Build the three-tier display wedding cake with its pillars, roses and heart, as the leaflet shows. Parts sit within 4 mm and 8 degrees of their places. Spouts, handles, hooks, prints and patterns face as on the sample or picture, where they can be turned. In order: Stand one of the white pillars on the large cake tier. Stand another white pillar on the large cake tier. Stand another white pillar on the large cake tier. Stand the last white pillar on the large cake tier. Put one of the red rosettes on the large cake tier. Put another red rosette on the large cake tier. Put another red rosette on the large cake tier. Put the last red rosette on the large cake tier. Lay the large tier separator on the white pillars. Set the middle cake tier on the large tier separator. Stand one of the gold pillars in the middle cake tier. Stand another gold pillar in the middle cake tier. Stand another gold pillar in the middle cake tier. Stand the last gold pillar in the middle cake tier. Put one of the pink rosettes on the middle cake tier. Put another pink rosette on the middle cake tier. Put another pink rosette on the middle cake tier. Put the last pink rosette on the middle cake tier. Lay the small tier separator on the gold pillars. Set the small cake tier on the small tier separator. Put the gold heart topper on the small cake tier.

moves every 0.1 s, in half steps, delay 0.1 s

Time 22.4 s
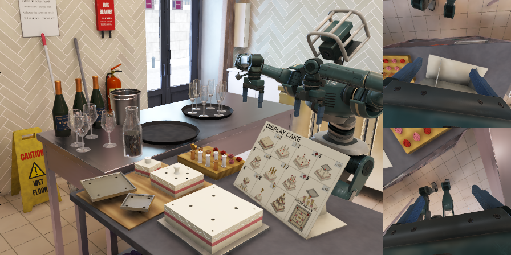C519 R574618687500600500452500588110e572575761 L618609603500600500549500413110e679567560

hold
R500496500 L500496500
R500482500e500484500 L500484500e500484500
R500466500e500466500 L500466500e500466500
R500454500e500454500 L500452500e500454500
R500448500e501452498 L500446500e499452502
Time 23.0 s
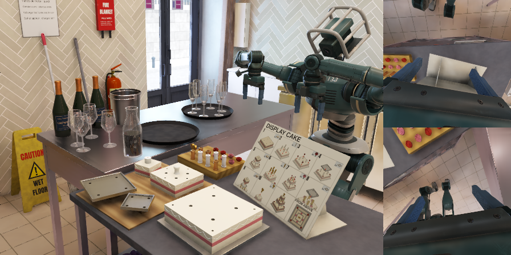C519 R574613687500600500452500588110e572571761 L618604603500600500549500413110e679564560

R500452500e501456498 L500452500e499456502
R500460500e500462500 L500462500e500462500
R500462500e500462500 L500462500e500462500
R500462500e500462500 L500462500e500462500
R500464500e500462500 L500464500e500462500
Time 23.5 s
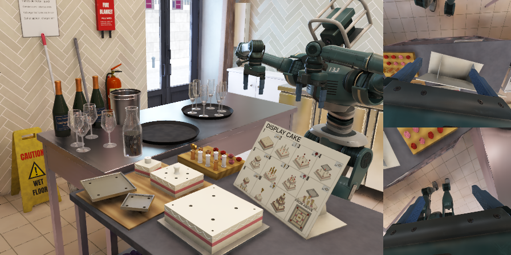C519 R574601687500600500452500588110e572559761 L618592603500600500549500413110e678552560

R500466500e500462500 L500466500e500462500
R500474500e499466502 L500474500e501466498
R500486500e499480502 L500486500e499480497
hold
hold
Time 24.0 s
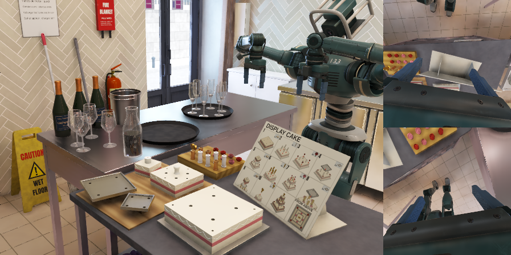C519 R574594687500600500452500588110e572551761 L618585603500600500549500413110e678543560

hold
hold
hold
L500500500 B500501496
R500500500 B501503488
B502505478
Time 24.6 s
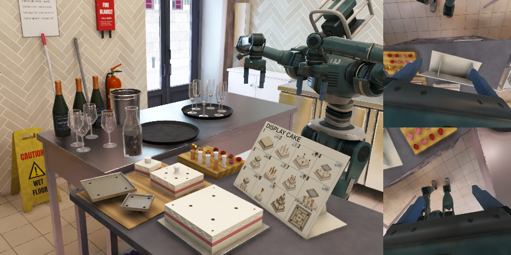C519 R574594687500600500452500588110e572551761 L617585603500600500549500413110e678543560

B502507468
B503509459
B504512451
B504513444
B505514438
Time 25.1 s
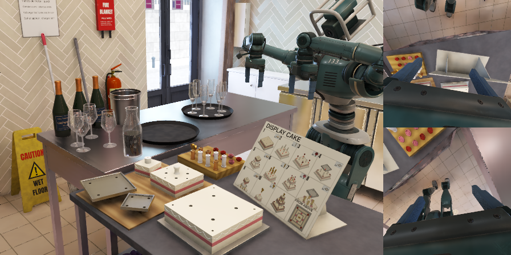C519 R576594697500600500464501593110e583551770 L608585607500600500537500407110e662543557

B505516431
B506517426
B506518423
B507518421
B507518418
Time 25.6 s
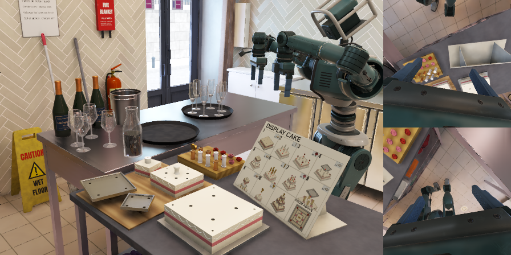C519 R583594714500600500489500599110e609551783 L591585619500600500512500401110e630543556

B507518418
B506518420
B506518421
B506517425
B506516430
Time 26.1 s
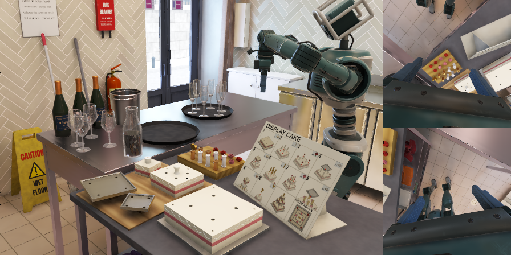C519 R597594731500600499520501598110e642551789 L575585639500600500482500402110e594543567

B505515434
B504514441
B504512448
B503510457
B503508465
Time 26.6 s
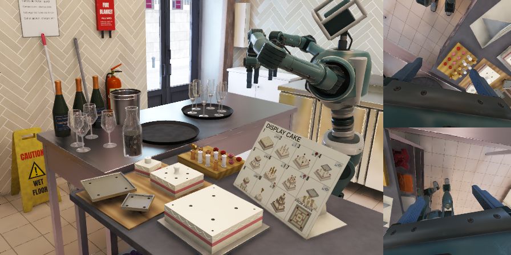C519 R611594741500600499542501591110e668551787 L568585656500600500459500409110e569543582

B502506474
B501504483
hold
hold
hold
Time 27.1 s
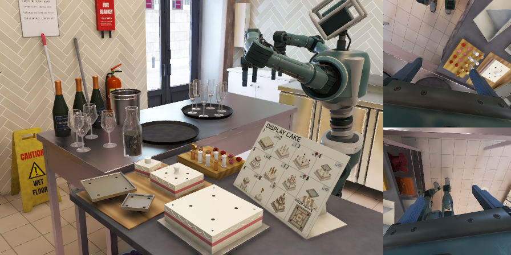C519 R616594744500600500550500587110e678551784 L566585663500600500451500413110e561543589

hold
L487506488500498500460
L473514476500494500460
L459530462500490500460
L453548457500488500460
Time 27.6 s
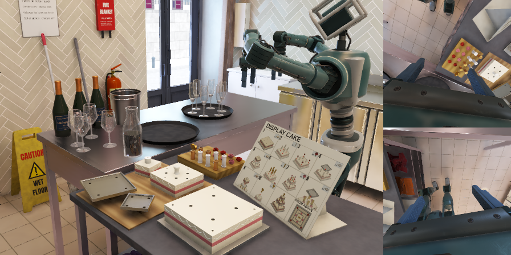C519 R616594744500600500550500587110e678551785 L563587661500600500453500412096e562545586

L450562454500486500460
L450572454500484500460
L451578456500484500500
L453582457500484500500e512532466
L456580461500484500500
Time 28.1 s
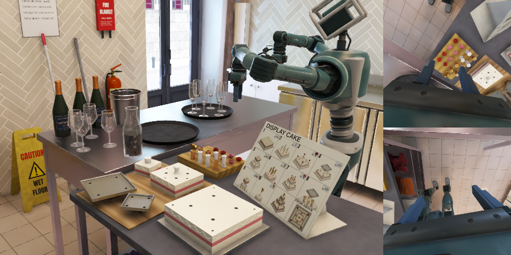C519 R616594744500600500550500587110e678551785 L550604649500600500466500406051e564556575

L457582461499484502500
L459584462499484502500
L459586462500484500500
L461586463500484500500
L462586465500484500500
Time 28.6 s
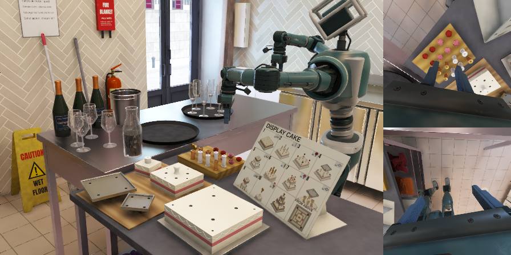C519 R616594744500600500550500587110e678551785 L538627638500600500480500402038e566564568

L465582469500486500500e501516498
L470576473499488502500
L476560480499490502500
L484544485500492500500
L492522493
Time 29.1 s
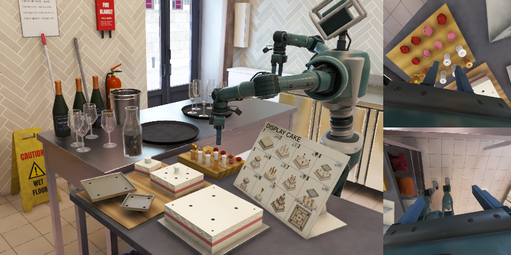C519 R616594744500600500550500587110e678551785 L529648630500600500493500400038e566570568

hold
hold
hold
hold
L497514503499498502500
L495530507501498503500
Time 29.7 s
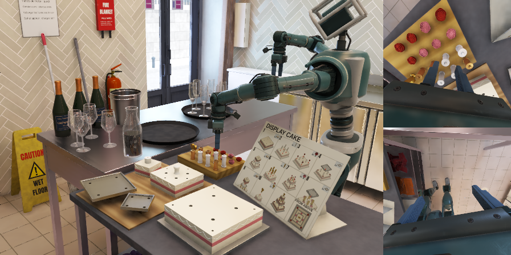C519 R616594744500600500550500587110e678551785 L528651629500600500495500400038e565571569

L496546505
L499552502
L500544500
L500532500
L500518500
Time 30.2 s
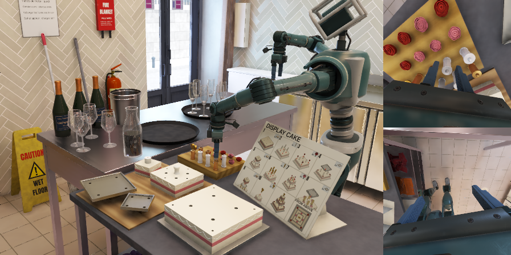C519 R616594744500600500550500587110e678551785 L528662630499600500495500400038e564574572

hold
hold
L500498500500500500462
hold
hold
hold
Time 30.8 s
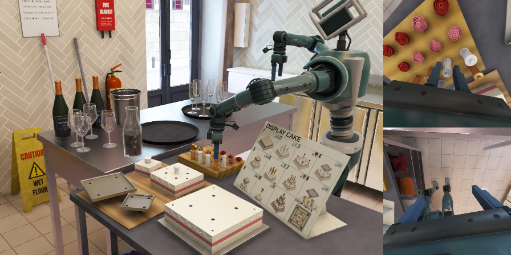C519 R616594744500600500550500587110e678551785 L527664630499600500495500400023e563575573

hold
hold
L500498500
L500488500
L500474500
L500456500
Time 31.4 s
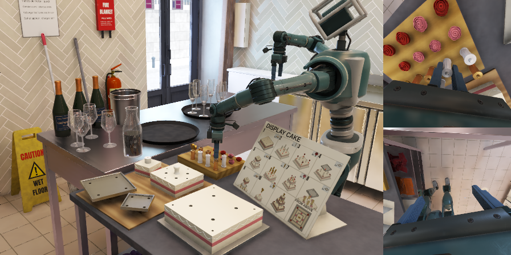C519 R616594744500600500550500587110e678551785 L528662630499600500495500400021e564575572

L498442499500498500500
L499432493500490500500
L497428480500482500500
L496430455498476499500
L494434429498470499500
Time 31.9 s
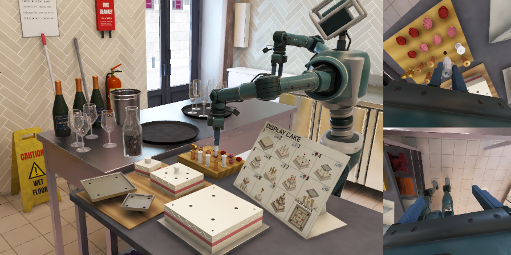C519 R616594744500600499550500587110e678551785 L527645627499600500504500400021e567570567

L493450411500468500500
L492468402500470500500
L492482396500470500500
L491490395500470500500
L489496392498470499500
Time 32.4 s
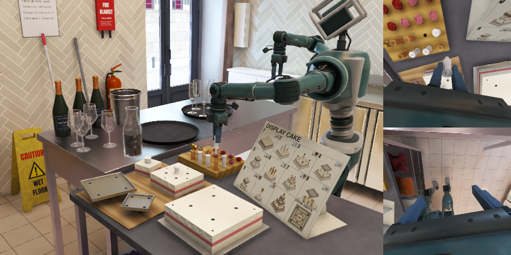C519 R616594744500600499550500587110e678551785 L526635602499600500533501405021e580569552

L491502393498470499500
L492506396498470499500
L491508393500470500500
L491510393499470502500
L491512395497470501500
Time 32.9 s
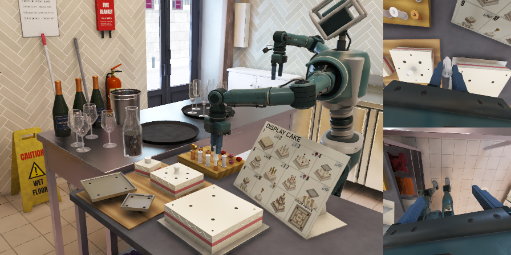C519 R616594744500600499550500587110e678551785 L523636572500600500558501418021e591571544

L492512396498470499500e519508490
L492514396500470500500e513508494
L492512402500472500500e504504500
L492512406497474501500e497498503
L494510424497480501500e494498504
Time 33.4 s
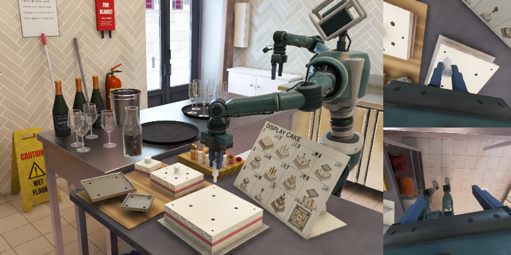C519 R616594744500600500550500587110e678551784 L521639545500600500578500437021e596572541

L495506448499486502500e494500504
L498502473500492500500e497502503
hold
hold
hold
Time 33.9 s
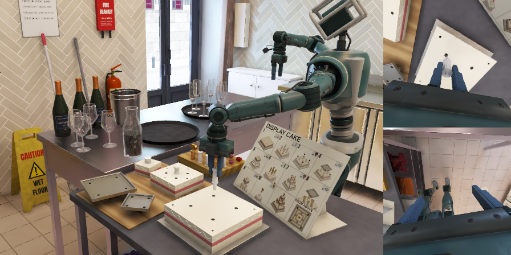C519 R616594744500600500550500587110e678551785 L521640535500600500583500445021e595572542

hold
L498510499
L498520499
L498524499
L498522499
L498520499
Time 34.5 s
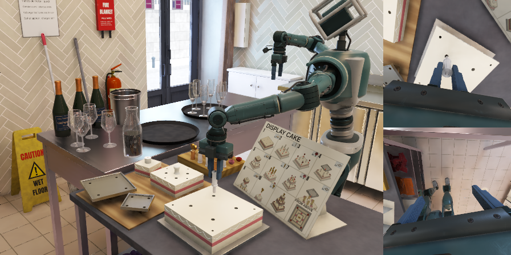C519 R616594744500600500550500587110e678551785 L520644535500600500583500445021e593572542

L500520500
L500522500
L500524500
L501526498
L501528498
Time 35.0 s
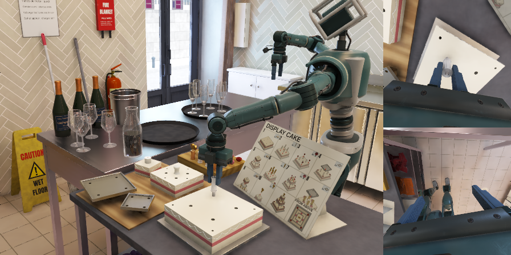C519 R616594744500600499550501587110e678551785 L520649535499600500583501445021e592572543

L501522498500500500500
hold
hold
hold
L503516497
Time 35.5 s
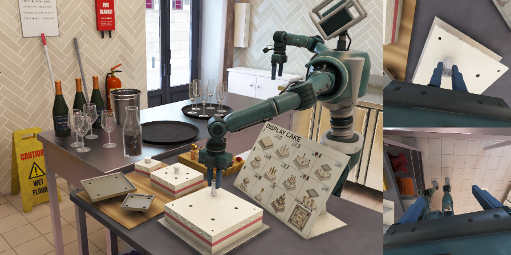C519 R616594744500600499550501587110e678551785 L520652535499600500583501445021e591572544

L504526495499500497500
hold
hold
hold
L504520495
L504522495
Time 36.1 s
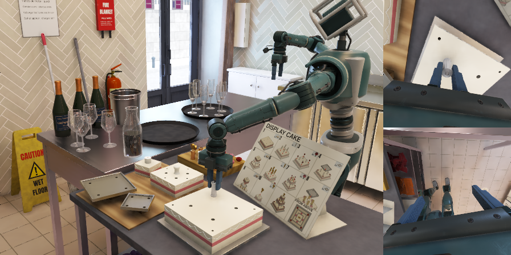C519 R616594744500600499550501587110e678551785 L520653535499600500583501445021e590572544

hold
hold
L503512497
L501502498501500498500
L501500498
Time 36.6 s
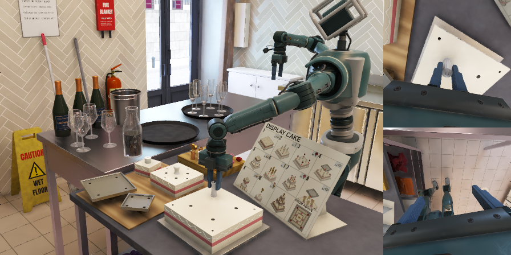C519 R616594744500600499550501587110e678551785 L520653535499600500583501445021e590572544

L501500498500500500514
hold
hold
hold
L499498502
L499488502
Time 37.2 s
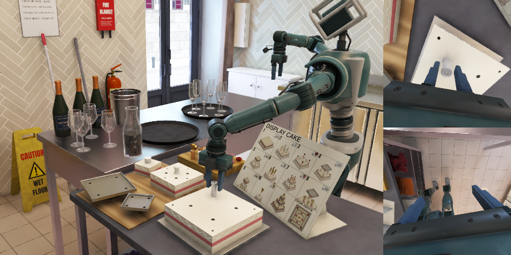C519 R616594744500600500550500587110e678551785 L520653535499600500583501445035e591572544

L500476500
L500460500
L500452504498498499503
L504456523496490499500
L509468547494480498500
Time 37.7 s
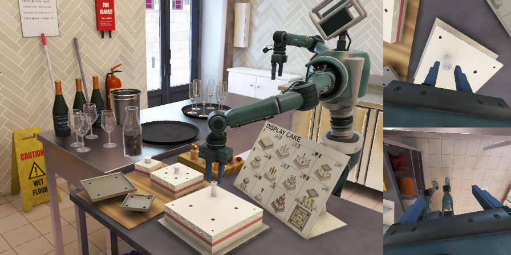C519 R616594744500600500550500587110e677551785 L520645535499600500584501445035e593572543

L515482571491472496500
L518494589489468496500
L521502599489466496500
L522508601488464497500
L521510599489464500500
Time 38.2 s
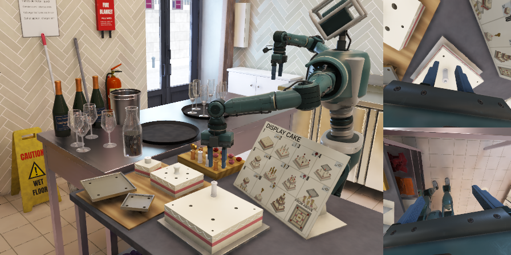C519 R616594744500600500550500587110e677551785 L524641555503600491595494468038e594571542

L521514599489466500500
L521516599487464499500
Re502500501 L521516599487464499500e446492539
L521516599487464499500
L519514596487464501500
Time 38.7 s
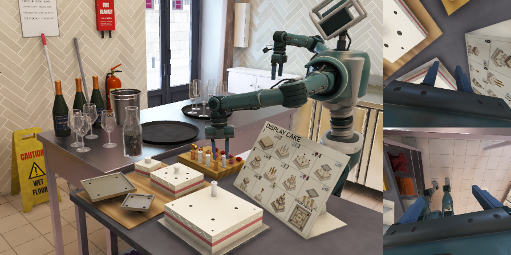C519 R616594744500600500550500587110e677551785 L529645582509598481600491501038e583571549

L521520597486464503500
L519520596486466503500
L520520594486468503500
L518520585486470503500
L514516566490476504500
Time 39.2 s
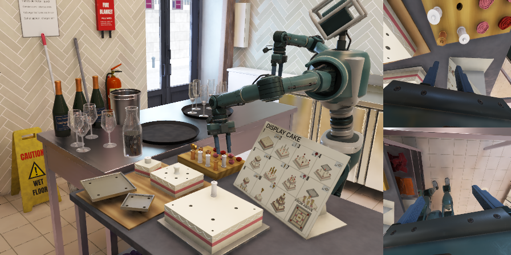C519 R616594744500600500550500587110e677551785 L535649608514595471594496533038e567571566

L509512547492482503500e476502544
L506506524e486494524
Le496496509
hold
hold
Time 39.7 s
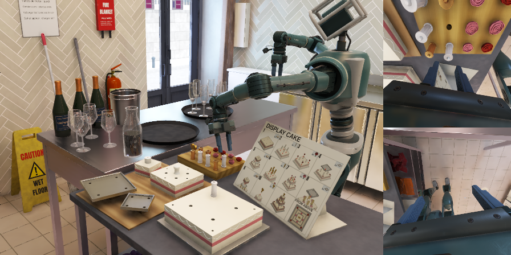C519 R616594744500600499550500587110e677551785 L537652619517593467589500545038e561571576

hold
hold
L500514500
L500528500
L500540500500498500500
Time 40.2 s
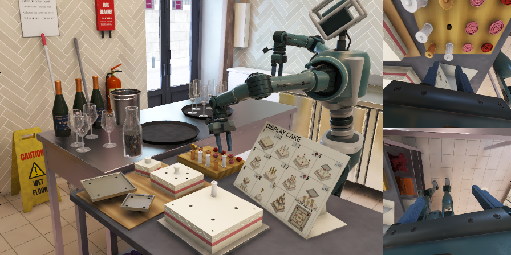C519 R616594744500600500550500587110e677551785 L537653619516593468589500545038e561571576

L500544500
L500540500
L500528500
L501514498
L500504500
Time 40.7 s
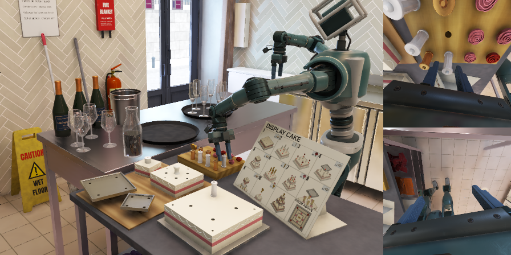C519 R616594744500600500550500587110e678551785 L537663619517593468589500546038e560576579

hold
L500500500500500500478
hold
hold
hold
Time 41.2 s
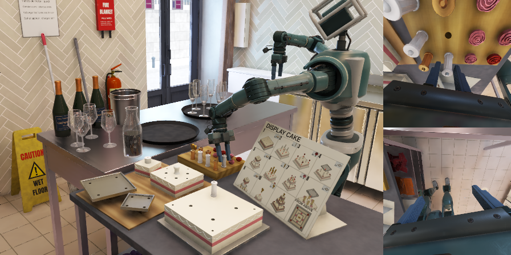C519 R616594744500600500550500587110e678551785 L537664619517593468589500546026e560576579

hold
hold
L500498500500500500493
L499486502
L499472502
L500456500
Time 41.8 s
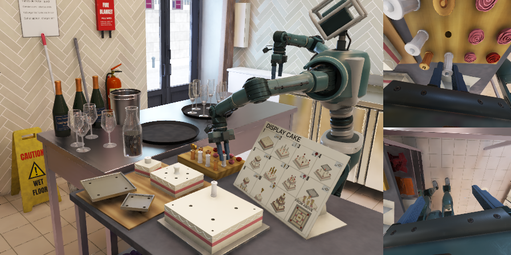C519 R616594744500600500550500587110e678551785 L537662619517593468589500546021e560575579

L499444497500502500500
L495432491502512501500
L489426478504522500500
L480430453504528500500
L473438429504532500500
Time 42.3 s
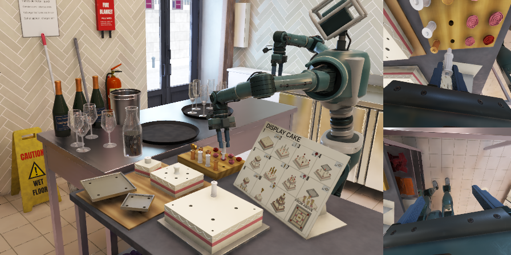C519 R616594744500600499550500587110e677551785 L535645616513594468593499536021e563570573

L467454411504534500500
L463470403504536501500
L461482398504536501500
L461490398502536501500
L461496398502536501500
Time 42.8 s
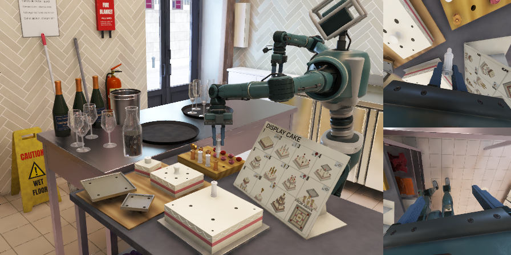C519 R616594744500600499550500587110e678551785 L526635590502595470600499505021e576568556

L460500400501536503500
L460504400499536502500
L461506398499536502500
L461508398499536502500
L461510398497536501500
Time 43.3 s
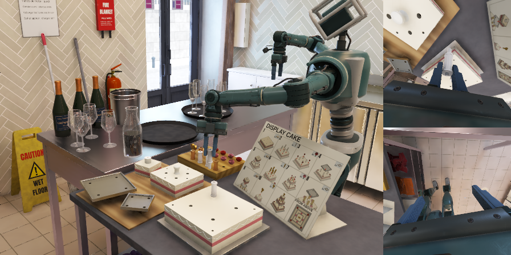C519 R616594744500600499550500587110e678551785 L516636563491596472596501472021e587570547

L462510401497536503500
L460512400497536503500
L463512399497534503500
L462514401495534502500
L465514406495534502500
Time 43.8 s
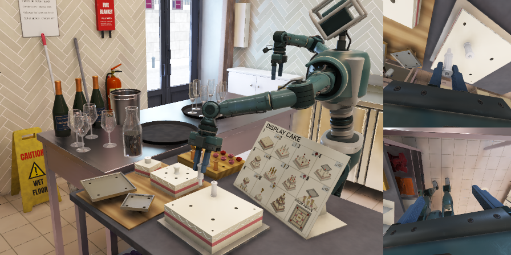C519 R616594744500600500550500587110e678551785 L506639535480595475582502443021e590571544

L466512413495532502500
L472508430497526503500
L480506449497518503500
L488502476497510501500e483496510
hold
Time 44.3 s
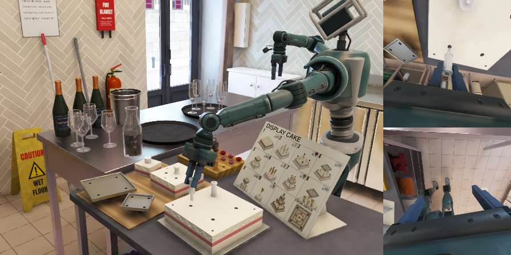C519 R616594744500600500550500587110e678551785 L499642516473593477567501426021e584572548

hold
hold
L500514500497498501500
L499526502497498503500
L499528502
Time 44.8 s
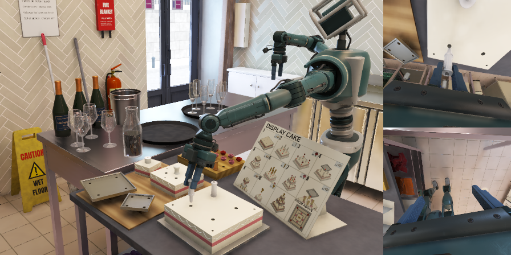C519 R616594744500600500550500587110e678550785 L498644516472593475567500425021e583571549

L500522500
L500522500
L500524500
L503526499
L503528499501500498500
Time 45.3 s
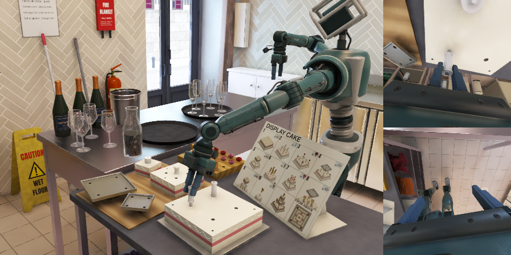C519 R616594744500600500550501587110e678550785 L498650516471592475567501426021e582573551

L501530498
L501528498
L501518498499500497500
L503518499
hold
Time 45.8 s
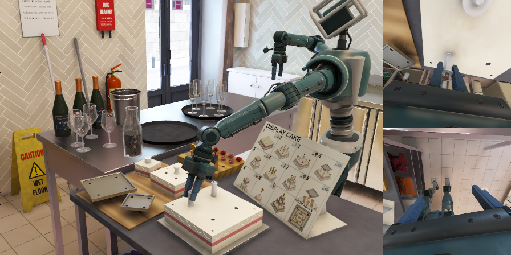C519 R616594744500600499550501587110e678550785 L498653516471592475567501426021e579575553

hold
L502510501
L503502503501500498500
hold
L503500503500500500514
hold
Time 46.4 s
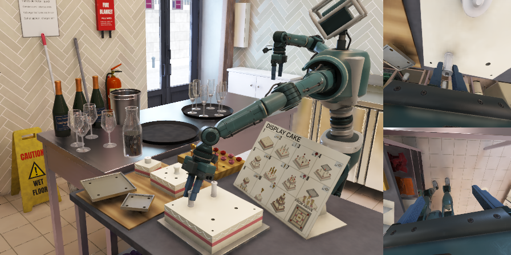C519 R616594744500600500550500587110e677550785 L498653516471592475567501426021e580574552

L500500500
hold
L500498500
L500488500
L500476500
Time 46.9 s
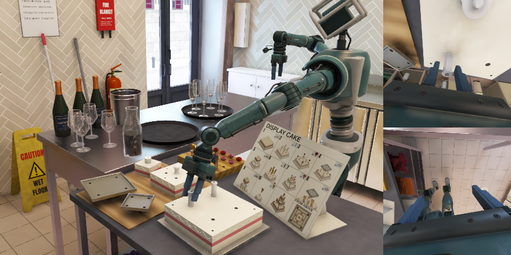C519 R616594744500600500550500587110e678550785 L498653516471592475567501426035e580574552

L500462500
L500452504500500500503
L504456527501496498500
L509466553501492498500
L514480579500488500500
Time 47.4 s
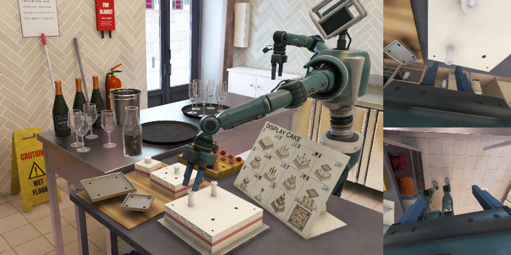C519 R616594744500600500550500587110e678550785 L499643519472593475568500426038e585571548

L517492597502486501500
L520502605503484499500
L521506610503484499500
L521510608503484499500
L521512608503484499500
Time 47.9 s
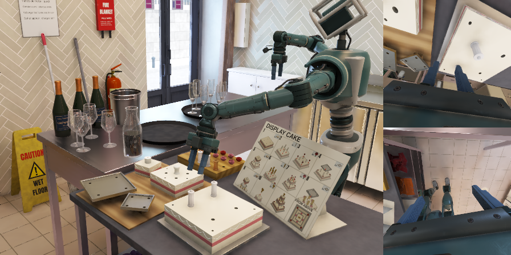C519 R616594744500600500550500587110e678550785 L503641544476593472577501436038e588571546

L521512608501484498500
L519514607500484500500
Re502500501 L520514605502484501500e461496532
L520516605503484499500
L519514607501484498500
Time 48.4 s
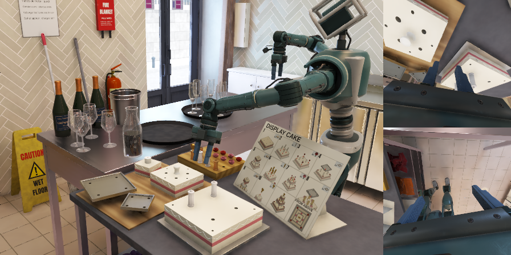C519 R616594744500600500550500587110e678550785 L509645573481593469585501448038e580571552

L521518608501484498500
L521518608500484500500
L522520606500484500500
L520520601500484500500e453502567
L517518593500486500500
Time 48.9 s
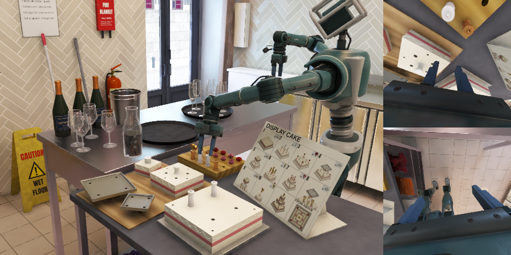C519 R616594744500600500550500587110e678550785 L514649602486593467592500461038e567572566

L512514576500488500500
L510510551502492501500
L505506526502496501500
hold
hold
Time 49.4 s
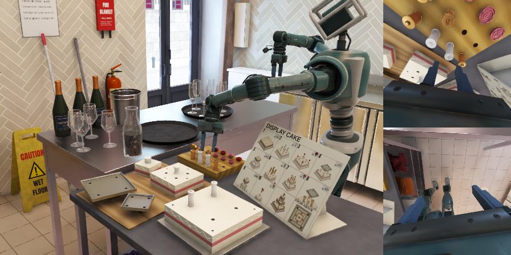C519 R616594744500600500550500587110e677551785 L517652619488593466595501470038e560573579

hold
L500512500
L502528501
L502538501
L500542500
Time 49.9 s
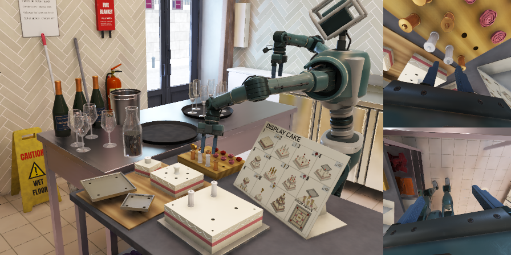C519 R616594744500600500550500587110e678551785 L518656620489593466595501470038e560574579

L500538500
L500528500
hold
L500504500
hold
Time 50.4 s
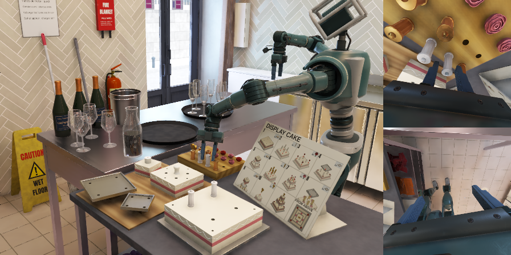C519 R616594744500600500550500587110e678551785 L517663620489593466595501470038e559578582

L500500500500500500478
hold
hold
hold
hold
hold
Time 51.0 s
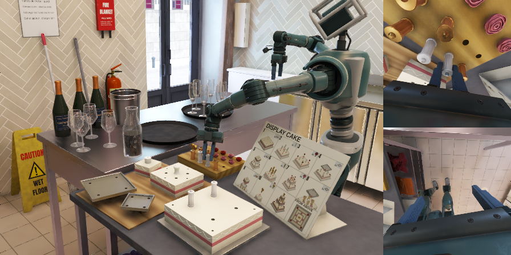C519 R616594744500600500550500587110e678551785 L517663620489593466595501470021e559578582

L500492500500500500492
L500480500
L500466500
L500450500
L500436496
L499428487498504499500
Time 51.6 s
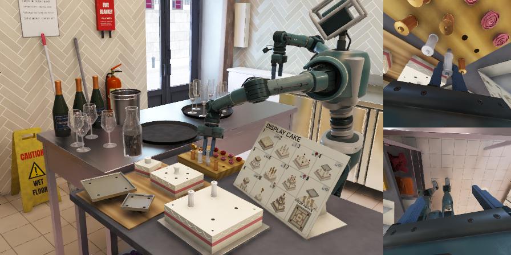C519 R616594744500600500550500587110e678551785 L517656620488593466595501470021e560575580

L498424467498506499500
L498422445500506500500
L499430426500504500500
L499440411500504500504
L498452404500506500500
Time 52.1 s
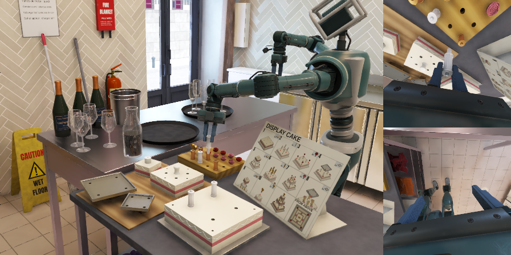C519 R616594744500600499550500587110e678551785 L517636609487593467594501466021e567568567

L497458402500506500500e555494438
L498464398498506499500
L499472396498506499500
L499480394498506499500
L499482396500506500500
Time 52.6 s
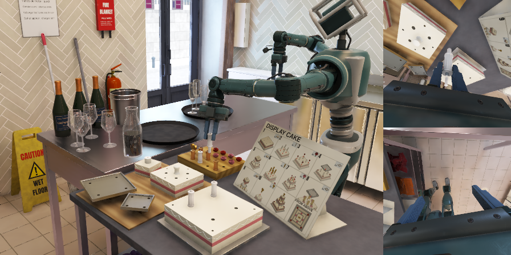C519 R616594744500600500550500587110e678550785 L517626581485593467592501460021e582568550

L498486393499506502500
L498492393499506502500
L498498393498506499500
L498500392498506499500e539514483
L498504392
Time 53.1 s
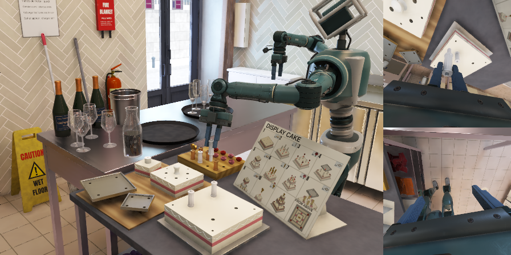C519 R616594744500600500550500587110e678550785 L517623553483593468589501455021e596571541

L498510393500506500500
L498516393500506500500
L499522396499506502500
L499528396497506501500
L500536399498506499500
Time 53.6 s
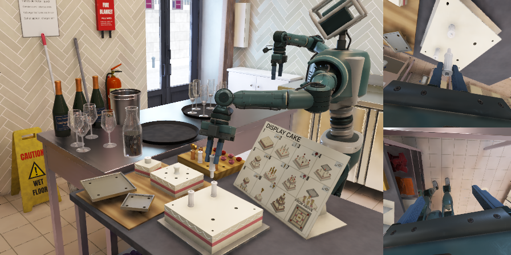C519 R616594744500600500550500587110e678550785 L516626524482593470587501451021e602572538

L499544407500506500500
L499552416500506500500
L499550433500506500500
L500544452
L498528473
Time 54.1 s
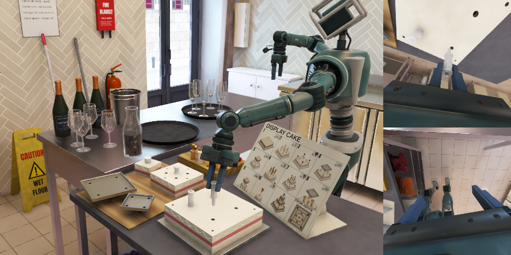C519 R616594744500600500550500587110e678550785 L517638499480594471584501446021e597572541

hold
L500502500
hold
hold
L498512499498502499500
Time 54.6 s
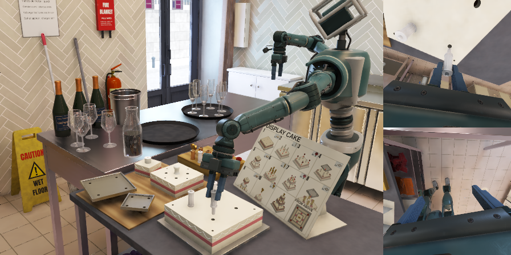C519 R616594744500600500550500587110e678550785 L516642496480593471584501445021e594572542

L498522499496502499500
L498524499
L500522500
L503522499
L501524498
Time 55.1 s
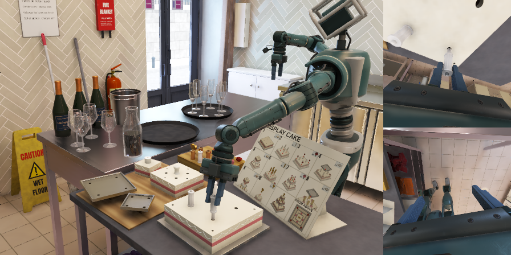C519 R616594744500600500550500587110e678550785 L516647496480593469583500445021e591572544

L501526498
L503528499
L503530497499498497500
L503528497
L503518497
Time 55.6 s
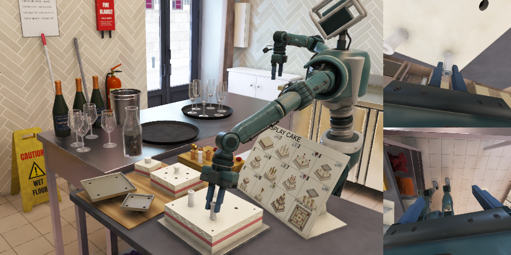C519 R616594744500600500550500587110e678550785 L516653496480593469584500445021e588573546

L503516497
hold
hold
L503510499
L502502501499502497514
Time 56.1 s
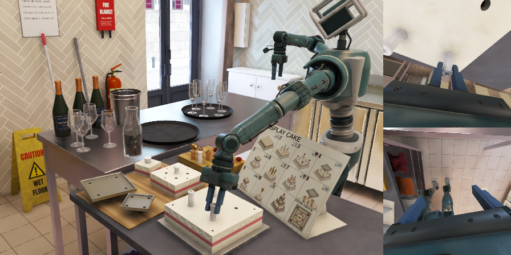C519 R616594744500600499550501587110e678550785 L516653496479593469584501446021e587573547

hold
L502500501
hold
L499496502
L499490502
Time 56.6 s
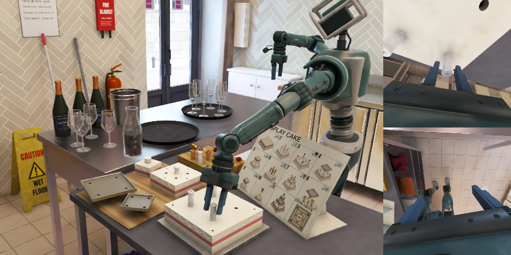C519 R616594744500600500550500587110e678550785 L516653496480593469583499445035e588573546

L500476500
L500460500
L500450504500500500503
L497456529503500499500
L495466554505498498500
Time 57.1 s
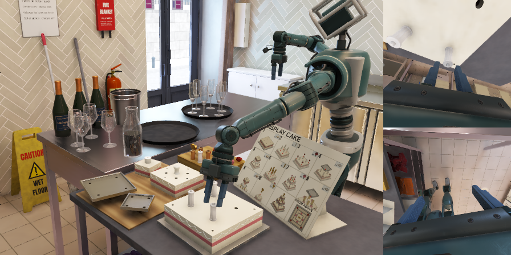C519 R616594744500600500550500587110e678550785 L516646496480593469583499445038e592572543

L494476579505498498500
L495486597506500496500
L496494606508500497500
L496498606508500497500
L495500604509500495500
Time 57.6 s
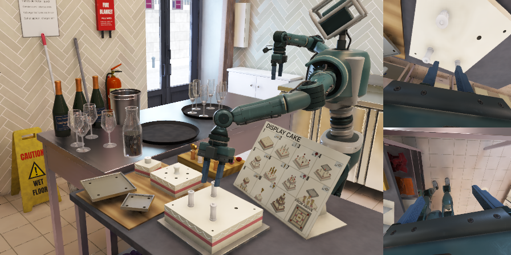C519 R616594744500600500550500587110e678550785 L515640518483595474584500445038e598571540

L494502605509500495500
L496504606509500495500
L495506608509500495500
L496508606507500494500
L495508604506500496500
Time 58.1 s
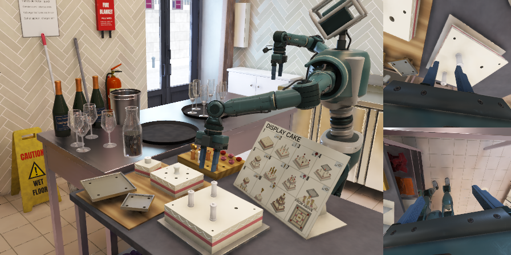C519 R616594744500600500550500587110e678550785 L514640546487597480584500445038e593570543

L496508606508500497500
L496508606509500495500
L496510606509500495500
L494512605509500495500
L495514604508500497500e454496540
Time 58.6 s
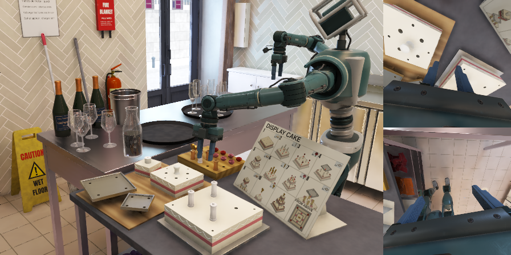C519 R616594744500600500550500587110e678550785 L512642575491599486584500445038e583571550

L495514604508500497500e453494541
L494514605508500497500
L496516602507500494500
L497520604509500495500
L496522602508498497500
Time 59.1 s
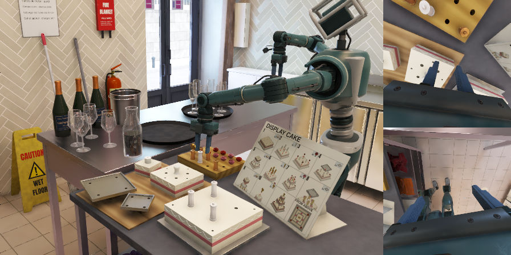C519 R616594744500600500550500587110e678550785 L511646604495600493584500446038e570571562

L495522597508498497500
L495522588506500496500
L497522568505500498500
L498518549504500500500
L499510523
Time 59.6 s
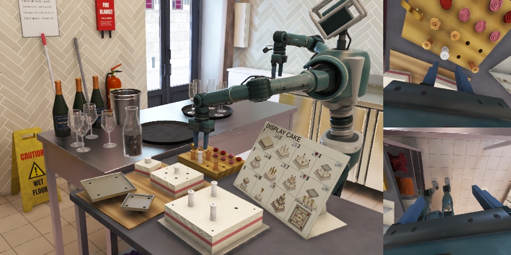C519 R616594744500600500550500587110e678550785 L510652628499600499584500446038e561574577

hold
hold
hold
hold
L500512500501500498500
L502526501
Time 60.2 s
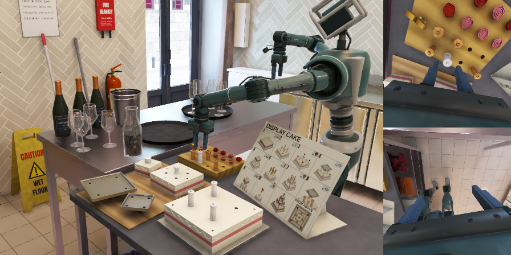C519 R616594744500600500550500587110e678550785 L510653631499600500584501446038e560575579

L502538501
L502540501
L500536500
L500526500
L500514500
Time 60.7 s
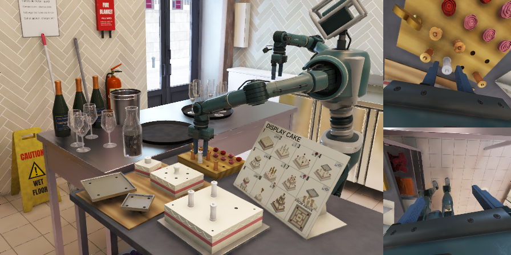C519 R616594744500600500550500587110e678550785 L510662631500600500584500446038e559579582

hold
hold
L500498500500500500478
hold
hold
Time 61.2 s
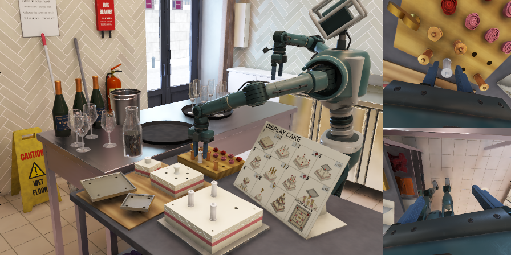C519 R616594744500600500550500587110e678550785 L510664631500600500584500446034e559580582

hold
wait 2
L500498500500500500493
L500488500
L500474500500500500504
L499456502e498474495
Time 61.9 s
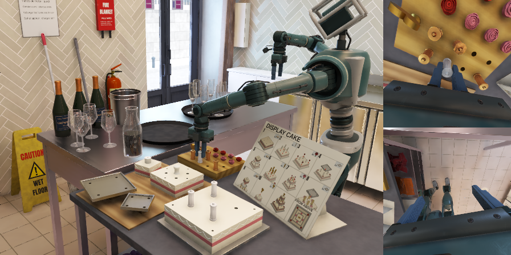C519 R616594744500600500550500587110e678550785 L510663631500600500584500446021e559579582

L500444496e500470489
L507444473
L513452445
L518462419
L522466403
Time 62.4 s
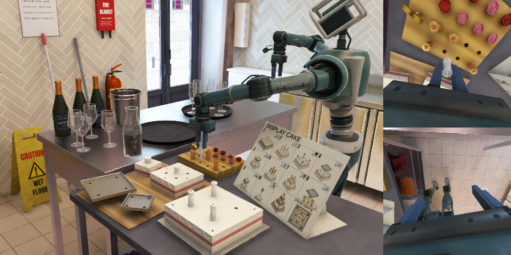C519 R616594744500600500550500587110e678550785 L511650626499600500584501446021e562573574

L525474396
L525476394
L526480392
L525484394498502499500
L524486391
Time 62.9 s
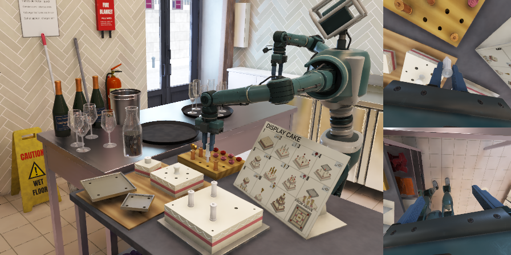C519 R616594744500600499550500587110e678550785 L518643598499600500584501446021e577570554

L524486391
L525488394
L526490392
L525492389
L524494391e550506477
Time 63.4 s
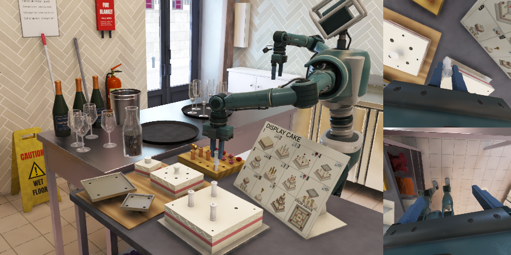C519 R616594744500600499550500587110e678550785 L525639568500600500584500445021e594570542

L524496391e548510483
L524498391
L524502391
L526506392
L524508398
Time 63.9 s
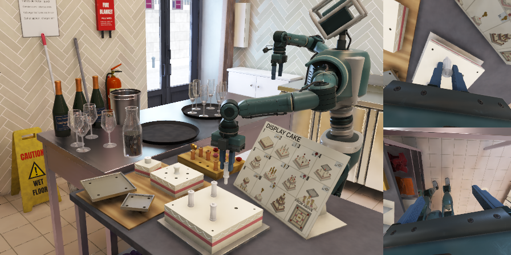C519 R616594744500600500550500587110e678550785 L531639539500600500584501445021e606571537

L522512403
L518514423
L513514447
L507508473
hold
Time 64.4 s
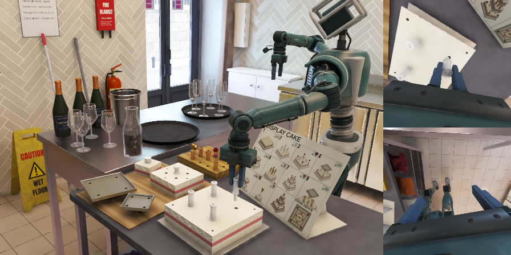C519 R616594744500600500550500587110e678550785 L537642516499600500584501445021e608571536

hold
L500500500
hold
L500508500
L500518500501502498500e494508504
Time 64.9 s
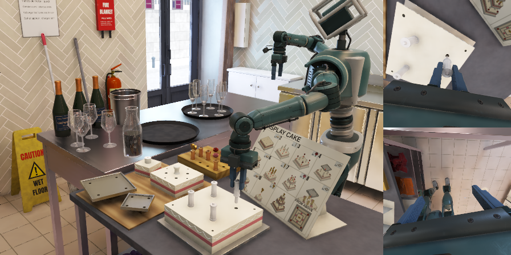C519 R616594744500600500550500587110e678550785 L537642515499600500584501445021e608571536

L501524498499502497500
L501524498
L500524500
L500522500
L501524498
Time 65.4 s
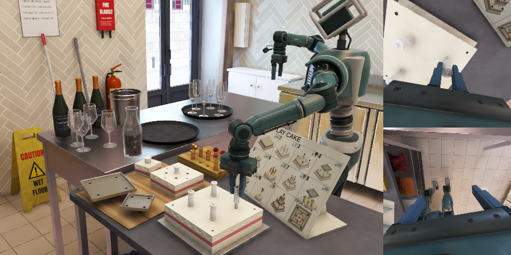C519 R616594744500600500550500587110e678550785 L537648515500600499583499445021e606572537

L503526499
L503530499
L503530499501500498500
L503524499
L503514499
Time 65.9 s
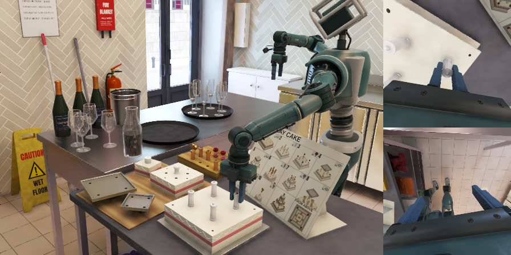C519 R616594744500600499550501587110e678550785 L537654515500600500583500445021e604572538

hold
hold
L502508501
L502502501500500500514
L502500501
hold
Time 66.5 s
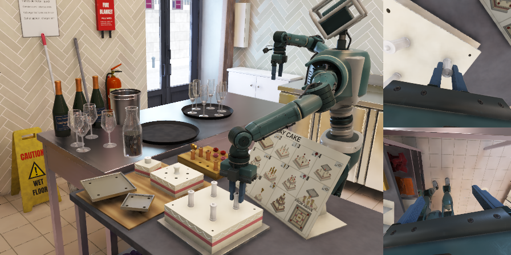C519 R616594744500600500550500587110e678550785 L537654515500600500583500445021e604572538

hold
L500496500
L498488499
L500478500
L499462502
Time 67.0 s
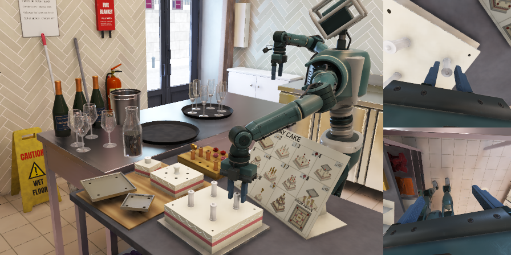C519 R616594744500600500550500587110e678550785 L537653515500600500583500445035e604572537

L498450506498500499506
L497448525494494498500e517500494
L495454550490488498500e516498493
L492464574487486499500e512498496
L491472591486484498500
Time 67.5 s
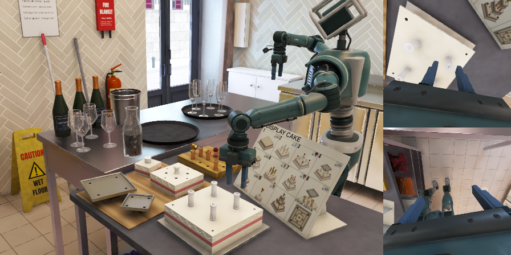C519 R616594744500600500550500587110e678550785 L537641520501600496586497449041e609571536

L492480600486482498500
L493486603484482498500
L495490604483482500500
L498494602485482500500
L501498604485482500500
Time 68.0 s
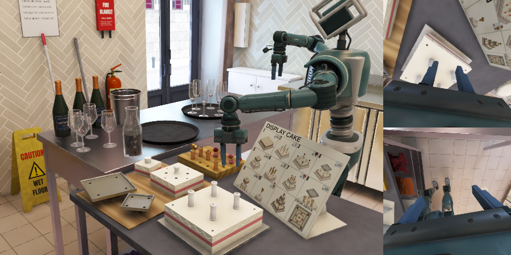C519 R616594744500600500550500587110e678550785 L535635547504598481592489464041e604569537

L501502604485482500500
L504504603484484502500
L506508602484484502500
L508512603484482502500
L511514601483482504500
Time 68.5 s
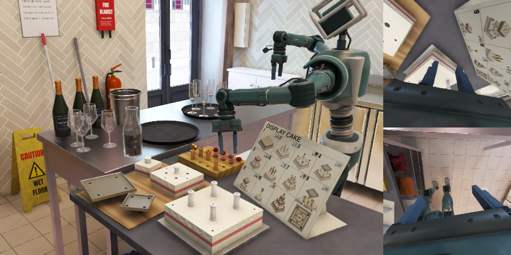C519 R616594744500600500550500587110e678550785 L535636574507594467597486480041e589570545

L514518600483484504500e427506563
L517522597483484504500e428506572
L519526596485484505500e430508582
L522530595485484505500e437516587
L527534595483484506500e442522595
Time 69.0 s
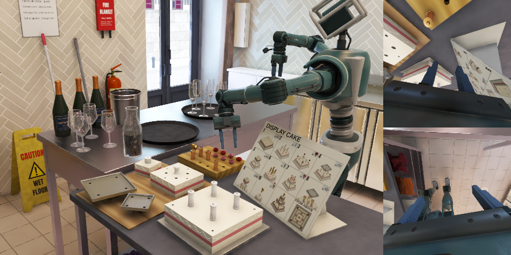C519 R616594744500600500550500587110e678550785 L539641601510588453599488497041e569573563

L529538589483484506500e453530595
L533544584484486507500e463536597
L539550580484486507500e468528606
L539550574484486507500e476522602
L538548565484488507500e484516599
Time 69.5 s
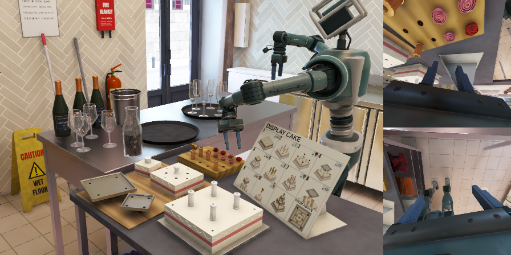C519 R616594744500600500550500587110e678550785 L548652626512580441599494513041e557580590

L533540548487490506500e493516577
L523530533492494503500
L513516516497496501500
hold
hold
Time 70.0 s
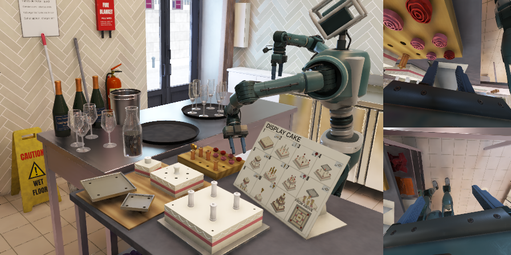C519 R616594744500600500550500587110e678550785 L555661637514574434598500521041e555585608

hold
L498516499
L499532497499502502500
L501538496
L501530498
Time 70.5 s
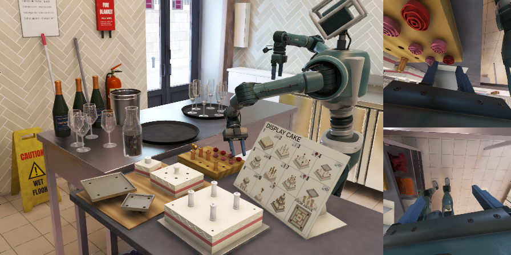C519 R616594744500600500550500587110e678550785 L555666637513574434598501521041e555586609

L500518500
hold
hold
L500498500500500500479
hold
L500500500
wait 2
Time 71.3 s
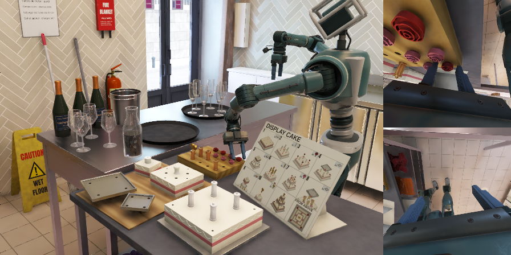C519 R616594744500600500550500587110e678550785 L555669637513574434598501521041e556589610

hold
hold
hold
L500498500
L500490500500500500494
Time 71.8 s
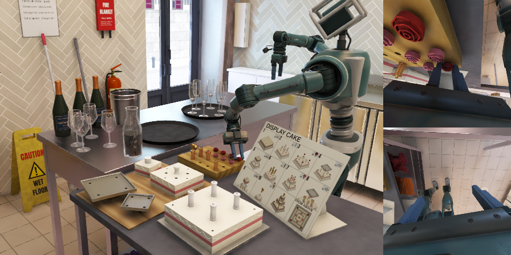C519 R616594744500600500550500587110e678550785 L555669637513574434598501521024e556589610

L500480500
L500468500
L497458497
L486450477503504499500
L471448454503510499500
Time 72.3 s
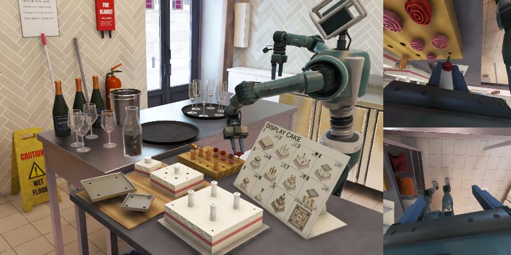C519 R616594744500600500550500587110e678550785 L555661636513574434598501520024e555585608

L459450432503514499500
L449454417502518501500
L446460409502518501500
L446464409500518500500
L446466409500518500500
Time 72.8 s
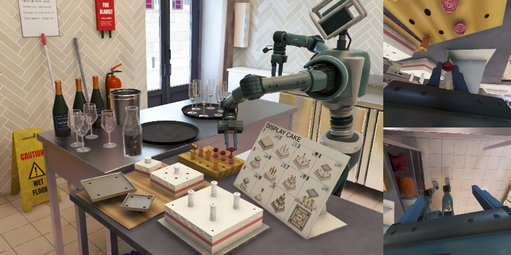C519 R616594744500600499550500587110e678550785 L542649616504576435600500506024e557575588

L444468409502518501500e530470426
L443472406502518501500
L443474406500518500500
L445478407500518500500
L444480409500518500500
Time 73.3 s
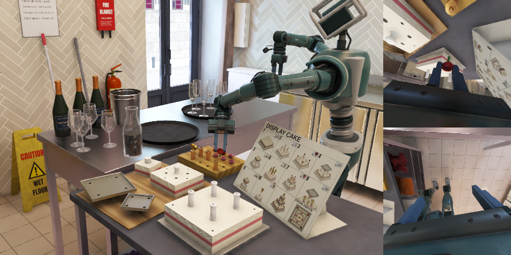C519 R616594744500600500550500587110e678550785 L527641590493577436599500489024e566568568

L442482408499518502500
L441484405499518502500
L441488405500518500500
L442492403500518500500
L443496406499518502500
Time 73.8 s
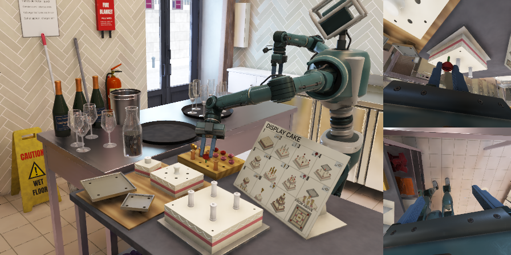C519 R616594744500600499550500587110e678550785 L512637564483577439596500473024e576569555

L442500408497518501500
L440504407497518501500
L442510408497518501500
L443520406499518502500e491502505
L444530409499518502500e480502518
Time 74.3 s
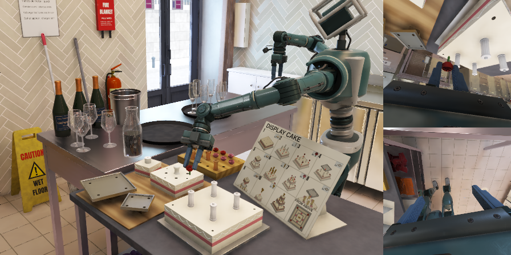C519 R616594744500600500550500587110e678550785 L497638538473576441591500458024e580570552

L447538418497518501500e471512529
L454544427497516501500e466526536
L463544446499512502500e468534537
L477536467499510502500
L487522484
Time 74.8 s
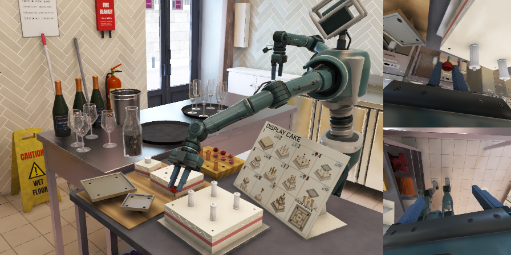C519 R616594744500600500550500587110e678550785 L485648519464575444584500446024e573574559

hold
L499502504
hold
hold
hold
L501510503
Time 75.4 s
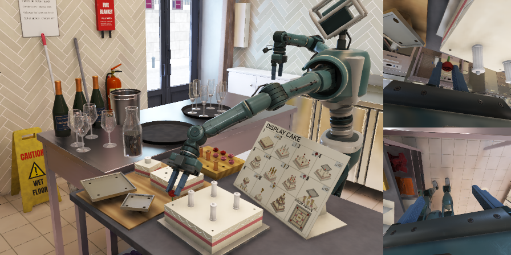C519 R616594744500600500550500587110e678550785 L484650518463575445583500445024e571577562

L503520503501500503500
L501524503
L502524501
L499524502
L500524500
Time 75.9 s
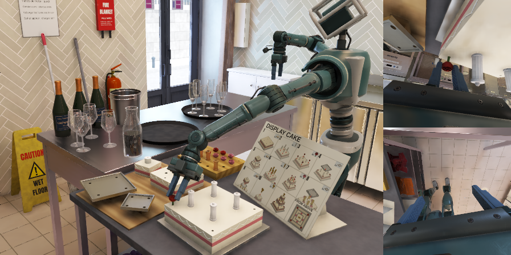C519 R616594744500600500550500587110e678550785 L484655518462574445583502445024e571579563

L502516501
hold
hold
hold
L499510502503500497500
L499518502
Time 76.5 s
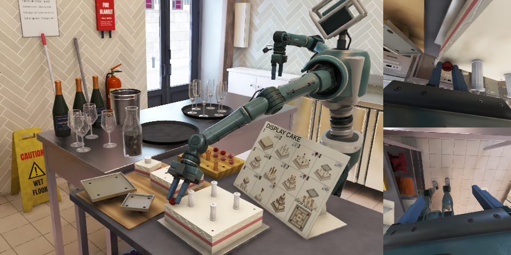C519 R616594744500600500550500587110e678550785 L484658518462574445583502445024e570582564

L499516502
hold
hold
L501508503
L501502503501500498514
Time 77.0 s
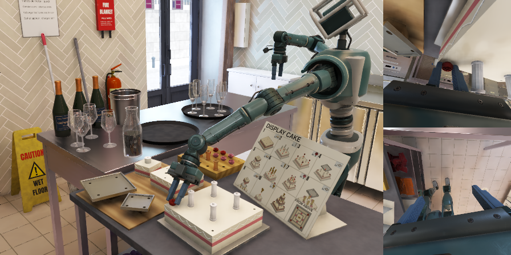C519 R616594744500600499550501587110e678550785 L484658518462574445583502445024e569583566

hold
L500500500
hold
hold
L500492500
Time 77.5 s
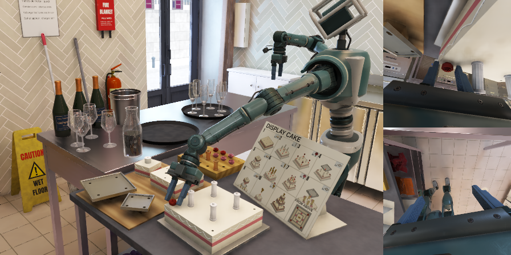C519 R616594744500600500550500587110e678550785 L484659518463575445583501445038e569583566

L500482500
L500472500
L501464503502500501503
L507454520506496502500
L516448541510492502500
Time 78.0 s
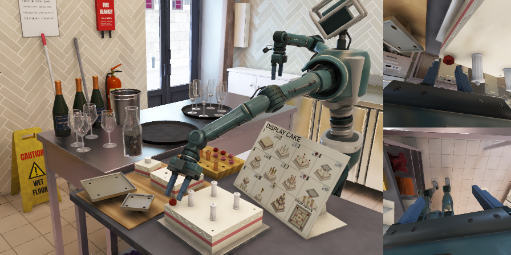C519 R616594744500600500550500587110e678550785 L484653519463575446583501445040e571578562

L527454567515490500500
L534466587517488500500
L538478599517486500500
L539486602518486499500
L541492603518486499500
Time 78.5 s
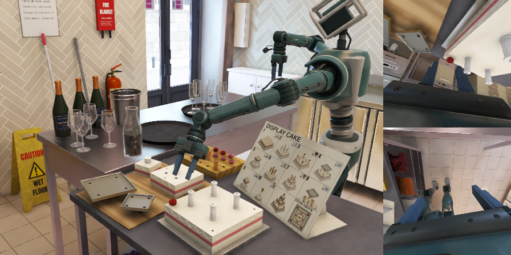C519 R616594744500600500550500587110e678550785 L491642537467581452588509454041e579571552

L539498602518486499500
L541502603519486497500
L542504605519486497500
Re500502500 L542506605517484496500e486492514
L541508603517484496500
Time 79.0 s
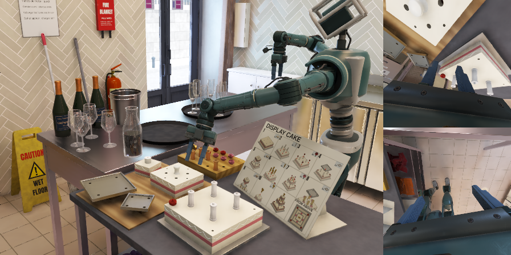C519 R616594744500600500550500587110e678550785 L502641565473589463593514467041e581570551

L539508602517484496500
L541512601517486496500
L541512603517486496500
L541514603515484495500
L540516600515484495500e466498536
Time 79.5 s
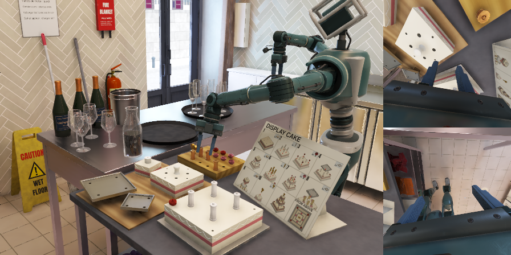C519 R616594744500600500550500587110e677550785 L513644593481594473597515483041e575569557

L540518600515484495500e467498539
L540520600515484495500e468500543
L541522601516484493500
L538524599516484493500
L538528597514484493500
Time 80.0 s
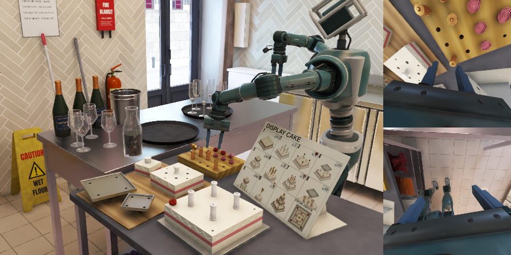C519 R616594744500600500550500587110e677550785 L524649620488598484599512500041e566570568

L538530597513484494500
L537534597513484494500
L536538588514486493500e478516556
L533538580514488493500
L524532564510490496500
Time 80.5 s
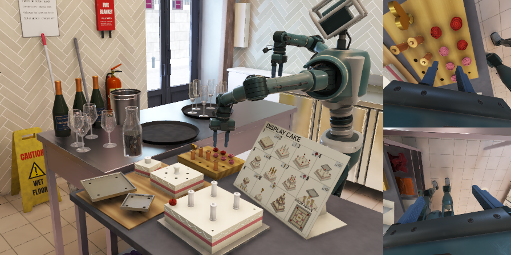C519 R616594744500600500550500587110e678550785 L534658646496600495599505516041e558574583

L518526542506492496500
L508516523
hold
hold
hold
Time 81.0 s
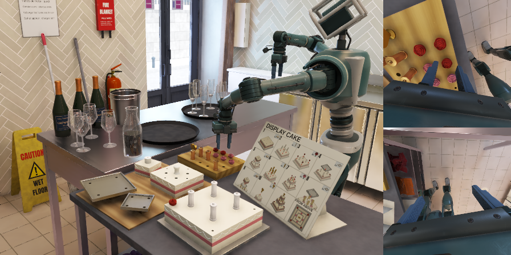C519 R616594744500600500550500587110e677550785 L538663657499600499598501521041e557578591

hold
L500516500
L500532500498498499500
L500536500
L500530500
L501516498
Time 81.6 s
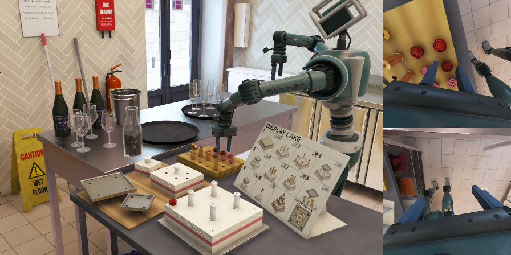C519 R616594744500600500550500587110e678550785 L538668657500600499597501522041e556581592

hold
L500500500
L500500500500500500480
hold
hold
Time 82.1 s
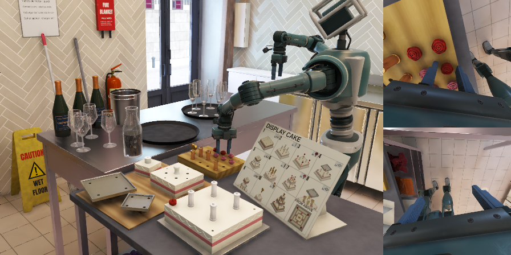C519 R616594744500600500550500587110e678550785 L538671657500600499597501522039e556582593

hold
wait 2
L500498500500500500494
L500490500
L500480500
L500468500
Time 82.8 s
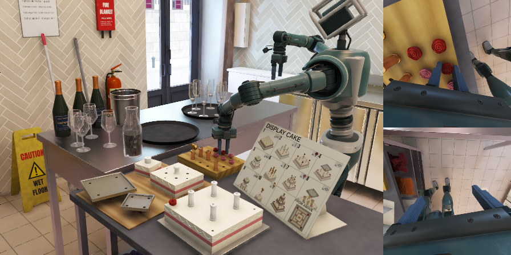C519 R616594744500600500550500587110e678550785 L538670657500600499597501522025e557581592

L499458497
L500444483
L504436463
L506438436
L508444417
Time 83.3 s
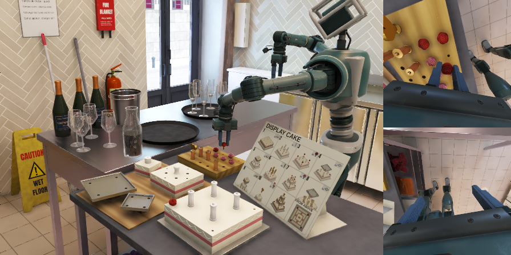C519 R616594744500600499550500587110e678550785 L538657653499600499597501522025e558575585

L510450405
L512458401
L510466400500502500500
L510468396
L510472396
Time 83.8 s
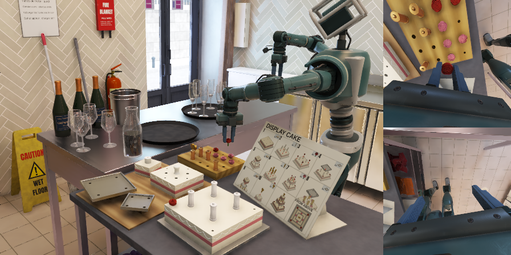C519 R616594744500600499550501587110e678550785 L541644627499600499598501522025e571570561

L511476397
L510478394
L510482394
L511484392
L510486394e582512462
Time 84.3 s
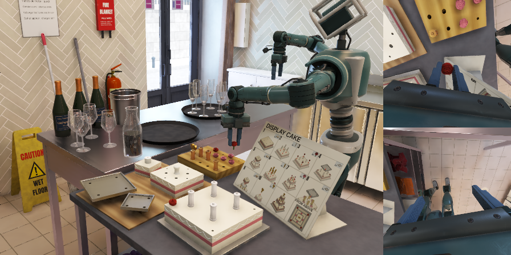C519 R616594744500600499550500587110e678550785 L544638599499600500598501521025e593570543

L509490392e582516468
L508494393e572510475
L510496394e565508483
L512500390
L509504392
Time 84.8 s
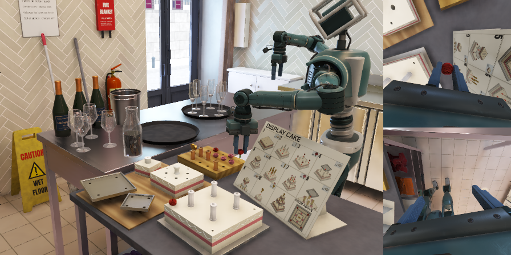C519 R616594744500600500550500587110e678550785 L547635570499600500598501521025e614573535

L511508392
L510512394e536502495
L511518392e527510498
L510524394
L509532398
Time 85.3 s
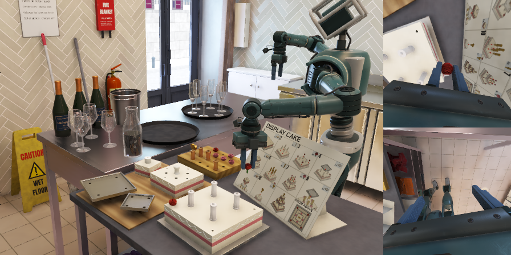C519 R616594744500600499550500587110e678550785 L550638540499600500598501521025e625574533

L509542407498502499500
L509544419e493510501
L506540438
L504534458
L501520481
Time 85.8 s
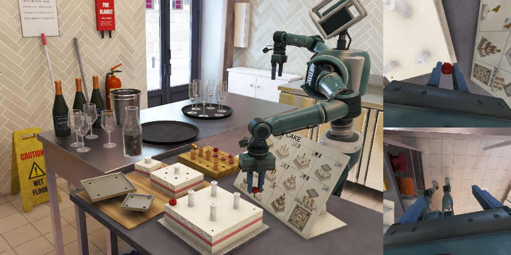C519 R616594744500600500550500587110e678550785 L553648517500600500598500521025e624576533

hold
L500500500
hold
hold
L499506497
L499514497
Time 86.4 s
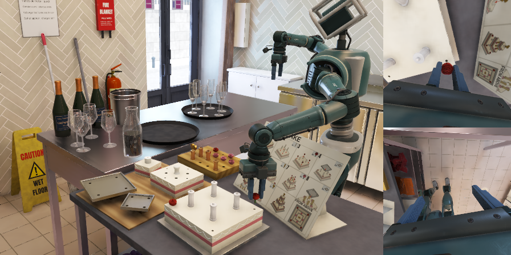C519 R616594744500600500550500587110e678550785 L553651514499600500598501521025e623576533

L499516497
L497516497
L499518497
L500520500
L500522500
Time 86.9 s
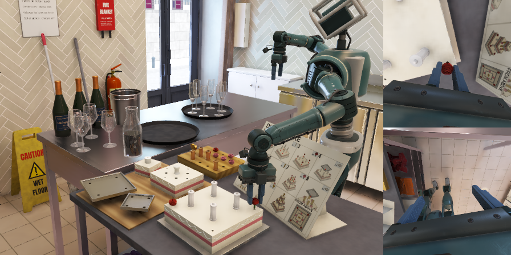C519 R616594744500600500550500587110e678550785 L552656514500600499598500520025e621577534

L501522498
L501522498
L501524498e493512501
hold
L501510496
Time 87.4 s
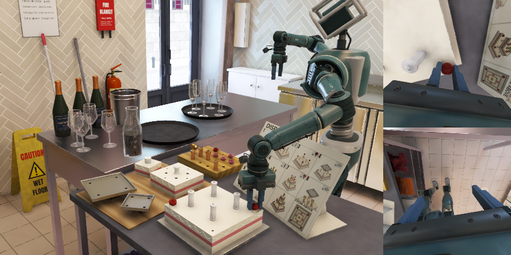C519 R616594744500600499550501587110e678550785 L552660514499600500598501521025e620578534

L501510496501500498500
hold
hold
L501506498500500500500
L500500500500500500513
hold
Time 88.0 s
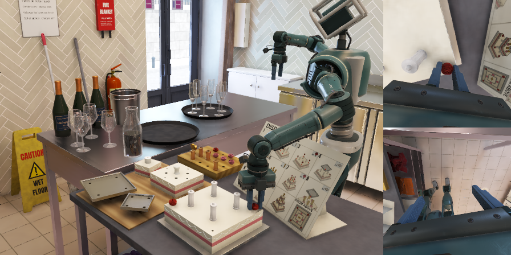C519 R616594744500600499550501587110e678550785 L552660514500600500598500521025e620578534

hold
hold
L500498500
L500492500
L500482500
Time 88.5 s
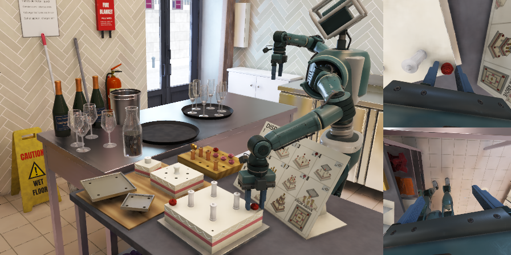C519 R616594744500600500550500587110e678550785 L552660514500600500598500521038e620578534

L500472500
L499464504500500500503
L496452520
L494444541e520492497
L490448567e516492498
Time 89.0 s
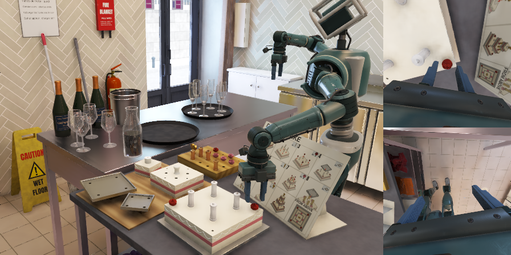C519 R616594744500600500550500587110e678550785 L552652515500600500598500521041e622576533

L486458589e509496499
L486468600500500500500
L483474605
L485482606
L483484607e471498503
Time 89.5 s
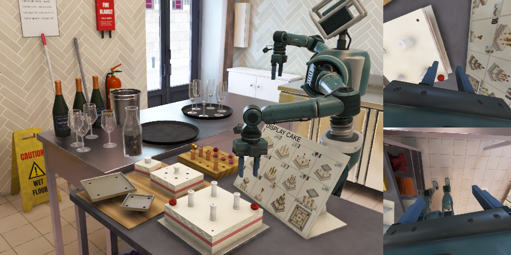C519 R616594744500600500550500587110e677550785 L549641538499600499598501521041e623574533

L483488605e461500506
L485492606e453500509
L485496606
L483496605
L485500606
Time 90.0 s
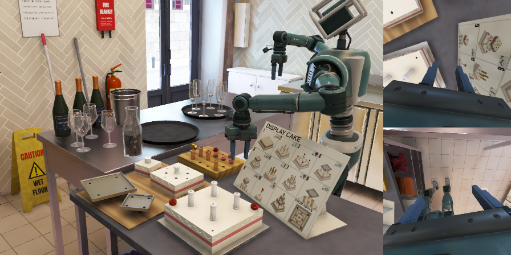C519 R616594744500600500550500587110e677550785 L544638567500600499598501521041e612573535

L485502606502498501500
L485504608
L485506606
L485510608
L483512605
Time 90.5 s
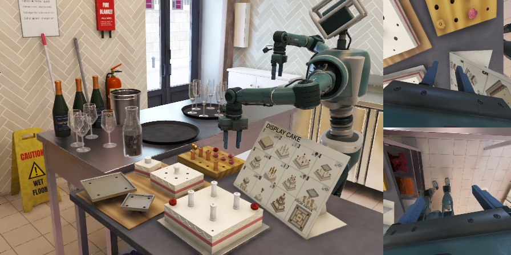C519 R616594744500600500550500587110e678550785 L540638596500600499598501521041e592570543

L484516604
L483518605500500500500
Re500502500 L484520604e427494579
L485524602
L483528601
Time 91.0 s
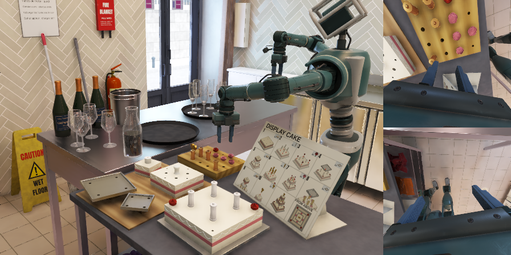C519 R616594744500600500550500587110e678550785 L536643625500600499598500521041e571569562

L485534602
L486540598
L485544595
L486550587
L488552577
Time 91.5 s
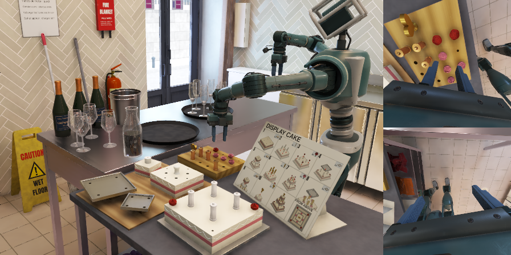C519 R616594744500600500550500587110e677550785 L531652652500600499598500522041e557573586

L492548557
L493536538
L497518518
hold
L500500500
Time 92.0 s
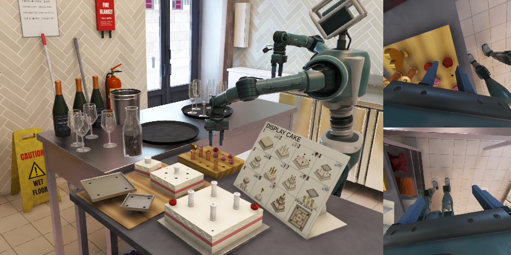C519 R616594744500600500550500587110e677550785 L529663666500600499598500522041e555579601

hold
L500502500
L500516500e500500506
L502530501
L502534501
L500530500
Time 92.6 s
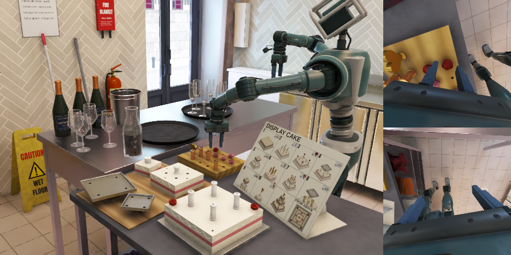C519 R616594744500600500550500587110e677550785 L530666666499600499598501522041e555580603

L500518500
hold
hold
L500500500500500500480
hold
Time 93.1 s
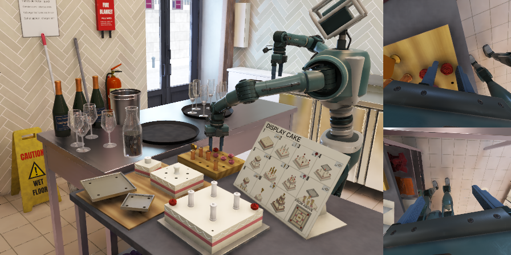C519 R616594744500600500550500587110e677550785 L530671666500600499598501522041e555582604

hold
hold
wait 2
L500498500500500500495
L500490500
L498478499
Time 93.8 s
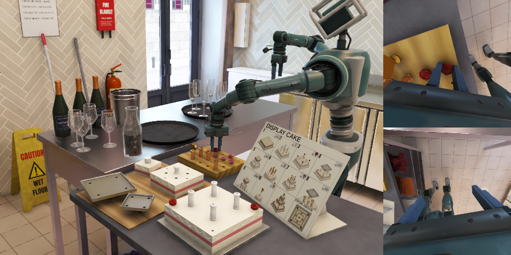C519 R616594744500600500550500587110e677550785 L530670666500600499598501521024e555582604

L498466499
L500458496
L500452474500494500500
L496450447501486498500
L493454420501482498500
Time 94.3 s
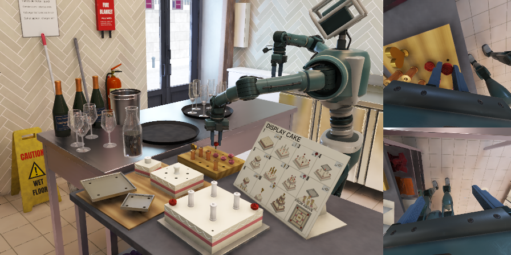C519 R616594744500600499550500587110e677550785 L529661664499600499597501523024e555578599

L491460404498480499500
L492464396498480499500
L491468393500480500500
L491474393500480500500
L490476390500480500500
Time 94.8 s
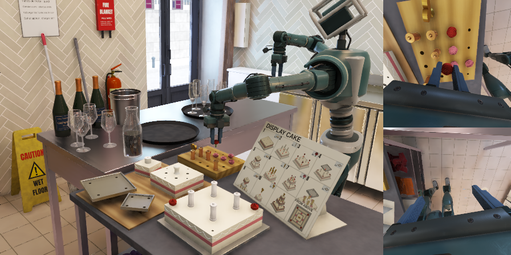C519 R616594744500600499550500587110e678550785 L527650639500600500592500540024e562572576

L492480391498480499500
L491482393498480499500
L489484392500480500500
L490488390500480500500
L491490389498480499500
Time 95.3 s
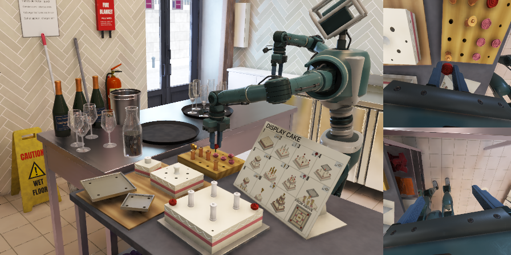C519 R616594744500600499550500587110e678550785 L525645609500600500582500557024e575570556

L490494390498480499500
L490498390500480500500
L491502389500478500500
L491506389497480501500
L491514389497480501500
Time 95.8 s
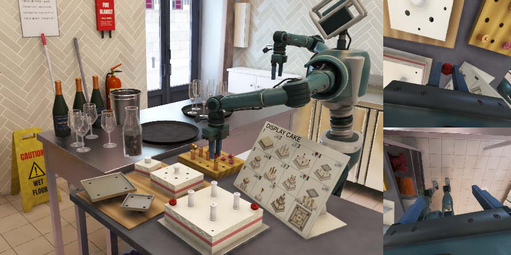C519 R616594744500600500550500587110e678550785 L523644579500600500570500572024e588570546

L490522397500480500500
L493528405500482500500
L494530429498486499500
L496526451497490501500
L496514477
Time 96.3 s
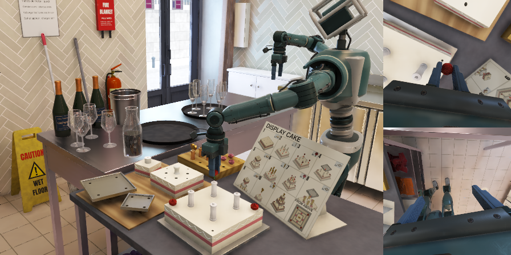C519 R616594744500600500550500587110e678550785 L521650553501600500556500583024e591570544

L500504494500498500500
L500500500
hold
L499502502
L500510504
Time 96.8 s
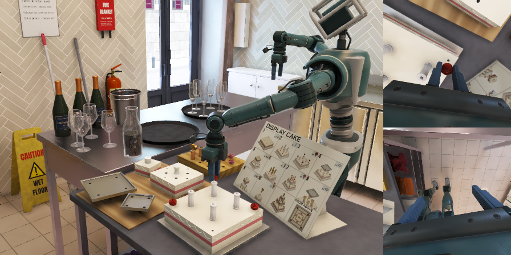C519 R616594744500600500550500587110e678550785 L520652550500600499555500584024e591571544

L502518505501500503500
L501522503
L500522500502500501500
L500522500
L500522500
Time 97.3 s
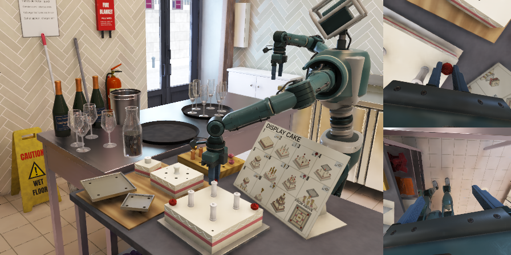C519 R616594744500600500550500587110e677550785 L520657550499600500555500584024e590571545

L503524499
L501524498
L501514498
L501508498
L501508498499500497500
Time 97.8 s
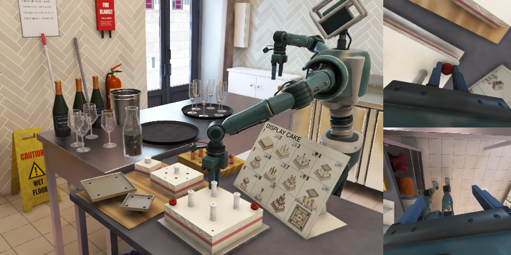C519 R616594744500600499550501587110e677550785 L521660550499600500555500584024e588572546

hold
hold
L501504498500500500500
L500502500500500500514
L500500500
hold
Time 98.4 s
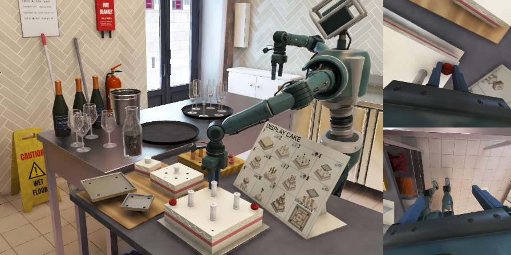C519 R616594744500600500550500587110e677550785 L521660550500600500555500584029e588572546

hold
L500498500
L500492500
L500484500
L500472500
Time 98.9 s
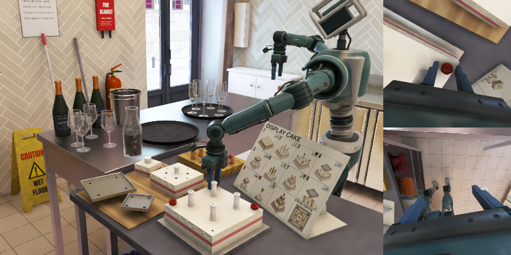C519 R616594744500600500550500587110e677550785 L521659550500600500555500584038e588572546

L499464504499498502503
L498462525496490505500
L499464551494480509500
L497472577494472510500
L498480592493468512500
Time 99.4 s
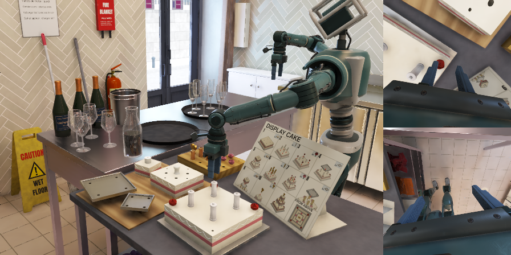C519 R616594744500600500550500587110e677550785 L520650558495600497546505589041e592570543

L499486599492466514500
L501492600492464514500
L500494601494464515500
L501496600496466516500
L498498601495466517500
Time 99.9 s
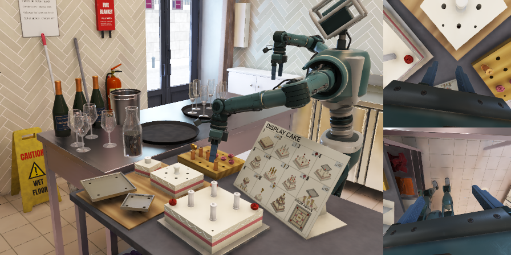C519 R616594744500600500550500587110e677550785 L520647584485598486514516598041e587571547

L499500599497466518500e443502546
L501502600498466516500e443504555
L499502599499466519500e443510561
L501508600499466519500e440512573
L499506599498466521500e445516577
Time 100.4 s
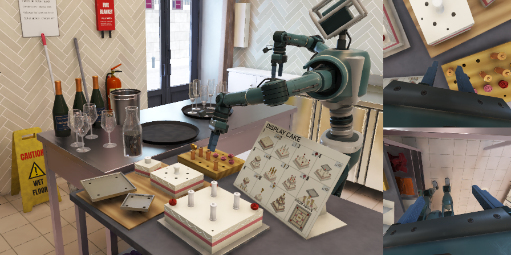C519 R616594744500600500550500587110e677550785 L520647611474594477480518596041e572573560

L499506599500468522500e449518585
L501510600502468522500
L499510599502468522500
L499514599502468522500
L499518592502472522500
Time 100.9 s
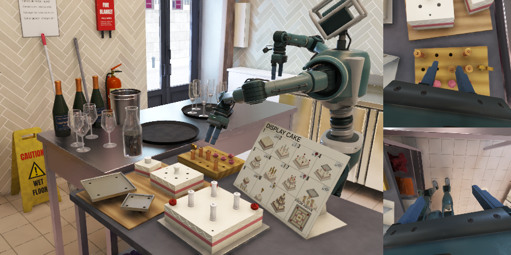C519 R616594744500600500550500587110e677551785 L520650638464587467449511586041e558578584

L500518586503474520500
L500518569504480517500
L500514549503486514500
L499508523501492507500
hold
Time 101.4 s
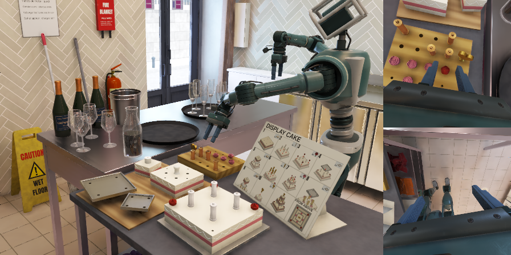C519 R616594744500600500550500587110e677551785 L520654657458582461433501574041e555585607

L500500500
hold
L500504500
L500518500
L501536498
L501552498
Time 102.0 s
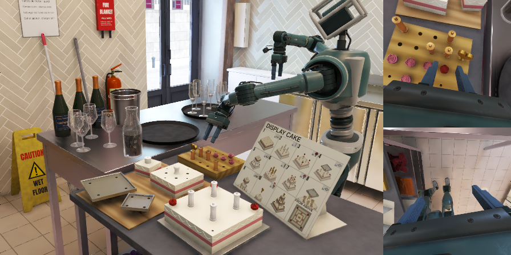C519 R616594744500600500550500587110e677551785 L520655657458582461433500574041e555586608

L501560498
L501552498
L500536500
L500518500
hold
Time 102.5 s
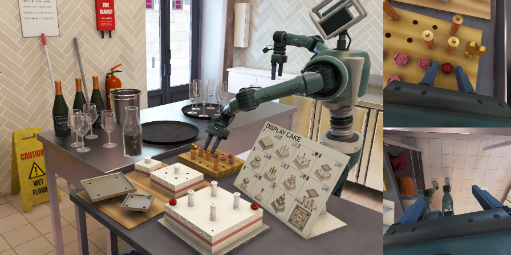C519 R616594744500600500550500587110e677551785 L520669657458582461432501574041e557593611

hold
L502500501500500500479
hold
hold
hold
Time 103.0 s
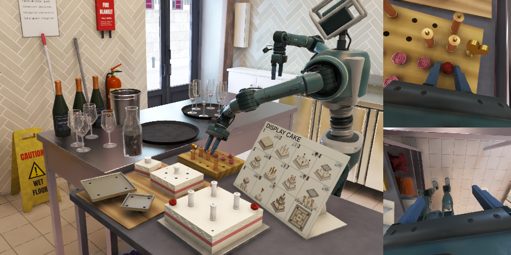C519 R616594744500600500550500587110e677551785 L520669657458582461432500574027e557593611

L500498500
L500490500
L498480499502500501495e495482496
L498466499
L499454497
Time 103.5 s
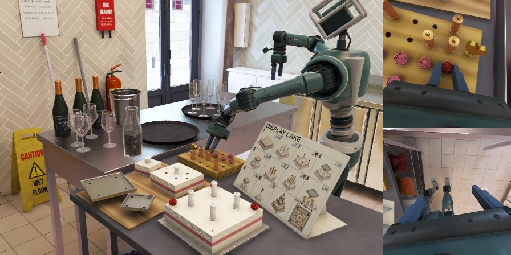C519 R616594744500600500550500587110e677550785 L520667657458582461433500574024e557592611

L500442485
L499430470498502499500
L500430442498504499500
L501436416500506500500
L502448399500504500500
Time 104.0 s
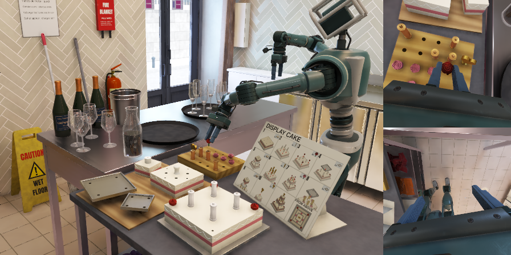C519 R616594744500600499550500587110e678550785 L520651650457582462434500575024e555583600

L501458397500504500500
L499466394498504499500
L500470392498504499500
L502474389500504500500
L502478389500506500500
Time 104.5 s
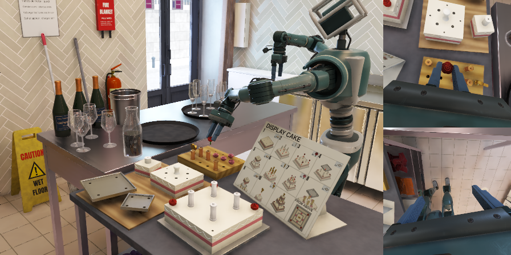C519 R616594744500600499550501587110e678550785 L520640622456582464437500578024e564575572

L501480390
L500482392500504500500
L499486390500504500500
L500488388500506500500
L500490388
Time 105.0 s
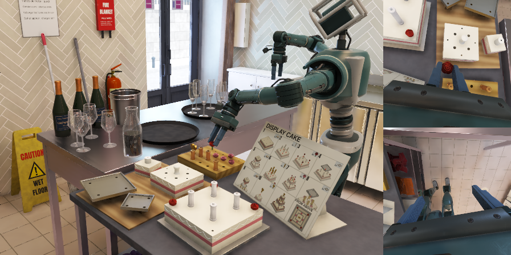C519 R616594744500600499550501587110e678550785 L521635592454582467441500581024e584571548

L501490390500504500500e583492454
Re500500500 L501492390500504500500e582498462
L500492388499506502500e577498469
L500494388e569496478
L502496389498504499500
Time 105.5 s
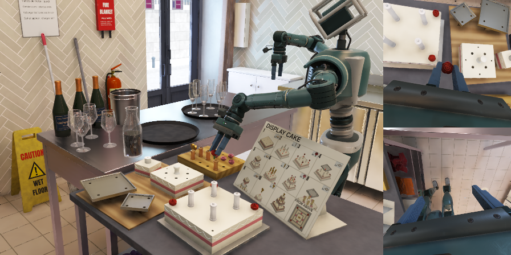C519 R616594744500600500550500587110e677550785 L521632562452582469445499584024e607569537

L499496390498506499500
L501498386
L502500389500504500500e533502494
L502502389500506500500
L501504386499506502500
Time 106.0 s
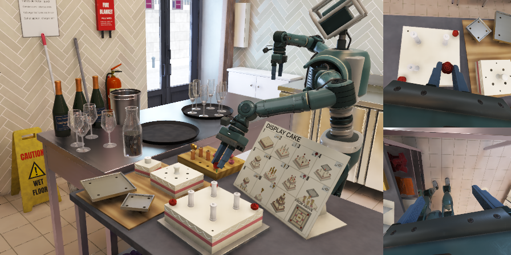C519 R616594744500600500550500587110e678550785 L521632531451582471448500586024e620568534

L501504390
L501506390498504499500e496508500
L500510388498506499500e483516504
L499516394e473520504
L500522403498504499500e465522507
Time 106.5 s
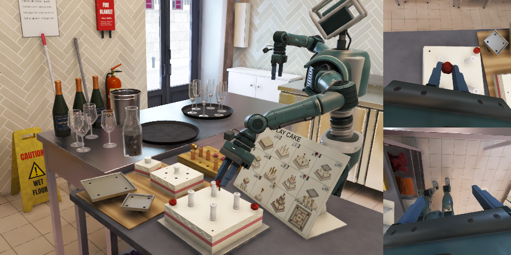C519 R616594744500600499550500587110e678550785 L522634501450582473453499588024e620569533

L502544432498504499500
L500562461
L500564483500502500500
L501552496
L502530501
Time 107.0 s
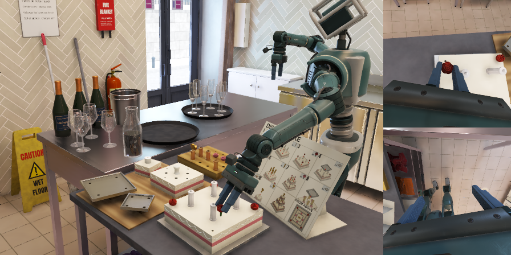C519 R616594744500600500550500587110e678550785 L522646485448582475455499589024e611575536

hold
hold
L499500502
L497502501
L487508495
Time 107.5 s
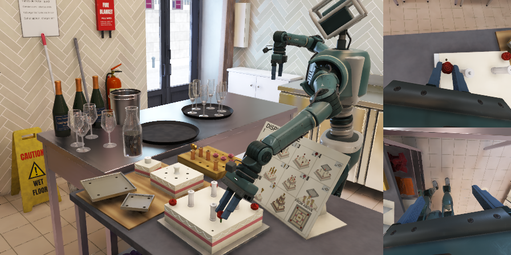C519 R616594744500600500550500587110e678550785 L522650485449582475455499589024e609577536

L477510487e464516516
L476502484497500501500e475534514
L483500489e493550512
L490508494e494558515
L489508496e489548517
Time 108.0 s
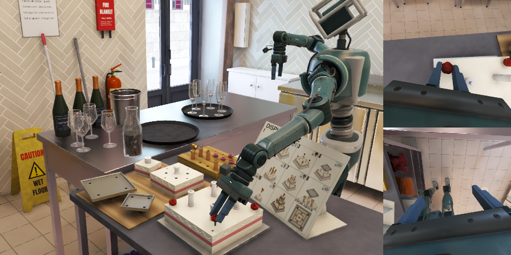C519 R616594744500600500550500587110e677550785 L517651482448582474455500589024e604583539

L486506497e482536519
L490508498e483530517
L496516500e486524514
L498520499e488520514
L498520499e485520516
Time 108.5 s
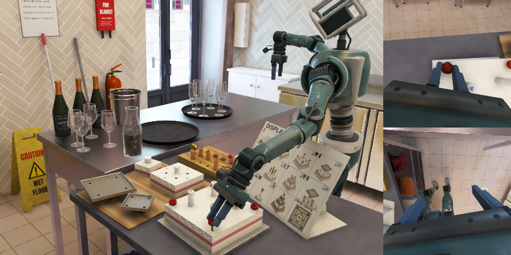C519 R616594744500600500550500587110e678550785 L516655482448582474455500589024e600593543

L503526499e486518514
L504534500501498498500e487518512
L508540501502498494500e489516511
hold
hold
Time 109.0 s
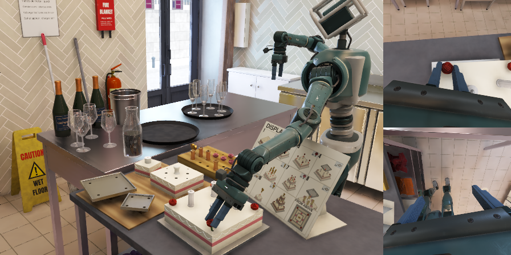C519 R617594744500600499550501587110e678550785 L515655481447580473455501589024e597596546

hold
L512540503505500493490
hold
hold
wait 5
L514528502
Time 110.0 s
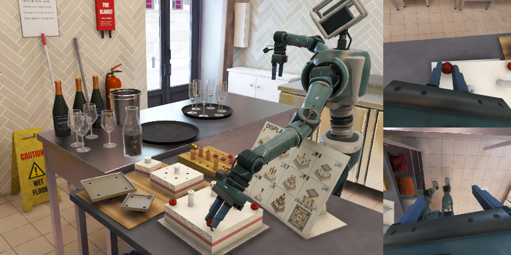C519 R617594744500600499550501587110e677550785 L514655481447580473455501589024e597596546

L514516503
L516504504
L515488506
L513472510
L512466513
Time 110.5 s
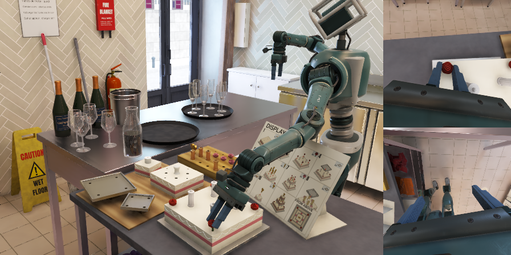C519 R616594743500600500550500587110e677550785 L516655482449582474455500589024e601596544

L507480509
hold
hold
L500500500
hold
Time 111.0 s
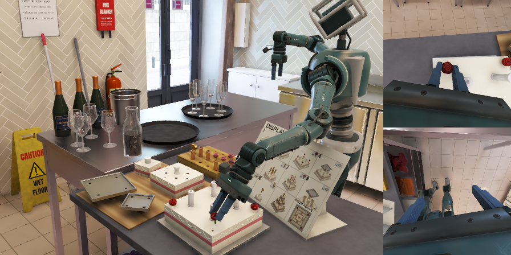C519 R616594744500600500550500587110e677550785 L518651483449582474455500589024e606595542

Le501490496
Le502472490
L500502500e500464489
L502502501e497466490
Le497466492
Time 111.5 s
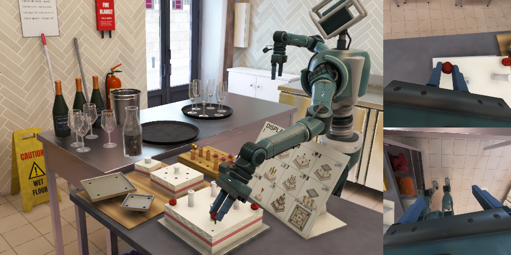C519 R616594744500600500550500587110e677550785 L518651483449582474455500589024e606590540

Le494466493
L502500501e491466494
Le491470496
L503502499e488476497
L503502499501500498500e487476501
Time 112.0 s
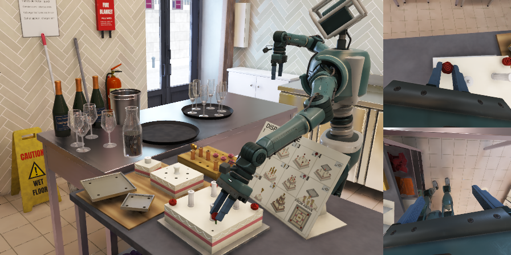C519 R616594744500600500550500587110e677550785 L518650483449582474455500589024e604581538

Le488482502
hold
hold
hold
L496502505 B500500501
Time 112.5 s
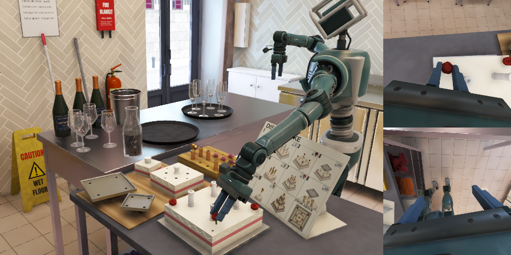C519 R616594744500600500550500587110e678550785 L518650483450582474455500589024e602578539

L487502512500502500500 B499500504
L477500521500504500500 B498501508
L472500527500504500500 B497501511
L464500535500506500500e474484511 B496502513
L458500541500506500500e462478515 B495502516
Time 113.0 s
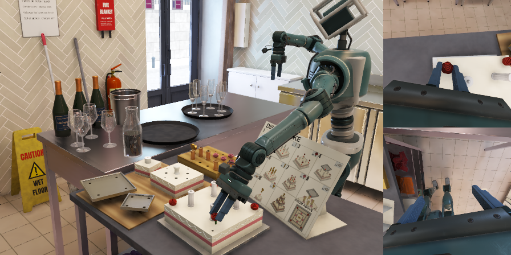C519 R614594742500600500548500588110e675550784 L517651484450582474455501589024e602577538

L450500549500506500500e456478519 B495502519
L447502552500508500500 B495501520
L443500557500510500500 B494502521
L442500559500510500500 B494502522
L443502557502508501500 B494502522
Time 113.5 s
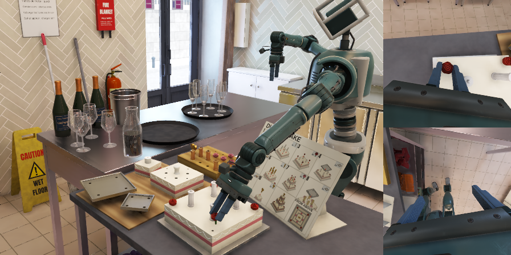C519 R610594735500600500541500591110e668550782 L517650484449582474455501589024e601572536

L440500558502508501500 B494502522
L442498559500508500500 B494502522
L447500552500508500500 B494502521
L448500548500508500500 B494502519
L454500544500508500500 B495502517
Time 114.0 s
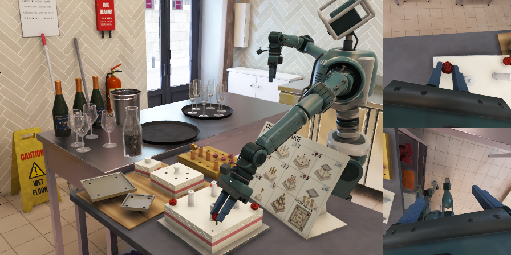C519 R606594727500600500534500594110e660550779 L518651484449582474455500589024e602571534

L461500538500506500500 B496502515
L468500530500504500500 B497501513
L476500523500504500500 B498501509
L483500515 B498501506
hold
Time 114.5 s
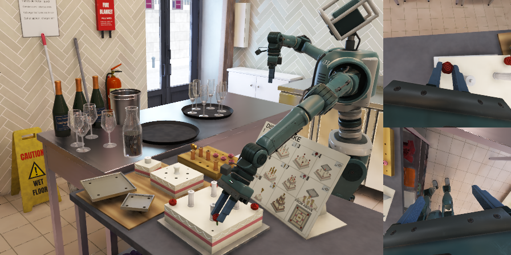C519 R604594723500600500529500596110e655550776 L518651483449582474455500589024e603572533

L497500501
hold
hold
hold
hold
L494504498499500504500
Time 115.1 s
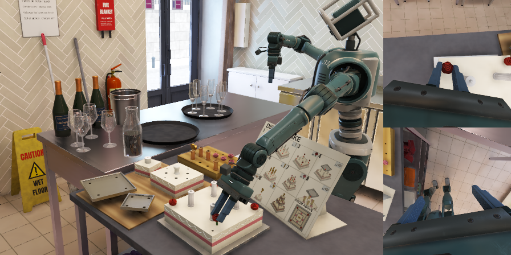C519 R604594722500600500529500596110e655550776 L518651483449582474455500589024e603573534

L489510496498500506500
L486512492497502507500
L489512491497502507500
hold
hold
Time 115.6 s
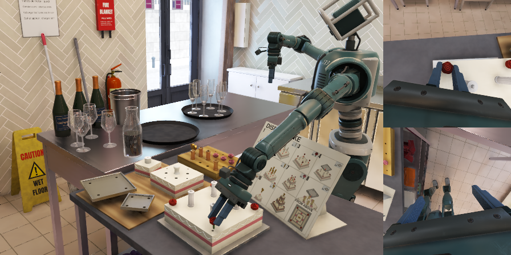C519 R604594722500600500529500596110e655550776 L515653482445579473456500590024e601577535

hold
L500500500
hold
L500504500
L499510502500498500500
L499512502e502514501
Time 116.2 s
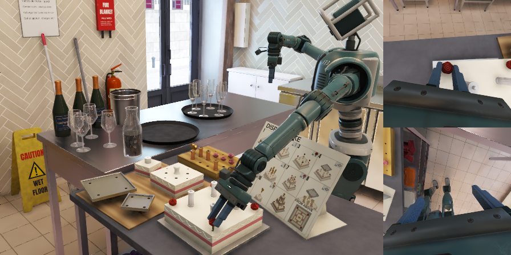C519 R604594722500600500529500596110e655550776 L515654482445579473456500590024e601578535

L500514500
L503514497
L503516499
L502518501
L503520499499500497500
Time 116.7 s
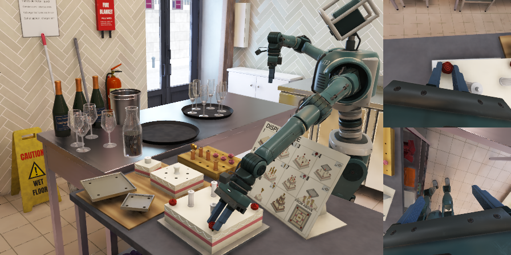C519 R604594722500600499529500596110e655550776 L515657482445579473455499589024e601581536

L501520498500500496500
L503518499
L502516501
hold
L502516501500502494500
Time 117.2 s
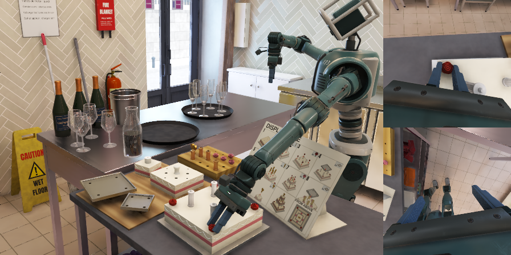C519 R604594723500600499529501596110e655550776 L515659482445578472455499589024e600585538

hold
hold
L503508499501500498500
L503502499500500500514
hold
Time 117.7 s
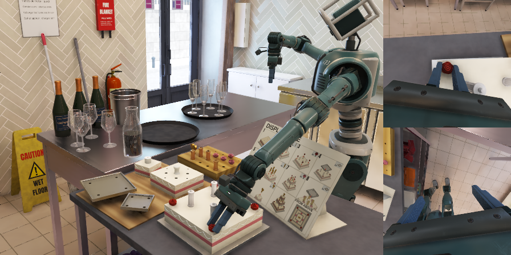C519 R604594722500600499529501596110e655550776 L515659482445579473455499589024e600584538

L500500500
hold
L497498503
L500492500
L501484498
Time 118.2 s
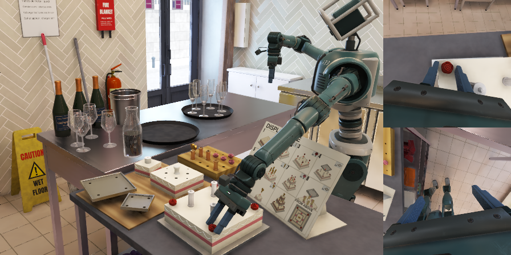C519 R604594722500600500529500596110e655550776 L515659482445579473455500589038e600583537

L501472498
L502464501499500497496e518472481
L510454496496500490500e523468479
R503498499 L521448491490500481500e523462481
R512492498 L537444483487502473500e530466480
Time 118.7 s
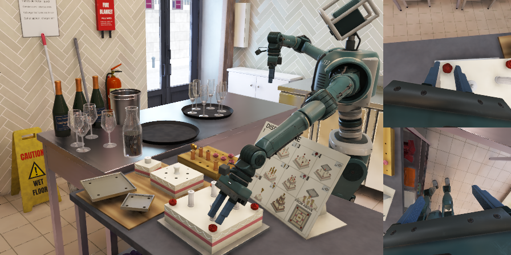C519 R604594722500600500529500596110e655550776 L517649481449581471455504589034e604577533

R520484497 L551442475487502469500
R525478497 L559442470485502468500
R527476496 L561444471486502466500
R527476496 L565448468488502465500
R528476494 L567450469490502466500
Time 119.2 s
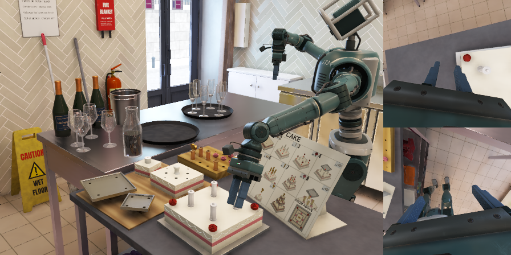C519 R610589721500600499529501596110e657549777 L532634474474588461461528588034e612569528

R530476495 L569452467490502466500
R527476496 L568456469490502466500
R525478497 L567460469492502467500
R521480496 L563464472494502467500
R512488496 L550476477495502474500
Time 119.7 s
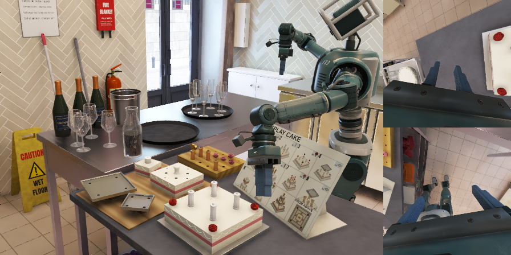C519 R617582720500600499529501596110e661547777 L550622466501589454475544586034e617568525

L536486484496502483500
L521494491497500490500
hold
hold
hold
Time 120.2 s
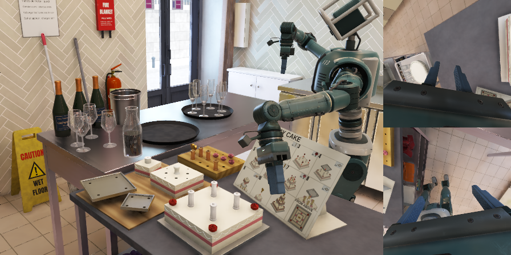C519 R618581720500600499529501596110e662546777 L557619463510587452481549585034e618568525

R502500501
B501500499
B503499497
B505498496
hold
hold
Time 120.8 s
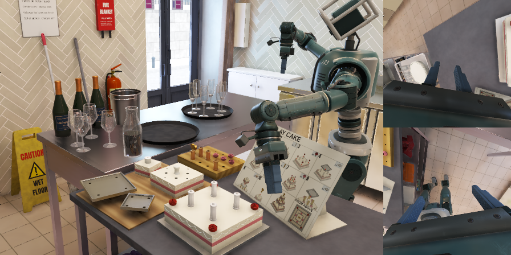C519 R618581721500600499530501596110e662546778 L555619465510587452481549585034e616567526

B500500500
B501499499
hold
B501499499
R500500500 B502500499
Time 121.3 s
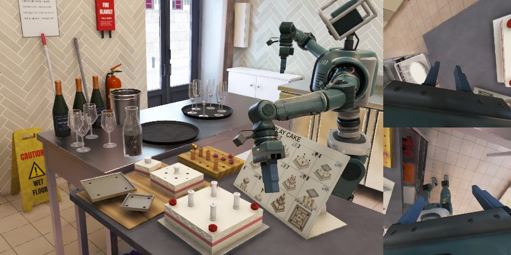C519 R617581722500600499530501595110e662546779 L554619466510587452482549585034e615568527

B502499498
B502499498
B503499498
B503499498
B503498497
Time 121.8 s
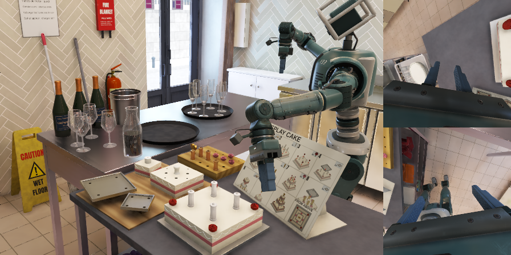C519 R617581723500600499530501595110e661547780 L552619467509587452482549585034e613567528

B503498497
B504499497
B504499497
B504498496
B504498496
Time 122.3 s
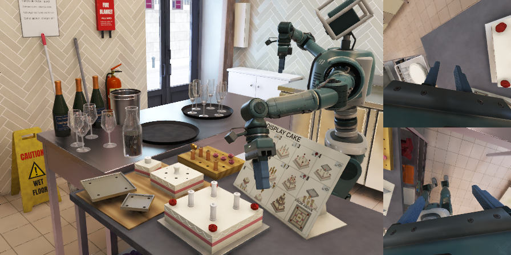C519 R616581725500600499532501595110e661547781 L548619470509587452483549586034e610567530

B505498496
B505498496
B505498496
B505498496
B505498496
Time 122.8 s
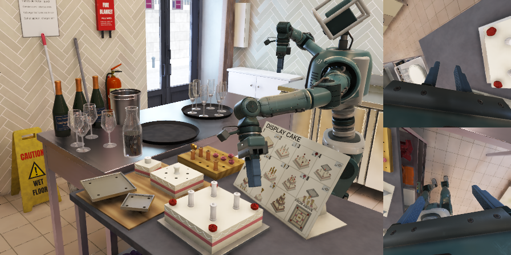C519 R615581727500600499533501594110e661547783 L543619474508587452484549586034e607567533

B504498496
B505498496
B505498496
B505498496
B505497496
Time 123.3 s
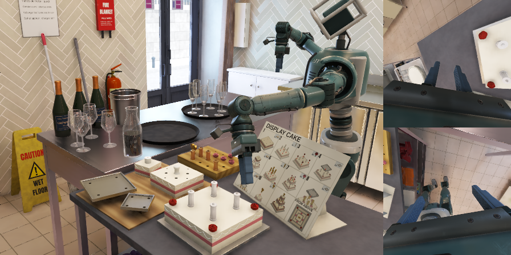C519 R614581730500600499534501594110e661547785 L538619477507587452486549586034e603567535

B505497496
B505498496
B505498496
B505498496
B504498496
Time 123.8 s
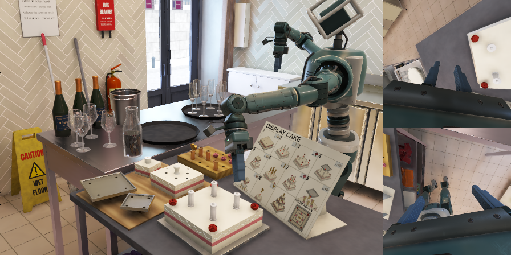C519 R613581733500600499536501593110e661547787 L534619482507587452487549586034e599567539

B504498497
B504498497
B504499497
B504499497
B503499497
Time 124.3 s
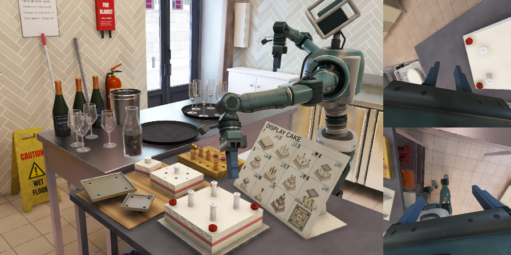C519 R613581735500600499537501593110e661547789 L530619485506587452488549586034e595567541

B503498497
B503498497
B503499498
B502499498
B502499498
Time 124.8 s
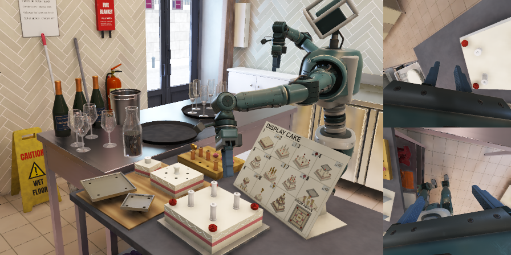C519 R612581737500600499538501593110e661547790 L527619488506587451489549587034e593567543

hold
B501500499
B501500499
hold
B501500500
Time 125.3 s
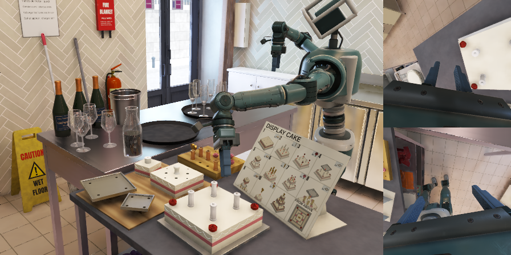C519 R612581738500600499538501592110e661547791 L525619489505587451489549587034e592567544

B505498496
B514493488
B523489481
B523489481
B514494489
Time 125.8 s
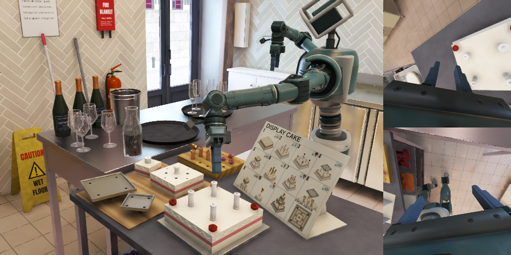C519 R611581743500600499541501591110e661546795 L516619497504587452492549587034e584568551

B511497491
R506496490502500501500 B521495483
B535490471
B546486462
B549485460
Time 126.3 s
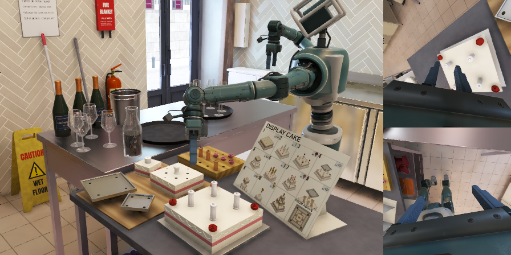C519 R607581754499600500547500588110e661546803 L497620515500588452498548588034e568568564

B543488465
B530492476
B513496489
B509498492
L505500493502500501500 B520498483
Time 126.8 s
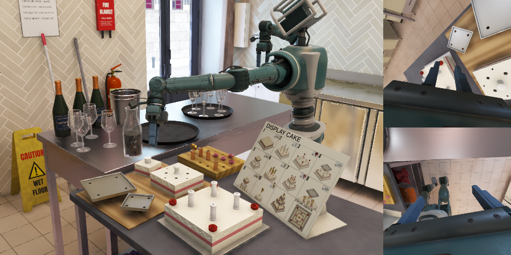C519 R601582774500600499557501582110e661546816 L465619548496587451507549587034e542567588

B536496472
R489504511 B548494464
B550493462
B545494465
B532496475
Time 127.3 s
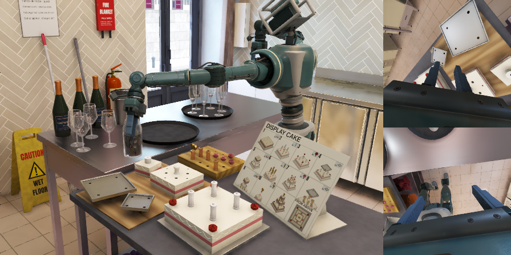C519 R596582790500600499565500576110e660546825 L438619579490587452517549586034e518567611

B515498488
L504500495
hold
hold
hold
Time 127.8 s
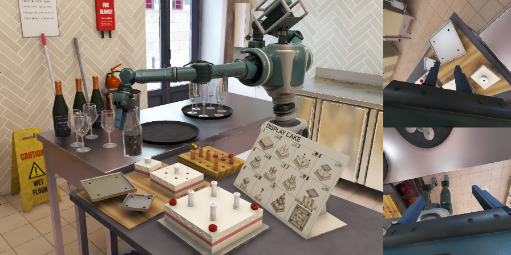C519 R596581797500600500568501573110e660546830 L428619594488587453520549585034e509567623

hold
hold
hold
hold
hold
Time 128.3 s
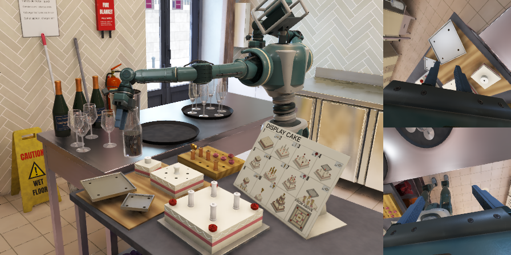C519 R595581797500600500568500573110e660546830 L427619594488587453520548585034e509567622

R500506500 L500506500
R500516500e500516500 L500516500e500516500
R500528500e500530500 L500528500e500532500
R500538500e500540500 L500540500e500540500
R500548500e502544501 L500550500e500540500
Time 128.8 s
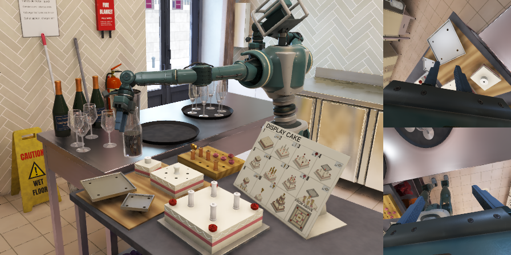C519 R595585797500600500568500573110e660550830 L427623594488587453520548585034e509571622

R500550500e502546501 L500548500e499542502
R500546500e500544500 L500544500e500544500
R500542500e500544500 L500542500e500544500
R500544500e500544500 L500546500e500544500
R500544500e500544500 L500544500e500544500
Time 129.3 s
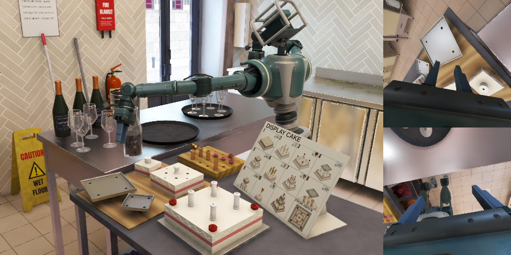C519 R595598797500600500568500573110e660562830 L427635594488587453520549585034e509582622

R500544500e500542500 L500542500e500544500
R500540500e500542500 L500540500e500542500
R500542500e500542500 L501542498e500542500
R500542500e500542500 L498540499e500542500
R500542500e500542500 L500542500e500542500
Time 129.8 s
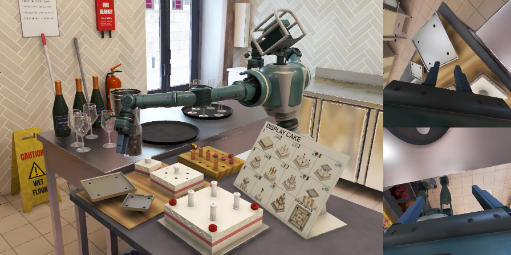C519 R595610797500600500568500573110e660574830 L427647594488587453520548585034e509594622

R500540500e500540500 L500540500e500540500
R500536500e500538500 L500536500e500540500
R500528500e498534499 L500528500e500538500
R500514500e498522499 L500518500e501526498
R500504500 L500506500
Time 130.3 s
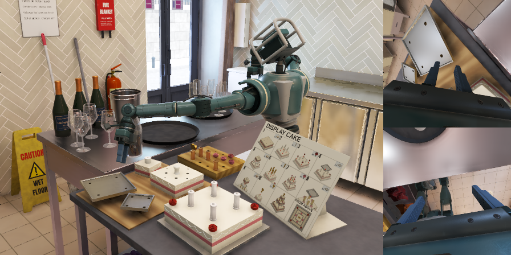C519 R595620797500600500568500573110e660584830 L427657594488587453520549585034e509605622

hold
hold
hold
hold
L501512498
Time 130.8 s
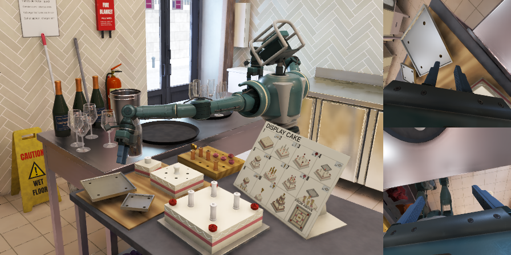C519 R595620797500600500568500573110e660585830 L427658594488587453520548585034e509606622

L500524496
L498530495
L498532495
L498530495502498501500
L497524497
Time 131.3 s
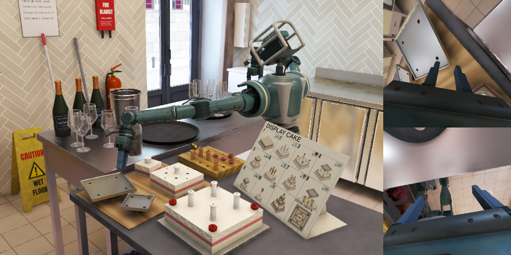C519 R595620797500600500568500573110e660585830 L427665593488587453520549585034e508607623

L499514497
hold
hold
hold
L499504497
L498508495
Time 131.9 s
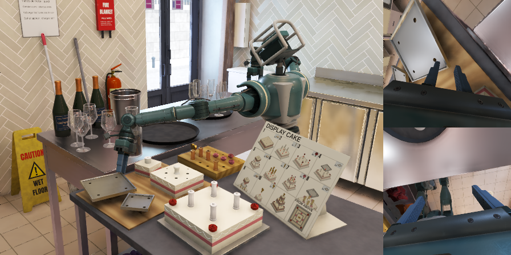C519 R595620797500600500568500573110e660585830 L427667592488588453519548586034e507607625

L498512495
L498510495
L499506497
hold
hold
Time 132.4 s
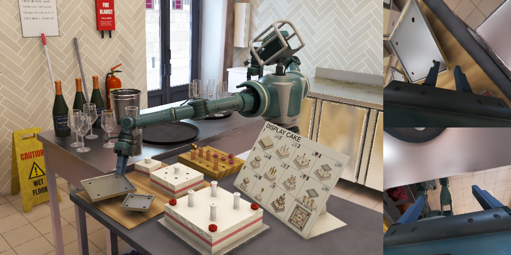C519 R595620797500600500568500573110e660585830 L426669591488588453519548586034e506608626

L500500500501500498466
hold
L500500500500500500500
hold
hold
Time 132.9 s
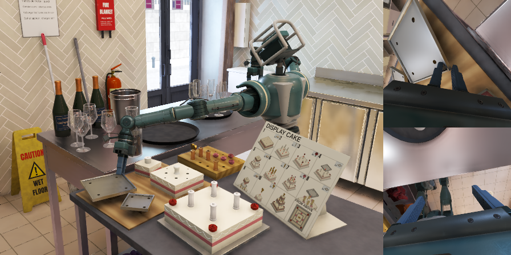C519 R595620797500600500568501573110e660585830 L426669591489588453519548586020e506608626

hold
hold
hold
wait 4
L500502500
L500496500
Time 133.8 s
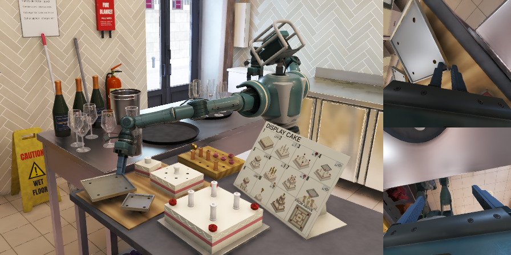C519 R595620797500600500568501573110e660585830 L426669591489587452519549585019e506608626

L500486500
L502474501
L501466498
L498470499
L497480501
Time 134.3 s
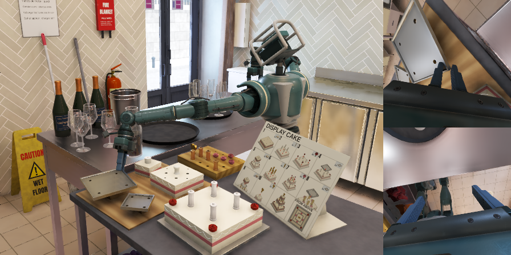C519 R595620797500600500568500573110e660585830 L426663591489588454520547586019e507607625

hold
L500496500
L500498500497500501500
hold
hold
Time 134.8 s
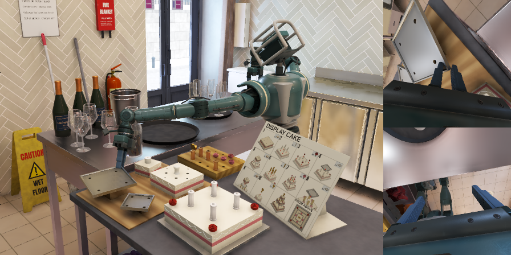C519 R595620797500600500568500573110e660585830 L426662591489588454520547586018e507606625

L514496503
L527492509496502500500
L538482513
L546472519497504501500
L556460521497504501500e559532450
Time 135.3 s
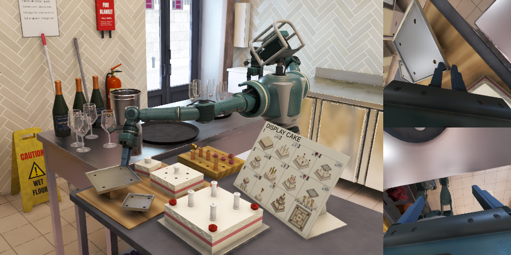C519 R595620797500600500568500573110e660585830 L432659593488587453521549585018e513608618

L563454521496504500500e551536458
L564450524496502500500e548534467
L563448521494502500500
L559456519496504500500
L551468518496504500500
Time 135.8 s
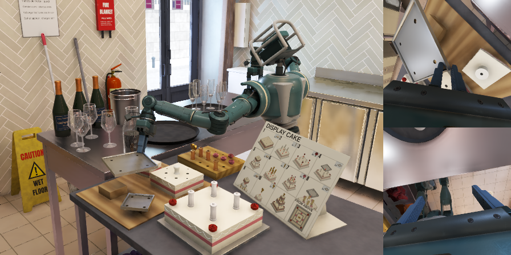C519 R595620797500600500568500573110e660585830 L449647599485585450523552582018e527616607

L542478515e526496484
L532486513e520492489
L517494507e511496494
L506498502e503494497
hold
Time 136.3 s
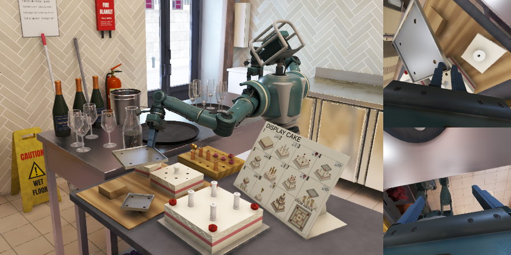C519 R595620797500600500568500573110e660585830 L457643602485585449524553581018e533617604

hold
L500496500497502501500
R500494500e500490500 L500492500e500494500
R500482500e500480500 L500480500e499482502
R500470500e500468500 L500468500e497468501
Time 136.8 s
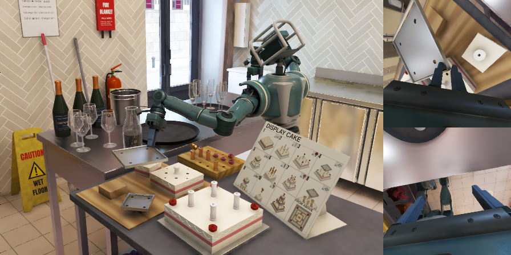C519 R595619797500600500568500573110e660585830 L457642602484585449524553581018e534616603

R502458501e500460500 L500458500e497458501
R500448500e500452500 L500448500e497454501
R500444500e498450499 L500442500e497452501
R500452500e500454500 L500448500e497452501
R500458500e500458500 L500456500e500454500
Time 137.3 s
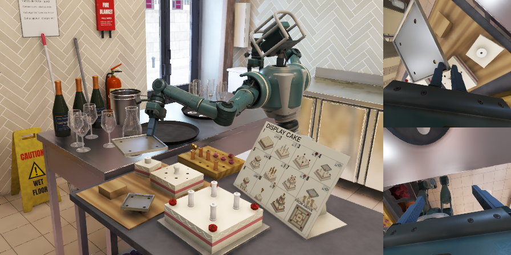C519 R595606797500600500568500573110e659573829 L457629602484585449524553581018e533605604

R500460500e500458500 L500458500e500458500
R500456500e500456500 L500454500e497458501
R500456500e500456500 L500454500e500456500
R500460500e500458500 L500458500e500456500
R500460500e500458500 L502458501e500456500
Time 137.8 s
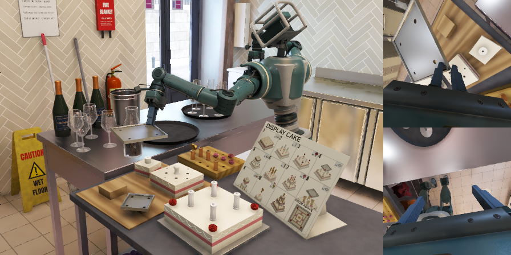C519 R595594797500600500568500573110e659562829 L457617602484585449524553581018e533594604

R502458501e500458500 L502458501e500458500
R502456501e502456501 L500454500e497454501
R500460500e502456501 L500458500e500454500
R500468500e502460501 L500466500e501456498
R500480500e502474501 L500478500e500470500
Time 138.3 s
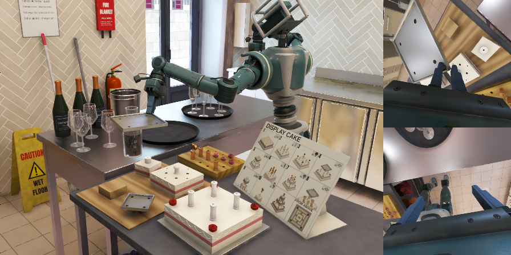C519 R595583797500600500568501573110e660550830 L457606602484585449524553581018e533582604

hold
hold
hold
hold
hold
B498500501
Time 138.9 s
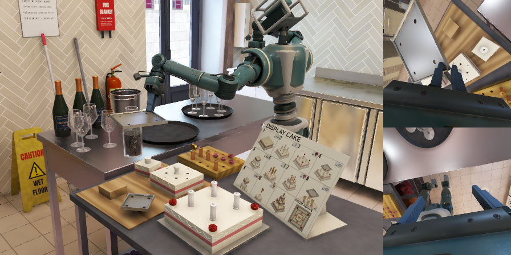C519 R595582797500600500568501573110e660547830 L457604602484585449524553581018e534578603

B489500506
B474501514
B461501521
R507496494 B457501523
B464501520
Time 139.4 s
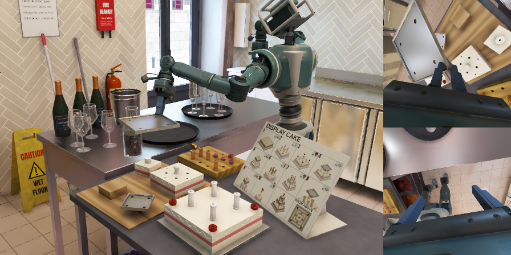C519 R600582788500600499565500576110e662547824 L471604586487585448521553582018e544578594

B479501512
B489501506
B484502510
B469503518
B459504524
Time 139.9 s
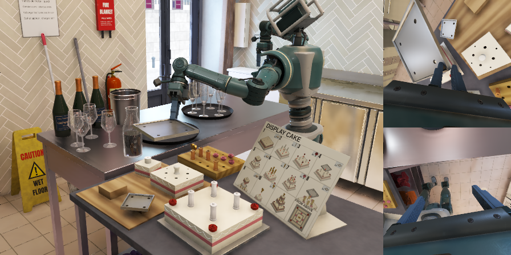C519 R603582779500600499561501579110e665547817 L485604571490584447517554583018e559578581

B460504523
B472503516
B487502507
B488502507
B475504515
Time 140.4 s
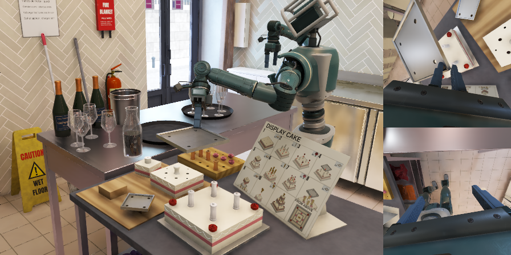C519 R611582765500600500556500583110e669547808 L504604551492585448512553584018e579578565

B462507522
B457508524
B464506520
B480503511
hold
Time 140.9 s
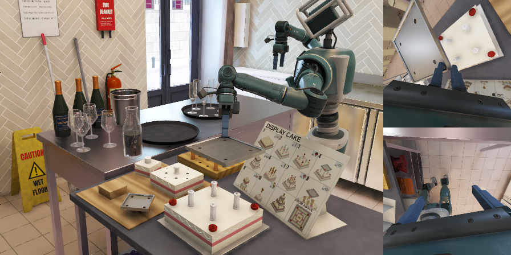C519 R619581749500600500550500587110e673547797 L529605528496585447505553585018e601578549

hold
hold
hold
hold
hold
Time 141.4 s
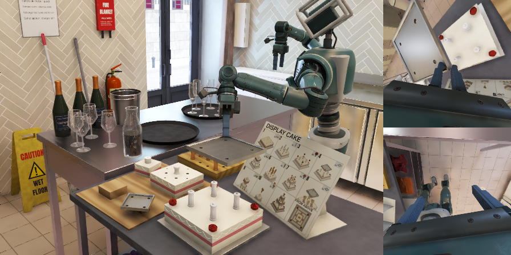C519 R618581750500600500550500587110e673547796 L528604529496585447505553585018e602578548

hold
hold
L499500502
L496506511
L490514520e494484500
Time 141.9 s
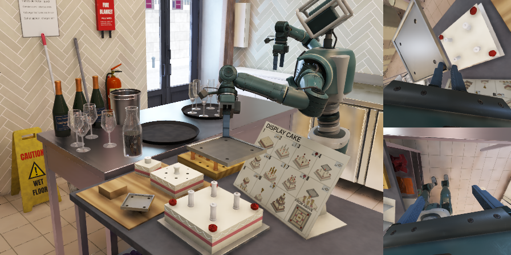C519 R618581750500600500550500587110e674547796 L528605529496585447505553585018e602578548

L487528527
L485542531
L485556531
L485568533
L485572533
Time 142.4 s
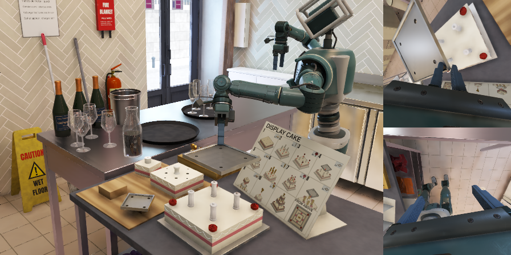C519 R618581750500600500550500587110e674547796 L524616536497585447505553584018e600575548

L485572531
L488566525
L491556518
L495544513
L496532509
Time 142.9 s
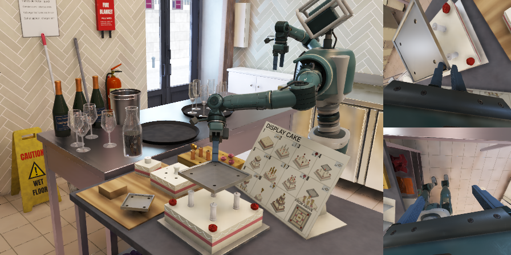C519 R618581750500600500550500587110e674547796 L520634543496584446505554584018e594573550

L498516506
hold
hold
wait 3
L500496500
hold
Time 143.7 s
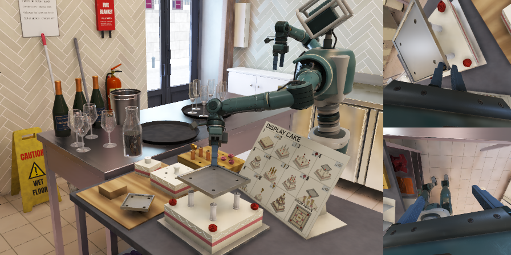C519 R618582750500600500550500587110e673547796 L520637544496584446505554584018e592573550

hold
hold
L501514498e499506502
L503528497
L503532497500500500500
L503532497
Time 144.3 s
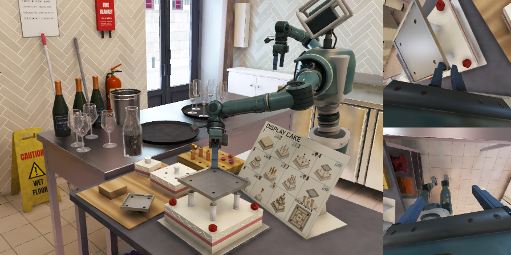C519 R618581750500600500550500587110e674547796 L520640544496584446505554584018e592574550

L503526499
L501518498
L501514498
L500510500
hold
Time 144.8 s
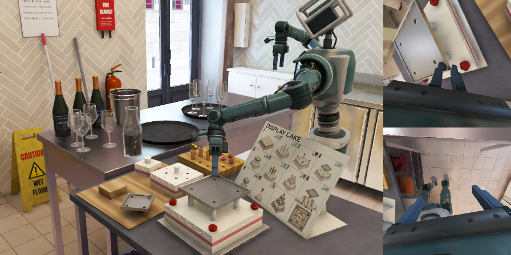C519 R618582750500600500550500587110e674547796 L521647543496585447505553585018e590573551

hold
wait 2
L500496500
hold
L500498500500500500510
L500500500500500500505
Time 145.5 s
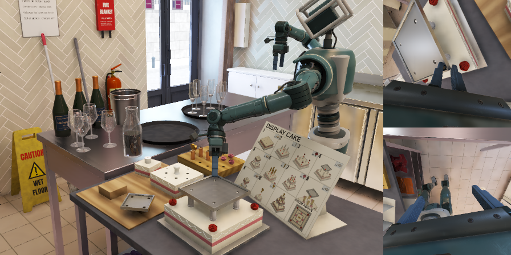C519 R618582750500600500550500587110e674547796 L521647543496585447505553585018e590573551

hold
hold
L500500500498502499500
L500500500500510500500
L502500501500520500500
L502500501500522500500
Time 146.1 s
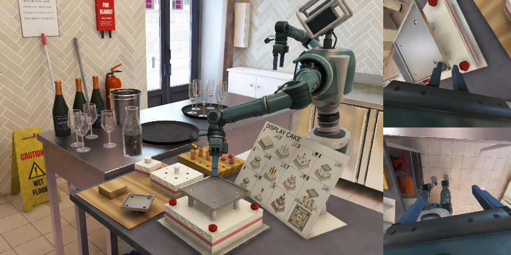C519 R618582750500600499550500587110e674547796 L521647543495585447508553584023e590573551

L502500501500522500510
hold
L500500500500504500500
hold
L500498500
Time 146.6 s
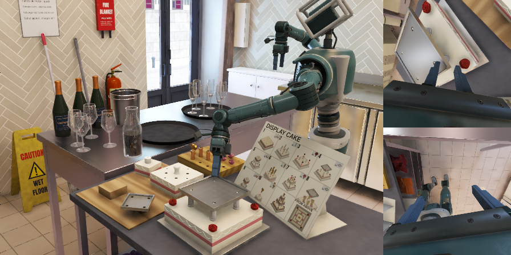C519 R618582750500600499550500587110e674547796 L521647543487585448520553582033e595573549

L501494503
L501488507
L504480512e510508497
L505474515
L503472514
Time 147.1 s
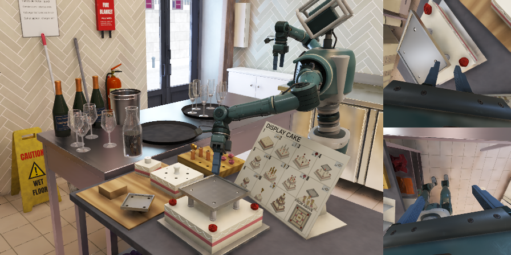C519 R618582750500600499550500587110e674547796 L522644545487585448520553582033e596574549

L502472512
L501482507
hold
hold
hold
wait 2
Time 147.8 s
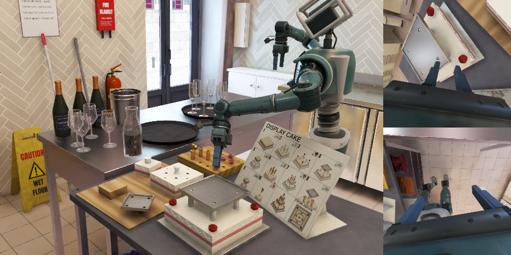C519 R618582750500600500550500587110e673547796 L522639547487585448520553582033e597574549

L500502500
hold
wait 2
L488502514505500498514
L472504532512502496500
L454508550519502495500
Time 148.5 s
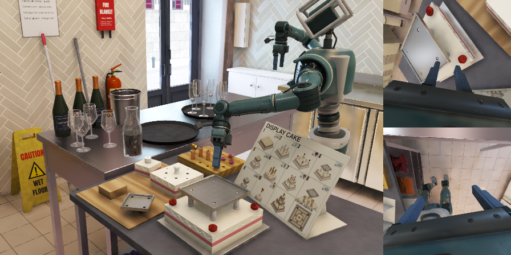C519 R618581750500600500550500587110e673547796 L521639548488585450520552583038e596574549

L442512565525502493500
L434516573527502492500
L432520578531502493500
L431524580531502493500
L432526578532502491500e422486559
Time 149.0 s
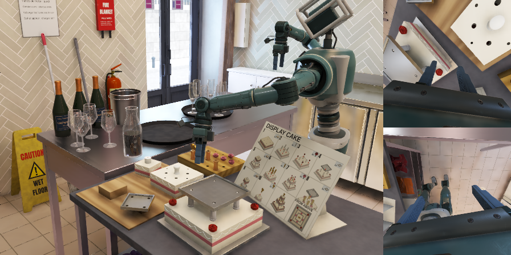C519 R618582750500600500550500587110e674547796 L505643566493595471525530592047e578571557

L435528575529502492500e426492565
L440528569526502493500e432502567
L453526552521500496500e451510558
L468518537516500498500
L484510517509500499500
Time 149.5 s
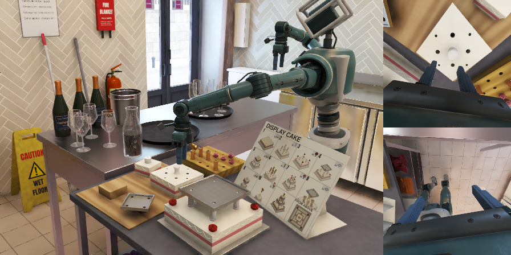C519 R618582750500600499550500587110e674547796 L489650585499600496527504596047e559570575

L496502505
hold
hold
hold
hold
L494512500
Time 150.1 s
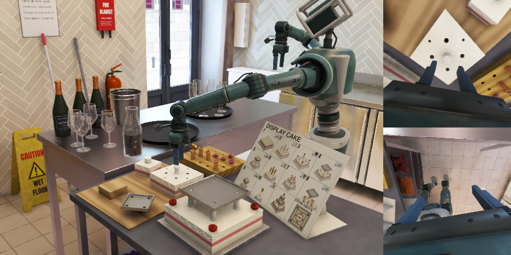C519 R618582750500600500550500587110e674546796 L487651587499600500527500596047e557571577

L489524500
L491538501
L496542500
L498538499
L498526499
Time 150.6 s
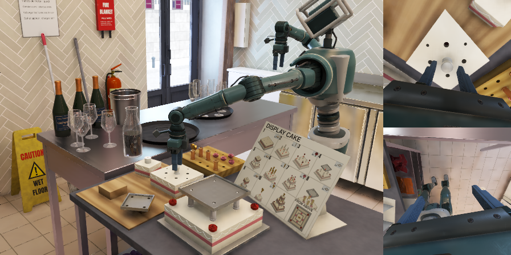C519 R618582750500600499550500587110e674546796 L485659587500600500527500596047e555575581

L501514498
hold
hold
L500500500500500500460
L500500500500500500460
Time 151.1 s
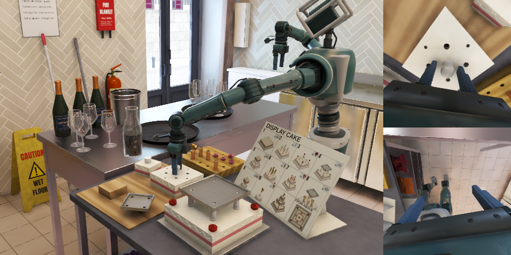C519 R618582750500600500550500587110e674546796 L485662587499600500527500596047e554577583

L500500500501500498460
L500500500500500500463
hold
hold
L500498500
L500492500500500500500
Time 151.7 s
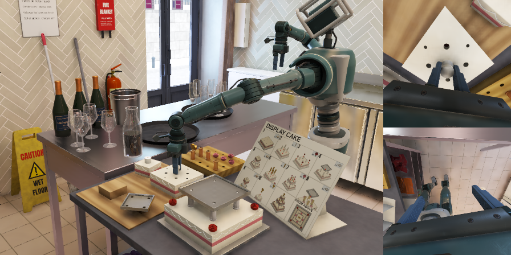C519 R618582750500600500550500587110e674546796 L485662587500600500527500596026e554577583

L500482500
L499470502
L500458500
L501442496
L504430491
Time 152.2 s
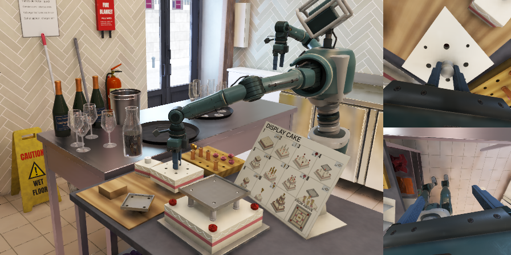C519 R618582750500600500550500587110e674546796 L485655587500600500527500596026e555574581

L508422480
L515418467
L522422455
L526430446500502500500
L529438438
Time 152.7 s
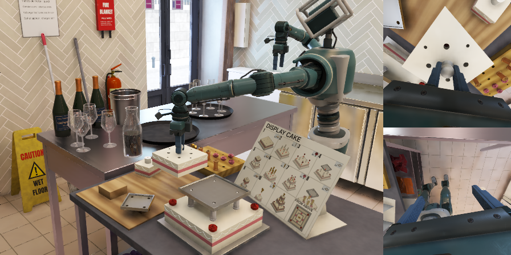C519 R618582750500600500550500587110e674546796 L489635579500600500528500596026e562567571

L531444433
L533450429
L536456426
L537462424500502500500
L537468420
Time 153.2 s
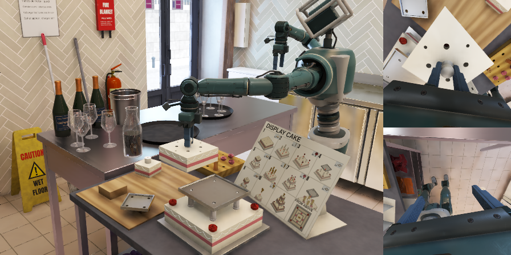C519 R618582750500600500550500587110e674546796 L498622559500600500529500596026e573567561

L537472418
L540478417
L541486415500502500500
L541494415
L540504417e516512491
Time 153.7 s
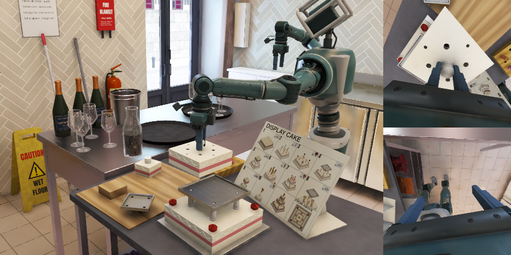C519 R618581750500600500550500587110e674546796 L509617537500600501530499595026e581570555

L536512422e510512496
L532520431
L528524442
L521526459498502499500
L514524471
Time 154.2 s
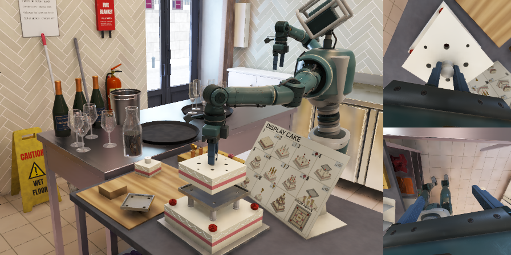C519 R618581750500600500550500587110e673547796 L518622518499600501530499595026e584572554

L505512487
hold
hold
hold
hold
L500510504
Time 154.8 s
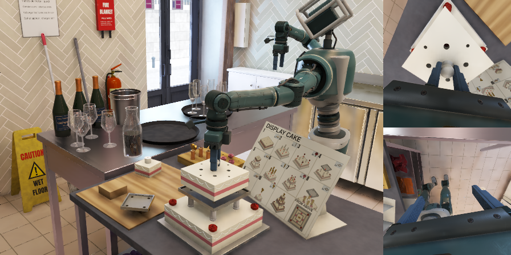C519 R618581750500600500550500587110e673547796 L519625516500600500531500595026e584572554

L501522507502502501500
L501524503
L500518500
L500514500
L501510503
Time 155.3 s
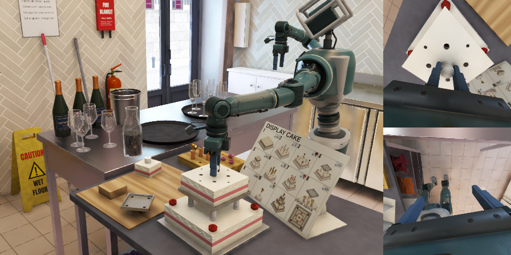C519 R618581750500600500550500587110e673547796 L519630516499600501532499595026e584572554

L499504502
L500504500
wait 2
L500502500
L500502500500500500519
hold
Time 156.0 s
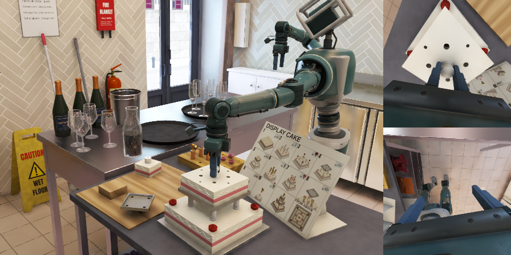C519 R618582750500600499550501587110e673547796 L519631517499600501532500595026e584572554

L500500500
hold
hold
L500488500
L500476500
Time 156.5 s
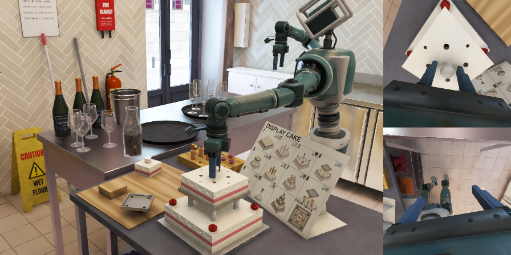C519 R618582750500600499550500587110e673547796 L519631517499600501532500595045e584572554

L500460500
L501452503500500500493
L502456522498508499500
L505468547496518499500
L508484572494528500500
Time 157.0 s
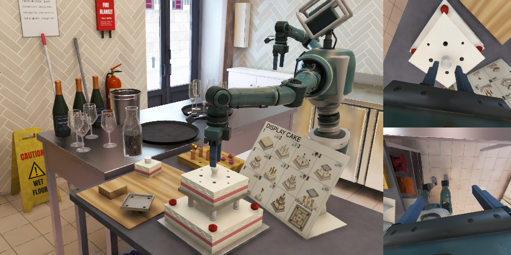C519 R618582750500600500550500587110e673547796 L519621518499600501534500594038e586572553

L510498588494532500500
L511508595494534498500e535516488
L510514599494534498500e525516493
L510518599494534498500e515508495
L512522600495536496500e507506499
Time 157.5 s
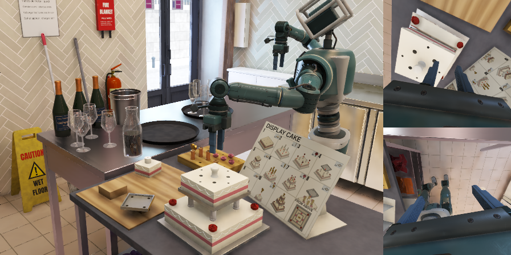C519 R618582750500600500550500587110e673547796 L521620541499600494559506580038e596576549

L511526597495536496500
L509528596495536496500
L511530595495534496500
L511532595495534496500
L512538593493534495500
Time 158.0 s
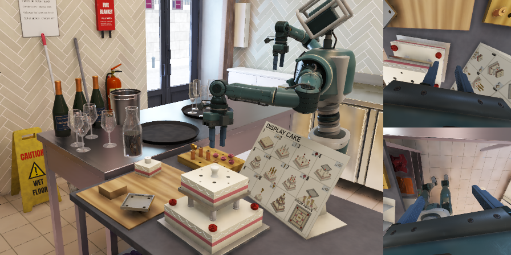C519 R618582750500600500550500587110e673547796 L524627567499599487582508556038e596576549

L509540590494534493500
L509542590494534493500
L511544586494534493500
L509552584494534493500
L509556579494534493500
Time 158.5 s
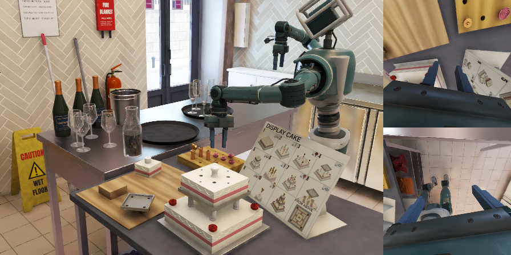C519 R618582750500600500550500587110e673547796 L527638591499598480596506526038e584572554

L508558572494532493500
L508556561494528493500
Re502500501 L505548545496522494500e454496540
L503538529498516495500
L500518515501510498500
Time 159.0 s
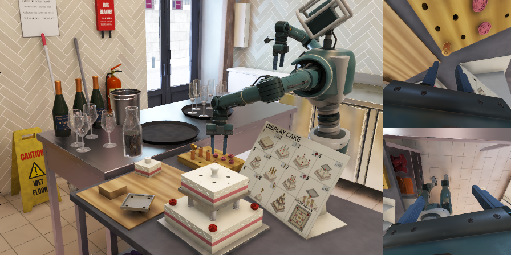C519 R618582750500600500550500587110e673547796 L529653609499597475600500499038e568571565

hold
L500500500
hold
L498502499
L492510499
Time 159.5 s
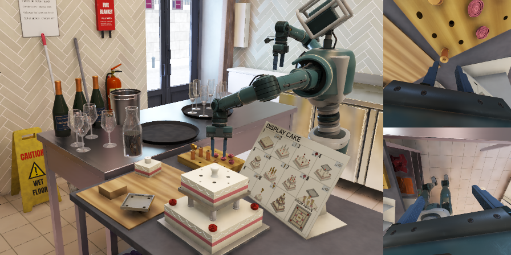C519 R618582750500600499550500587110e674547796 L529655611499597475600500495038e566571567

L486522497497500501500
L488536497
L494544500
L498540499
L501528498
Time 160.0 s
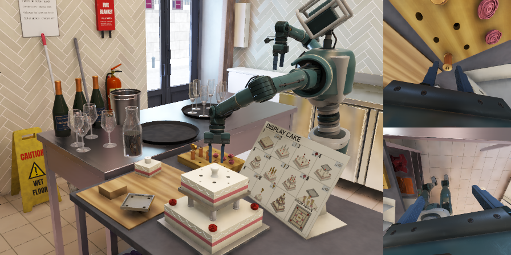C519 R618582750500600499550500587110e673547796 L526663611499596474600500495038e563572570

L500514500
hold
hold
L500498500500500500477
hold
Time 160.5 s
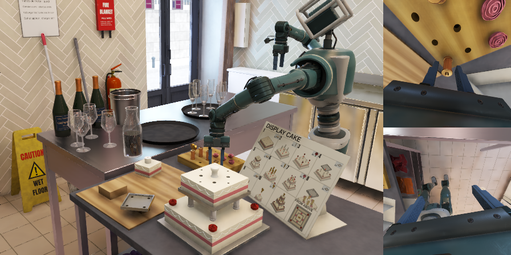C519 R618582750500600499550500587110e674547796 L526666611498596474600500495038e562573572

hold
hold
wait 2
L500498500500500500493
L500488500
L500474500
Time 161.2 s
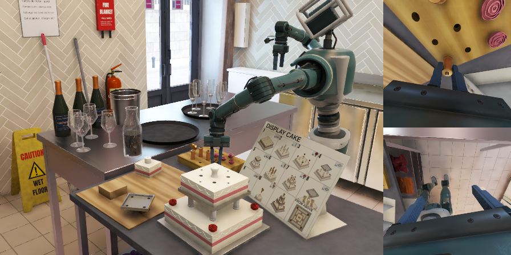C519 R618582750500600499550500587110e673547796 L526666611499596474600500495021e562573571

L500456500
L499442497
L494434487500504500500
L492428471500510500500
L487424447501512498500
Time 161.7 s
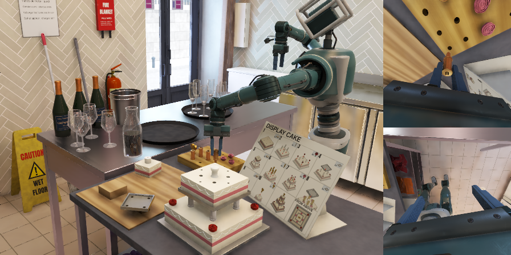C519 R618582750500600499550501587110e673547796 L525651609498597474600500493021e566571567

L484428427501514498500
L481432413500516500500
L481438408499516502500
L480446406500516500500
L479450403500516500500e548518478
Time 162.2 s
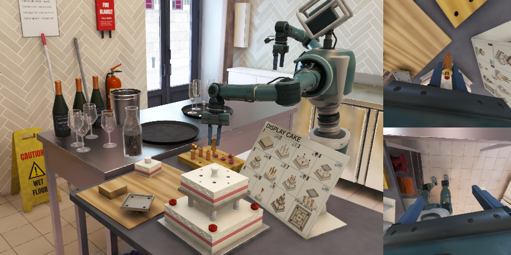C519 R618582750500600499550501587110e673547796 L521633587494597476598500479021e582571555

L478454399498516499500e540516482
L478456399498516499500e531512487
L477460396498516499500e523512492
L476464398499514502500e517510494
L477466396499516502500
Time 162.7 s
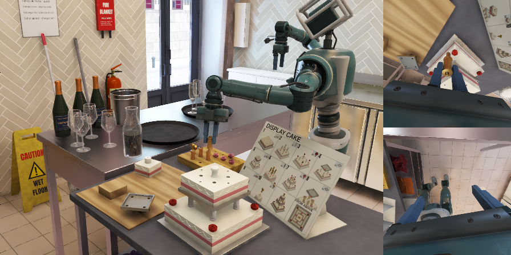C519 R618581750500600499550501587110e674547796 L516621560491597478594500465021e592575550

L477470396497516501500
L477476392498516499500
L477482392498516499500
L477490396497516501500
L478498405497514501500
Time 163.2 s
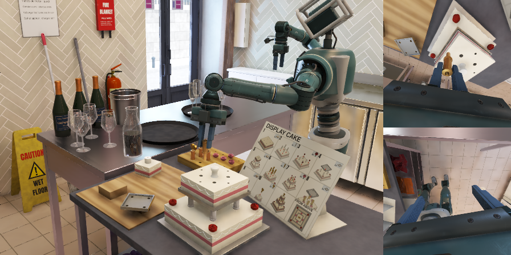C519 R618582750500600499550501587110e674547796 L510615531488597480588501452021e591574551

L481504423497512501500
L487510445497508501500
L492508471497504501500
hold
hold
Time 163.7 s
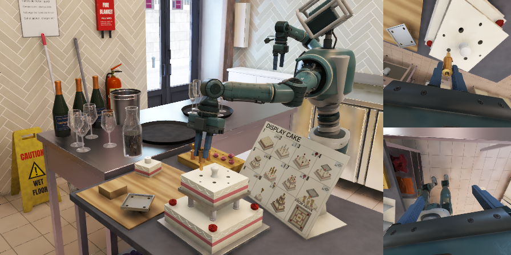C519 R618581750500600499550500587110e674547796 L507616516486597480584501445021e585571553

hold
L500514500498500499500
L501526503
L501528503498500499500
L502522501
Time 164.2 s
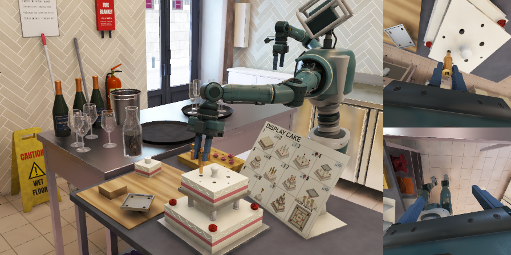C519 R618582750500600499550500587110e674547796 L507619516486597478584500445021e586571553

L500522500e499508502
L501524498
L501526498
L501530498
L501532498501500496500
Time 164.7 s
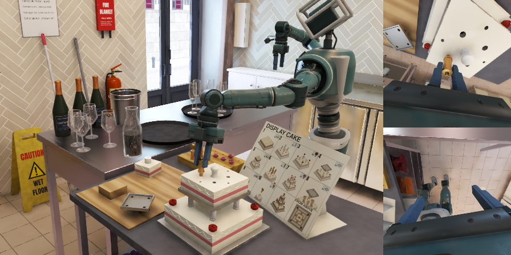C519 R618582750500600499550501587110e674547796 L507625516485596478584500445021e586573553

L501530496
L501522496
hold
hold
L503508499
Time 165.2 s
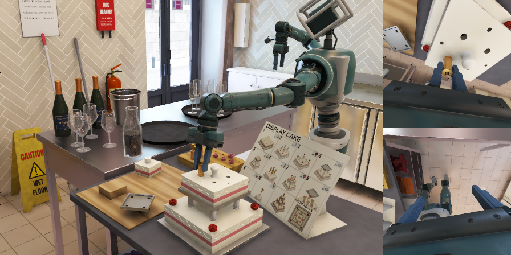C519 R619582751500600499550501587110e673547796 L507627516486596478584500445021e585572553

L501502503500500500500
L501500503
L501500503500500500514
hold
hold
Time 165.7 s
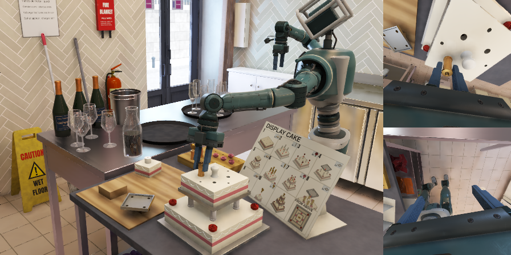C519 R618582750500600499550500587110e673547796 L507627516486596478584500445028e586573553

hold
L500498500
L498488499
L498476499
L500462500
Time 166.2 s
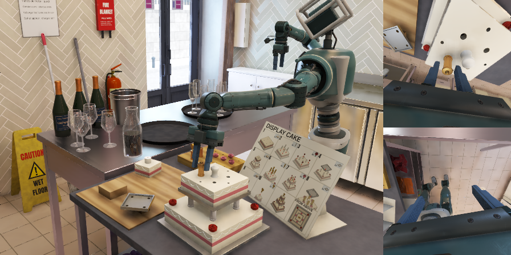C519 R618581750500600500550500587110e673547796 L507626516486596478584500445035e586573553

L500454504500500500503
L501462529
L504478555500496500500
L508498581500494500500e525512491
L511514597500494500500e521514491
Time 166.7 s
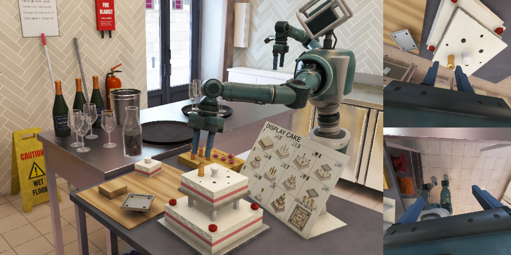C519 R618581750500600500550500587110e673547796 L508617525486596478585500447038e588573552

L510522603502494501500e513510494
L511526608503494499500e505504498
L509528605503494499500
L511532606503492499500
L511532606502492501500
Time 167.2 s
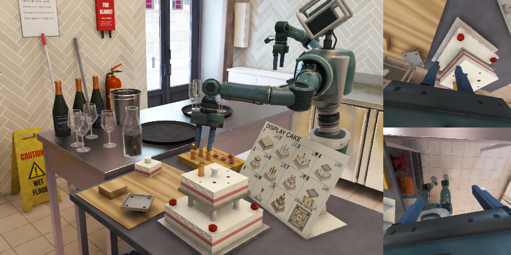C519 R618582750500600500550500587110e673547796 L510623553488596477588500452038e591575551

L510534603502494501500
L509534605502494501500
L509534605501494498500
L510534603501494498500
L510536603502494501500
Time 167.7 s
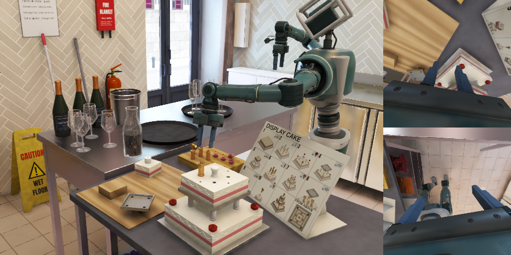C519 R618581750500600500550500587110e673547796 L513632581489596476590499457038e584572554

L511536601502492501500
L511538601502492501500e442488541
Re503496499 L509538601502494501500e439486549
L510538599501494498500
L510538599500494500500
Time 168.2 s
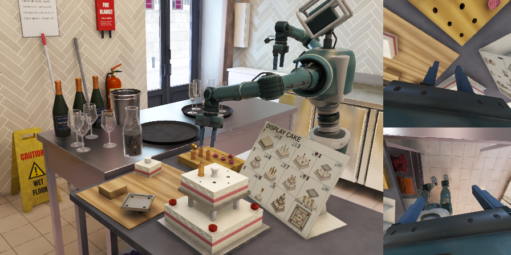C519 R618582750500600500550500587110e674546796 L515642608490596476593500463038e569569564

L510540599502494501500
L508540594502494501500
L508538587502494501500
L507532568500494500500
L505524547
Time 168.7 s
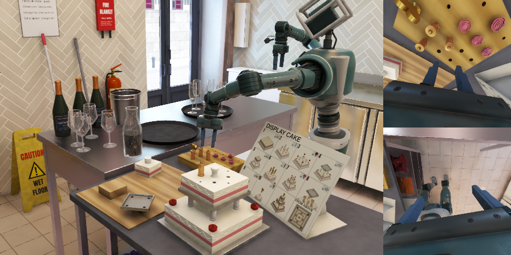C519 R618581750500600500550500587110e674546796 L518653633491596475595500469038e554570583

L503514525
L501504509
hold
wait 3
L499498497
hold
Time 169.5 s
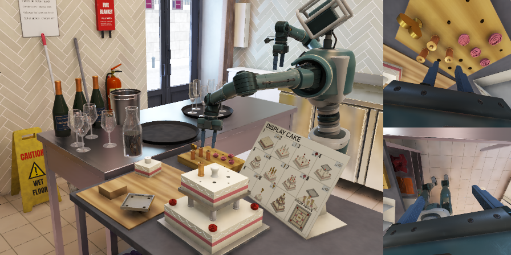C519 R618582750500600499550500587110e674546796 L518655638492596475595500469038e550572589

hold
hold
L502514501e499500504
Re497504501 L502526501e496502511
L502538501
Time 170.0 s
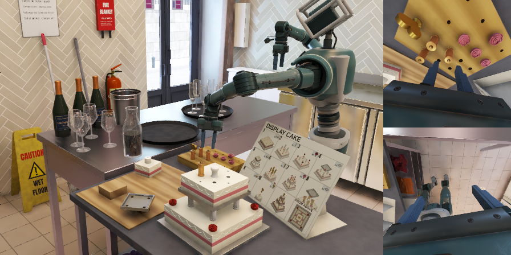C519 R618581750500600499550500587110e674546796 L518657638492596475595500469038e550571589

L501540503
L502536501
L502526501
L502514501
hold
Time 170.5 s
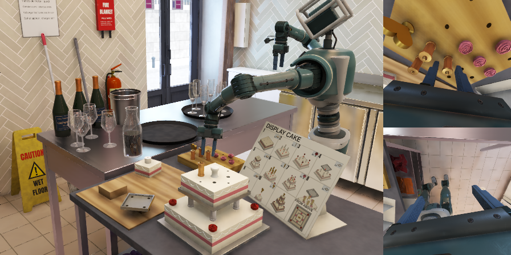C519 R618581750500600500550500587110e673547796 L518666638492596475595500469038e549575592

hold
L500500500500500500478
hold
hold
hold
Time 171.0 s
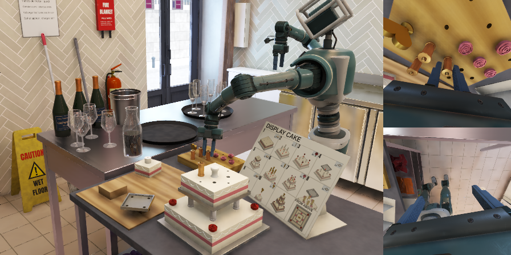C519 R618582750500600499550500587110e673547796 L519666638492596475595500469022e549575592

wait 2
L500498500500500500493
L498486499
L498472499
L500456500
L499444497
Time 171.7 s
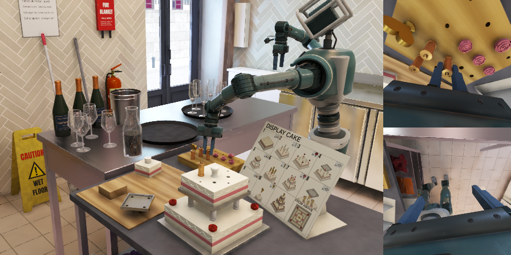C519 R618582750500600499550500587110e673547796 L518663638492596475595500469021e549574591

L501440477
L500442452
L499442428
L498442413
L499444407
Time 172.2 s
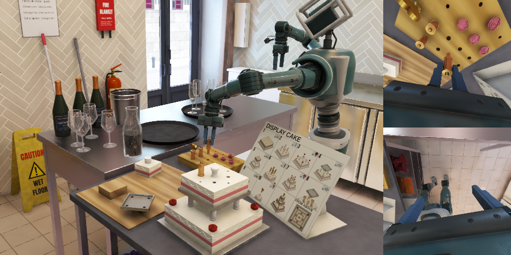C519 R618582750500600499550501587110e673547796 L518647629491597475595501469021e556569580

L498448404
L498450404
L498452404
L498454402
L499454400
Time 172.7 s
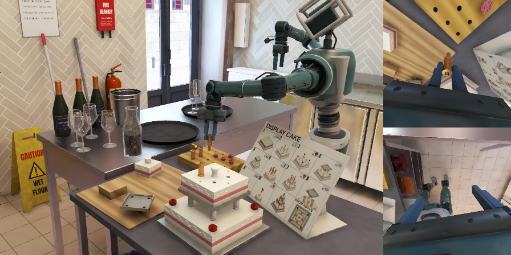C519 R618582750500600499550501587110e673547796 L518633603492597476595500469021e573569561

L497454400
L497456400
L497460400e547524480
L497460400e542524482
L498460398
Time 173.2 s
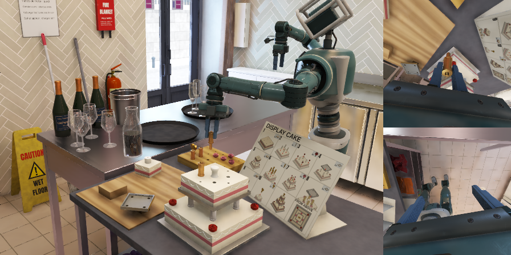C519 R618581750500600499550501587110e673547796 L518621576492597476595500469021e588574552

L501464397
L499466396
L498466398
L497468395497500501500
L497472395e500500500
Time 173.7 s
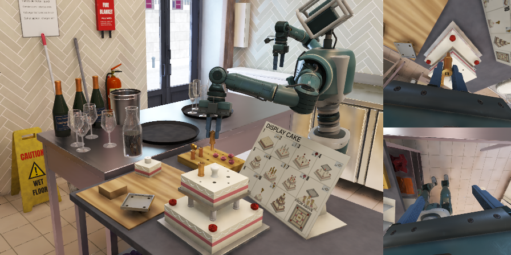C519 R618582750500600499550501587110e674547796 L518611548492597477595500469021e595576549

L498476393e490500503
L498480392e485496505
L498488393e478488506
L496498397e470486510
L496518412
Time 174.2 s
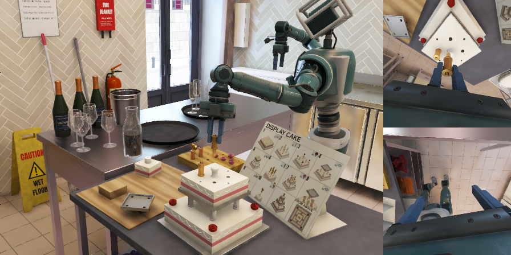C519 R618581750500600499550501587110e674547796 L518606519492597477595501469021e592575550

L496534434
L498544462498502499500
L498544488
L499528502
L499510502
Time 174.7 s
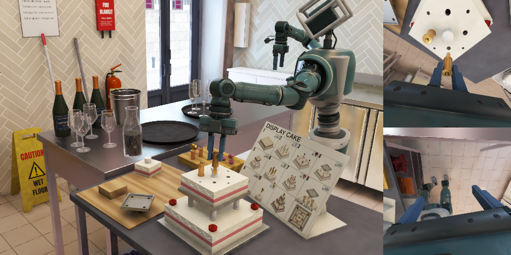C519 R618581750500600499550501587110e674547796 L518615504492597476595500468021e588573552

hold
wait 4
L499500502
hold
hold
hold
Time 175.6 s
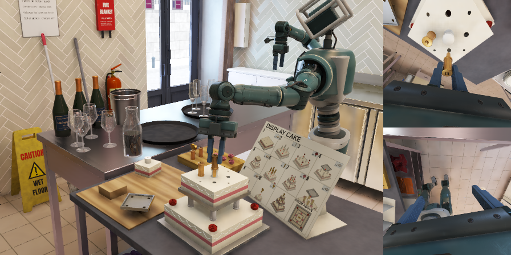C519 R618582750500600500550500587110e673547796 L518616505491597476595501468021e589573552

L502512501498500499500
L501524503
L502528501497500501500
L500524500
L501522498
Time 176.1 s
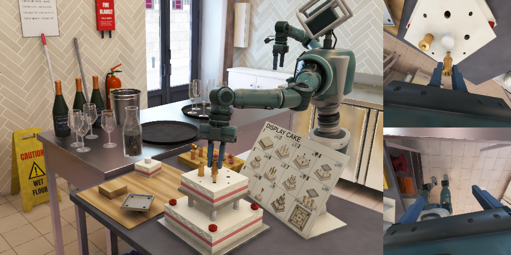C519 R618582750500600499550500587110e673547796 L518621505491596475595500469021e590574551

L501522498501500498500
L503526499
L503528499
L503530499
L503528497
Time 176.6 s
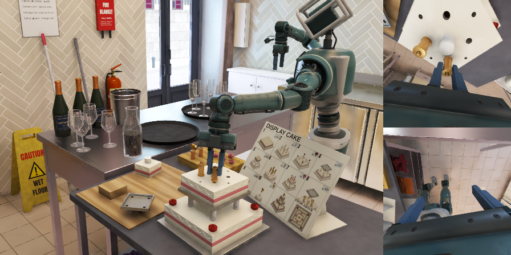C519 R618582750500600499550501587110e673547796 L518627504491596474595500468021e590574551

L503518497
hold
hold
hold
L502508501
L501502503501500498500
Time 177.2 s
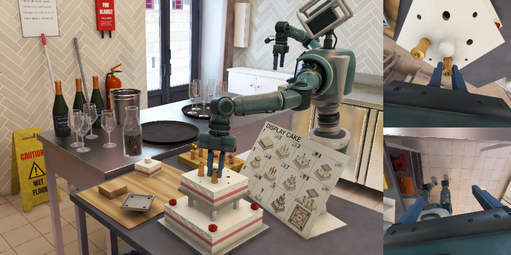C519 R619582751500600499550501587110e674547796 L518628504491596474595500468021e590574551

L500500504
L501500503503500499514
L499500502
L497500501500500500500
L500500500
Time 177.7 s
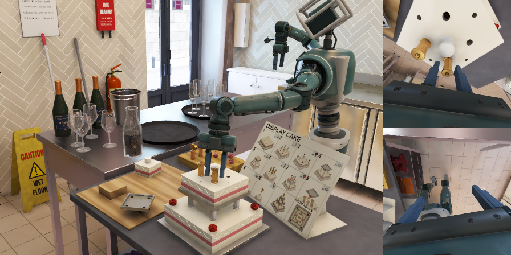C519 R618581750500600499550500587110e673547796 L518628505492596475595500468035e590574551

L503498499
L500488500
L500476500
L500460500
L499450504500500500503
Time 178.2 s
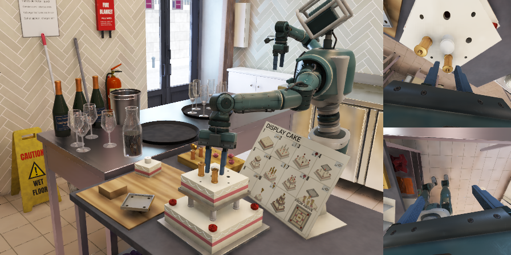C519 R618581750500600500550500587110e673547796 L518624505492596475595500468035e591574551

L497450523502498501500e500502500
L497456546502494501500e505508498
L496476574504490501500e513510494
L496494595506490500500e517508494
L496510606506490500500e515510495
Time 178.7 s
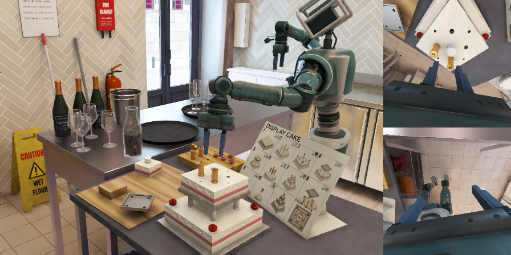C519 R618581750500600500550500587110e673547796 L517614517492597477596502473038e592575550

L496518611508490501500
L497524609508488501500
L495528610509488499500
L495530610509490499500
L495532610507490499500
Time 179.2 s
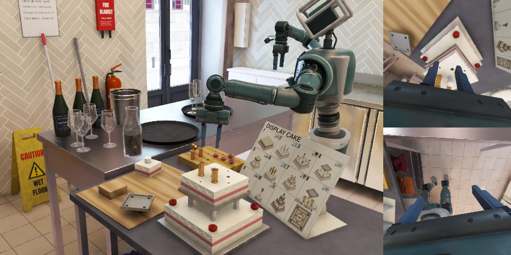C519 R618581750500600500550500587110e673547796 L516619546494598481598503483038e594576550

L496532606506488500500
L496532606508488501500e474494511
L497534604508490501500e471498514
L494534605507490499500
L494534605507490499500
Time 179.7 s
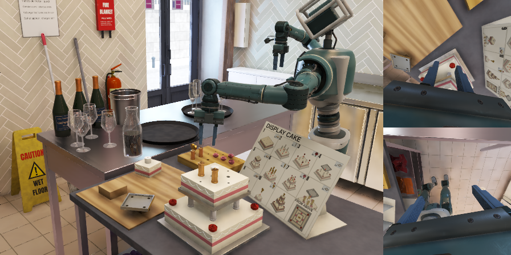C519 R618582750500600500550500587110e673547796 L514627574495599486600504493038e588574552

L496536602506488500500
L498536602508488501500
L497536604509490499500
L495538604507490499500
L496538602504488500500
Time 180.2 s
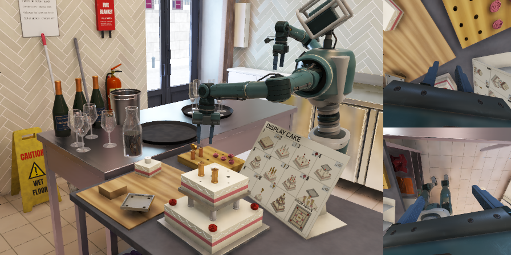C519 R618581750500600500550500587110e673547796 L513637602497600491600503504038e574569560

L496538600506488500500
L496538600507490499500e443492561
L495538599507490499500e446490564
L495538599506490500500
L497540594504490500500
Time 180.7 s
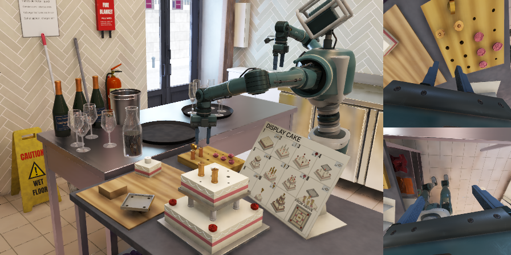C519 R618582750500600500550500587110e673547796 L511647630498600496599502514038e559567576

L496538589505490498500
L496530569504492500500
L498522549504494500500
L498510525
hold
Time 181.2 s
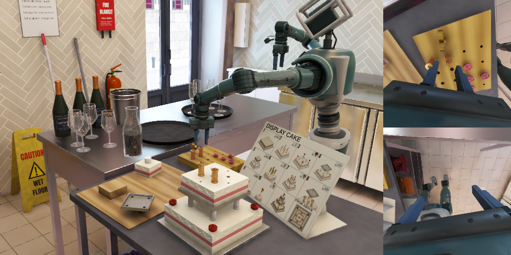C519 R618582750500600500550500587110e673547796 L511656649500600499598500522038e549570591

hold
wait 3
L501500498
hold
hold
hold
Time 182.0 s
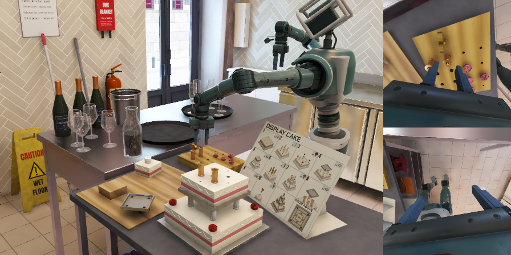C519 R618582750500600499550500587110e673547796 L511656649500600500598500522038e549570592

L500512500
L500526500
L500538500
L500540500
L502534501
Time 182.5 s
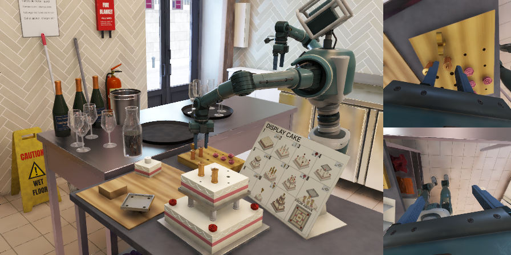C519 R618582750500600499550500587110e673547796 L510661649500600500598500522038e548572593

L500524500
L500512500
L500504500
hold
L500500500500500500478
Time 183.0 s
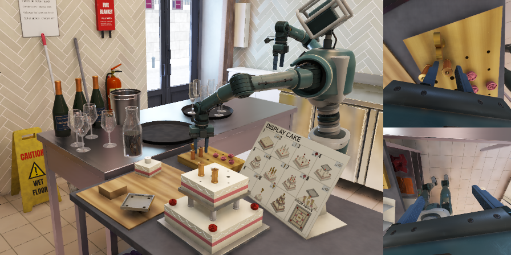C519 R618582750500600500550500587110e673547796 L511666649500600500598500522038e548574595

hold
hold
hold
L500498500
L500488500
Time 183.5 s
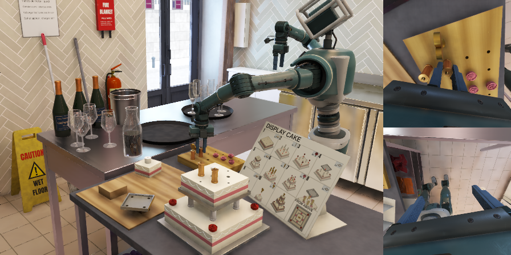C519 R618582750500600499550500587110e673547796 L511666649500600500598500522021e548574595

L500472500500500500493
L500456500
L500444496e505472483
L501440477e516470465
L503442454e524474451
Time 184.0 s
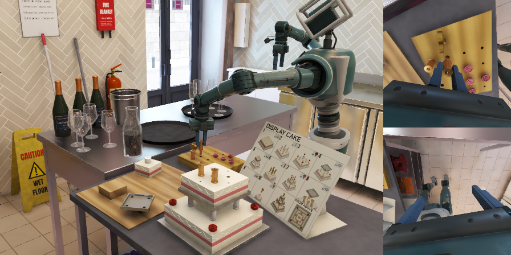C519 R618581750500600499550500587110e673547796 L510655648499600500598501521021e549570592

L505442429
L507444412
L508450404
L507454403
L505456403500502500500
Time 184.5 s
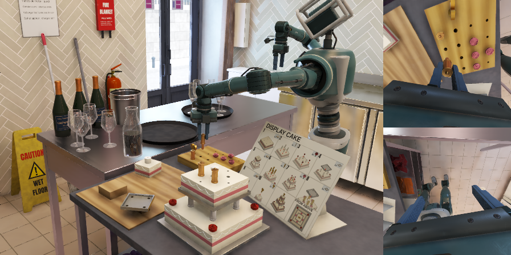C519 R618582750500600499550501587110e673547796 L512641627500600500598500521021e560566574

L505456401
L505458401
L506460399
L506462399
L506464399
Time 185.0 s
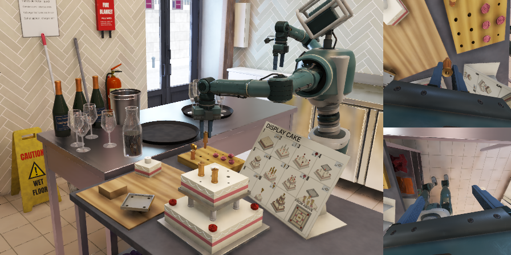C519 R618582750500600499550501587110e674547796 L514629599500600501598500521021e576569559

L507466397
L508468395
L506468395e536520484
L506470395e529518488
L506474395e523516492
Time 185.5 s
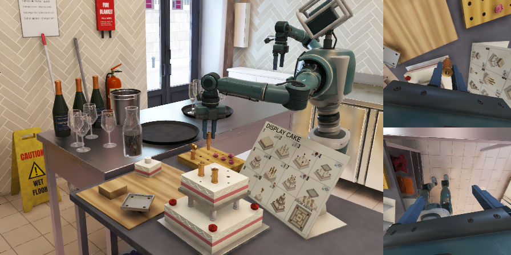C519 R618582750500600499550501587110e674547796 L516620571500600501598500520021e588574552

L508478393
L506480395
L507484393
L507492397497502501500
L506500405
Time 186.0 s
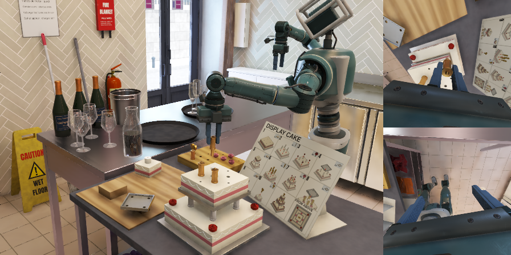C519 R618582750500600499550501587110e674547796 L519615543500600502598500520021e592576550

L503504423
L500508446
L500506472
L501502492498500499500
hold
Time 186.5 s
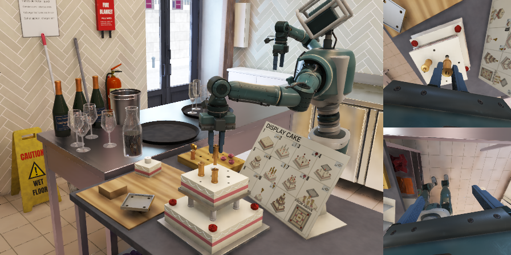C519 R618582750500600499550500587110e674547796 L520616528499600501598501520021e591574551

hold
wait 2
L497500501
hold
L499500502
hold
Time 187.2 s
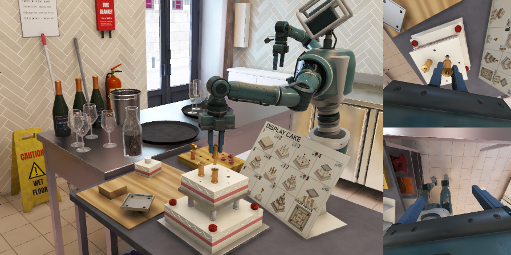C519 R618582750500600499550500587110e673547796 L520616528499600501598500520021e590574551

hold
hold
L500512500
L501524498498498499500
L501526498
L503524499e503510499
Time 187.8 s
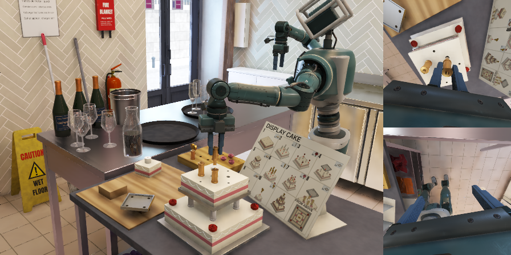C519 R618582750500600499550500587110e673547796 L520619528500600500598500520021e591574551

L503522499
L501522498
L501526498501500498504
L501530498
L501530496
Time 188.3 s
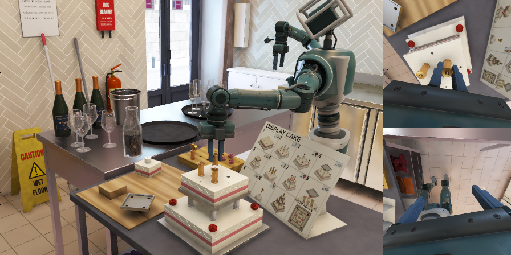C519 R618582750500600499550501587110e673547796 L520625528500600500598500520021e591576551

L503528497
L503518497
hold
L501518496
hold
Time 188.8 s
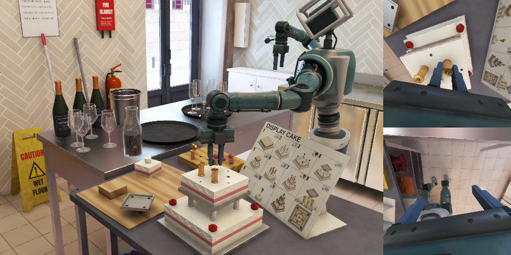C519 R619582750500600499550501587110e673547796 L520628528500600500598500520021e591576551

L501516496
L501508498
L500502500500500500500
L499500502
L499500502500500500514
hold
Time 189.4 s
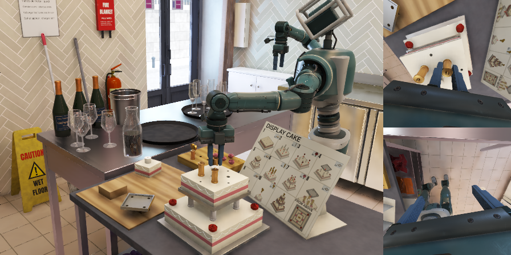C519 R618582750500600500550500587110e673547796 L520628528500600500598500520021e592576551

hold
hold
L501498498
L500488500
L500476500
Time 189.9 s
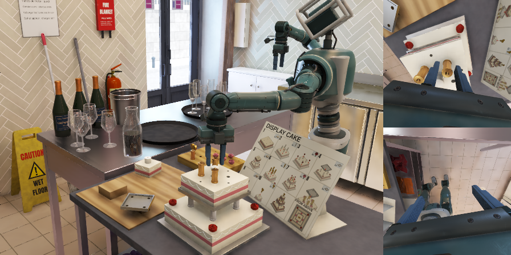C519 R618581750500600500550500587110e673547796 L520627528500600500598500520035e591576551

L500462500
L500454504500500500503
L495462528500498500500
L490480556500496500500
L486500583500494500500e502508501
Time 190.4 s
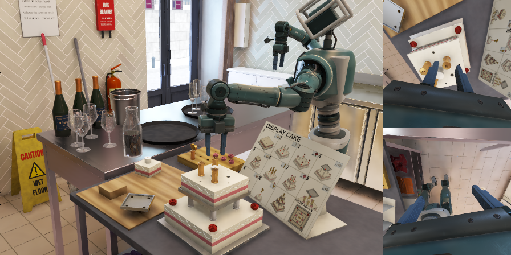C519 R618581750500600500550500587110e673547796 L519618530500600500598500521038e591575551

L486516600500494500500e497510501
L483524607500494500500
L483530607502492501500
L484534610502492501500
L485536608503492499500
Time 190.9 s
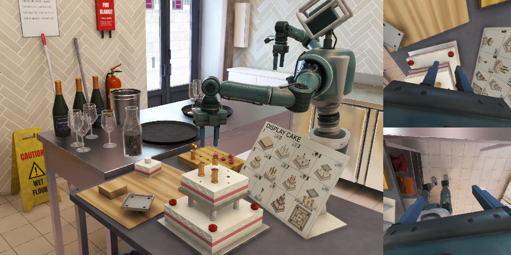C519 R618582750500600500550500587110e673547796 L515622556500600499596501527038e590575551

L483536607503494499500
L482536605502494501500
L483536605502492501500
L486538604502492501500
L483540605502494501500
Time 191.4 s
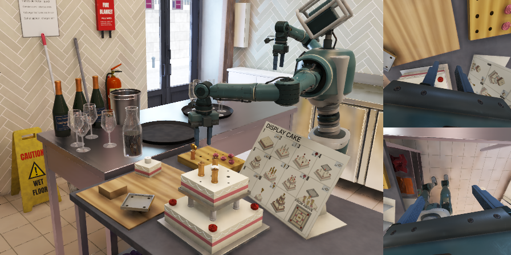C519 R618581750500600500550500587110e673547796 L510631585500600500594500533038e580571556

L484540604500494500500
L484540604500492500500e439482555
L483542601502492501500
L483542601502492501500
L486546600500494500500
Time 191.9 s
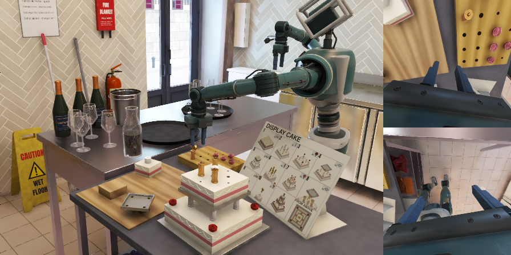C519 R618581750500600500550500587110e673547796 L506642613500600500592500540038e564567570

L485544597499494502500
L485542591501494503500
L489536571502494501500e466510564
L491526548e477504547
L495512524
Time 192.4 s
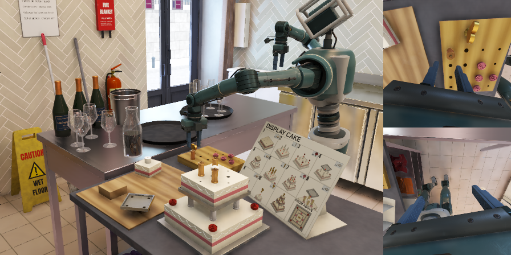C519 R618582750500600500550500587110e674547796 L502654638500600500589500545038e550569589

L499504508
hold
hold
L500512500
L500524500
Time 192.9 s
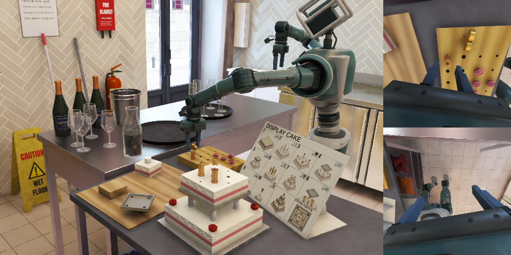C519 R618581750500600500550500587110e674547796 L501656641500600500589500546038e549569592

L500536500
L500540500
L500534500
L501524498
L500512500
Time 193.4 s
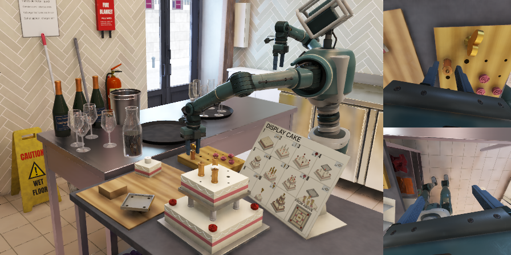C519 R618582750500600500550500587110e674547796 L501665641500600500589500546038e548573594

L500504500
hold
L500500500500500500478
hold
hold
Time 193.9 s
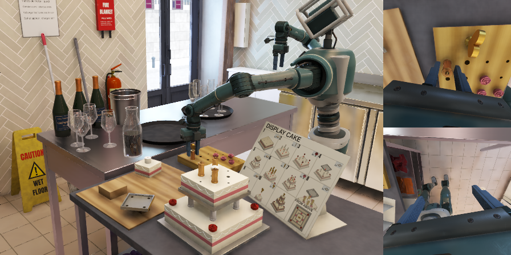C519 R618582750500600499550500587110e674547796 L501666641500600500589500546028e548574595

hold
L500498500
L500486500
L500472500500500500493
L500456500
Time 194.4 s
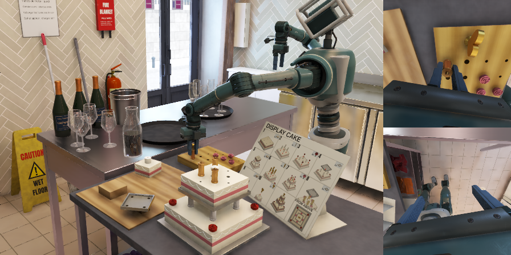C519 R618582750500600499550500587110e674547796 L501664641500600500589500546021e548573594

L501446498
L505440478500498500504
L509440456500496500500
L515442435500494500500
L519440421500494500500
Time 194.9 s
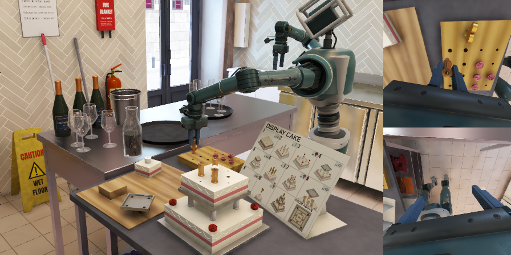C519 R618582750500600499550501587110e674547796 L502649634499600500588501547021e552568586

L520442413500494500500
L521448411499496497500
L521450411499496497500
L519450411498494499500
L520452409500494500500
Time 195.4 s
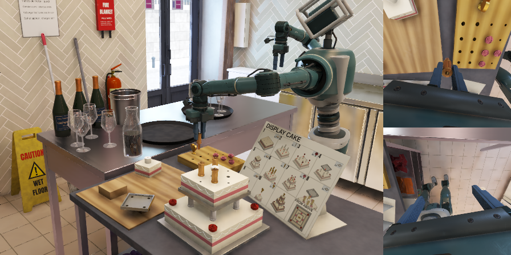C519 R618582750500600499550501587110e674547796 L508634611500600501586500552021e566566567

L520452407500494500500
L520454407498494499500
L520454407498494499500
L521458405498494499500e548528476
L521460405
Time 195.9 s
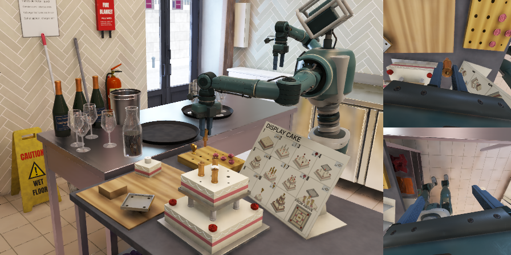C519 R618582750500600499550501587110e674547796 L514621585499600500583500556021e582571555

L520460407500496500500
L521460405498494499500
L520462402498494499500
L520466402498494499500
L523468401498494499500
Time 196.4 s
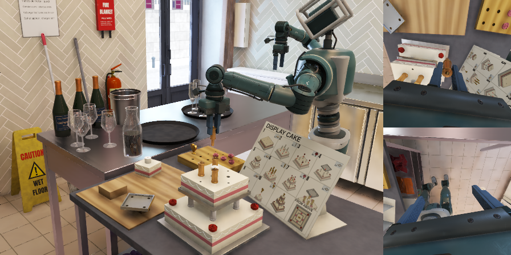C519 R618581750500600499550501587110e673547796 L520611559499600501580500560021e592577551

L523472399498494499500
L523476399498494499500e516484493
L521478399498494499500e516470493
L521486399e506472496
L520498402498496499500
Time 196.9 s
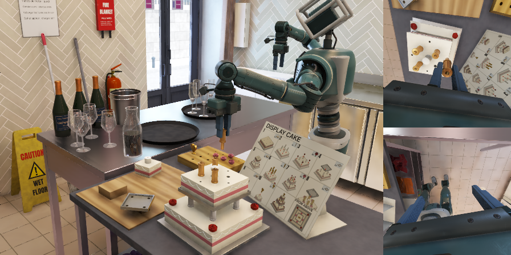C519 R618582750500600499550501587110e673547796 L527604532500600501577500564021e596574549

L516520418497494501500
L511538440497496501500
L506546468
L502544490500500500500
L500526500
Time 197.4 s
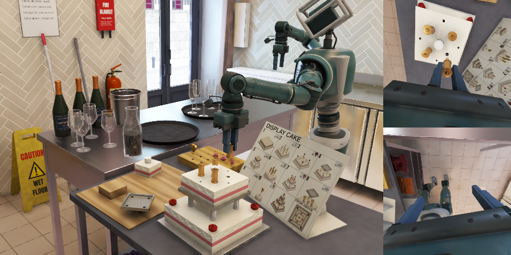C519 R618582750500600499550500587110e674547796 L530612516500600500575500566021e596572549

L500510500
hold
hold
L499510502
L497520501
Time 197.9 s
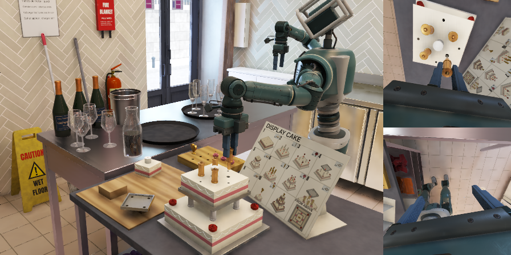C519 R618582750500600499550500587110e674547796 L530615516499600500575500566021e597573548

L498524499
L500522500
L500520500
L500522500
L500522500
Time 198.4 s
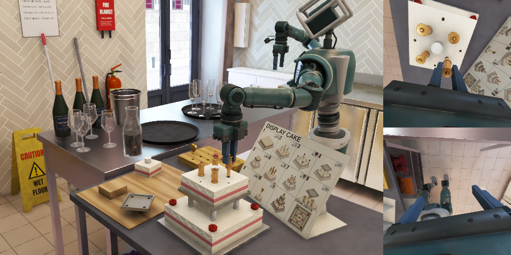C519 R618582750500600499550500587110e673547796 L530621516500600500575500566021e598573548

L501524498
L501526498501500498500
L501530498
L501530498e497512501
L501528496e497512501
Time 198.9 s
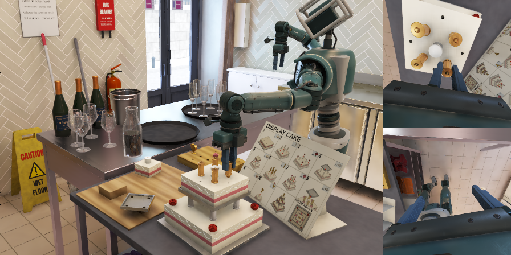C519 R618582750500600499550501587110e674547796 L530627516500600500575500566021e598574548

L501520496e502504501
hold
hold
hold
L501508498
L500502500
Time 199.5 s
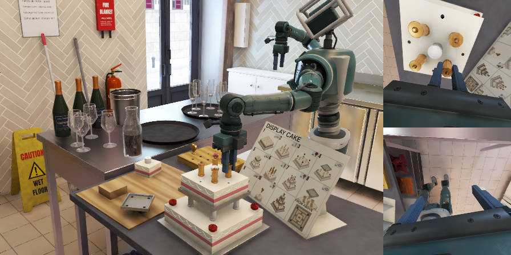C519 R619582751500600499550501587110e674547796 L530628516499600501575500566021e598575548

L499500502500500500500
L499500502500500500514
hold
hold
hold
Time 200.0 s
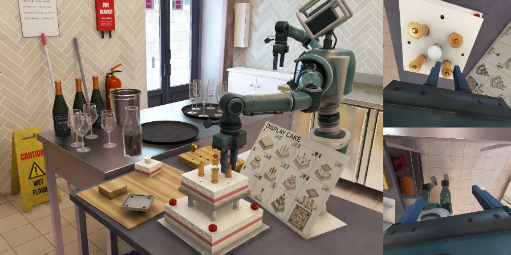C519 R618581750500600499550500587110e673547796 L530628516500600500575500566034e598575548

L500498500
L500488500
L500476500
L500460500
L501450503498500499506
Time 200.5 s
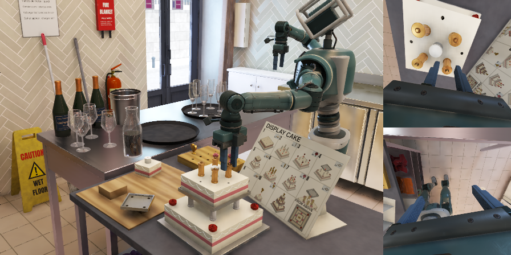C519 R618581750500600500550500587110e673547796 L530624516500600501575500566035e598574548

L503448520496504499500
L504454543494508500500
L511476569490510498500e533512492
L515498592491510496500e533512492
L515514603491512496500e528510494
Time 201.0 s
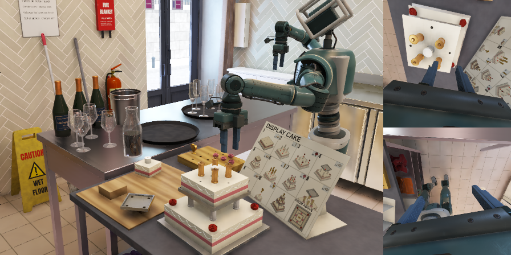C519 R618581750500600500550500587110e673547796 L532614528501600494579503562041e602574547

L516524606491512496500e521504496
L515530607491512496500e512504498
L515536603491512494500e500500500
L515538603491512494500e486498503
L515542603491512494500e477492504
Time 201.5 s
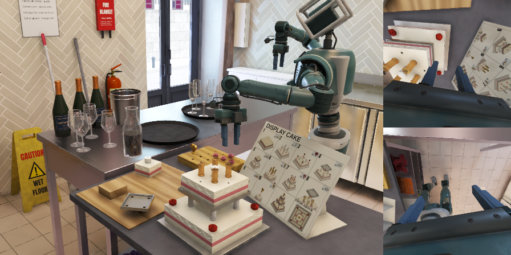C519 R618581750500600500550500587110e673547796 L535621555503599484585506552041e607575546

L514542600491512496500e467494508
L514544600491512494500
L514544598491512494500
L517548597490512494500
L515548597490512494500
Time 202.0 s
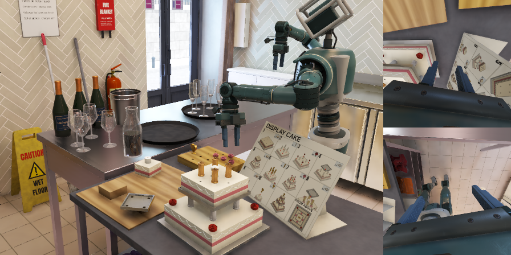C519 R618582750500600500550500587110e674547796 L539632582506596473591506542041e596573549

L514548594492512493500
L512550593492512493500
L515552592490512494500
L513554591490512494500
L514556590492510493500
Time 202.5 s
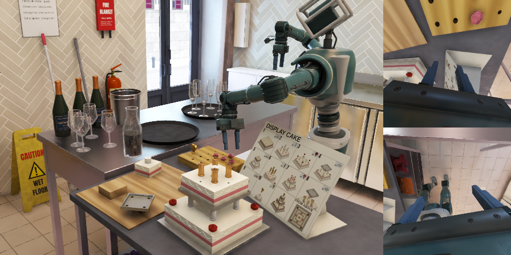C519 R618581750500600500550500587110e674547796 L543646608508592462595504530041e572571562

L512556582492510493500
L511556574492510493500e436522590
L509548558493508495500
L505534541497506497500
L504518521
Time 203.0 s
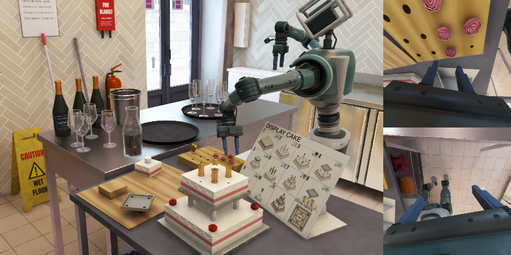C519 R618582750500600499550500587110e673547796 L545660627510589455597501522041e553576585

hold
L499500502500500500500
hold
hold
L499502497506500502500
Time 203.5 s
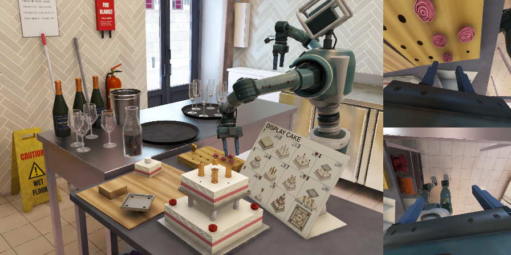C519 R618582750500600499550500587110e673547796 L546662629510588454598500521041e551578589

L500506496510500502500
L500510494516500504500
L500514494521500506500
L500520494520500504500
L500524496516500502500
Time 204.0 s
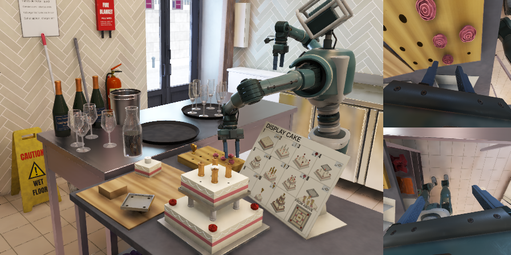C519 R618582750500600499550501587110e673547796 L546664628507594466598501522041e554577582

L499526497
L500524500
L502516501
hold
hold
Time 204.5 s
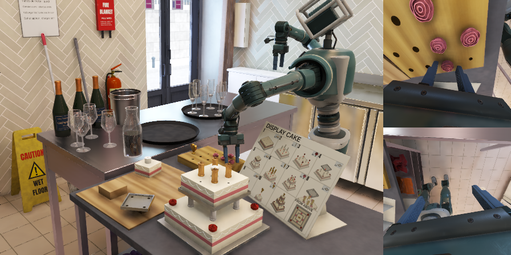C519 R618582750500600499550500587110e673547796 L546670627506596471598500522041e556579580

L500500500500500500480
hold
hold
hold
L500498500
L500490500
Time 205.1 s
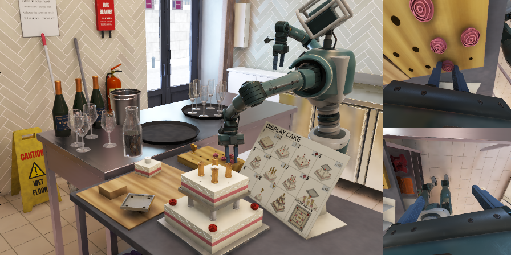C519 R618582750500600499550500587110e673547796 L546670627506596471598500522025e556579580

L498480499500500500494
L498466499
L499456497
L493448480500508500500
L487442458502514501500
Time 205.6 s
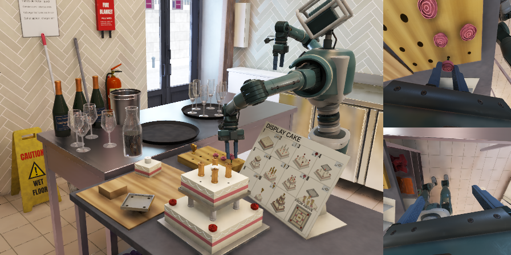C519 R618582750500600499550500587110e673547796 L545663627506596472598500521025e558577577

L480438438502518501500
L474436425503522499500
L471438417503522499500
L472442415500522500500
L470444413500524500500
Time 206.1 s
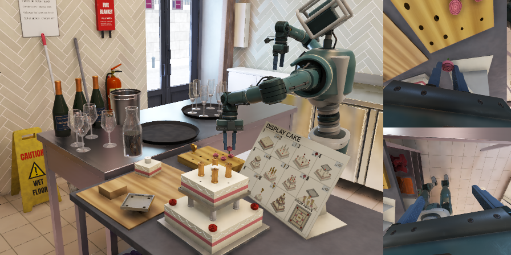C519 R618582750500600499550501587110e673547796 L540646610501596474600500504025e573572561

L470446413500522500500
L469446410500522500500
L468446409500524500500e560510475
L469450410500524500500e551514480
L470452408500522500500e543512485
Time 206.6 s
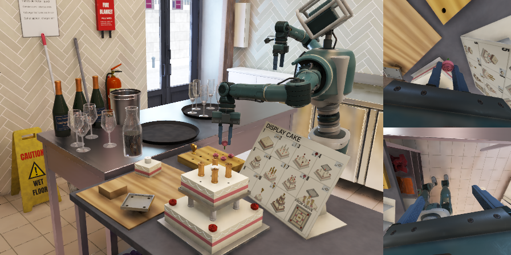C519 R618582750500600499550501587110e673547796 L532631586496597475599500483025e591572551

L468454407499522502500
L468456407497522501500
L467456405498524499500
L468458403498524499500
L468460403497524501500e504506500
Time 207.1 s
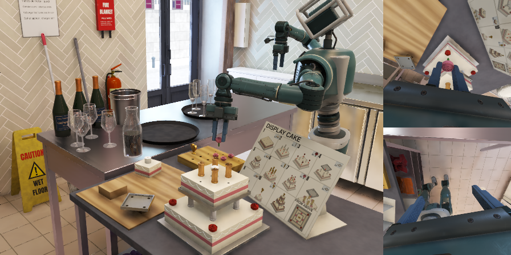C519 R618582750500600499550501587110e674547796 L524619561491597477593500463025e599573548

L466464402497522501500
L467468400497522501500
L467472400497524501500
L466478398497524501500
L463486399497524501500
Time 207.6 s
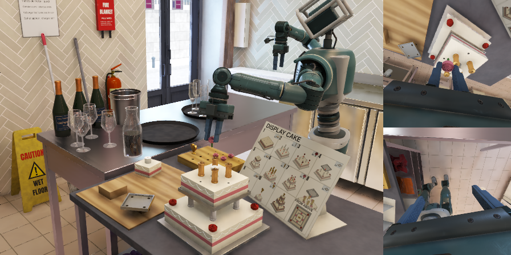C519 R618582750500600499550501587110e674547796 L516610534485597480583501444025e597573548

L466502402495522502500
L467516405495522502500
L472538424496520500500
L479556446497518501500
L487558469497512501500
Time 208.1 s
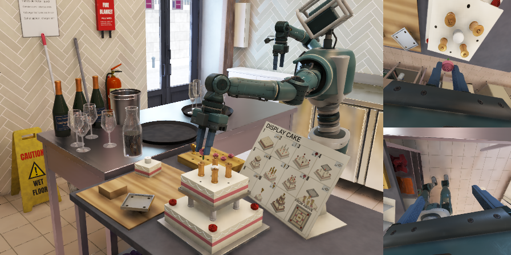C519 R618582750500600499550501587110e674547796 L507612509480596482570501429025e585569553

L496550488
L500530500
hold
L499502502
hold
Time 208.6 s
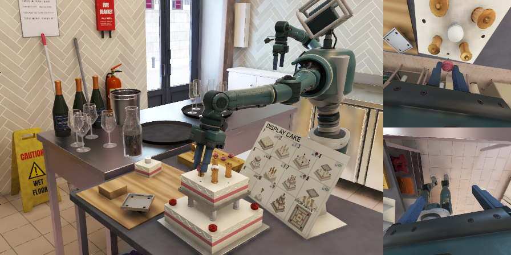C519 R618582750500600499550501587110e674547796 L506623505479596482566501425025e582570555

hold
L499510502
L499522502499500502500
L497526501
L500524500
L500522500
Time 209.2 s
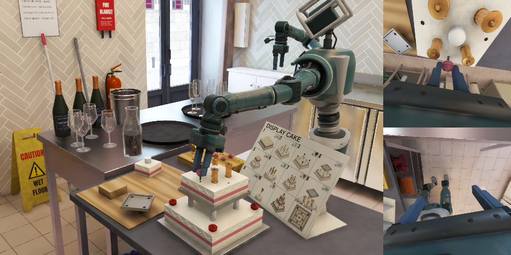C519 R618582750500600499550500587110e673547796 L506626506478596481566501425025e582570555

L500522500
L501524498501500498500
L499524497
L499518497
hold
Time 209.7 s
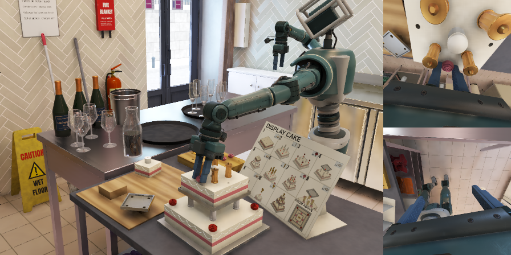C519 R618582750500600499550501587110e673547796 L506631506478596482566501425025e581570556

hold
L499506497
L499502497500500500500
L499500497
L499500497500500500513
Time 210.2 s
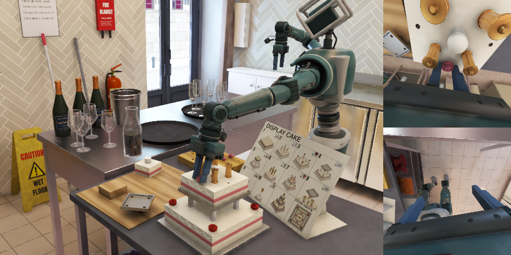C519 R618582750500600499550501587110e674547796 L506631505478596482567501425025e581571556

hold
hold
hold
L500498500
L500492500
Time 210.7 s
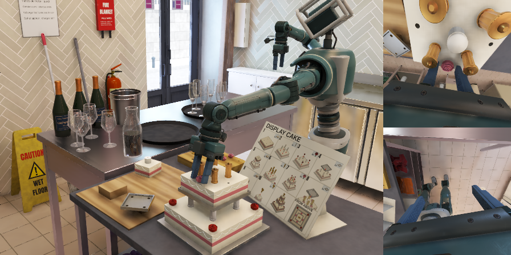C519 R618581750500600500550500587110e673547796 L506631505478596482567501425038e580571556

L500482500
L500472500
L499464502500498500503
L501448513502494501500
L506438528504490500500e523502486
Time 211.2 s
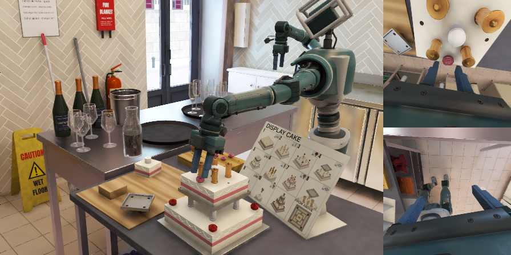C519 R618581750500600500550500587110e673547796 L506626505478596482567501426040e581570555

Re500502500 L514442557504488500500e541510480
L520458584505486498500
L524478602507484499500
L526496607507484499500
L526510612510484497500e537510489
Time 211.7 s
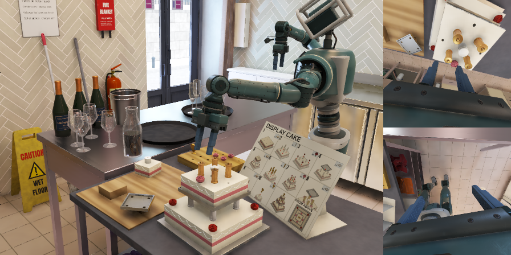C519 R618581750500600500550500587110e673547796 L509613522481597484575504434041e592571550

L526518612510484497500e523508492
L525524609508484497500e519506495
L526530607508484497500e510504497
L524532607510484497500e500504500
L527534606510484497500
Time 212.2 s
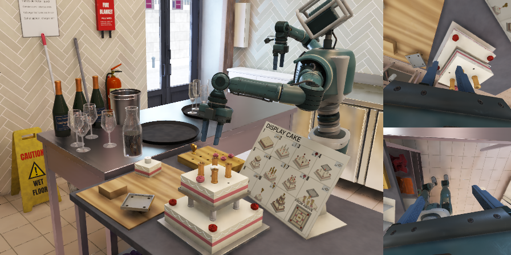C519 R618581750500600500550500587110e673547796 L516617551485598486584506446041e599573548

L527538606508484497500
L525538605508484497500
L525542603509484495500
L525542603508484497500
L525544598506484496500
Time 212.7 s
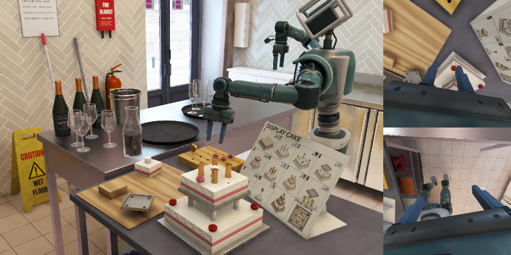C519 R618581750500600500550500587110e673547796 L523627579489599491591506460041e595572549

L524546596506484496500
L523548598506484496500
L523550598508484497500
L523552593506484496500
L524554591506484496500
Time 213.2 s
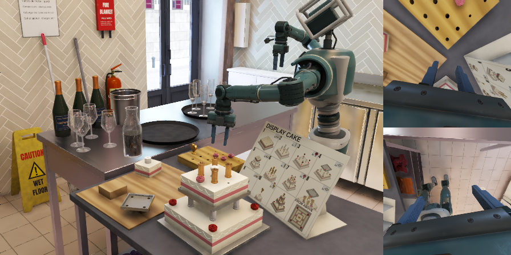C519 R618582750500600500550500587110e673547796 L529639605493600494597505474041e583571554

L522558591506484496500e435504545
L521558588506484496500e434504551
L519560581505484498500e438508557
L518560572505484498500e445510556
L514550555503488497500e461516544
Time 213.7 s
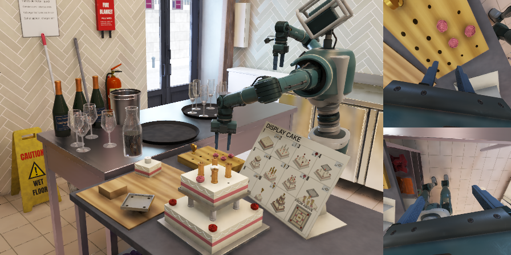C519 R618582750500600500550500587110e673547796 L534655630497600497599502489041e566572568

L508536538503492497500e474516533
L505520519e487504516
Le496498505
hold
hold
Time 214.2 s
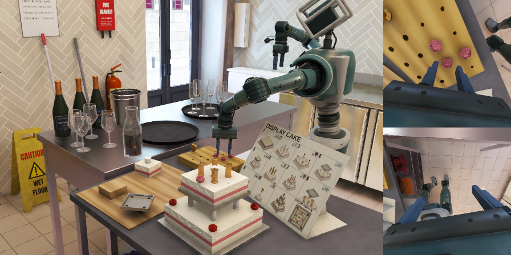C519 R618581750500600500550500587110e673547796 L536663639499600499600501496041e559575575

hold
hold
L500516500
L501532498498500499500
L501536498
L500530500
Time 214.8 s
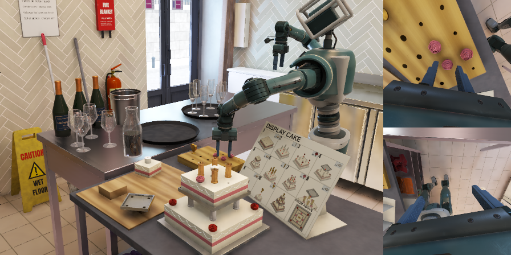C519 R618581750500600500550500587110e673547796 L536667638499600499600500496041e558576576

L500516500
hold
L500500500
L500500500500500500480
hold
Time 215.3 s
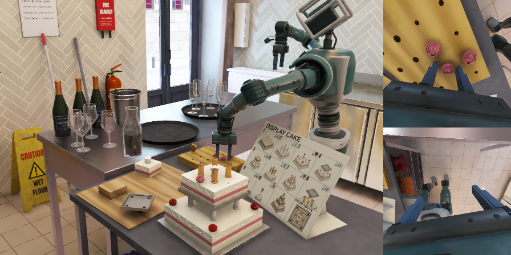C519 R618581750500600500550500587110e673547796 L536671638499600499600500496041e557577578

hold
hold
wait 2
L500498500500500500495
L500490500
L500480500
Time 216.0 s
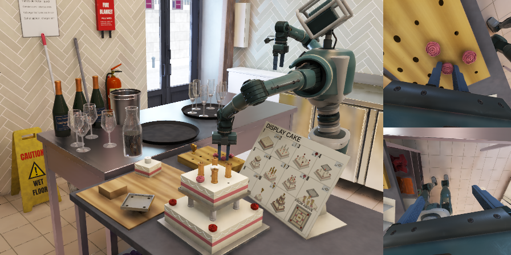C519 R618582750500600499550500587110e673547796 L536671638500600499600500496025e557577578

L500468500
L501458496
L498448478500494500500
L497442454500486500500
L494440429500482500500
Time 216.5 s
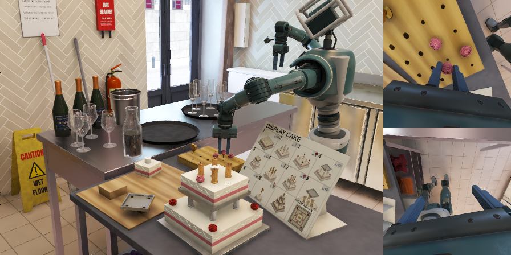C519 R618582750500600499550501587110e673547796 L536661636499600499600501497025e561574573

L494440413500480500500
L494444407500480500500
L492448406500482500500
L491450404497480501500
L493450400498480499500
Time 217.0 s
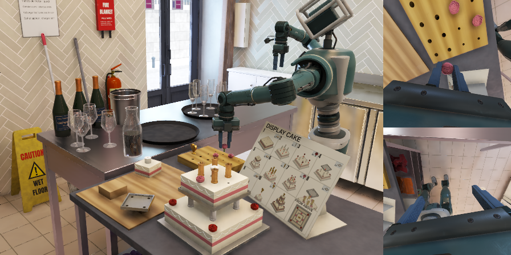C519 R618582750500600499550501587110e673547796 L535645614499600500599501515025e580571556

L495452401500480500500e573508469
L493454400500480500500e567510473
L493456400498480499500e555510481
L493458400498480499500e546508486
L492458397497480501500e539506490
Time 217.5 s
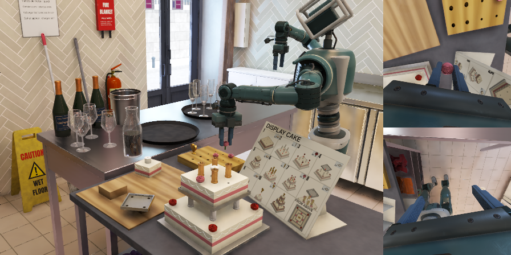C519 R618582750500600499550501587110e673547796 L534632587500600500594500533025e598573548

L492460396497480501500e531504493
L492462396498480499500e521502496
L492462396500480500500e514500497
L492466396498480499500e504502500
L493470394498480499500
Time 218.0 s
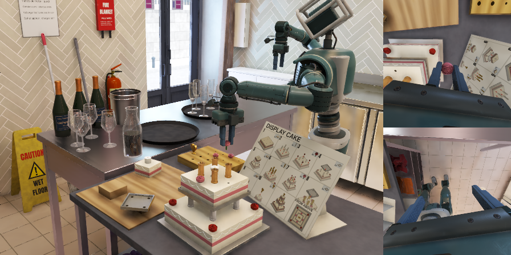C519 R618582750500600499550501587110e673547796 L532622559500600500587501550025e606574546

L492476396497480501500
L494484398497480501500
L494498413498484499500
L494516435498488499500e483500504
L497532464e495508502
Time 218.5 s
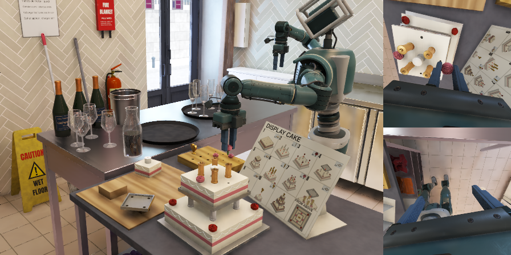C519 R618582750500600499550501587110e674547796 L531616532500600500576500565025e604572547

L498540488
L500528500
hold
hold
hold
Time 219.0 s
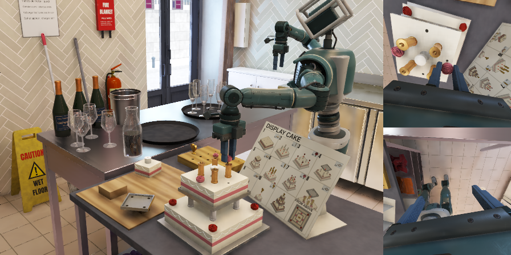C519 R618581750500600499550501587110e673547796 L530623527500600499574501567025e603574547

L501512498502500501500
L501522496
L501524496503500499500
L501522498
L500522500
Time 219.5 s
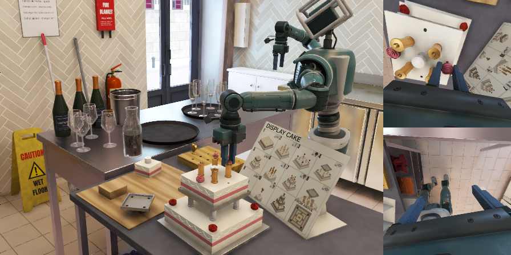C519 R618581750500600500550500587110e673547796 L530627527500600501574499567025e603574547

L500522500
L501524498
L501524498
hold
L501510498
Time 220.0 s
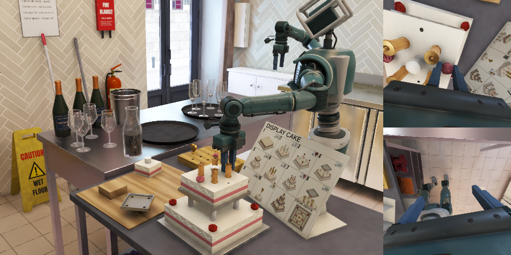C519 R618582750500600499550501587110e673547796 L530632527500600500574500567025e603574547

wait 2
L501506498
L499500497
hold
L501500498500500500513
hold
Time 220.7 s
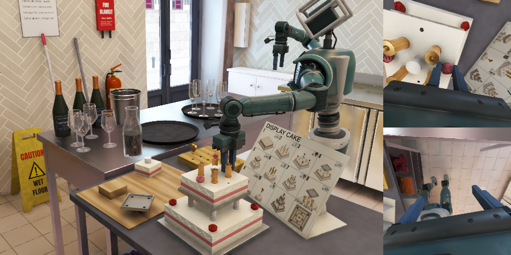C519 R618582750500600499550500587110e673547796 L530632527500600501574499567025e603574547

hold
hold
L497498501
L497492501
L500482500
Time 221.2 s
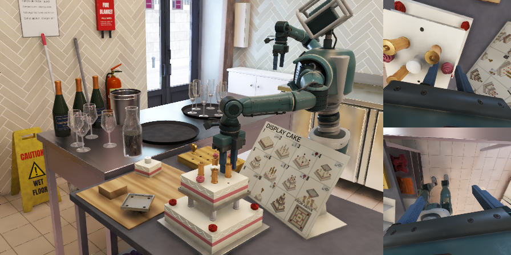C519 R618581750500600500550500587110e673547796 L530632526500600501574499567038e603574547

L500472500
L500464500500500500503e502504501
L500448504500496500500
L501438513500494500500
L506452539500490500500
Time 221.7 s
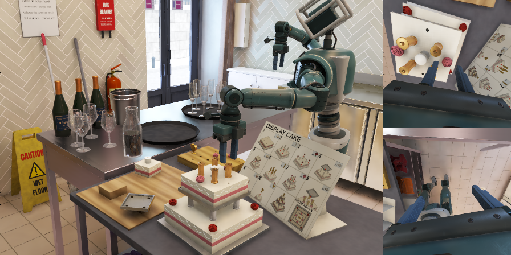C519 R618582750500600500550500587110e673547796 L530621527500600501573500568041e603574547

L510476567500486500500
L512498589500484500500e523512496
L513516602500482500500
L514528605500482500500
L516532606500482500500
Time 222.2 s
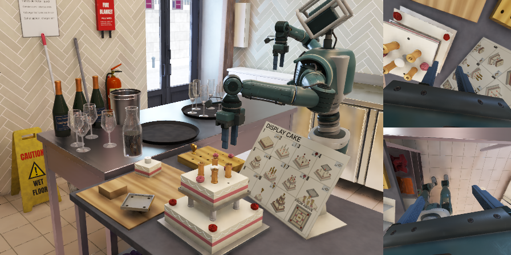C519 R618581750500600500550500587110e673547796 L533619548500600500563500577041e608574546

L514536605502482501500e497506501
L513538602502482501500e493508501
L513540602503482499500
L514542600503480499500
L514542600502480501500
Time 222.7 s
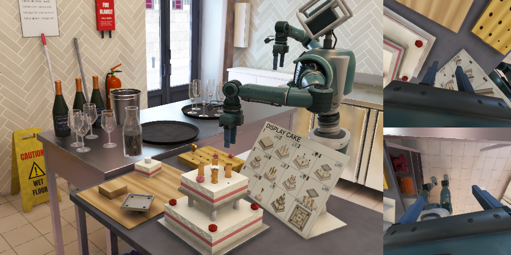C519 R618582750500600500550500587110e673547796 L537629576500600500549500587041e607575546

L514544600500482500500
L514544598500482500500
L515544597502482501500
L513544596502482501500
L513546596503480499500
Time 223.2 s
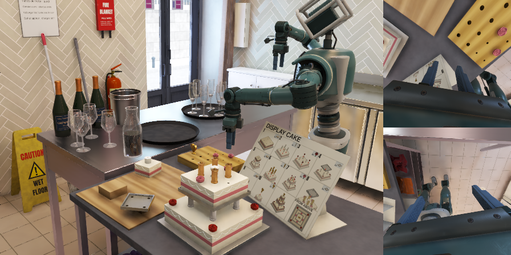C519 R618582750500600500550500587110e673547796 L540641602500600499534501594041e594572549

L513548596501480498500
L515548597500482500500
L514548598500482500500
L514548594500482500500e414502569
L511546591500482500500e420502576
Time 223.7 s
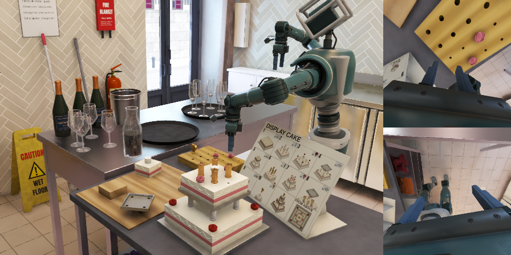C519 R618581750500600500550500587110e673547796 L544654629501600499517501599041e572572562

L509542584502482501500e433508576
L510536567502486501500
L507526546500490500500
L504514523
L500504506
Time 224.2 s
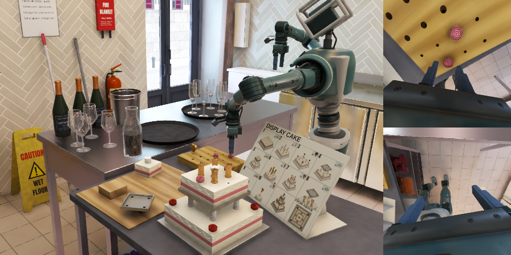C519 R618582750500600500550500587110e673547796 L546663647501600499505501600041e556575580

hold
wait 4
L501498498
hold
hold
hold
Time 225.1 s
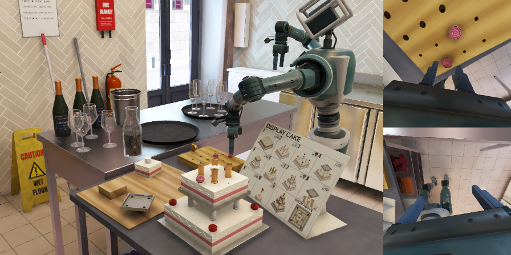C519 R618582750500600500550500587110e673547796 L546663647500600499505501600041e555575581

L500516500
L501532498502500501500
L501538498
L500530500
L500516500
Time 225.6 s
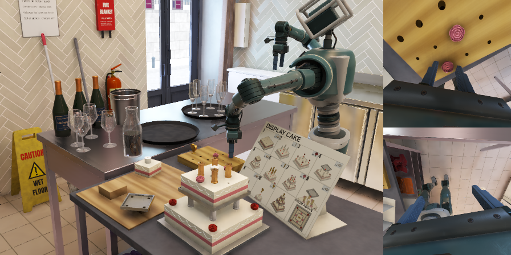C519 R618581750500600500550500587110e673547796 L546670647500600500505500600041e555577582

L500504500
hold
L500500500500500500480
hold
hold
hold
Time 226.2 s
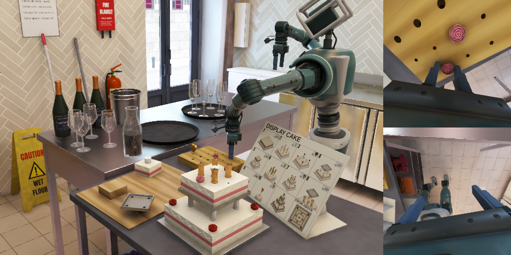C519 R618582750500600499550500587110e673547796 L546671647500600500505500600029e554578582

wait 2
L500498500500500500494
L500492500
L500480500
L500468500
L499458497500498500500
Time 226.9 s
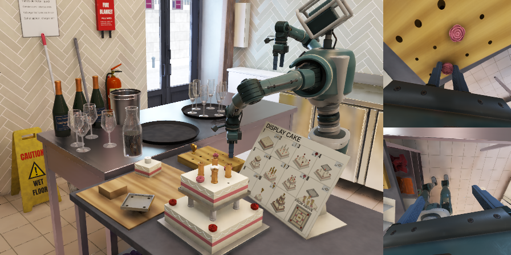C519 R618582750500600499550500587110e673547796 L546669647500600500505500600025e555577582

L492450477500494500500
L485444453500488500500
L476444430500484500500
L472444415500484500500
L470448408498482499500
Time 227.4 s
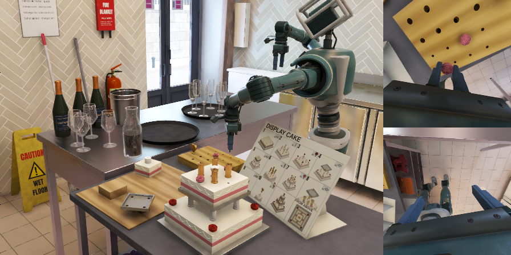C519 R618582750500600499550501587110e673547796 L543655637500600500497500600025e563572570

L471450406498482499500
L469454406498482499500
L467456405500482500500
L467456405500482500500
L466456402497482501500e553512476
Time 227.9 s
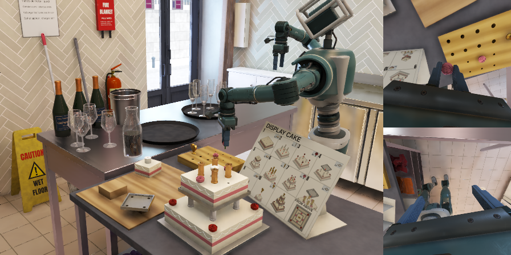C519 R618582750500600499550501587110e673547796 L535642612500600500480500598025e582571555

L466458402497482501500
L468460403498482499500
L468462403498482499500
L467462400500482500500
L467464400499482502500e512504496
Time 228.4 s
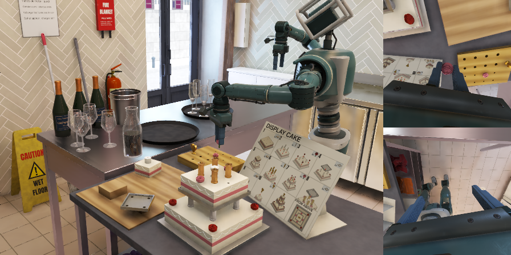C519 R618581750500600499550500587110e673547796 L527630586501600500464500593025e593573550

L467464400497482501500e502508501
L469468401498482499500
L468468399498482499500
L466470398497482501500
L466474398497482501500
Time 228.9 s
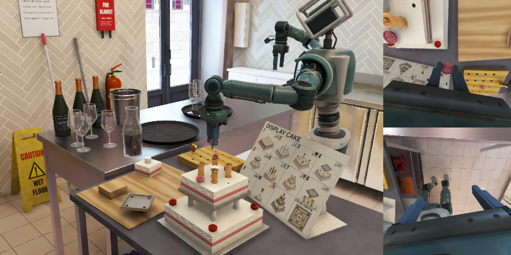C519 R618582750500600499550501587110e674547796 L518621558501600501449499586025e593573550

L466480398497482501500
L466486402498482499500
L471500417498486499500
L477516435497488501500
L487532462
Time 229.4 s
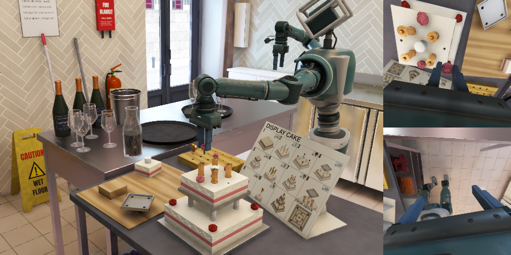C519 R618582750500600499550501587110e674547796 L510616533501600502436499577025e581569556

L494542487
L499530497
hold
hold
hold
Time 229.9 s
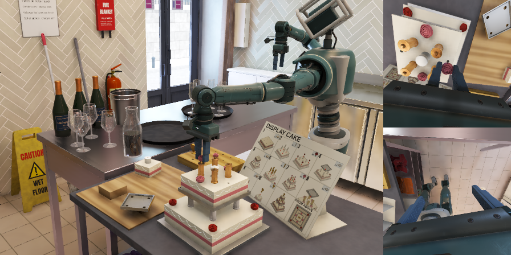C519 R618581750500600499550501587110e674547796 L509623528500600501433499575025e578569558

hold
hold
L497500501
hold
L499500502
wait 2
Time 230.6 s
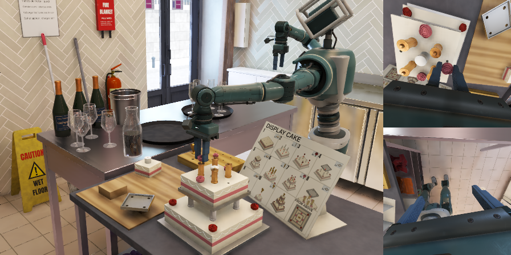C519 R618582750500600499550500587110e673547796 L508623528500600501433500575025e577569558

L501512503
L502524505
L503526503
L502522501
L500520500
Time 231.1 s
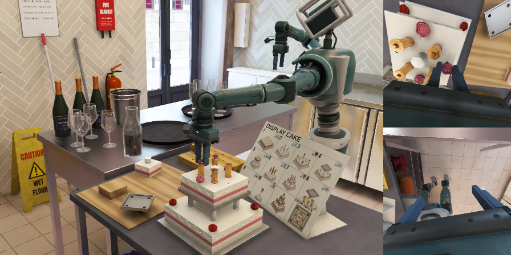C519 R618582750500600500550500587110e673547796 L509628529500600500433500575025e578570557

L501522498
L501524498
L501524498
L501516498
hold
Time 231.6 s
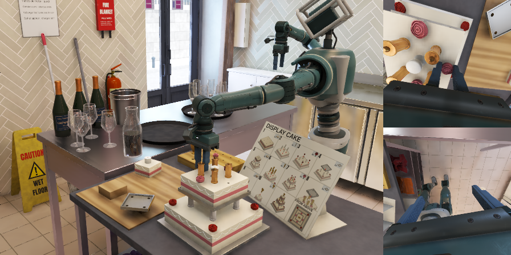C519 R618582750500600499550501587110e673547796 L508632529499600501433499575025e578570558

L501512498499500497500
hold
hold
L501512498498500499490
hold
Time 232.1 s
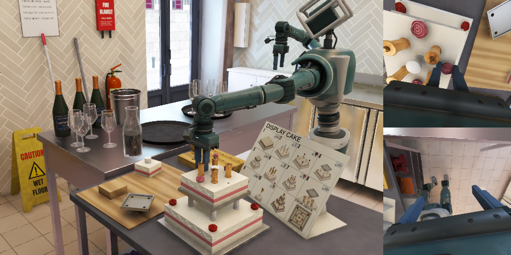C519 R619582750500600499550501587110e673547796 L508632529500600500433500575025e577570558

L501514498501500498500
L501516496
L501520496
hold
hold
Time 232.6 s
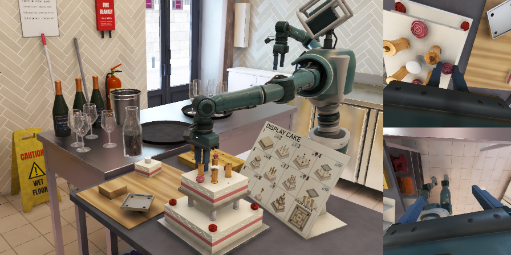C519 R619582751500600499550501587110e674547796 L508632529499600501433499575024e577570558

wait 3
L501510498
L501502498
L501500498500500500500
L501500498499500502514
hold
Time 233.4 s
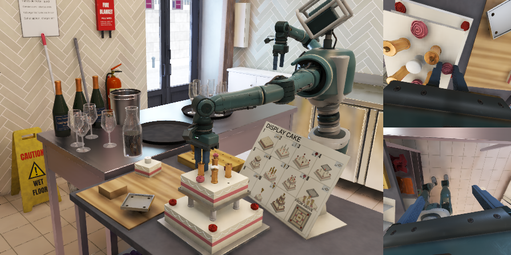C519 R618582750500600500550500587110e673547796 L508632528500600501433499575024e578570558

hold
hold
L499498502
L499492502
L500484500
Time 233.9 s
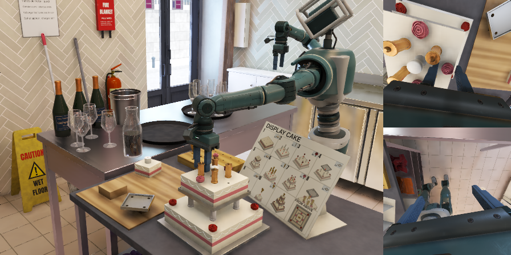C519 R618581750500600500550500587110e673547796 L509632528499600500433499575038e578570557

L500474500
L500462500500500500503
L500448504
L501438513
L506454539
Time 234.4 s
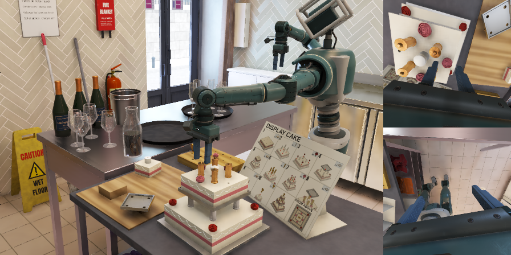C519 R618581750500600500550500587110e673547796 L509623529499600500434499575041e579570557

L511476565
Re500502500 L514500588e533514481
L517516602e532516485
L518528606e524512488
L518534604
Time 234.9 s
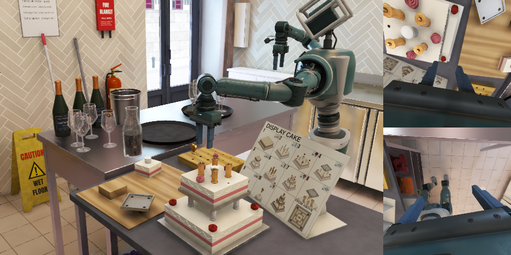C519 R618582750500600499550500587110e673547796 L511618547499600500434500575041e587572553

L519538603
L517540602
L517540602
L518542600503500499500
L516542599
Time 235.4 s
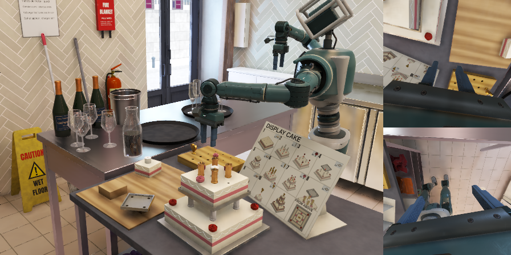C519 R618581750500600500550500587110e673547796 L516627574500600499433500575041e588572552

L516544599
L517544597
L517546597
L517546597
L516546595502498501500
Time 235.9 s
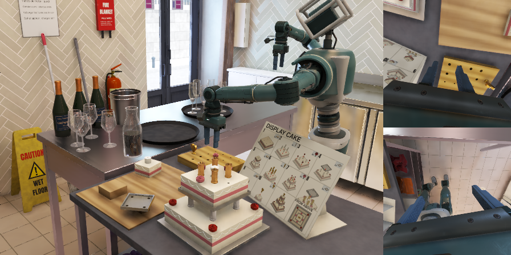C519 R618581750500600500550500587110e673547796 L520639601500600499433500575041e579571556

Re500500500 L518546595e447498541
L518548595
L516546595
L517550591501500498500
L514548588
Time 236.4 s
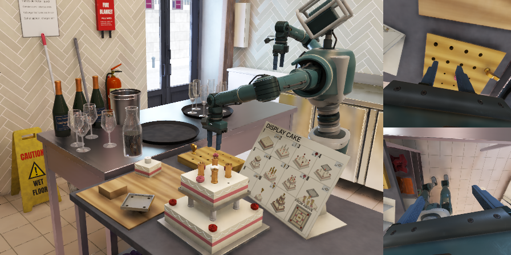C519 R618581750500600500550500587110e673547796 L525652627500600500433500574041e564571569

L514544583
L510534567e462508556
L507524546
L504512523
hold
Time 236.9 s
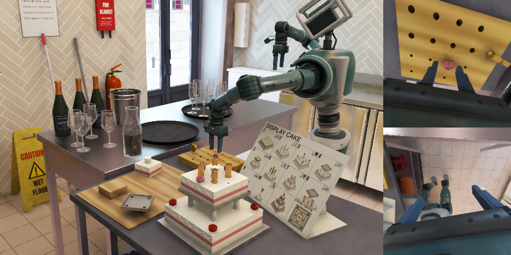C519 R618582750500600499550500587110e673548796 L528663647500600500433500574041e553574584

hold
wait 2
L500500500
L500508500
L501524503
L501534503
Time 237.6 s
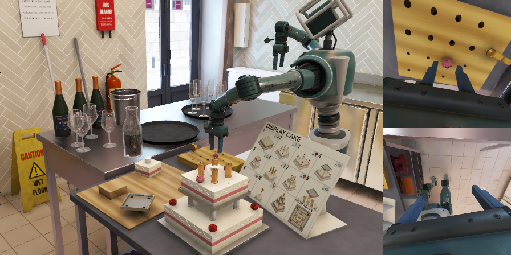C519 R618581750500600500550500587110e673547796 L528664648500600500433500574041e552575585

L500532500
L501522498
L500510500
hold
hold
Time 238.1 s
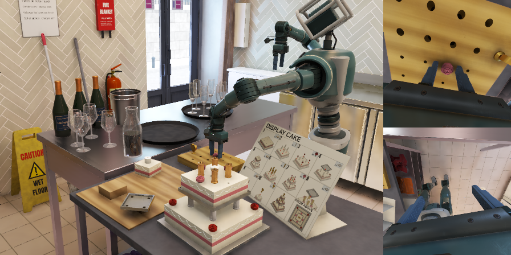C519 R618581750500600500550500587110e673547796 L528671648500600500433500574041e552578587

L500500500500500500479
hold
hold
hold
hold
hold
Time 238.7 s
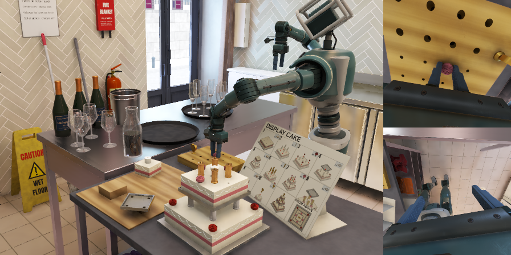C519 R618582750500600499550500587110e673547796 L528671648500600500433500574024e552578587

L500494500500500500495
L500486500
L500474500
L500462500
L501452487
L501444466
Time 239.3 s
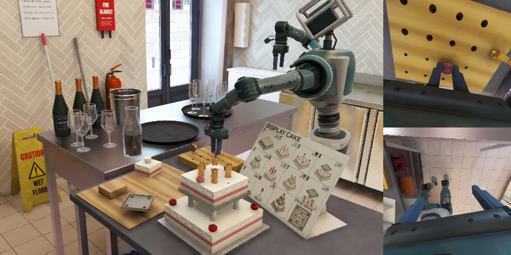C519 R618582750500600499550500587110e673547796 L528665648500600500433500574024e552576585

L499440444
L498440424
L499442411
L501442408
L501446408
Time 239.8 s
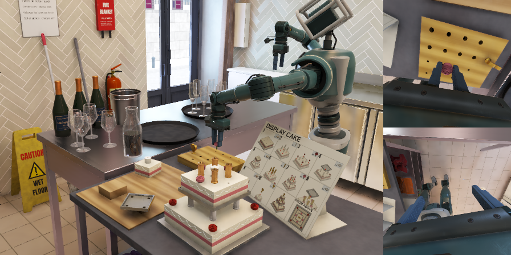C519 R618582750500600499550501587110e673547796 L528649631500600500433500574024e564571569

L499448405
L499450405
L498450402
L500452403497500501500
L499454400
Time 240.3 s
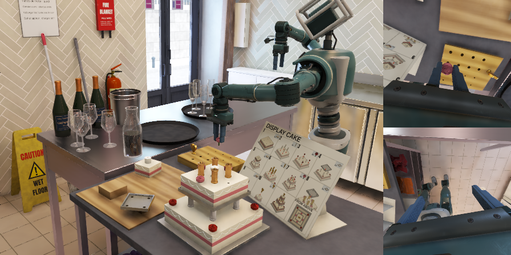C519 R618582750500600499550501587110e673547796 L528635606500600501433500574024e583572554

L499454400
L499456400e547516485
L500458399
L499460400
L499462396
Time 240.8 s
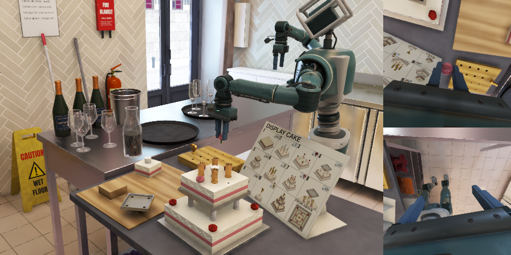C519 R618581750500600499550501587110e673547796 L529623579500600500433499574024e598575548

L498464398
L498466398
L499468396e503500499
L499470394e496498500
L499474394e496486500
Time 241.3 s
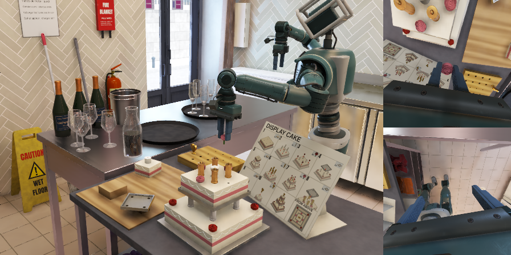C519 R618582750500600499550501587110e673547796 L529613551500600501433499574024e602575547

L499480394
L499486390
L499498390
L497512391
L498530404496502499500
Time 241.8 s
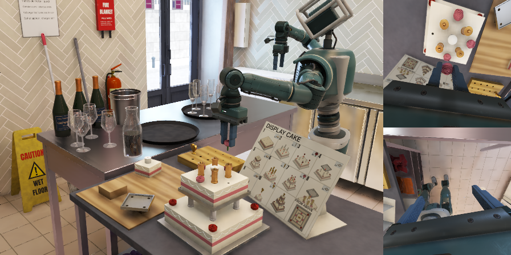C519 R618582750500600499550501587110e673547796 L529609522500600502433498574024e598571548

L499550426
L500560452
L498556478
L498540495
hold
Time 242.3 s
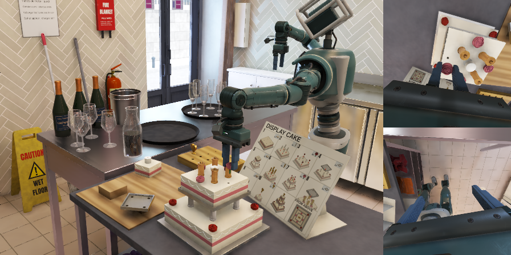C519 R618581750500600499550501587110e673547796 L529621505500600500433500575024e588570552

hold
hold
L498512499
L496524499501500503500
L497526501
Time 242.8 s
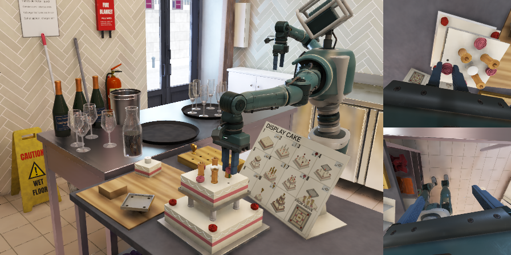C519 R618582750500600499550501587110e673547796 L529624505500600500433500575024e588570552

L500522500500500500500
L500520500
L500522500
L500524500
L501522498
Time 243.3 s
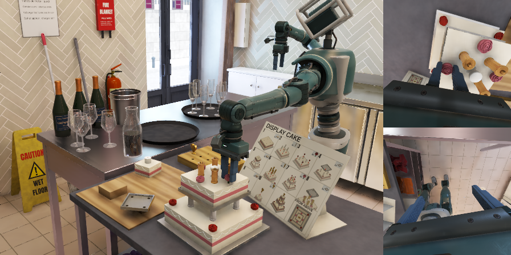C519 R618582750500600499550501587110e673547796 L529630505499600500433499575024e588571552

L501514498
L501510498501500498500
hold
hold
L501506498
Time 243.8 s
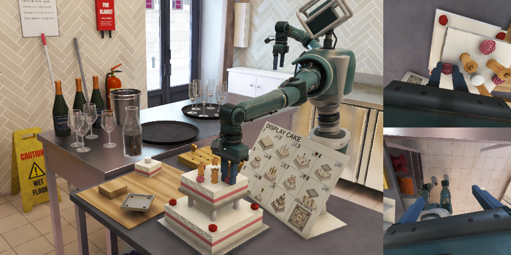C519 R618582751500600499550501587110e673547796 L529632505499600500433499575024e586571553

L501500498500500500500
hold
L500500500500500500514
hold
hold
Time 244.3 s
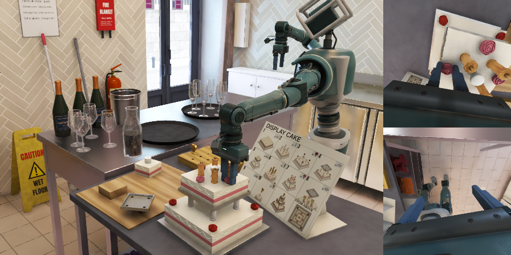C519 R618582750500600499550500587110e673547796 L529632505499600501433499575028e587571552

hold
L500498500
L500490500
L500482500
L500474500
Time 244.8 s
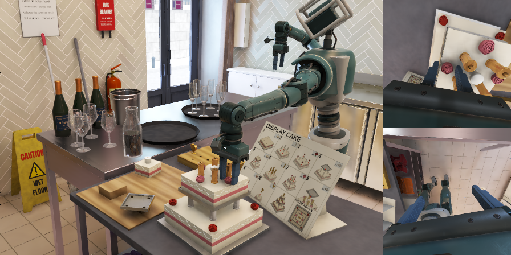C519 R618581750500600500550500587110e673547796 L529631505499600501433499575038e587571552

L500464500
L500456500
L498454499497498501540
Re502500501 L492458499490492503540e510504496
L484462496481486503540
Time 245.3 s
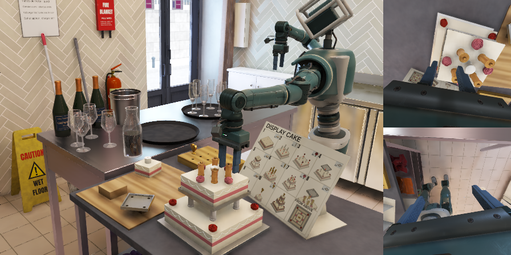C519 R618582750500600500550500587110e673547796 L529620505499600499433500574049e588570552

L471464497474482507540
L460468499470480510540
L452474500470480511539
L448480501471480512500
L449486499471480512500
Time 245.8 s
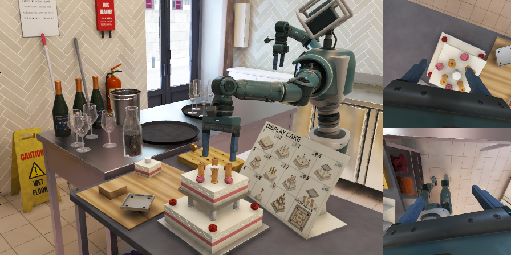C519 R618582750500600499550500587110e673547796 L519612504494596474420511559094e590570551

L446488500471480512500
L446490500472482515500
L448492501472482517500
L448494501471482519500
L447496502471484519500
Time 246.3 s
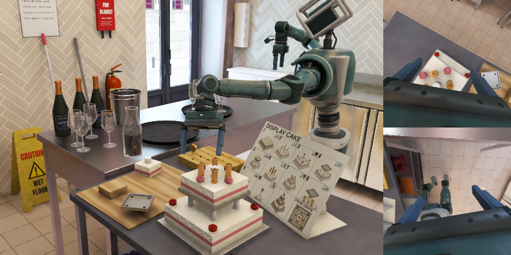C519 R618581750500600500550500587110e673547796 L505609504489585448409513540110e583569554

L445502502473484519500
L448506501473484519500
L452510502475486520500
L458514503477488519500
L470514501481492516500
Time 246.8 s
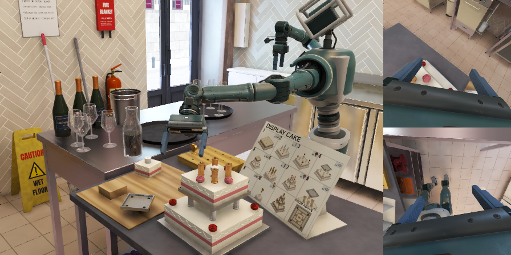C519 R618582750500600500550500587110e673547796 L491610504485567427403504523110e574570560

L480512501487494512500
L492508499493496506500
hold
L500500500
hold
B501500500
B507498501
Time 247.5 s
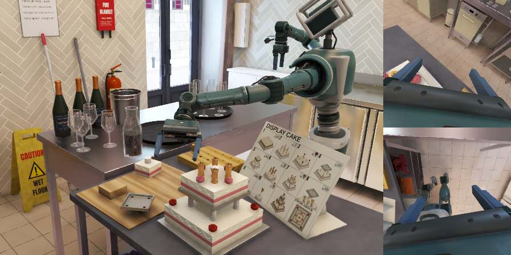C519 R618582750500600499550500587110e674547796 L488612504484559421402499519110e569572564

B518495503
B532491505
B544488506
L497500503 B552486507
B557485508
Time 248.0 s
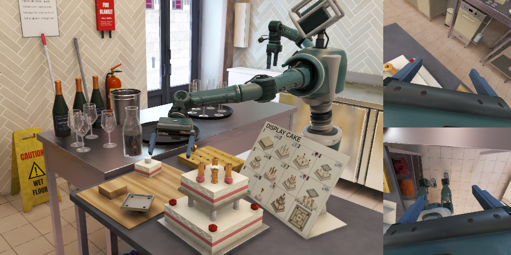C519 R608581758500600500549500587110e663547806 L481612511485559421402499518110e562572572

B560484509
B559484508
B556485508
B548487507
B540489506
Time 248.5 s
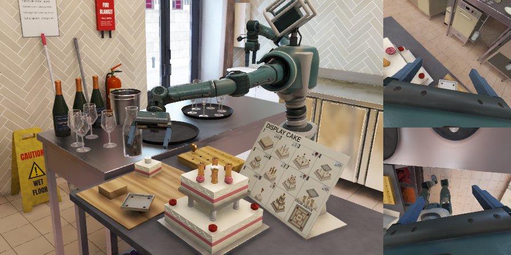C519 R582582780500600499546501589110e635547828 L462612529488559420401500515110e541572591

B528492504
B514496502
hold
hold
hold
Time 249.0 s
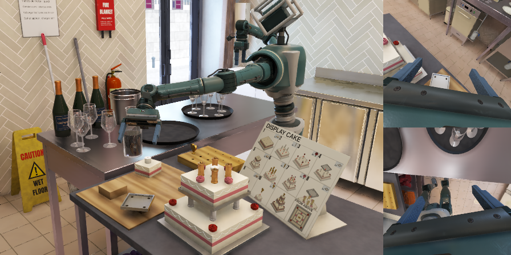C519 R570582788500600499545501589110e623547837 L454612535489559420401500513110e532572599

hold
hold
hold
hold
R500504500 L500504500
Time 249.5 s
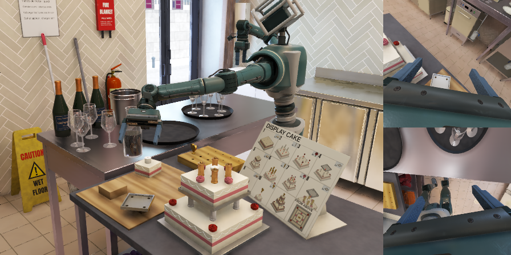C519 R571582788500600500545500589110e624547837 L455612535489559420401500513110e533572599

R500512500e500512500 L500512500e500512500
R500526500e500526500 L500524500e500526500
R500536500e500538500 L500536500e500538500
R500546500e500544500 L500548500e500542500
R500554500e502548501 L500554500e499546502
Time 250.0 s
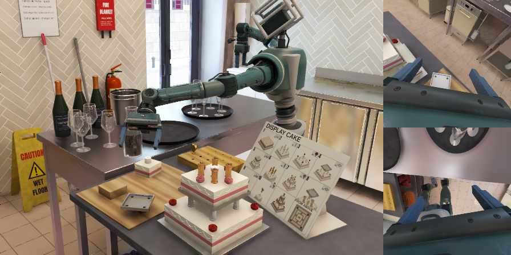C519 R571587788500600499545500589110e624552837 L455617535489559420401500513110e533577599

R500552500e500548500 L500550500e499548502
R500544500e500546500 L500544500e500546500
R500544500e500546500 L500546500e500546500
R500546500e500546500 L500546500e500544500
R500544500e500544500 L500544500e500544500
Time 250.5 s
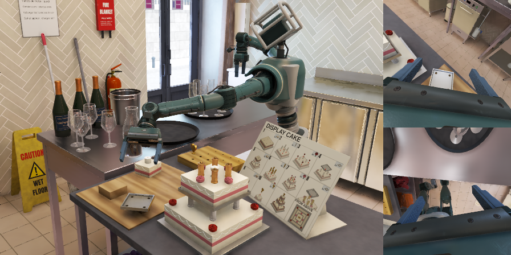C519 R571600788500600500545500589110e624565837 L455631535489559420401500513110e533590599

R500544500e500544500 L499542502e500544500
R500542500e500542500 L500542500e500544500
R500542500e500542500 L500544500e500544500
R500542500e500544500 L500544500e500544500
R500540500e500542500 L500540500e500542500
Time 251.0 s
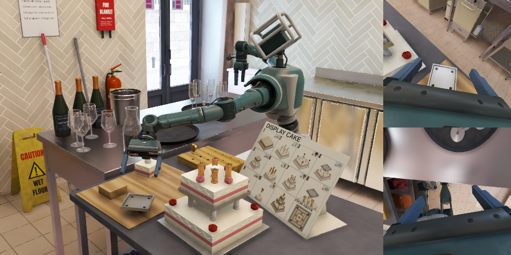C519 R571612788500600500545500589110e624577837 L455643535489559420401500513110e533602599

R500532500e498538499 L500530500e501538498
R500518500e499524497 L500518500e501526498
hold
hold
hold
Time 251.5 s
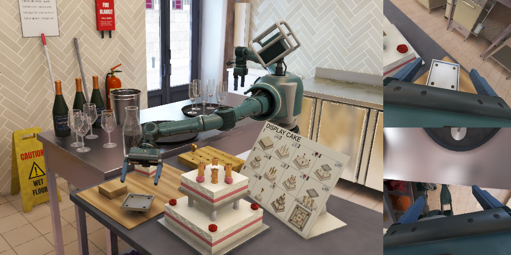C519 R571619788500600499545500589110e624585837 L454650535489559420401499513110e533610599

hold
hold
L498514499
L496530500
L496550500500498500500
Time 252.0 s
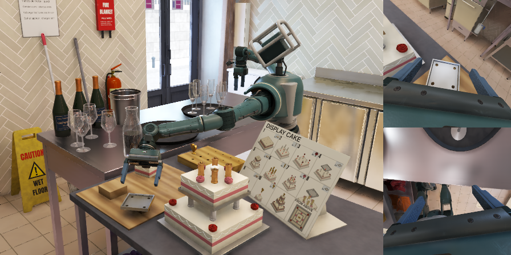C519 R571619788500600499545501589110e624584837 L454652535489559420401500513110e532610599

L496562500
L497562501
L499556502
L500542500
L500530500
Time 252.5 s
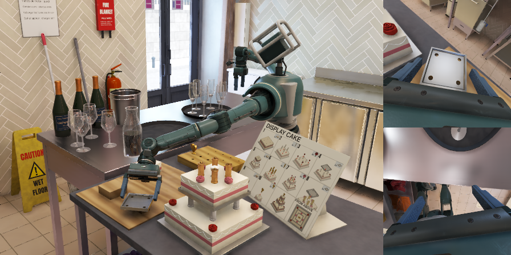C519 R571619788500600499545501589110e624584837 L454667535490559420401499512110e528615604

L500516500
hold
hold
L500498500502500501481
hold
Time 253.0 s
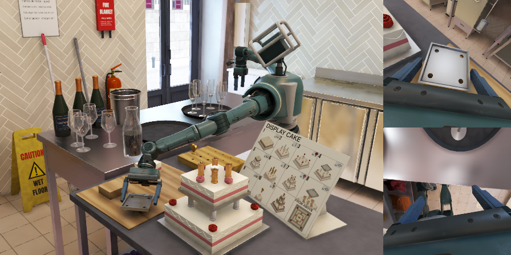C519 R571619788500600499545501589110e624584837 L453670535490559420401499512110e527616605

L500500500
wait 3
L500500500500500500492
L500492500
L500484500
L500472500
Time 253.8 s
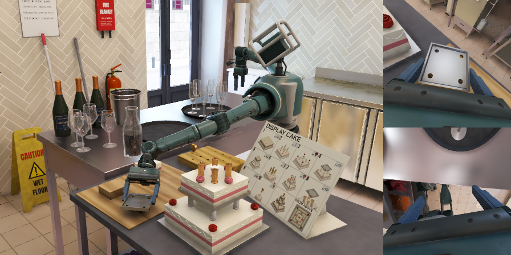C519 R571619788500600500545500589110e624584837 L453669535489559420401499512097e527616605

L499468502
L500476500
L500490500498500499500
hold
hold
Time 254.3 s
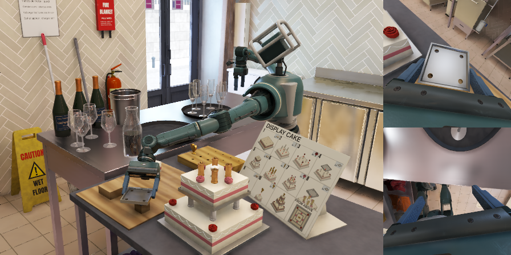C519 R571619788500600500545500589110e624584837 L454663535490559420401499512097e529614603

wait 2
L501500498
hold
L503502499
hold
L500500500
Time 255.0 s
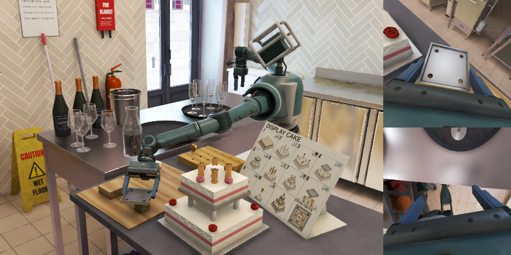C519 R571619788500600499545500589110e624584837 L454663535490559420401499512097e529614603

hold
R500498500 L500496500
R500488500e500488500 L500486500e500488500
R500474500e500474500 L500474500e499474502
R500462500e500464500 L500464500e500462500
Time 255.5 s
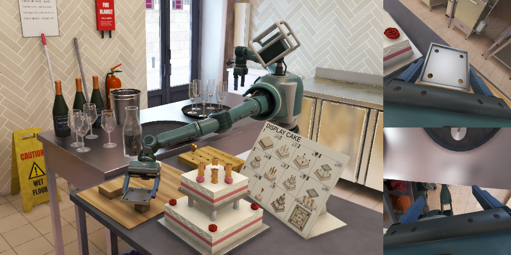C519 R571618788500600499545500589110e624584837 L454662535490559420401499512097e529613603

R500454500e498460499 L500454500e503460497
R500452500e498458499 L500450500e503460497
R500458500e500460500 L502458501e501460498
R500464500e500462500 L500464500e500462500
R500464500e500464500 L500464500e500462500
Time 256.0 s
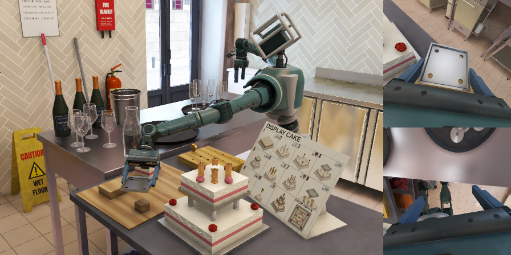C519 R571606788500600500545500589110e623573837 L454651535490559420401500512097e529602602

R500464500e500464500 L500462500e500464500
R500466500e500464500 L500464500e499464502
R500464500e500462500 L500462500e499462502
R500462500e500462500 L499460502e500460500
R500460500e500462500 L500460500e500462500
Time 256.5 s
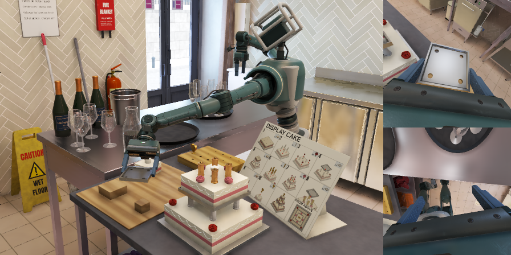C519 R571596788500600500545500589110e623563837 L454641535490559420401499512097e529592602

R500462500e500462500 L501464498e500464500
R500464500e500462500 L500464500e500464500
R500464500e500462500 L499462502e500462500
R500462500e500462500 L500462500e500460500
R500468500e502466501 L500468500e499464502
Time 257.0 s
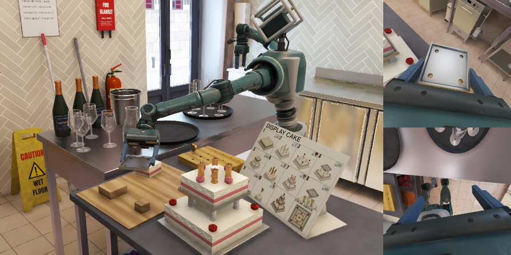C519 R571586788500600500545500589110e623552837 L454630535490559420401499512097e529582602

R500480500e501472503 L500478500e497472503
hold
hold
hold
hold
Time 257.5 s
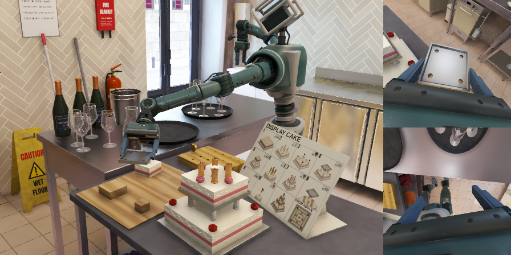C519 R571582788500600499545501589110e623547837 L454626535490559420401499512097e529576603

hold
L517496494502494501500
L537494489502488501500
L554486483504480500500
L568476480504474500500
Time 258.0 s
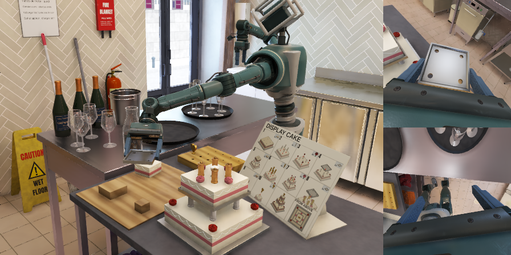C519 R571581788500600499545500589110e623547837 L459625533494560420400499506097e531575601

L581466476504470501500
L588460475504466501500
L593456473503464499500
L593456473501464498500
L593458473500464500500
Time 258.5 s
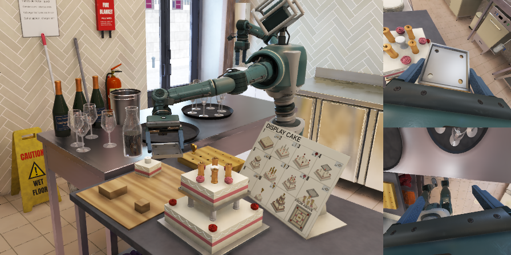C519 R571581788500600500545500589110e623547837 L482615527518563424403499477097e541571593

L595462473500464500500
L597474472498464499500
L597486472497464497500
L585504476497468497500
L573520480496472499500e516504491
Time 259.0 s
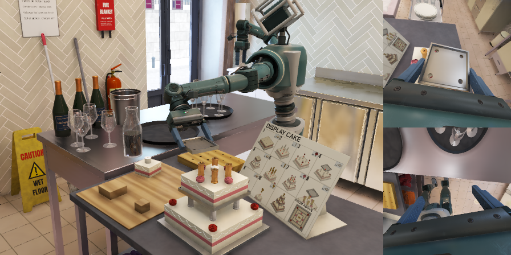C519 R571581788500600500545500589110e623547837 L507609520542562434416500446097e551568589

L553528487496478499500
L533526494496484499500
L516516498
L503506499500498500500
L500500500
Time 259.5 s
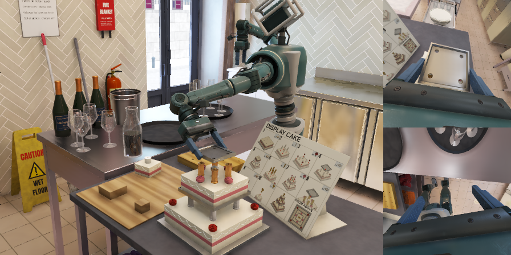C519 R571581788500600499545500589110e623547837 L518614517553559439425499434097e553568588

hold
L500500500
L502510501
L504518500501500498500
L504522500
L504522500
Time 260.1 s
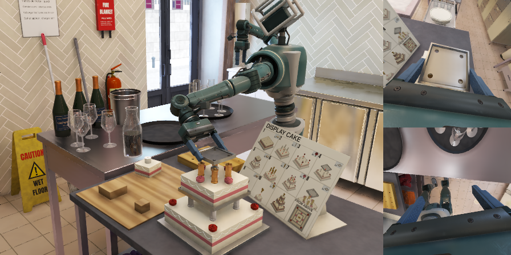C519 R571581788500600499545500589110e623547837 L518616517553559439425499434097e553569588

L504520500
L502518501
L500516500
L500512500
L500508500
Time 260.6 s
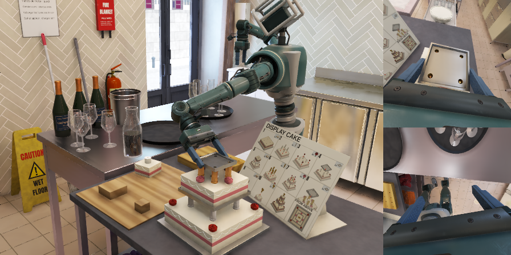C519 R571581788500600499545500589110e623547837 L519622517553559439425500434097e551569588

hold
hold
hold
L500502500
L500500500500500500513
hold
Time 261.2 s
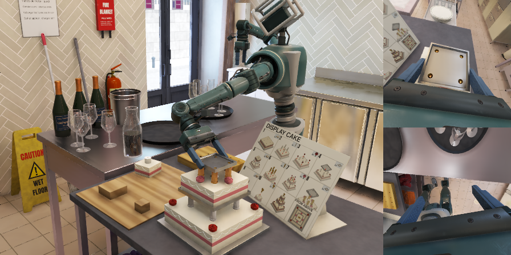C519 R571582788500600499545501589110e623547837 L519622517553559440425499434098e551569589

hold
hold
L500498500
L500492500
L500482500
L500472500
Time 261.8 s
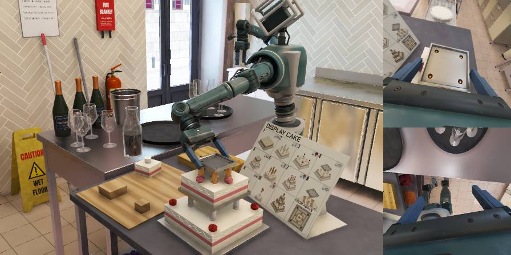C519 R571581788500600500545500589110e623547837 L519621517553559439425499434110e552569588

L497464503500500500460
L490460515506508500460
L477462532513516499460
L464478552518522499460e523498492
L452500571522526500463e517504494
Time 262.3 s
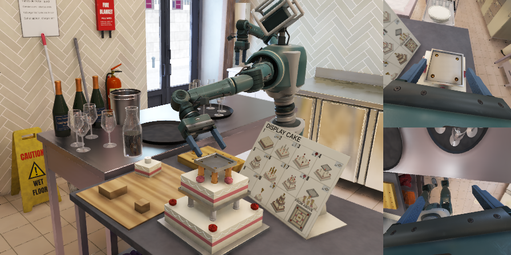C519 R571581788500600500545500589110e623547837 L516612521549563440421503438087e556567587

R500500500 L446516580522528500500
L448524580522530500500
L448528580522530500500
L449532579519530501500
L447534578519532501500
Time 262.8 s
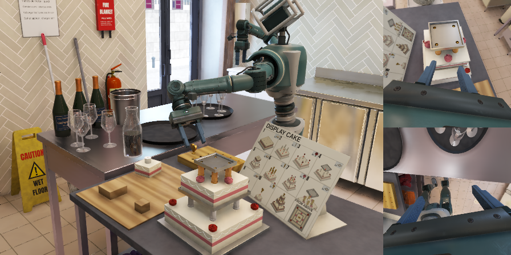C519 R571581788500600499545500589110e623547837 L502615541533574442408512463050e558567586

L446536580519532501500
L446538580516532502500
L446540580514534502500
L449540579514534502500
L449540579514536503500
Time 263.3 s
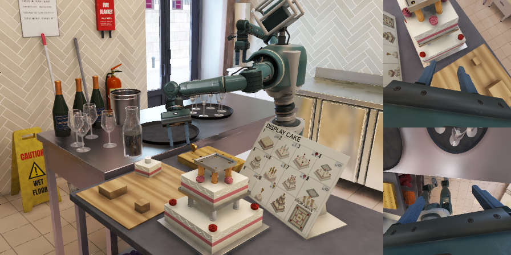C519 R571581788500600500545500589110e624547837 L488625562515583446401514495050e554568587

L450540577512536503500
L450540577512534503500
L450540575509534504500
L450542577509536506500
L450542577509536506500
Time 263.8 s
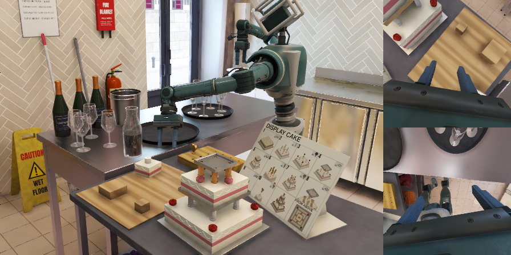C519 R571581788500600500545500589110e624547837 L474636583496588453405511529050e547569590

L450542575507536505500
L450542577504536506500
L450542575504536506500
L455542570503534508500
L459540565503532508500
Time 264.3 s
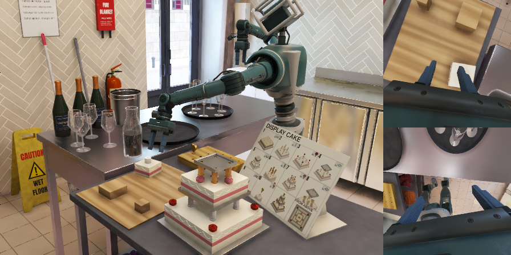C519 R571581788500600500545500589110e624547837 L460647604477590463419504559050e538573596

L466532551501526507500
L477522536500518504500e476506516
L488512519e487498510
hold
L500500500500500500500
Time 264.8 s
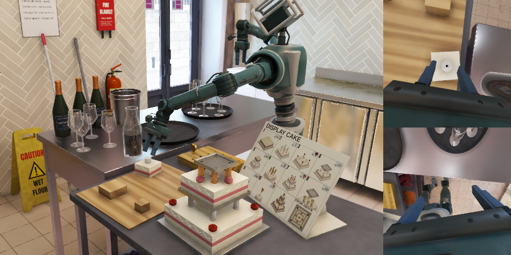C519 R571581788500600499545500589110e624547837 L452655616466589469433500574050e532575600

hold
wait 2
L498516495
L496534494500498500500
L495540496
L498534499
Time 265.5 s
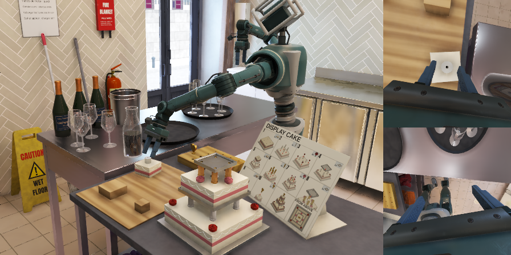C519 R571581788500600499545500589110e624547837 L452658615466589469432500574050e531576601

L501518498
L500506500
hold
L502500501500500500473
hold
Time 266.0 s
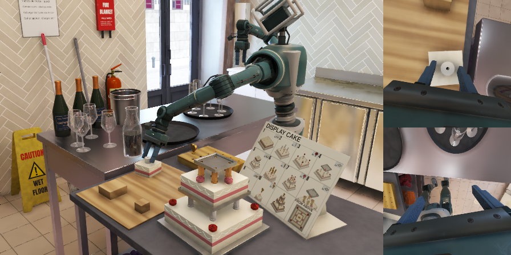C519 R571581788500600499545500589110e624547837 L451663615466589469432500574050e529577603

hold
hold
hold
hold
L498498499500500500493
L498492499500500500504
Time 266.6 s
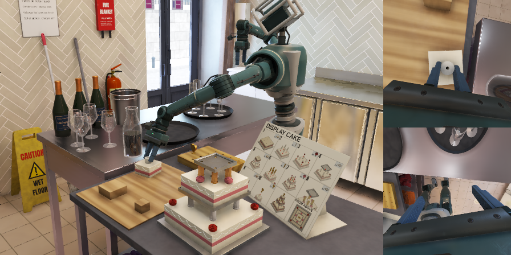C519 R571581788500600499545500589110e624547837 L452663615466589469432500574028e529577602

L499484502
L500472500
L501460498
L506444490500502500500
L516434476500504500500
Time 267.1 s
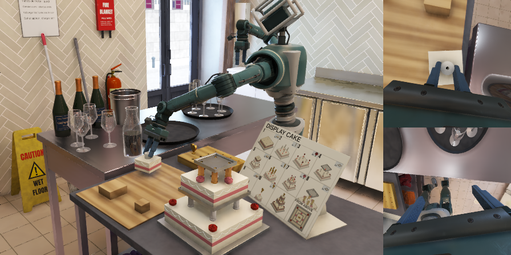C519 R571581788500600499545500589110e624547837 L452656615466589469432500574028e531576601

L527426459500504500500
L538424444500506500500
L543428435500506500500
L545434430500506500500
L548440429500506500500e579492465
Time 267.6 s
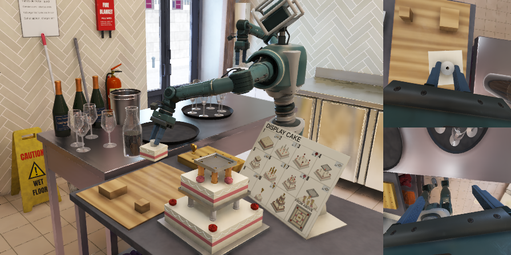C519 R571581788500600499545500589110e624547837 L461636601464589471436499577028e546570591

L549442427500506500500
L550444425500506500500
L550446423498506499500
L550448423498506499500
L551450421500506500500e566502492
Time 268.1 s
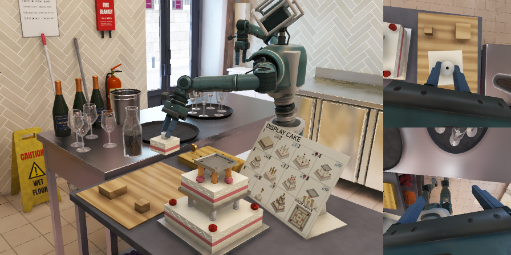C519 R571581788500600499545500589110e623547837 L475621581463589473441500581028e567567584

L553452422500506500500
L554454420500506500500
L552458420498506499500
L552458420498506499500
L554460418500506500500e540506503
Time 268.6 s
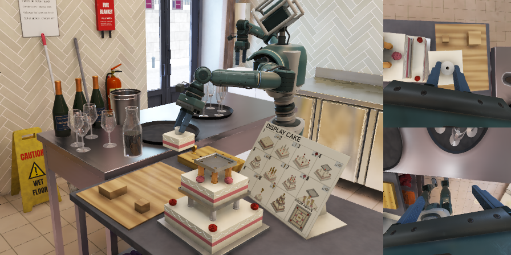C519 R571581788500600499545500589110e624547837 L489609560461589476446500584028e584566583

L555462417500504500500e529508503
L555466417498504499500
L555468417498506499500
L558472415498506499500
L556478415497506501500
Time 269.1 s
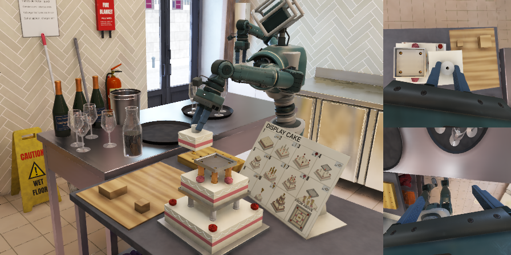C519 R571581788500600500545500589110e623547837 L504600537460589478451499587028e591567584

L555486417499506502500
L552494424500506500500e486508497
L542502439e486510498
L525508458498502499500e486500497
L513506477
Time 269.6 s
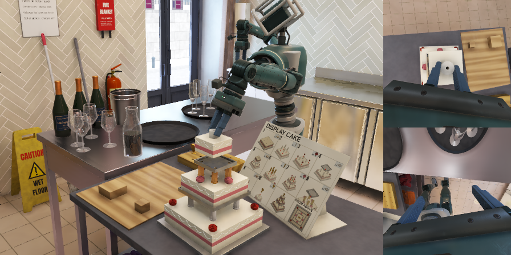C519 R571582788500600499545500589110e623547837 L517598518458588480455499589028e590567583

hold
hold
hold
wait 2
L500508500500502500500
L500516500
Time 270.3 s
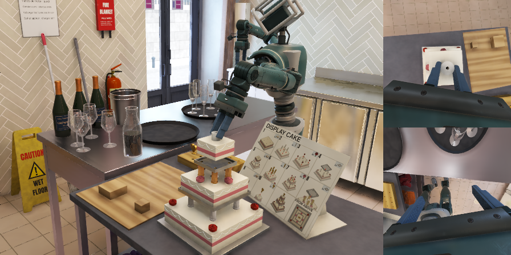C519 R571581788500600499545500589110e624546837 L518599516458588479455500589028e589567583

L502520501
L502518501503500499500
L500516500
L500518500
L500516500
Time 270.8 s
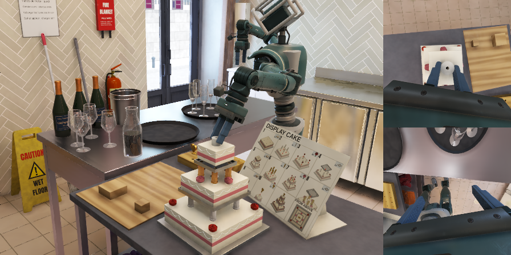C519 R571581788500600499545500589110e624546837 L519603516458589481456499590028e589569583

L502514501
hold
hold
hold
L500502500
L500500500501500498519
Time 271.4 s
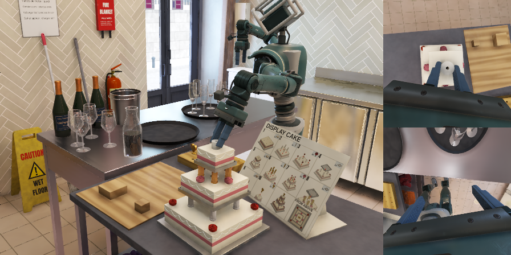C519 R571581788500600499545501589110e624546837 L519606516458589481456499590028e590570583

hold
hold
hold
L502498501
L500492500
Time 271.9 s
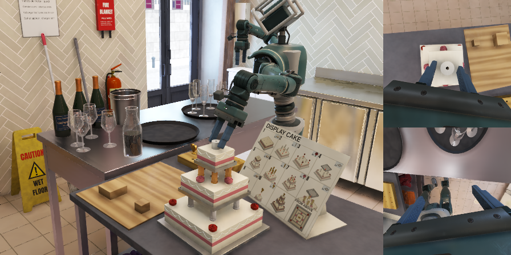C519 R571581788500600499545500589110e624546837 L519606516458589481456499590047e590570583

L500482500
L500472500
L499466504500500500517
L492462520
L481464542
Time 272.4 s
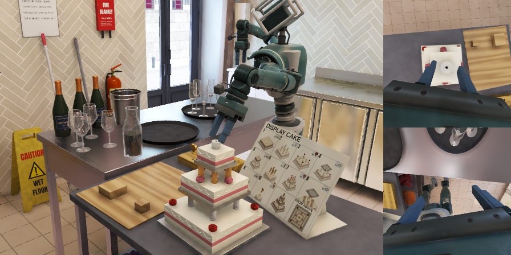C519 R571581788500600500545500589110e624546837 L519600517458589481456499590053e589567583

L472482569e528506505
L465504587
L462518595499498502500
L462526595
L466532596
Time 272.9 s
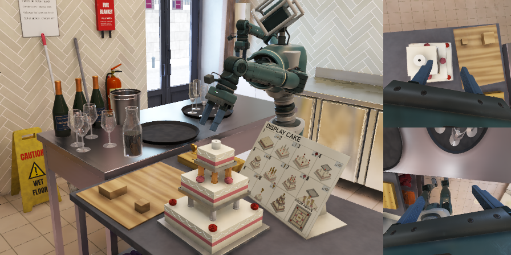C519 R571581788500600500545500589110e623547837 L511597535458589480455499589064e596567584

L466534594
L468536595e504508500
L471538598502500501500e498510499
L475538595e496506499
L476542596
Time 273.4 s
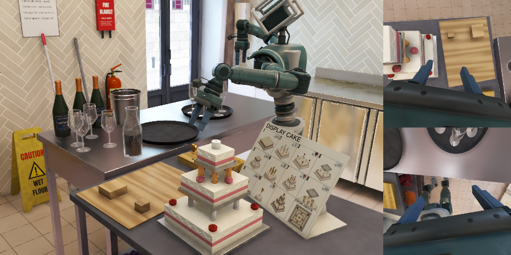C519 R571581788500600500545500589110e624546837 L502606561458588479455500589064e599569585

L478542597
L483544597502498501500
L487542596e472502495
L489542597e464506494
L492544596e459504494
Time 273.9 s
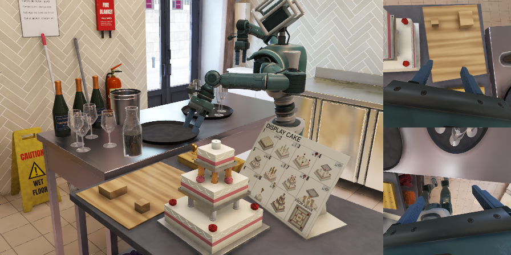C519 R571581788500600500545500589110e623547837 L497618587458588479453499589064e594568584

L496546595e450502495
L499546594500498500500e444502495
L501544593e436502498
L505548595e426504501
L505548595503498499500
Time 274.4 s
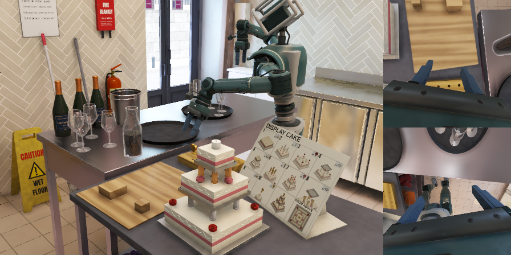C519 R571581788500600500545500589110e624547837 L495630613459588478453500588064e580569583

L508548594
L510548592
L510548592
L510550592500498500500
L512548587
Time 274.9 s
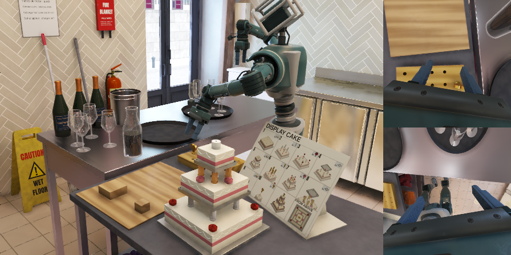C519 R571581788500600500545500589110e623547837 L497643638459588478452500588064e554571587

L512546578
L510536560
L506526543e447508541
L504514523
hold
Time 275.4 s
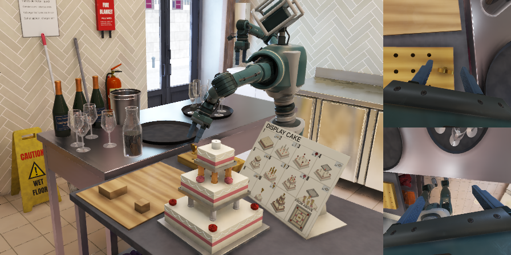C519 R571581788500600500545500589110e623547837 L500654657459588477451500587064e530575601

L500500500501498498500
hold
L500500500
L500502500
L503512497
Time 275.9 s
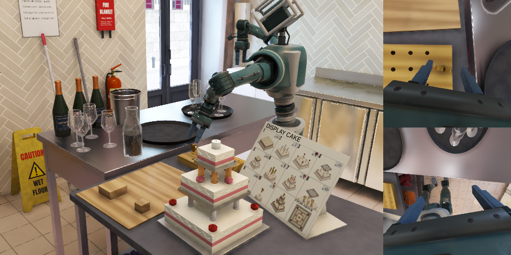C519 R571581788500600499545500589110e623547837 L500655658459588477450500587064e529575602

L506524496499502502500
L506536496
L503542499
L500538500
L500526500
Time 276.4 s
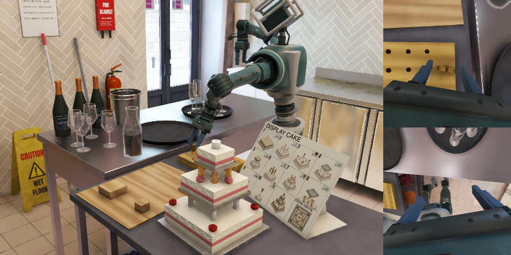C519 R571581788500600499545500589110e624547837 L501662657458588477451500587064e527577604

hold
L502504501
hold
L500500500500500500477
hold
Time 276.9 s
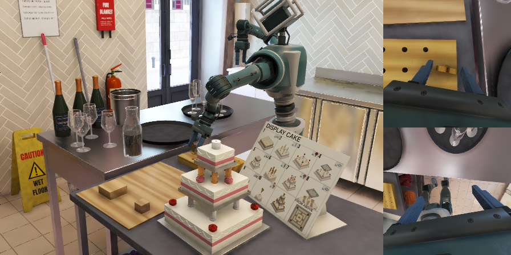C519 R571581788500600499545500589110e624547837 L501665657458588477451500587064e526579605

hold
hold
hold
hold
hold
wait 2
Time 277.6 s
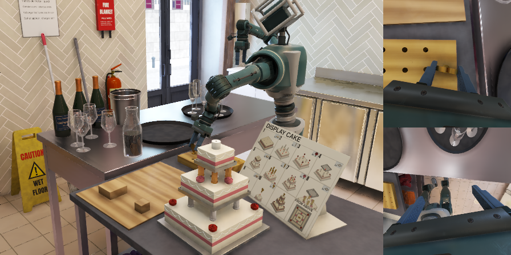C519 R571581788500600499545500589110e623547837 L501665657458588477451500587046e526578605

hold
L500494500500500500495
L500486500
L500474500
L500462500
L497452486
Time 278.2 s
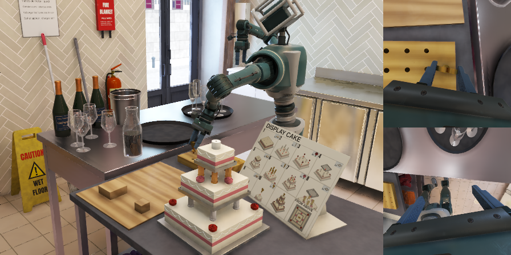C519 R571581788500600499545500589110e623547837 L501661657459588477451500587045e528578604

L493442465500498500500
L490440440500496500500
L488438422500496500500
L487438409500496500500
L486442406500496500500
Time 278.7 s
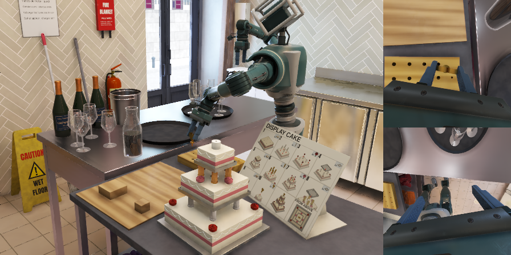C519 R571581788500600499545501589110e623547837 L499645643459588477449499586045e544572592

L487442404499496502500e612498468
L488444402497496501500e602504476
L490446401498496499500
L492448402498496499500
L495446399500496500500
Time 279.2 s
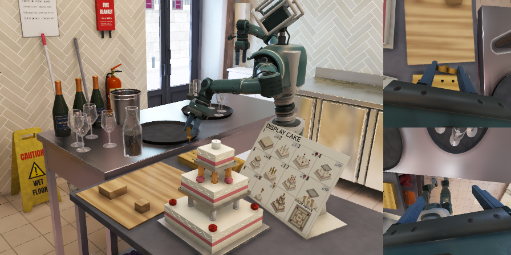C519 R571581788500600499545501589110e624547837 L496630616461589475446500584045e573570583

L498446398500496500500e565504500
L502448399497496501500e551506503
L505450401497496501500e539502505
L508450400498496499500e540500503
L511450399500496500500e531500504
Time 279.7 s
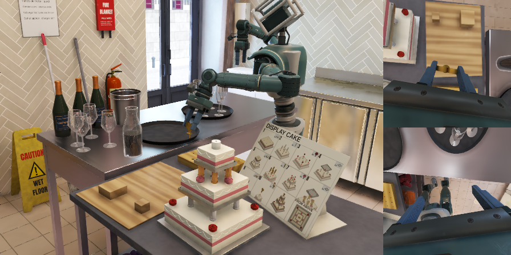C519 R571581788500600499545501589110e624547837 L497616589461588474443499582045e589571583

L515450398498494499500e523496503
L520452398498494499500e518500503
L523452401
L525452400500496500500
L530454400498494499500
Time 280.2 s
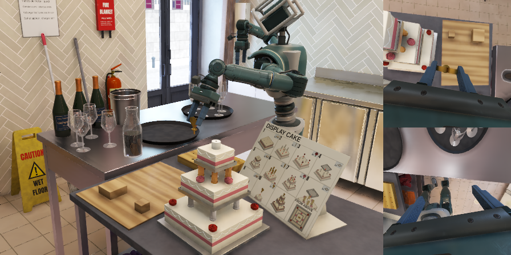C519 R571581788500600499545501589110e624547837 L502603562463589473440499580045e595570584

L531456402
L533458401498496499500e494494500
L535460402498496499500e488496497
L537460403498494499500
L539464404
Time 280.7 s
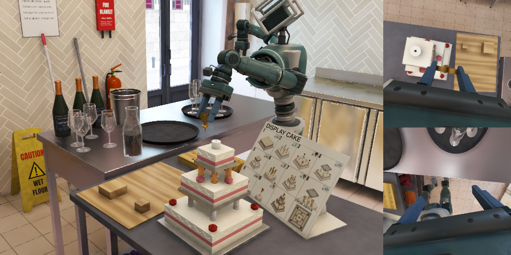C519 R571581788500600500545500589110e624546837 L511591536464589471437499578045e594568584

L533474418498496499500
L525482437
L513490462
L507494483
hold
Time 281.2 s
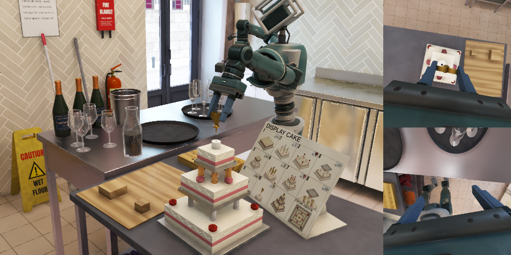C519 R571581788500600500545500589110e624546837 L518586519465589470435500576045e589563583

L500500500
hold
L499506497502498501500
L499514491
L499522487501500503500
L502524486501500503500
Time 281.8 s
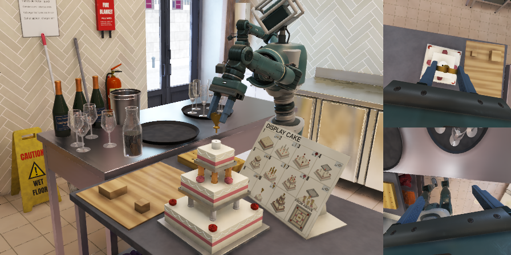C519 R571581788500600499545500589110e624546837 L518587518465589470434499575045e588564583

L502522490
L500520496
L501520498
L500522500
L500524500
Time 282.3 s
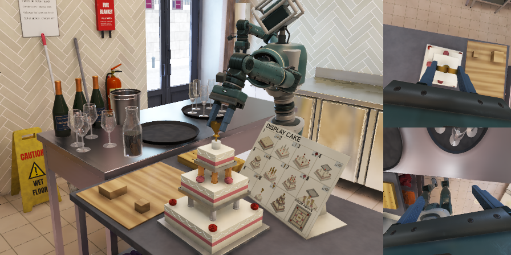C519 R571581788500600499545500589110e624546837 L518593516464588471434498575045e589566583

L501524498501500498500
L499518497
hold
hold
L498510499503500499500
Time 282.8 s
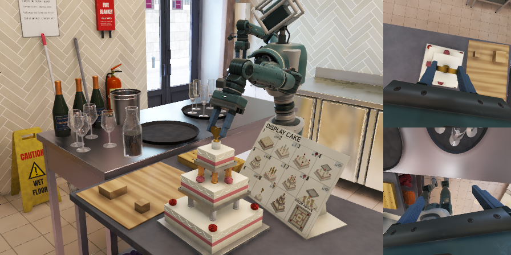C519 R571581788500600499545501589110e624546837 L518597515464588471434498575045e589567583

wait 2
L498506499
L498502499500500500500
L498500499
L500500500500500500516
hold
L500500500
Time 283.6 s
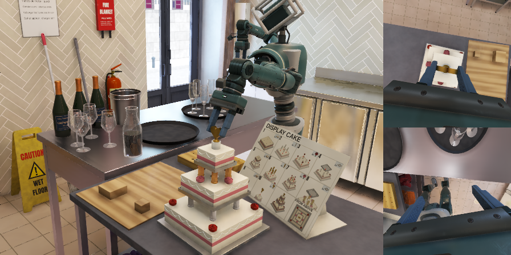C519 R571581788500600499545500589110e624546837 L518597515464588471434498575050e589567583

hold
L500498500
L500488500
L500476500
L498462499
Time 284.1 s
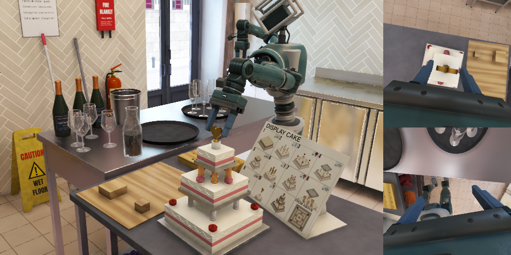C519 R571581788500600500545500589110e624546837 L518596515464588471434498575061e589567583

L497450503500500500504e484482498
L490450515
L481456531
L466468553
L455480570
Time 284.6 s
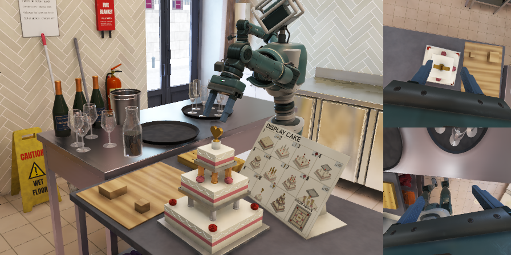C519 R571581788500600500545500589110e624546837 L516584519464589471434498575065e587562583

L448490580
L447496582e494504500
L444500585e487506499
L445504583e481502499
L448508580e477500499
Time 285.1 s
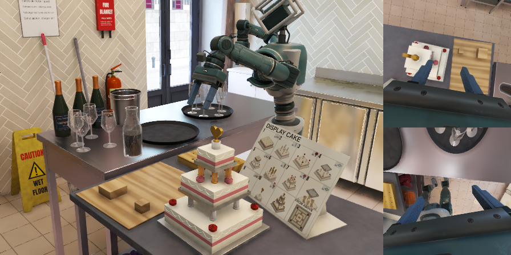C519 R571581788500600500545500589110e624546837 L502581540464588470434499575065e586562583

L455508570
L462506556501502503500
L475506540
L487506521
hold
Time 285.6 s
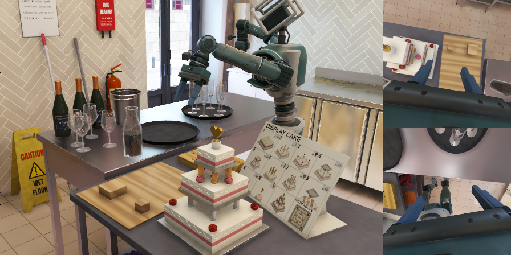C519 R571581788500600499545501589110e624546837 L491582557463588471434498576065e581562583

hold
hold
hold
hold
hold
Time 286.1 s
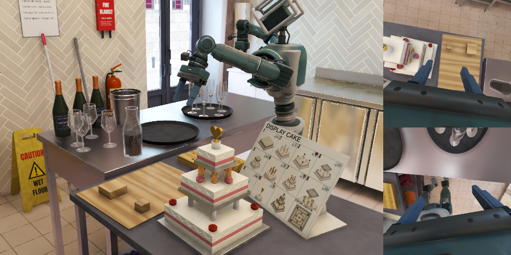C519 R571581788500600500545500589110e624546837 L491583557463588471435498576065e581562583

hold
hold
hold
hold
hold
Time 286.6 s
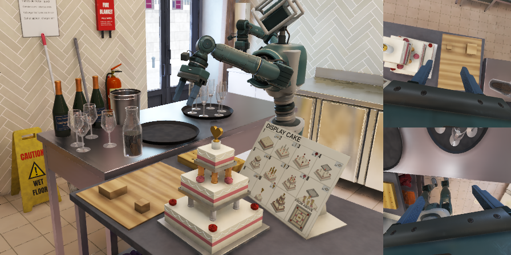C519 R571581788500600500545500589110e624546837 L491583557463588471435498576065e581562583

done
